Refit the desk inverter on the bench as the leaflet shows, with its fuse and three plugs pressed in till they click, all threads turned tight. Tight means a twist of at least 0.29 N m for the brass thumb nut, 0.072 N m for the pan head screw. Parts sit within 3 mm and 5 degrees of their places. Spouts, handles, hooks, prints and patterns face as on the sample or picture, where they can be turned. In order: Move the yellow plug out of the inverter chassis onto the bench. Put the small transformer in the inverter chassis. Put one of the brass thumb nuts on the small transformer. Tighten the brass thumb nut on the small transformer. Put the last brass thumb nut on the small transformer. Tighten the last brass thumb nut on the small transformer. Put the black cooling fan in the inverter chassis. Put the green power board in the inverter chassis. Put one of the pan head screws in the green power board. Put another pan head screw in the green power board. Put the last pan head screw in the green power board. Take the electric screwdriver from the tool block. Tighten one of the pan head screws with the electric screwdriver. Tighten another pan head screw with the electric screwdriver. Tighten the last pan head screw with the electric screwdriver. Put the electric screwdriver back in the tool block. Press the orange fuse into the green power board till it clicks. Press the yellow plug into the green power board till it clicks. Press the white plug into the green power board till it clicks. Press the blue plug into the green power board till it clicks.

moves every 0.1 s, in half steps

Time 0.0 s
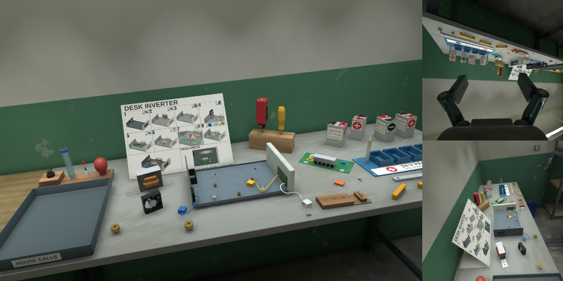C524 R707589370456558569420510441096e716560311

hold
B503500500
B511500500
B523500500
B535500500
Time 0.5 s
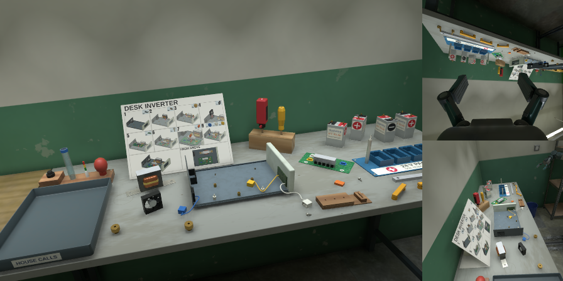C524 R706589376456557569420510441096e716560316

B545500500
B553500500
B560500500
B565500500
B567500500
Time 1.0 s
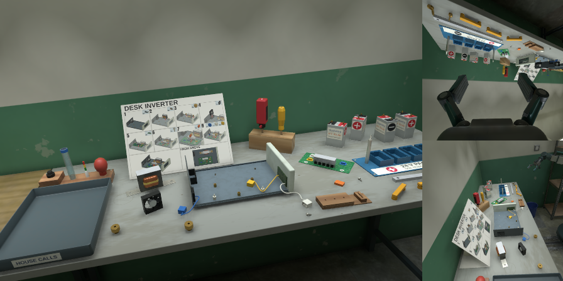C524 R701589407456558569420510441096e711560344

B567500500
B566500500
B563500500
B557500500
B549500500
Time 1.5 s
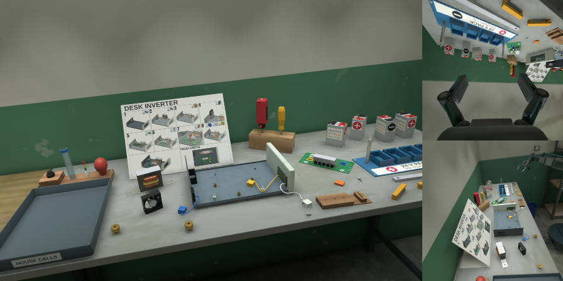C524 R695589440456558569420510441096e705560378

B540500500
B530500500
B519500500
B508500500
hold
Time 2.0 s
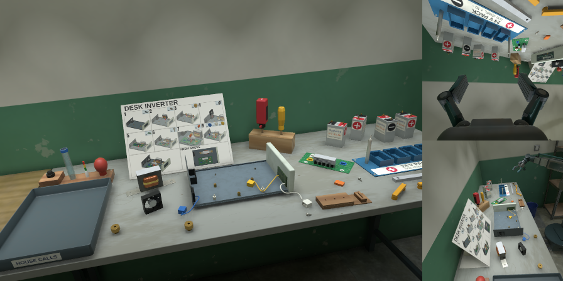C524 R693589451456558569420510441096e703560392

hold
hold
hold
hold
hold
R484494500502494492500
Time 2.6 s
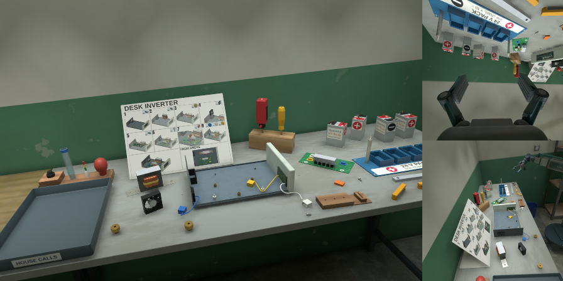C524 R693589451456558569420510441096e703560392

R466490497504488483464
R435492496510476470500
R413498494513466458500
R390506492515458450500
R376510491515456448500
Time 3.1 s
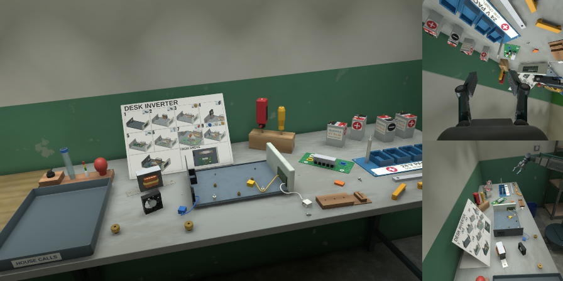C524 R677589449458564565440534428060e690557392

R369514489515456450500
R366516490514458454500
R364516490513458456500
R364516492512460460500
R364516490510460461500
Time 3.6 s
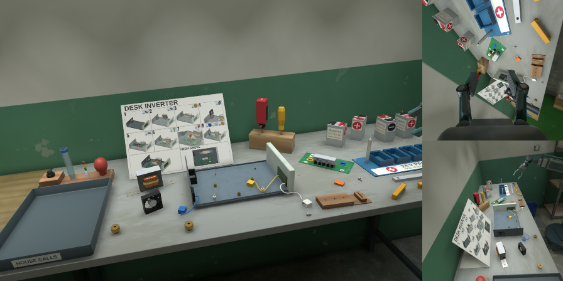C524 R651592447461570560476555420060e664557390

R364518490509460463500
R364518490509460463500
R364518490509458465500
R364518492508458467500
R364518490508458467500
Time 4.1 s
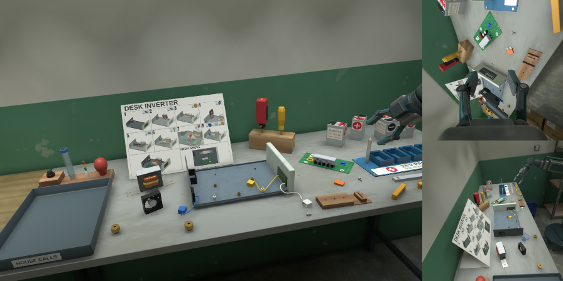C524 R619596445465577553520562424060e639558390

R364518490508460469500
R364518490508460469500
R364518492507458471500
R364520492507456471500
R364520490507456471500
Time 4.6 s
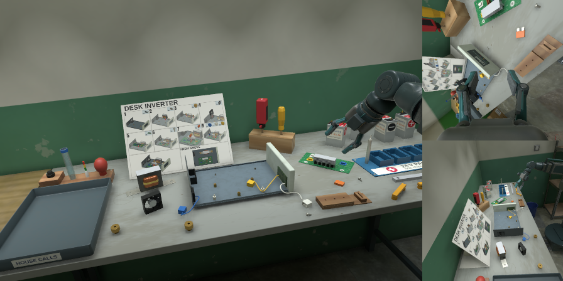C524 R589600443468582548556557440060e615559391

R364518490507456471500
R364518490507454471500
R364518490506452470500
R364520490506450470500
R364520490506450470500
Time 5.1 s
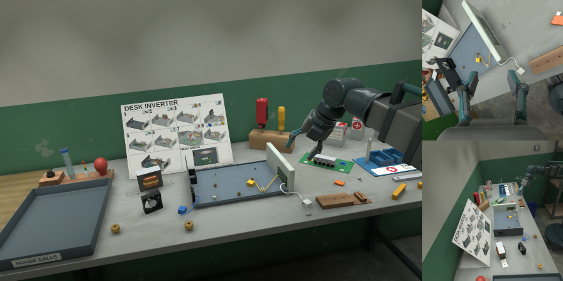C524 R560604440471586541584544467060e589559394

R364520492506448470500
R366518492506444470500
R368518491504440470500
R372518490504438470500
R383518490504436470500
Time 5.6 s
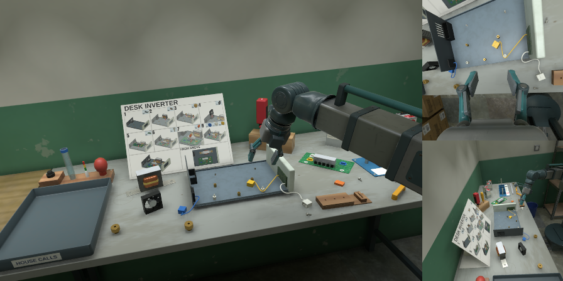C524 R532608438475591533597523508060e562560398

R397516492503436472500
R419512494502444478500
R441508495501456482500
R468504498501472490500
hold
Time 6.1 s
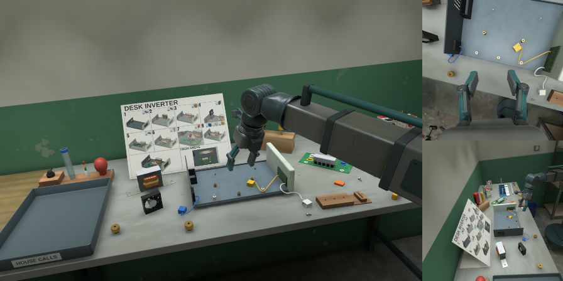C524 R518610437479594527591509540060e545560402

hold
hold
hold
R501494502503492495500
R503490505505480489500
R504492509509464482500
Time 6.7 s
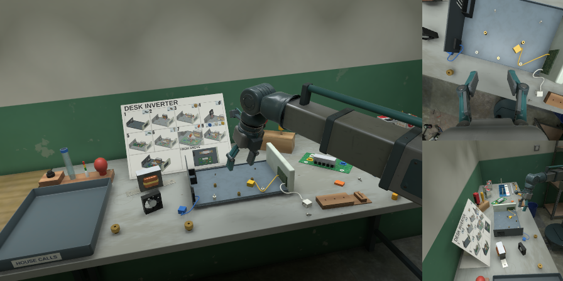C524 R518610437480594527589506546060e545560402

R507502514510452476500
R508512518511444472500
R509518521512440470500
R509522523512440470500
R510526523510440470500
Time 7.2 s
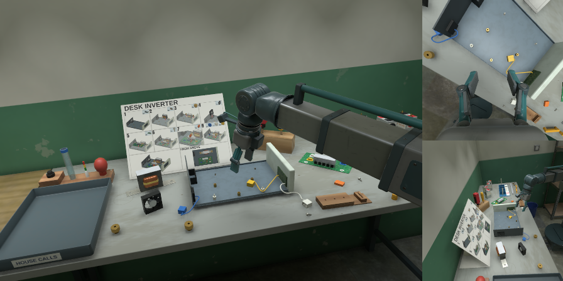C524 R519612441487595529563485576060e542561405

R510528525510440470500
R510530525508438469470
R511530528506438469500
R512532526507440467500
R511534528505440466500
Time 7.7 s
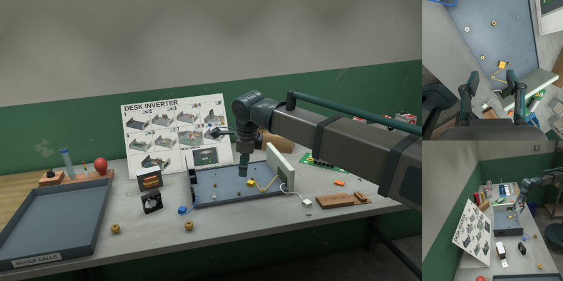C524 R521618446496595530518471594051e539566410

R510534525504440468500
R510532525502440468500
R512532526500440467500
R510532525500440467500
R510530525498440467500
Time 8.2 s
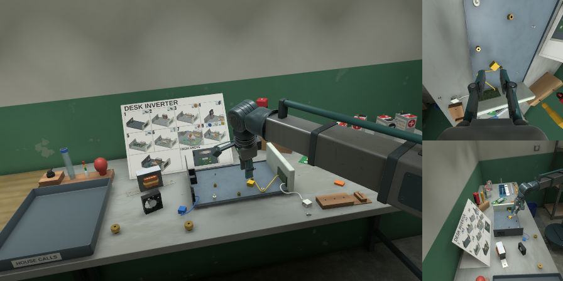C524 R523625451504595532473470592030e536573414

R509528523498440467500
R509526521496440466500
R508524518494440466500
R508520517494442467500
R505516512495450472500
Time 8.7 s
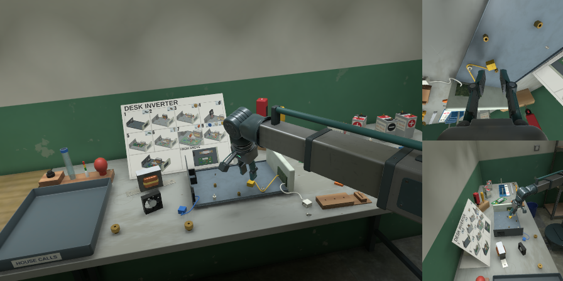C524 R525631456514593534427486567030e533578417

R504512509496460476500
R503508505498474485500
hold
hold
hold
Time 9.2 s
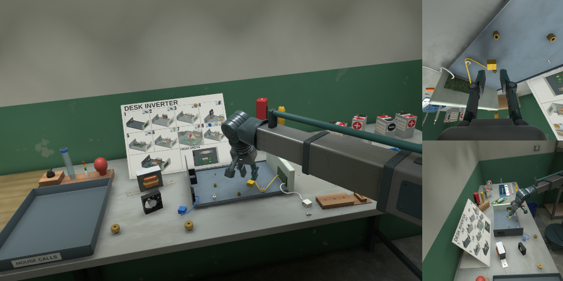C524 R526633458517592535415496552030e532580418

hold
R500512500494502499500
R502522500488502499500
R503532503488502499500
R503534503490500499500
R501534502
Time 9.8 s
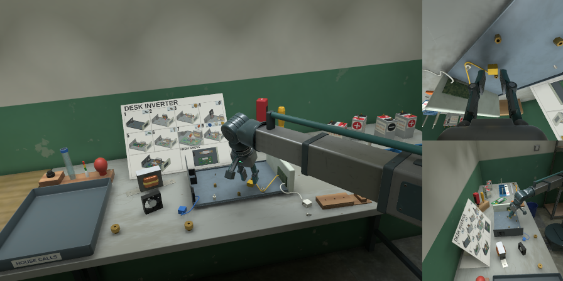C524 R527637458518594530415500553030e532583421

R501530502
R501520502
hold
R500502500
R500500500500502500488
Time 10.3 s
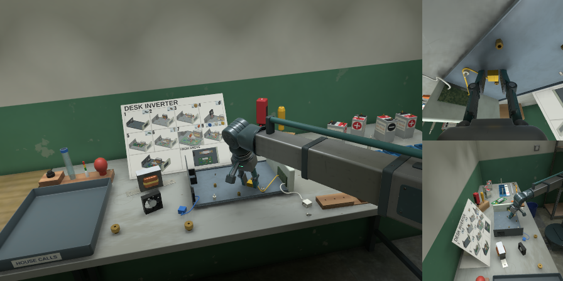C524 R527641458518594529415500553030e532586422

hold
hold
hold
hold
hold
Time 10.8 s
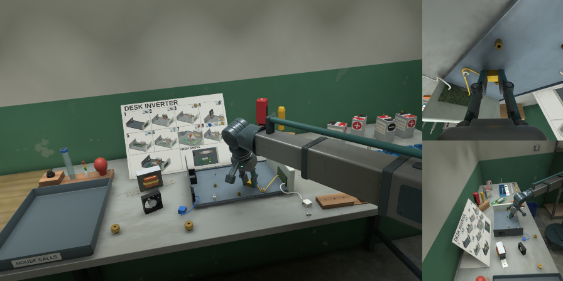C524 R527641458518594529416500554021e532586422

R501484490500502500495
R504468478500510502500
R507458467497530503500
R510460459494550507500
R513468458494564507500
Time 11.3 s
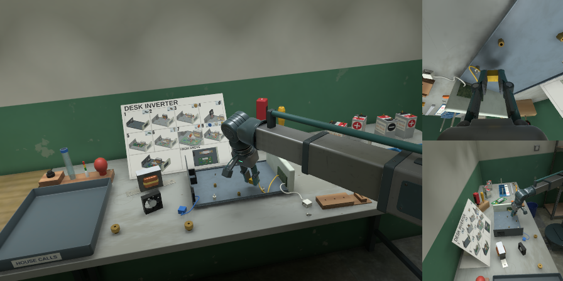C524 R528635453521595523427499569021e532581420

R515476458494568507500
R515484456495570503500
R515490458496570501500
R515494458496570499500
R515498458497570497500
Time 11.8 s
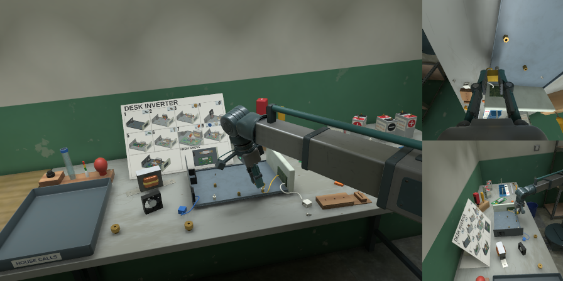C524 R531632444527596508471500596021e531577420

R514504460497570495500
R513510464500570494500
R512520468501570490500
R511530472501568488500
R508542477501558488500
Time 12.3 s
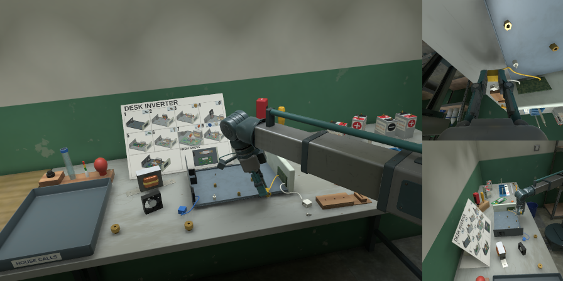C524 R534635436533594493521500598021e531580421

R506550485501544490500
R502544492500526494500
R501534496
R500522500500504500500
R500516500
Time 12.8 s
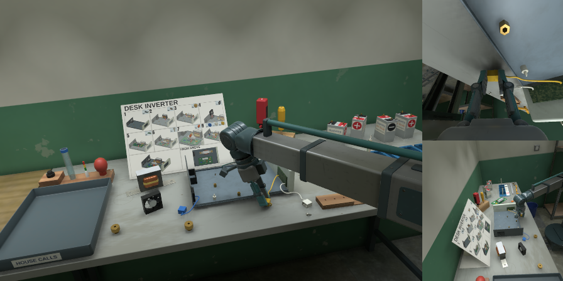C524 R535643435535593487537499593021e530588423

R500510500
hold
hold
R500496500500496500500
R498490500500492500500
R497490497500478502500
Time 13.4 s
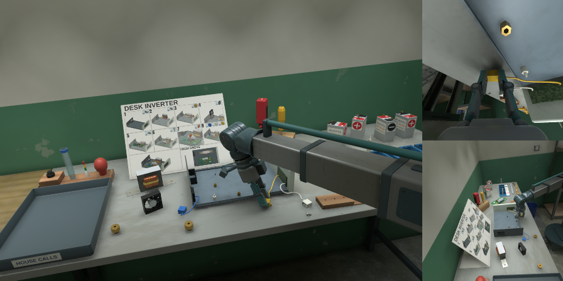C524 R535643435535593488534499594021e530589422

R495494495500466502500
R496498493500456500500
R496500493500452500500
R495502495500456500500
R495504495500462500500
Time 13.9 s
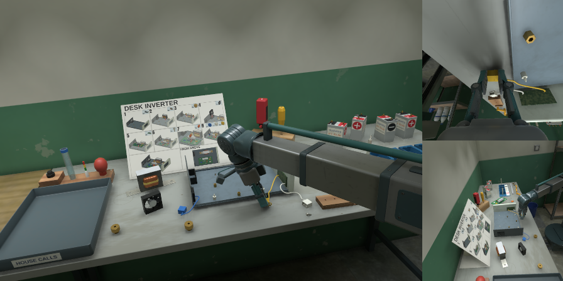C524 R534642434537593499503499600021e529588416

R497508497500476500500
R499510498
R500508500
hold
R500502500
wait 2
R500502500500500500510
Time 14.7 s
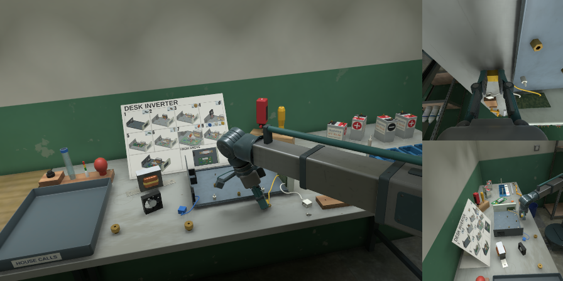C524 R533644433537593502496499600021e528589413

hold
hold
hold
hold
hold
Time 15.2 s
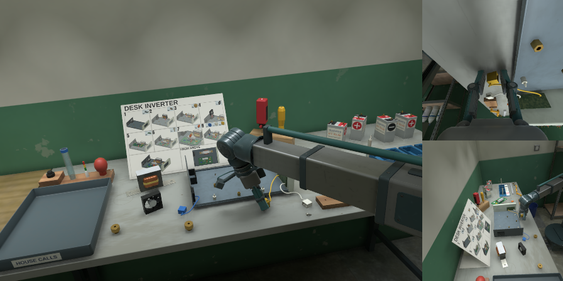C524 R533644433537593502496499600031e528589413

R500490500
R498470501
R479450509499498506527
R451436522494494515500
R421434535492490525500
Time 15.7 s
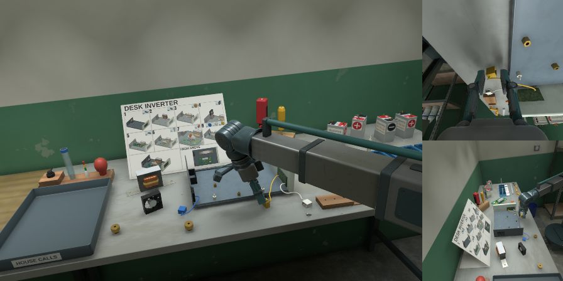C524 R530637435534594502494500600035e527583415

R401440547491488529500
R389448552491488529500
R385456553491488527500
R381460554492490525500
R381464554494490525500
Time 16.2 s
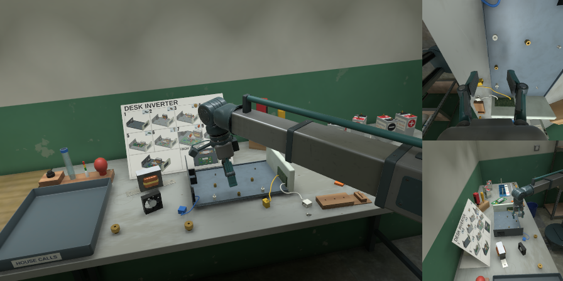C524 R507626445515599497485505599058e515571428

R380466556494490525500
R381468554494490525500
R381470554494490523500
R379472553496490524500
R378474555495490526500
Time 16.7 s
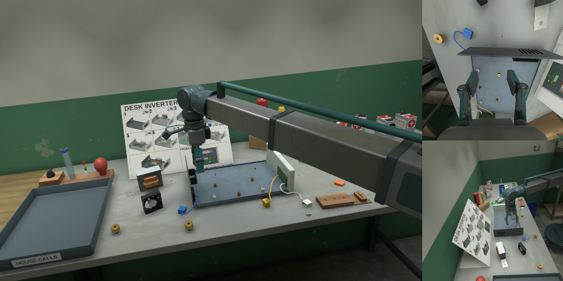C524 R481619457498600493477507597058e499564442

R378474555495490526500
R378476555495490528500
R376480555496488530500
R379486553496488532500
R382494550497486534500
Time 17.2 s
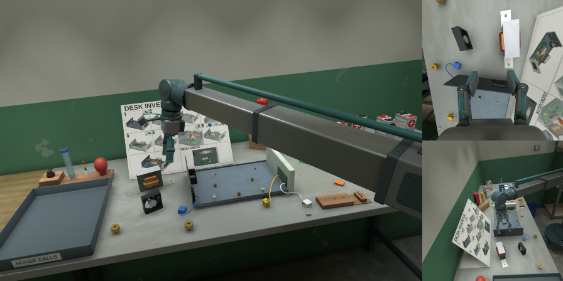C524 R455614468479597488468504595058e484561456

R400506542498488531500
R429522527498490524500
R460526512
R483520504500498508500
hold
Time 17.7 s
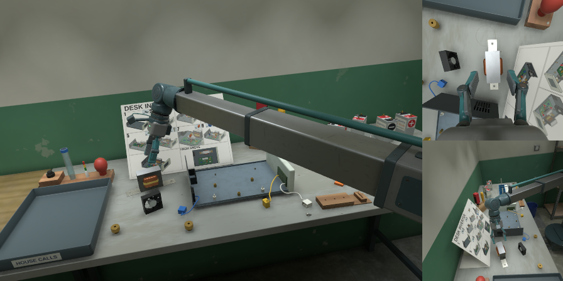C524 R440618474465592485461501592058e477566464

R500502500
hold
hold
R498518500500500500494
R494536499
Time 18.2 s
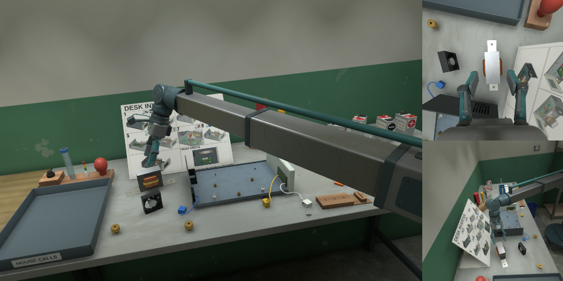C524 R440618474464592485461500592058e477567464

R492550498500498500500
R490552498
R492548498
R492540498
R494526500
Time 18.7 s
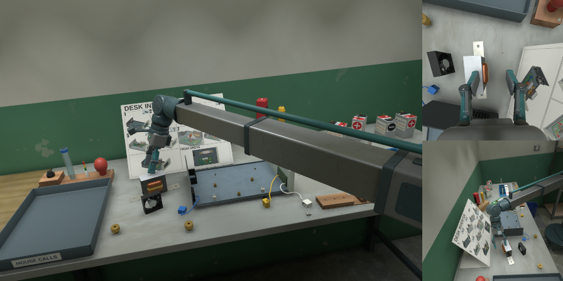C524 R439627472464592484460500592053e476575463

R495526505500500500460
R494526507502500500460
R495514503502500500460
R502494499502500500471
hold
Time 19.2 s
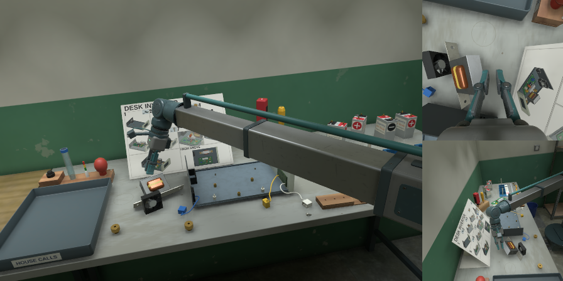C524 R438630473464592484460500592013e475578464

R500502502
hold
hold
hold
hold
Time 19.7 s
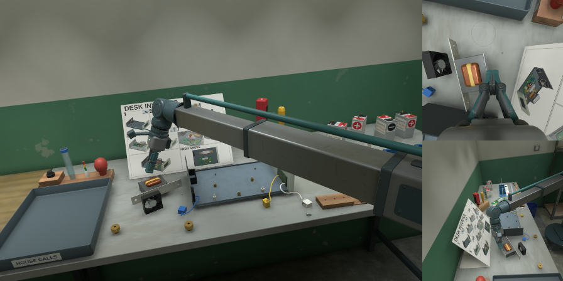C524 R438630473464592484460500592000e475578464

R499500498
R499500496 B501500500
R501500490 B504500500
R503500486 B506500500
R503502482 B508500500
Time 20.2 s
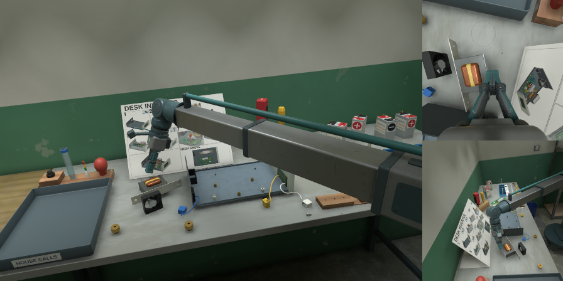C524 R438630473464592484460500592000e475578464

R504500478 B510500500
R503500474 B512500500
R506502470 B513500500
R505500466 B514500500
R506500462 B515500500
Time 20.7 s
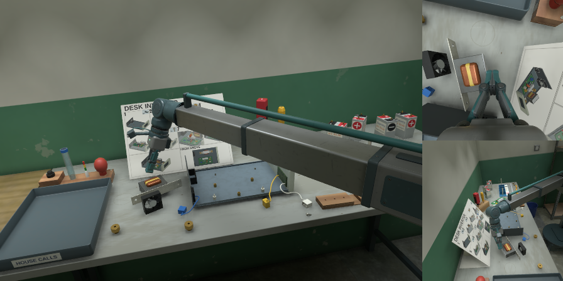C524 R438630474464592484460500592000e475578464

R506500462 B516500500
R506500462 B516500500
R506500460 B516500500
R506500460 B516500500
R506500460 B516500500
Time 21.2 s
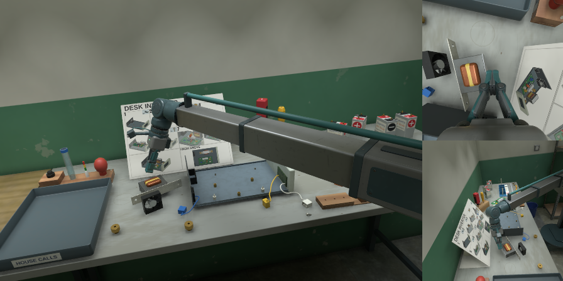C524 R438630474464592484460500592000e476578465

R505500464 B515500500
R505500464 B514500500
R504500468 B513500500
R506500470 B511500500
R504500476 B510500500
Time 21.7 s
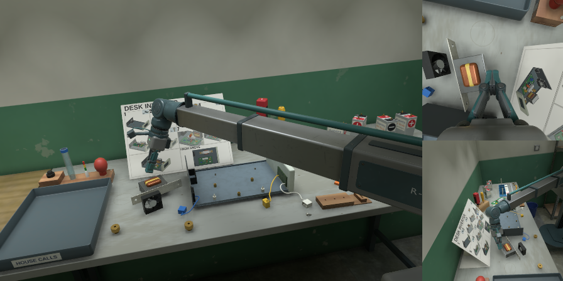C524 R438630474464592484460500592000e476578465

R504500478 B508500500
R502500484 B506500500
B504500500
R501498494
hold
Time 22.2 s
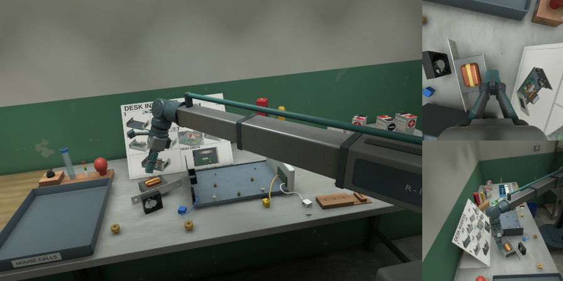C524 R438630473464592484460500592000e476578465

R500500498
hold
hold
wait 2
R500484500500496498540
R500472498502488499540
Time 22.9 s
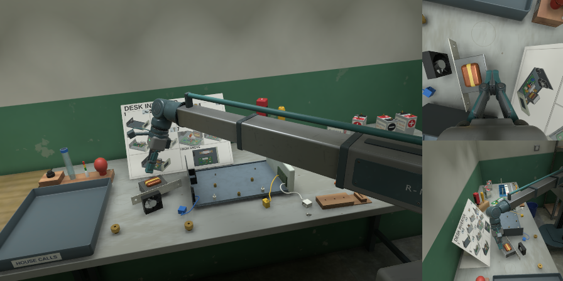C524 R438630473464592484460500592000e476577465

R501466496507470496540
R502474492510452492540
R502486490511440490540
R503498488509436490540
R503506488507434489540
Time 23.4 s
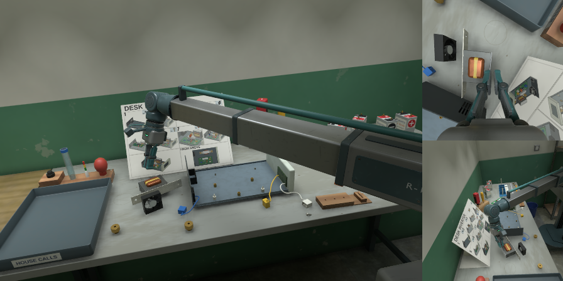C524 R438625471475595480432498574011e471572466

R503510486506434491540
R502512486504434493540
R503514486501434494540
R503514486498434493540
R503516486496434493530
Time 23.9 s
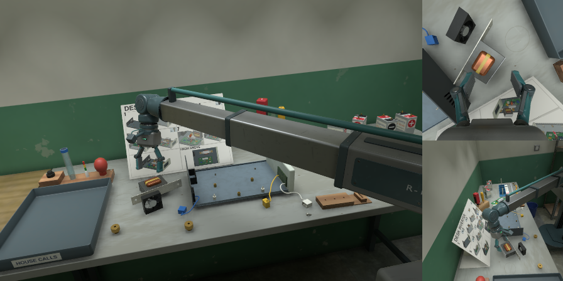C524 R439627469492596474406501533080e462573467

R503516486493434494500
R503516486493434496500
R503516486490434498500
R501516488488434499500
R503514488486434498500
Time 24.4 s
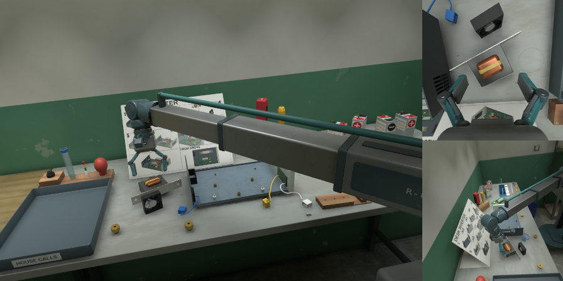C524 R440631466509595469401504484096e454577467

R502512490484438500500
R504510493484446500500
R501508494485456500500
R500504498492472500500
hold
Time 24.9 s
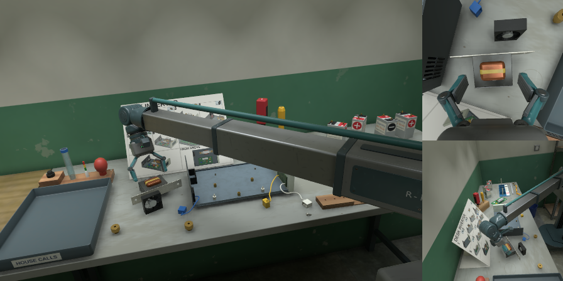C524 R440633464522591465414500448096e447581468

hold
hold
hold
R501516496
R504532493498500500500
R504544491
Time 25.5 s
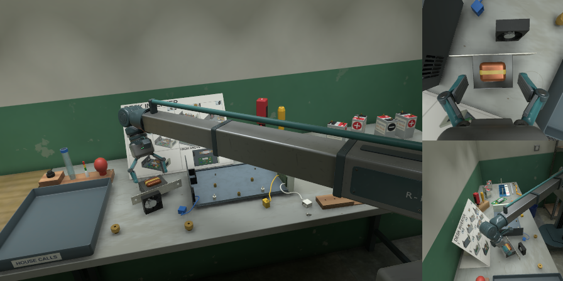C524 R440635464523591465415500447096e447583468

R504546493
R503544495
R503538497
R501526496
R500512498
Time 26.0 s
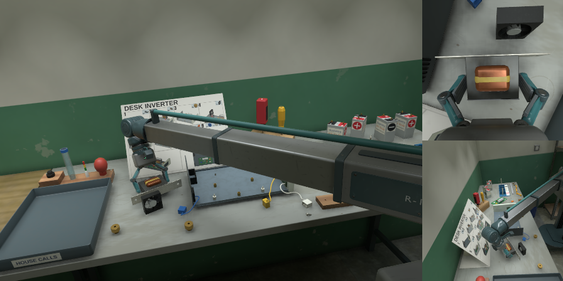C524 R441643463523591464415500447096e448591467

hold
hold
R500500500500502500460
R500500500500502500460
R500500500500500500460
R500500500500500500460
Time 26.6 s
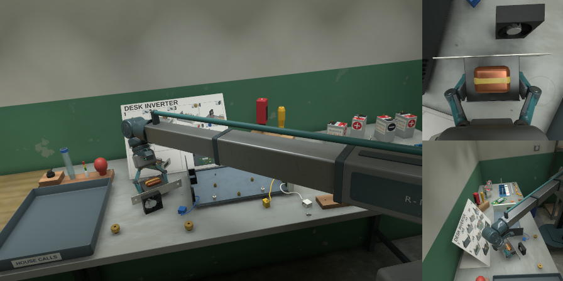C524 R441644462523591464415500447084e448591467

R500500500500500500490
R500500500500500500490
R500500500500500500490
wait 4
R500478500
R502454500
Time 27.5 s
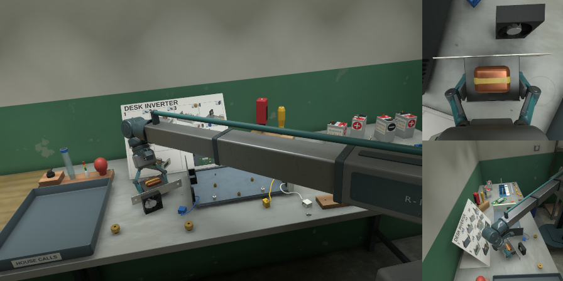C524 R441644462523591464415500447083e448591467

R506418501502500500500
R514384502508502500500
R525360508520504503500
R538372514531506506500
R551392517537506508500
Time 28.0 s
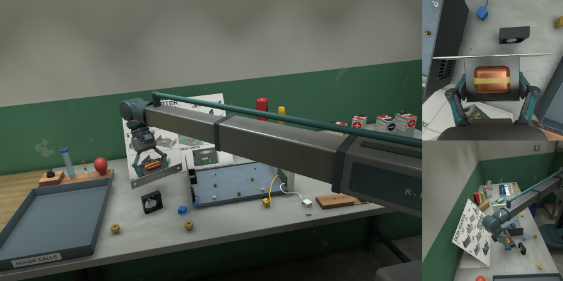C524 R444626464520594474414504449083e452572463

R565414519541508509500
R573430521543508509500
R577440522543508511500
R583446523543508511500
R587452524545508511500
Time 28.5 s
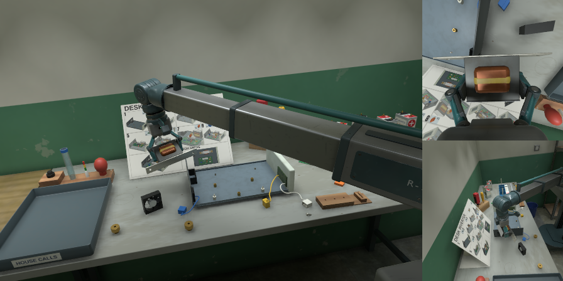C524 R459613469512599504411512457083e472559450

R591460525545508511500
R591464525544508513500
R593468524544508515500
R593472524544508515500
R593476524542508515500
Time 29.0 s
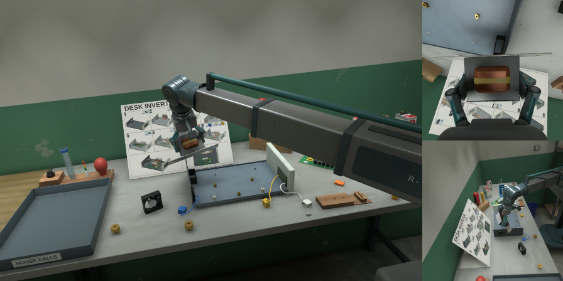C524 R478609475502594535407515467083e496558438

R593480524542508515500
R591486523544508515500
R590490521543506517500
R584496520543506517500
R581500521543506517500
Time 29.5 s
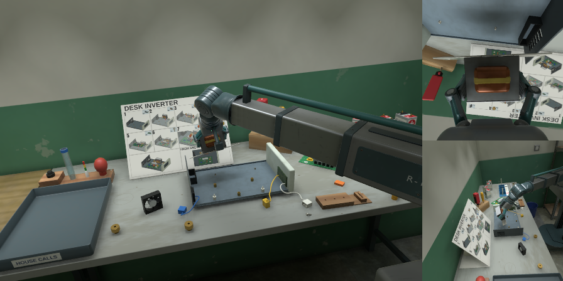C524 R497609480494578562404512476083e519566427

R577508520543506519500
R572516517543504519500
R564530515543504519500
R553542510541502519500
R538558506535502515500
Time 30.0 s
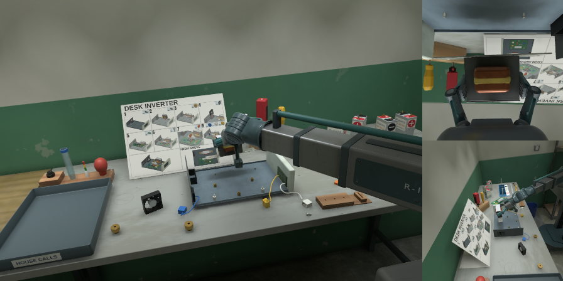C524 R512616485488554583402504483083e536584419

R526568503528500513500
R515562500516500508500
R507548496
R503532495
R501522494
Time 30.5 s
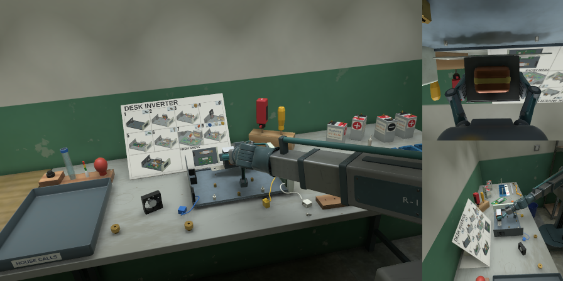C524 R516629486485542589401500483083e541601417

hold
R501498494
hold
hold
R503492495
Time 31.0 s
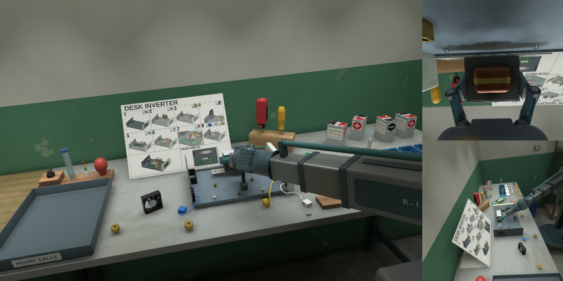C524 R515632486485542589401500483083e541603417

R503496495
R503500495500500500500
R501502494
R501502494
R501502494
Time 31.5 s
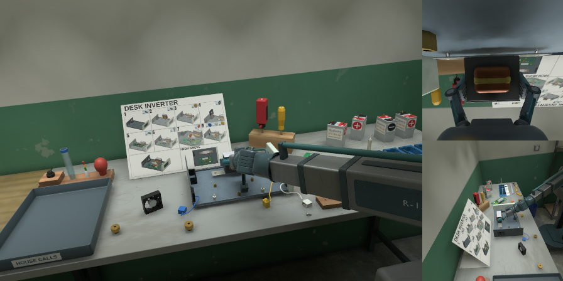C524 R516634486485543589401500483083e541604417

R501502494
R501502494
R501502494
R501502494
R503504495
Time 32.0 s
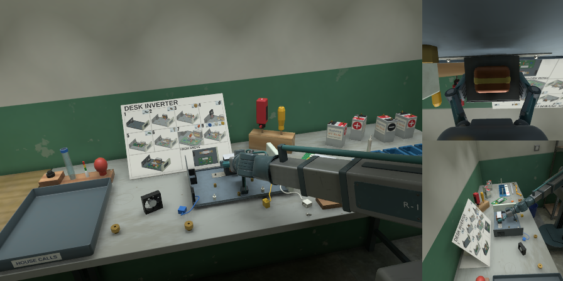C524 R516636486485542589401500484083e541606417

hold
R501492496500500500500
hold
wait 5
R501494494
R502504499500500500511
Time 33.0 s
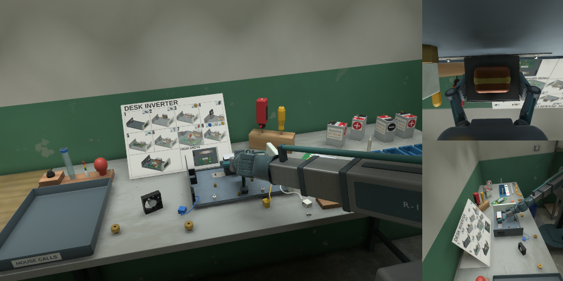C524 R516636486485542589401500484083e541606417

hold
R502506499
hold
R500500500
R500480500
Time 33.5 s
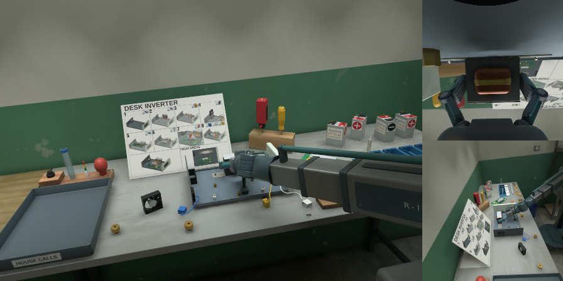C524 R516636486485542589401500484095e541607417

R499458498498500500460
R493428488491500502460
R486406474483502504460
R469412444469506507500
R453432418457510507500
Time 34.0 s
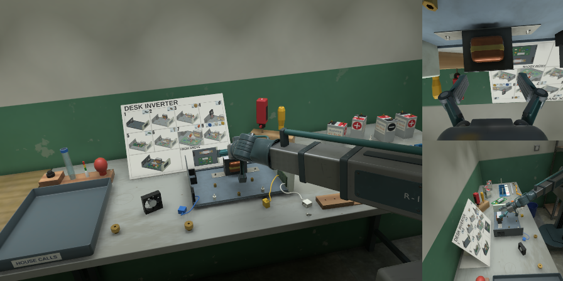C524 R515624483485548587401498485095e539591415

R441460394450512508500
R435482384449514507500
R432500379449514507460
R432510379451514506461
R432518379453514505500
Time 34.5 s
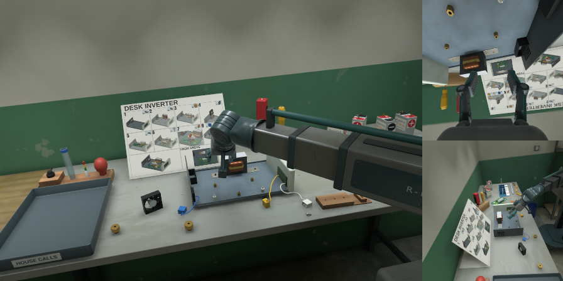C524 R501617458490577563401488498053e526575405

R434524380453516505500
R434528380454518503500
R433530382452518502500
R435534382452518500500
R437540385451520500500
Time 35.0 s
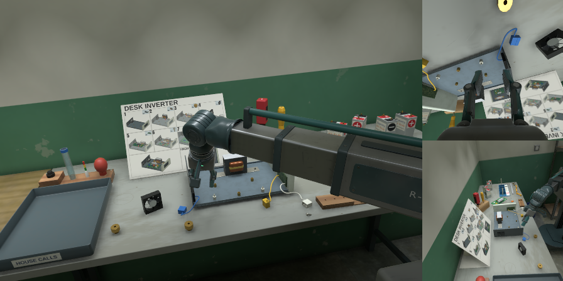C524 R487623432494593535402488514042e511571398

R438548387447522497500
R445554399446524494500
R459556427456520495500
R476552457470514496500
R490538481484508498500
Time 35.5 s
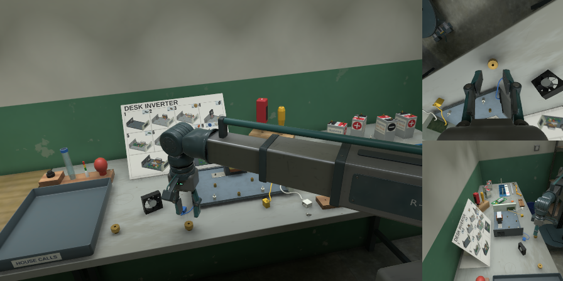C524 R477633412500600503405499530042e498577398

hold
hold
hold
hold
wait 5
R500508502500490500494
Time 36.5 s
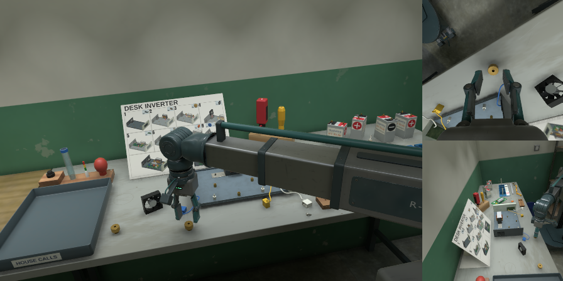C524 R476636412500600500405500531042e498579399

R500516502500480500500
R500526502500472500500
R500532502500470500500
R500532500500476500500
R500530500500486500500
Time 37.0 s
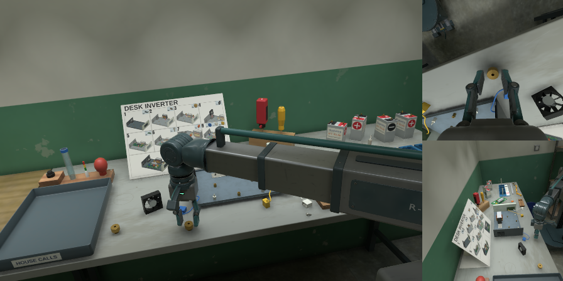C524 R476641412500600500401500514036e498583399

R500520500
hold
hold
R500500500500500500464
hold
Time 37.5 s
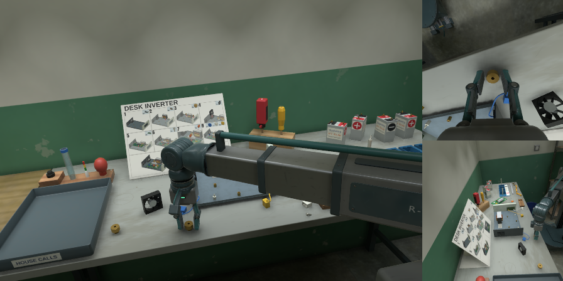C524 R476644412500600500401500512036e497586399

hold
hold
hold
hold
hold
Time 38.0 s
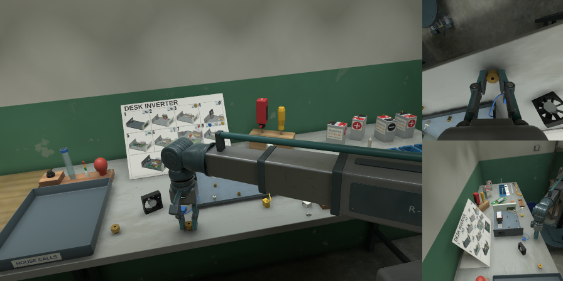C524 R476644412500600500401500512024e497586399

hold
R502480500
R501456502
R510424511500506500500
R519404523500514500500
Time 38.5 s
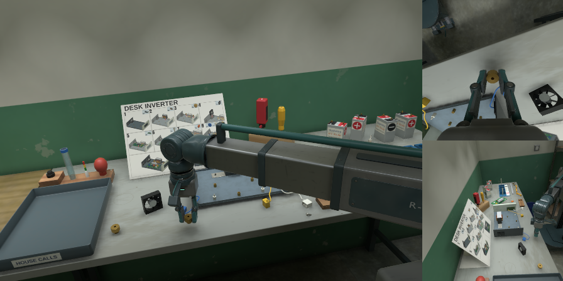C524 R477635413500600500401500513024e498580399

R534398544500524500500
R550404562500534500500
R562420578500538500500
R572434589500540500500
R576448596500540500500
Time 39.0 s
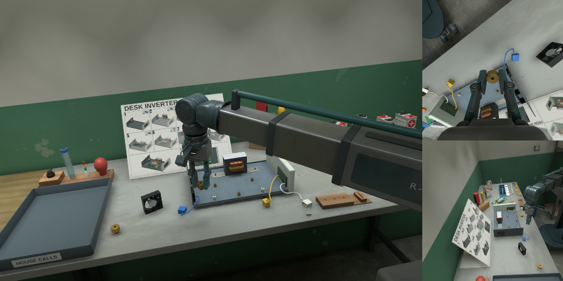C524 R489617428500600500407500538024e507564411

R579456601500538500500
R581464602500538498500
R583468602500538498500
R583476604500538498500
R585480604500536500500
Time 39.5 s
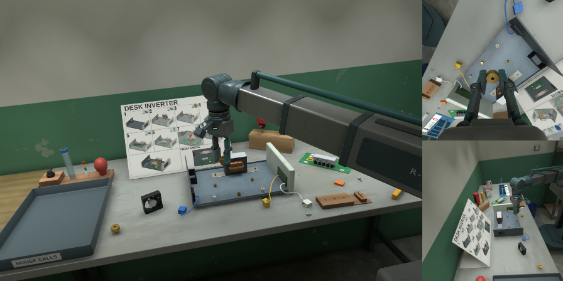C524 R504610448500600500420500560024e521557430

R584486606500538500500
R585492604502538500500
R584500606502540499500
R583510604500542498500
R581528602500544498500
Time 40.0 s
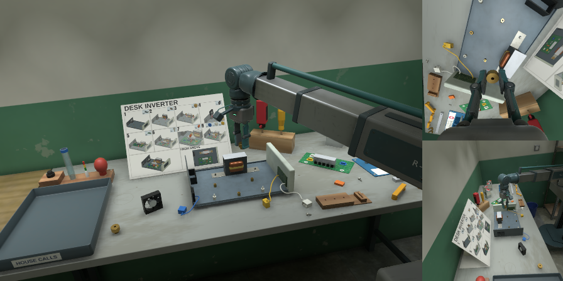C524 R522609471500600500441500580024e536556450

R575548594500544500500
R563574576502542500500
R545594557502536500500
R526596534500524498500
R514586518500512498500
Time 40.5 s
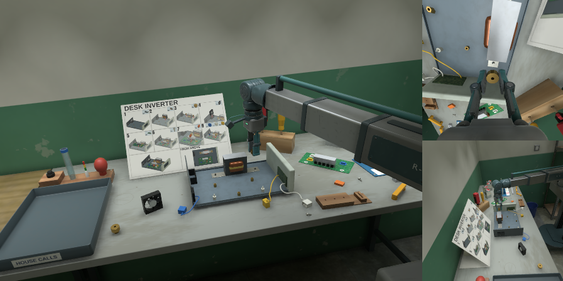C524 R534626487500600500467500594024e546569464

R505564505
R502544500
R500532500
R500524500
R500516500
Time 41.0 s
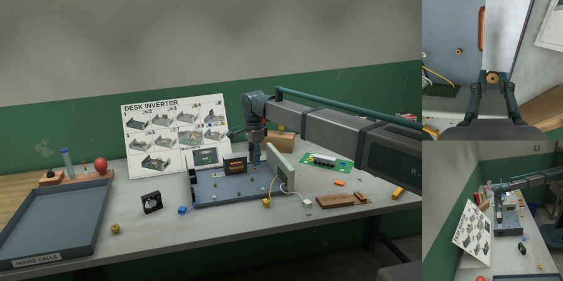C524 R535635487500600500467500595024e547578465

hold
hold
hold
R500502500
R500504500500502500500
R502508500
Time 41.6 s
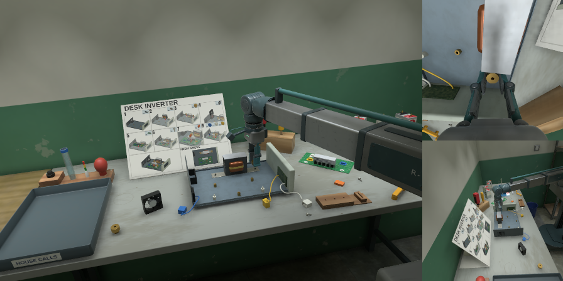C524 R535636487500600500468500595024e547579465

R502508500
R502508500
R500508500
R500506500
R500506500
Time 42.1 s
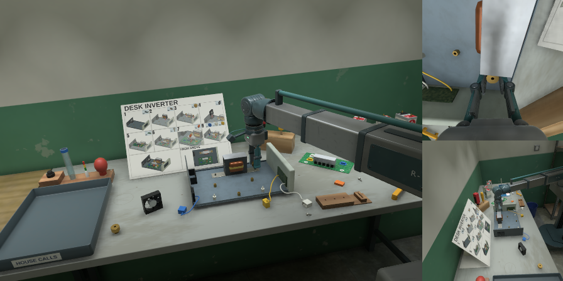C524 R535638487500600500468500595024e547581465

R500506500
R500498500
R500496500
hold
hold
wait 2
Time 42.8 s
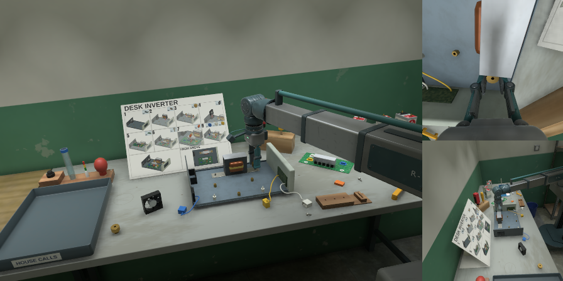C524 R535638487500600500468500595024e547581465

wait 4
R500504500
R500506500
R500506500
hold
hold
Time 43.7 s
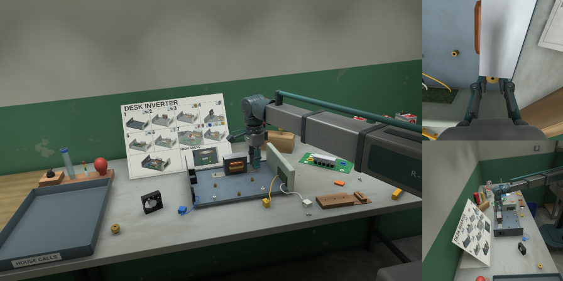C524 R535639487500600500468500595024e547581465

R500504500500542500500
R500504500500586500500
R500504500500618500500
R500504500500628500500
R500504500500632500500
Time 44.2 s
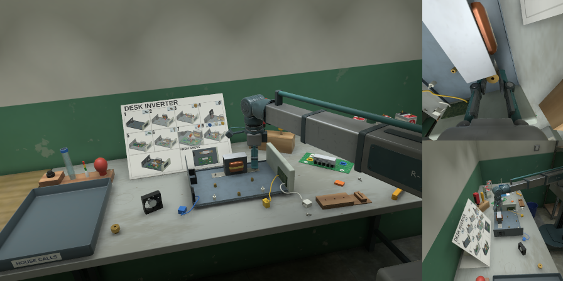C524 R535639487500600500515500599024e547581465

R500504498500632500500
R500502498500632500500
R500502498500632500500
R500502498500632500500
R500502498500632500500
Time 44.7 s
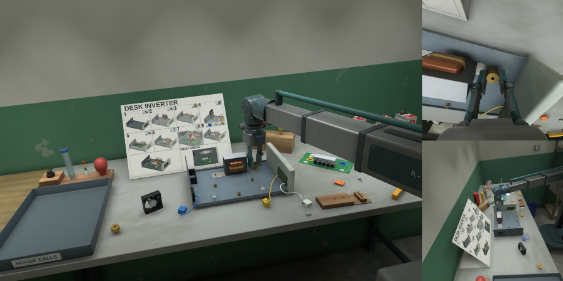C524 R535639488500600500594500535024e547581466

R501502496500632500500
R501502496500632500500
R501502496500632500500
R499502496500632500500
R499502496500632500500
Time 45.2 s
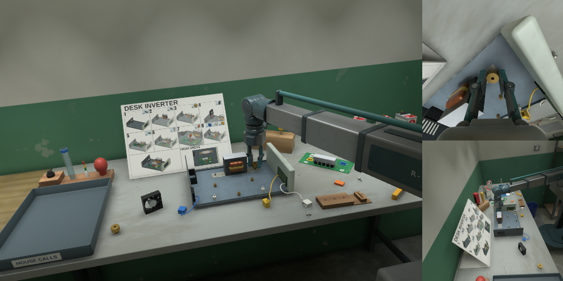C524 R535639488500600500582500443024e547581466

R499502498500632500500
R499502498500632500500
R499502498500632500500
R499500498500632500500
R499500498500632500500
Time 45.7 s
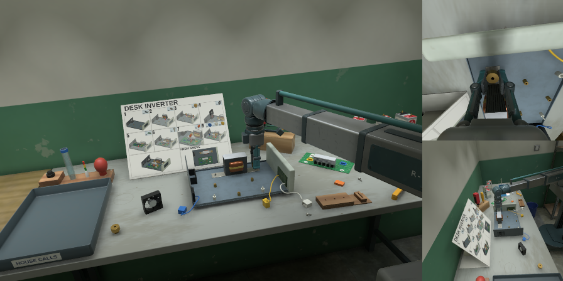C524 R536639487500600500510500400024e547581465

R499500498500634500500
R499500498500626500500
R500498500500590500500
R500494500
hold
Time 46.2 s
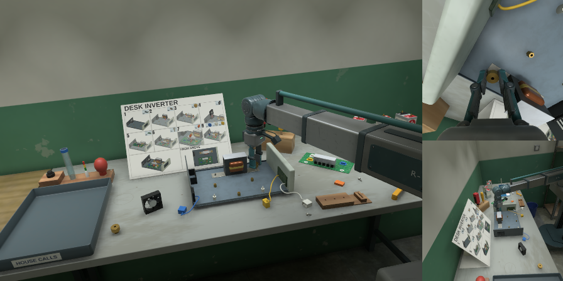C524 R536639487500600500432500427024e547581465

hold
hold
R500496500
R500498500500500500510
R500498500500500500506
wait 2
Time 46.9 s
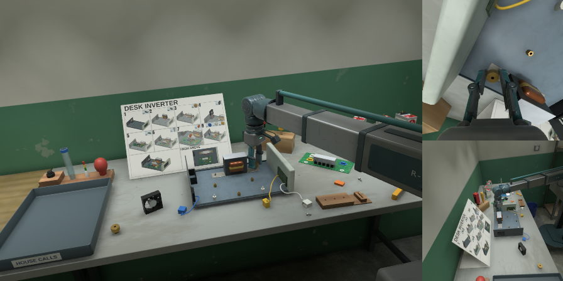C524 R536638487500600500430500429030e547581465

R500502500500492500500
R500502498500456500500
R500500500500412500500
R502500500500380500500
R502500500500366500500
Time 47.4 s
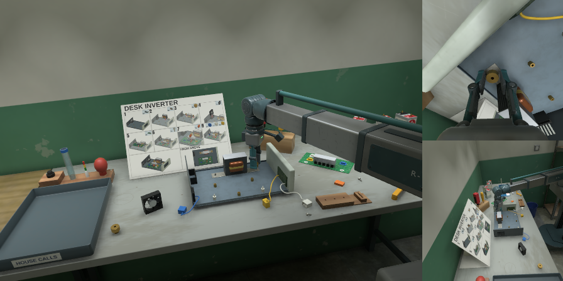C524 R536639487500600500463500407030e547581465

R500500500500362500500
R500500500500362500500
R500500500500362500500
R500500500500362500500
R500500500500362500500
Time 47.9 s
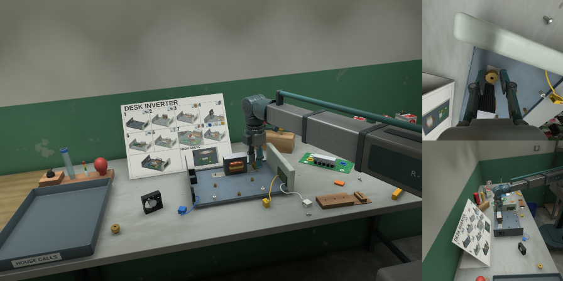C524 R536639487500600500551500414030e548581465

R500500500500362500500
R500500500500362500500
R500500500500362500500
R500500500500362500500
R500500500500362500500
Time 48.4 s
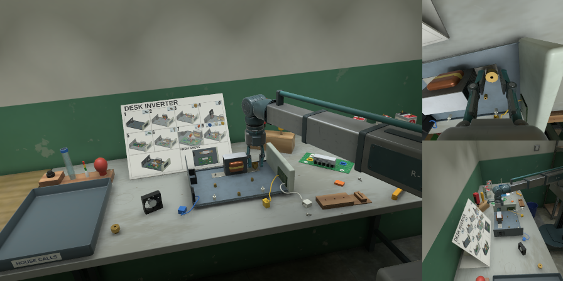C524 R536639487500600500600500509030e548581465

R500500500500362500500
R500500500500362500500
R500500500500362500500
R500500500500362500500
R500500500500362500500
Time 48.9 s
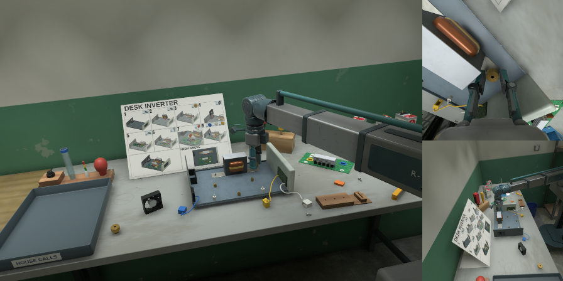C524 R536639487500600500545500589030e548581465

R500500500500362500500
R500500500500362500500
R500500500500362500500
R500500500500362500500
R500500500500362500500
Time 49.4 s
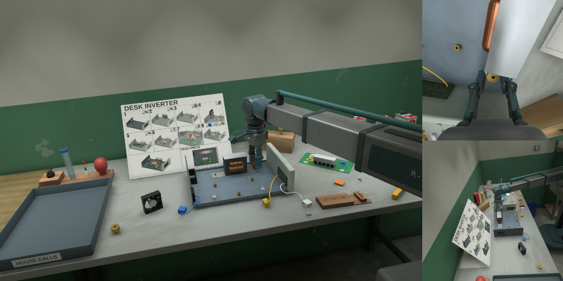C524 R536639487500600500456500590030e548581465

R500500500500362500500
R500500500500362500500
R500500500500362500500
R498500500500370500500
R498500500500408500500
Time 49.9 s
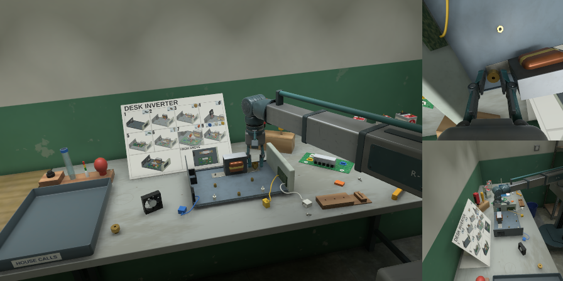C524 R536639487500600500401500510030e547581465

hold
R500500500500484500500
R500500500500496500488
hold
hold
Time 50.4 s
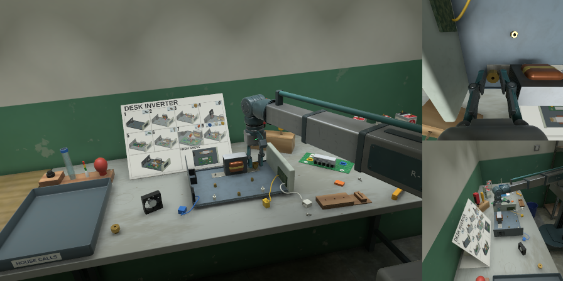C524 R535639487500600500402500479029e547581465

hold
hold
hold
R500500500500508500490
R500500500500546500500
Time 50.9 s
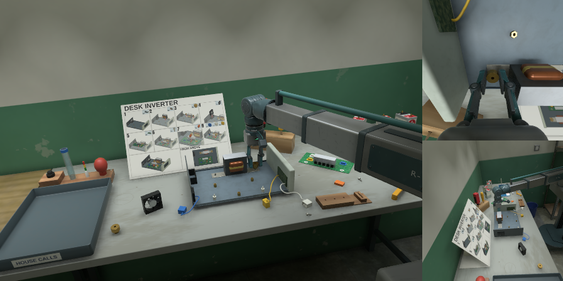C524 R535639487500600500402500480025e547581465

R500500500502588500500
R502500500502620500500
R502500500500634500500
R502500500500638500500
R502500500500638500500
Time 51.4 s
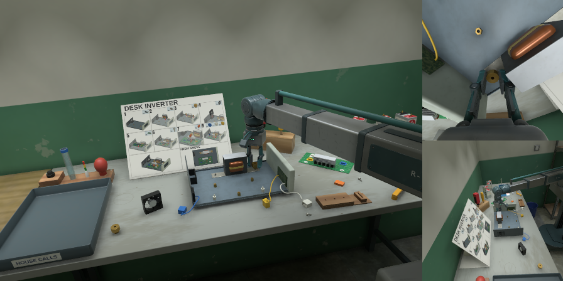C524 R535639487500600500418500557025e547581465

R502500499500638500500
R502500499500638500500
R502500499500638500500
R502500499500638500500
R502500499500638500500
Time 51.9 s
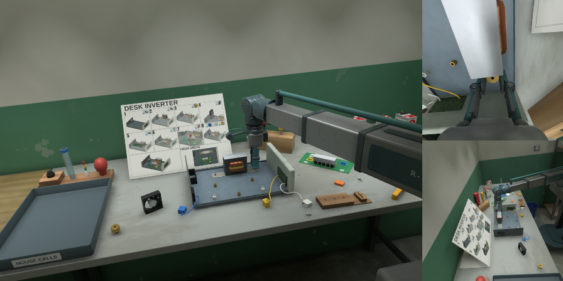C524 R535639487500600500505500600025e547581465

R502500499500638500500
R503500497500638500500
R503500497500638500500
R503500497500638500500
R503500497500638500500
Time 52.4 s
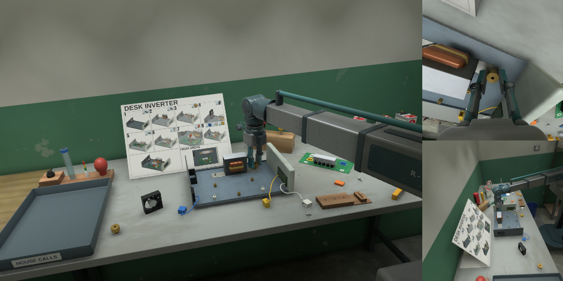C524 R535639488500600500588500548025e547581465

R503500497500638500500
R503500497500638500500
R501500496498638500500
R501500496498638500500
R501500496500638500500
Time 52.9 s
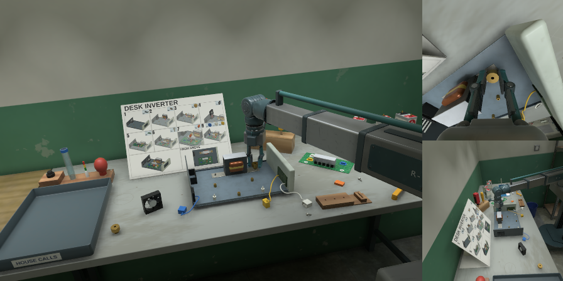C524 R535639488500600500587500451025e547581465

R501500496500638500500
R501500496500638500500
R501500496500638500500
R499500498500638500500
R499500498500638500500
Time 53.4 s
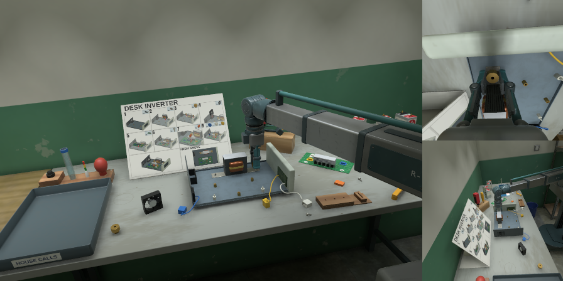C524 R536639487500600500514500401025e547581465

R499500498500638500500
R500500498500632500510
R500500498500594500505
hold
hold
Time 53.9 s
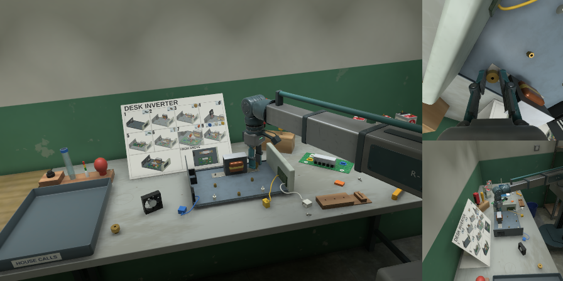C524 R536639487500600500432500427027e547582465

hold
hold
R500500502500456500500
R500500500500410500500
R500500500500376500500
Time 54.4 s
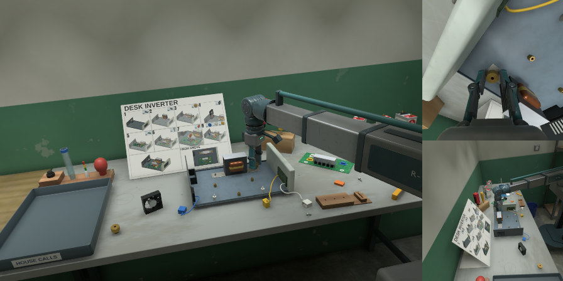C524 R536639487500600500439500421030e547582465

R502500500500364500500
R502500500500362500500
R500500500500362500500
R500500500500362500500
R500500500500362500500
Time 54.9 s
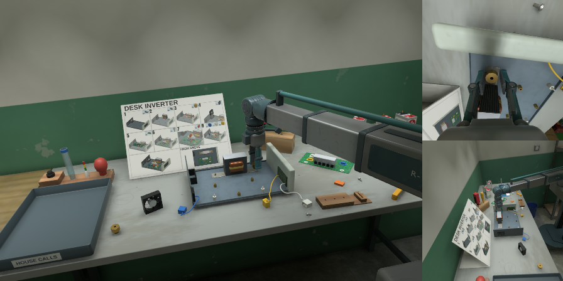C524 R536639487500600500533500405030e547582465

R500500500500362500500
R500500500498362500500
R500500500498362500500
R500500500498362500500
R500500500500362500500
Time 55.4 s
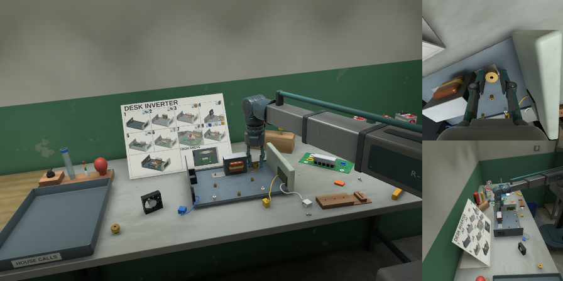C524 R536639487500600500598500478030e548582465

R500500500500362500500
R500500500500362500500
R500500500500362500500
R500500500500362500500
R500500500500362500500
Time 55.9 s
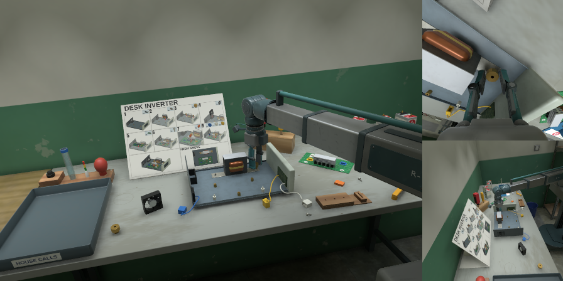C524 R536639487500600500562500578030e548582465

R500500500500362500500
R500500500500362500500
R500500500500362500500
R500500500500362500500
R500500500500362500500
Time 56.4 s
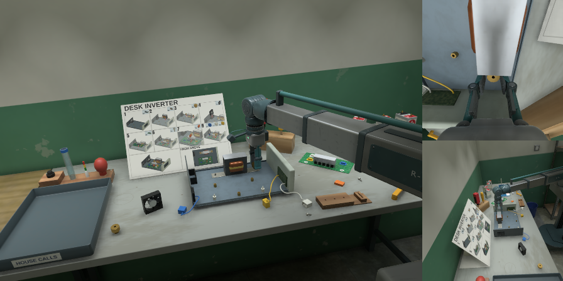C524 R536639487500600500466500594030e548582465

R500500500500362500500
R500500500500362500500
R500500500500362500500
R498500500500362500500
R498500500500370500500
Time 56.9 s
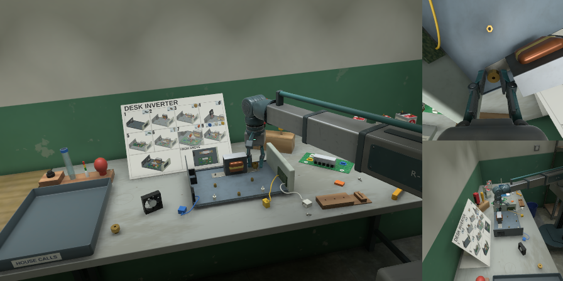C524 R536639487500600500405500530030e548582465

R498500500500408500500
R500500500500452500500
hold
R500500500500496500488
hold
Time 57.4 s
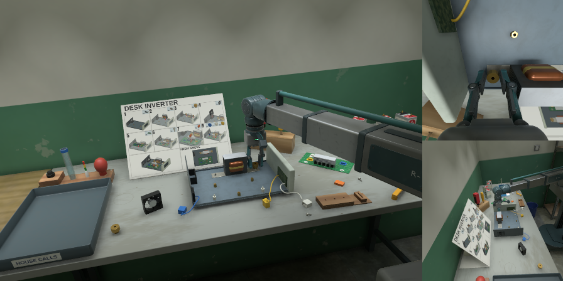C524 R536639487500600500402500480030e547582465

hold
hold
hold
hold
R500500500500508500500
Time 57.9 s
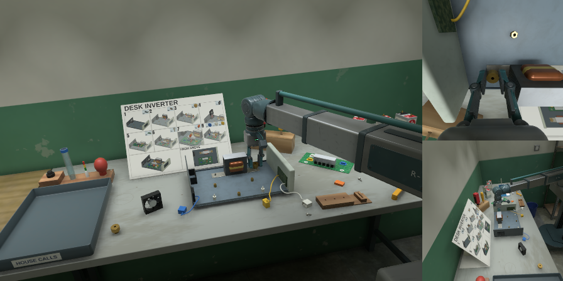C524 R535639487500600500402500479025e547582465

R500500500500546500490
R500500500500590500500
R502500500500622500500
R502500500500634500500
R502500500500636500500
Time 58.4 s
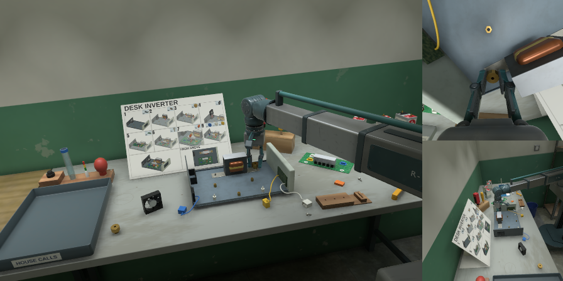C524 R535639487500600500408500539025e547582465

R502500500500638500500
R502500500500638500500
R502500499500638500500
R504500499500638500500
R504500499500638500500
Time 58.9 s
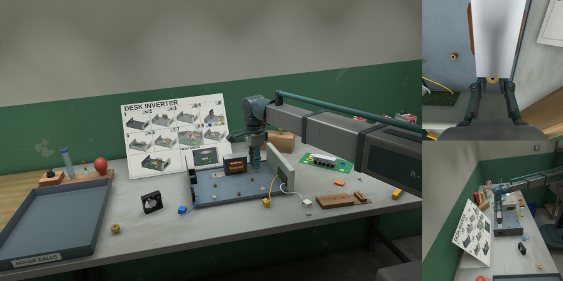C524 R535639487500600500485500599025e547582465

R504502499500638500500
R505502497500638500500
R505502497500638500500
R503502497500638500500
R503502497498638500500
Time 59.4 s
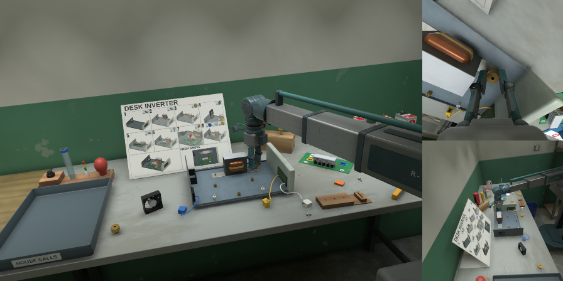C524 R535639488500600500569500572025e547582465

R503502497498638500500
R503502497498638500500
R503502495498638500500
R501502494498638500500
R501502494498638500500
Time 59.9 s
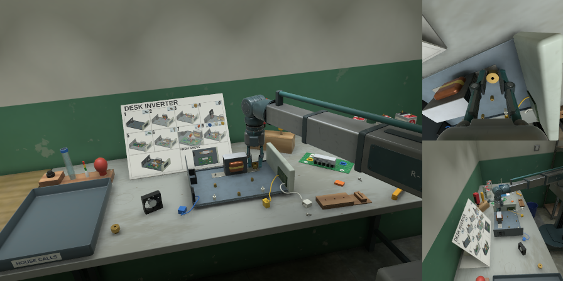C524 R535639488500600501595500469025e547582465

R501502496500638500500
R501502496500638500500
R499502496500638500500
R499502496500638502500
R499502498500638502500
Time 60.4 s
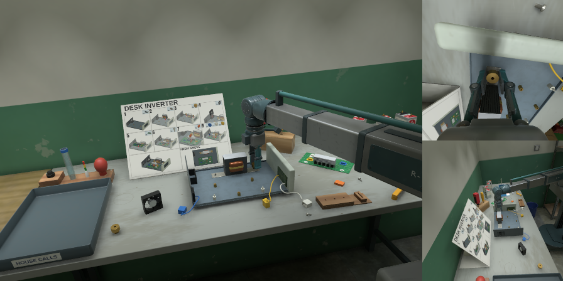C524 R536639487500600500524500403025e547582465

R499502498500638502500
R499502498500638500500
R499502498500630500510
R498502500500592500505
R498502500500550500500
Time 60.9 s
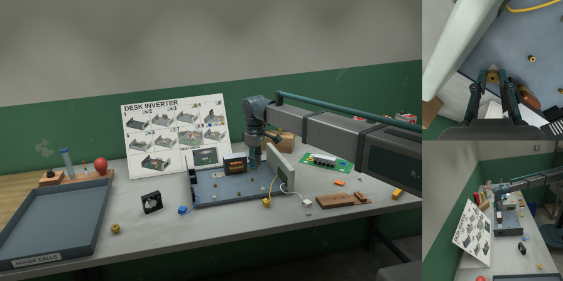C524 R535639487500600500435500424028e547582465

R500500500
hold
hold
hold
R500500500500454500500
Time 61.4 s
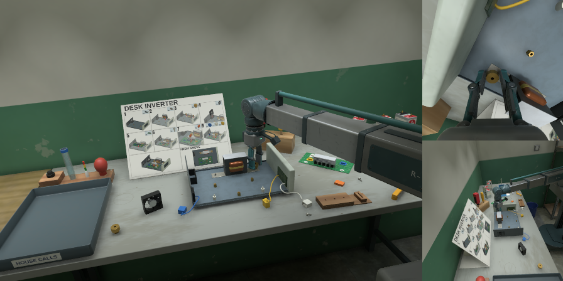C524 R535639487500600500430500429030e547582465

R502500500500410500500
R502500500500374500500
R502500500500366502500
R500500500500362502500
R500500500500362500500
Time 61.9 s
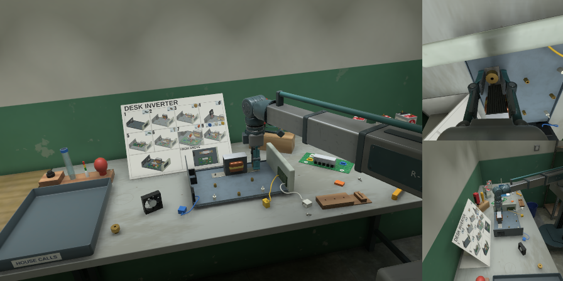C524 R536639487500600500513500401030e548582465

R500500500500362500500
R500500500500362500500
R500500500500362500500
R500500500500362500500
R500500500500362500500
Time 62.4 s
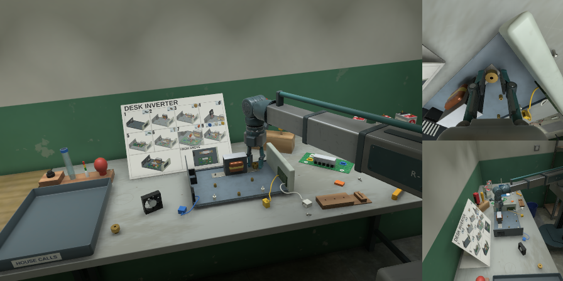C524 R536639487500600500586500450030e548582465

R500500500500362500500
R500500500500362500500
R500500500500362500500
R500500500500362500500
R500500500500362500500
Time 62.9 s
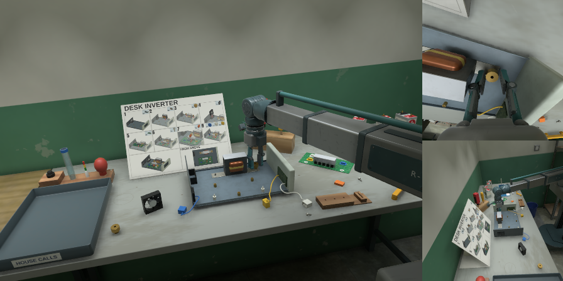C524 R536639487500600500583500556030e548582465

R500500500500362500500
R500500500500362500500
R500500500500362500500
R500500500500362500500
R500500500500362500500
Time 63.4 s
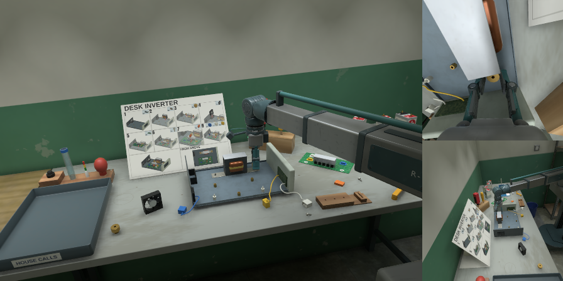C524 R536639487500600500496500600030e548582465

R500500500500362500500
R500500500500362500500
R500500500500362500500
R500500500500362500500
R500500500500362500500
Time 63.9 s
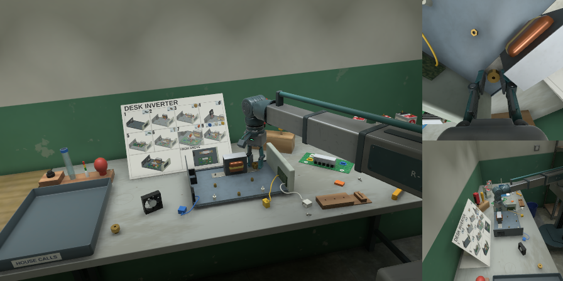C524 R536639487500600500418500557030e548582465

R498500500500362500500
R498500500500370500500
R498500500500408500500
hold
R500500500500484500500
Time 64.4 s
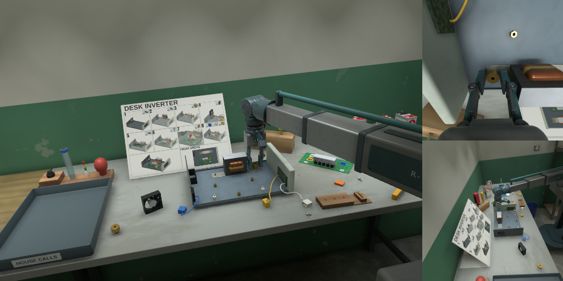C524 R535639487500600500402500481030e547582465

R500500500500496500488
hold
hold
hold
hold
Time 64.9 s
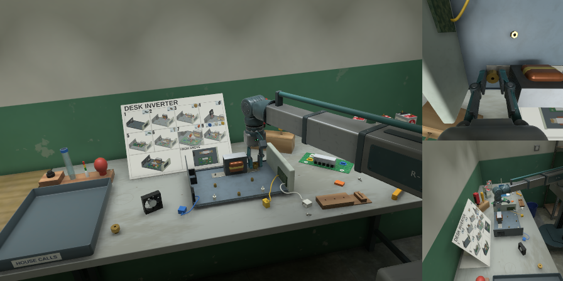C524 R535639487500600500402500480025e547582465

hold
R500500500500508500490
R500500500500546500500
R500500500500588500500
R502500500500620500500
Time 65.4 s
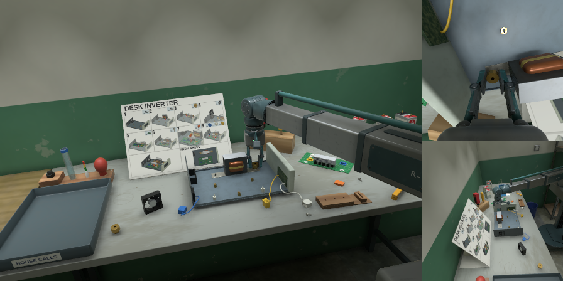C524 R535639487500600500401500510024e547582465

R502500500500634500500
R502500500500638500500
R502500500500638500500
R502500500500638500500
R502500499500638500500
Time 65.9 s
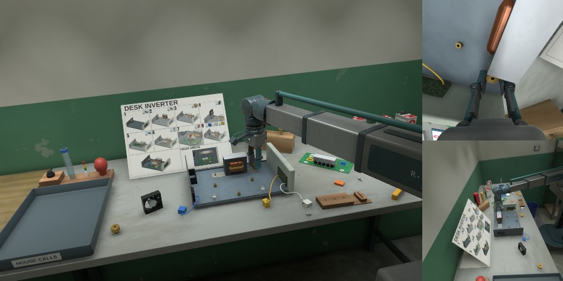C524 R535639487500600500456500590024e547582465

R502500499500638500500
R504500499500638498500
R504500499500638498500
R505500497500638498500
R503500497500638500500
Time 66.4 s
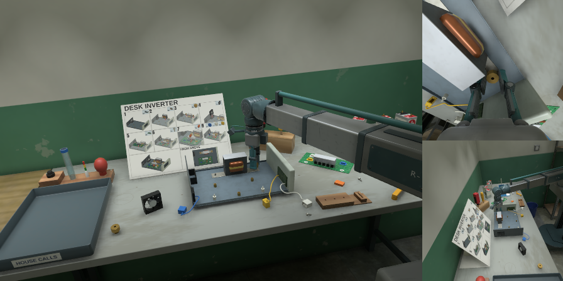C524 R535639488500600500544500590024e547582466

R503500497500638498500
R503502497500638498500
R503502497500638498500
R503502497500638500500
R503502497500638500500
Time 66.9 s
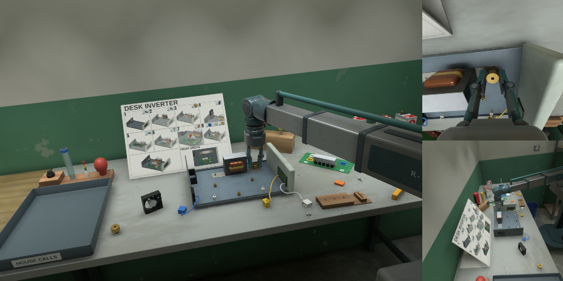C524 R535639488500600500600500499024e547582465

R501502496498638500500
R501502496498638500500
R501502496498638500500
R501502496498638500500
R499502496500638500500
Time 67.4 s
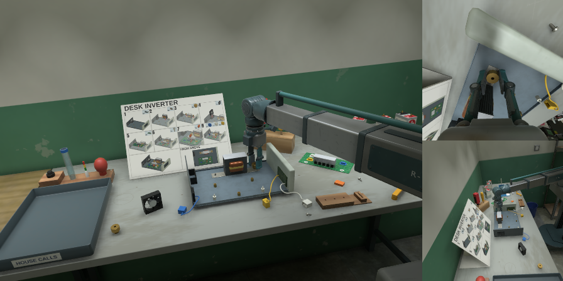C524 R536639488500600500552500415024e547582465

R499502496500638500500
R499502498500638500500
R499502498500638500500
R499502498500638500500
R499502498500630500510
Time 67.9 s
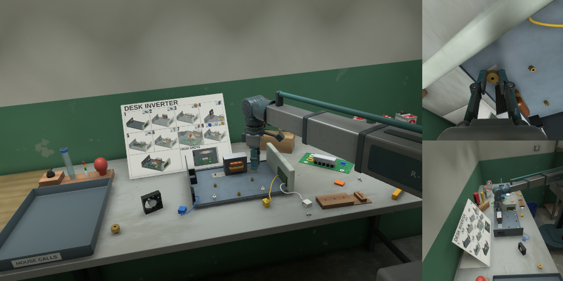C524 R536639487500600500464500407024e547582465

R498502500500594500505
hold
R500500500
hold
hold
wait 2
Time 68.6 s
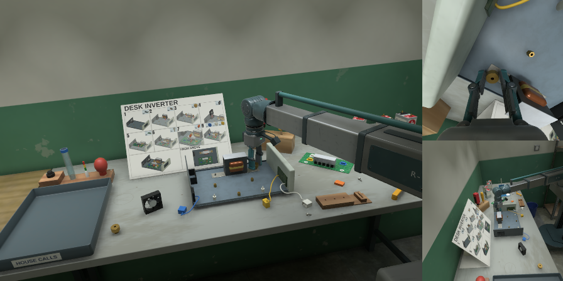C524 R535640487500600500430500429029e547582465

hold
R500500500500456500500
R502500500500410500500
R502500500500376500500
R502500500500366500500
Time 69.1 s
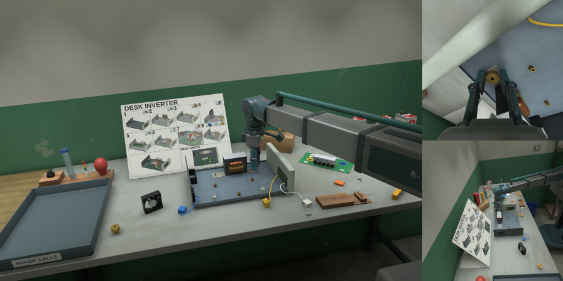C524 R536640487500600500472500404029e547582465

R500500500500362500500
R500500500500362500500
R500500500500362500500
R500500500498362500500
R500500500498362500500
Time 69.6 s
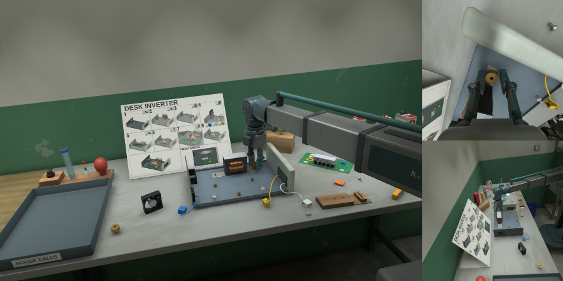C524 R536640487500600500559500420029e548582465

R500500500500362500500
R500500500500362500500
R500500500500362500500
R500500500500362500500
R500500500500362500500
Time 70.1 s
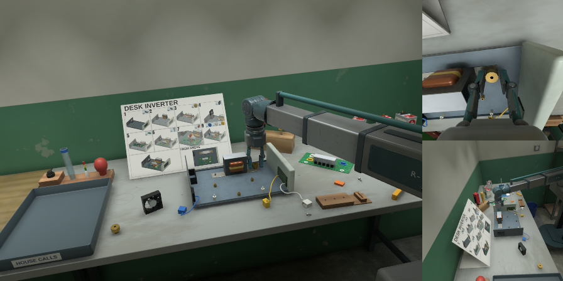C524 R536640487500600500598500518029e548582465

R500500500500362500500
R500500500500362500500
R500500500500362500500
R500500500500362500500
R500500500500362500500
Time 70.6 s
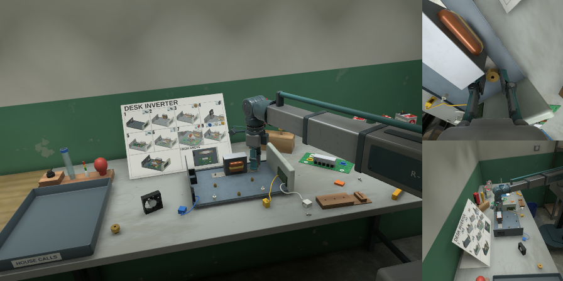C524 R536640487500600500536500593029e548582465

R500500500500362500500
R500500500500362500500
R500500500500362500500
R500500500500362500500
R500500500500362500500
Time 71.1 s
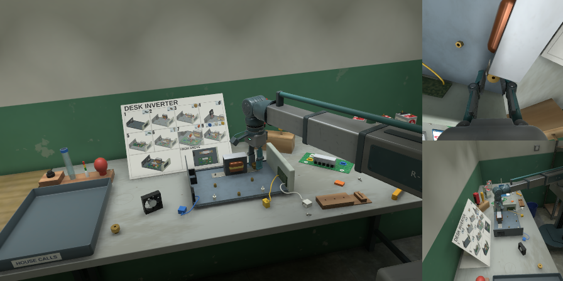C524 R536640487500600500448500585029e548582465

R500500500500362500500
R500500500500362500500
R498500500500362500500
R498500500500370500500
R498500500500408500500
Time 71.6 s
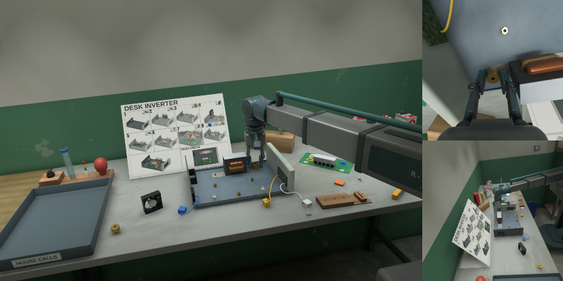C524 R535640487500600500400500493029e547582465

R500500500500450500500
hold
R500500500500496500488
hold
hold
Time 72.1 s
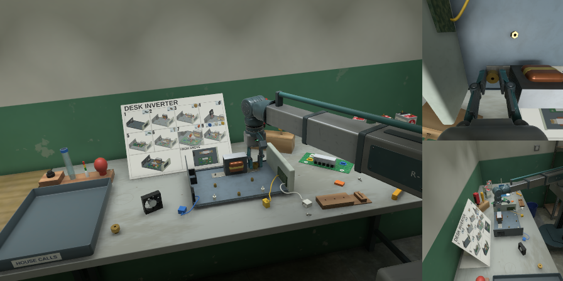C524 R535640487500600500402500479025e547582465

hold
hold
hold
R500500500500508500490
R500500500500546500500
R500500500500590500500
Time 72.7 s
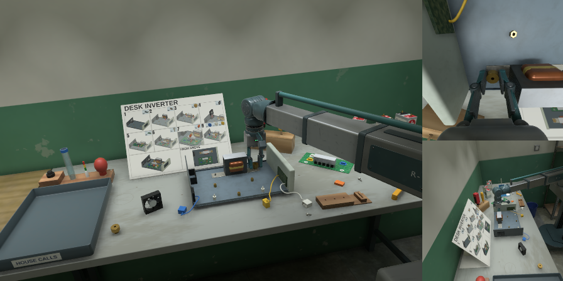C524 R535640487500600500401500486024e547582465

R500500500500622500500
R502500500500634500500
R502500500500636500500
R502500500500638500500
R502500500500638498500
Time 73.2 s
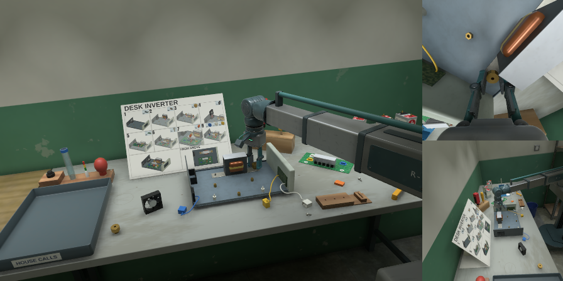C524 R535640487500600500431500572024e547582465

R502500499500638498500
R502500499500638498500
R504502499500638498500
R504502499500638500500
R505502497500638500500
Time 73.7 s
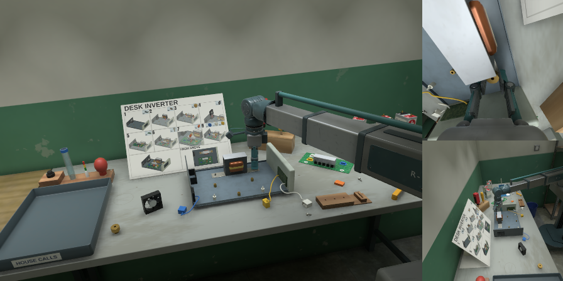C524 R535640487500600500525500597024e547582465

R503502497500638500500
R503502497500638500500
R503502497498638500500
R503502497498638500500
R503502497498638500500
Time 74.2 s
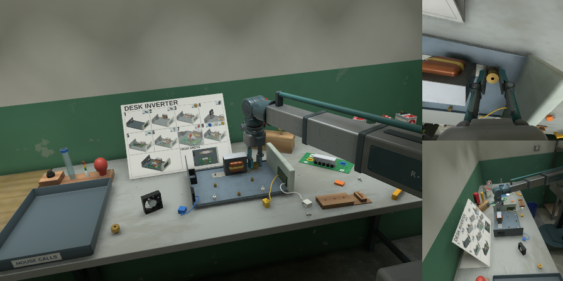C524 R535640488500600501592500539024e547582465

R503502497498638500500
R501502496498638500500
R501502496498638500500
R501502496500638500500
R501502496500638500500
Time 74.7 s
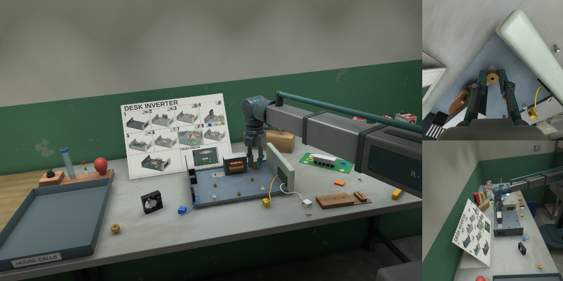C524 R536640488500600501575500434024e547582465

R499502496500638502500
R499502496500638502500
R499502498500638502500
R499502498500638502500
R499502498500638500500
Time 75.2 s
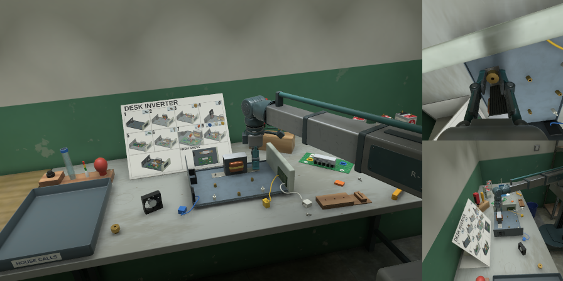C524 R536640487500600500483500401024e547582465

R499502498500630500510
R498502500500592500505
R498502500500550500500
hold
R500500500
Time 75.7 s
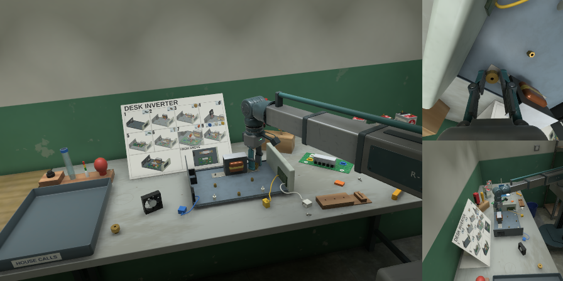C524 R535640487500600500429500429030e547583465

hold
hold
R502500500500454500500
R502500500500408500500
R502500500500374500500
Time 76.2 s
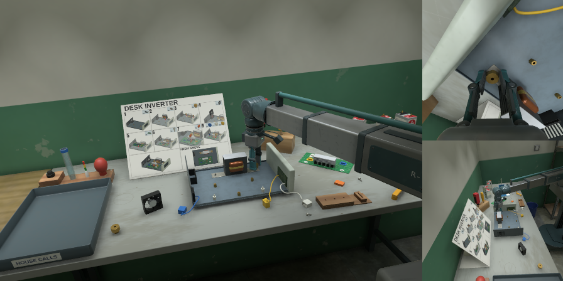C524 R536640487500600500454500411030e547583465

R500500500500366500500
R500500500500364500500
R500500500500362500500
R500500500500362500500
R500500500500362500500
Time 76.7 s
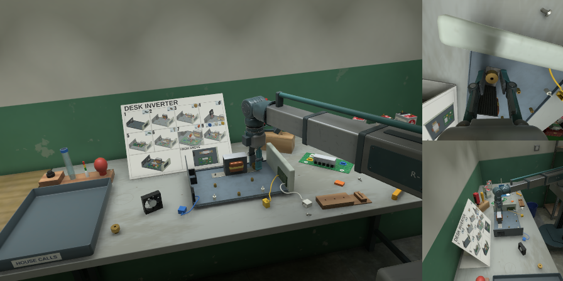C524 R536640487500600500551500414030e547583465

R500500500500362500500
R500500500500362500500
R500500500500362500500
R500500500498362500500
R500500500498362500500
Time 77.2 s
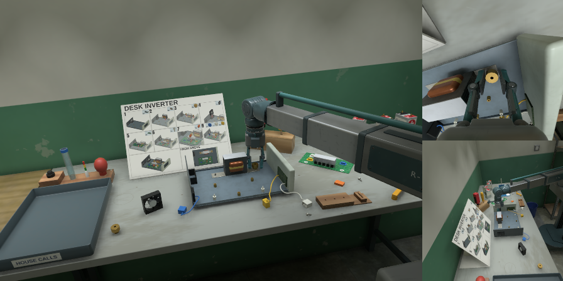C524 R536640487500600500600500498030e548583465

R500500500500362500500
R500500500500362500500
R500500500500362500500
R500500500500362500500
R500500500500362500500
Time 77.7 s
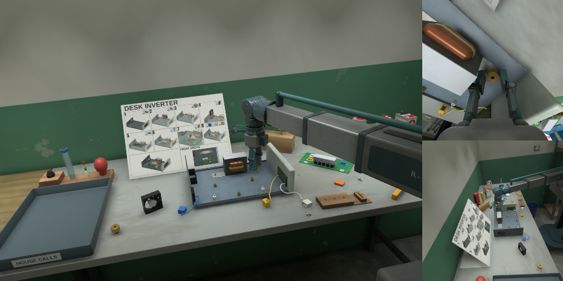C524 R536640487500600500554500584030e548583465

R500500500500362500500
R500500500500362500500
R500500500500362500500
R500500500500362500500
R500500500500362500500
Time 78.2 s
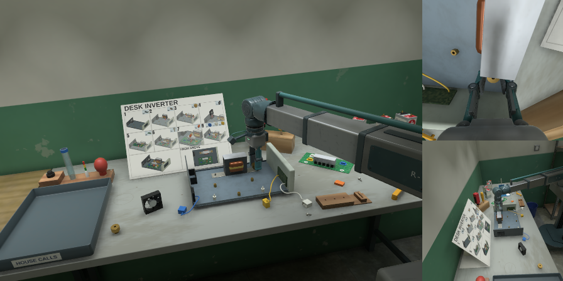C524 R536640487500600500466500594030e548583465

R500500500500362500500
R500500500500362500500
R500500500500362500500
R500500500500362500500
R498500500500370500500
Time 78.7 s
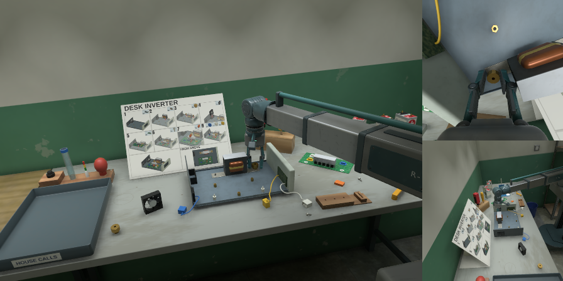C524 R536640487500600500401500510030e547583465

R498500500500408500500
R500500500500452500500
R500500500
R500500500500496500488
hold
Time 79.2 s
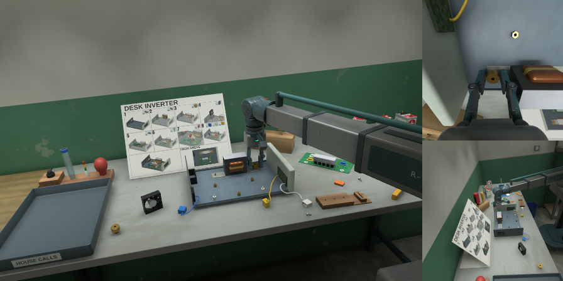C524 R535640487500600500402500480030e547583465

hold
hold
hold
hold
R500500500500508500500
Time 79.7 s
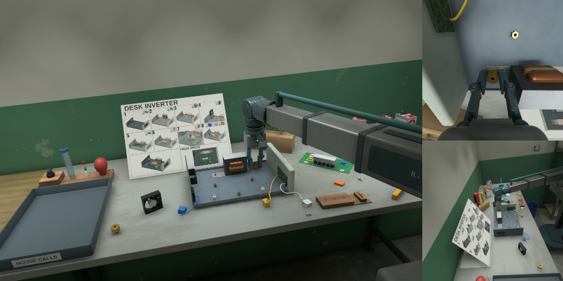C524 R535640487500600500402500480025e547583465

R500500500500546500490
R500500500500588500500
R500500500500620500500
R502500500500632500500
R502500500500636500500
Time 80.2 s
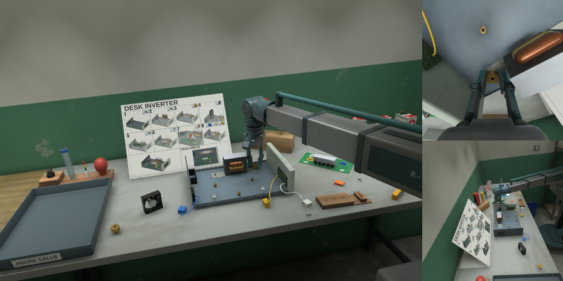C524 R535640487500600500412500548025e547583465

R502500500500638500500
R502500500500638500500
R502500499500638500500
R502500499500638500500
R502500499500638500500
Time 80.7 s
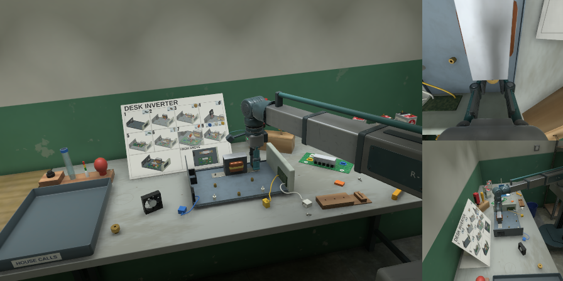C524 R535640487500600500494500600025e547583465

R504500499500638500500
R505500497500638500500
R503500497500638500500
R503500497500638500500
R503500497500638500500
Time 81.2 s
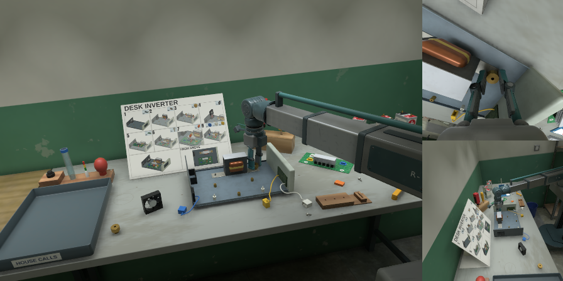C524 R535640488500600500582500557025e547583465

R503500497498638500500
R503500497498638500500
R501500496498638500500
R501500496498638500500
R501500496500638500500
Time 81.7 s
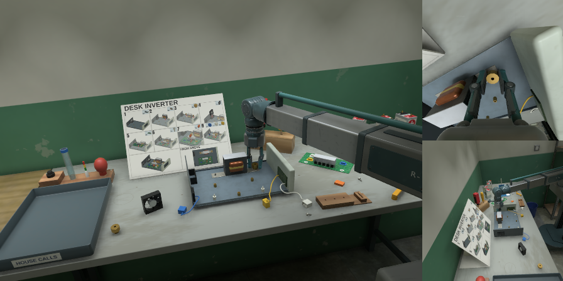C524 R535640488500600500592500460025e547583465

R501500496500636500500
R501500496500630500510
R499500496500592500505
hold
R500500498500516500500
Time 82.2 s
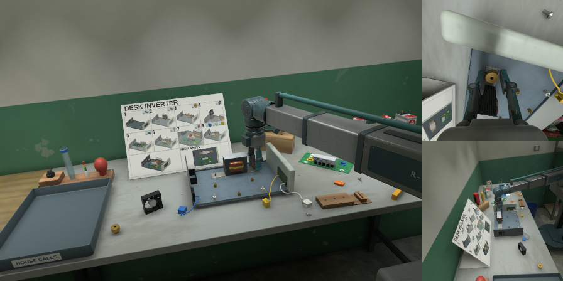C524 R535640487500600500544500410030e547583465

R500502500500496500500
R502500500500458500500
R500500500500416500500
R502500500500384500500
R500500500500372500500
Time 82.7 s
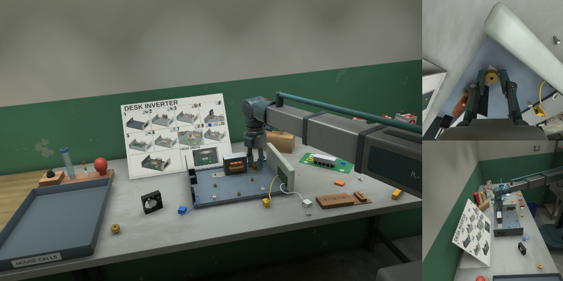C524 R536640487500600500580500441030e547583465

R500500500500370500500
R500500500498370500500
R500500500498368500500
R500500500500368500500
R500500500500368500500
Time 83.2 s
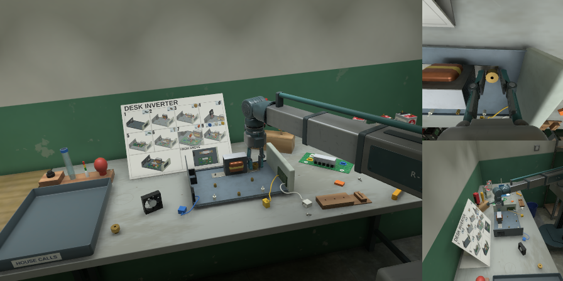C524 R536640487500600500594500533030e547583465

R500500500500370500500
R500500500500370500500
R500500500500368500500
R500500500500368500500
R498500500500376500500
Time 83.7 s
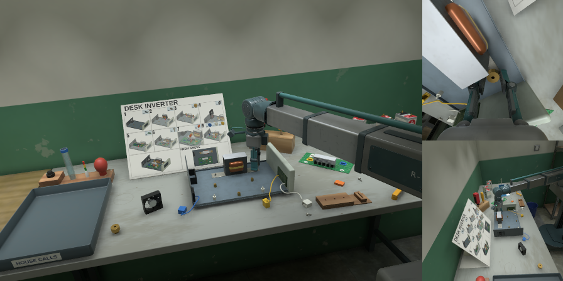C524 R536640487500600500536500593030e548583465

R498500500500412500500
hold
R500500500500484500500
R500500500500496500488
hold
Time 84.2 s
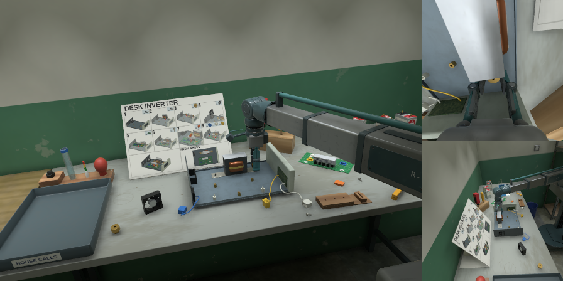C524 R535640487500600500497500600027e547583465

hold
R500500498
hold
hold
R500500498500504500490
R500500498500516500500
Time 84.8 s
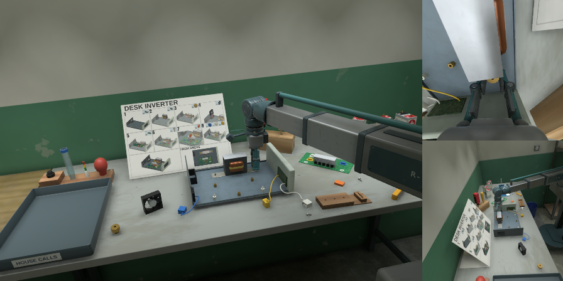C524 R535640487500600500498500600024e547583465

R500500498500528500500
R500500498500526500500
hold
hold
hold
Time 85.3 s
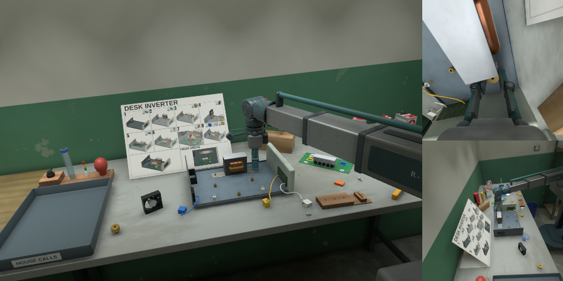C524 R535640487500600500511500599024e547583465

hold
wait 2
R500500498500522500500
R500500498500544500500
R500500498500560500500
R500500498500564500500
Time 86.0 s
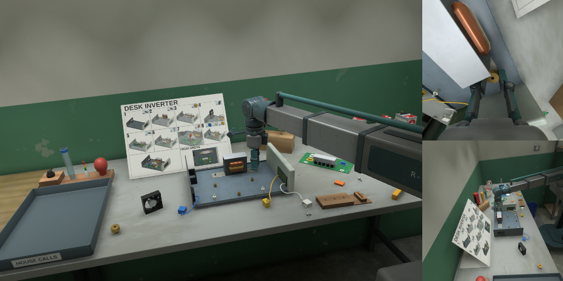C524 R535640487500600500534500594024e547583465

R500500498500564500500
R500500498500564500500
R500500498500564500500
R500500498500564500500
R500500498500564500500
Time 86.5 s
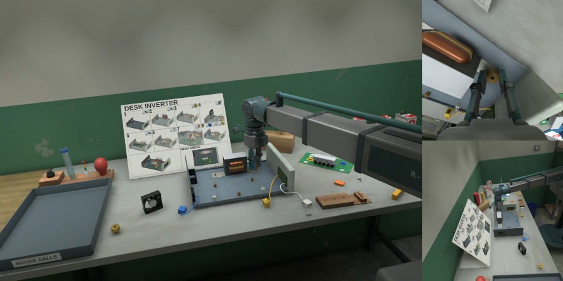C524 R535640487500600500573500569024e547583465

R500500498500564500500
R500500498500564500500
R500500498500564500500
R500500498500566500500
R500500498500564500500
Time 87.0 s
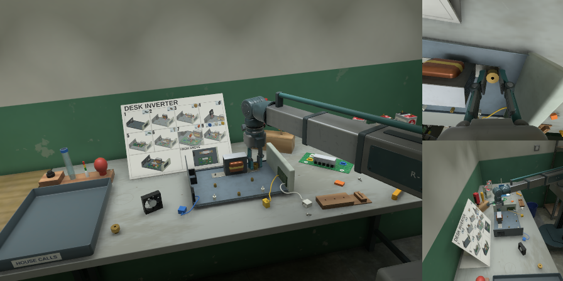C524 R535640487500600500595500530024e547583465

R500500498500552500500
R500500500500482500500
hold
hold
hold
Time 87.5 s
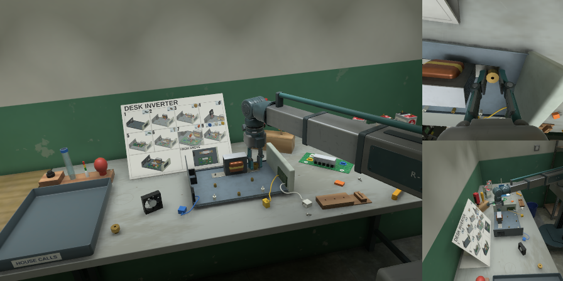C524 R535640487500600500595500532023e547583465

hold
R500500500500508500500
R500500500500520500500
R500500500500532500500
R500500500500536500500
R500500500500528500500
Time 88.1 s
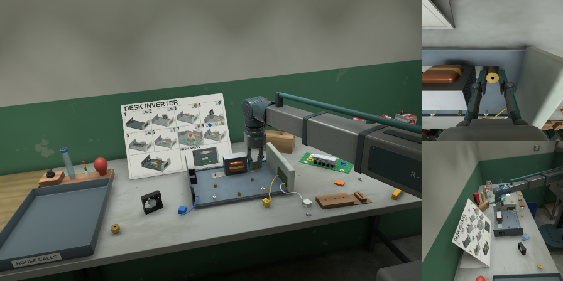C524 R535640487500600500598500521023e547583465

hold
R500500500500510500500
hold
hold
R500500500500506500510
R500500500500506500507
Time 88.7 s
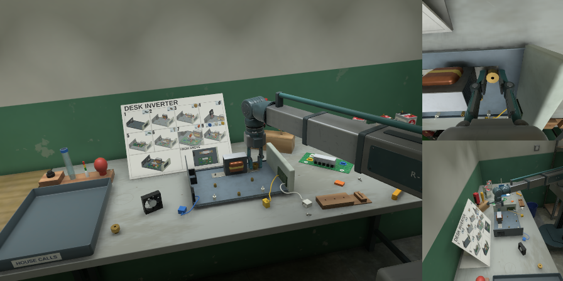C524 R535640487500600500599500515023e547583465

hold
hold
R500496500
R500480500
R500458500500500500512
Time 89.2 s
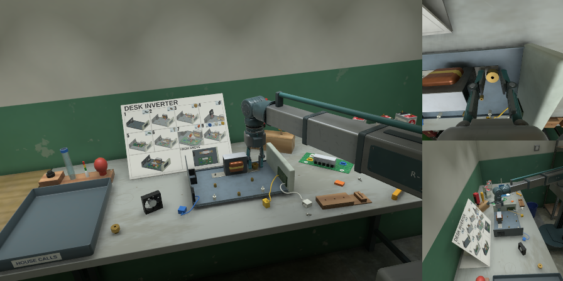C524 R535639487500600500599500513030e547582465

R496426499
R493402494500498500500
R479388486500492500500
R459384475500484500500
R438398461500474500500
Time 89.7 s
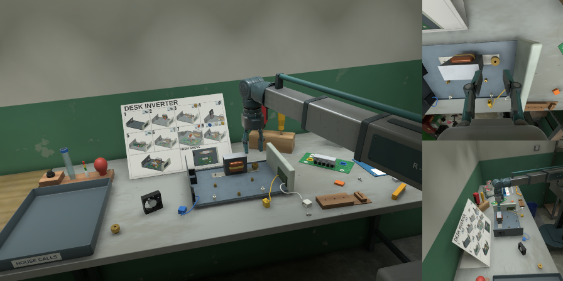C524 R532620485500600501599500516042e545565463

R422418449498468500500
R406444439498466500500
R396464432498466500500
R390482430500466500500
R390494428500468500500
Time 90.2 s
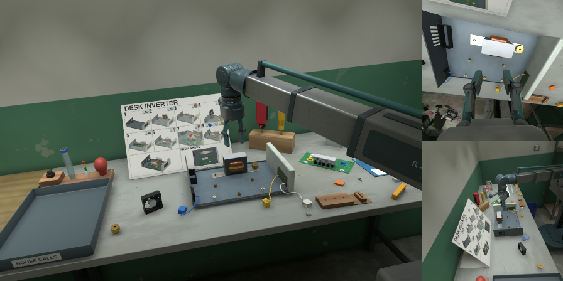C524 R513607472501600500592499540042e528554453

R390504428500470502500
R390508428500470502500
R390512428500472502500
R390516428500472500500
R390520428500472500500
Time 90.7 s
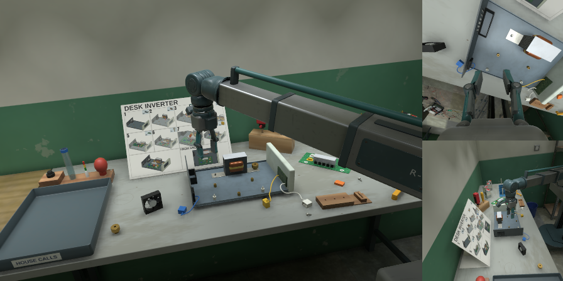C524 R490609457500600500581499559042e507556439

R390522430500472500500
R392524431500472500500
R392528431498472501500
R392530431498472501500
R392530431500472502500
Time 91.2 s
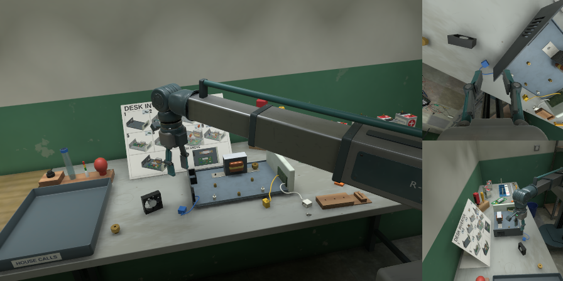C524 R467615442500600500567500574042e486560427

R392530429500472500500
R394534429500472500500
R394536431500470500500
R396538432500470500500
R396540432500468502500
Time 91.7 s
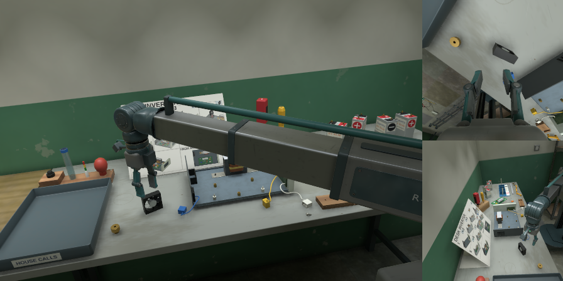C524 R446621428501600500551499586042e465567414

R396544432500466502500
R401548437500462502500
R412550442500460500500
R434552458500468500500
R461548474500480500500
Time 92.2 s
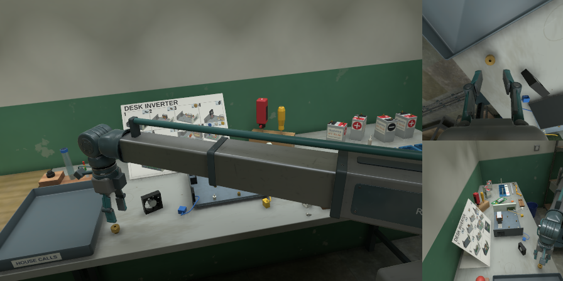C524 R424632413500600501524499597042e446576403

R482532489
hold
hold
hold
hold
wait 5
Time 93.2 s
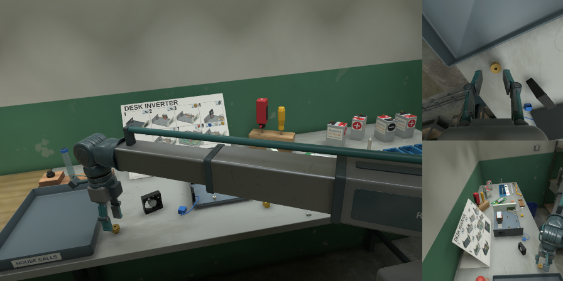C524 R422636412500600501521499598042e444579401

R497500505498500500500
R493498511
R493498513
hold
hold
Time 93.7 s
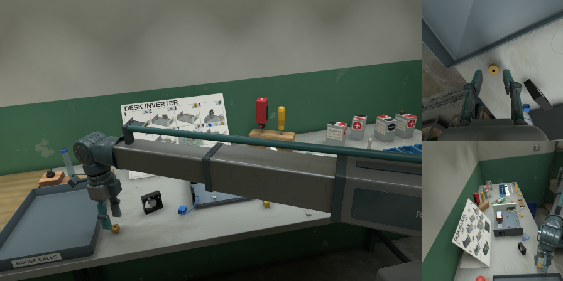C524 R421636413500600500521500598042e443579403

hold
R500508500500490500494
R501516502500480500500
R501526502500472500500
R503532505500470500500
R501534502500476500500
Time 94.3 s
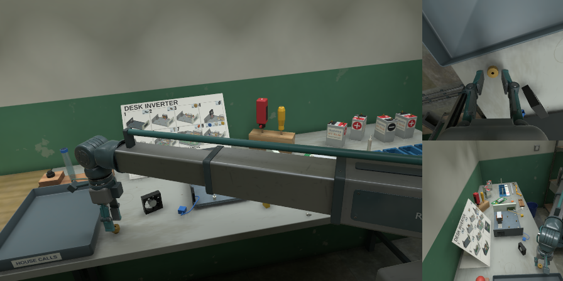C524 R421640414500600500507500600036e443582404

R501530502500484500500
R500522500
hold
hold
hold
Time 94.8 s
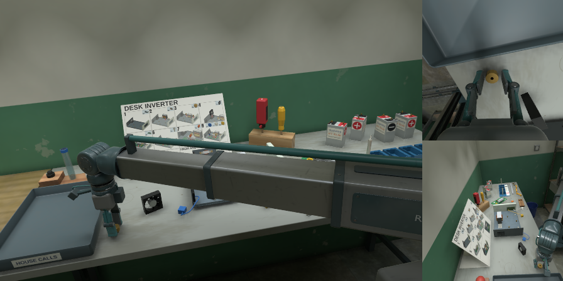C524 R421644414500600500500500600036e444586404

R500500500500500500464
hold
hold
hold
hold
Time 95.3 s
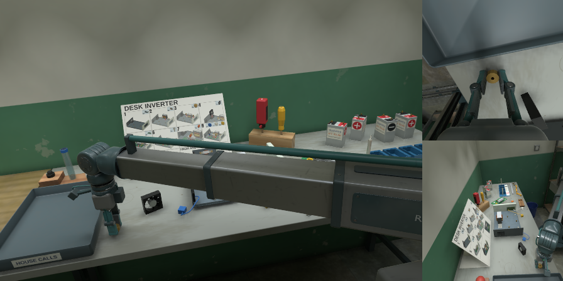C524 R421644414500600500500500600024e444586404

hold
hold
hold
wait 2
R500480500
R501458502
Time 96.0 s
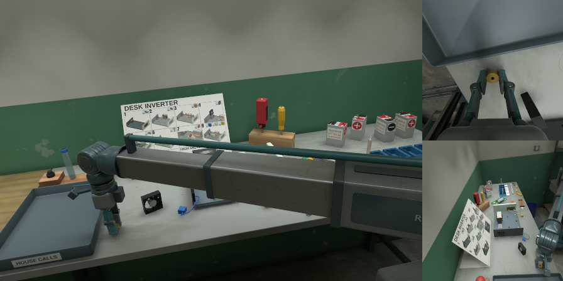C524 R421642414500600500500500600024e444586404

R510426509500498500500
R522408518500494500500
R542402536500490500500
R561412553500486500500
R577430569500482500500
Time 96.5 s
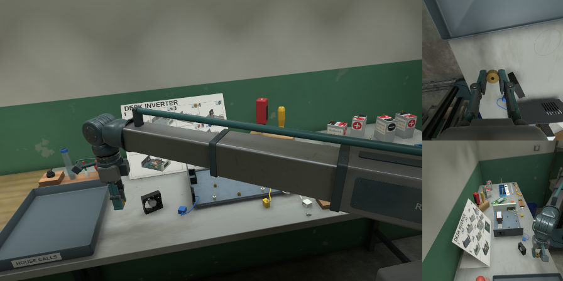C524 R429624421500600500494500600024e449570408

R587446578500482500500
R593460582500482500500
R596468583500484500500
R598474585500484500500
R598478585500484500500
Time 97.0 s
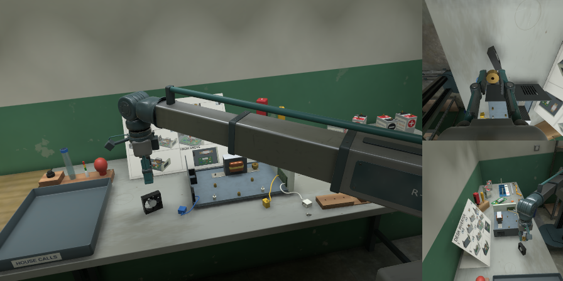C524 R448616439500600499481501598024e467562424

R598484585500484498500
R598488585500484498500
R598494585500484498500
R598496585500484500500
R598502585500484500500
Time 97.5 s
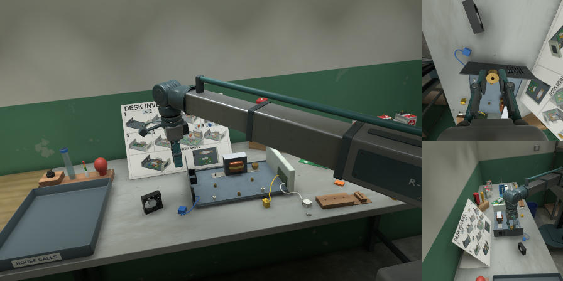C524 R469614457500600499470501595024e486560440

R598506585500484500500
R598514585500484500500
R596524585502482500500
R591540579502480500500
R583558571502480499500
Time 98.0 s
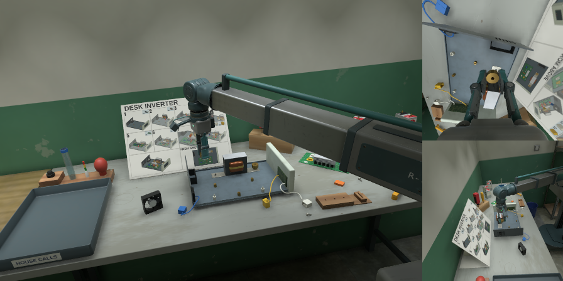C524 R488618474500600499459500591024e504563456

R563574553500484498500
R540580535500488498500
R518570517
R509552506500496500500
R504538501
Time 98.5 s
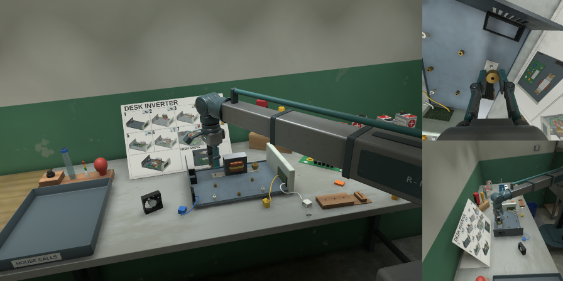C524 R496633482501600500451501587024e512576462

R502528500
R500518500
hold
hold
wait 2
R500504498502502500500
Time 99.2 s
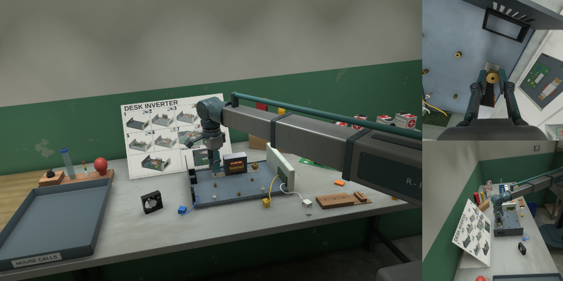C524 R497637482500600499451501587024e512580462

R501506496
R501508496
R500508498
R500506500
R500506500
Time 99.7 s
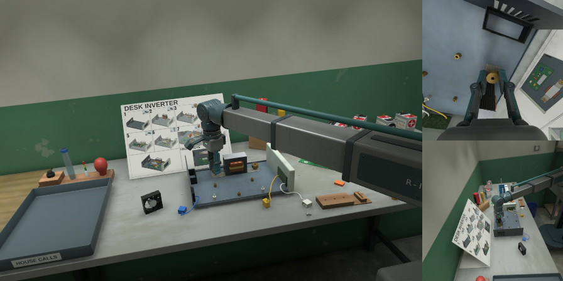C524 R497638481500600500451500587024e512581461

R500506500
R500506500
R500506500
R500500500
hold
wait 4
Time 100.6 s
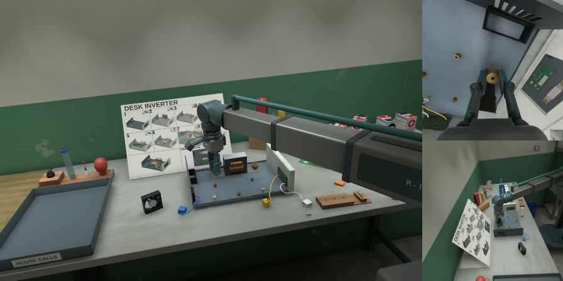C524 R497639481500600500451500587023e512582461

R498500501500542500500
R498500501500586500500
R498500501500620500500
R500500502500628502500
R500500502500630502500
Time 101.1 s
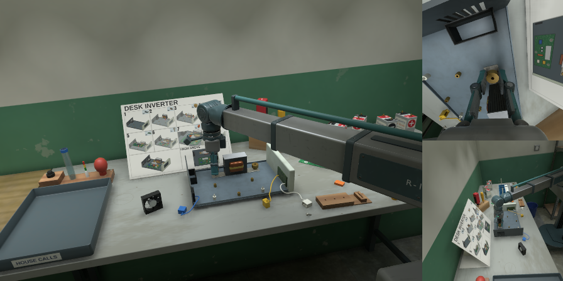C524 R497639481500600500516500599023e512582462

R500500502500632500500
R498500500500632500500
R498500500500632500500
R498500500500630500500
R498500500500630500500
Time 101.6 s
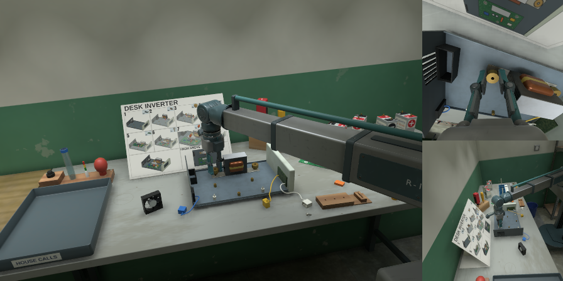C524 R497639481500600500591500542023e512582462

R498500500500630500500
R498500500500632500500
R498500500500632500500
R498500500500630500500
R498500500500630500500
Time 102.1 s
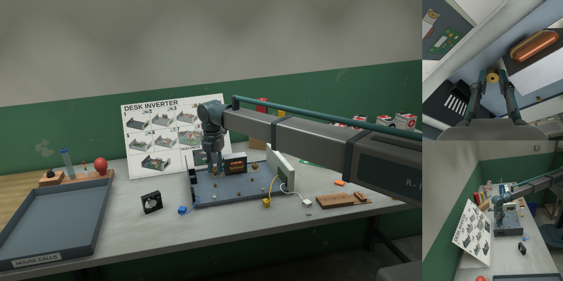C524 R497639481500600500586500450023e512582462

R498500500500630500500
R498500500500632500500
R498500500500632500500
R498500501500632500500
R498500501500630500500
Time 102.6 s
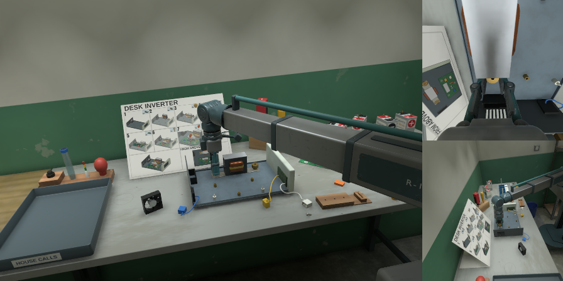C524 R497639481500600500507500400023e512582462

R498500501500630500500
R498502501500624500510
R498502501500588500506
R498500501500548500500
hold
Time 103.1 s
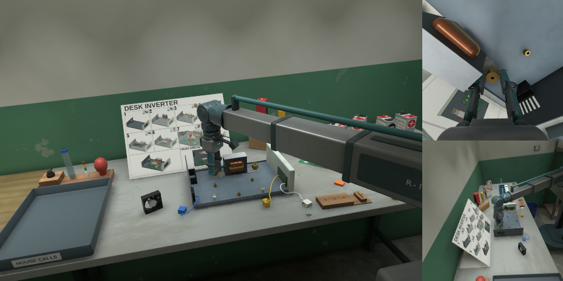C524 R496639481500600500444500417030e512582462

R500500500500496500500
R500500498500454500500
R498500500500410500500
R498500500500378500500
R500500500500366500500
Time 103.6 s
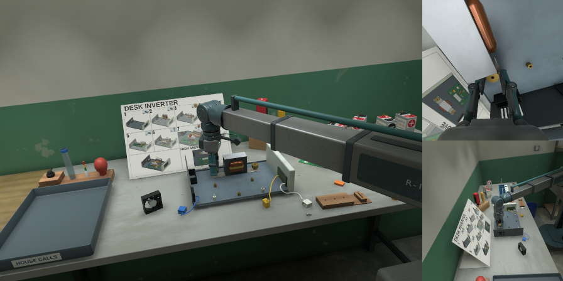C524 R496639481500600500490500400030e512582462

R500500500500364500500
R500500500500362500500
R500500500500362500500
R500500500500362500500
R500500500500362500500
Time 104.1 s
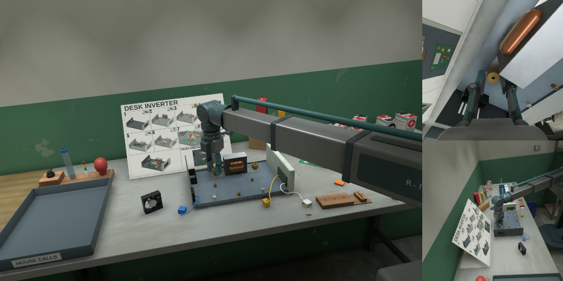C524 R496639481500600500580500439030e512582462

R500500500500362500500
R500500500500362500500
R500500500500362500500
R500500500500362500500
R500500500500362500500
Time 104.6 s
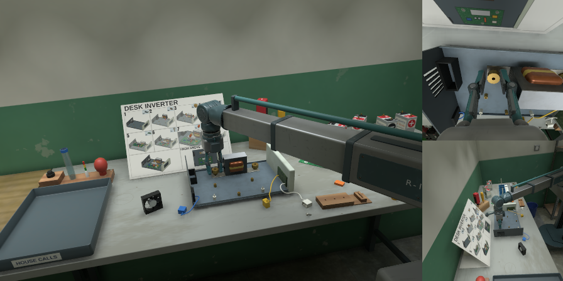C524 R496639481500600500593500536030e512582462

R500500500500362500500
R500500500500362500500
R500500500500362500500
R500500500500362500500
R500500500500362500500
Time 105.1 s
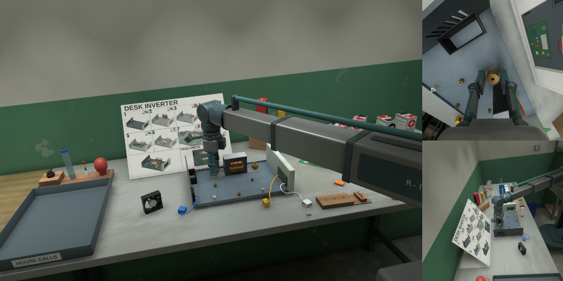C524 R496639481500600500528500596030e512582462

R500500500500362500500
R500500500500362500500
R500500500500362500500
R500500500502362500500
R500500500502362500500
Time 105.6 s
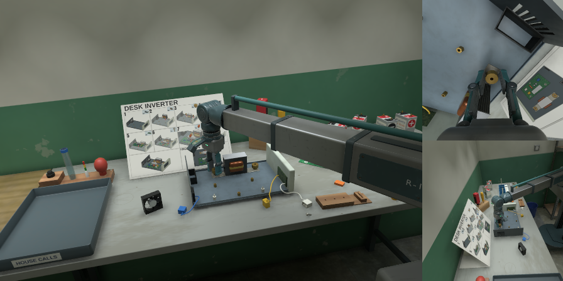C524 R496639481500600500426500567030e512582462

R500500500500362500500
R500500500500362500500
R502500500500362500500
R502500500500370500500
R502500500500408500500
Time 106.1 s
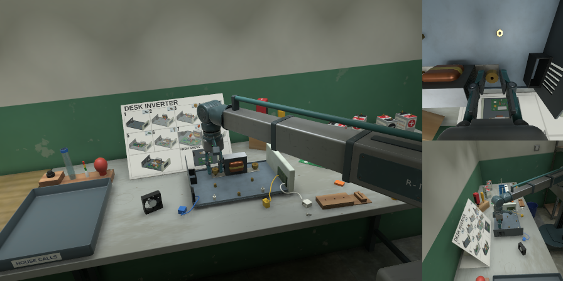C524 R497639481500600500403500475030e512582462

R500500500500452500500
hold
R500500500500496500488
hold
hold
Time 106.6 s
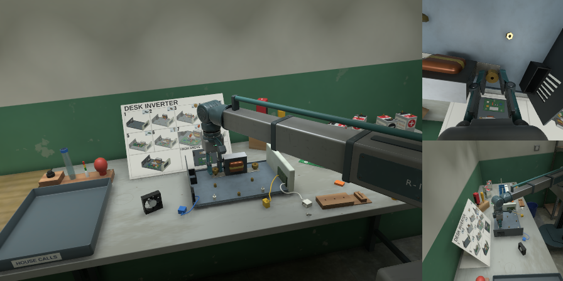C524 R497639481500600500407500462026e512582462

hold
hold
hold
R498500500500500500491
hold
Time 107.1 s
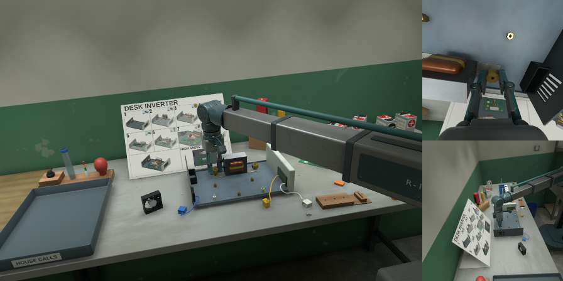C524 R497639481500600500407500462023e512582462

hold
R498500500500546500500
R498500500500590500500
R498500500500626500500
R498500500500636500500
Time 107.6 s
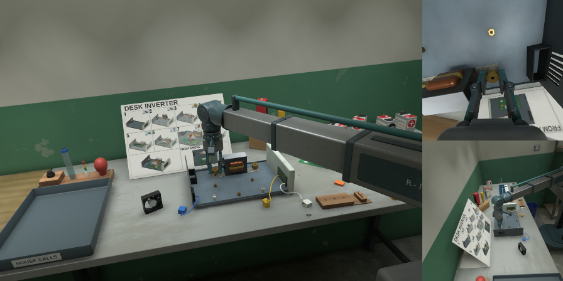C524 R497639481500600500401500511023e512582462

R498500500500640500500
R498500500500640500500
R498500500500640500500
R498500500500638500500
R496500499500638500500
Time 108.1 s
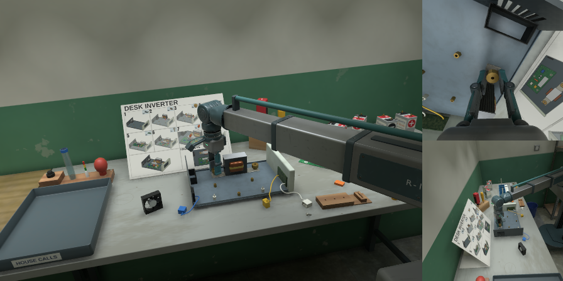C524 R497639481500600500449500586023e513582462

R496500499500640500500
R496500501500640500500
R498500501500640500500
R498500501500640500500
R498500501500640500500
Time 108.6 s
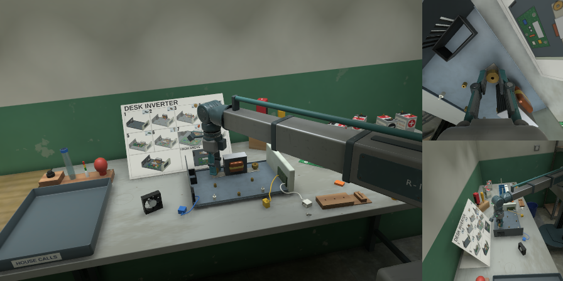C524 R497639481500600500555500584023e512582461

R498500501500640500500
R498500501500638500500
R498500501502638500500
R498502501502640500500
R498502501500640500500
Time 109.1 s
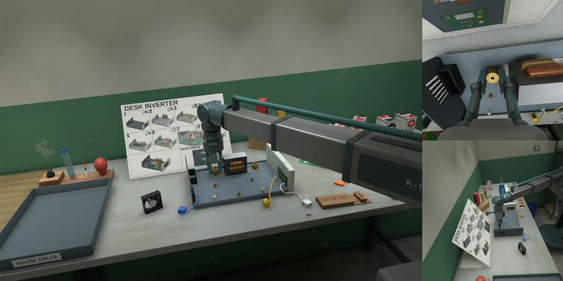C524 R497639481500600500600500508023e512582461

R498502501500640500500
R498502501502638500500
R500502502502640500500
R500502502500638500500
R500502502500638500500
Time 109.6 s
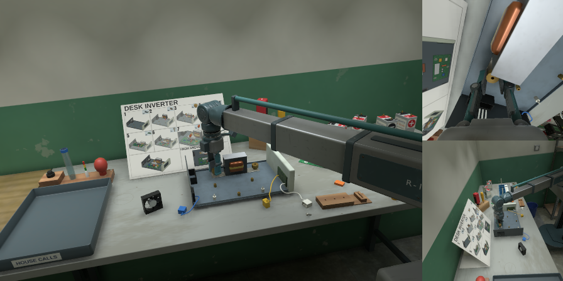C524 R497639481500600500550500413023e512582462

R500502502500638500500
R500502502500638500500
R500502500500638500500
R500502500500630500510
R500502500500594500506
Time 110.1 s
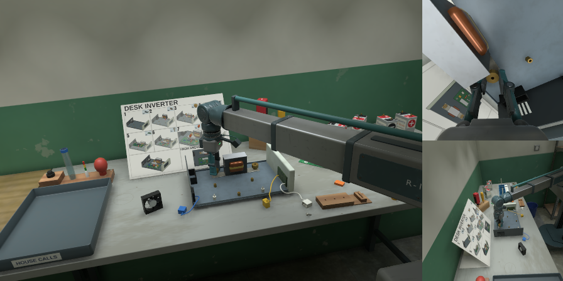C524 R497639481500600500463500407023e512582462

hold
R500500500
R500498500500496500500
R498500500500456500500
R498500500500412500500
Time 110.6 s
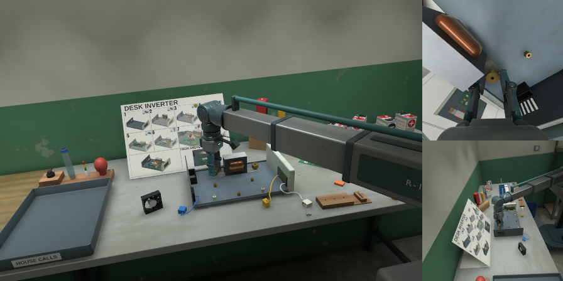C524 R497640481500600500449500414029e512582462

R498500500500378500500
R500500500500366500500
R500500500500362500500
R500500500500362500500
R500500500500362500500
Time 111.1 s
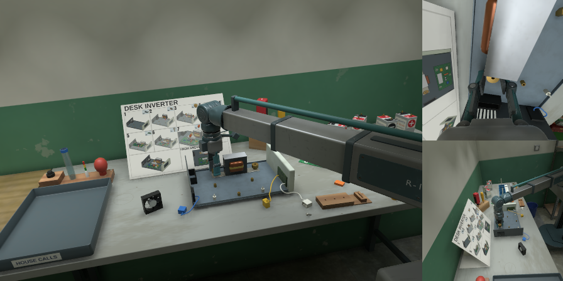C524 R496640481500600500549500413029e512582462

R500500500500362500500
R500500500500362500500
R500500500500362500500
R500500500500362500500
R500500500500362500500
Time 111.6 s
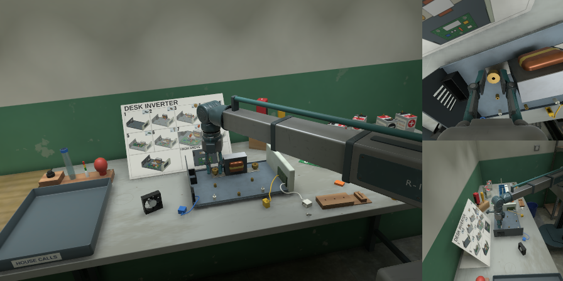C524 R496640481500600500600500496029e512582462

R500500500500362500500
R500500500500362500500
R500500500500362500500
R500500500500362500500
R500500500500362500500
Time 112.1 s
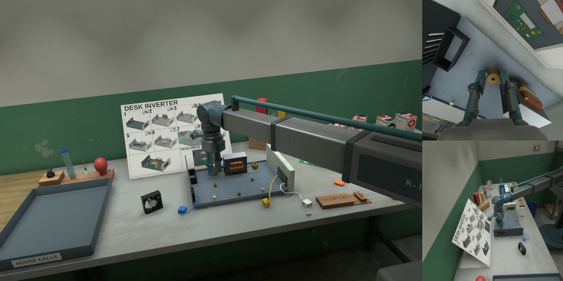C524 R496640481500600500556500583029e512582462

R500500500500362500500
R500500500500362500500
R500500500500362500500
R500500500500362500500
R500500500500362500500
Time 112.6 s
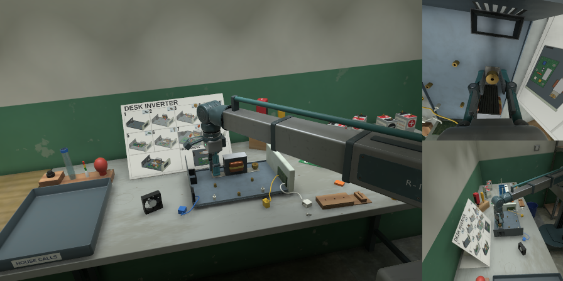C524 R496640481500600500458500591029e512582462

R500500500500362500500
R500500500500362500500
R500500500502362500500
R500500500502362500500
R502500500500364500500
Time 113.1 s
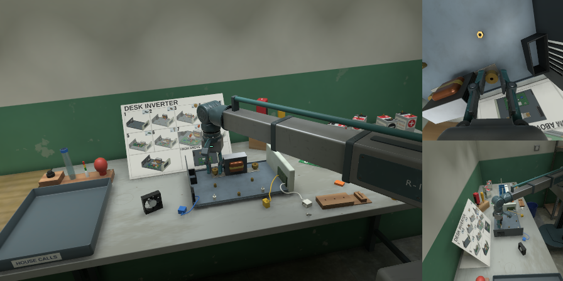C524 R496640481500600500401500512029e512582461

R502500500500370500500
R502500500500408500500
R500500500500450500500
hold
R500500500500496500488
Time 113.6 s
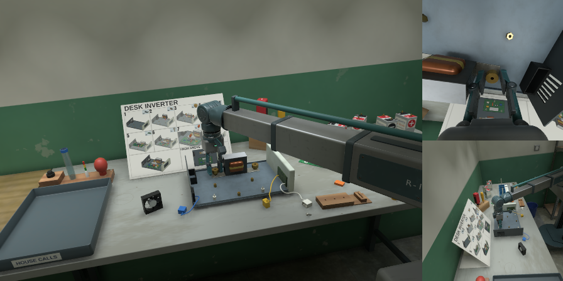C524 R497640481500600500407500462029e512582462

hold
hold
hold
hold
hold
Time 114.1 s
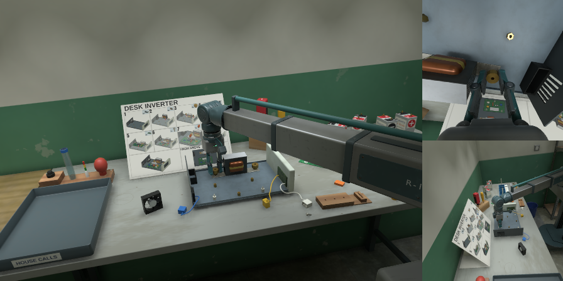C524 R497640481500600500407500462023e513582462

R498500500500500500492
hold
hold
R498500500500546500500
R498500500500592500500
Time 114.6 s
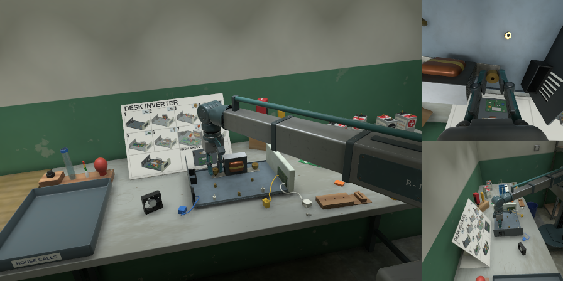C524 R497640481500600500406500467023e512582461

R498500500500626500500
R498500500500636500500
R498500500500638500500
R498500500500638500500
R498500500500640500500
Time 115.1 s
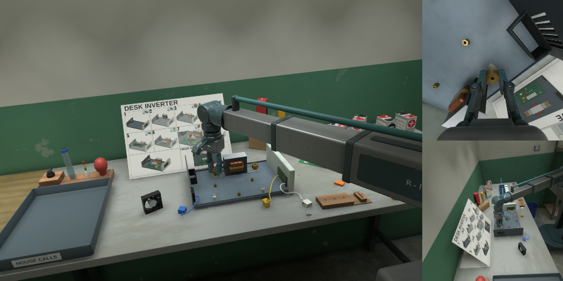C524 R497640481500600500419500558023e512582461

R498500500500640500500
R498500500500640500500
R498500500500640500500
R498500501500640500500
R498500501500640500500
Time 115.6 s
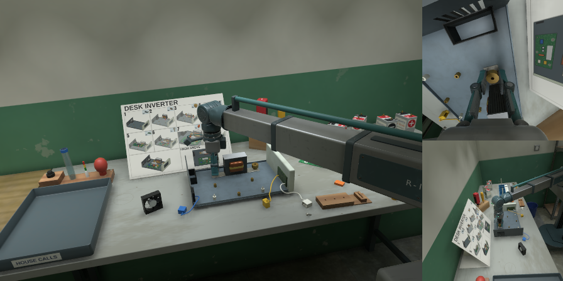C524 R497640481500600500517500598023e512582462

R498500501500638500500
R498500501502638500500
R498500501502640500500
R498500501502640500500
R498500501500640500500
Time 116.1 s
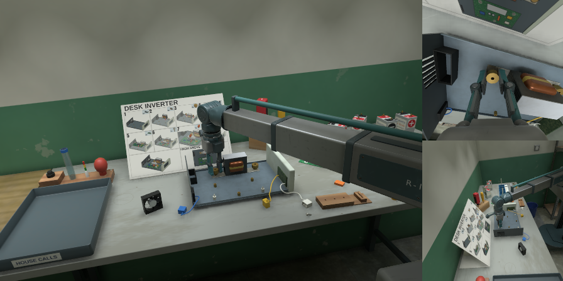C524 R497640481500600500593500537023e512582462

R498500501502640500500
R498500501502640500500
R498500501502640500500
R498500501500638500500
R498500501500638500500
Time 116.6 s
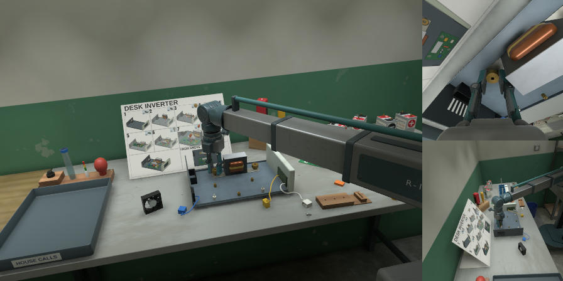C524 R497640481500600500581500441023e512582462

R498500501500640500500
R500500502502640500500
R500500502502640500500
R500500502500640500500
R498500501500638500500
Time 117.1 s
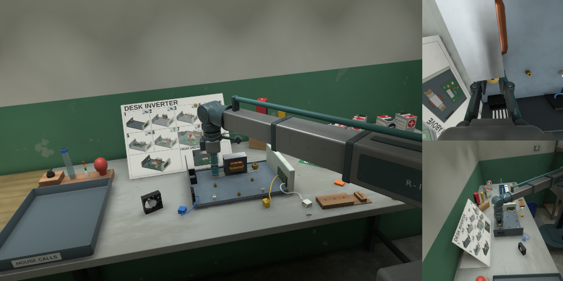C524 R497640481500600500491500400023e512582462

R498500500500630500510
R498500500500592500507
R498500500500550500500
hold
hold
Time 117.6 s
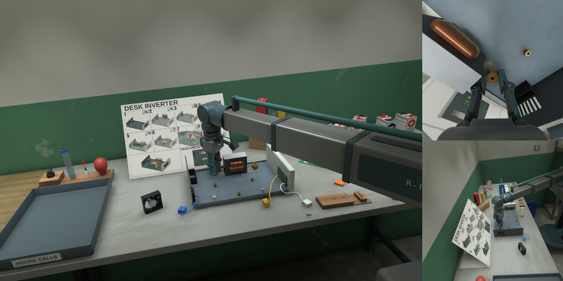C524 R497640481500600500443500418023e512582462

hold
R500500500
hold
R502500500500492500500
R500500500500454500500
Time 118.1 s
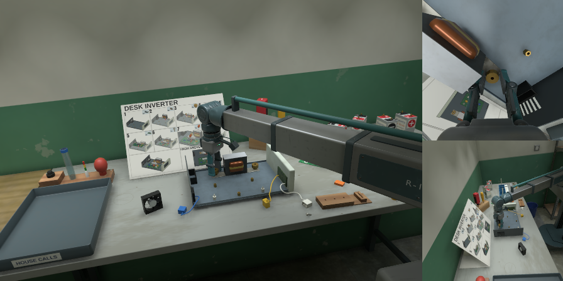C524 R497640481500600500445500416030e512582462

R498500500500412500500
R498500500500378500500
R500500500500366500500
R500500500500362500500
R500500500500362500500
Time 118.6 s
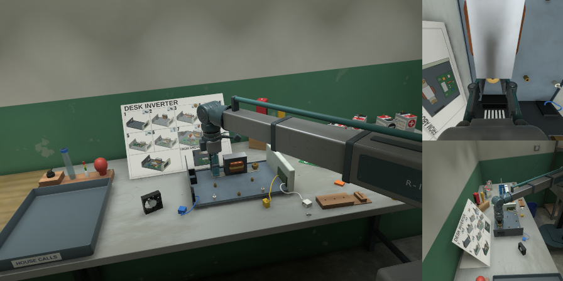C524 R496640481500600500521500402030e512582462

R500500500500362500500
R500500500500362500500
R500500500500362500500
R500500500500362500500
R500500500500362500500
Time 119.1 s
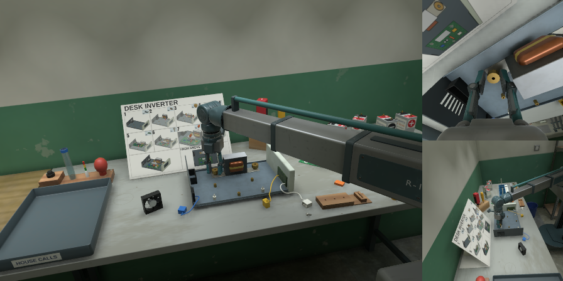C524 R496640481500600500597500476030e512582462

R500500500500362500500
R500500500500362500500
R500500500500362500500
R500500500500364500500
R500500500500364500500
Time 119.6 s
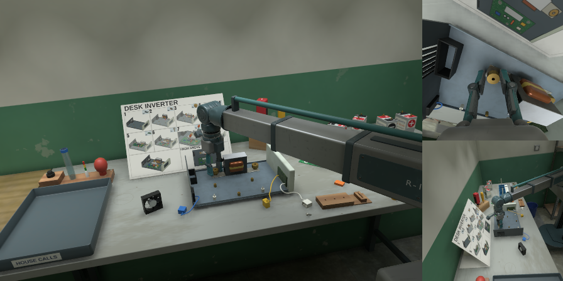C524 R496640481500600500572500570030e512582462

R500500500500362500500
R500500500500362500500
R500500500500362500500
R500500500500362500500
R500500500500362500500
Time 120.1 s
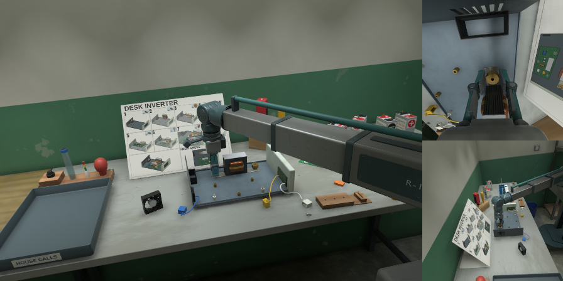C524 R496640481500600500478500598030e512582462

R500500500502362500500
R500500500502362500500
R500500500500362500500
R500500500500362500500
R500500500500362500500
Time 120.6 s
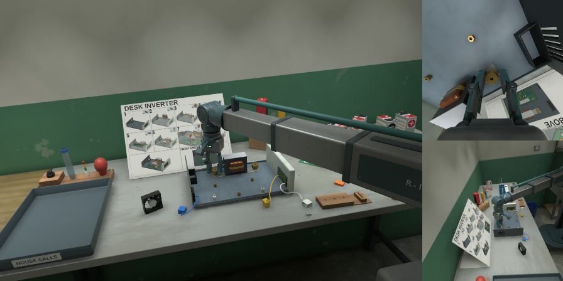C524 R496640481500600500405500533030e512582462

R502500500500362500500
R502500500500370500500
R502500500500408500500
R500500500500450500500
hold
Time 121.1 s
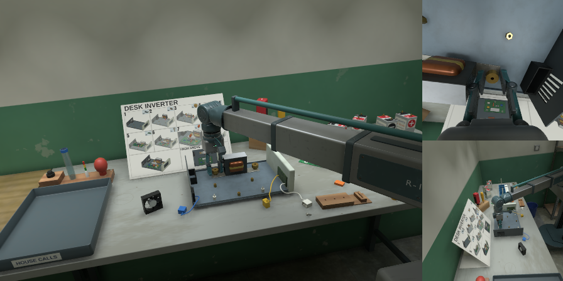C524 R497640481500600500407500463030e512582462

R500500500500496500487
hold
hold
hold
hold
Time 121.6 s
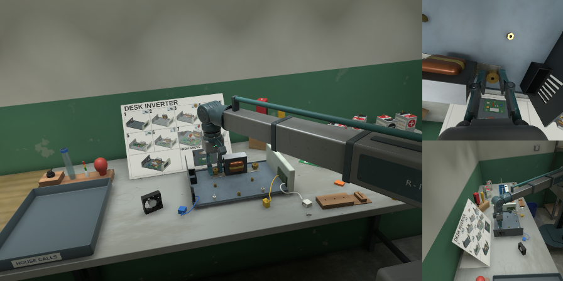C524 R497640481500600500407500462025e512582462

hold
hold
R498500500500500500490
hold
hold
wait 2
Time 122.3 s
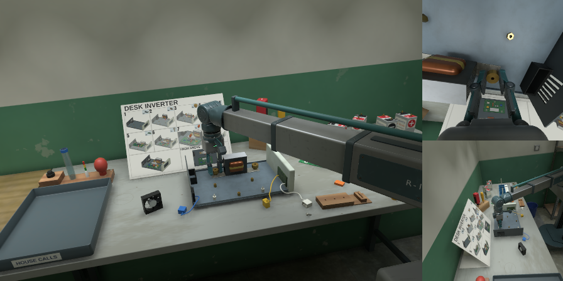C524 R497640481500600500407500462024e512582462

R498500500500546500500
R498500500500590500500
R498500500500626500500
R498500500500636500500
R498500500500638500500
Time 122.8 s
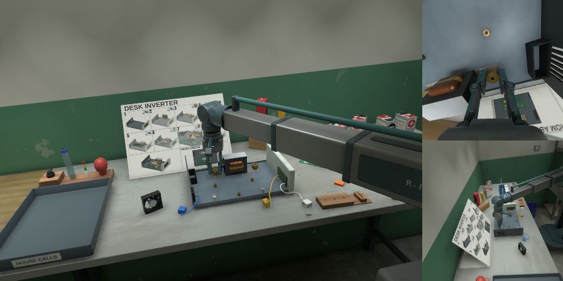C524 R497640481500600500401500511024e512582462

R498500500500640500500
R498500500500640500500
R498500500500640500500
R498500500500640500500
R498500500500640500500
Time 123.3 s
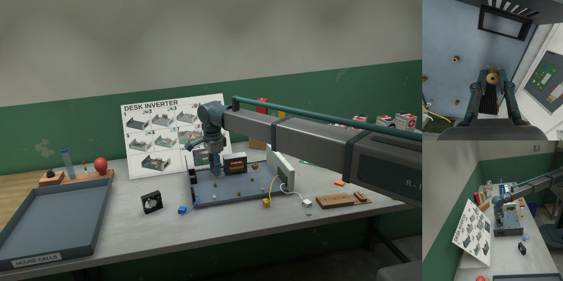C524 R497640481500600500467500594024e513583462

R498502500500640500500
R498502501500638500500
R498502501500638500500
R498502501500638500500
R498502501500640500500
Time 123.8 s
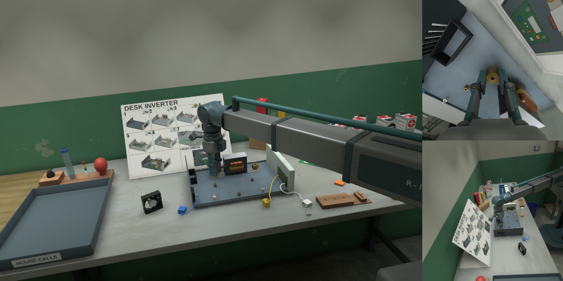C524 R497640481500600500563500578024e513583462

R498502501500640500500
R498502501500640500500
R498502501500640500500
R498502501500640500500
R498502501500640500500
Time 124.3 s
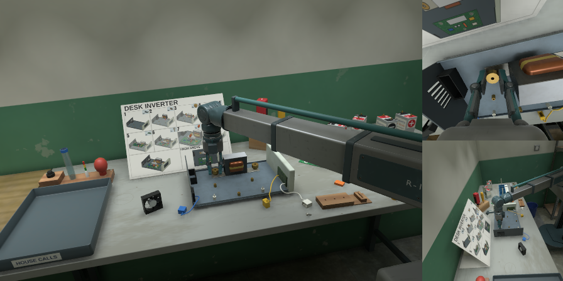C524 R497640481500600500600500498024e512583462

R498502501500640500500
R498502501500640500500
R500502502500640500500
R500502502500638500500
R500502502500638500500
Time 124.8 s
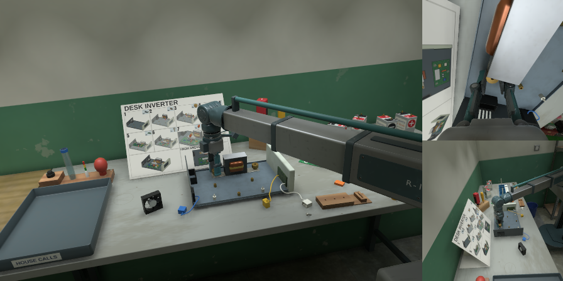C524 R497640481500600500541500409024e512583462

R500502502500638500500
R500502500500638500500
R500502500500632500510
R500502500500594500506
hold
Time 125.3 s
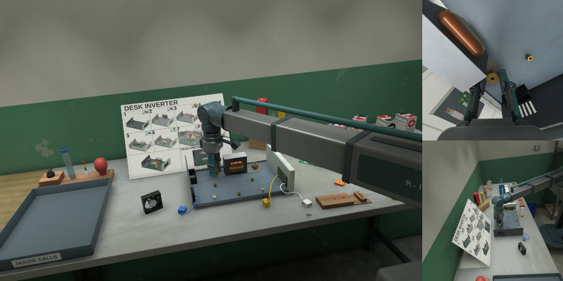C524 R497640481500600500449500414031e512583462

hold
hold
hold
R500500500500492500500
R498500500500456500500
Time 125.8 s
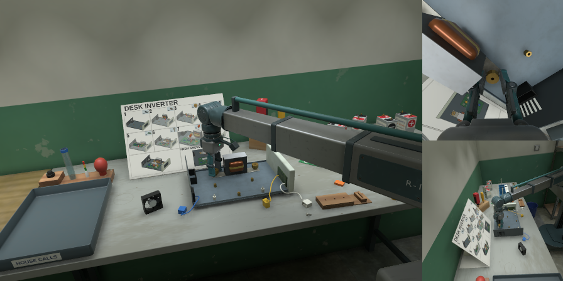C524 R497640481500600500446500416030e512583462

R498500500500412500500
R498500500500380500500
R500500500500366500500
R500500500500362500500
R500500500500362500500
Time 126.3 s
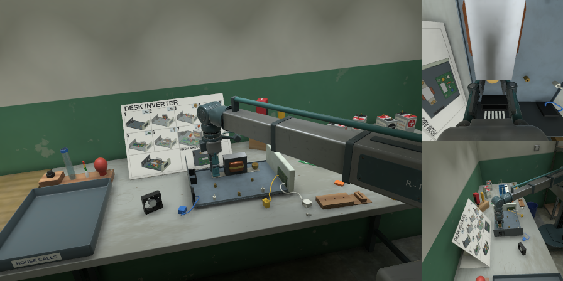C524 R496640481500600500530500405030e512583462

R500500500500362500500
R500500500500362500500
R500500500500362500500
R500500500500362500500
R500500500500362500500
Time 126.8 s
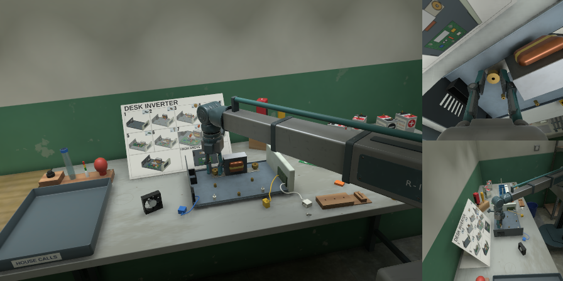C524 R496640481500600500597500476030e512583462

R500500500500362500500
R500500500500362500500
R500500500500362500500
R500500500500362500500
R500500500500362500500
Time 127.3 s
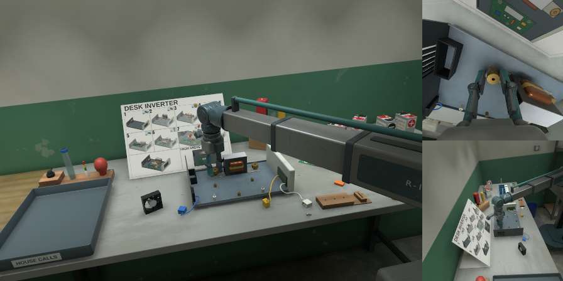C524 R496640481500600500578500562030e512583462

R500500500500362500500
R500500500500362500500
R500500500500362500500
R500500500500362500500
R500500500500362500500
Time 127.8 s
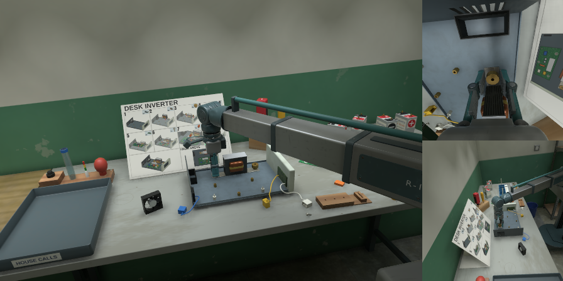C524 R496640481500600500488500599030e512583462

R500500500502362500500
R500500500502362500500
R500500500500362500500
R500500500500362500500
R500500500500362500500
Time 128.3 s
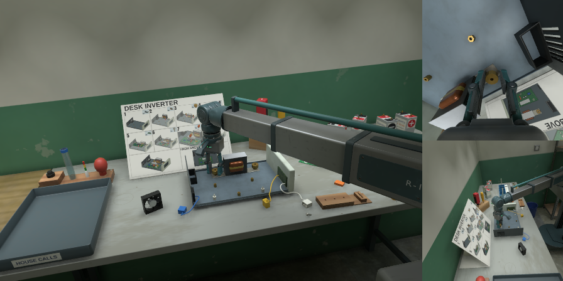C524 R496640481500600500405500532030e512583462

R500500500500362500500
R502500500500370500500
R502500500500408500500
R502500500500452500500
R500500500
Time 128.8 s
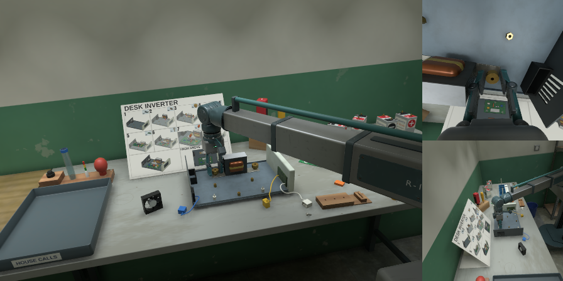C524 R497640481500600500407500463030e512583462

R500500500500496500487
hold
hold
hold
hold
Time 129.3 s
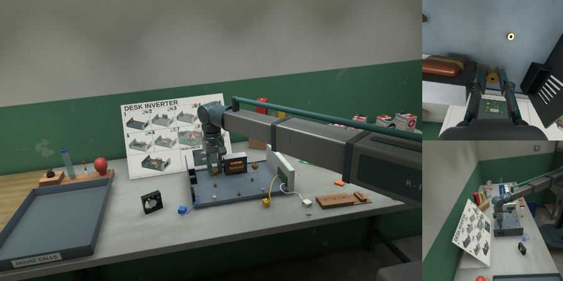C524 R497640481500600500407500462025e513583462

hold
hold
R498500500500500500490
hold
hold
hold
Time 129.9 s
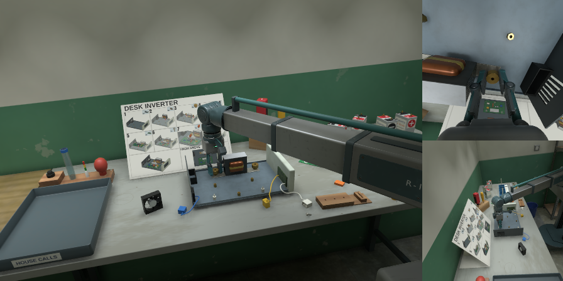C524 R497640481500600500407500462024e512583462

hold
R498500500500546500500
R498500500500590500500
R498500500500626500500
R498500500500636500500
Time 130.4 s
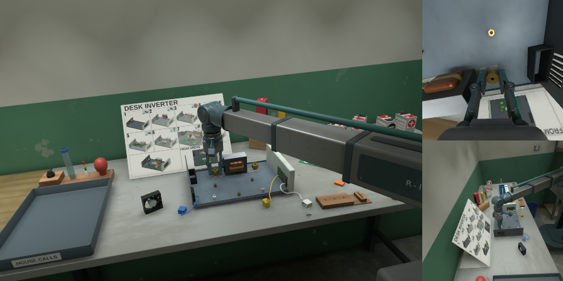C524 R497640481500600500401500511024e513583462

R498500500500638500500
R498500500500640500500
R498500500500640500500
R498500500500640500500
R498500500500638500500
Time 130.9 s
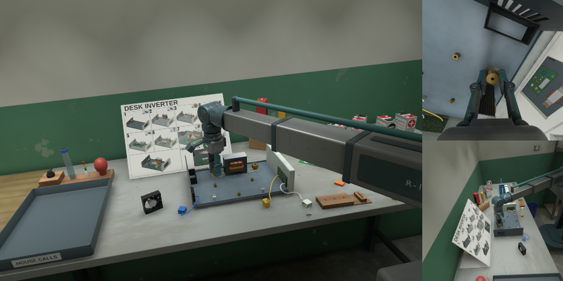C524 R497640481500600500458500591024e513583462

R498500500500638500500
R498500500500640500500
R498500500500640500500
R498500501500640500500
R498500501500640500500
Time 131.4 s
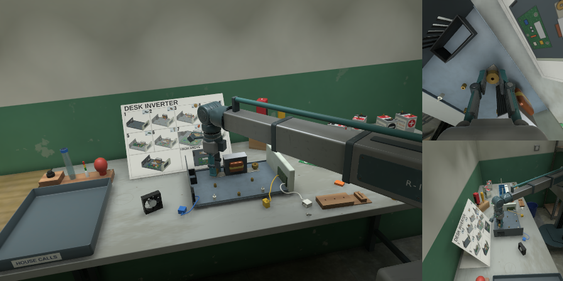C524 R497640481500600500546500589024e513583461

R498500501500640500500
R498500501500640500500
R498500501500640500500
R498500501500640500500
R498500501500638500500
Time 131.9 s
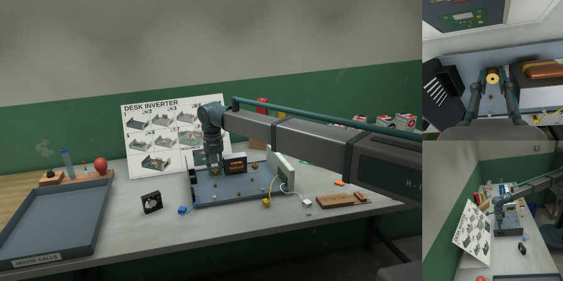C524 R497640481500600500600500497024e512583461

R498500501500638500500
R498500501500640500500
R498500501500640500500
R498500501500640500500
R498500501500640500500
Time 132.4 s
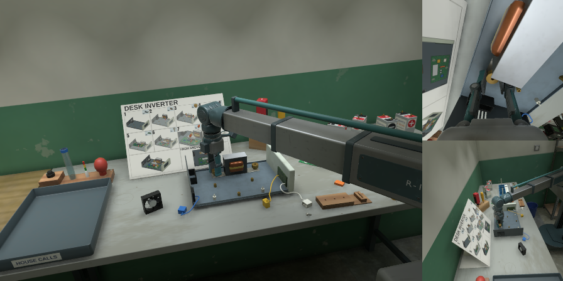C524 R497640481500600500550500414024e512583462

R498500501500640500500
R498500501500640500500
R498500500500638500500
R498500500502632500510
R498500500500594500506
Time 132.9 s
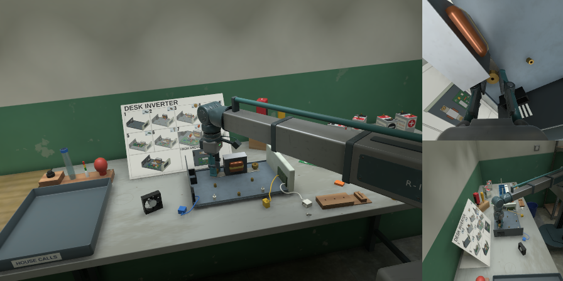C524 R497641481500600500463500407024e512583462

R498500500500552500500
R500500500500518500500
R502500500500496500500
R500500500500454500500
R500500500500412500500
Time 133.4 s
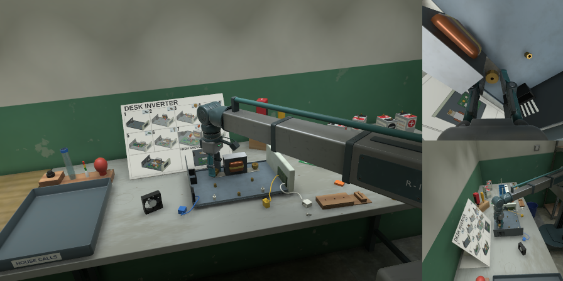C524 R496641481500600500455500411030e512583462

R500500500500380500500
R500500500500366500500
R500500500500362500500
R500500500500362500500
R500500500500362500500
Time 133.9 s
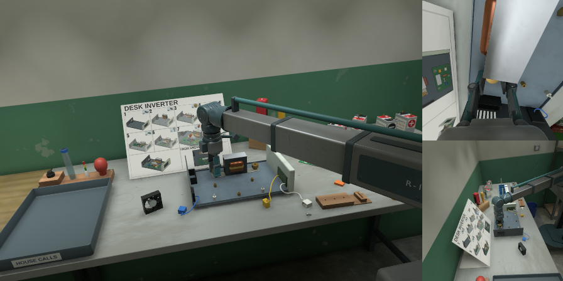C524 R496641481500600500549500413030e512583461

R500500500500362500500
R500500500500362500500
R500500502500362500500
R500500502500362500500
R500500500500362500500
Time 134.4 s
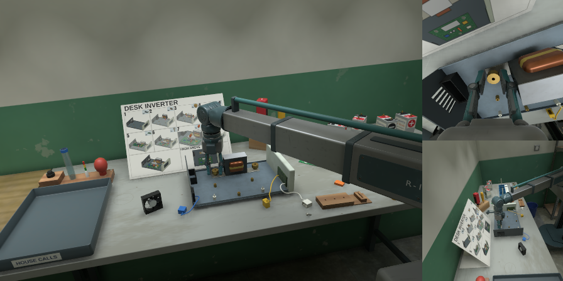C524 R496641481500600500600500496030e512583462

R500500500500362500500
R500500500500362500500
R500500500500362500500
R500500500500362500500
R500500500500362500500
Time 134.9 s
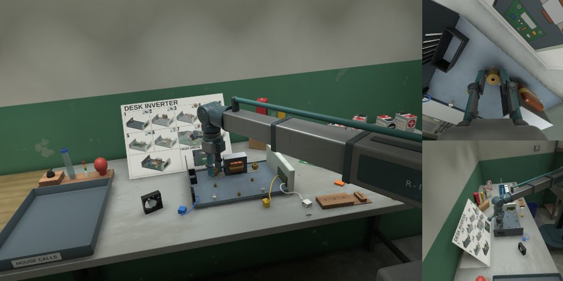C524 R496641481500600500556500583030e512583462

R500500500500362500500
R500500500500362500500
R500500500500362500500
R500500500500362500500
R500500500502362500500
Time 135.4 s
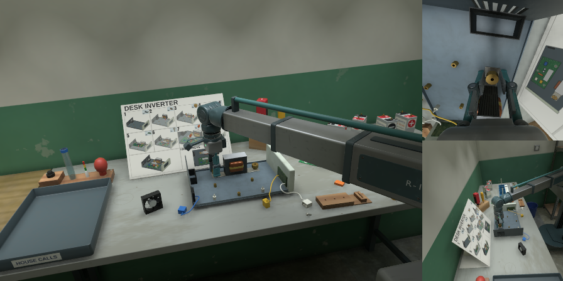C524 R496641481500600500459500591030e512583462

R500500500502362500500
R500500500502362500500
R500500500500362498500
R500500500500362498500
R500500500500362500500
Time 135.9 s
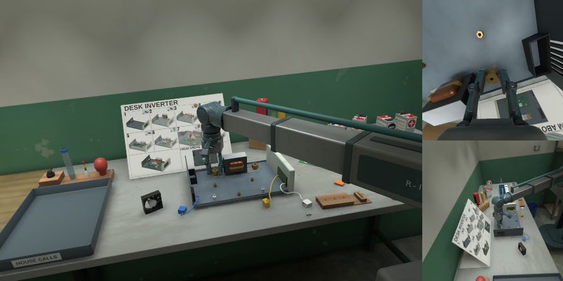C524 R496641481500600500403500522030e512583461

R502500500500370500500
R502500500500408500500
R500500500500452500500
hold
R500500500500496500487
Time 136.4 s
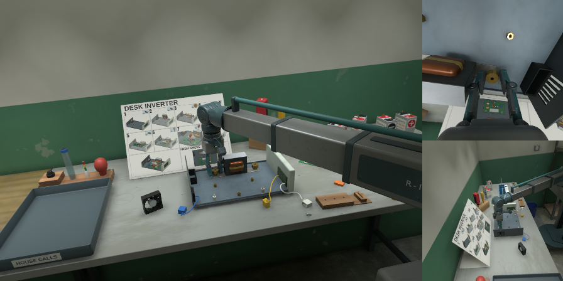C524 R497641481500600500407500462030e512583462

hold
hold
hold
hold
hold
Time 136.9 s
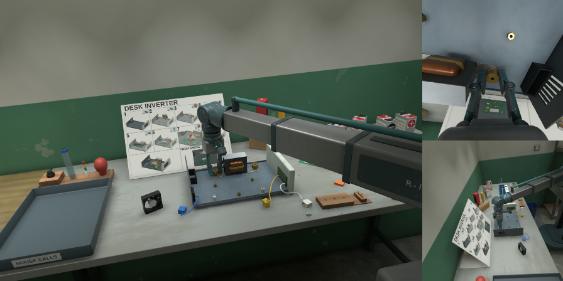C524 R497641481500600500407500462024e512583462

hold
R498500500500500500490
hold
hold
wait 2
R498500500500546500500
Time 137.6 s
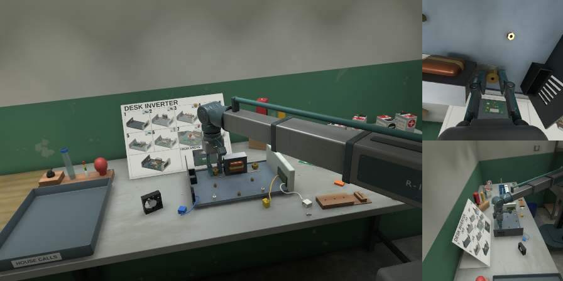C524 R497641481500600500407500462024e512583462

R498502500500590500500
R498502500500626500500
R498502500500636500500
R498502500500638500500
R498502500500638502500
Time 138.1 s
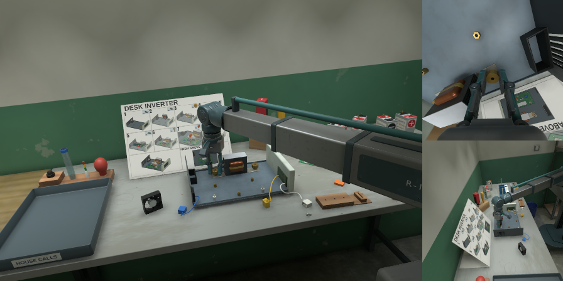C524 R497641481500600500409500540024e512583462

R498502500500638502500
R498502500500640500500
R496502499500640500500
R496502499500640500500
R496502499502638500500
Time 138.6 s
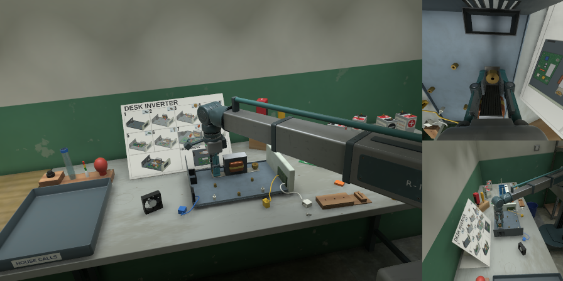C524 R497641481500600500486500599024e512583462

R496502501502638500500
R498502501502638500500
R498502501502640500500
R498502501502640500500
R498502501502640500500
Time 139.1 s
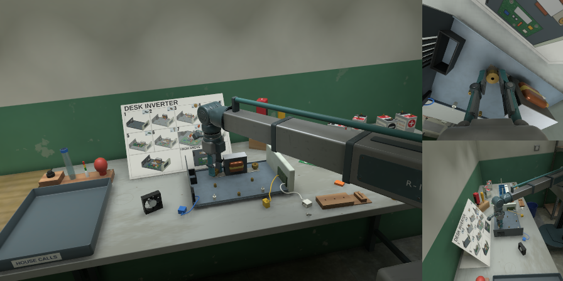C524 R497641481500600500577500564024e512583462

R498502501502640500500
R498502501502638500500
R498502501502638500500
R498502501500638500500
R498502501500640500500
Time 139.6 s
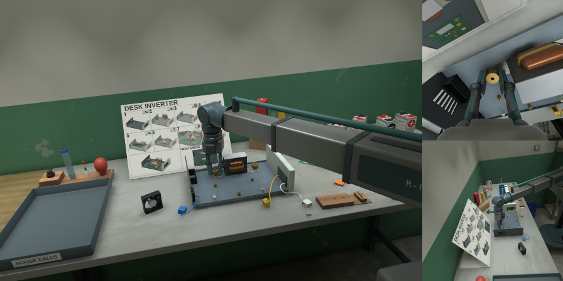C524 R497641481500600500595500469024e512583461

R500502502500632500510
R500502502500594500505
R500502502500550500500
hold
R500500500500496500500
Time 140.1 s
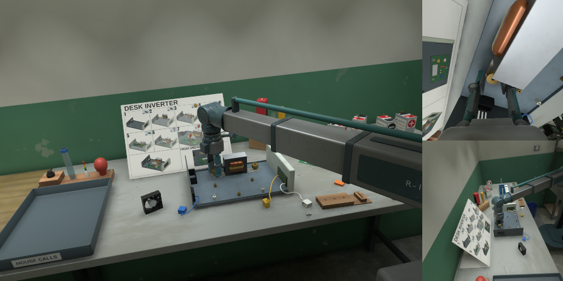C524 R497641481500600500559500419029e512583462

R500500500500456500500
R498500500500416500500
R498500500500384500500
R500500500500372500500
R500500500500370500500
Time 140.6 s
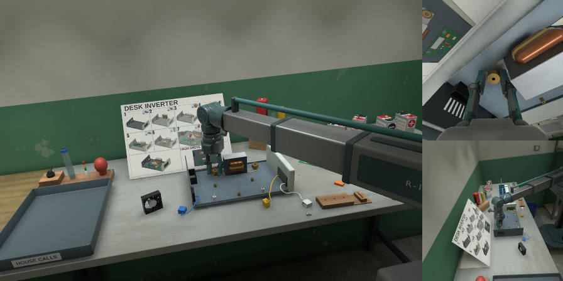C524 R496641481500600500594500465029e512583462

R500500500500370500500
R500500500500368500500
R500500500500368500500
R500500500500368500500
R500500500500370500500
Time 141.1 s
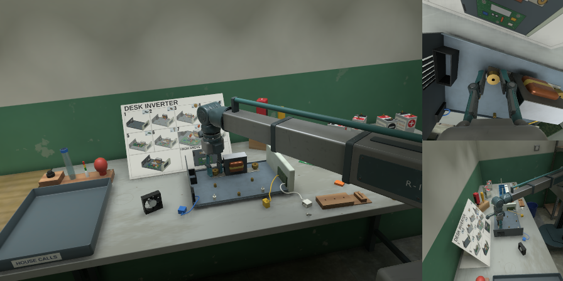C524 R496641481500600500582500557029e512583462

R500500500500368500500
R500500500500368500500
R500500500502368500500
R502500500502376500500
R502500499500412500500
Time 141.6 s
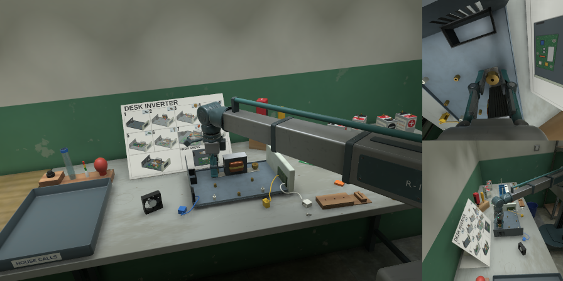C524 R496641481500600500509500600029e512583461

hold
R500500500500484500500
R500500500500496500488
hold
R500500500
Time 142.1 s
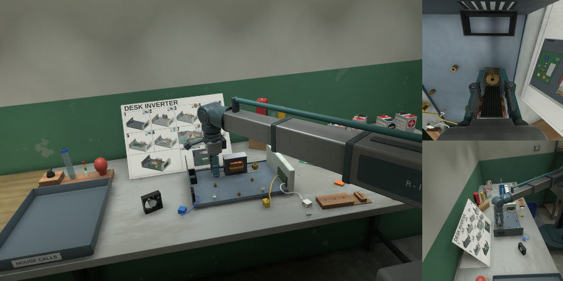C524 R497641481500600500479500598027e512583461

hold
hold
hold
R500500500500504500490
R500500500500516500500
R500500500500528500500
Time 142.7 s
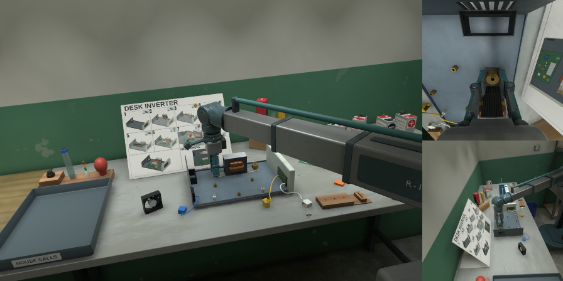C524 R497641481500600500482500598024e512583462

R500500500500526500500
R500500500500516500500
hold
hold
hold
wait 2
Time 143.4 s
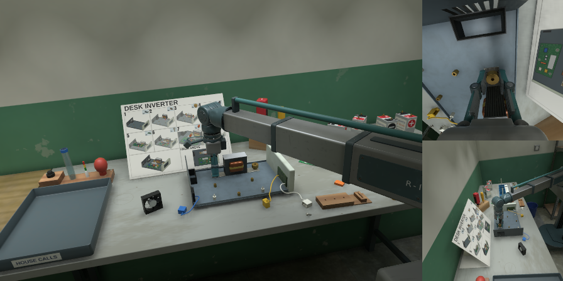C524 R497641481500600500493500600024e512583462

R500500500500520500500
R500500500500542500500
R500500500500558500500
R500500500500562500500
R500500500500562500500
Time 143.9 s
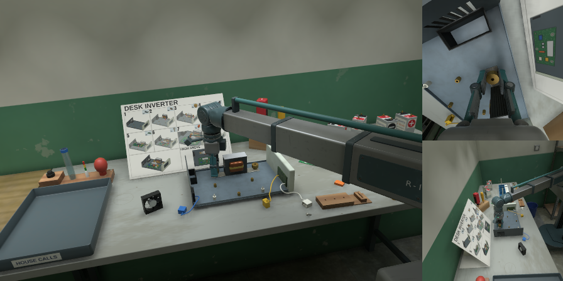C524 R497641481500600500517500599024e512583462

R500500500500562500500
R500500500500564500500
R500500500500564500500
R500500500500564500500
R500500500500564500500
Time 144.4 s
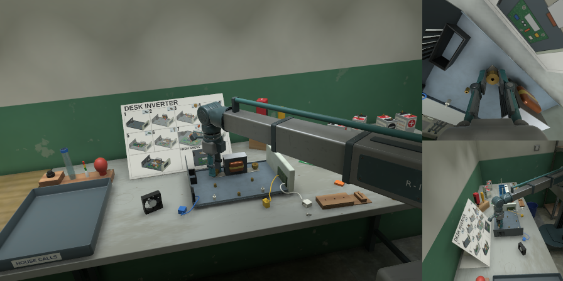C524 R497641481500600500563500578024e512583462

R500500500500564500500
R500500500500562500500
R500500500500488500500
hold
hold
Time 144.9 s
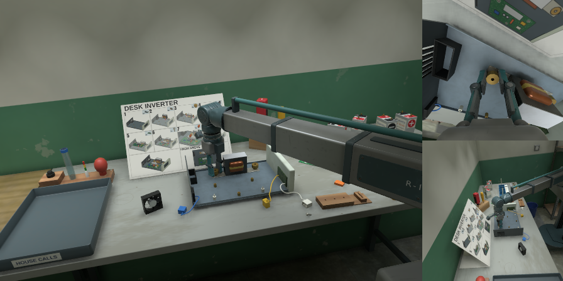C524 R497641481500600500576500566024e512583462

hold
hold
R500500500500508500500
R500500500500520500500
R500500500500532500500
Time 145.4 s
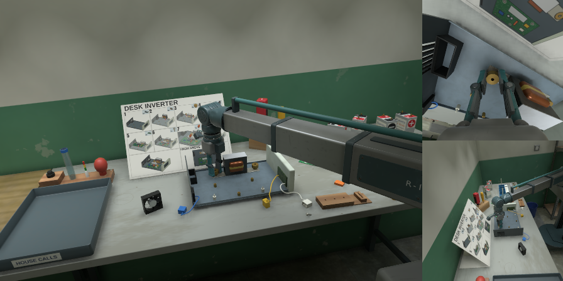C524 R497641481500600500576500565023e512583462

R500500500500538500500
R500500500500530500500
hold
hold
hold
hold
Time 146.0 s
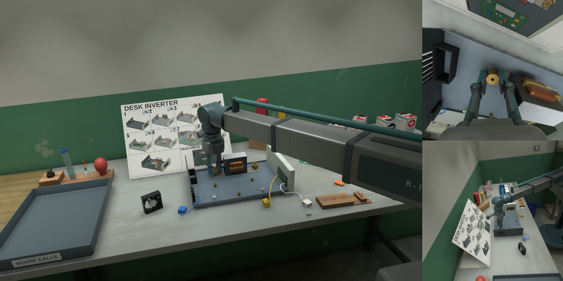C524 R497641481500600500584500554023e512583462

R500500500500506500510
R500500500500506500507
hold
R500500500500504500500
hold
hold
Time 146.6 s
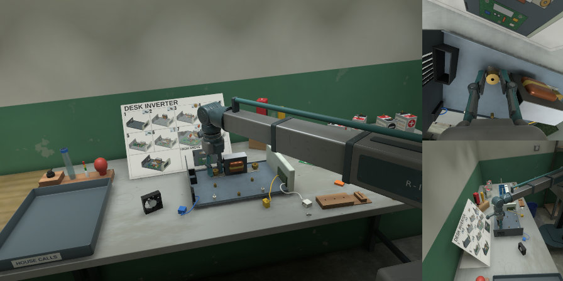C524 R497641481500600500585500553030e512583462

R500488500
R500470500
R499440498500500500540
R495410495500500500540
R482392483503500503540
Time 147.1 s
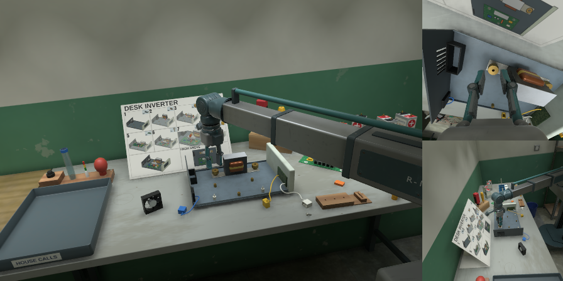C524 R496630481500600500585500552035e512576461

R465390468507500504540
R443408448513500507539
R423436431514498508500
R409466419516498510500
R403490411516500510500
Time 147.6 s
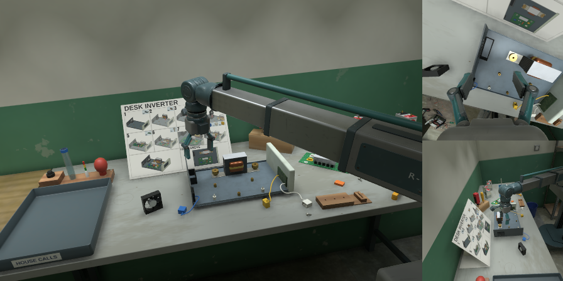C524 R484615470495600508585500553079e504561447

R402506409514500510500
R402516409514500510500
R403524411514498510500
R403530411514498510500
R405532411514498510500
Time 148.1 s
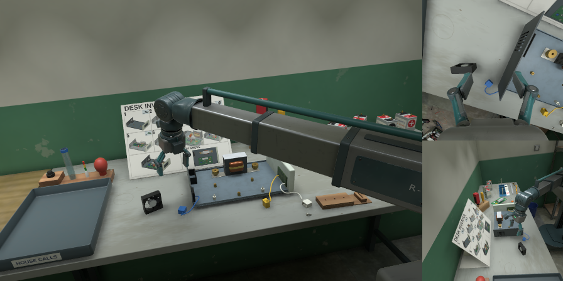C524 R462619448487597520585500553079e490565424

R408534416516500510500
R420530426516500510500
R436526442514500510500
R458516462511500507500
R478508482
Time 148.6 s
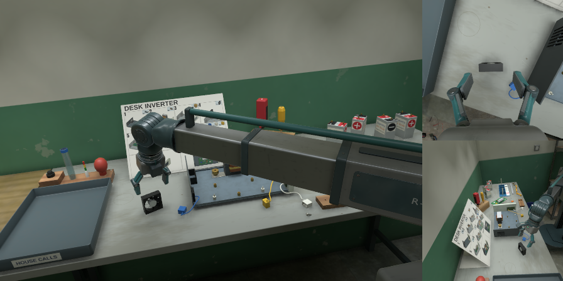C524 R447624435481594530585500553079e480572406

hold
hold
hold
R501518504500500500494
R498538510
R497552512
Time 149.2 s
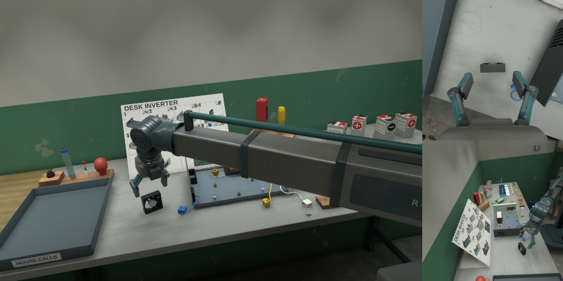C524 R447627435481593531585500553076e479574405

R495554511
R496546509
R496540507
R497526505
hold
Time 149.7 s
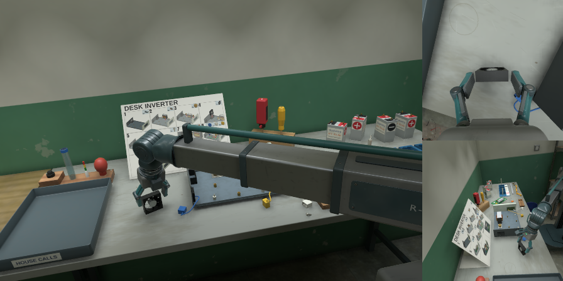C524 R446637437481593530585500553073e478583407

hold
hold
R500500500500500500482
hold
hold
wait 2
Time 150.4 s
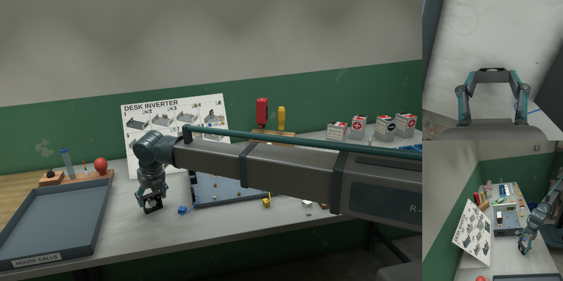C524 R446637437481593531585500553063e478583407

hold
hold
R500500500500500500495
hold
hold
R502480500
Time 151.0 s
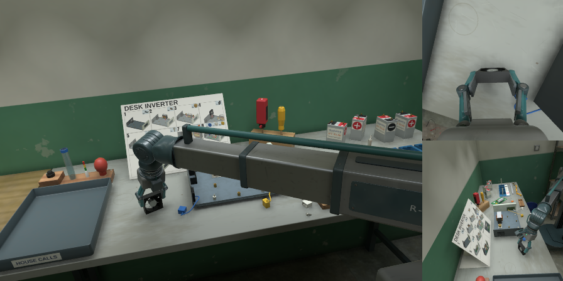C524 R446637437481593531585500553059e478583407

R504456501500498500500
R510426509498488500500
R520410520497476497500
R534412536497464495500
R544422546497458495500
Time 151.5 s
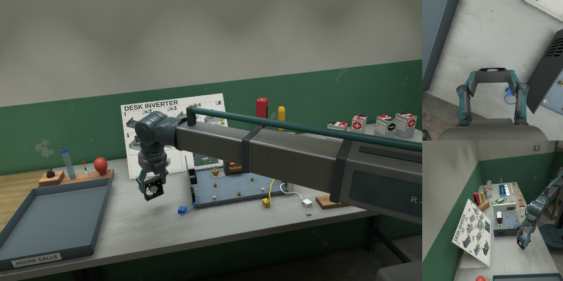C524 R448623440479594527578499563059e482571411

R552436555497454497500
R559448561497454497500
R562454564497452497500
R564460566497452497500
R563466568498452500500
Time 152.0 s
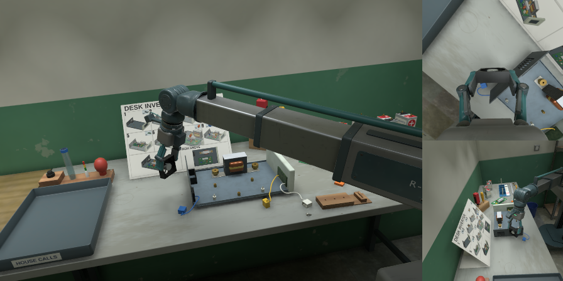C524 R461611453474595516552500585059e495560428

R564472570498452500500
R563478570500452502500
R559486567500454502500
R554494563501454502500
R549504558501454504500
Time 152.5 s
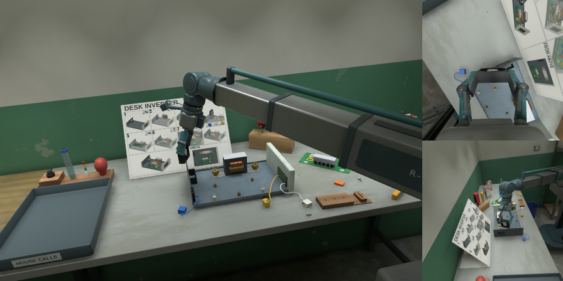C524 R474607468469595505519501598059e508556446

R540518552501452504500
R530536545500454506500
R514558533500460506500
R501572521500468506500
R491568510501480502500
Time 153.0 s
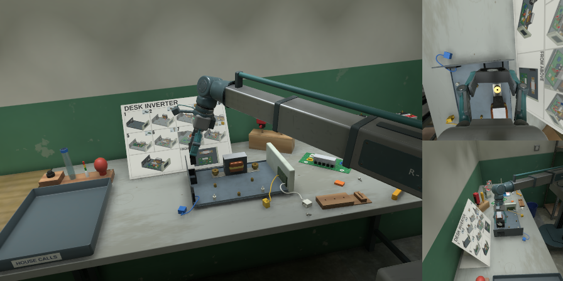C524 R479615476465593495488501599059e515564460

R489556503
R488540499502496500500
R492532500
R494518499
hold
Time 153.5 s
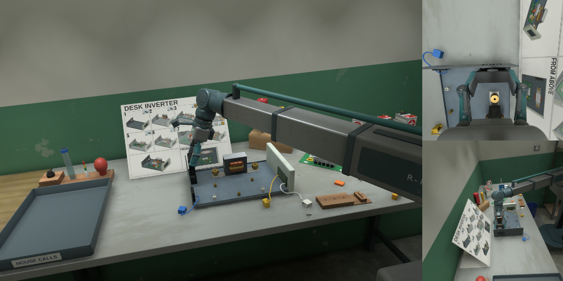C524 R477625477465593494483500599059e513573461

hold
R500500500
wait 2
R500502500
R500506500
R500510500
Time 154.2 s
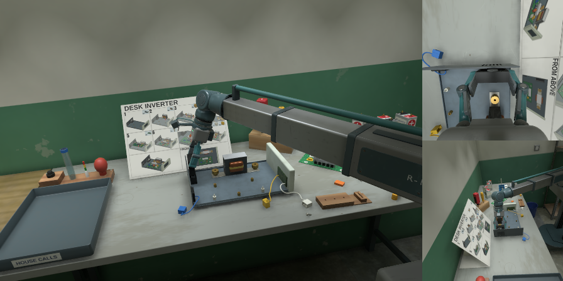C524 R477625477464593494483500599059e513573461

R500512500500502500500
R500512500
R500512500
R500512500
R500500500
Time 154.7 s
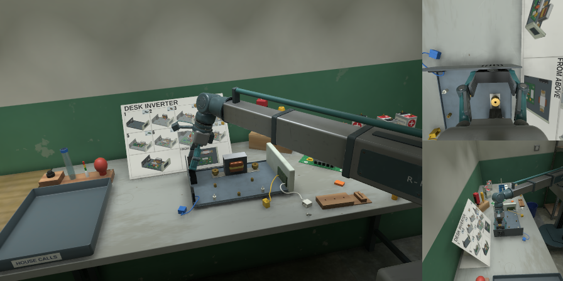C524 R477628477464593494484500599059e513576460

hold
hold
hold
R500498502
hold
hold
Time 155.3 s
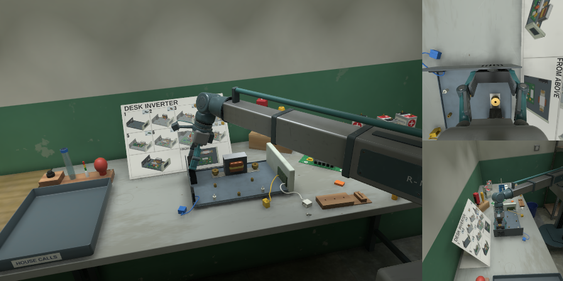C524 R477628477465593494484500599059e512575461

R501500502
R500504500
R500508500
R500512500
R500514500
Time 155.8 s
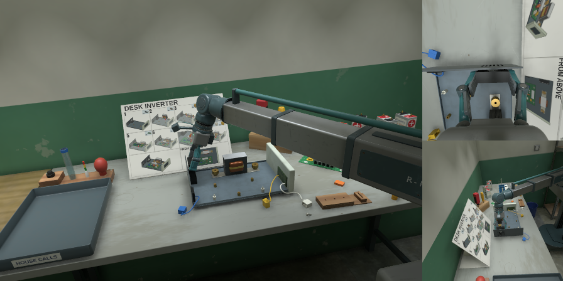C524 R477629477464593494484500599059e513576460

R500514502
R500514502
R500514502
R500514500500500500500
R500514500
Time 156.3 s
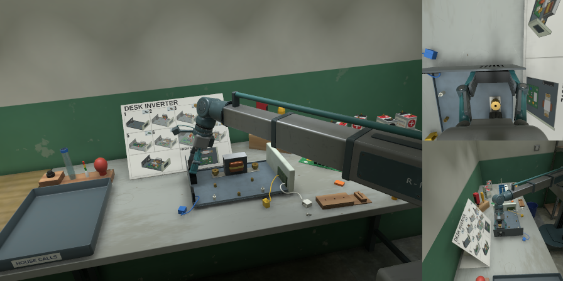C524 R476632477464593494484500599059e512579461

R500514500
R500514500
hold
hold
hold
R500502502500500500510
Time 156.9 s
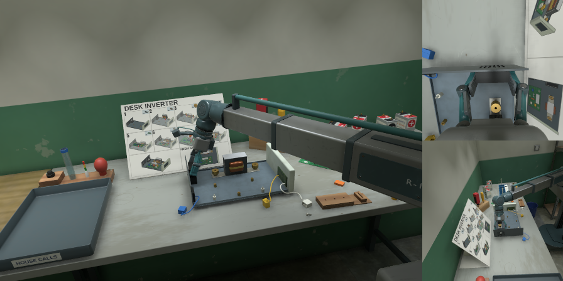C524 R476634476464593494484500599059e512581460

hold
hold
hold
R502490499
R502474499
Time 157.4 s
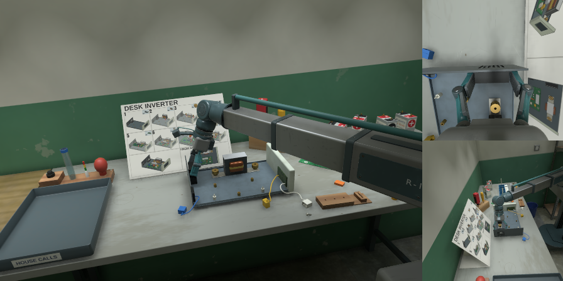C524 R476634477464593494484500599069e512581461

R515452500500502500472
R536434503500508498500
R569430505499516498500
R595440508499522496500
R613458509499524498500
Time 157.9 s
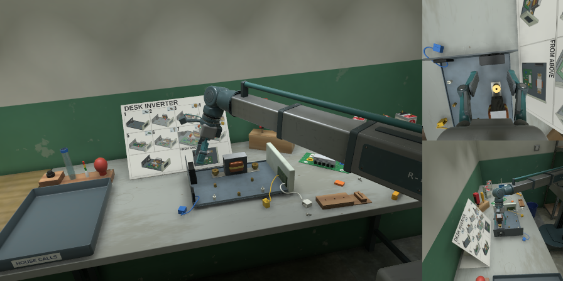C524 R486622478465594497491500600052e521570460

R624472509499522498500
R629482511499522498500
R629488511501520496500
R629490511501520496500
R629494511500520498500
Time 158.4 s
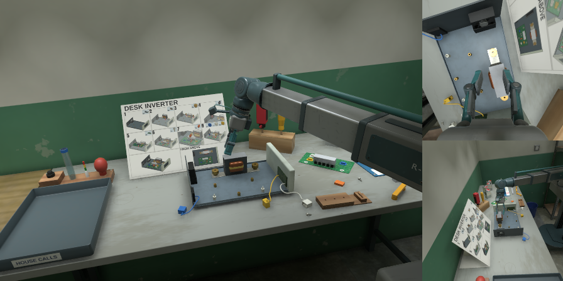C524 R510617480467594501506501600041e545566458

R629496511499520498500
R629498511499520498500
R629500511500518498500
R629502511500518498500
R629502511500518498500
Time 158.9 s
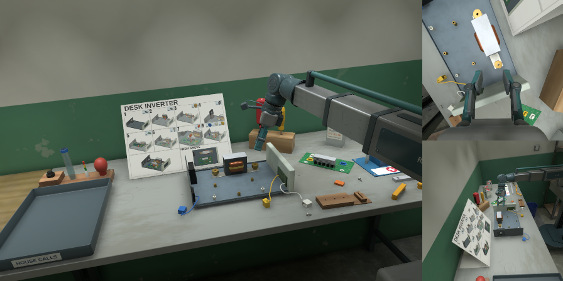C524 R541617483468595506521501598041e569565456

R629504511500520498500
R629506511500520500500
R629506511500520500500
R629508511500520500500
R629508511500520498500
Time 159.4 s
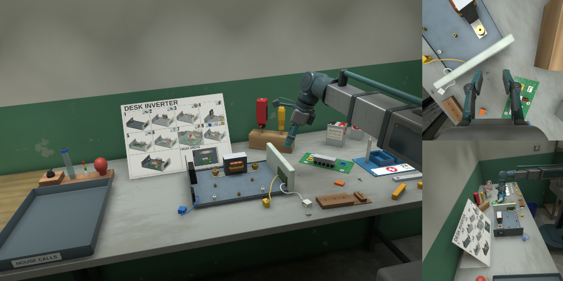C524 R569618485469595511535501593041e592566455

R629512511500522498500
R629514513500522500500
R625518512502524500500
R621524513502526500500
R601530509502526500500
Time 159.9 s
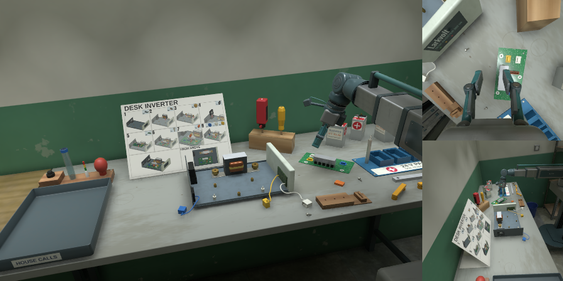C524 R594620488471594516549501587041e615569454

R568538509500520500500
R535536507500512500500
hold
hold
hold
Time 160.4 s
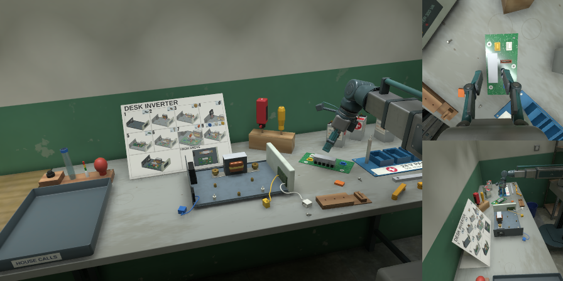C524 R605627490473594519559500581041e622574454

hold
R498520501500502500494
R497538503
R497552503
R495552505
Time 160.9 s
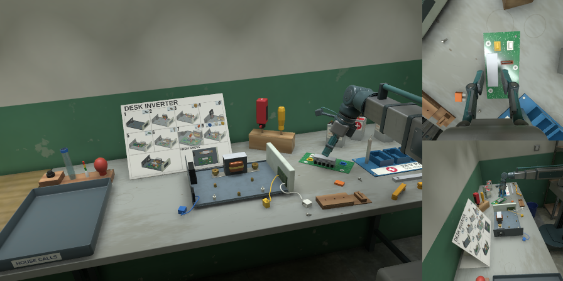C524 R605633490473594520559500581035e621578454

R495546503
R495540505
R497526503
hold
hold
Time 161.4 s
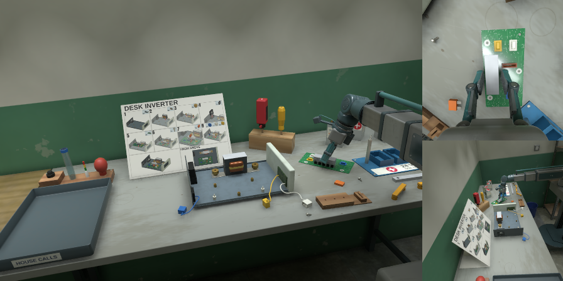C524 R604640491473594520559500581035e621585455

hold
R500500500500500498465
hold
hold
hold
hold
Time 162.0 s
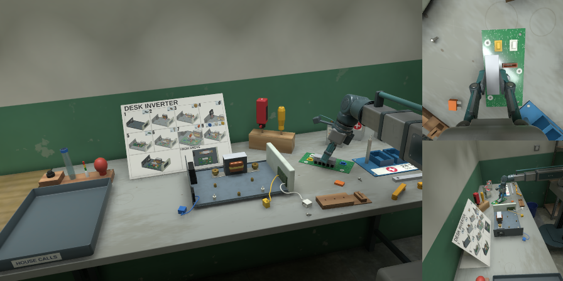C524 R604640491473594520559500581025e620585455

hold
hold
hold
R500478500
R498454500500502500500
R490426498498508500500
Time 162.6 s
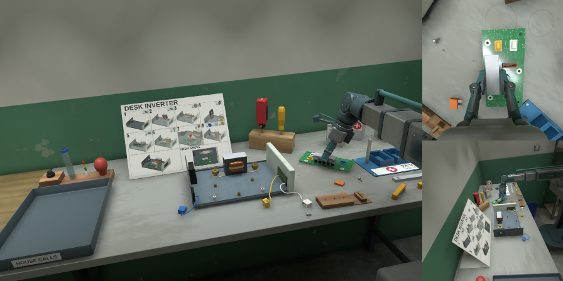C524 R604637491474594520559500580025e620582455

R481414493494518500500
R470416490492528500500
R462428488488538499500
R454442486488542497500
R446450484488546497500
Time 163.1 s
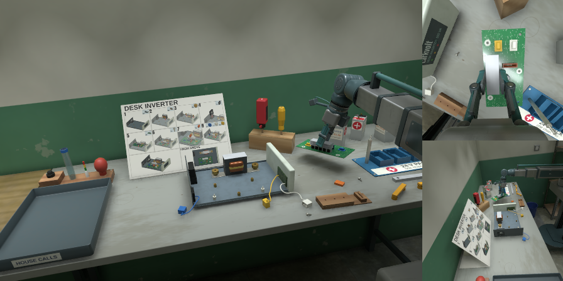C524 R599622489478596519573504569025e612568454

R442456483488546497500
R439460480488546497500
R433464481490546498500
R431466480491548496500
R427470479493548496500
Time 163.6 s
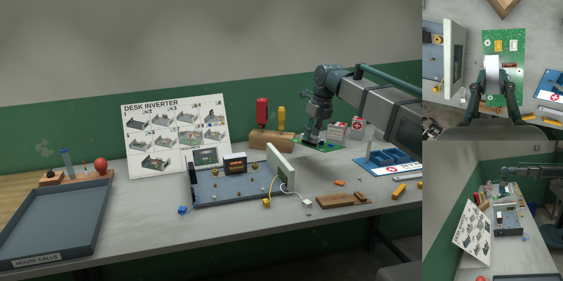C524 R584612485488598517593506536025e597560451

R427470479493548496500
R425472477493546496500
R424474476493546496500
R422478476495548495500
R419480477497548495500
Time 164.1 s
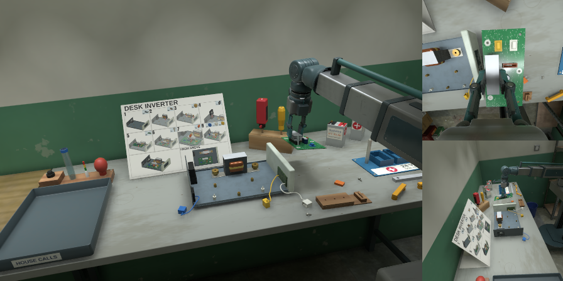C524 R570607480496599515600504505025e579555448

R421482478497548495500
R421482478497548495500
R422484476497548495500
R420486475500548494500
R422490476500546494500
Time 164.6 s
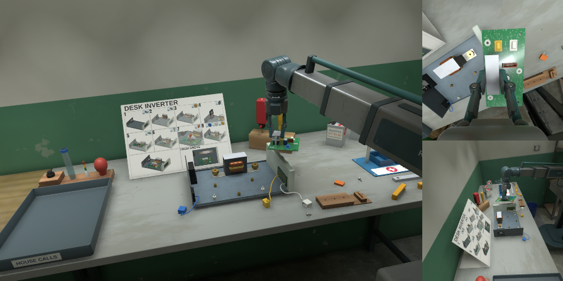C524 R553604475505599512595499470025e559552446

R421492478501546494500
R423496478501546494500
R425498479502548492500
R427500479502548492500
R429502480504548493500
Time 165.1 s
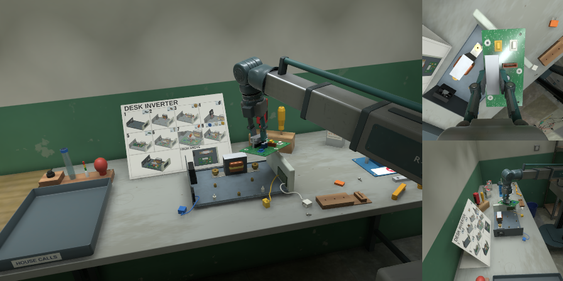C524 R535603470515598510576495436025e540551444

R433506479506546493500
R435510479506546493500
R439516482506546491500
R440522483506546491500
R448532485508546492500
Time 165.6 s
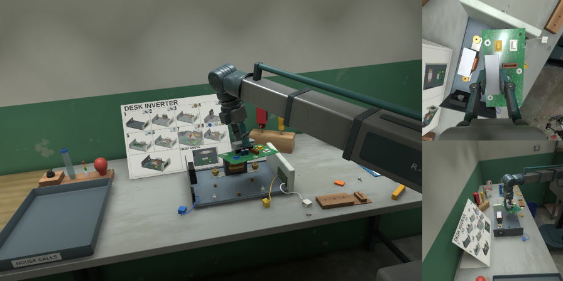C524 R522605466523597508553494415025e523555442

R452540486510546492500
R460552488510546492500
R468566490511542490500
R479574495508532494500
R486576497505518497500
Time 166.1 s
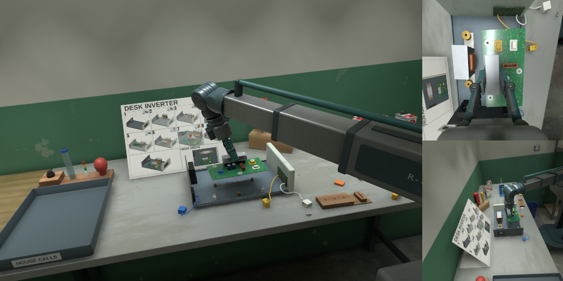C524 R513618463532595506520499402025e512566441

R492560498502508499500
R497546497
R498532500
R500526498
R500516500
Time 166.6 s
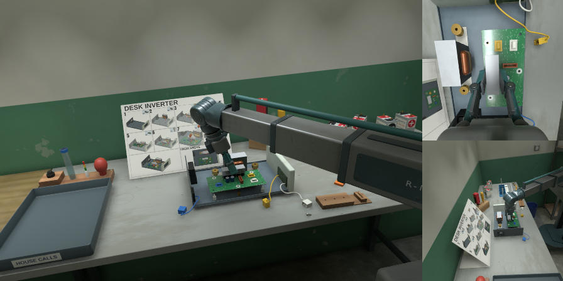C524 R512629463533594506516500401025e510576441

hold
R500500500
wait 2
R500500498
R500502498
R503506497
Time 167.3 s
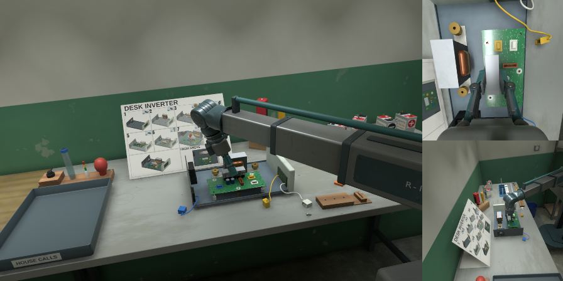C524 R512630462533594506516500401025e511577441

R502510499
R500512498
R500512500
R500510500
R500510500
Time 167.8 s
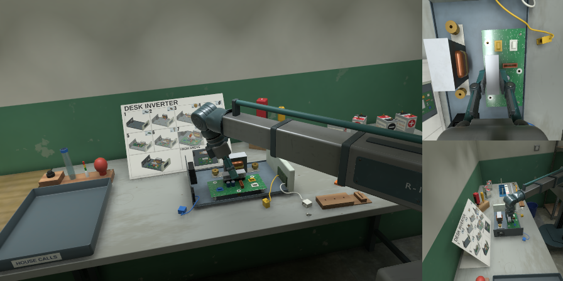C524 R512633462533594506516500401025e511579441

R500508500
R500504500500500500500
R500502500
R500498500
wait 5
R500500500500500500510
hold
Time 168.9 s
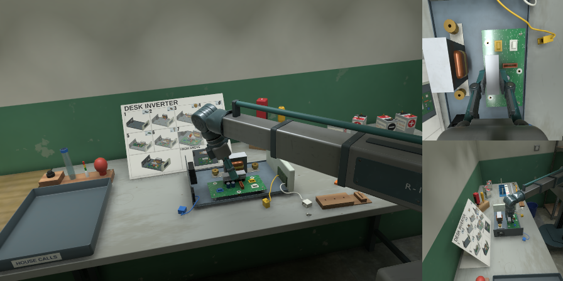C524 R512634462533594505516500401025e511580441

hold
hold
R502496500500498500500
R512480503495490503500
R529460507490476506491
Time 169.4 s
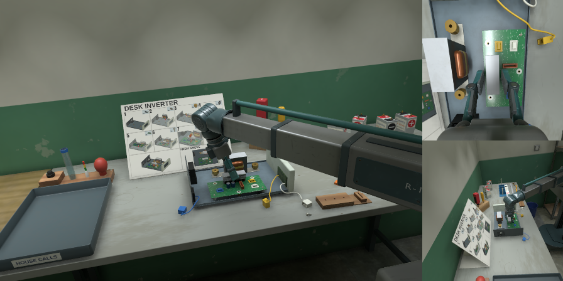C524 R513633462532594505518499402035e511579441

R556444514485460509500
R582434519482446512500
R601430524482438514500
R611430527481436516500
R616434530484436514500
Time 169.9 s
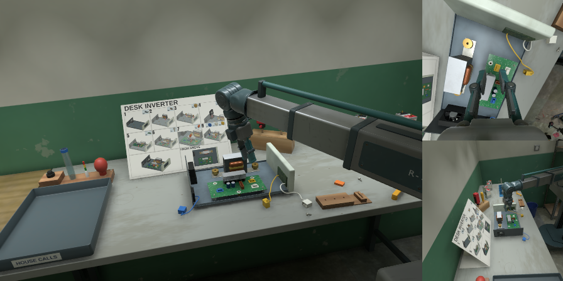C524 R527621466524597504549492413026e532566445

R620442531484436514500
R622452531486434515500
R622466531488432515500
R617490528490430516500
R605520525492430516500
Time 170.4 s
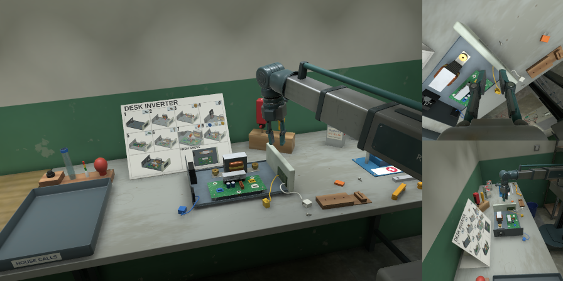C524 R555610474509600501587492452026e561557451

R584562520494436515500
R560596515497446514500
R537618509498464508500
R517618504499480504500
R508600502
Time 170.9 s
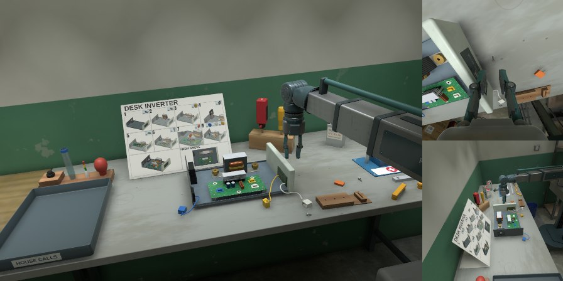C524 R568629477500600500599500486026e576573454

R502572500
R500540500
hold
hold
hold
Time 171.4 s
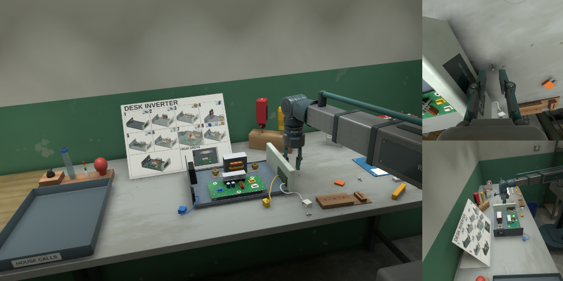C524 R568638477500600500599500487026e577581454

R500514500500500500493
R500530498
R498542500500502500500
R498540500
R500526500
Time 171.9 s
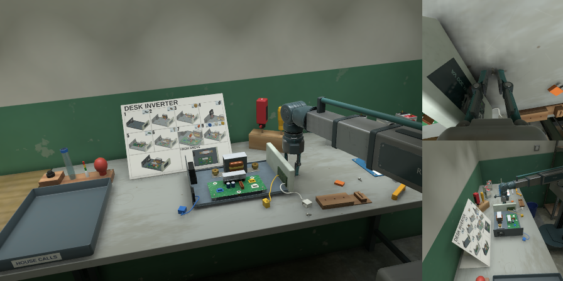C524 R568645477500600500599500486019e576586454

R500512500
hold
hold
R500500500502500500488
hold
hold
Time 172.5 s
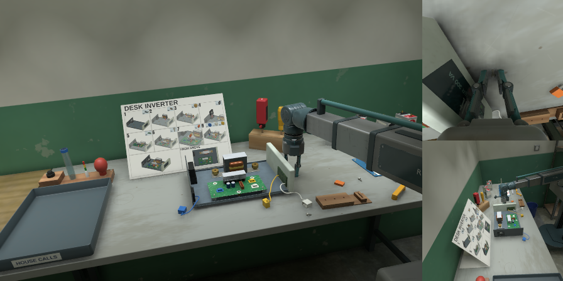C524 R568645477500600500599500486019e576587453

hold
hold
hold
hold
R500500500498500500497
hold
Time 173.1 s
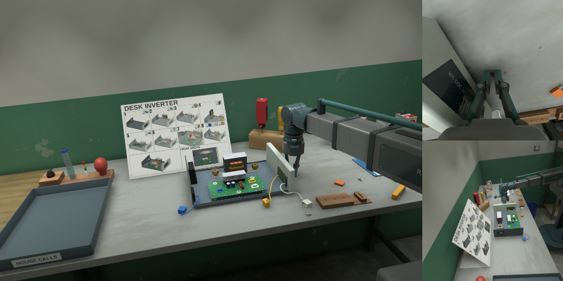C524 R568645477500600500599500486008e577587453

hold
hold
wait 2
R500496500500492500500
R500490500500484500500
R500488500500466500500
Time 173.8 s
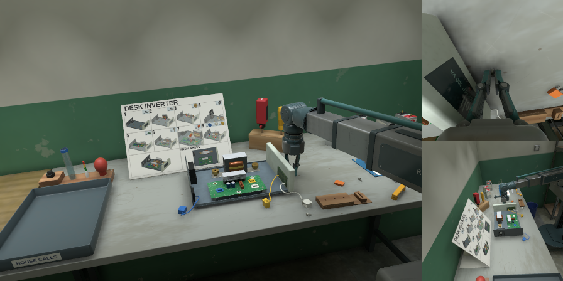C524 R568645477500600500599500489008e576587454

R500490500500452500500
R500494500500440500500
R500496500500434500500
R500498500500432500500
R500500500500432500500
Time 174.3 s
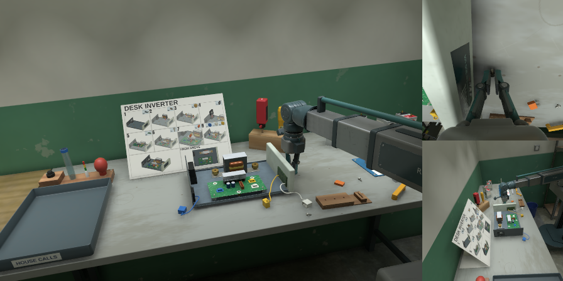C524 R568643477500600500593500536008e576585453

R502504500500434500500
R502506500500438500500
R500510500500450500500
R500512500500466500500
R500510500500482500500
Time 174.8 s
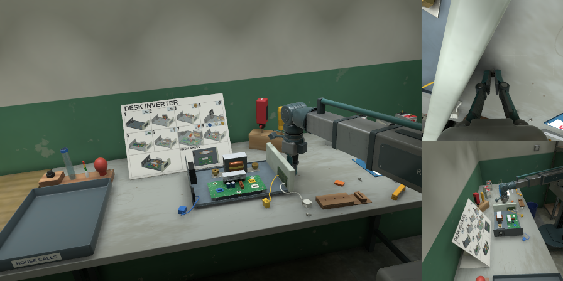C524 R568645477500600500573500568008e576587453

hold
hold
hold
R500500500500500500518
hold
hold
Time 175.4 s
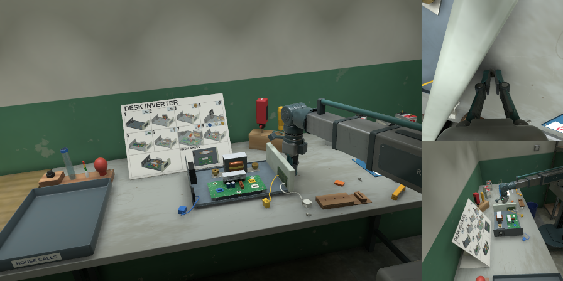C524 R568645477500600500572500569013e577587453

hold
hold
hold
R500500500500502502500
R500492500503510503500
R500484500505520505500
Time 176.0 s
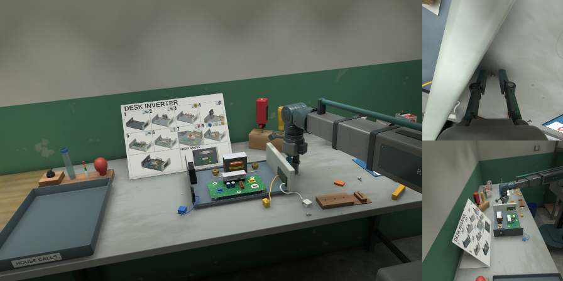C524 R568645477500600500573500568026e577587453

R500480498508538510500
R500482498511552515500
R500486500511562519500
R500488500511566521500
R500490500510566523500
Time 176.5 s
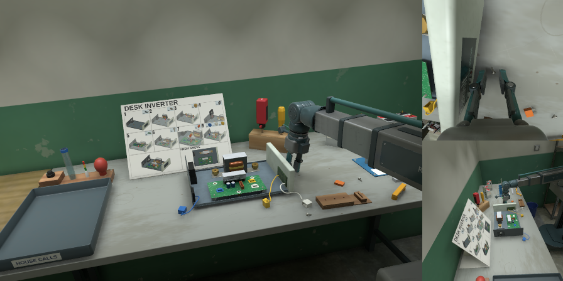C524 R568642477492599508591504542026e582584448

R500492500509566523500
R500492498508564525500
R500492500506564526500
R502492499505564530500
R502492500502562532500
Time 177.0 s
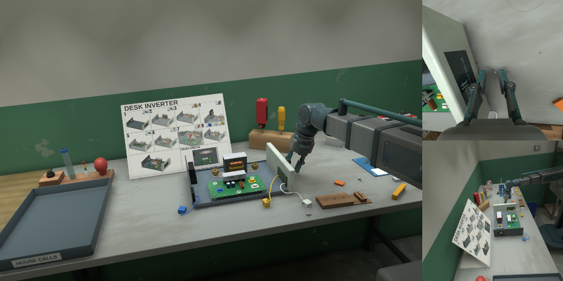C524 R568640477479596521597523491026e587584441

R502492499500562533500
R500492498500562533500
R500494498499560535500
R500494498497560536500
R502494499496558538500
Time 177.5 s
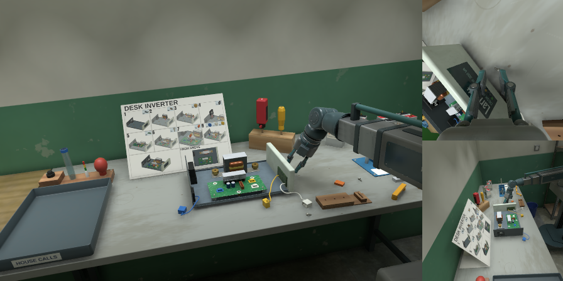C524 R568638476469590532578543454026e593586434

R502494499494558540500
R502494499493556542500
R502494499491554543500
R500494498489552543500
R500496498489552545500
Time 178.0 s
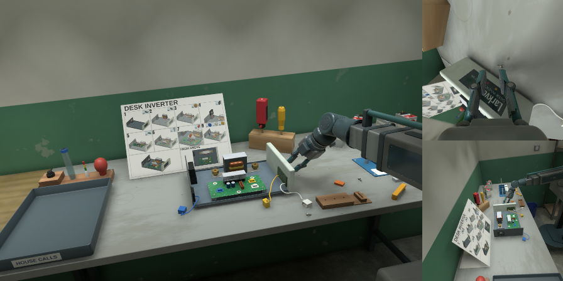C524 R569637476458580543532557424026e599589427

R500496498488552546500
R502496500488550548500
R502496500486548548500
R502498499483546549500
R500498498483544551500
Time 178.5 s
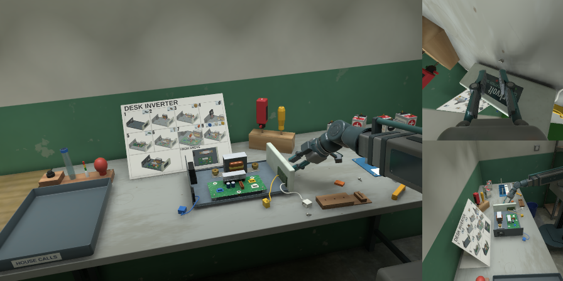C524 R569636476450570551487552416026e603594422

R500498498483542551500
R502500499482542553500
R502500500480540553500
R500502500480538555500
R500504500480534555500
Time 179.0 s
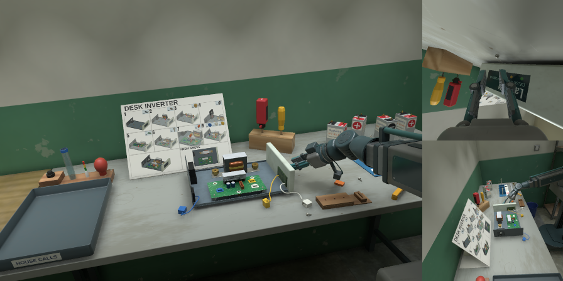C524 R569636476442555560442523422026e607599418

R500510498482528547500
R500514498487520536500
R500512500493512521500
hold
hold
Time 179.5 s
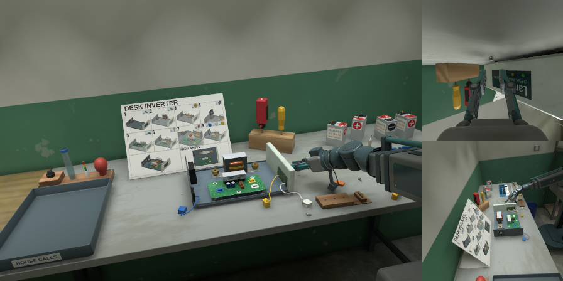C524 R569638475439547564428500431026e608605415

hold
R500512500500496500493
R502526500500494500500
R501536502
R502536500499496498500
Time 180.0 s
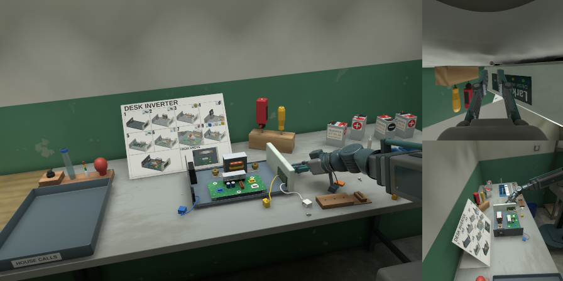C524 R570642476437546562429500429019e609608417

R500524500
hold
R500504500500500500500
R500502500500500500481
hold
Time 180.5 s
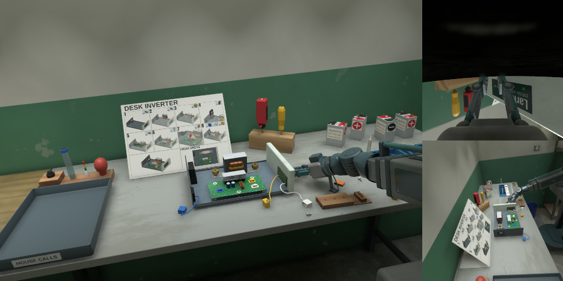C524 R570645476437547562430500428019e609610417

hold
hold
hold
hold
hold
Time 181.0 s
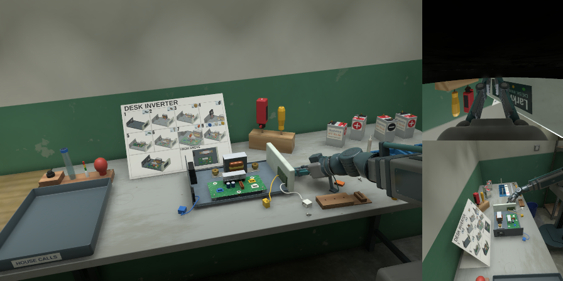C524 R570645476437547562430500428007e609610417

hold
R500480500
R498456500
R498424500
R496398499
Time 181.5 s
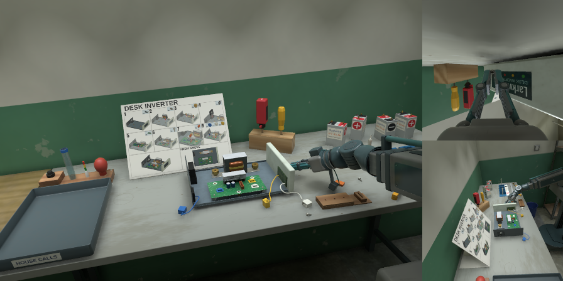C524 R569637476437548561430500428007e609605417

R491382496503496488500
R482378489506492477500
R467392483508484461500
R455412476509478449500
R443440471509474442500
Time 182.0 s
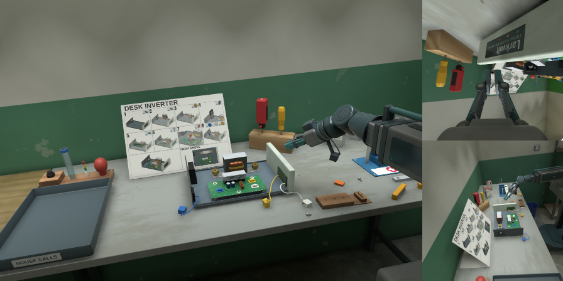C524 R563614472444559558440519422007e603582415

R436464467510472438500
R431486464507470440500
R426502460505468439500
R422514457501464440500
R420524457499462440500
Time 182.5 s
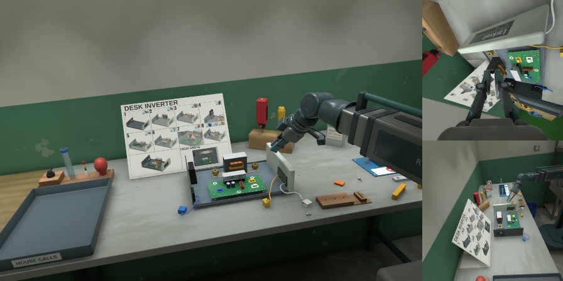C524 R550612465461576551470542414007e583570413

R418532456497460441500
R418538456496460443500
R418542456494458445500
R420544457491458446500
R424544458487456447500
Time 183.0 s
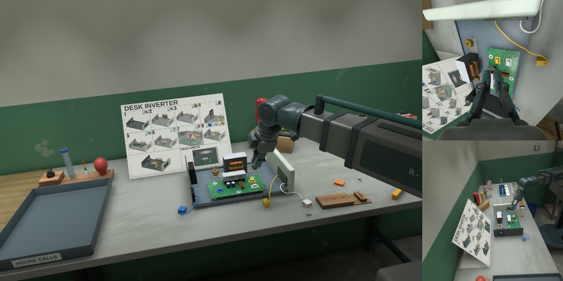C524 R531621454485591539520542411007e557570412

R428546459484456448500
R431546462482454450500
R437546465480454451500
R446544470479454453500
R455542474478458457500
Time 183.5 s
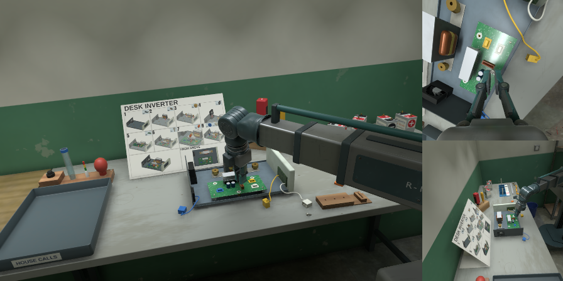C524 R517631446509596526560515422007e532575414

R470538482481466468500
R482530489485478478500
R491520494
hold
hold
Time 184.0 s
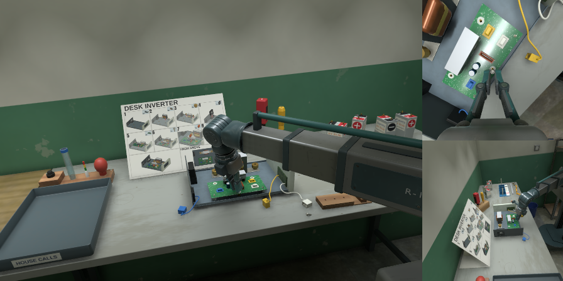C524 R514636444519596520571501429007e522580416

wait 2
R501504502
R501506502
R501508502500498500500
R500508500
R500508500
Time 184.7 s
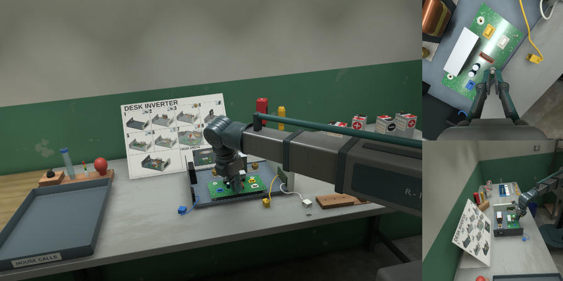C524 R514637445519596520571501430007e522581416

R500508500
R500508500
R500508500
hold
hold
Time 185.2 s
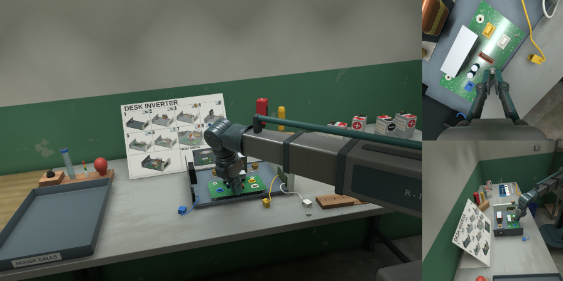C524 R514638445519596520571501430007e522583416

hold
R500500500500500500510
R500500500500500500508
hold
hold
R500498500
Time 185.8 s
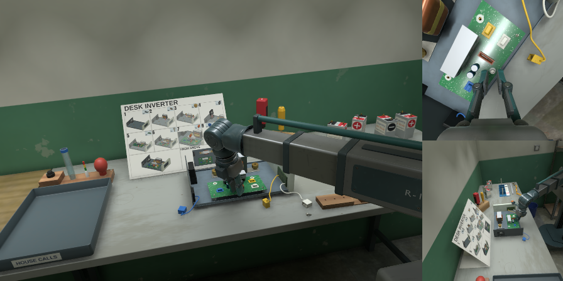C524 R514638445519596520571501430018e522583416

R500480500
R504458501500500500510
R516428502498494500500
R536408505496488501500
R565410511492478500500
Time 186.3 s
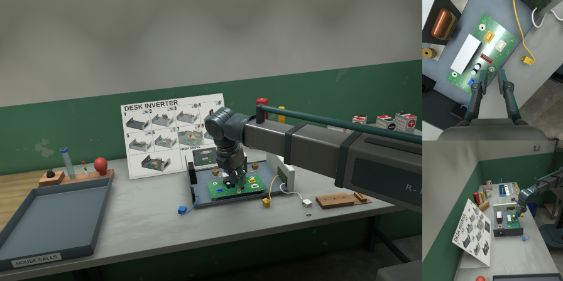C524 R515630445518596520572500431022e524574417

R594424514488470499500
R615446517488466499500
R626462518487464501500
R629474519489466501500
R631482519489468501500
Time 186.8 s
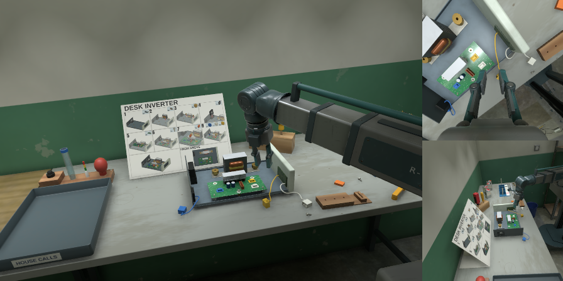C524 R540616449513598515587496451025e547563421

R633490522490470499500
R633496520490470499500
R633498520492470500500
R633500520491470502500
R633504520491470502500
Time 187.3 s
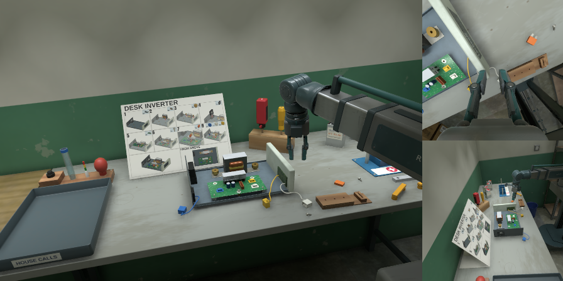C524 R565615453510599511595494471025e574562425

R631508521491470502500
R631512521493468502500
R631516521493468502500
R631520519493466502500
R631526519491466502500
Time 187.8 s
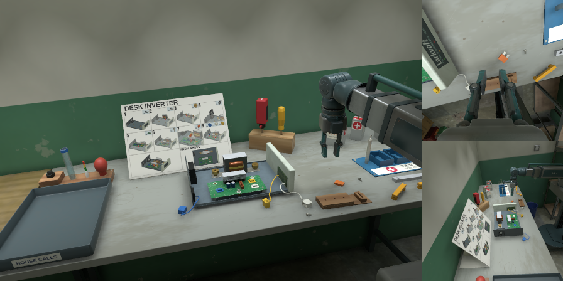C524 R596617458505600506600495496025e599564431

R627536518491464504500
R619548518491462504500
R599568515493462504500
R576584511495466505500
R546582506
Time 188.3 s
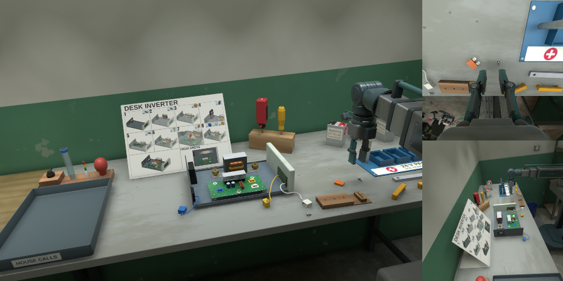C524 R619627462501600501598499521025e621573437

R522566504
R506540500
R502520500500498498500
hold
R500500500
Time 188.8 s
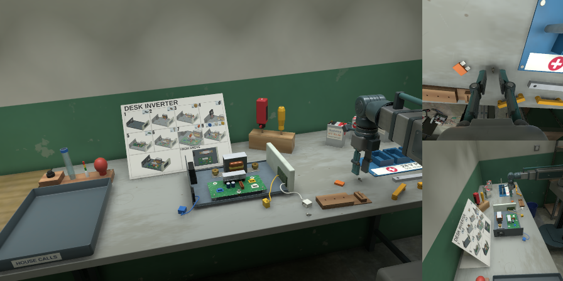C524 R623638463500600500596500528025e623581437

hold
hold
R500516498500500500493
R503530497
R503540497500498500500
R503538497
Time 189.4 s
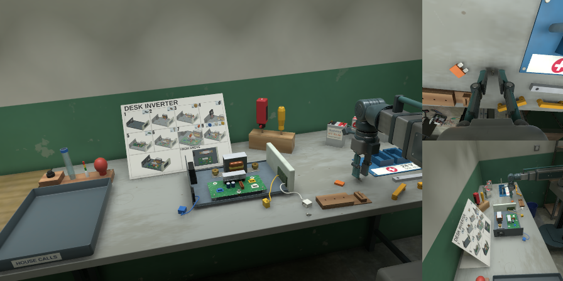C524 R623642462500600500596500528019e624584437

R500526498
hold
hold
hold
R500500500500500500489
hold
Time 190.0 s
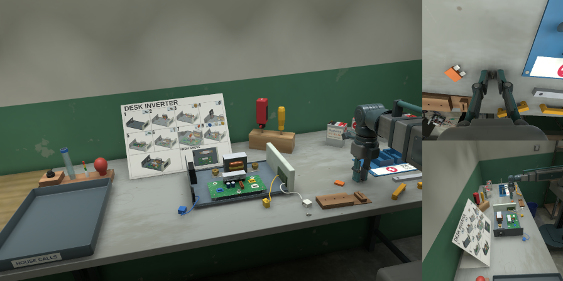C524 R623645462500600500596500529018e624587437

hold
hold
R500500500500500500497
hold
hold
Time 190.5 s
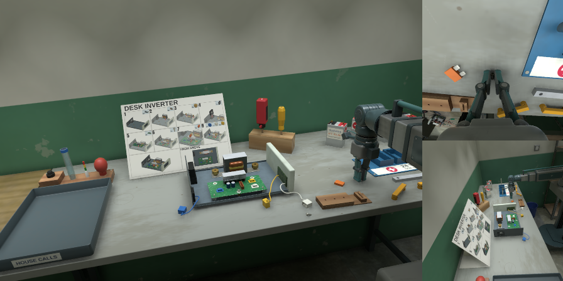C524 R623645462500600500596500529008e624587437

hold
R497482497500498500500
R489466495500492500500
R472456487500474500500
R452458477500454500500
R434466467498438500500
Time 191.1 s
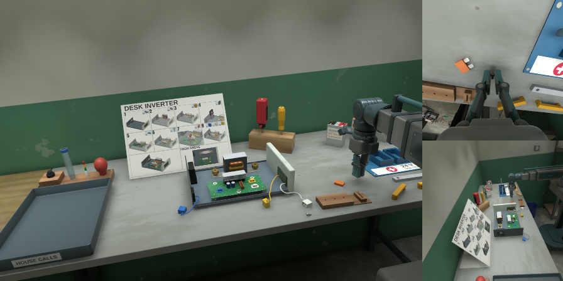C524 R621640461500600500593500537008e620581435

R419474461498432500500
R410482456500432500500
R403488452500432502500
R398492449500432502500
R394494448500432502500
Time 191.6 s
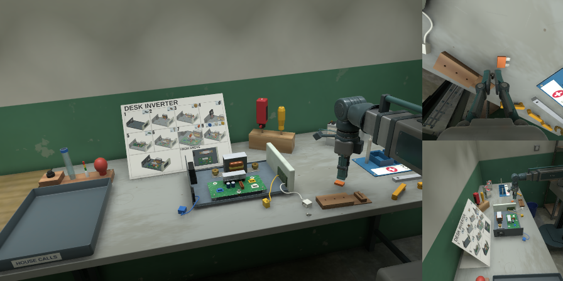C524 R600635450500600500560500580008e605578426

R392498445500432500500
R390500445500432500500
R390502445500432502500
R392504447500432502500
R398506449500432502500
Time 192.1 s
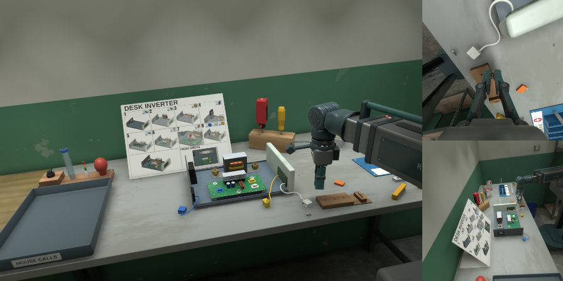C524 R577635438500600500513500599008e586578415

R401510452500432502500
R409514454500432502500
R416518458500432502500
R427524465500434500500
R439530472500438500500
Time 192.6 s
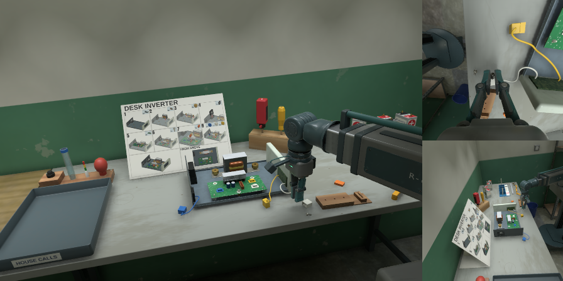C524 R558638429500600500463500593008e571581407

R459534481500452500500
R478534488498470501500
R491528494
R497520497
R498512500
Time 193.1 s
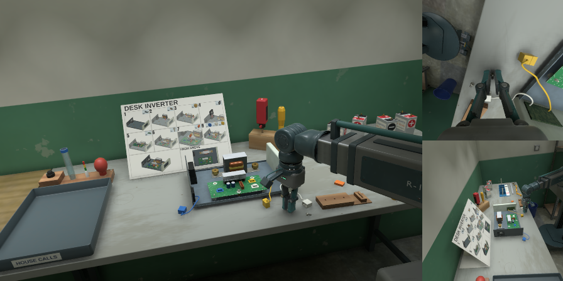C524 R552644426500600500443500582008e567586406

hold
hold
hold
R500500500500500500518
hold
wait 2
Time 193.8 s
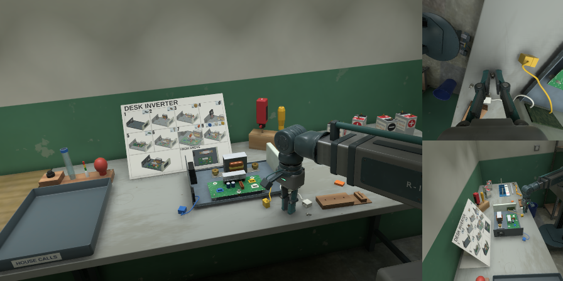C524 R552645426500600499443500582015e567586406

hold
hold
R500494500503500495500
R500482500510500486500
R500476500520500472500
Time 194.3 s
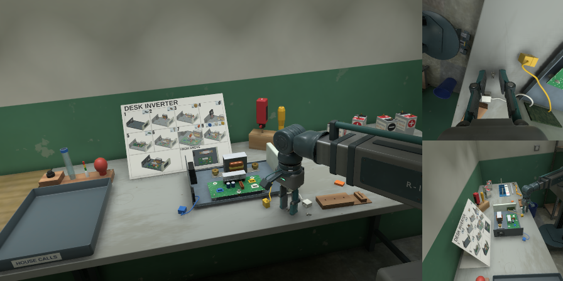C524 R552644426503600501443500582026e565586405

R500476500529498458500
R499482498536498447500
R497486497540500442500
R495488497542500441500
R495490497540500440500
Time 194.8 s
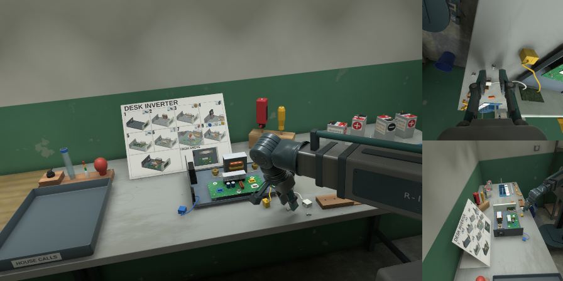C524 R552641425534591523443500582026e549588394

R495490497540500440500
R497492497540500440500
R496492499539500446500
R496492499533498453500
R496494499523500467500
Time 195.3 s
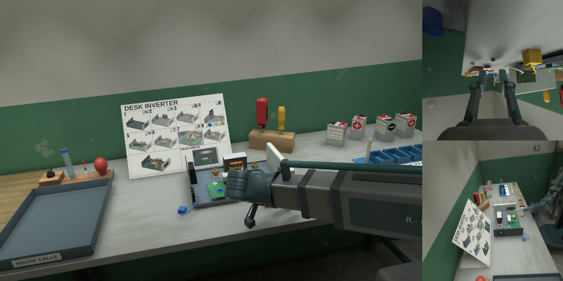C524 R551639425566559546443500582026e533602384

R498496500513500481500
R500500500
hold
hold
hold
R498512501498510500493
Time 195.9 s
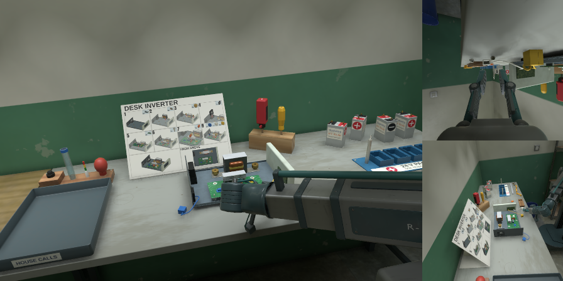C524 R551638425572547551443499582026e530606383

R495526503498518500500
R493536504498520500500
R495536503
R498526500500506500500
hold
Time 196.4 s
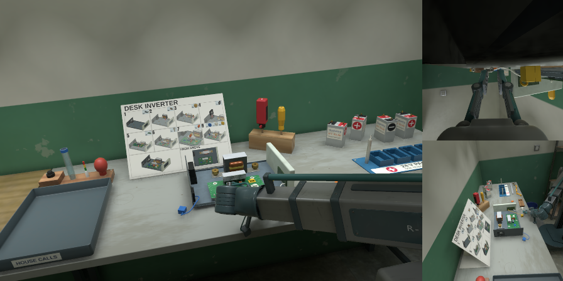C524 R550644425577547543451500587019e526611387

R500504500
hold
R500500500500500500481
hold
R500500500
hold
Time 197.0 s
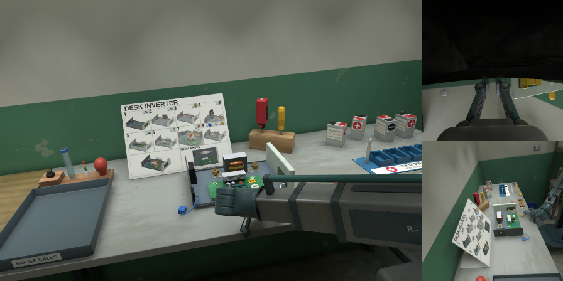C524 R550645425577547543451500587010e526612387

hold
hold
hold
hold
R499480504498500501500
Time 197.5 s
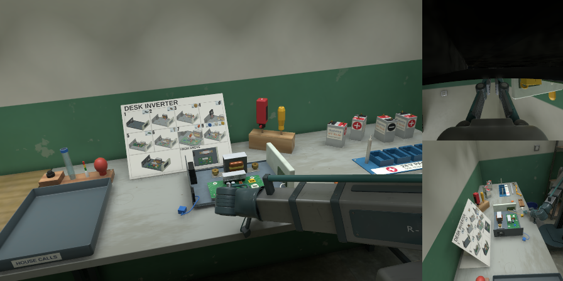C524 R550645425577547543451500587007e526612387

R496462507493498504500
R490448522476494512500
R485448535458488520500
R478452554446482525500
R475460566441480530500
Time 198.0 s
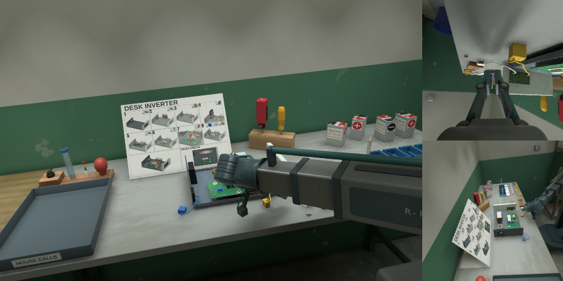C524 R547635432568565534444516582007e528596395

R470466575442476533500
R469470579444474533500
R466474582447472536500
R466478584449472536500
R466482584451470539500
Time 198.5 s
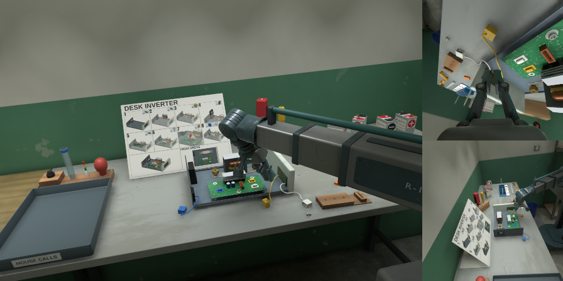C524 R540629449544589512425529559007e532579421

R466484582452468541500
R467488578454468542500
R468494574457468545500
R470504569459466547500
R474514559463466548500
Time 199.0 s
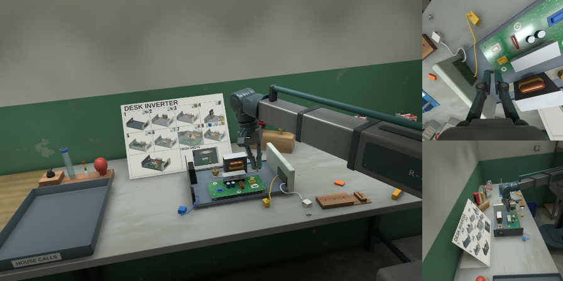C524 R533627464516598489408519533007e538572449

R480528546468470543500
R486540531476478537500
R491542518484486523500
R496536507
R498522501
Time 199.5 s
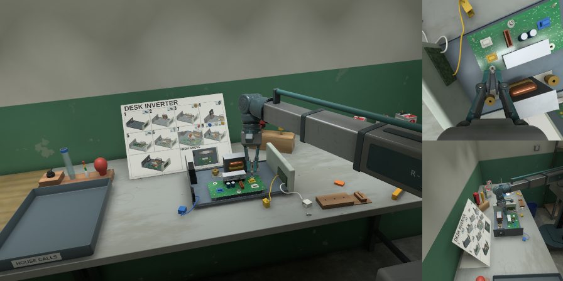C524 R530635470496596473401500516007e545579464

hold
R500502500
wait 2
R500502500
R500504500
R500508498
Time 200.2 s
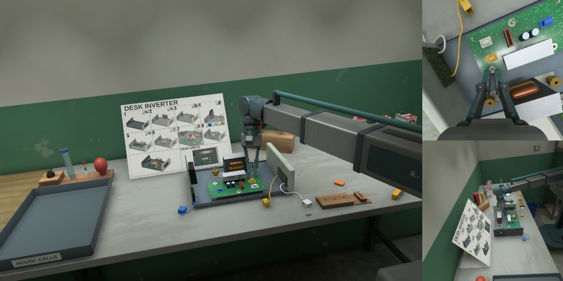C524 R530636470496596473401501516007e545581464

R500508498
R500508500
R500508500
R500508500
R500508500
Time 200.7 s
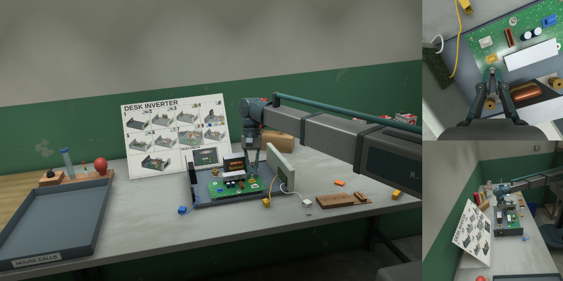C524 R530638470496596473401501516007e545582464

R500506500
hold
R500502500
hold
hold
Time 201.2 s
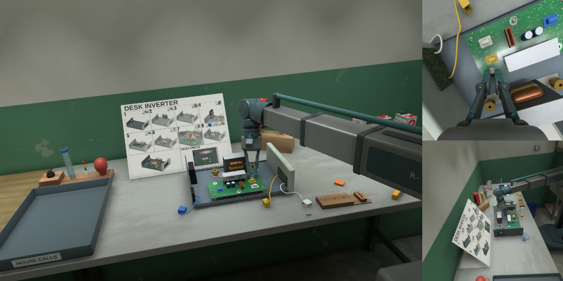C524 R530639470496596473401501516007e545583464

R500500500500500500510
R500500500500500500508
hold
hold
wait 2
R500492500
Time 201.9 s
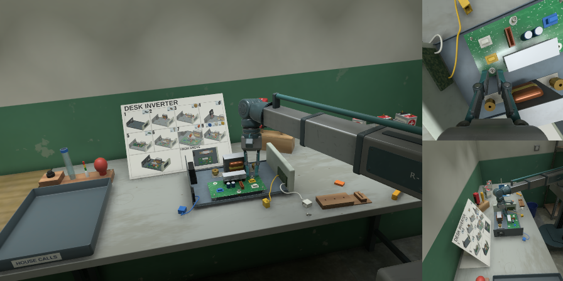C524 R530638470496596473401501516016e545583464

R502474499
R507460487503510497500
R520452472505528487500
R531460450509544480510
R542474434510554476500
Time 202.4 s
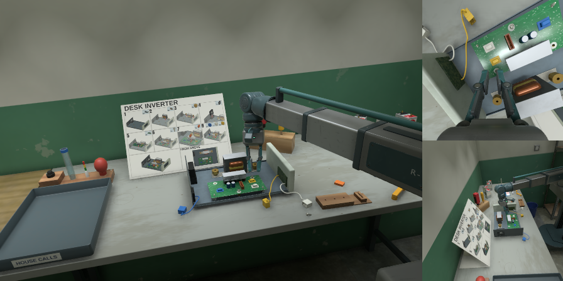C524 R533631466499597476404506529016e546576458

R551490422513558474500
R555502415513558474500
R558508410515558475500
R561514406516558477500
R562516404518560478500
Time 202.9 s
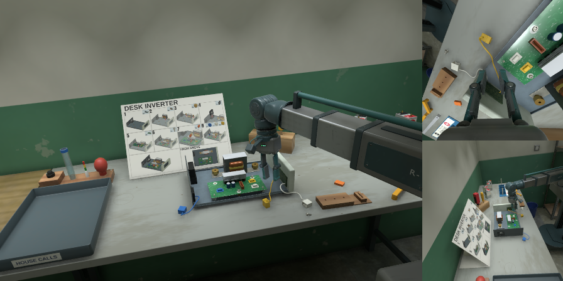C524 R543631450507598484424516563026e554576436

R562518404520560480500
R559518406520560480500
R558518410521560483500
R554518417521558483500
R548518426523558483500
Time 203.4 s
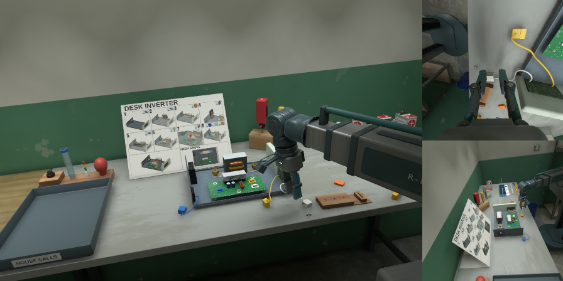C524 R558635429517598495466511593026e563579411

R540516440520554485500
R529512458519546489500
R517506473514532493500
hold
hold
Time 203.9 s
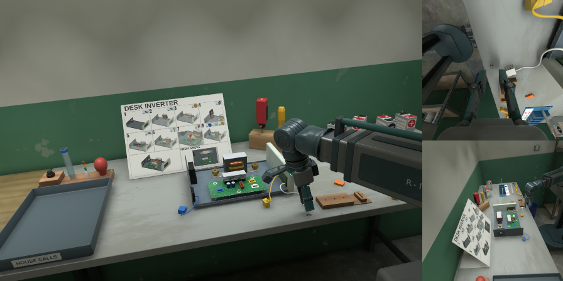C524 R564637420524597501495500600026e566581399

R500500500500502500500
hold
hold
R502516499498512500493
R503530497499524498500
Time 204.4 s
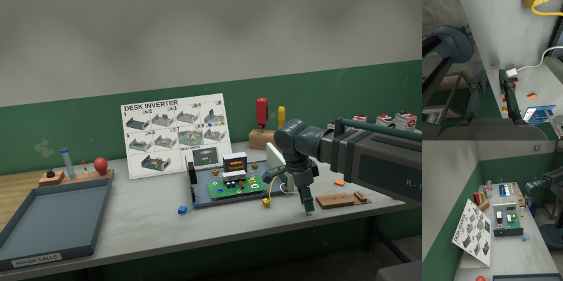C524 R564638420524597500500500600024e566582400

R505542497499526498500
R505540497500520500500
R505528497
R502514499
hold
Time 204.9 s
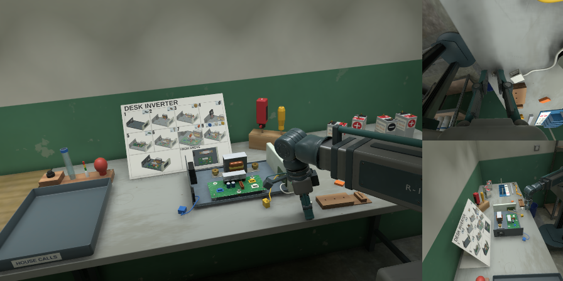C524 R565645419524597497511500599019e566587401

hold
R500500500500500500489
hold
hold
hold
R500500500500500500497
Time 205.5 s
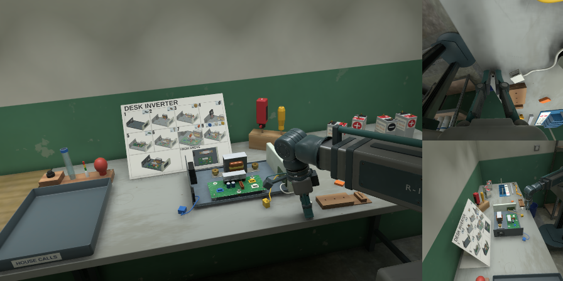C524 R565645419524597497511500599008e566587401

hold
hold
hold
R500494500500492500500
R500490500500484500500
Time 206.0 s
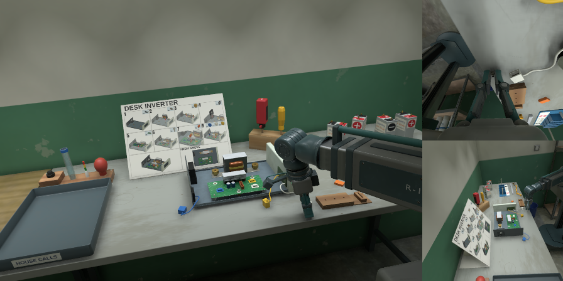C524 R565644419524597497509500600008e566587401

R500488500500468502500
R500490502500454502500
R501494502500444502500
R501498502500440500500
R501502502500440500500
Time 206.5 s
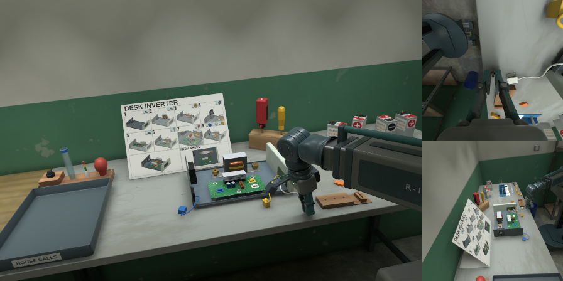C524 R565643419523597504478501598008e567586397

R501506502500442498500
R500510502500456498500
R500512500502470499500
hold
hold
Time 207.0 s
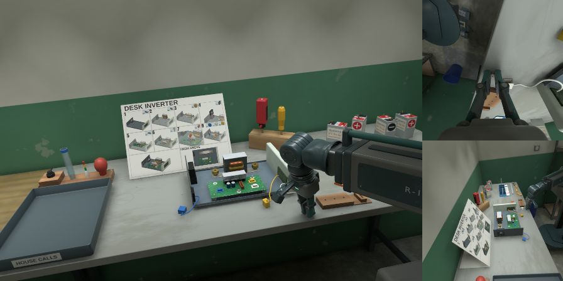C524 R565645420521597512450500586008e568587393

hold
hold
R500500500498500500518
hold
hold
hold
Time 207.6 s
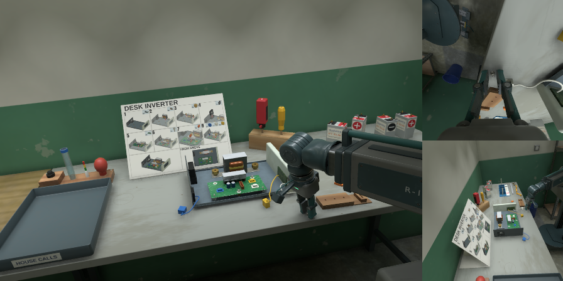C524 R565645420521597512449501586016e568587394

hold
hold
R500494500503500497500
R500482500509500488500
R498474500515500473500
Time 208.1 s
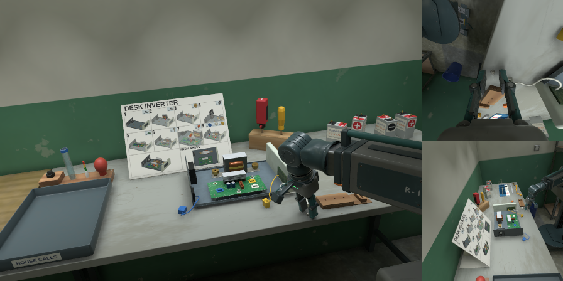C524 R565643420525596514449500586026e567587393

R499476498523500458500
R494480499530500446500
R492486498534500441500
R492488498536498439500
R492490498536498441500
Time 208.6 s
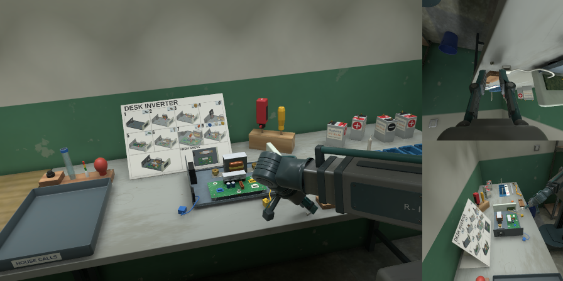C524 R564640419556576532449501586026e551593385

R493492496533498444500
R495494497527500453500
R496496499519500466500
R498498500511500480500
hold
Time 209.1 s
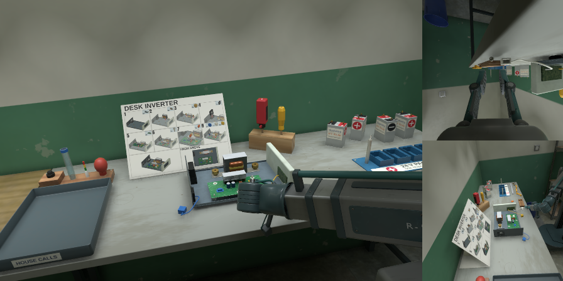C524 R563638419576547545449500586026e540605380

hold
hold
R500512498500492502493
R502526499500486502500
R502536499500486500500
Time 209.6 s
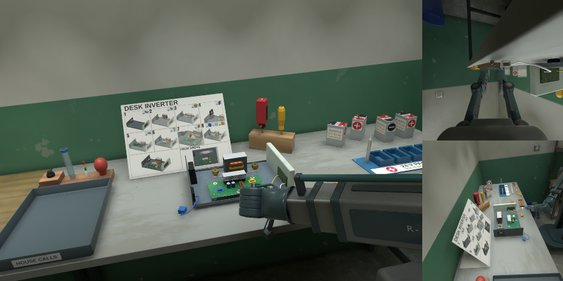C524 R563641419574547549445500583019e541607378

R502534499500490500500
R500524500
R500512500
hold
hold
R500500500500500500481
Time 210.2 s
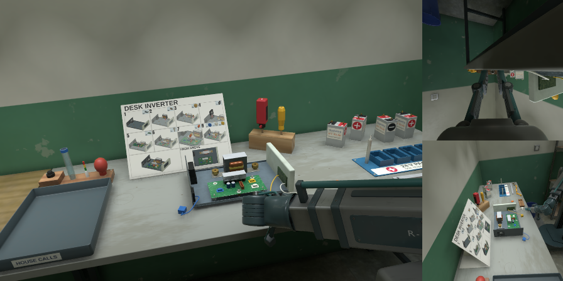C524 R563645419572547551442500582019e542610376

hold
hold
hold
hold
hold
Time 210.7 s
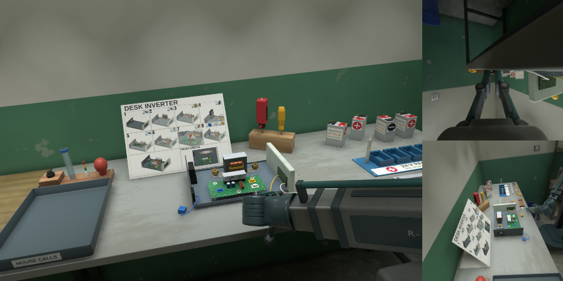C524 R563645418572547551442500582008e542610376

hold
hold
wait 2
R495486503502502507500
R488472507509508515500
R475464516520516528500
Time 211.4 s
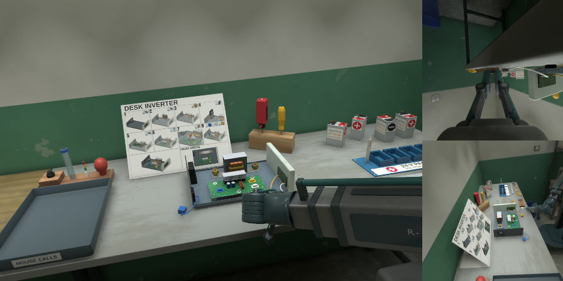C524 R563644419572548551443498582007e542608377

R463466522529526540500
R453470529533532548500
R446470534534534552500
R441472538534536552500
R436472541534538552500
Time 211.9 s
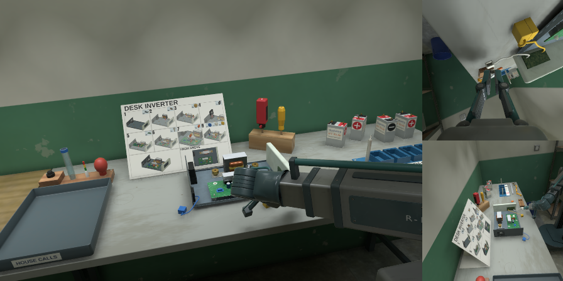C524 R553636425563561548470463588007e537597383

R433472543532542552500
R429472544530542551500
R426474545528544551500
R426474547526546550500
R426476547524548550500
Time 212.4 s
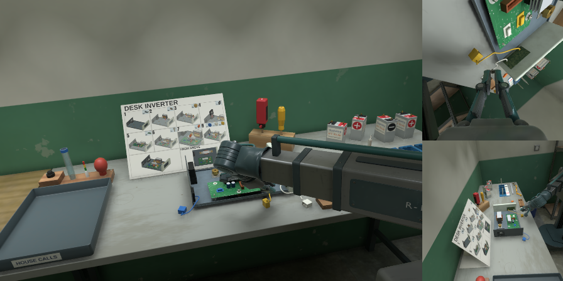C524 R538630434552573544516441579007e528587394

R426476547522548549500
R424478546520548549500
R424480546521550547500
R424482546519552546500
R426484547517554546500
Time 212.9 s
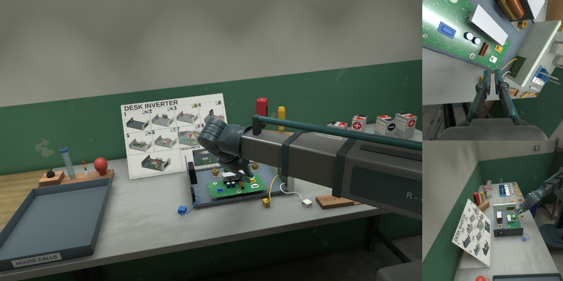C524 R521625444540583539563445555007e518578406

R428486546513556547500
R431490544511556544500
R434494541509556544500
R437498537509558544500
R442504534507558543500
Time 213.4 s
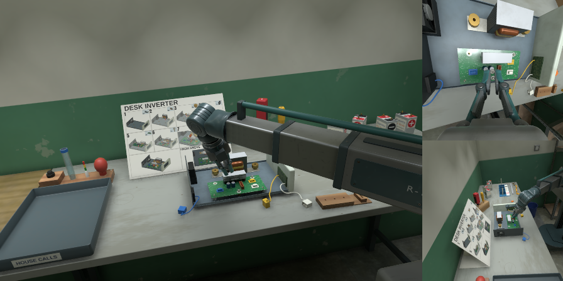C524 R506624453525591532593468518007e511573418

R446510532506560543500
R453524529504560540500
R461536523501558537500
R473546516499544529500
R483550510499528520500
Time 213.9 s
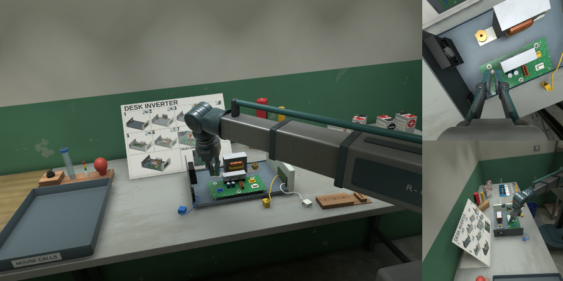C524 R497629459511596526597495476007e509575427

R493546504499514510500
R498536501
R500522500
hold
hold
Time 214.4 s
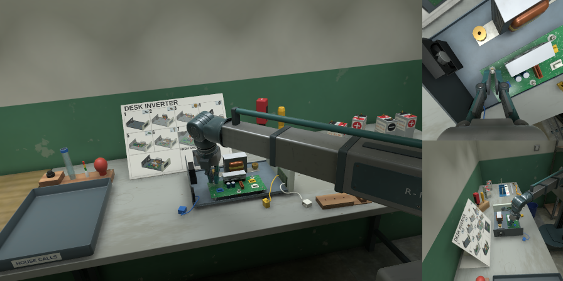C524 R496636459508596526595500470007e509581428

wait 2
R500504500
R500506500
R500510500
R500508500
R500508500
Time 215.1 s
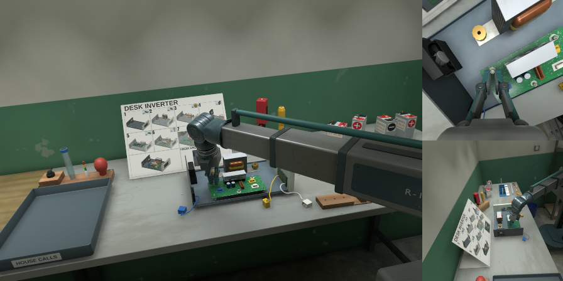C524 R496637459508596526595500470007e509582428

R500508500
R500508500
R500500500
hold
hold
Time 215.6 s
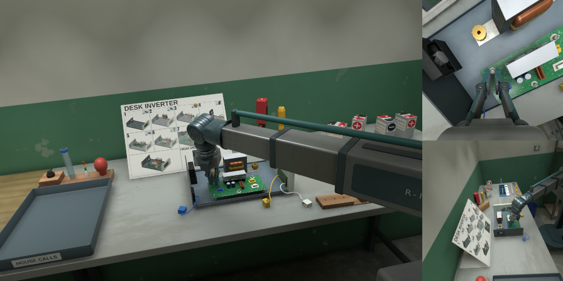C524 R496638459508596526595500470007e509582428

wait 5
R500502502
hold
R498502501
R498502500
hold
R499502498
R501502496
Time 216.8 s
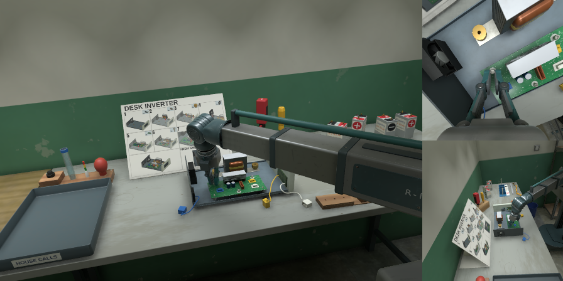C524 R495638459509596526595500470007e509582428

hold
R504502499
hold
R503500503
R503500505
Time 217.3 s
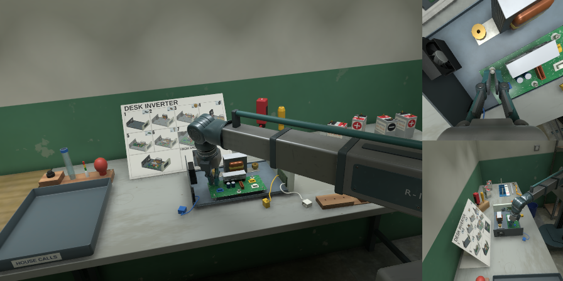C524 R496638459508596525595500470007e509582428

R501500504
hold
R499500504
hold
R499500504
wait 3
R500502502
R500504500
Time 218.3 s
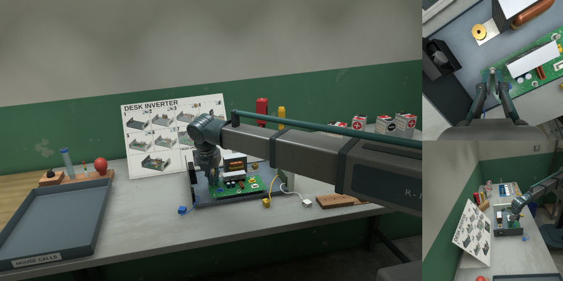C524 R495638459508596525595499470007e509582428

hold
R502506500
hold
hold
R500500500
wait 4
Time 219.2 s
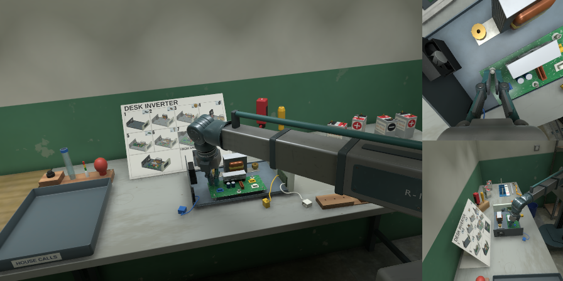C524 R495638459508596526595500470007e509583428

hold
R500500500500500500510
R500500500500500500508
hold
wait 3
R501494502
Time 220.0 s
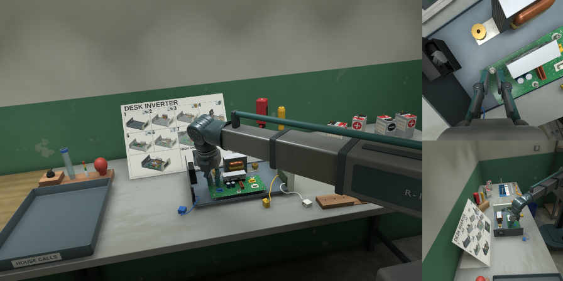C524 R495638459508596526595500470016e509583428

R503474505
R511450515499494498540
R522426535495478497540
R537412557491464494540
R551410575487456493540
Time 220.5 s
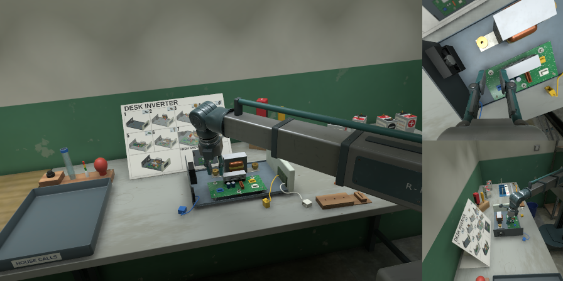C524 R498630462508597524597498477028e512573433

R560414586487454493530
R563420593487454493500
R564424595489456493500
R566426598491458494500
R566428598491460496500
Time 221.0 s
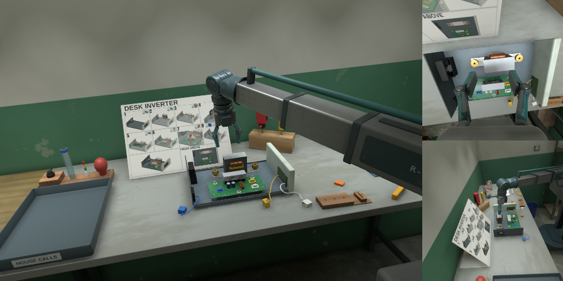C524 R512610484506598518599492513065e523557454

R568430598491460496500
R568432598491460496500
R570434599491460496500
R569434600490460498500
R569434600492458498500
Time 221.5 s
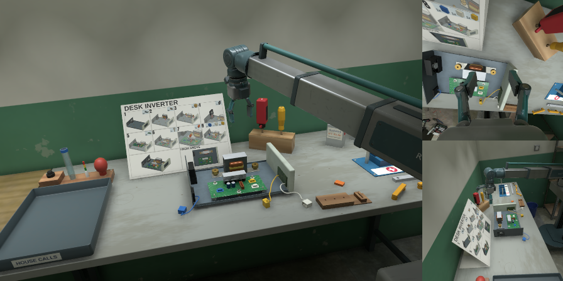C524 R526595505504599512590491542064e536544477

R569438602492458498500
R569440602492456498500
R570442605490454498500
R572448605490450499500
R572458603490446499500
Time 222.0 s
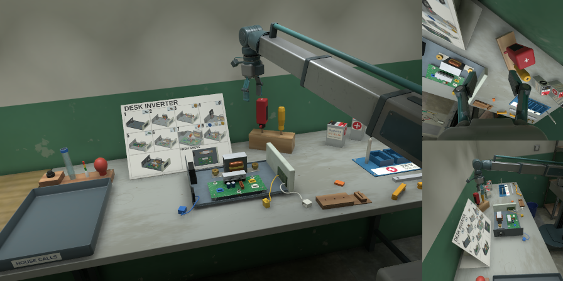C524 R541582527502600506571494570064e549531501

R568478596489440501500
R556502580489444501500
R536528553493460502500
R516538527
R504530507
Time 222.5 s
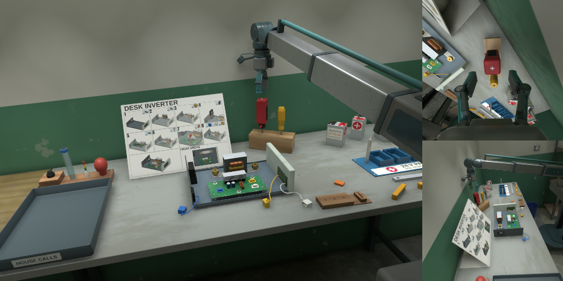C524 R551583543500600500543500590065e559532520

R500514500500498500500
hold
hold
R500516498500500498489
R499532498
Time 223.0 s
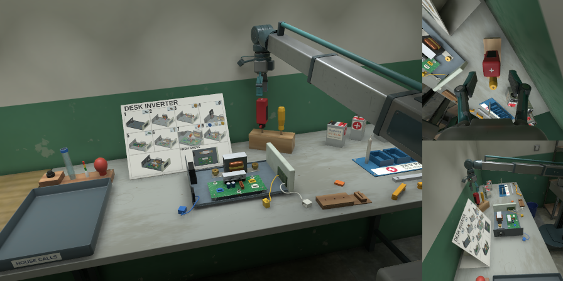C524 R551585543500600500542500591064e559534520

R499548498
R499552498500498500500
R500548498
R500544498
R500538500
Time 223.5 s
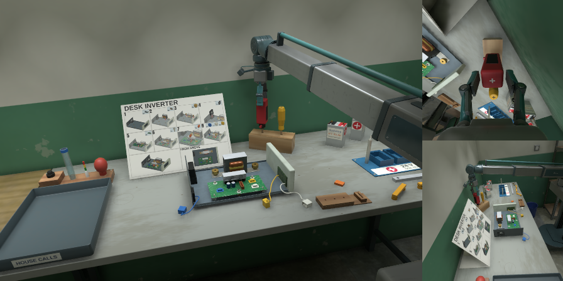C524 R551594542500600500542500591054e559543519

R500532500
R500520500
R500510500
hold
R500502500500500500460
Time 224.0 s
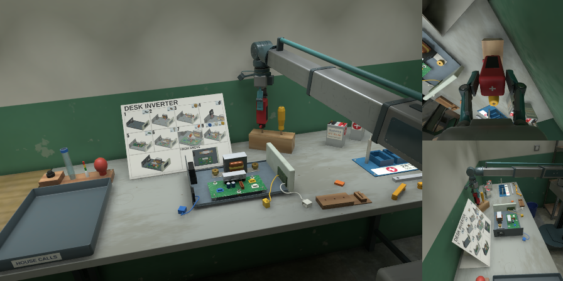C524 R551600542500600500542500591054e559546519

R500500500500500500460
R500500500500500500460
R500500500500500500460
R500500500500500500460
R500500500500500500490
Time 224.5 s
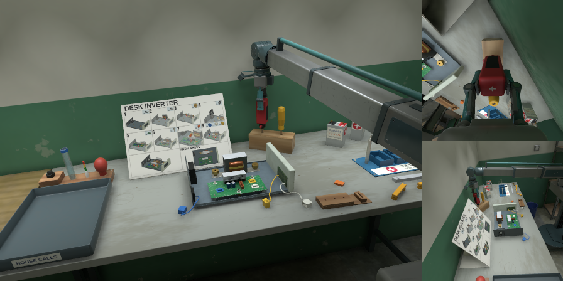C524 R551600542500600500542500591041e559547519

R500500500500500500490
R500500500500500500490
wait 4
R500480500
R500458500
R500432500
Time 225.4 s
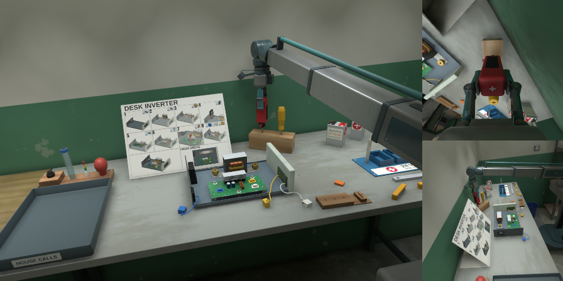C524 R551598542500600500542500591041e559544519

R499416498
R499408498
R497410489
R487428455
R476454417
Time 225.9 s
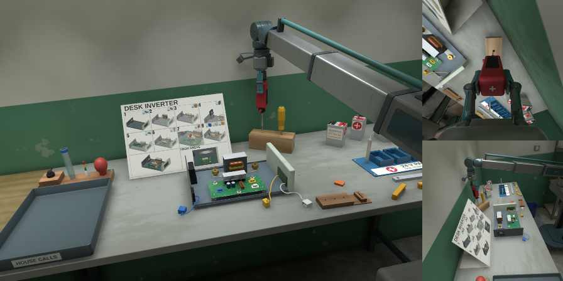C524 R550580540500600500542500591041e558529517

R467480388
R464498375
R463508373
R463514373
R461516370
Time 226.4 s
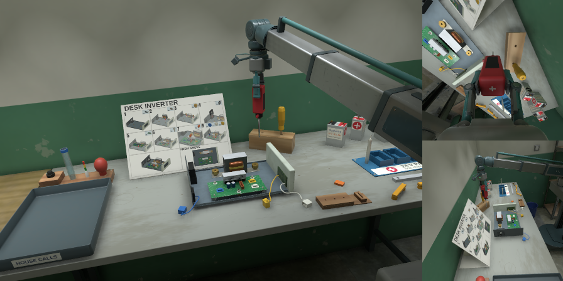C524 R543579515500600500542500591041e552528492

R463518371
R463518373
R463520373
R462522375
R464524377
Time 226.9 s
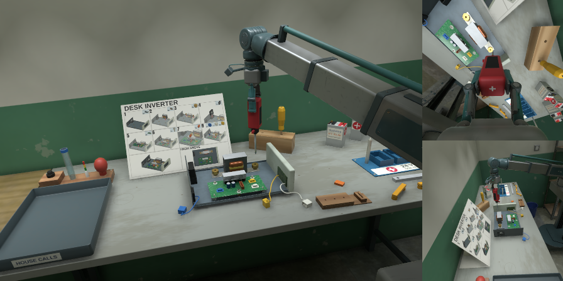C524 R535583487500600500542500591041e547533466

R469526389
R475526407
R482526433
R488524460
R493518480
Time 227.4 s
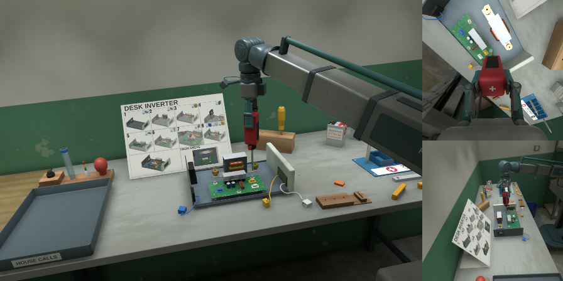C524 R530589468500600500542500591041e543539448

hold
hold
hold
R502502500
R500506500498500500500
R500510500
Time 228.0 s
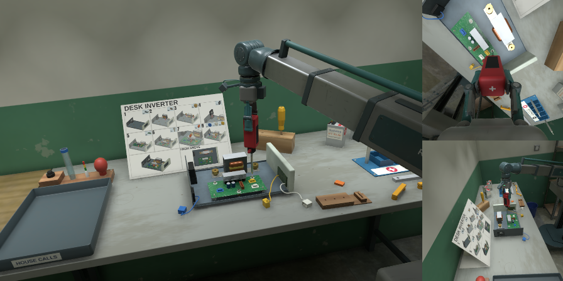C524 R530591467500600500542500591041e543541447

R500510498
R500508498500500502500
hold
hold
R500498500
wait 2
R500500500
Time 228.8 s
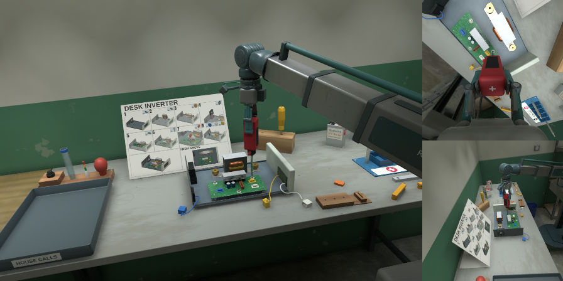C524 R530593467500600499542501591041e543542448

R500506500
R500510500
R500512500
hold
R500514500
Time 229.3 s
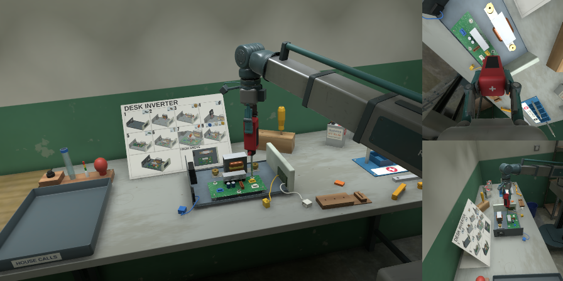C524 R530593467500600499542501591041e543542448

hold
hold
hold
hold
hold
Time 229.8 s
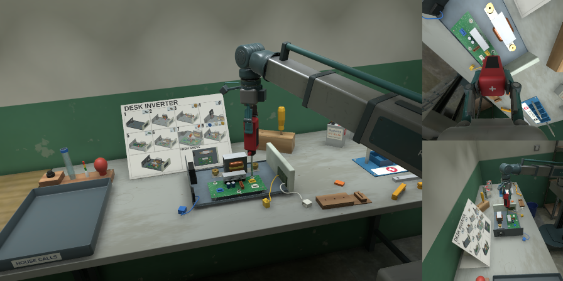C524 R530593467499600499542501591041e543542448

hold
hold
R500514500
hold
hold
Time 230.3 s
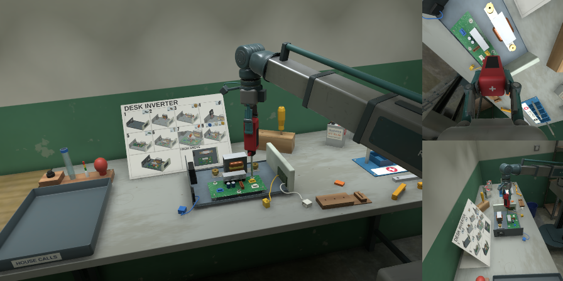C524 R530594467499600499542501591041e543543447

hold
hold
R500514500
hold
hold
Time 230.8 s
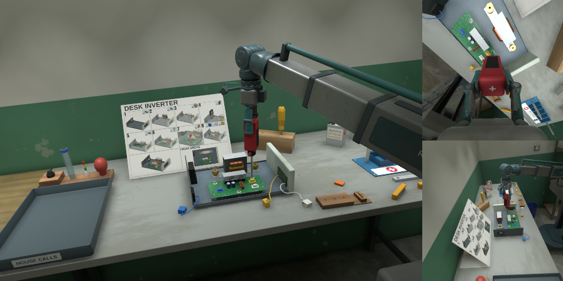C524 R530594467499600499542501591041e544543447

hold
R500514502
hold
hold
R498514500
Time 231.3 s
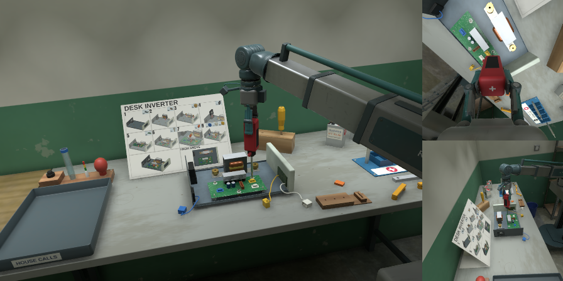C524 R530594467499600499542501591041e543543448

hold
hold
R500514500
hold
hold
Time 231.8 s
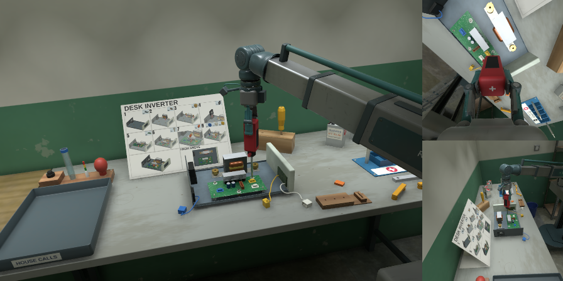C524 R530594467500600499541501591041e543543447

hold
hold
hold
hold
hold
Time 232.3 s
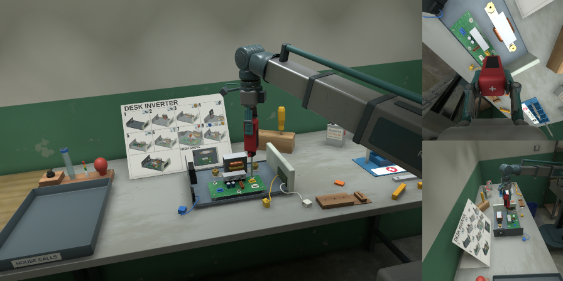C524 R530594467500600499540501592041e543543447

hold
R500514502
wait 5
R500506500500502500500
R500500500500500500500
R500500500500498500500
hold
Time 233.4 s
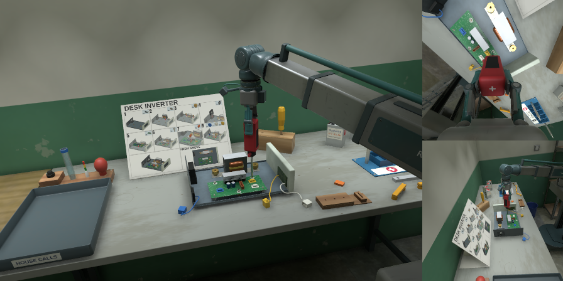C524 R530594467500600499540501592041e543543447

hold
hold
R500480500
R497460497
R486436482
R473430460
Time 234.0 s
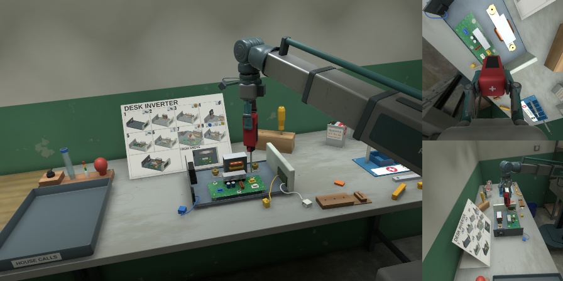C524 R529588466500600499540501592041e543539447

R455450433
R443482415
R440512412
R448528422
R464534447
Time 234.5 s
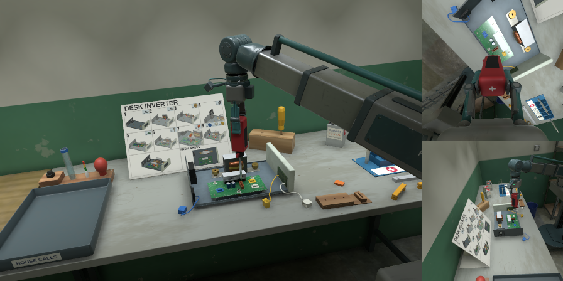C524 R518586449500600500540500592041e534536432

R481534470
R493524488
hold
hold
hold
R500502500
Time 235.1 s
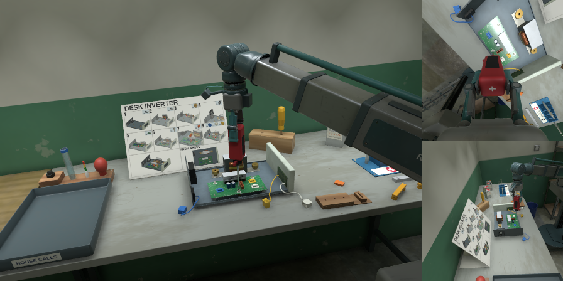C524 R516590447500600499540501592041e532540429

R498508500
R498512500
R498512500499500498500
R500508500
hold
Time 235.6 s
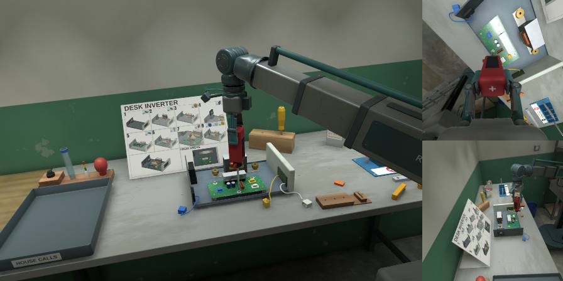C524 R516593447500600499540501592041e532542429

hold
hold
R500500498
R500504498
R500508498
R500510500500500500500
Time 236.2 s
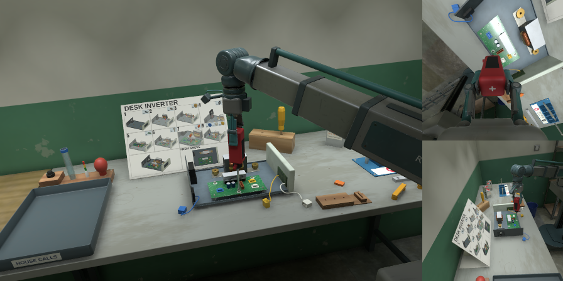C524 R516593446500600499540501592041e532543429

R500510500
hold
R500512500
hold
R500512500
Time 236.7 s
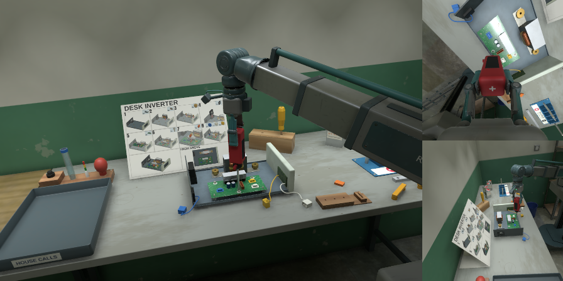C524 R516593446500600499540501592041e532543429

hold
R500514500
hold
hold
hold
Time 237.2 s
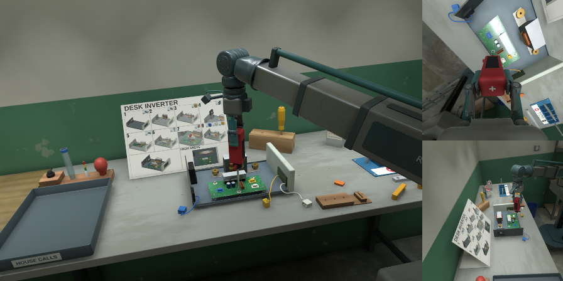C524 R516594446500600499539501592041e532543429

hold
hold
hold
hold
R500514500
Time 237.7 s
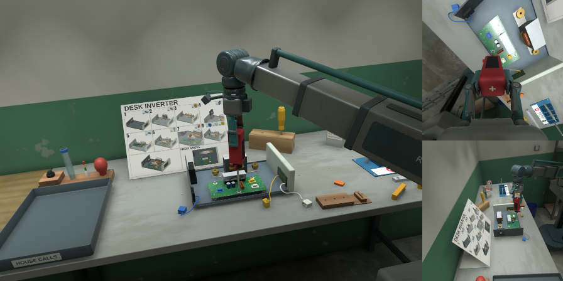C524 R516594446500600499539501592041e532543429

hold
hold
hold
hold
hold
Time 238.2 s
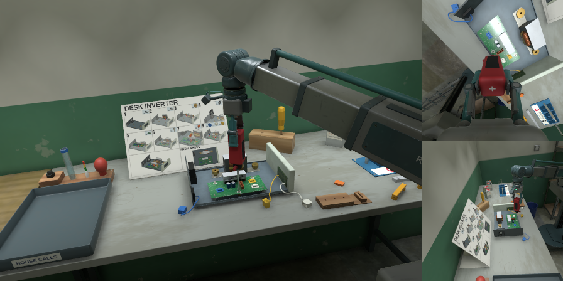C524 R516594446500600499539501592041e532543429

hold
R500512500
R500514500
hold
hold
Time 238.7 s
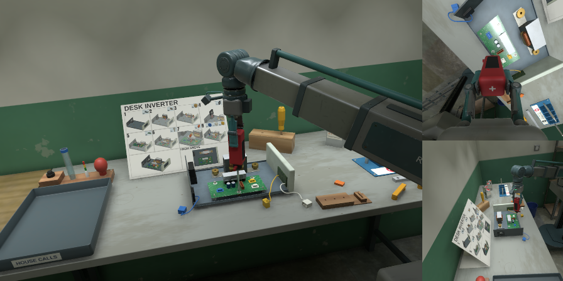C524 R516594446500600499539501592041e532544429

hold
hold
hold
hold
hold
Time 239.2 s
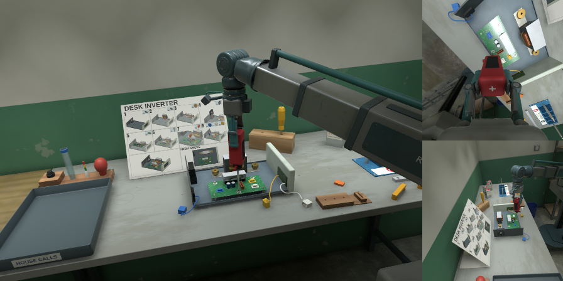C524 R516594446500600499538501593041e532544429

hold
hold
hold
hold
hold
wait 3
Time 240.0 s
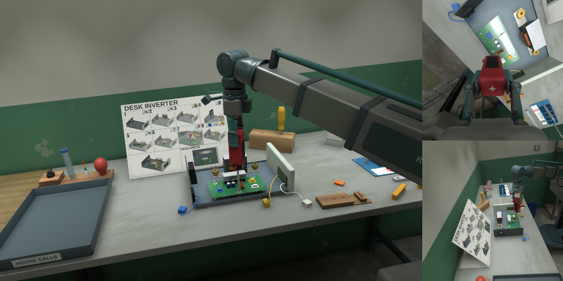C524 R516594446500600499538501592041e532544429

R500506500
R500500500498500500500
R500498500
hold
R500498500
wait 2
R498482500
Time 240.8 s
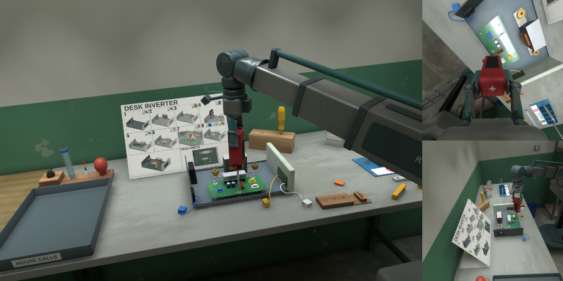C524 R516594447500600499538501592041e532543429

R495464503
R482438514
R466430528
R442436547
R425452559
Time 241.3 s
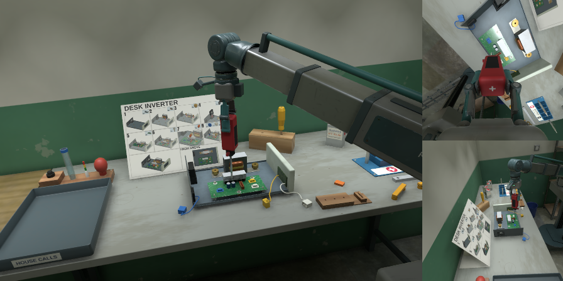C524 R509583452500600499539501592041e527534433

R417482565
R422510562
R445534544
R471546525
R490544508
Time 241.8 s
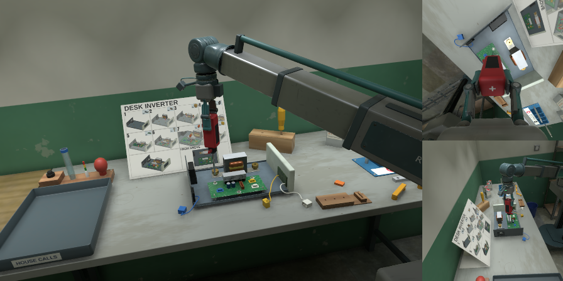C524 R496587462500600498539501592041e513535445

R498534501
hold
R500506500
hold
hold
R500504500500498500500
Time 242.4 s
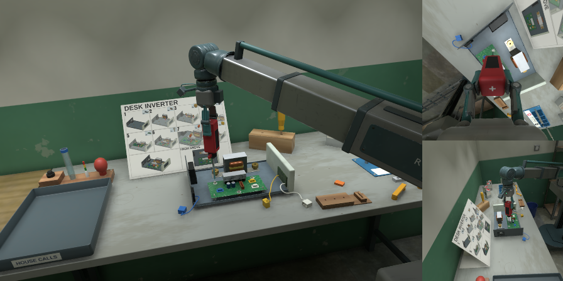C524 R496590462500600499538501592041e513539445

R500508500
R502512500502498500500
R502512500
R500510500
R500504500
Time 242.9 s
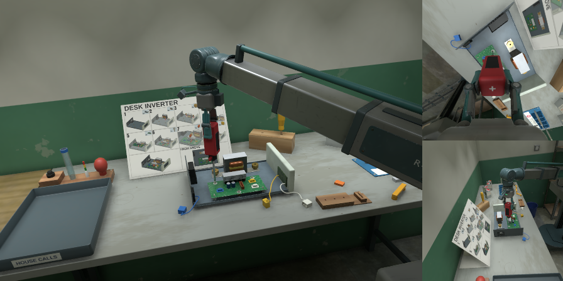C524 R496593462500600499537501593041e513541444

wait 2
R500500500
R500504500
R500508500
R500510500
R500512500
hold
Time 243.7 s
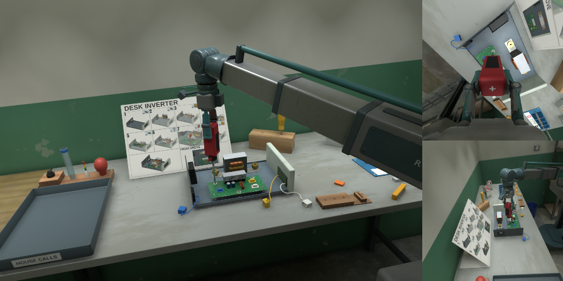C524 R496593462500600499537501593041e513542444

R500514502
hold
hold
R500514500
hold
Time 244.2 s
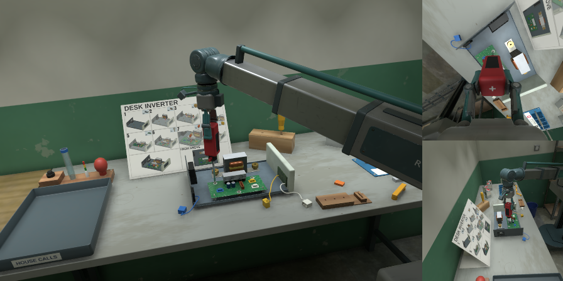C524 R496593462500600499537501593041e513542444

R500514500
R500514502
hold
R500514502
hold
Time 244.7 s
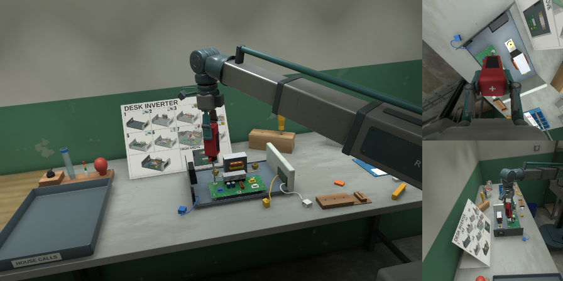C524 R496593462500600499537501593041e513542444

R500516500
hold
R500514500
R500514502
R500514502
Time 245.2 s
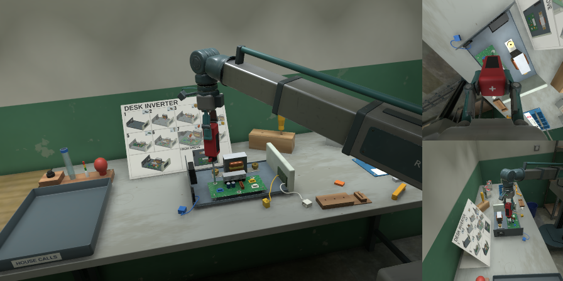C524 R496594462500600499537501593041e513542444

hold
R500514502
hold
R500516502
hold
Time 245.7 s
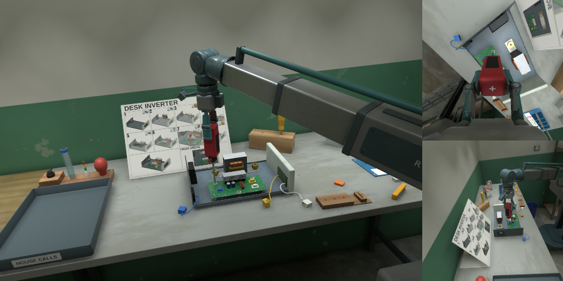C524 R496594462500600499537501593041e513543444

R500514500
hold
hold
hold
hold
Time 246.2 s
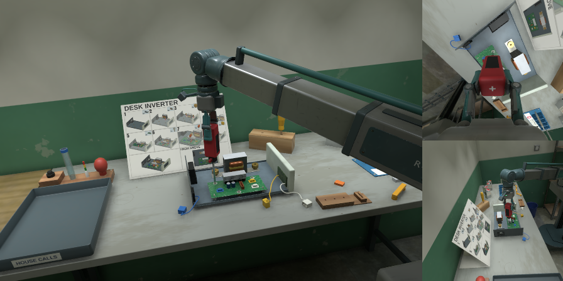C524 R496594462500600499537501593041e513543444

hold
R500512502
hold
hold
R500514502
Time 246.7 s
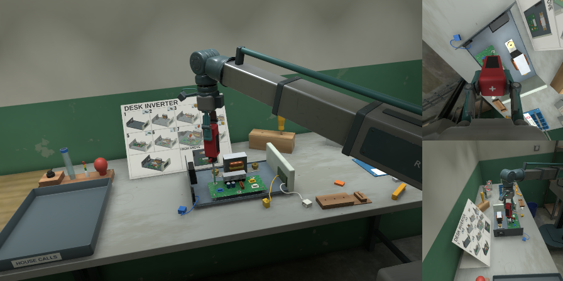C524 R496594462500600499536501593041e513543444

hold
hold
hold
hold
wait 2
R500508500500500500500
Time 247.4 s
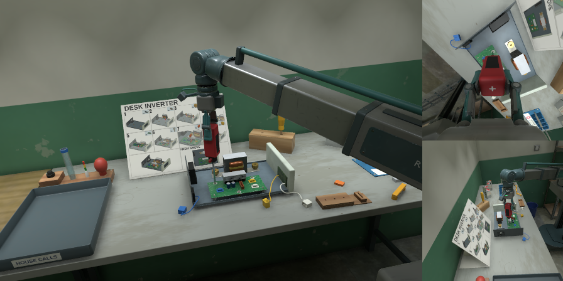C524 R496594462500600499536501593041e513543444

R500502500500498500500
R500500500
hold
hold
R500482500
R501460502
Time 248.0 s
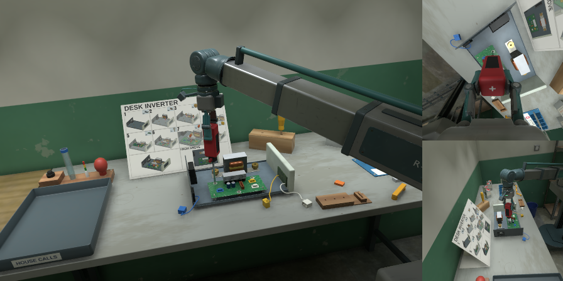C524 R496593462500600499536501593041e513543444

R506426510
R515404520
R530402543
R545416565500502500500
R559440585
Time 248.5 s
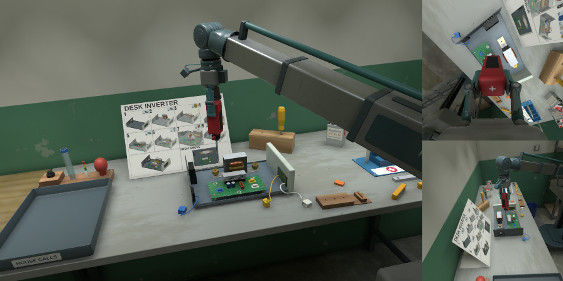C524 R502575470500600499536501593041e516527450

R568458598
R572474603500502498500
R574486606
R574494606
R574498606502502500500
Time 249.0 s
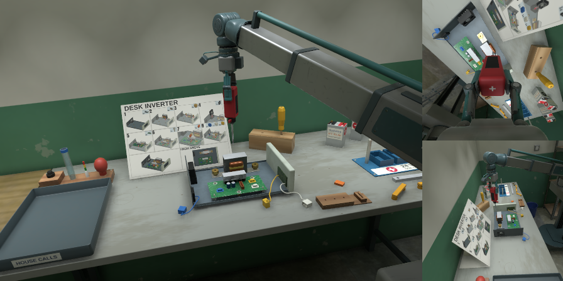C524 R517571492500600499537501593041e528522471

R574500606
R574504606
R574506606500502500500
R574508606
R574510606
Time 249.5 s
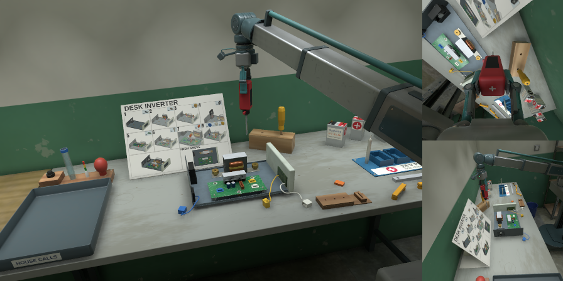C524 R531572513500600499538501592041e542522492

R574514606
R572518605500502500500
R571518603
R561518590
R551518573
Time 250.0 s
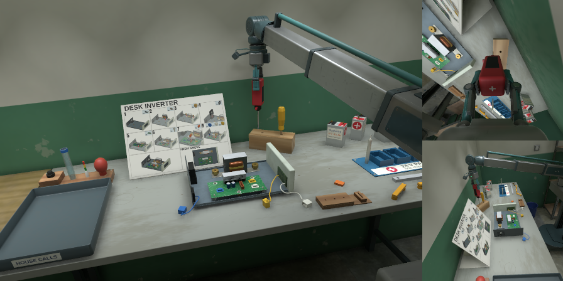C524 R547577537499600499539501592041e554526513

R536522551502502499500
R523522531
R511516515
R505506505500500500500
hold
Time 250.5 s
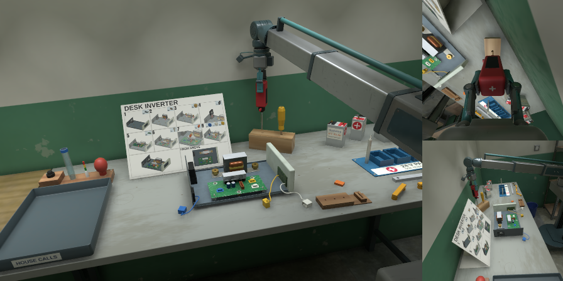C524 R551581543500600500540500592041e559529520

hold
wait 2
R500502498
R501506496
R501510496500502502500
R500512498
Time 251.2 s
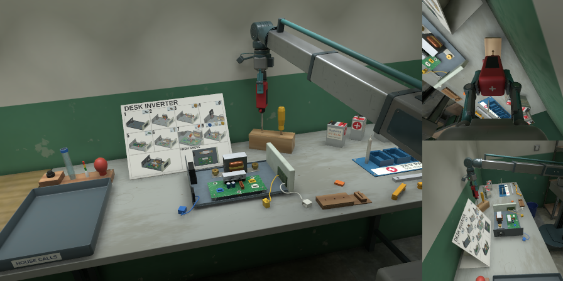C524 R551582542499600499540501592041e559530520

R502512499
R500512500
R500512500
R500512500
hold
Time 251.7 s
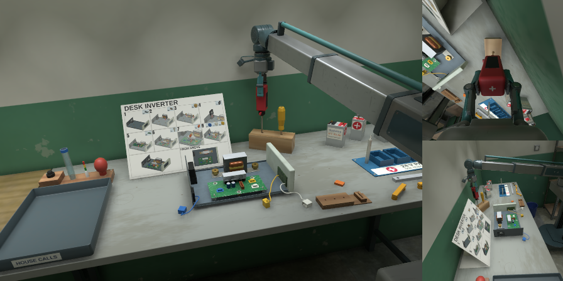C524 R551585542499600499541501591041e559533520

hold
R500498500500500500500
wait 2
R500514498
R500532498
R498552500
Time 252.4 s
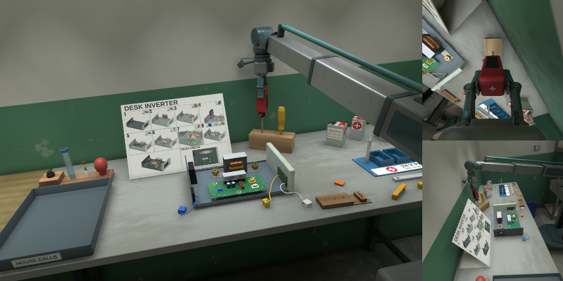C524 R551588542499600499541501591041e559536519

R498558500
R500550500
R500540500
R500526500
R500520500
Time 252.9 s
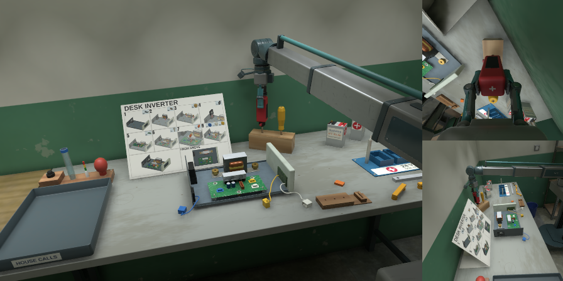C524 R551597542500600499541501591041e559545519

R500512500
hold
hold
hold
R500500498500500500517
hold
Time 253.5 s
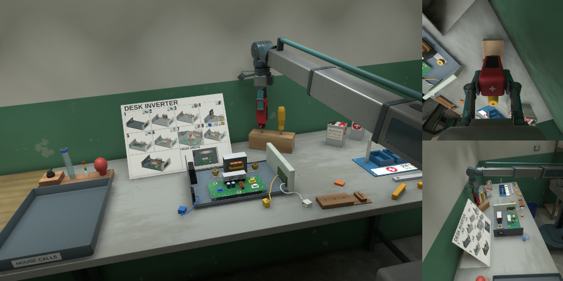C524 R551600542500600499541501591041e559546519

hold
hold
hold
hold
R500490500
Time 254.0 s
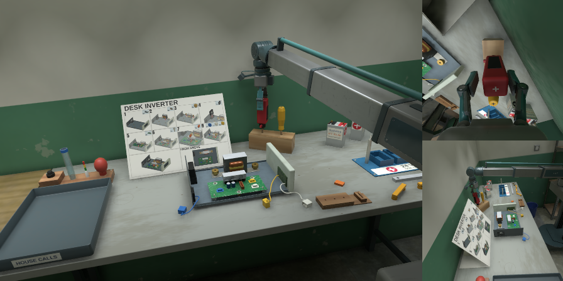C524 R551600542500600499541501591058e559546519

R500472500
R502448499501506502492
R506432491503518503500
R514432485504536507500
R518448478508552510500
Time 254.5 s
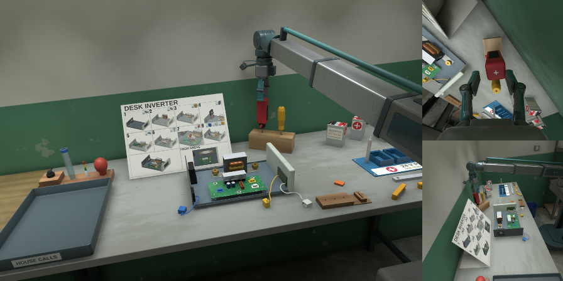C524 R552589541498600501549500587052e561537517

R523470475507562514500
R526484470508566517500
R531496467506568518500
R534504463506568518500
R537510462503568519500
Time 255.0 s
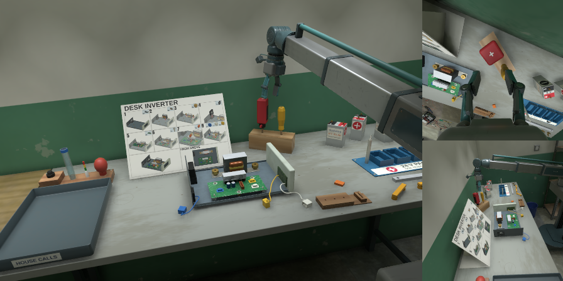C524 R558586535488599509584505555050e572535506

R537514460503566521500
R540520459502566523500
R542524457500566523500
R541526455498566524500
R541528453497566526500
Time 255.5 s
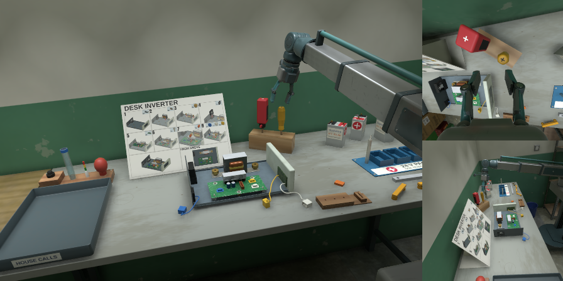C524 R567590526479596518598520509050e584540492

R543530453497564526500
R543532453495564528500
R543532453494562530500
R545534452492562531500
R545536452492562531500
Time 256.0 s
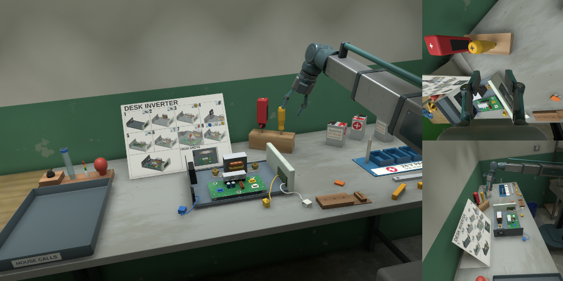C524 R577597515469591528582540459050e597549476

R545536452490562532500
R544536451489560534500
R544536451489560536500
R544538451489558536500
R543538453486558538500
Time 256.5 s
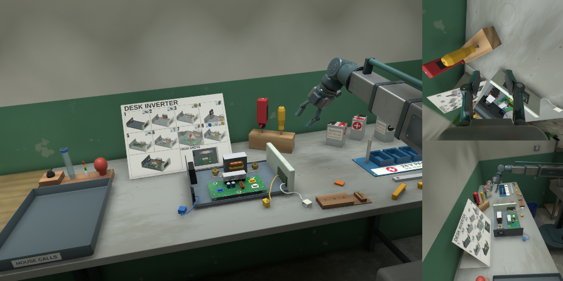C524 R586605506461585535548551429050e610559461

R543536455484556537500
R540536457484556539500
R540534457484554539500
R538534458481554541500
R537532460481552543500
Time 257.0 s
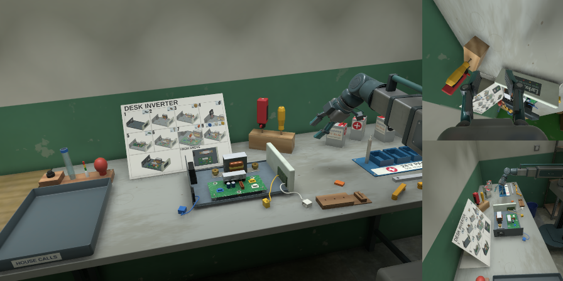C524 R594612496454577543499548412050e622570447

R534532463480550544500
R532530465478550544500
R529528466478548546500
R528526470476548545500
R525522474475546547500
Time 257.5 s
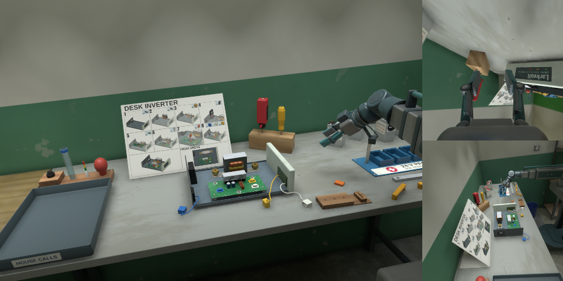C524 R601619489446568550454525415050e631580436

R520518478476542543500
R515514481480534536500
R509510488487524526500
R506506493492512514500
R502502499
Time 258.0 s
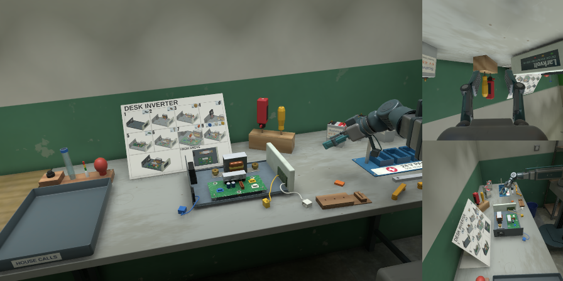C524 R605621485442561554432500427050e635585430

hold
hold
hold
B499500500
B491500500
B476500500
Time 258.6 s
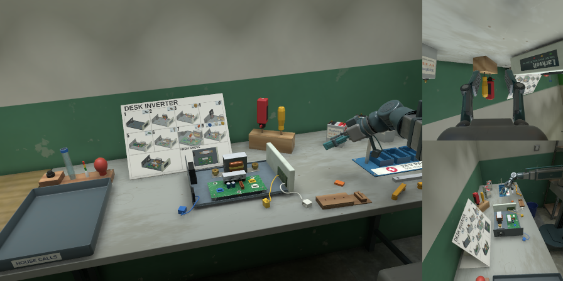C524 R605622484442561554432499427050e636585429

B460500500
B450500500
B446500500
B449500501
B459500501
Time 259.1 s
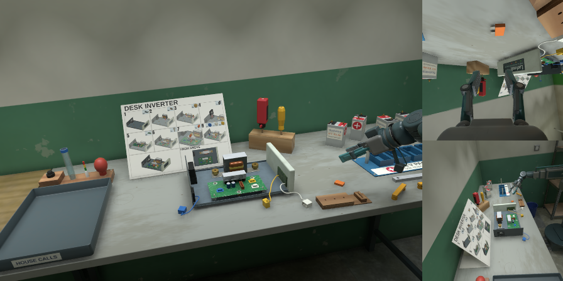C524 R609621457442561554432500427050e640585404

B474500500
hold
R499504504500500500500
hold
hold
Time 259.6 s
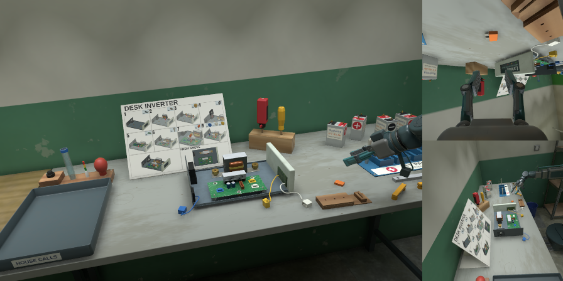C524 R610622454442561554432500427050e641585398

hold
hold
R500518500
R500536500
R500558502500502500500
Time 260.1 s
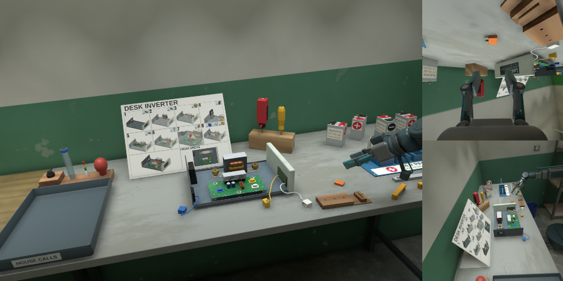C524 R610625453442561554432500427050e641587398

R501568502
R500566500500502500500
R502554500
R500534500500502498500
hold
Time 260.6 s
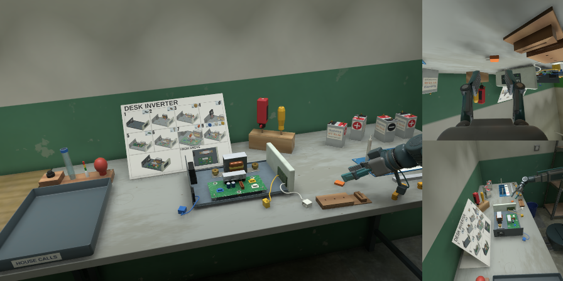C524 R610637454443561555431500428050e640598398

hold
R500500500
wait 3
R497510505500498502492
R494520509
R489530512
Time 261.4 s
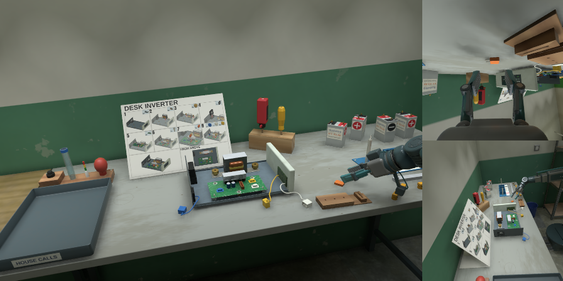C524 R610638454442561555431500428050e640599399

R488534513500498500500
R489532512
R491526510500498500500
R495516505
hold
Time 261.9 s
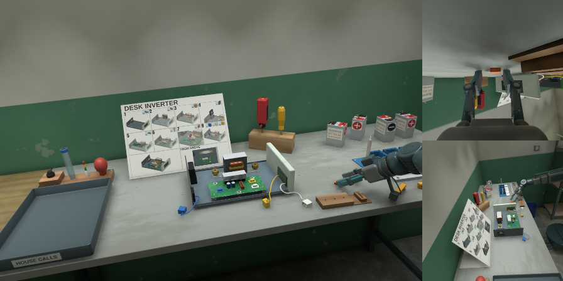C524 R607644456442561554432500427042e639604401

hold
hold
R500500500500500500485
hold
hold
hold
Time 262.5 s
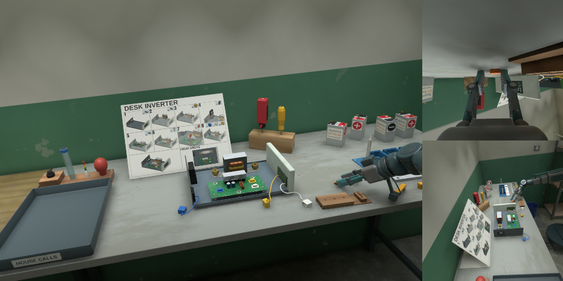C524 R607644456442561554432500427031e639604401

hold
hold
R500500500500500500495
hold
hold
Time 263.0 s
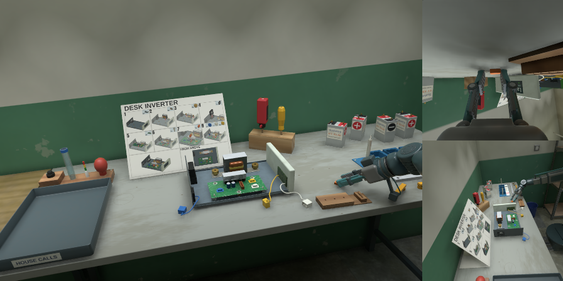C524 R607644456442561554432500427031e639604401

R500492500504496491500
R500484500509490482500
R498480500517482465500
R498484500522476454500
R496488499526472447500
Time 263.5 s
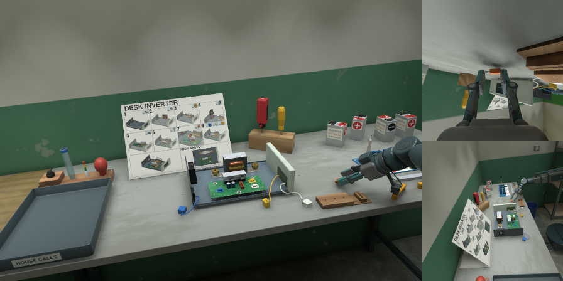C524 R607642456449566555442521421031e636600401

R496490499525470444500
R496492499523468442500
R496492499523466442500
R496494499521464443500
R494496499519464443500
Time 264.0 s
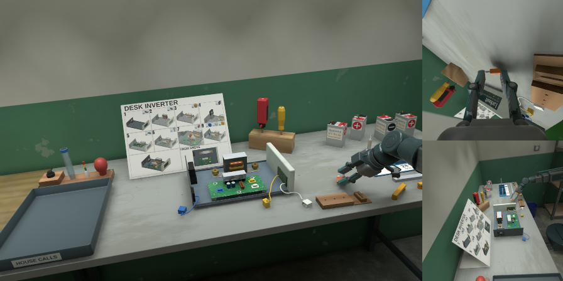C524 R606640456465575556479552417031e628594399

R494496499515464442500
R494496499515464442500
R494496499513462441500
R494498499511462443500
R494498499507462442500
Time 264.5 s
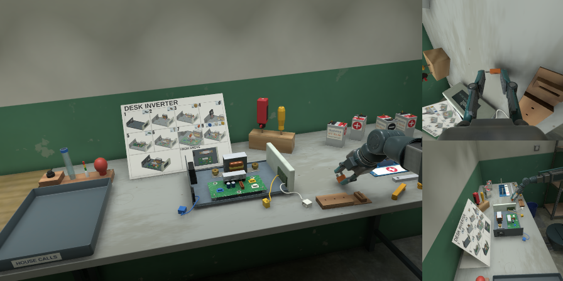C524 R605639456481580557522560423031e619591398

R497498497507462442500
R497498497505460441500
R497500497502460443500
R494502499498460442500
R496502499498460442500
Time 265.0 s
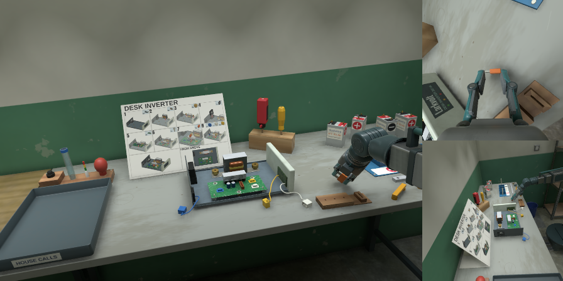C524 R604639455501582557569540440031e609590398

R496504499497460441500
R498506500494462443500
R498508500493464447500
R498510500492468452500
R499512498494478467500
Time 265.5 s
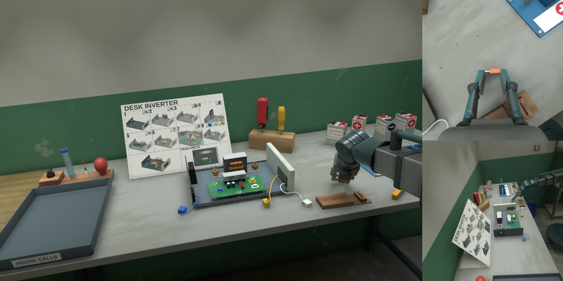C524 R604641455518580557592506462031e600592399

R500514498497488481500
hold
R500506500
hold
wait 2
R500500500500500500513
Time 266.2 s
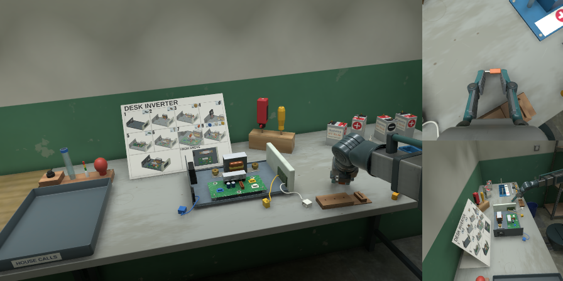C524 R604642455521580557594500465031e599594399

hold
hold
hold
hold
hold
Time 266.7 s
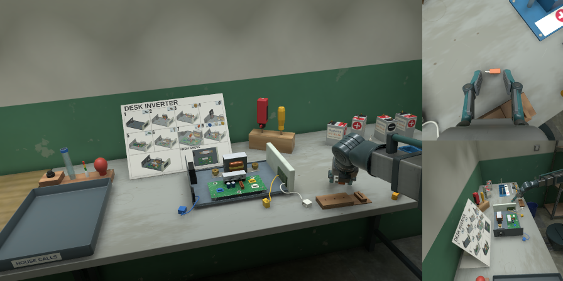C524 R604642455521580557594500465044e599594399

R500496500499502506500
R502486500500506515500
R504480501499512527500
R506480500499520543500
R508484500498526555500
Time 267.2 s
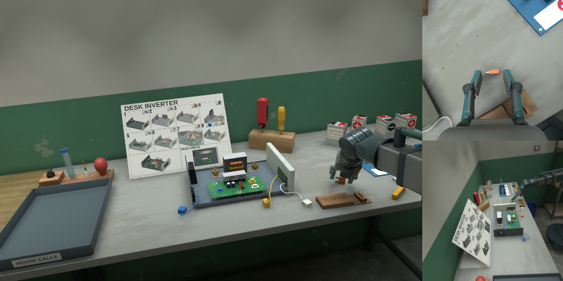C524 R604640455511583555589516458044e603591399

R510486501497530561500
R512490501495530561486
R513490499491530560500
R515490500489530559500
R515490500486532561500
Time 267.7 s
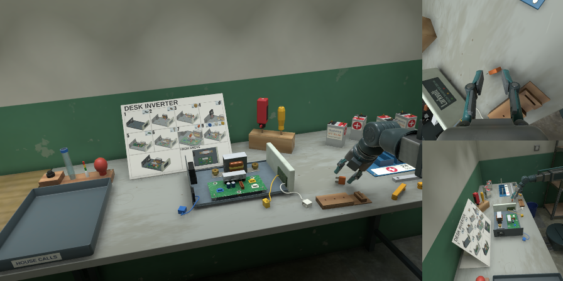C524 R607637455485585550562548438032e617587401

R514492502485532560500
R514492502481530559500
R514494502479530559500
R515494500477528558500
R515494500475528558500
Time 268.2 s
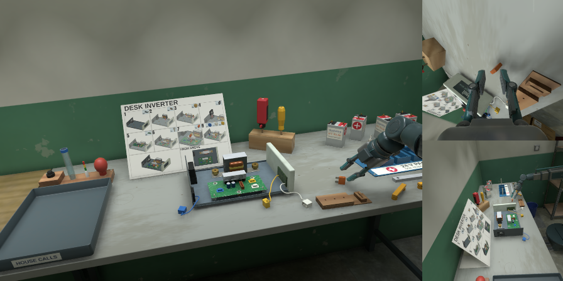C524 R610636455459580544523555420030e631588405

R515494500473528555500
R514494502471526555500
R512496501470526554500
R512498501467524556500
R510498501465524555500
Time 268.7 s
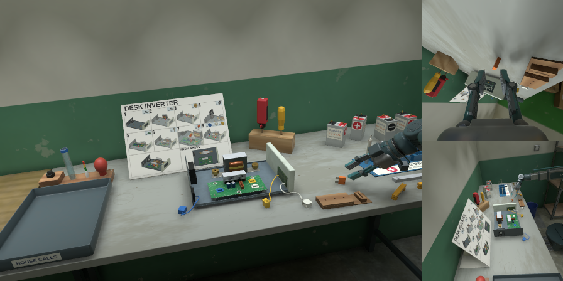C524 R612635455439569538489540409030e644593409

R508500500463522555500
R506502501462520552500
R501506502463516546500
R497512503470512538500
R495514503479508526500
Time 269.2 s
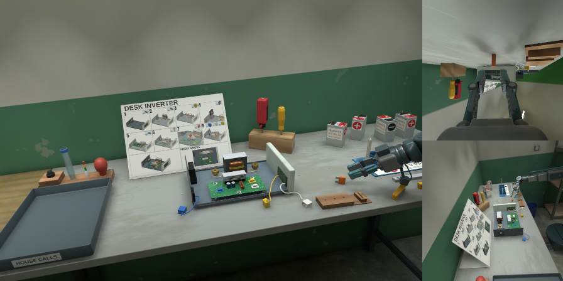C524 R613636456420552531466504406030e654601414

hold
hold
hold
R494510500500500500492
R487520503
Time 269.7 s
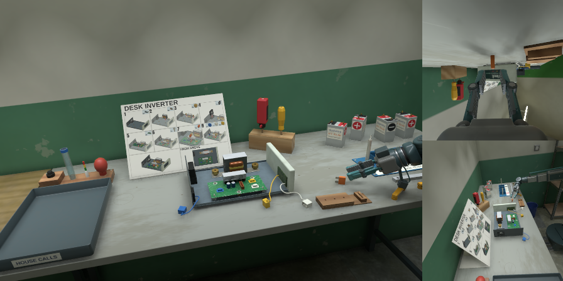C524 R613637456419550530465499406030e655604415

R482530506
R480532507500502498500
R482530506
R486526505
R493518502
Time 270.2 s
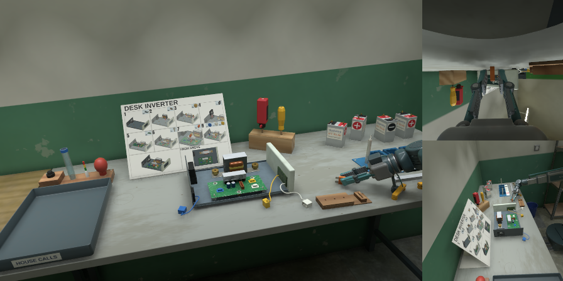C524 R609643457419550531464500407022e651609415

hold
R498502500
hold
R500500500500500500478
R500500500
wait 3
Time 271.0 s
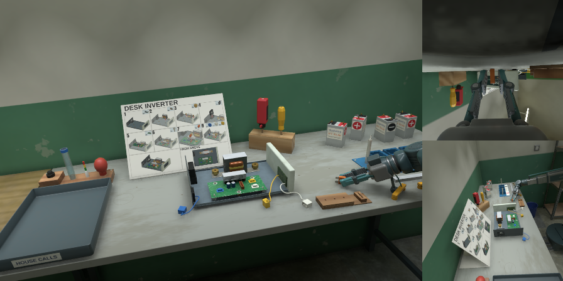C524 R608644457419550531464500407020e651610415

hold
hold
hold
hold
hold
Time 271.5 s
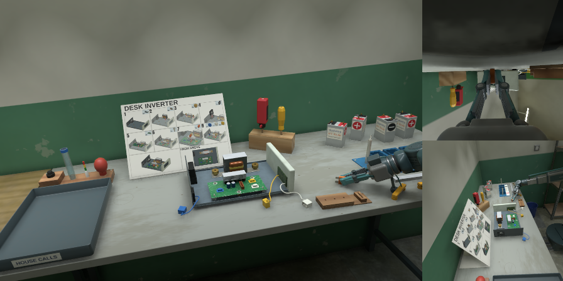C524 R608644457419550531464500407008e651610415

hold
hold
R500478500
R498454501502500499500
R488424499510496492500
R474408497519490484500
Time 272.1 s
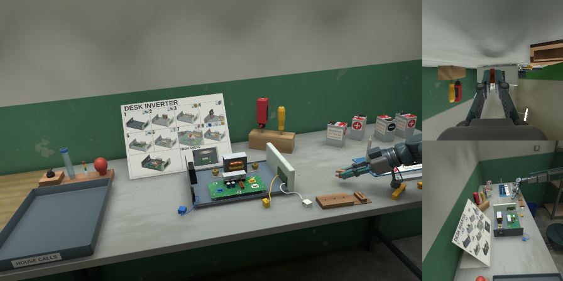C524 R608636457420551531465504406008e650604415

R455408497532482471500
R440418499541476463500
R424434497546472456500
R414446496547470454500
R406454494545468454500
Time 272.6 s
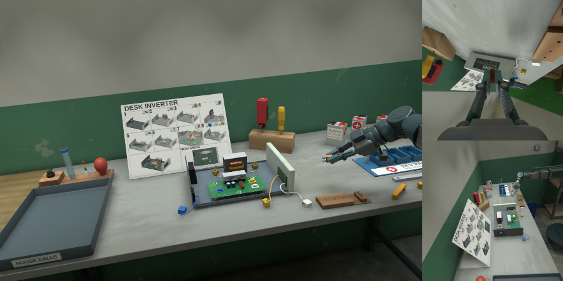C524 R593620456431563535490539408008e634585412

R400460495545466454500
R396466496543464453500
R392470495542462451500
R390474494538462450500
R388478494536462449500
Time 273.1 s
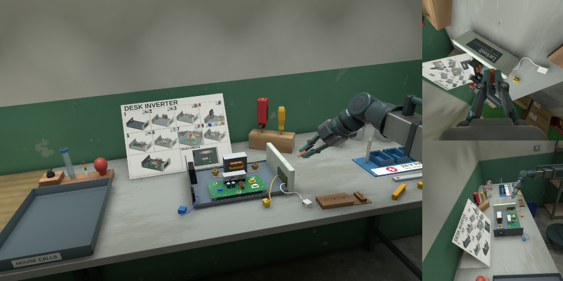C524 R570614455446574539531561427008e609573408

R387482496535460451500
R387484496533458451500
R390488494531458450500
R390492494528458449500
R394498493526456449500
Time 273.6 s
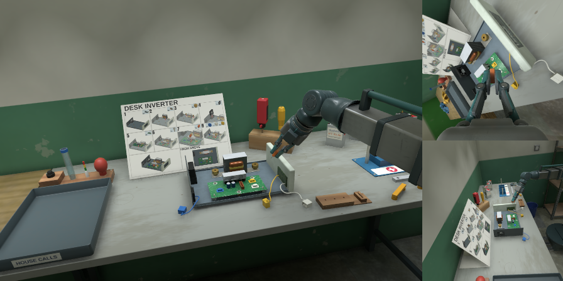C524 R546611453462582544572556458008e581567406

R398502494524456448500
R404510496522454448500
R410516495520454447500
R419526496518454447500
R427536496516454446500
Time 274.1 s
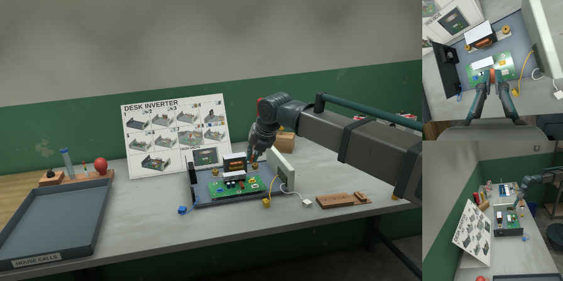C524 R527614452480586547597525495008e555567405

R441554497513458450500
R455568497510462455500
R474568497506474470500
R488558499
R496544499
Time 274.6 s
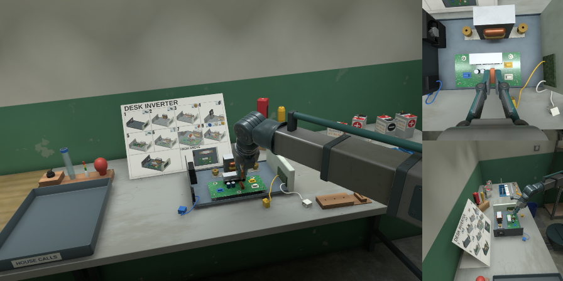C524 R519627452491586550599501516008e540577404

R500532500500500498500
R500520500
hold
hold
R500500500
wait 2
R500504500498500501500
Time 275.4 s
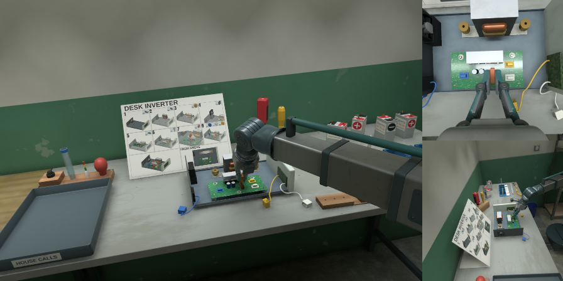C524 R519630452492586550599500516008e540581404

R500508500496500501500
R500510500
R500508500
R500508500
R500508500
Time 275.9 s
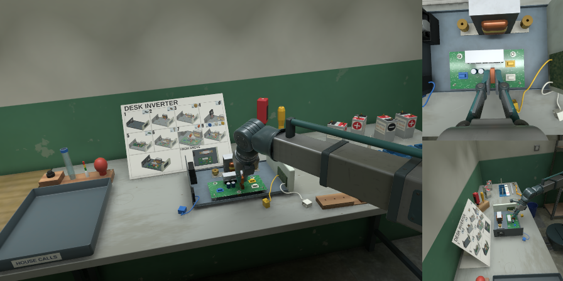C524 R519632452492587548599501516008e540582405

R500508502
R500508502
R500508500
hold
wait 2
R500510500498500500500
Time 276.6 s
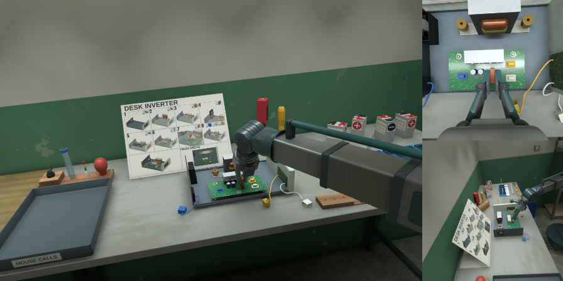C524 R519633452491587548599501516008e540583405

R500514500
R500518502
R500518502
R500522502496500499500
R500522502
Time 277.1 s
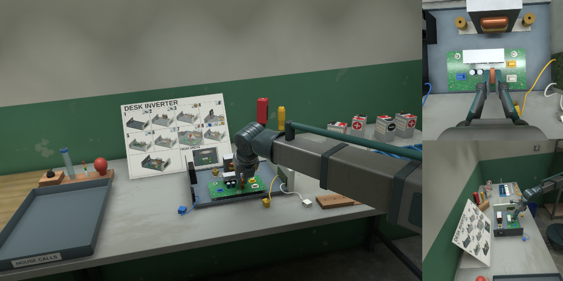C524 R519634452492587548599501516008e540584405

hold
hold
R498514500
R498508500498500500500
R499502498
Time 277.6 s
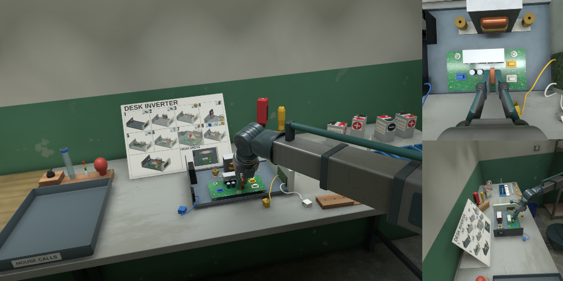C524 R519634452492587549599500516008e539584405

R500498498
hold
hold
R500498498500500500510
R499498498500500500508
hold
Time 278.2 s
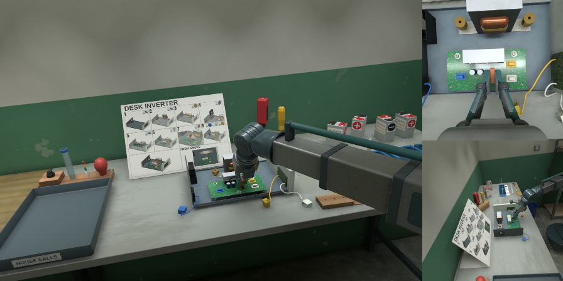C524 R519634452492587548599500516008e539584405

hold
R500496500
R502480500
R502460499500498498500
R503444497504486493500
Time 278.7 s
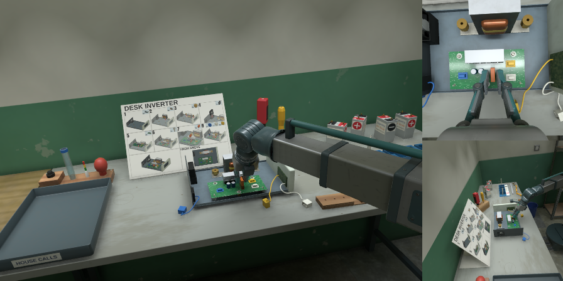C524 R519632452492587548599500516016e540581405

R506436493510470486516
R509446490514456479500
R512460487517446475500
R512476485520442472500
R513486483520440470500
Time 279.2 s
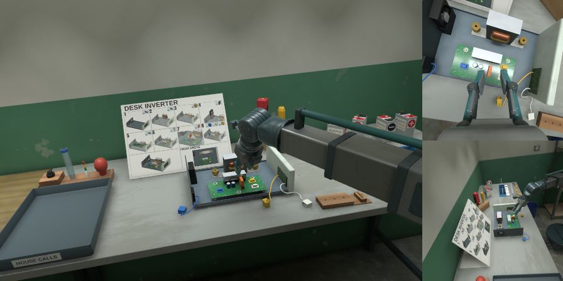C524 R521621449488584554588484545032e543574399

R516492479521442468500
R516496477523442467500
R518500478524444465500
R519504476524444465500
R519506476524446465500
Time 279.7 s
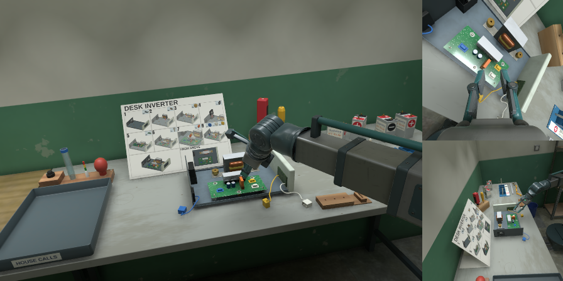C524 R524620445484578561559458569032e550576391

R519508476524446463500
R519510474526446461500
R519514474526448461500
R519516474527450459500
R519516474527450459500
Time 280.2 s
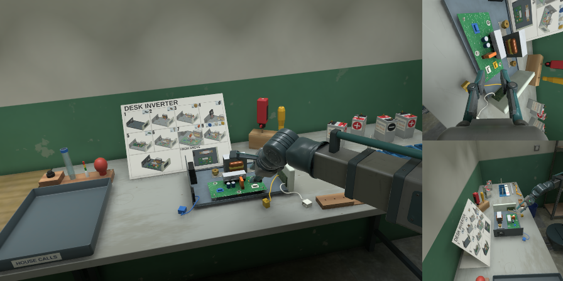C524 R529622439479570568510432573032e557582381

R521516474527450458500
R522516473527452458500
R521516474530454456500
R519518474530456456500
R519520476530456456500
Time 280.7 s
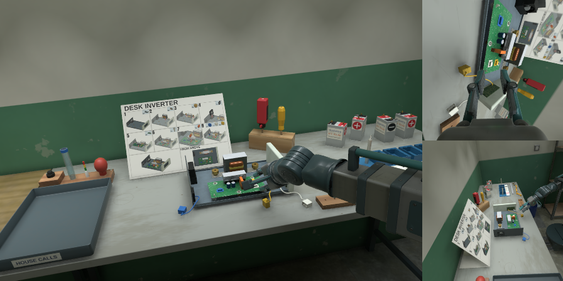C524 R533626434475562574463423552032e563588372

R519520476530456454500
R519520476530458454500
R519518476533460453500
R516518477533462453500
R516520477533462451500
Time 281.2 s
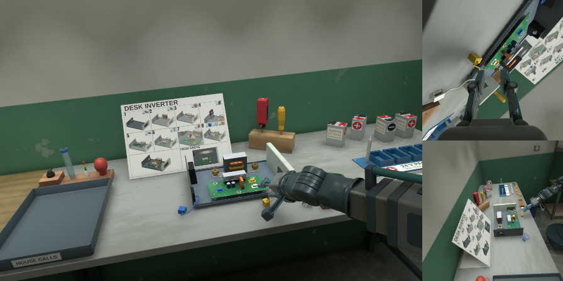C524 R537630429471553580427434517032e570596365

R516520479533464451500
R515520481533464451500
R512518485534466449500
R511518488534468449500
R506516493530474454500
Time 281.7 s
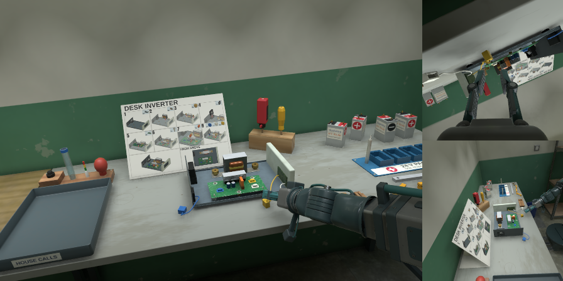C524 R540634425467544584408466482032e574603359

R503510497520484472500
hold
hold
hold
hold
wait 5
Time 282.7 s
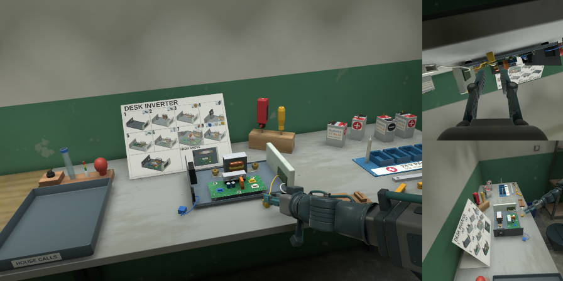C524 R541636425466540585406479473032e575605358

R502506500507494489500
R502510500514488479500
R504514501518486472500
R502514500518486472500
R502510500513490481500
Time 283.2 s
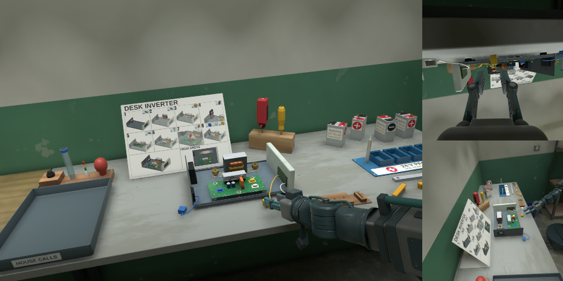C524 R541638425465537586407497464032e576608357

R500506500507494489500
hold
R500500500
hold
hold
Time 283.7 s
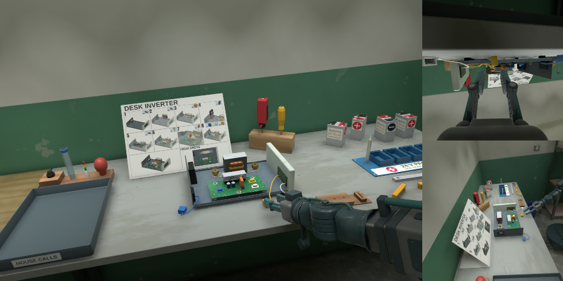C524 R541638425465536586407500462032e576609357

hold
hold
R498508508500498500500
R494518517500496500500
R492526525500496500500
R489528526500496500500
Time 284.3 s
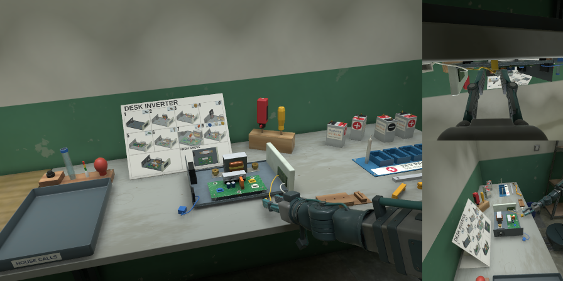C524 R540641428463536586408500461032e576611360

R490524524
R491520520500498500500
R495514513
hold
hold
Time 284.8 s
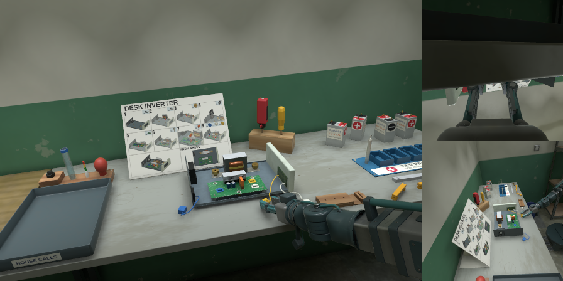C524 R539644431462536585409500460032e574615364

hold
R500500500500500500468
hold
hold
hold
hold
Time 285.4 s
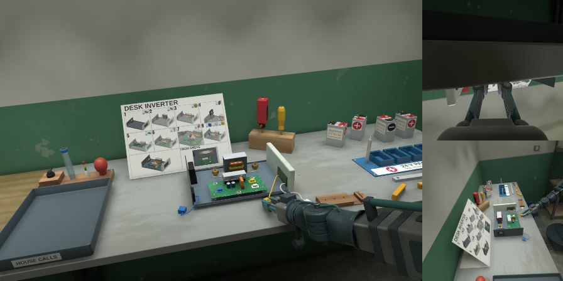C524 R539644431463536585408500460015e574615364

R500500500
hold
hold
hold
hold
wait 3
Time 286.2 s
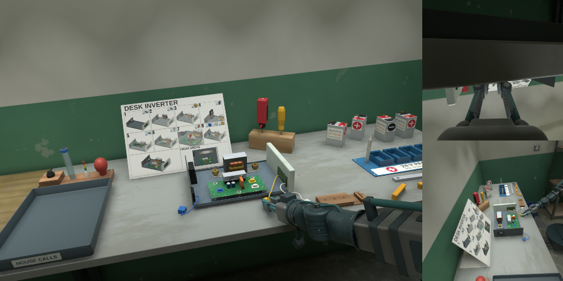C524 R539644431463536585409500460014e574615364

hold
hold
hold
R501488504
R500478508
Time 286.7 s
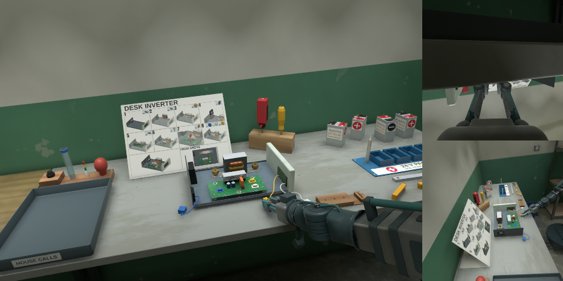C524 R539644431462536585409500460014e574614364

R501474511495502503500
R500480508492502506500
R500486508489504510500
R499488506489502510500
R499490506487504509500
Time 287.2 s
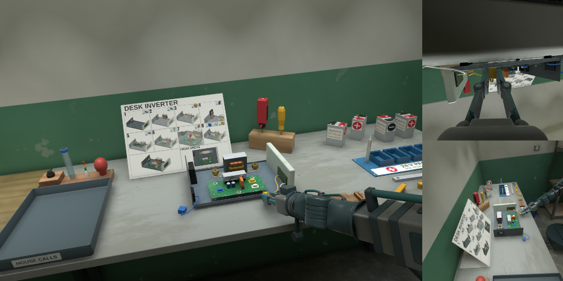C524 R539640433462539584408494461014e574610366

R499492506487504509500
R498492508487504511500
R498490508484504512500
R499490510482506512500
R499490510482506514500
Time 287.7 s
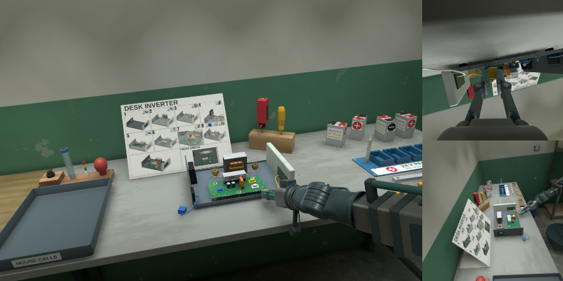C524 R538638434461544581408484465014e574606369

R497488512480508515500
R497488514475510518500
R496486517470512521500
R495482521465514524500
R493480527458518528500
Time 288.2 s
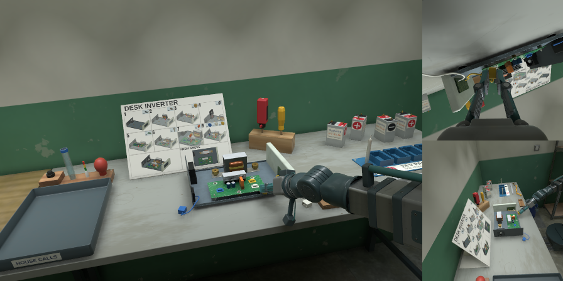C524 R538635438461555574409465478014e574599376

R492476531451524531500
R491476535446526532500
R489476534444528531500
R491476537445530529500
R491478537445534527500
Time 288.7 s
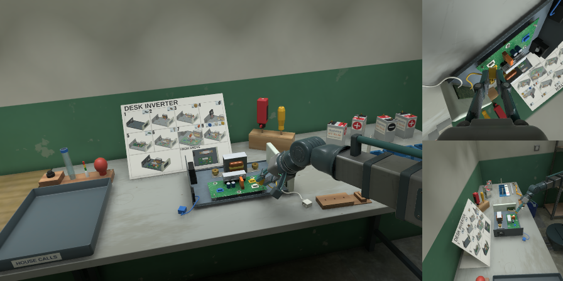C524 R536630445459572556419443513014e572587391

R491480537444536525500
R491482535445536523500
R491482535444536518500
R491484535444538517500
R492488533445538515500
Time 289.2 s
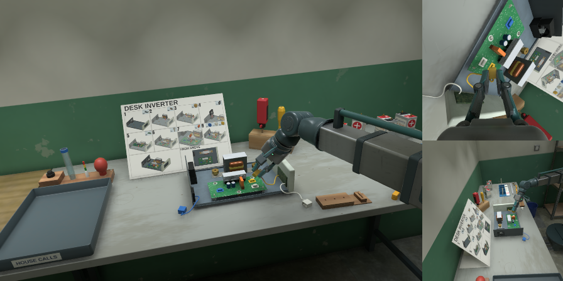C524 R534626452459583537435445552014e569578411

R490490532445540513500
R492492531444540510500
R493496529444542508500
R494504525443542506500
R493510521446542503500
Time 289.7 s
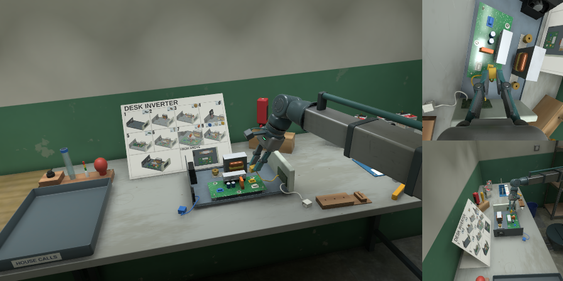C524 R532625459459591511464473589014e566574430

R496522515449538499500
R497530512457532499500
R499534506471522499500
R499530504
R500520500
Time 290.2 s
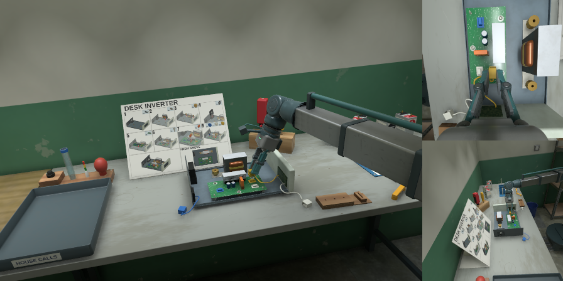C524 R531630461460592493484500599014e564578442

R500512500
hold
hold
hold
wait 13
R500504500
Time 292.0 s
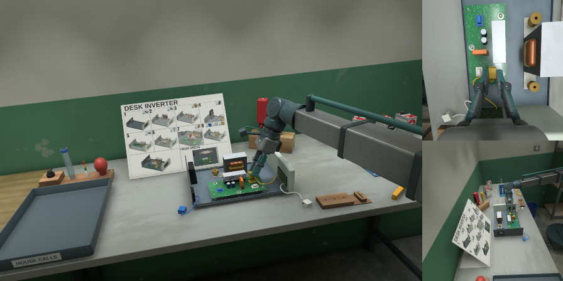C524 R531632461460592493484500599014e564580442

R500506500
R500510500498500501500
R500510500
R500510500
R500508500
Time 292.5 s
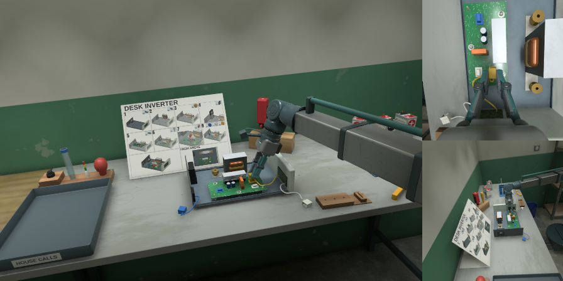C524 R531634461460591492484501599014e564581443

R500510500500500498500
R500514500
R498518500
R498520501
R498520501
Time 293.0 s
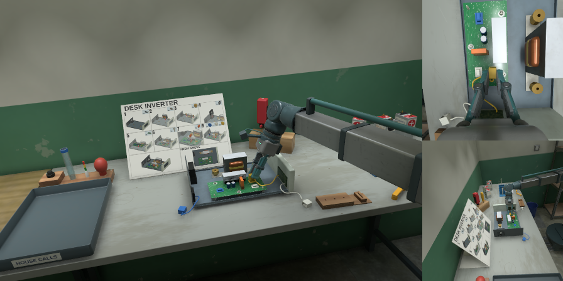C524 R531634461460591493484501599014e564582443

R498520501501500496500
hold
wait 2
R496522501
R496526501
R496532501
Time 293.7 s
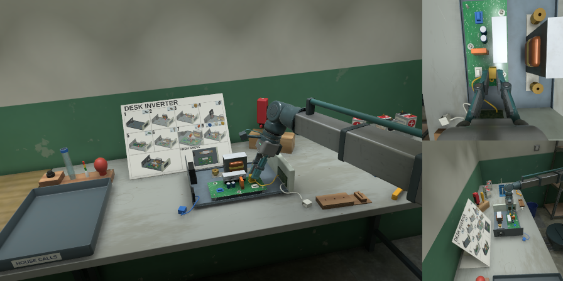C524 R531635461460591493485501599014e564583443

R494536500499500496500
R494540500
R494538500500498494500
R494540500
hold
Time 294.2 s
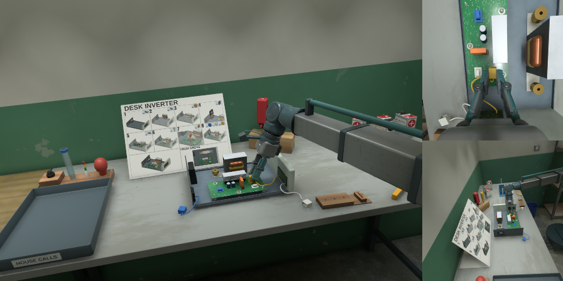C524 R531635461461592493484501599014e563583443

hold
R496530501500500498500
R498518501500500500500
R500508502500500502500
R500500500
R500498500500500502500
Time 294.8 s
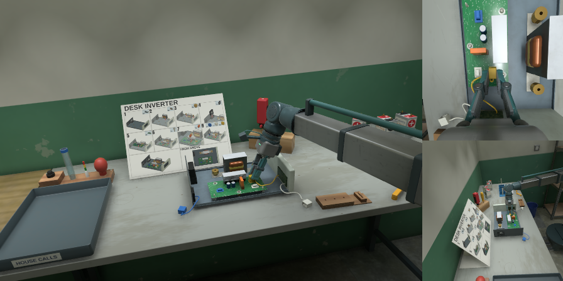C524 R531635461461592493484501599014e564583443

hold
hold
R500498500500500502510
R500498500500500502509
hold
hold
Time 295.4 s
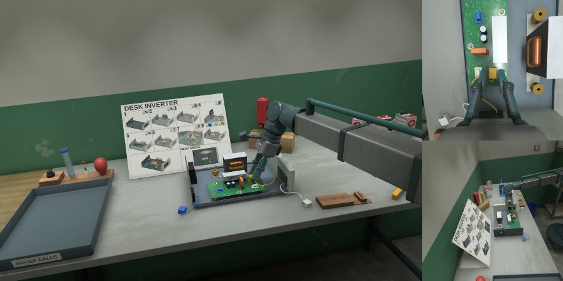C524 R531635461460591492484501599023e564583443

hold
hold
R500496500
R500480500
R502460499500502500507
R513434491495514495500
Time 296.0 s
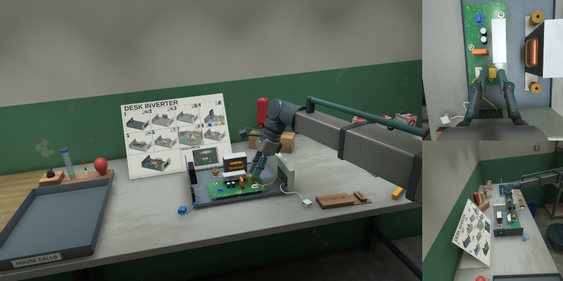C524 R531633461460591492484501599023e564580443

R523416481491528487500
R540420467486542482500
R555434454483552477500
R568456443484560475500
R576472437484564475500
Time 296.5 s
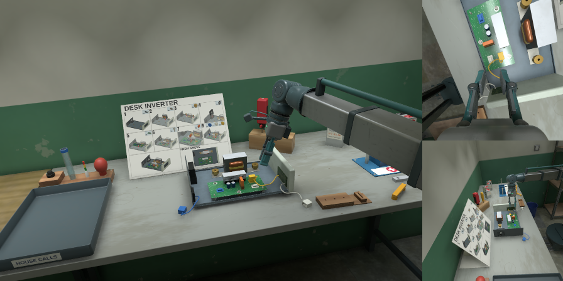C524 R540617454470595495515511598030e567565435

R579484434486564474500
R582494432488564474500
R579506434492564475500
R577516433494566476500
R571530440496566476500
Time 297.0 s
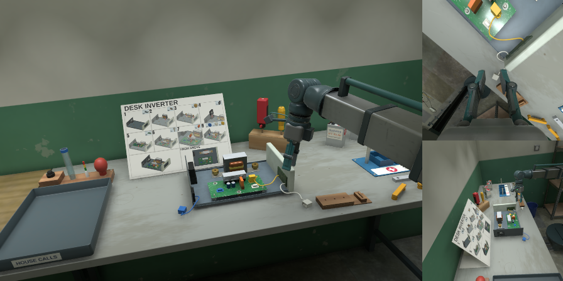C524 R557616440486599498561510579030e575563419

R563546446496564476500
R550570459497558479500
R534588472500548484500
R519584484501530490500
R508568492
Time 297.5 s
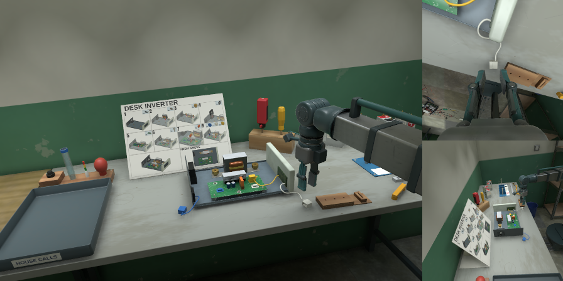C524 R568631432499600500588501548030e578574409

R503540497
hold
hold
hold
R500512500
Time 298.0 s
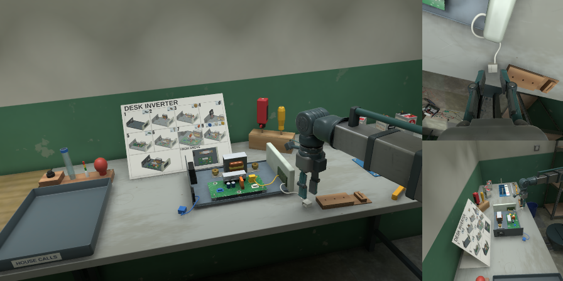C524 R568636431500600500588500547030e578579409

R502526500
R502534500
R502536500
R500532500
R500530500
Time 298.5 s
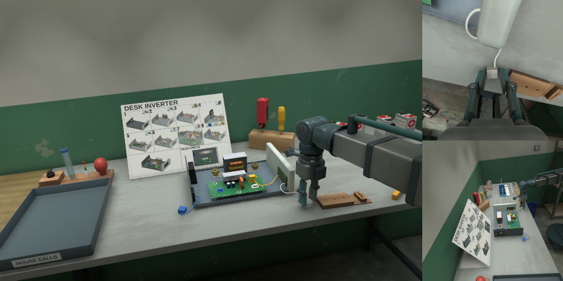C524 R568643431500600500588500547030e579584409

R500520500
hold
hold
hold
R500500500502500499488
hold
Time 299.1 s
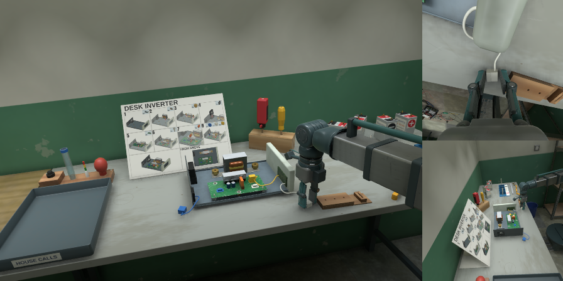C524 R568644431500600500588500547028e578586409

hold
hold
hold
hold
R500500500498500500495
hold
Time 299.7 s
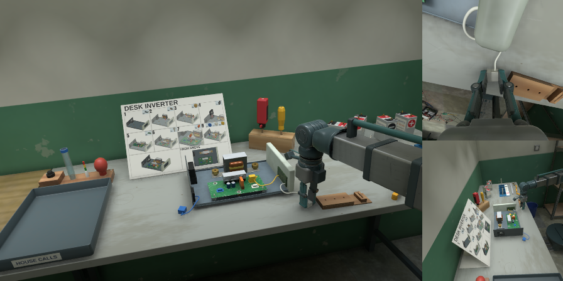C524 R568644431500600500588499547021e578586408

hold
hold
R496494501501512502500
R492486500501526502500
R487484501501544502500
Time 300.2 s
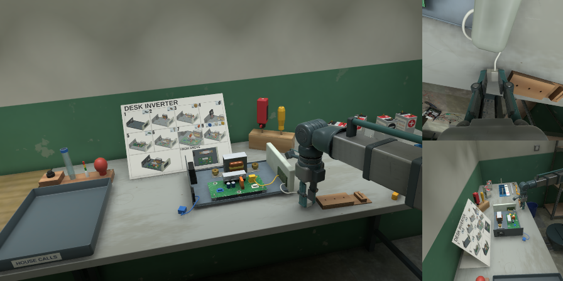C524 R568644432500600500591500542021e578585409

R483486502500556500500
R479488503500566500500
R475490502500568500500
R473492501500570502500
R471492501500570502500
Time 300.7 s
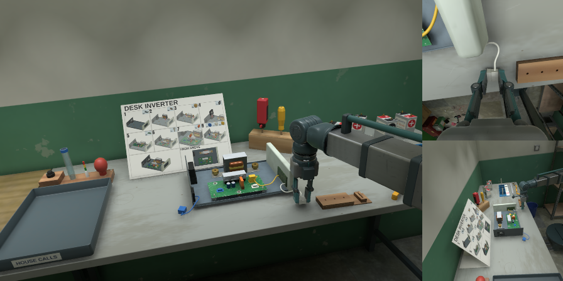C524 R563641432500600501600500497021e574583409

R468494502500570502500
R468494502500570502500
R468494502500570502500
R468494502500570502500
R467494502500570502500
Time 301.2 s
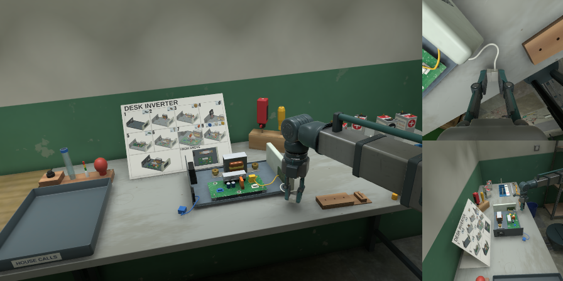C524 R557639432499600501585501448021e569582410

R464494503500570502500
R464496503500570502500
R466496504500570502500
R466498504500570502500
R468498502500570502500
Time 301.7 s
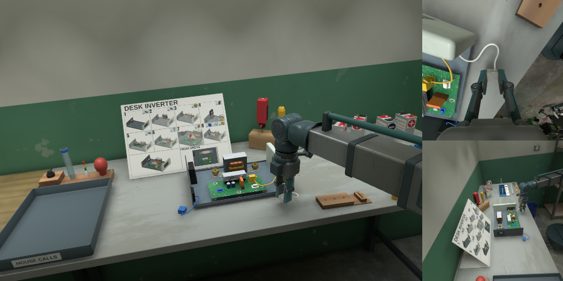C524 R550639433498600501552502415021e563581410

R468498502500570502500
R470500503500570502500
R470500503500570502500
R470502503500570502500
R473504501500570502500
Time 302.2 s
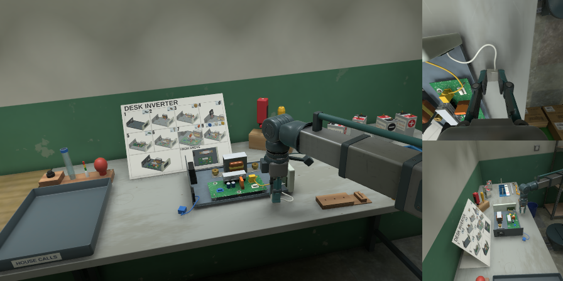C524 R543639433497600502498502400021e557581411

R475508502500570502500
R479510503499568504500
R483514502499566504500
R487518501500554502500
R492522500500542502500
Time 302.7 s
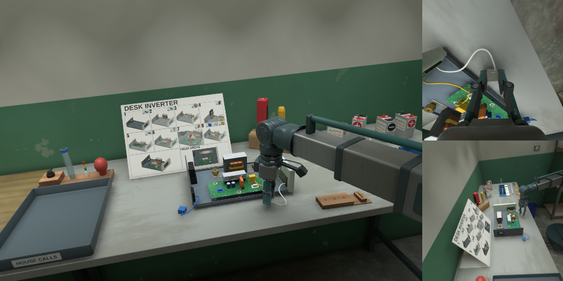C524 R538641433496600503451501413021e554583411

R494520500
R498516500
R498510500500504500500
hold
hold
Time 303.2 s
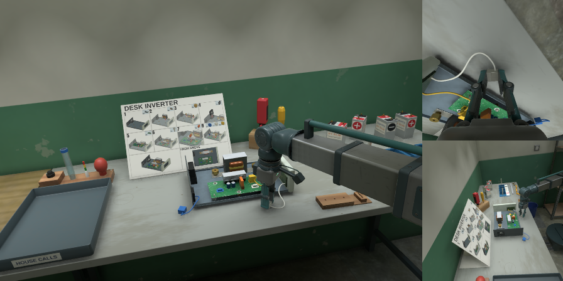C524 R537644433496600503442500419021e553586411

hold
R500500500500498500527
hold
hold
hold
hold
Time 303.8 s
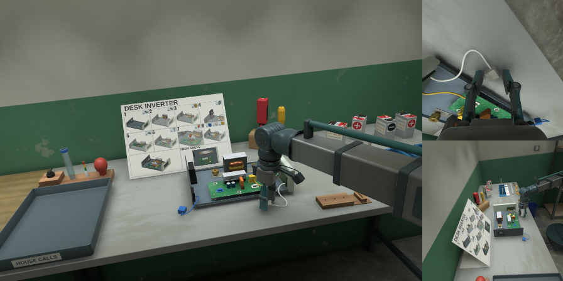C524 R537644433496600503442500418047e553586411

hold
R500498500
R500492500502490499500
R500484500505478497500
R500482498510458494500
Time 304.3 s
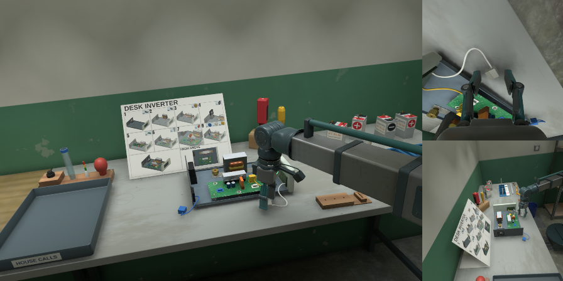C524 R537643433497600504446502416048e553585410

R500486498513444491500
R499490498515434489500
R499494498516430488500
R499494498516430486500
R499494498517430484500
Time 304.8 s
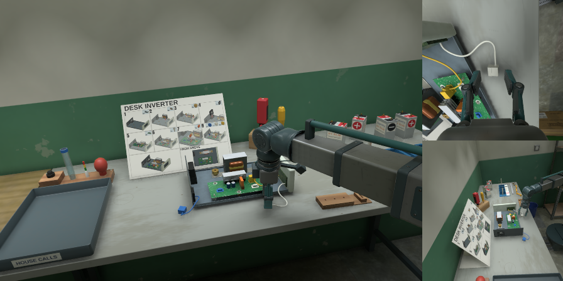C524 R537641433500599514490514401048e551583404

R499494498515430483500
R501494496513430481494
R501494496514432479500
R499494496514432477500
R497494495512432476500
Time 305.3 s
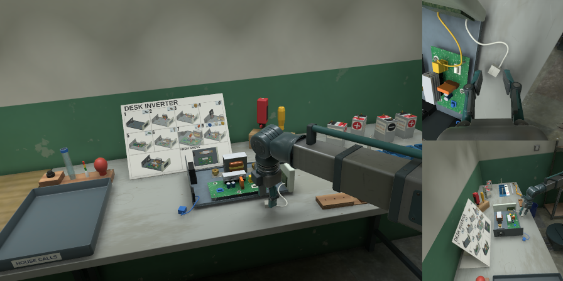C524 R537639432505596527547522415042e550584397

R499494496511432474500
R499496496511434474500
R499496496511434472500
R497496495510434470500
R499494496510436468500
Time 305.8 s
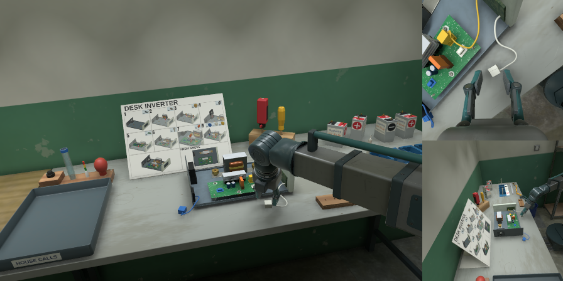C524 R537638431508592538585513450042e548585391

R499494498508436467500
R499494496509436465500
R499496496508436463500
R499496496508438463500
R499496496508440461500
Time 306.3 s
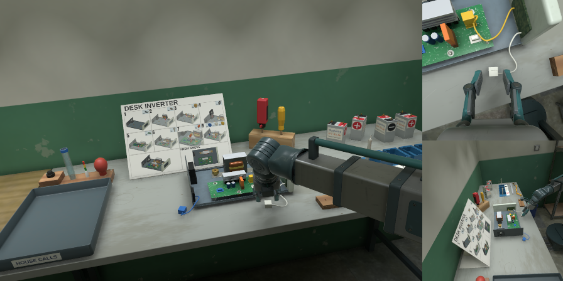C524 R537637430511587548599493490042e547586385

R497496495506440460500
R498496493507442456500
R499496496505442456500
R499496496506442454500
R499496496504444453500
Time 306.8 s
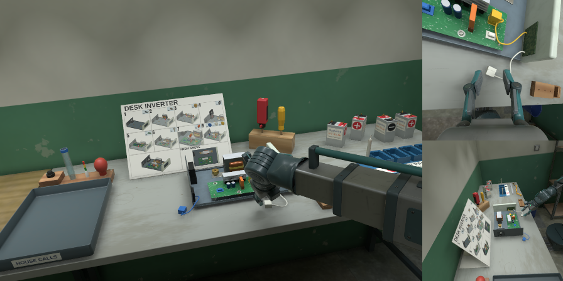C524 R536636429515580558584459535042e545589379

R497496495504446453500
R499496496504446452500
R499496496504446452500
R499498496503448449500
R499498496503450447500
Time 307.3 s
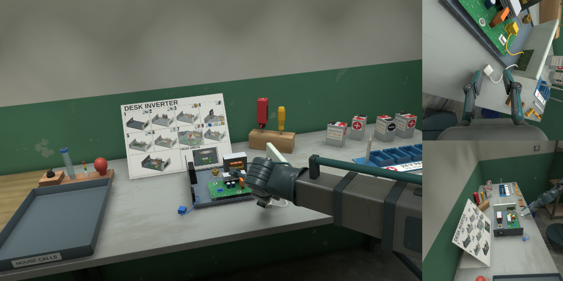C524 R536636428517573566550435558042e544592373

R499498496504452445500
R499496496502452445500
R497496495502452445500
R497498495500454442500
R499498496500456442500
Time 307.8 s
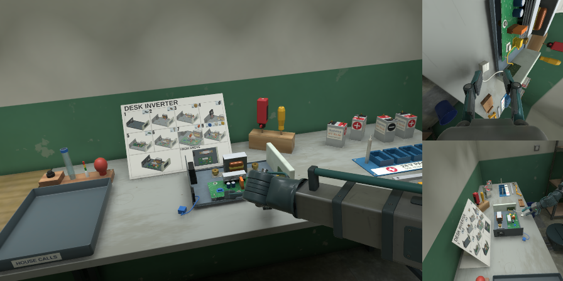C524 R536635427520564575497424565042e543595368

R501498496501458440500
R501498496501460440500
R499500498499460440500
R499500498499462438500
R499500498499462438500
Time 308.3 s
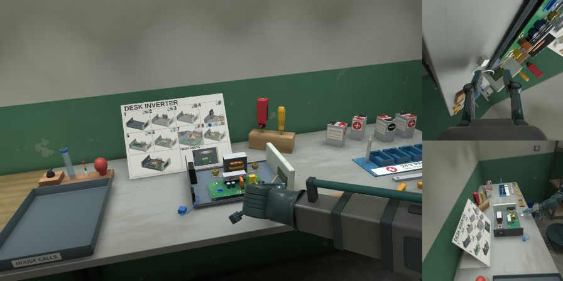C524 R535635427523552582442440555042e542600365

R499500498500464436500
R499500498498466435500
R499500498498468435500
R500502500499470434500
R500504500498472435500
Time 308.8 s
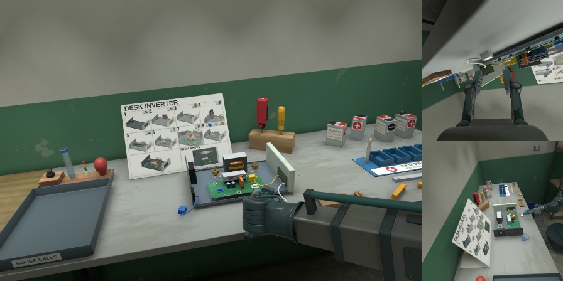C524 R535635426524541588410477536042e541605361

R501510502498476444500
R501512502498482458500
R501512502500490475500
hold
hold
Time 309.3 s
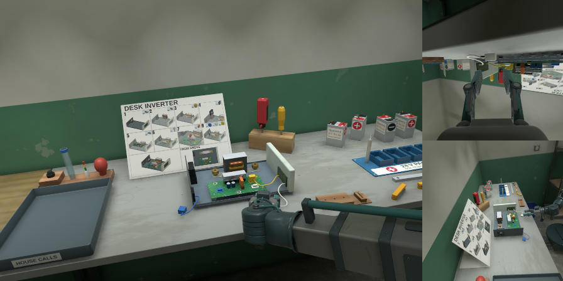C524 R535637427525536590404500527042e540610361

hold
R504510501500490500496
R508520502502480499500
R511530505502478499500
R511532505502482499500
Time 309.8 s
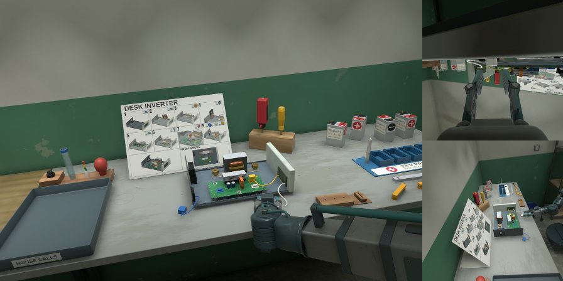C524 R537640427516535592402500517038e545613360

R506532508
R504530507500494500500
R503520505
R501510502
R500504500
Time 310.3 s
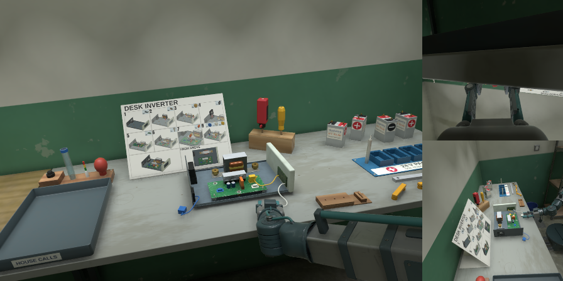C524 R537645428513534593401501513038e548617360

hold
R500500500500500500462
R500500500
hold
hold
hold
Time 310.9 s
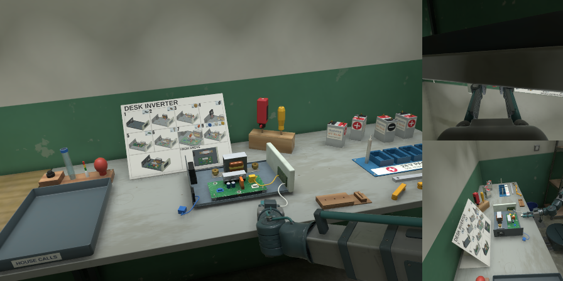C524 R537645428513534593401501513021e548617360

hold
hold
hold
hold
hold
R500484502498500501500
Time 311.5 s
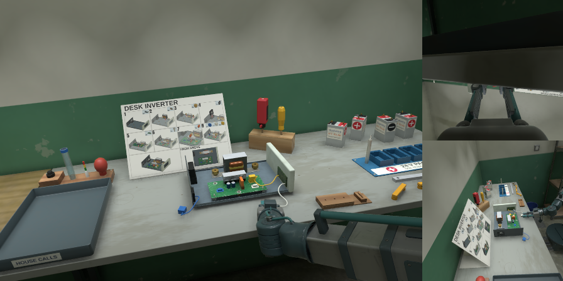C524 R537645428513534593401501514021e548617360

R499468504492500500500
R498460510480500499500
R497462514468500498500
R493466521459500498500
R492468525453498496500
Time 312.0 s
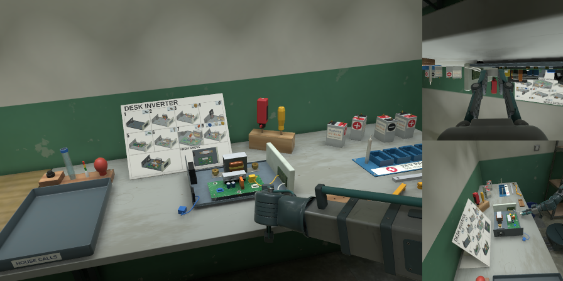C524 R537637431514552585401504513021e547605365

R490468530451498498500
R490470532447496499500
R486470538443496498500
R485468542438494499500
R484468545434494500500
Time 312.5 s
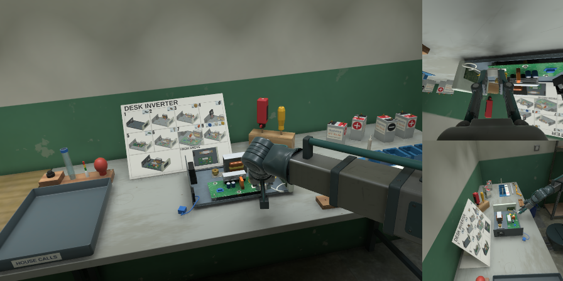C524 R534631439513581557401511508021e544586385

R484468547432492499500
R482470547432492501500
R482474547432492501500
R484478545433492503500
R487484542433492503500
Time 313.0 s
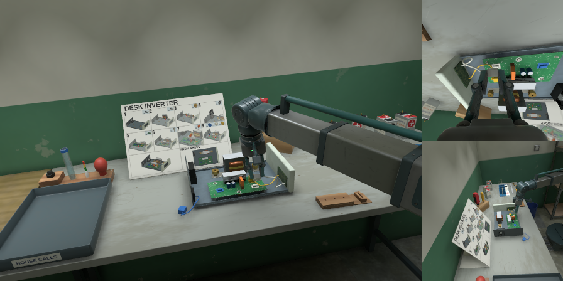C524 R531625449511599511401511496021e539571418

R488490538433492505500
R490500532434492506500
R491516527441494505500
R494530517450494504500
R496534509467496502500
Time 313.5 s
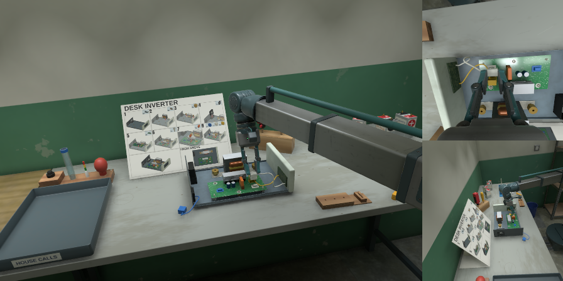C524 R528627454509595469401505487021e536573449

R497532503
R500520502496500501500
R502510500
hold
R500502500
hold
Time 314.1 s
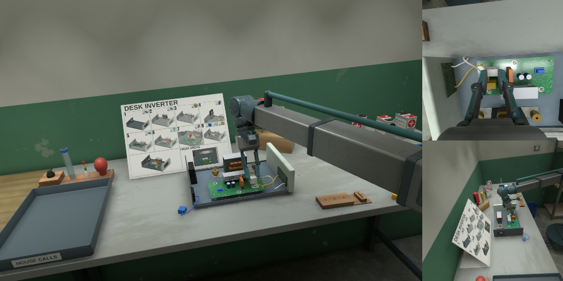C524 R528631455508593465401504486021e536578453

hold
R504504501499500512500
R508506502496500524500
R510508502496500530500
R508508502495502526500
R506508501498500516500
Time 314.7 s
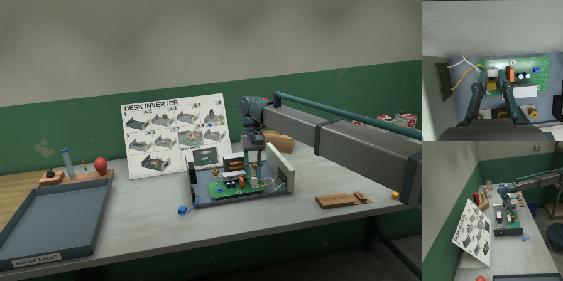C524 R530632455495593463401490487021e544579454

R506506501
R506504500
R508504500
R508506500500500498500
R506506500500500494500
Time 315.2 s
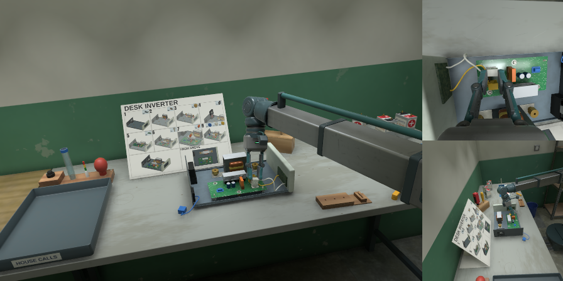C524 R531632455492592462402486487021e547580455

R502506500501500488500
R496502499502500484500
R496504499503500482500
R494506499504500483500
R494508499504500483500
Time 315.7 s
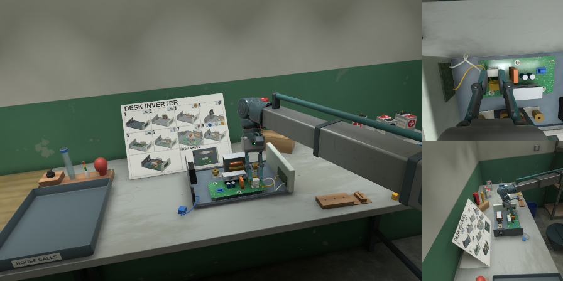C524 R531633455501593463401496487021e542580454

R496512501504500485500
hold
R498510501501500494500
hold
hold
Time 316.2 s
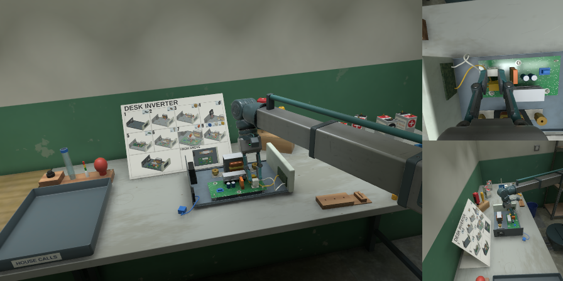C524 R530633455508593464401503486021e538580454

hold
R500516500
R500520500
R500524498
R500530498504500501500
R500534498
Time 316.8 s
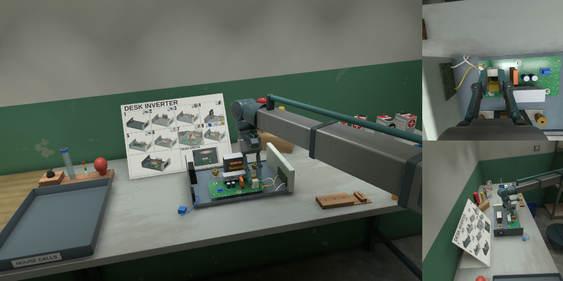C524 R530634455507593465401503486021e538581454

R501536496
R501540496504500499500
R501538496
R501540496
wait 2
R500530498500500498500
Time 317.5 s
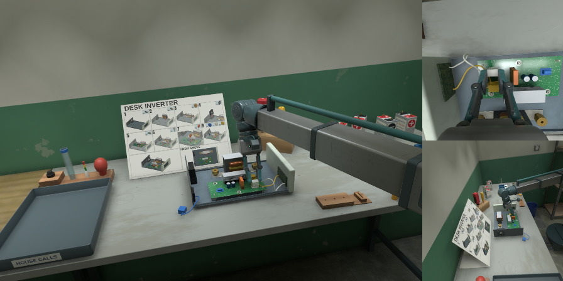C524 R530635455507594466401502486021e538582453

R500520500499500498500
R500510500
R500502502497502497500
R500500502
hold
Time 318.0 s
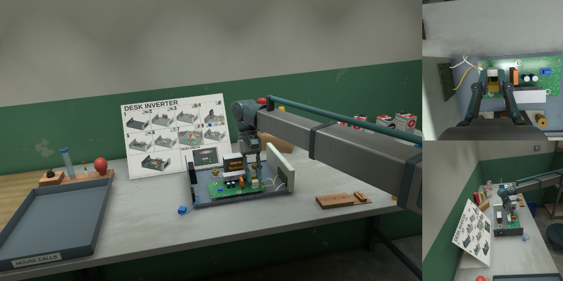C524 R530635455507593464401503487021e538581453

hold
R500498500
R500496500
hold
hold
R500500500500500500500
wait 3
R500500500500500500510
R500500500500500500508
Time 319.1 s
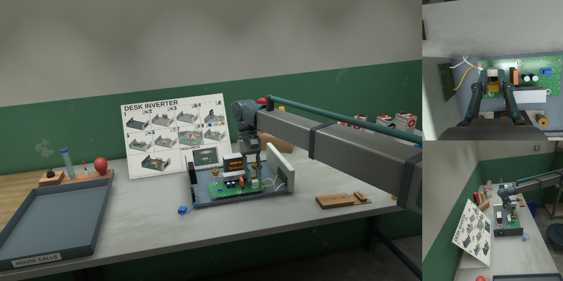C524 R530635455508593465401503487021e538581453

hold
hold
R498492500
R492474498502500499500
R477454492509504498500
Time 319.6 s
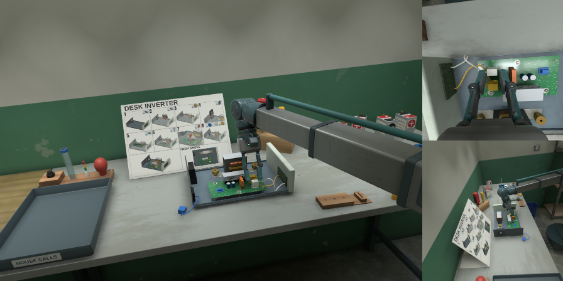C524 R530633455508593465401503487029e537580453

R449440481522510495503
R422438467530514495500
R397440457536516495500
R388450453536518495500
R382456453536518497500
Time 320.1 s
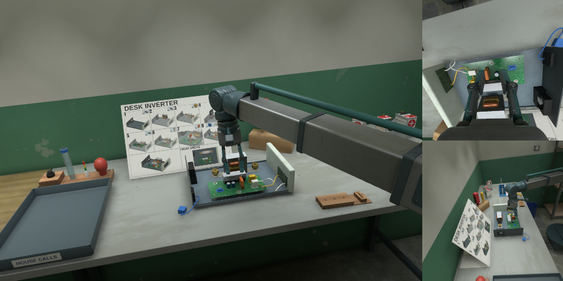C524 R513621448509598484400508498032e523566437

R379462450533516498500
R377468450533516500500
R377476450535516501500
R377486450537518501500
R378504452539518502500
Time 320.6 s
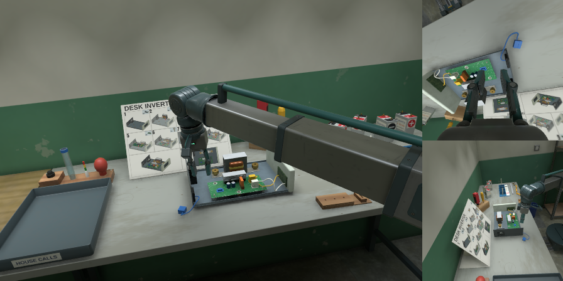C524 R485614436509599511401507514032e500560415

R385530458539520502500
R403562467536518503500
R435592481530514504500
R465602493520508503500
R485592500
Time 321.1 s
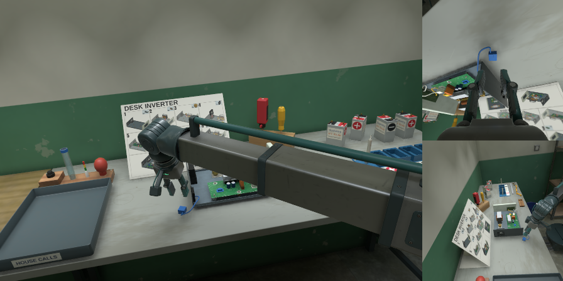C524 R469629431510594532403501526032e484574398

R497566503
R500536502
hold
hold
hold
R502512500
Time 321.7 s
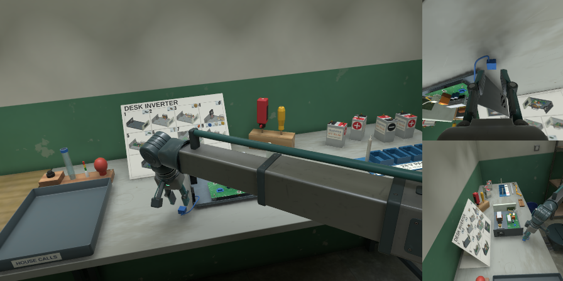C524 R468636431509594533403501526032e483582398

R504524501501500502500
R504532501
R504534501
R501532502
R501528502
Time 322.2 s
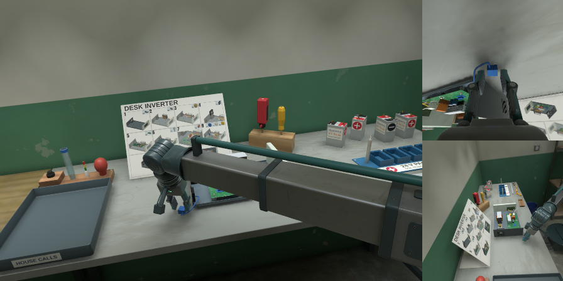C524 R469641431508594533403499526032e484587398

R501518502
hold
R500504500
R500502500500500500486
hold
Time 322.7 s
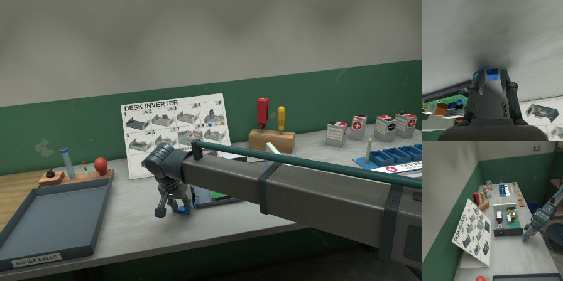C524 R469644432508594533403499526032e484589398

R500500500
hold
hold
hold
hold
R500500500500500500495
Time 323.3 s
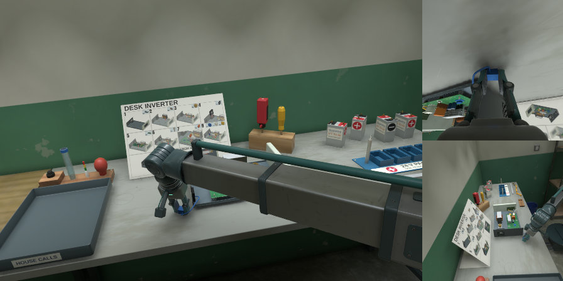C524 R469644432508594533403499526021e484589398

hold
hold
R507494487498504500500
R517488473498508500500
R526488461498510500500
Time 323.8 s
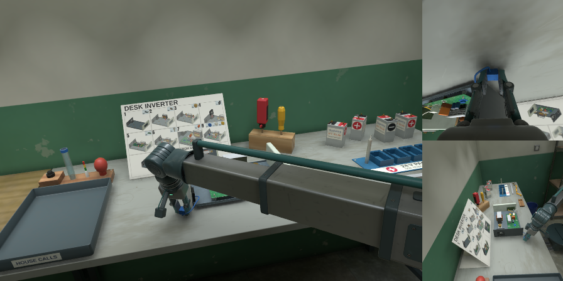C524 R470644430509594533404500528021e485589397

R529496460500510500500
R523504469500508500500
R514510479498506501500
R505510489
hold
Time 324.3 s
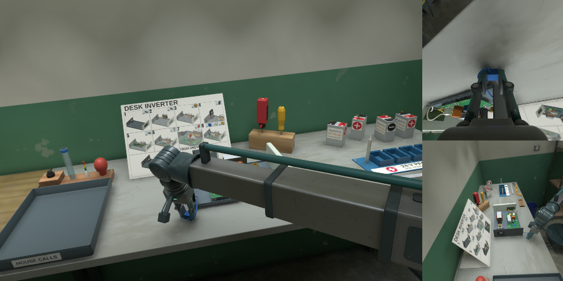C524 R475644424510594531406499533021e489589392

hold
hold
R501500502
R502500507500500500510
R502500507500500500507
hold
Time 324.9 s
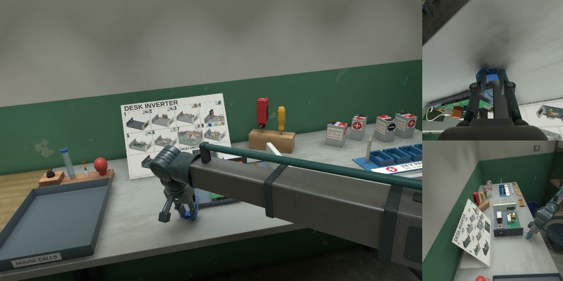C524 R475644425510594531405499533030e489589393

hold
R500500502
R500500502500500500497
R500496502
R500480500500500500496
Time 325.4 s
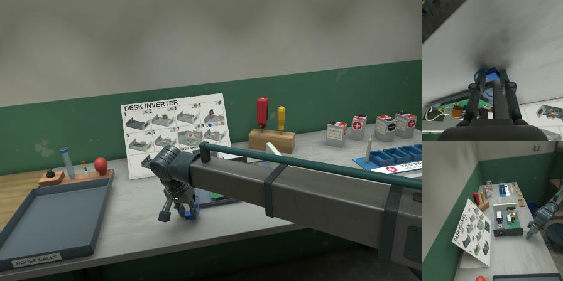C524 R475644425510594531406499533028e489589393

R502458500500502500510
R502440500502512509508
R502430500502526517500
R502438499504542526500
R502450499502552532500
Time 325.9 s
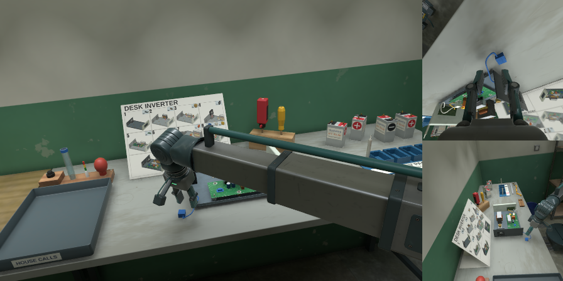C524 R475631425506595531413489548036e491579393

R502466499501558537500
R504474501500560539500
R504478501498560539500
R504482499496560538500
R502486499494560540500
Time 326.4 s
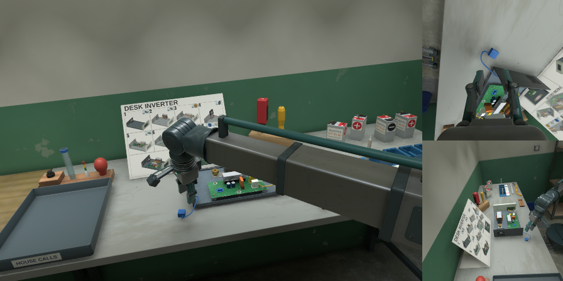C524 R476626425492595530448470580036e499573393

R504488499492562539500
R504490499490562539500
R506492500490560539500
R504494499488560538500
R504494499486560538500
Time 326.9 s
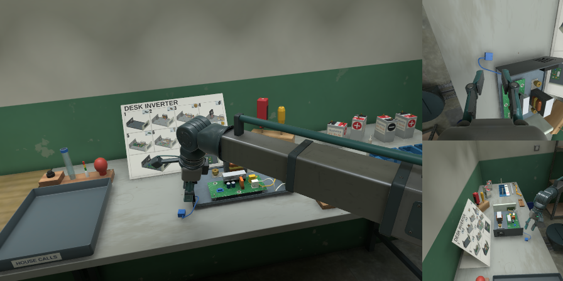C524 R477624425480593530492468594036e508572392

R504496499484558537500
R506496500482558539500
R506498500480558538500
R506498500478558538500
R506500500476556537500
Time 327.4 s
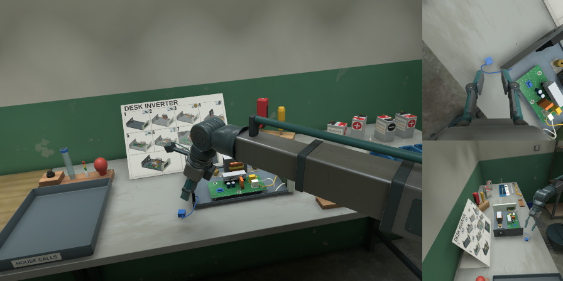C524 R478624425465589529545489589036e516573392

R506500500475556539500
R506502500474556539500
R506502500472556538500
R506502500470554538500
R506502500468552537500
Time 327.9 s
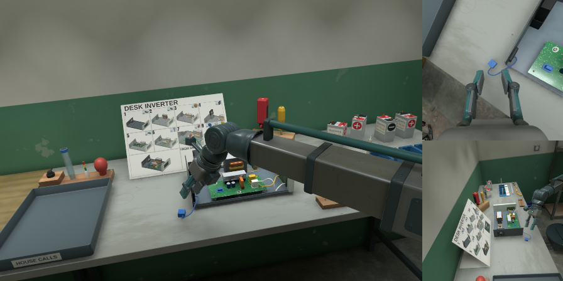C524 R479624425452584527575522562036e524576392

R506502500468552537500
R506504500466552537500
R504506499464550536500
R504506499462550536500
R506506500462548536500
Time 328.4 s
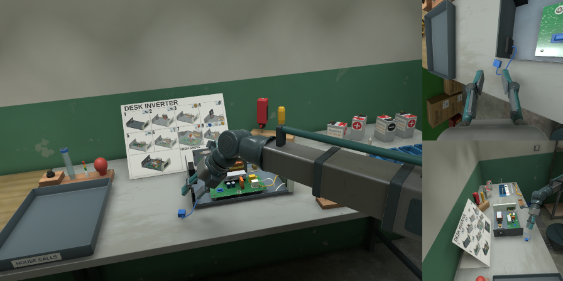C524 R480625425441577526581555521036e531581392

R506506500459548537500
R506506500458546537500
R504506499456544536500
R504506499456544536500
R506506500456542536500
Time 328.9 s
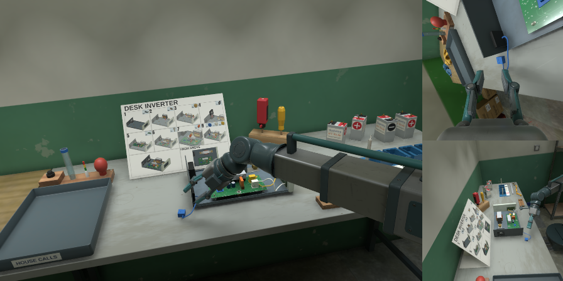C524 R482626425432569525565573479036e537586392

R506508500454542536500
R506508500452540535500
R504508499450538535500
R504508499450536535500
R504510501448536534500
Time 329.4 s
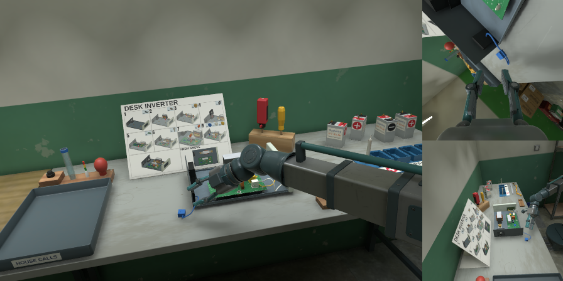C524 R483628424421557523530568434036e543592392

R502512500446534534500
R502510500446532534500
R502510499446530534500
R502512499444530533500
R502512500443528535500
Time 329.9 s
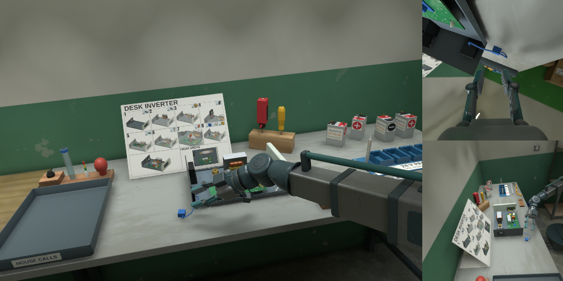C524 R483630424414546521497538408036e547599393

R500514502442528534500
R500516502444524533500
R496524501454518525500
R496530501469512517500
R496524501483506508500
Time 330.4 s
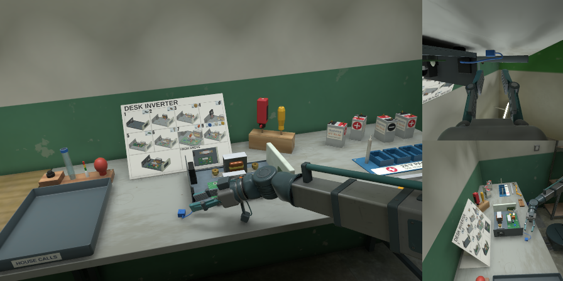C524 R483634425409536520480504402036e550608394

R498512500493504504500
hold
R500500500
hold
hold
R498500501500500500497
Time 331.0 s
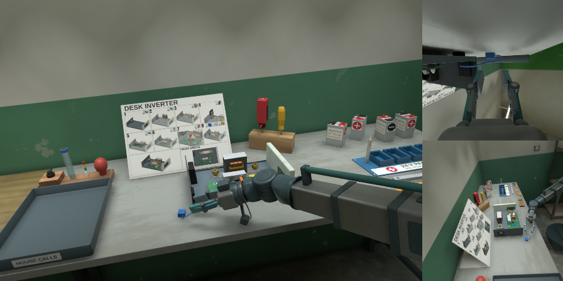C524 R483636425409535521478500402036e549610394

R493502502500504500500
R489502501500506500500
R487504503500508500500
R487504503500508500500
R486504505500508498500
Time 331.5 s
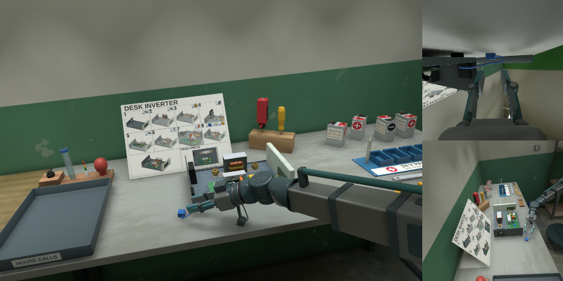C524 R480637425410535525473500404033e547610392

R487504503500508498500
R487504503500508500500
R487504503500508500500
R487504503500508500500
R486504505500508500500
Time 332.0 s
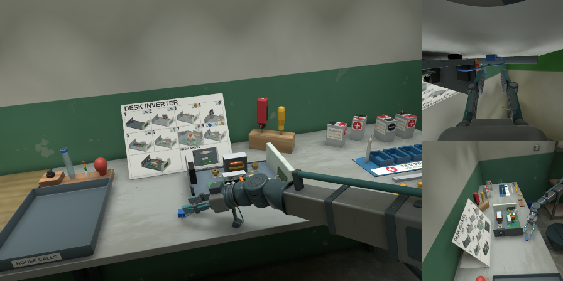C524 R477637426412536530468500405033e544611391

R486504505500508500500
R486504505500508500500
R487506503500508500500
R489508501500506500500
R489508501500506500500
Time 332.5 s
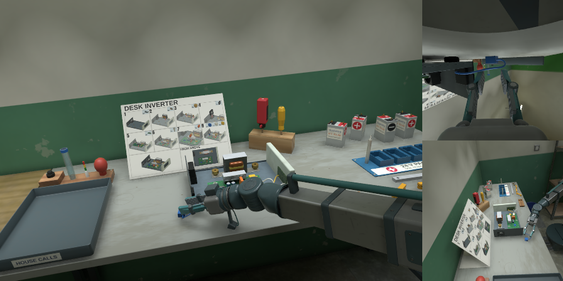C524 R475639427413536535463500407033e540612389

R489510503500506500500
R491510504
R493512502
R495514503500502500500
R496514501
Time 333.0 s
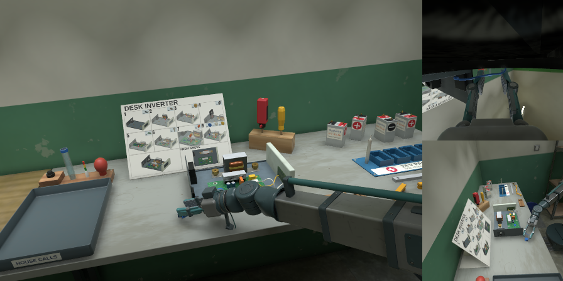C524 R473641427414536537460500408033e538614388

R496514501500498500500
R496512499500494500500
R499508496500488500500
R502504492500482500500
R502502490500478500500
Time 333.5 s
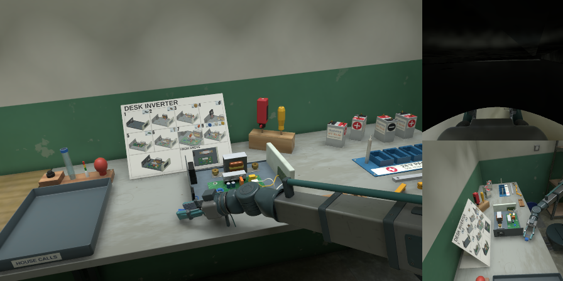C524 R473643426412536531467500406033e539616390

R502502490500476500500
R501502488500476500500
R501502488500478500500
R504506493
R505510497
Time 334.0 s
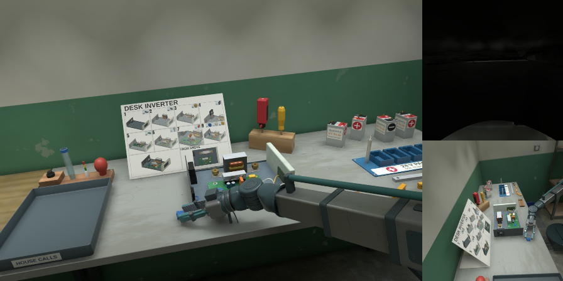C524 R473644424408536518481500402033e541617396

hold
R500504498
hold
hold
hold
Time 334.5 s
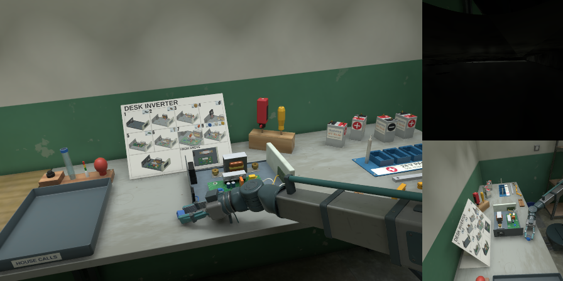C524 R473645424408536517481500402033e541617396

hold
hold
R500482498
R500464494501498496500
R498452493502496486500
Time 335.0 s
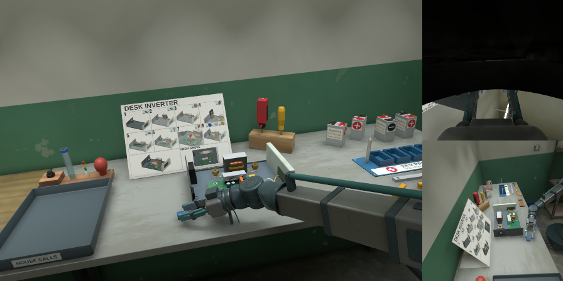C524 R473642424408536517482500402033e541615396

R497452495504494476500
R494458499505492466500
R494464500506488460500
R489466503506486452500
R488470507505482448500
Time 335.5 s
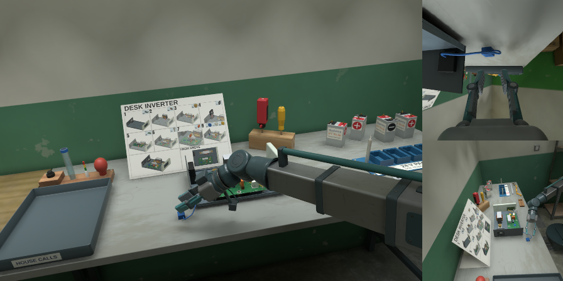C524 R472632423421560512491509401033e535598397

R485474509505478441500
R485478511504476437500
R485484511500474434500
R485492511499470434500
R487508509496468435500
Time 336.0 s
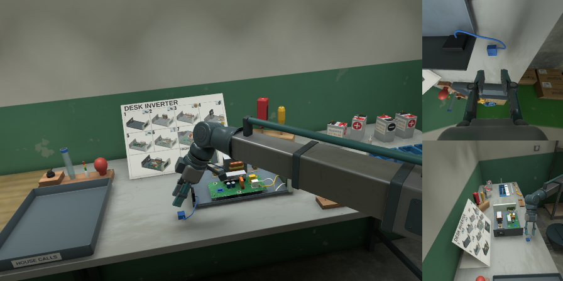C524 R469629425455589501515509402033e515579406

R490524508495468439500
R493540504494476453500
R497544503495486472500
R500534500497494487500
hold
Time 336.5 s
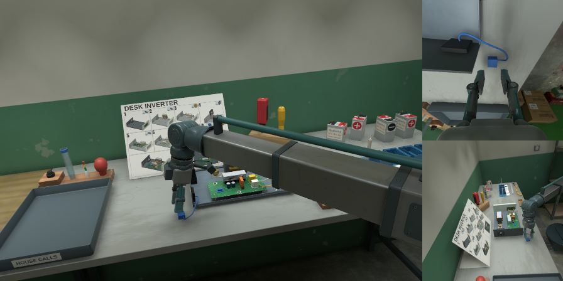C524 R467636426480598494530500404033e497580413

hold
hold
hold
R500512502500506500500
R500522502500512500500
R500532502500514500500
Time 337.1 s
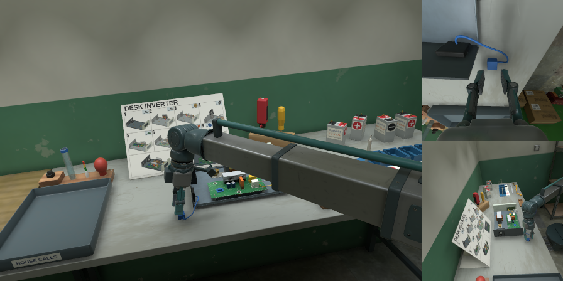C524 R467639426480598495526500403033e497582412

R500532500500510502500
R500532500
R500528500500502500500
R500518500
R500508500
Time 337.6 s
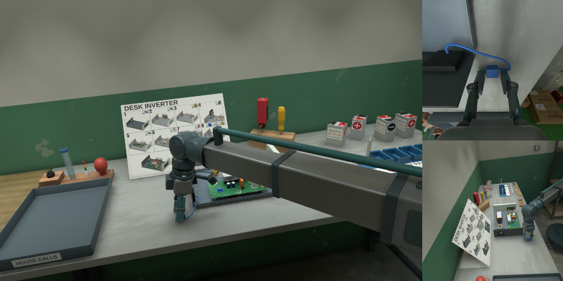C524 R467644426480598495523500403033e497587412

R500502500
R500500500500500500484
hold
R500500500
hold
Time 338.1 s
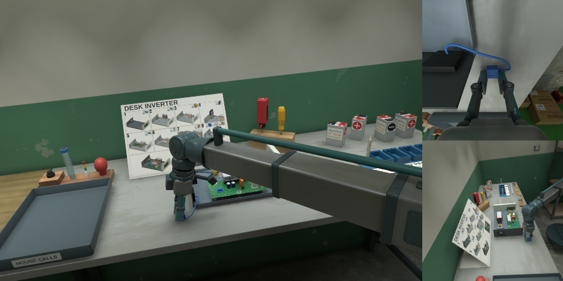C524 R467644426480598495523500403021e497588412

hold
hold
R500500500500500500494
hold
hold
R509494498500484498500
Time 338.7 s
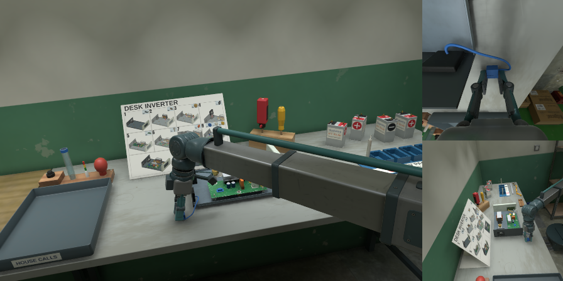C524 R467644426480598495523500403021e497588412

R518490494503468497500
R527484491503448497500
R533484486502436499500
R535486484500428498500
R535490484499426498500
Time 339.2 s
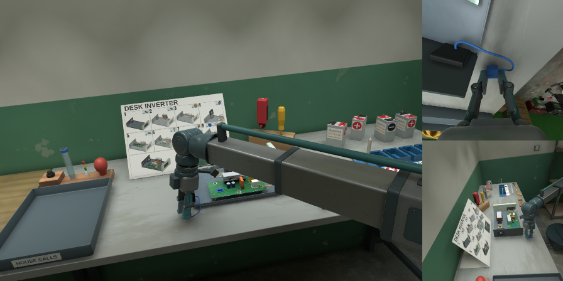C524 R472642424483598491551501414021e500585412

R535494484499424498500
R535496484500424500500
R535498486500424500500
R534500488500424500500
R532500490500424500500
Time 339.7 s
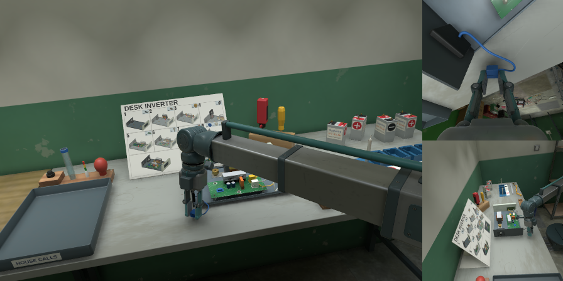C524 R480641421492598484591501459021e503584413

R531500492500424500500
R531500493500424500500
R530500495498424500500
R530500497499424498500
R529498499500424498500
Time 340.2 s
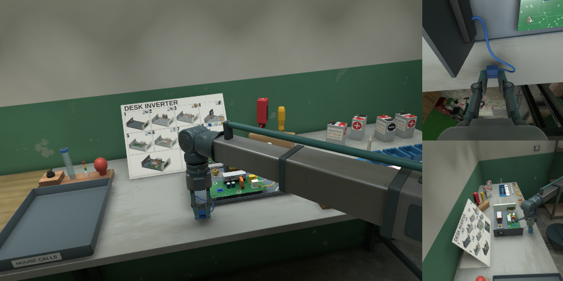C524 R487641420502598482599500515021e504584413

R529498499500424500500
R531498502500424500500
R530500506500426500500
R529500507500426500500
R529500507500424500500
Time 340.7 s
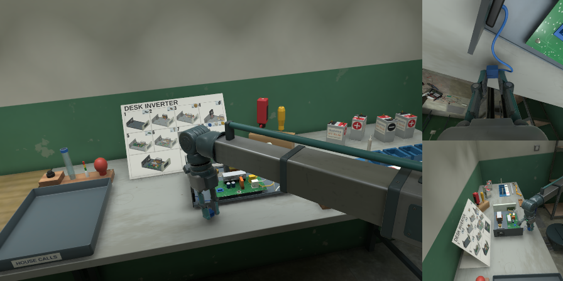C524 R493641420512598486576500565021e505584411

R529500507500424500500
R529502509500424500500
R528502513500424500500
R526502513500424500500
R525500515500424498500
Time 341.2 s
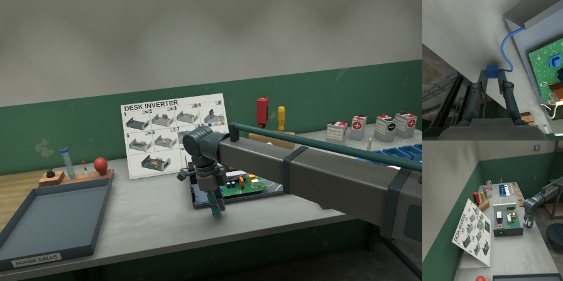C524 R499641422517598493535501594021e507584409

R523500514502424499500
R523500516500424500500
R523500516500424500500
R520500518500424500500
R518500517500424500500
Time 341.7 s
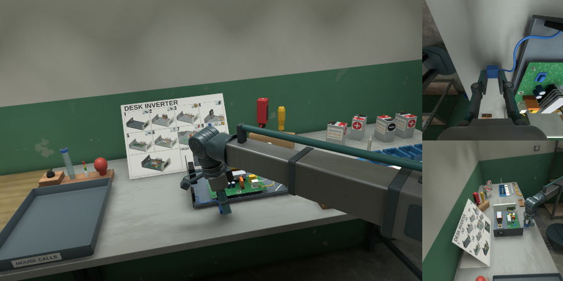C524 R504641426518598504474500597021e512584406

R516500519500424500500
R518502519500424500500
R518504519500426500500
R518508517500428500500
R519510515500432500500
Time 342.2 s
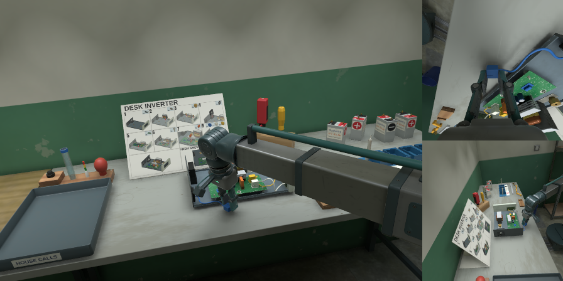C524 R508641430513598513427501568021e518585405

R517512513502444500500
R514512510502458500500
R511512507500468500500
R509510506500476500500
R505506503500484500500
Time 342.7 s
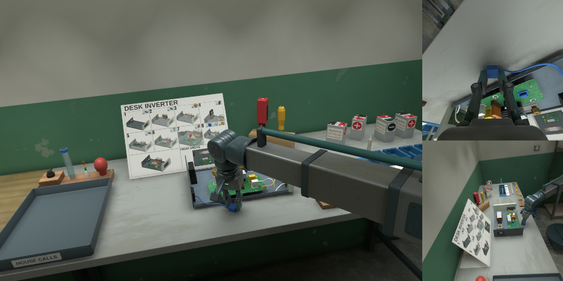C524 R511644432508598517409500541021e523587405

R503502503
hold
hold
hold
R506500500
R510500501
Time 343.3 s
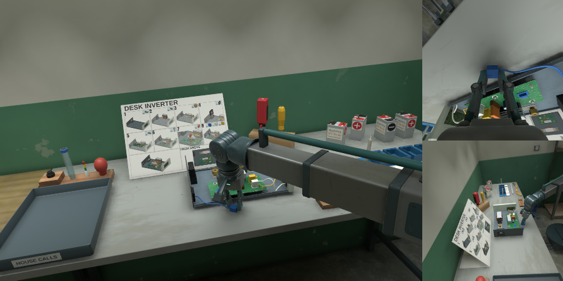C524 R512644433507598517408500538021e524587405

R510500501
R506500500500500500512
hold
hold
hold
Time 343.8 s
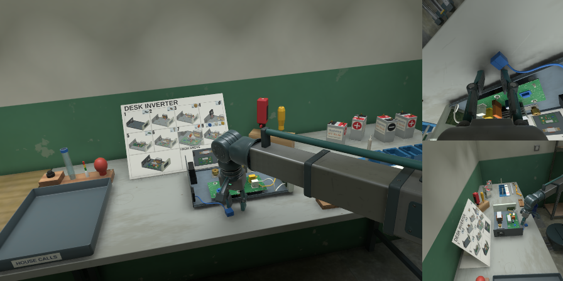C524 R513644433507598517408500538033e525587404

R500498500
R500484500505500497500
R499468498513502491505
R496462493530506481500
R493466488544510472500
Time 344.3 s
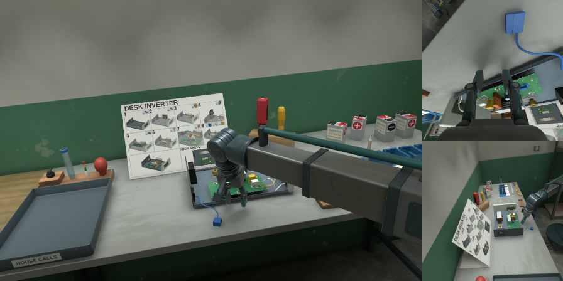C524 R512640432514595527408502540038e523585401

R488478482556512467500
R487486480560512466500
R487492478562510467500
R487496478562510467500
R487498478564510467500
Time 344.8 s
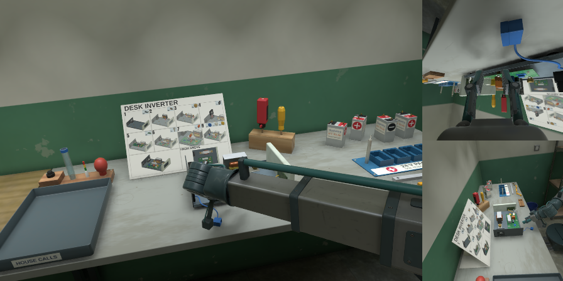C524 R510637428536572559413504548038e510594380

R487498480562508468500
R489498485556506473500
R492498490545504479500
R495498495528502487500
hold
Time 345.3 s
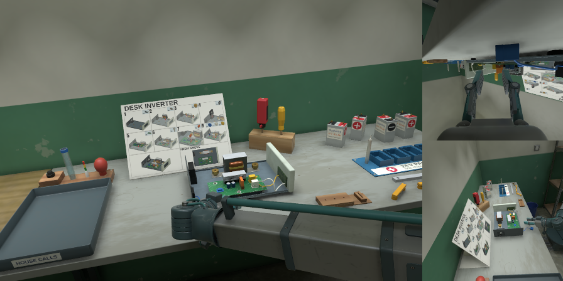C524 R508637425549538578415500553038e501610368

hold
hold
hold
R498492500498506510500
R496482499493512521500
R491480496489524536500
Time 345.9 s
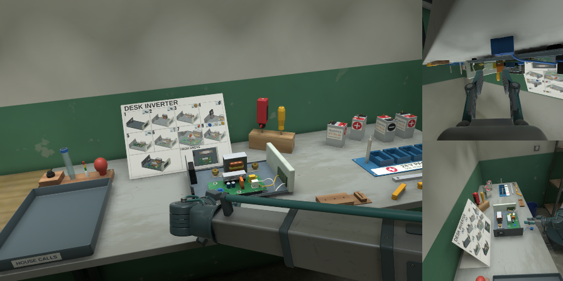C524 R508636425550539577417497556038e500608368

R487486493484534545500
R482494489481542551500
R479498486481546551497
R475500485479550548500
R473502485480554544500
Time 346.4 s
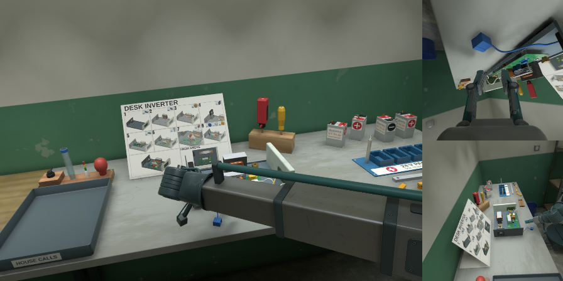C524 R504634422551569552445480581035e496594378

R474502487479558540500
R475502485478560536500
R475502485477562531500
R475502485477564527500
R477502486476566521500
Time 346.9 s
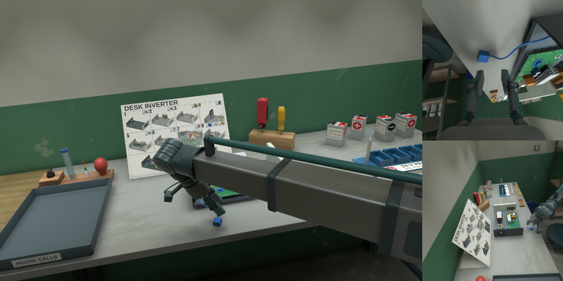C524 R498634419547587516492486599035e492585393

R480502489477566517500
R486502490479558511500
R489500493482548506500
R495500495487530503500
R497500497
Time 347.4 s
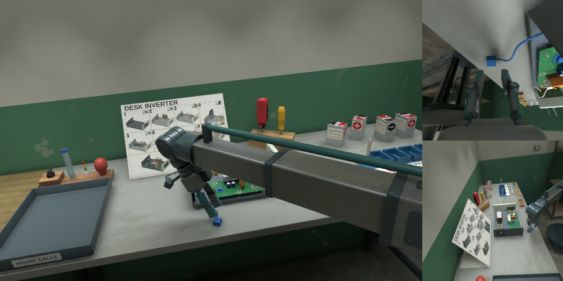C524 R495635417542590488528500596035e490583407

hold
R500500500500502500500
hold
hold
hold
R502510499500498500497
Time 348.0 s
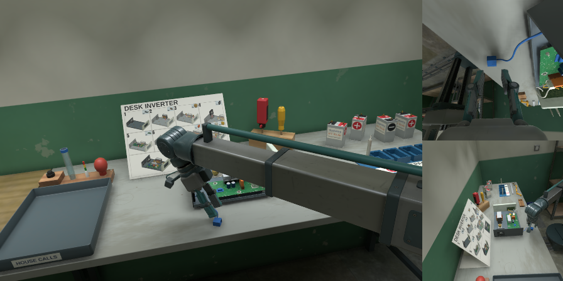C524 R495635417542590487530500595035e491583408

R502522499
R503530497500496500500
R502532499
R502530499
R504526499
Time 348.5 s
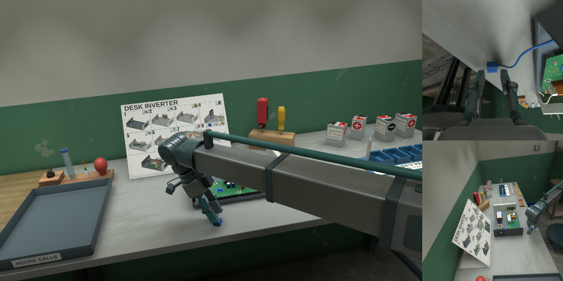C524 R496640417542590488528500596032e491588408

R502518499
hold
R500504500
hold
R500500500500500500483
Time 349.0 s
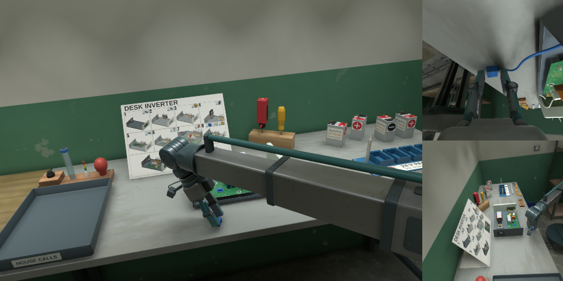C524 R496643417542590488528500596032e491590407

hold
R500500500
hold
hold
hold
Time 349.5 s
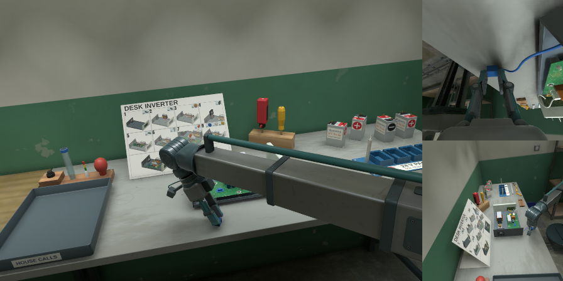C524 R496642417542590488528500596021e491590407

R500500500500500500492
hold
hold
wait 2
R500492500506502510500
R502484500513506520500
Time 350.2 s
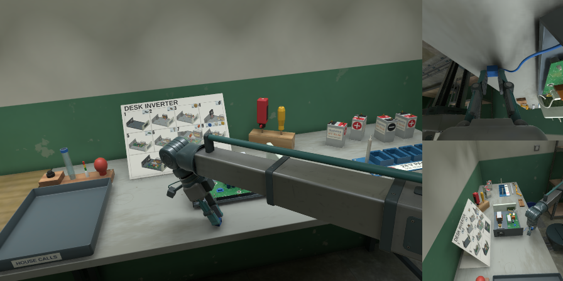C524 R496642417541590488528500596021e492589407

R504480499523510537500
R505484497533512550500
R505488497535514557500
R505490495536514559500
R505492497534514560500
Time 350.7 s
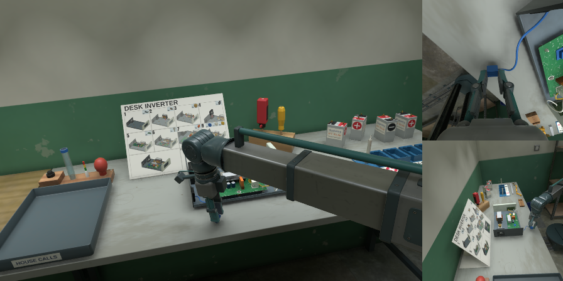C524 R497639416513599504537492593021e511582396

R507494496533514562500
R507496496531514564500
R507498496531514566500
R507502496529514565500
R507506498527512565500
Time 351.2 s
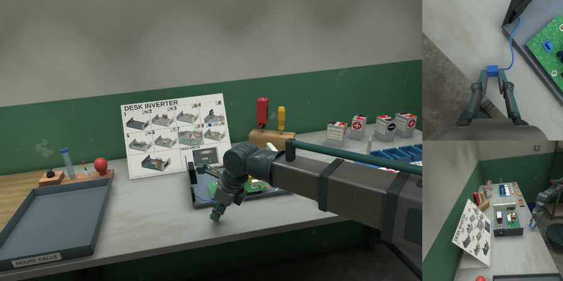C524 R498639415465589529552492585021e536587381

R505512497524510560500
R502518499520508551500
R502522499512506532500
R502522500506504516510
R502518500
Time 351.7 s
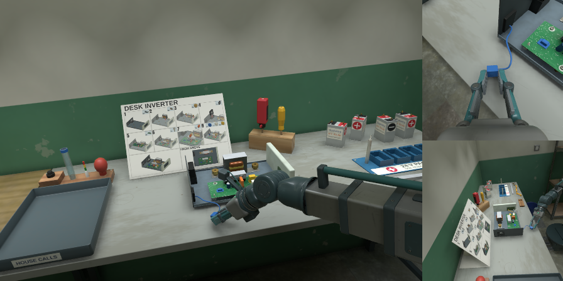C524 R499642415441569542558500582021e550599373

R500516500
R500512500
R500512500
R500508498494500492490
R502506499488500484500
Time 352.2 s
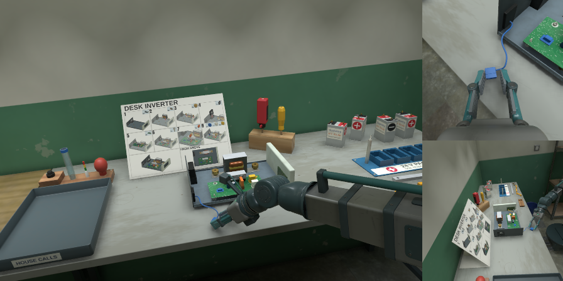C524 R499645415441569542558500581031e550601373

R503504497481500477500
R503504497480500472500
R503506497479500470500
R503506497477500469500
R504506499477500469500
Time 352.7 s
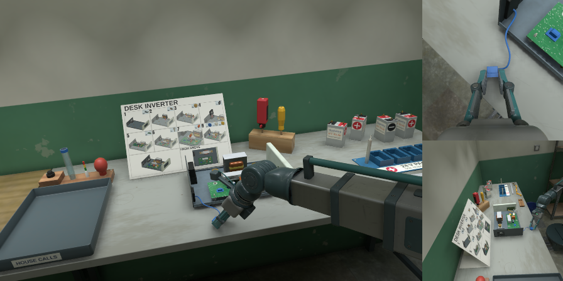C524 R500644415454582533558500581022e542594379

R504506499477500469497
R502504499479500470509
R500504500479500470500
R500504502479500470500
R497502503479500470500
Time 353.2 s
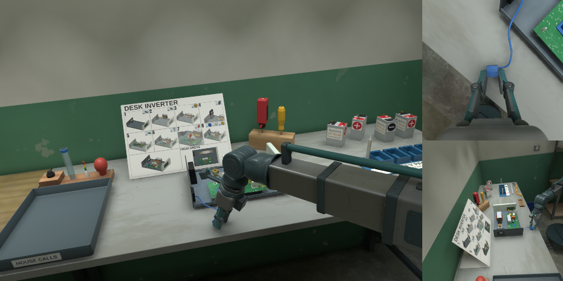C524 R500645414475595518558500582022e532589387

R497502503479500470500
R497502503479500470500
R497504503478500472500
R497504503480500474500
R497504503486500482500
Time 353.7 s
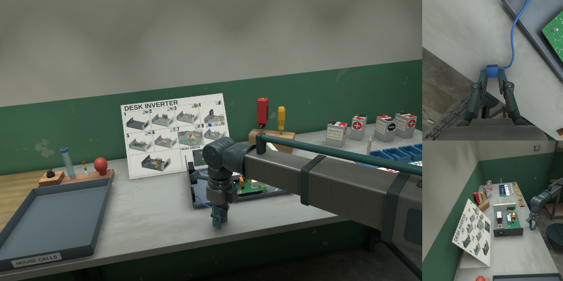C524 R499645415496600503558500582022e520587396

R498502501494500490490
R500502502
hold
hold
hold
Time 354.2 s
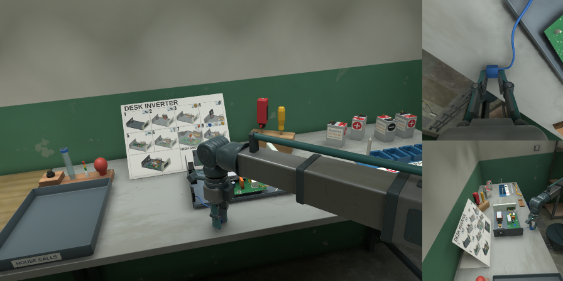C524 R499645415500600500558500582021e517587398

hold
hold
hold
R509494506501486502500
R517486515503470505500
R529480522502450507500
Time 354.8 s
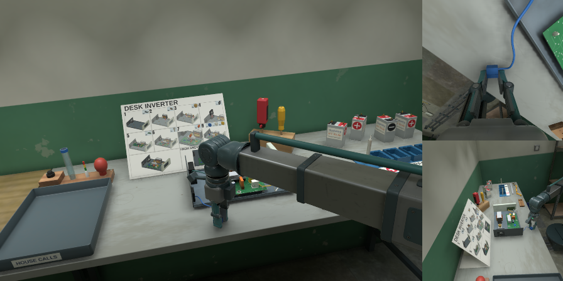C524 R500645416499600500554500584021e519586398

R534482527501438504500
R537492532501430502500
R537498534500428500500
R537502534500428500500
R533502533500428498500
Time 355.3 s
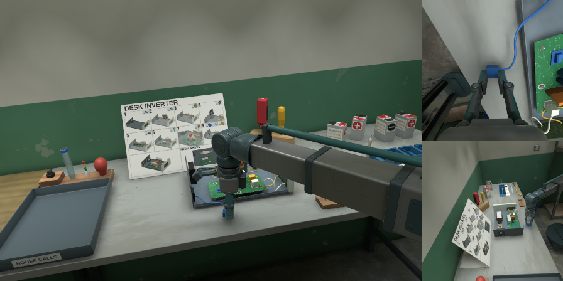C524 R508642423497600500505501600021e526584404

R530504535502428500500
R526504534502430500500
R524508529500440500500
R517510523500450500500
R512512516500464498500
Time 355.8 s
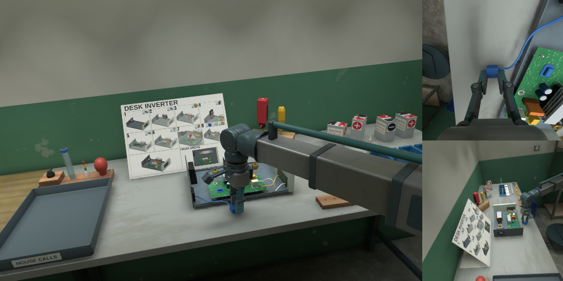C524 R513643429497600498458500591021e531585411

R510512511500474500500
R506508508500484500500
hold
hold
hold
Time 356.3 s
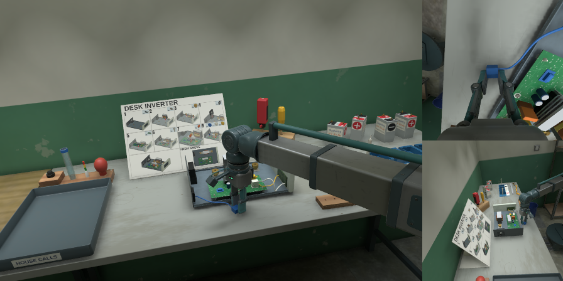C524 R514645431497600498447500585021e532587413

R500500500500500500513
hold
hold
hold
hold
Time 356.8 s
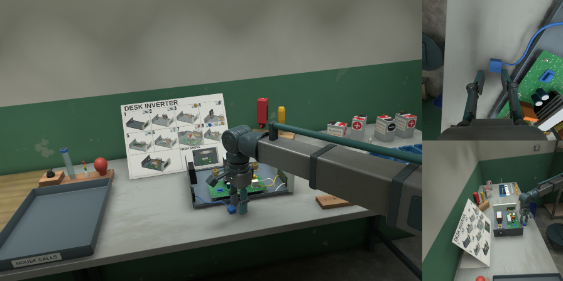C524 R514645431497600498447500585034e532587413

hold
hold
R504500501
R507500504
R507500504
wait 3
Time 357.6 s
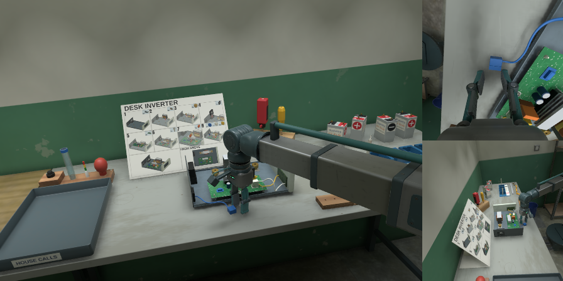C524 R515645431497600498447500585034e533587413

R500484500
R500468500500500498504
R496454499504502491500
R490450498508504484500
R483458496516504471500
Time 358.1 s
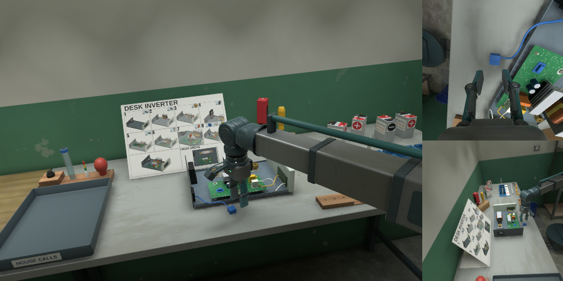C524 R515637431503600501448501586038e530581412

R477464492520506462500
R473470491522506456500
R471472491522506454500
R471472491523506452500
R473472491522506454500
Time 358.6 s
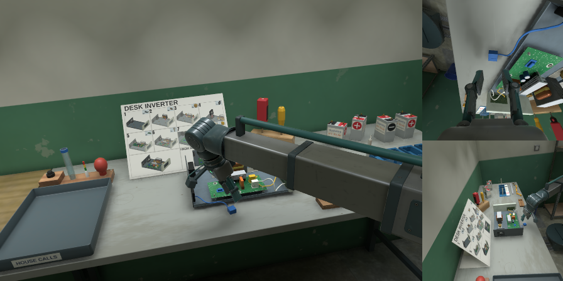C524 R509631429535592516453502588038e510578404

R475476492521506458500
R479480493517504465500
R487486495512502476500
hold
hold
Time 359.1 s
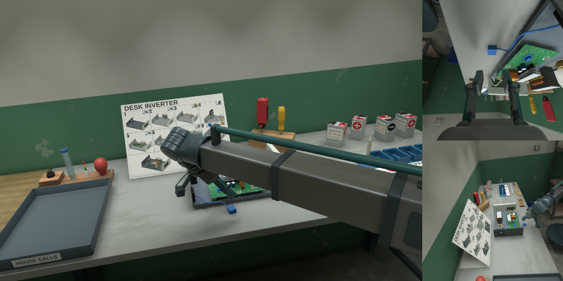C524 R506627428553581525455502589038e495581398

R500500500
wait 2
R496508499505502489494
R494518499510504478500
R490528498517506465500
R490532498521506458500
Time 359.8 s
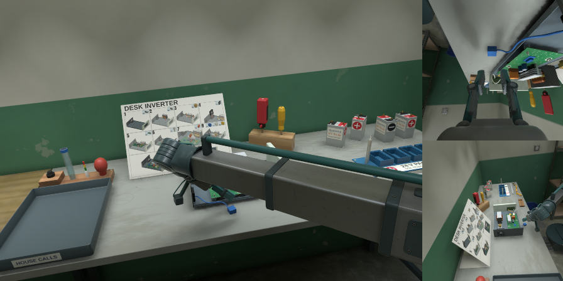C524 R505630428561574527457502590032e490586397

R489534495522506454500
R489532495522506454500
R489530495521506458500
R492526498519504466500
R496518499512502478500
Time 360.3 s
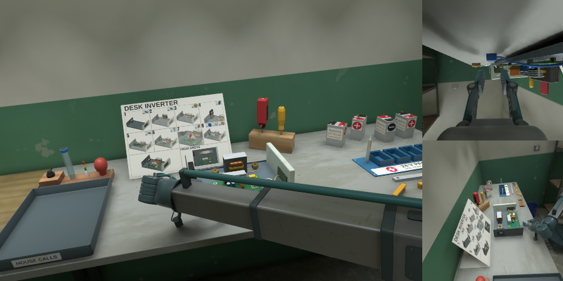C524 R503637427583544535461500592032e477606394

hold
hold
hold
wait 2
R502510500
R504520501500502498500
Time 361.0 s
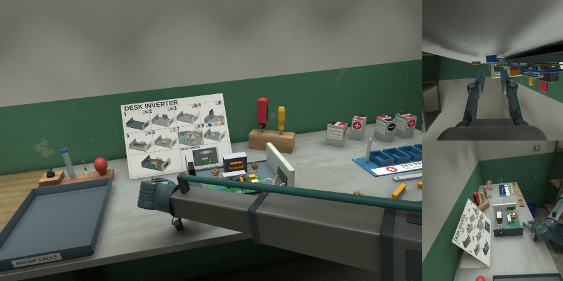C524 R503638427584542535462500592032e476610393

R506528501
R506530501
R506528501
R506526501
R504518501
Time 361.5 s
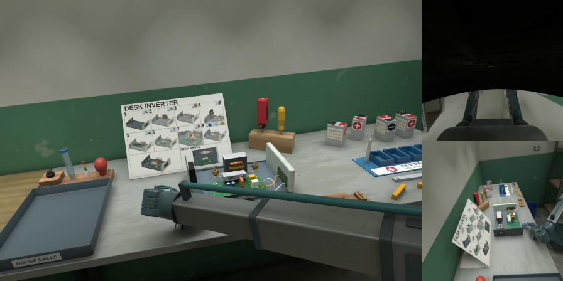C524 R504644427584541534462500593032e476616394

hold
hold
R500500500500500500468
hold
hold
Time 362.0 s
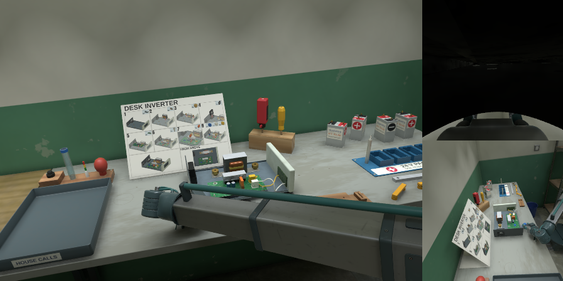C524 R504645427584541534462500593024e476617394

hold
hold
hold
hold
hold
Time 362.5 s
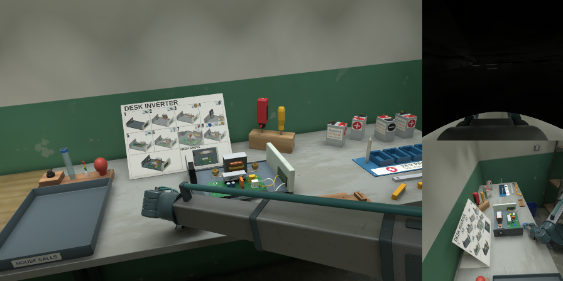C524 R504645427584541534462500593021e476617394

R500482502498500501500
R499462504491498504500
R499450510473494509500
R498450514455490515500
R498456522443484520500
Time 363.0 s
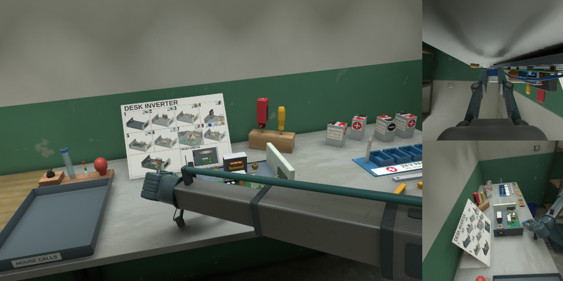C524 R504638429582549531460510591021e478606397

R497462526439482521500
R496466530440478524500
R495468534440478526500
R495472536441476528500
R495474536443474529500
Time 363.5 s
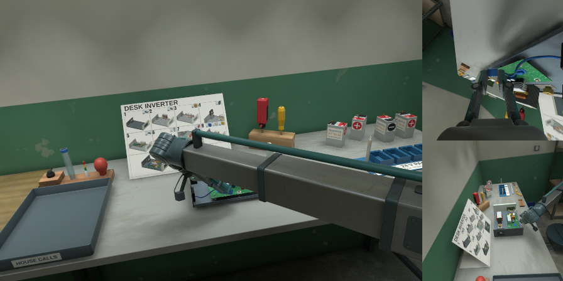C524 R503630436565575512440541569021e484588411

R495476536444472531500
R495476536446470534500
R495478536450468535500
R495480536451468537500
R495484536453466537500
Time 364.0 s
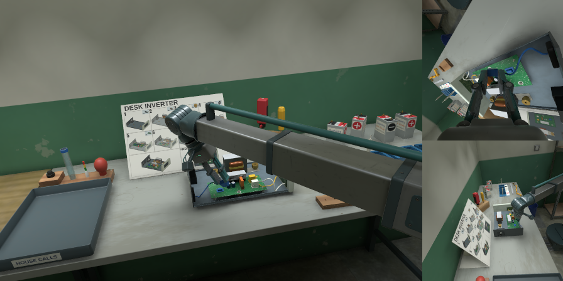C524 R502626443547588495419545538021e493576428

R495486536455466540500
R495490534456466542500
R496494530458466543500
R495500528461464546500
R496508524463466546500
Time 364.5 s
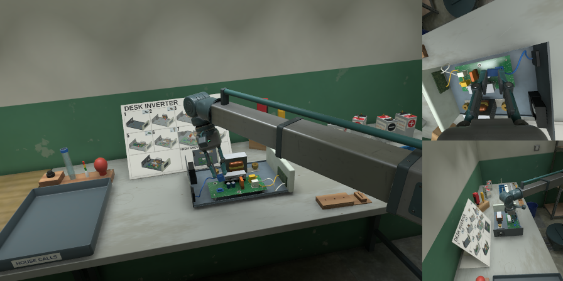C524 R501624450520594471402521500021e504571445

R495520519468468543500
R497532514474474539500
R498536508483482525500
R499532504493492513500
R500520502
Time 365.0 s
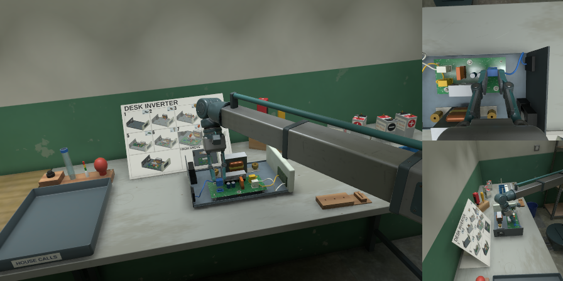C524 R500630452506591459401499483021e511578455

hold
R500504500
hold
hold
R500504500
R500508500
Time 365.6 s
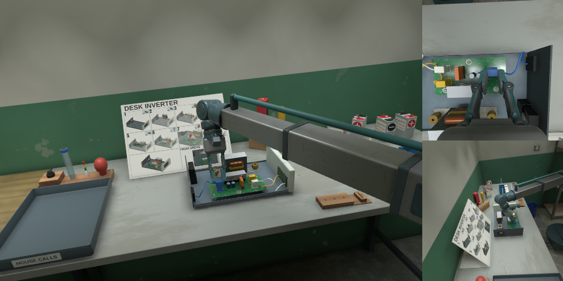C524 R500631453506591459401499484021e511579455

R500512500
R500512500
R500510500
R500508500
R500510500
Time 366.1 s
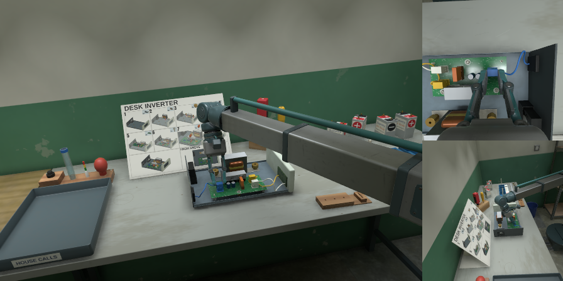C524 R500633452506591459401499484021e511581455

R500514498502500500500
R500518498
R500520498
hold
R500520500
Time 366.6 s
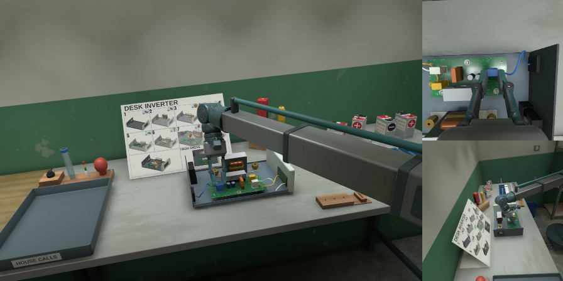C524 R500634452505591460401499484021e511582455

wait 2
R500522498
R500528498504500501500
R500532498
R501536496504500499500
R501536496
R499538496504500499500
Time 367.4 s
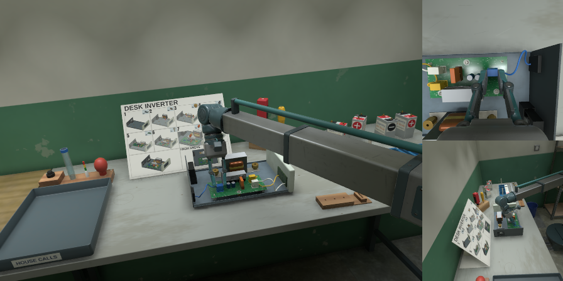C524 R500635452505592460401498484021e512583455

R499540496
hold
hold
R500530498500500498500
R500520500
R500510500498500500500
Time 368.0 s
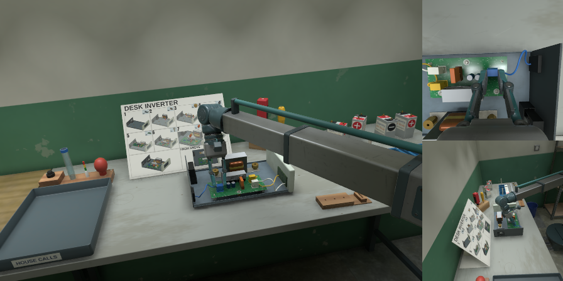C524 R500635452505592461401498484021e511583455

R500500502496500499500
hold
R500498502
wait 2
R500498502500500500510
R500498502500500500505
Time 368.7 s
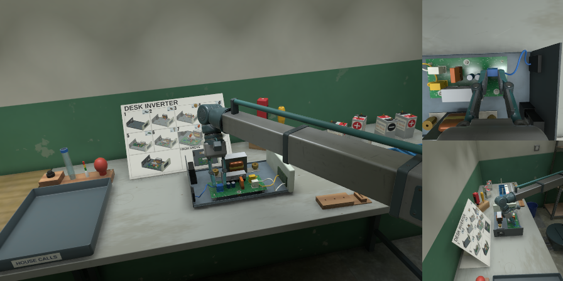C524 R500635452505591459401498484021e512582455

hold
hold
R500492500
R500478498
R500454498506500501540
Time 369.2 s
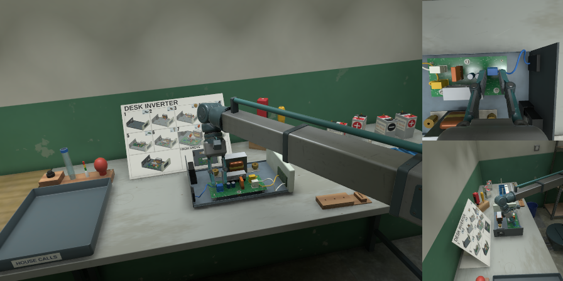C524 R500633453505591459401498484026e512581456

R502428499517500504540
R507408496530502510540
R510396494544502515540
R515394491551502519538
R515396491555502520500
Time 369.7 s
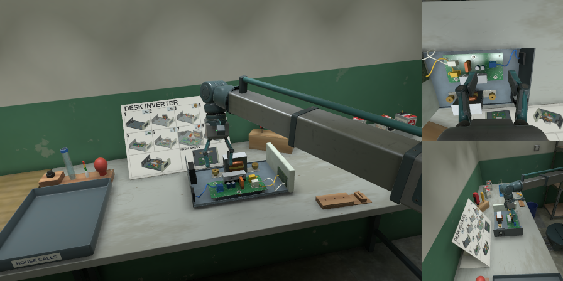C524 R501614452497598481402494484069e518561443

R517402490556504523500
R517410492558504523500
R514426493553502520500
R509448496544502515500
R504470499530502512500
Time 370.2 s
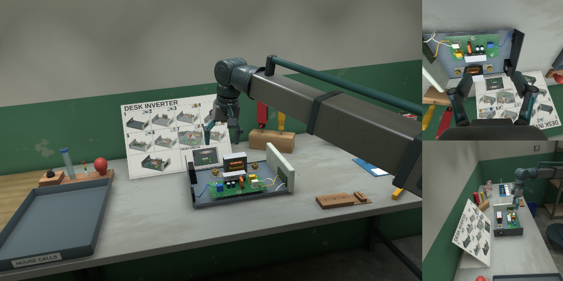C524 R505596450482596520403486482080e530546420

R502488500517502506500
hold
hold
hold
hold
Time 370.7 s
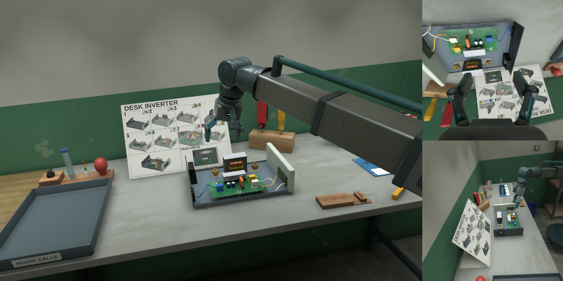C524 R505595450480594527403484481080e532546416

hold
hold
hold
hold
hold
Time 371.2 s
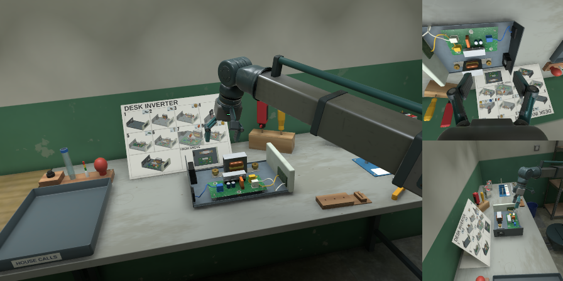C524 R505595450480594527403484481080e532546416

done
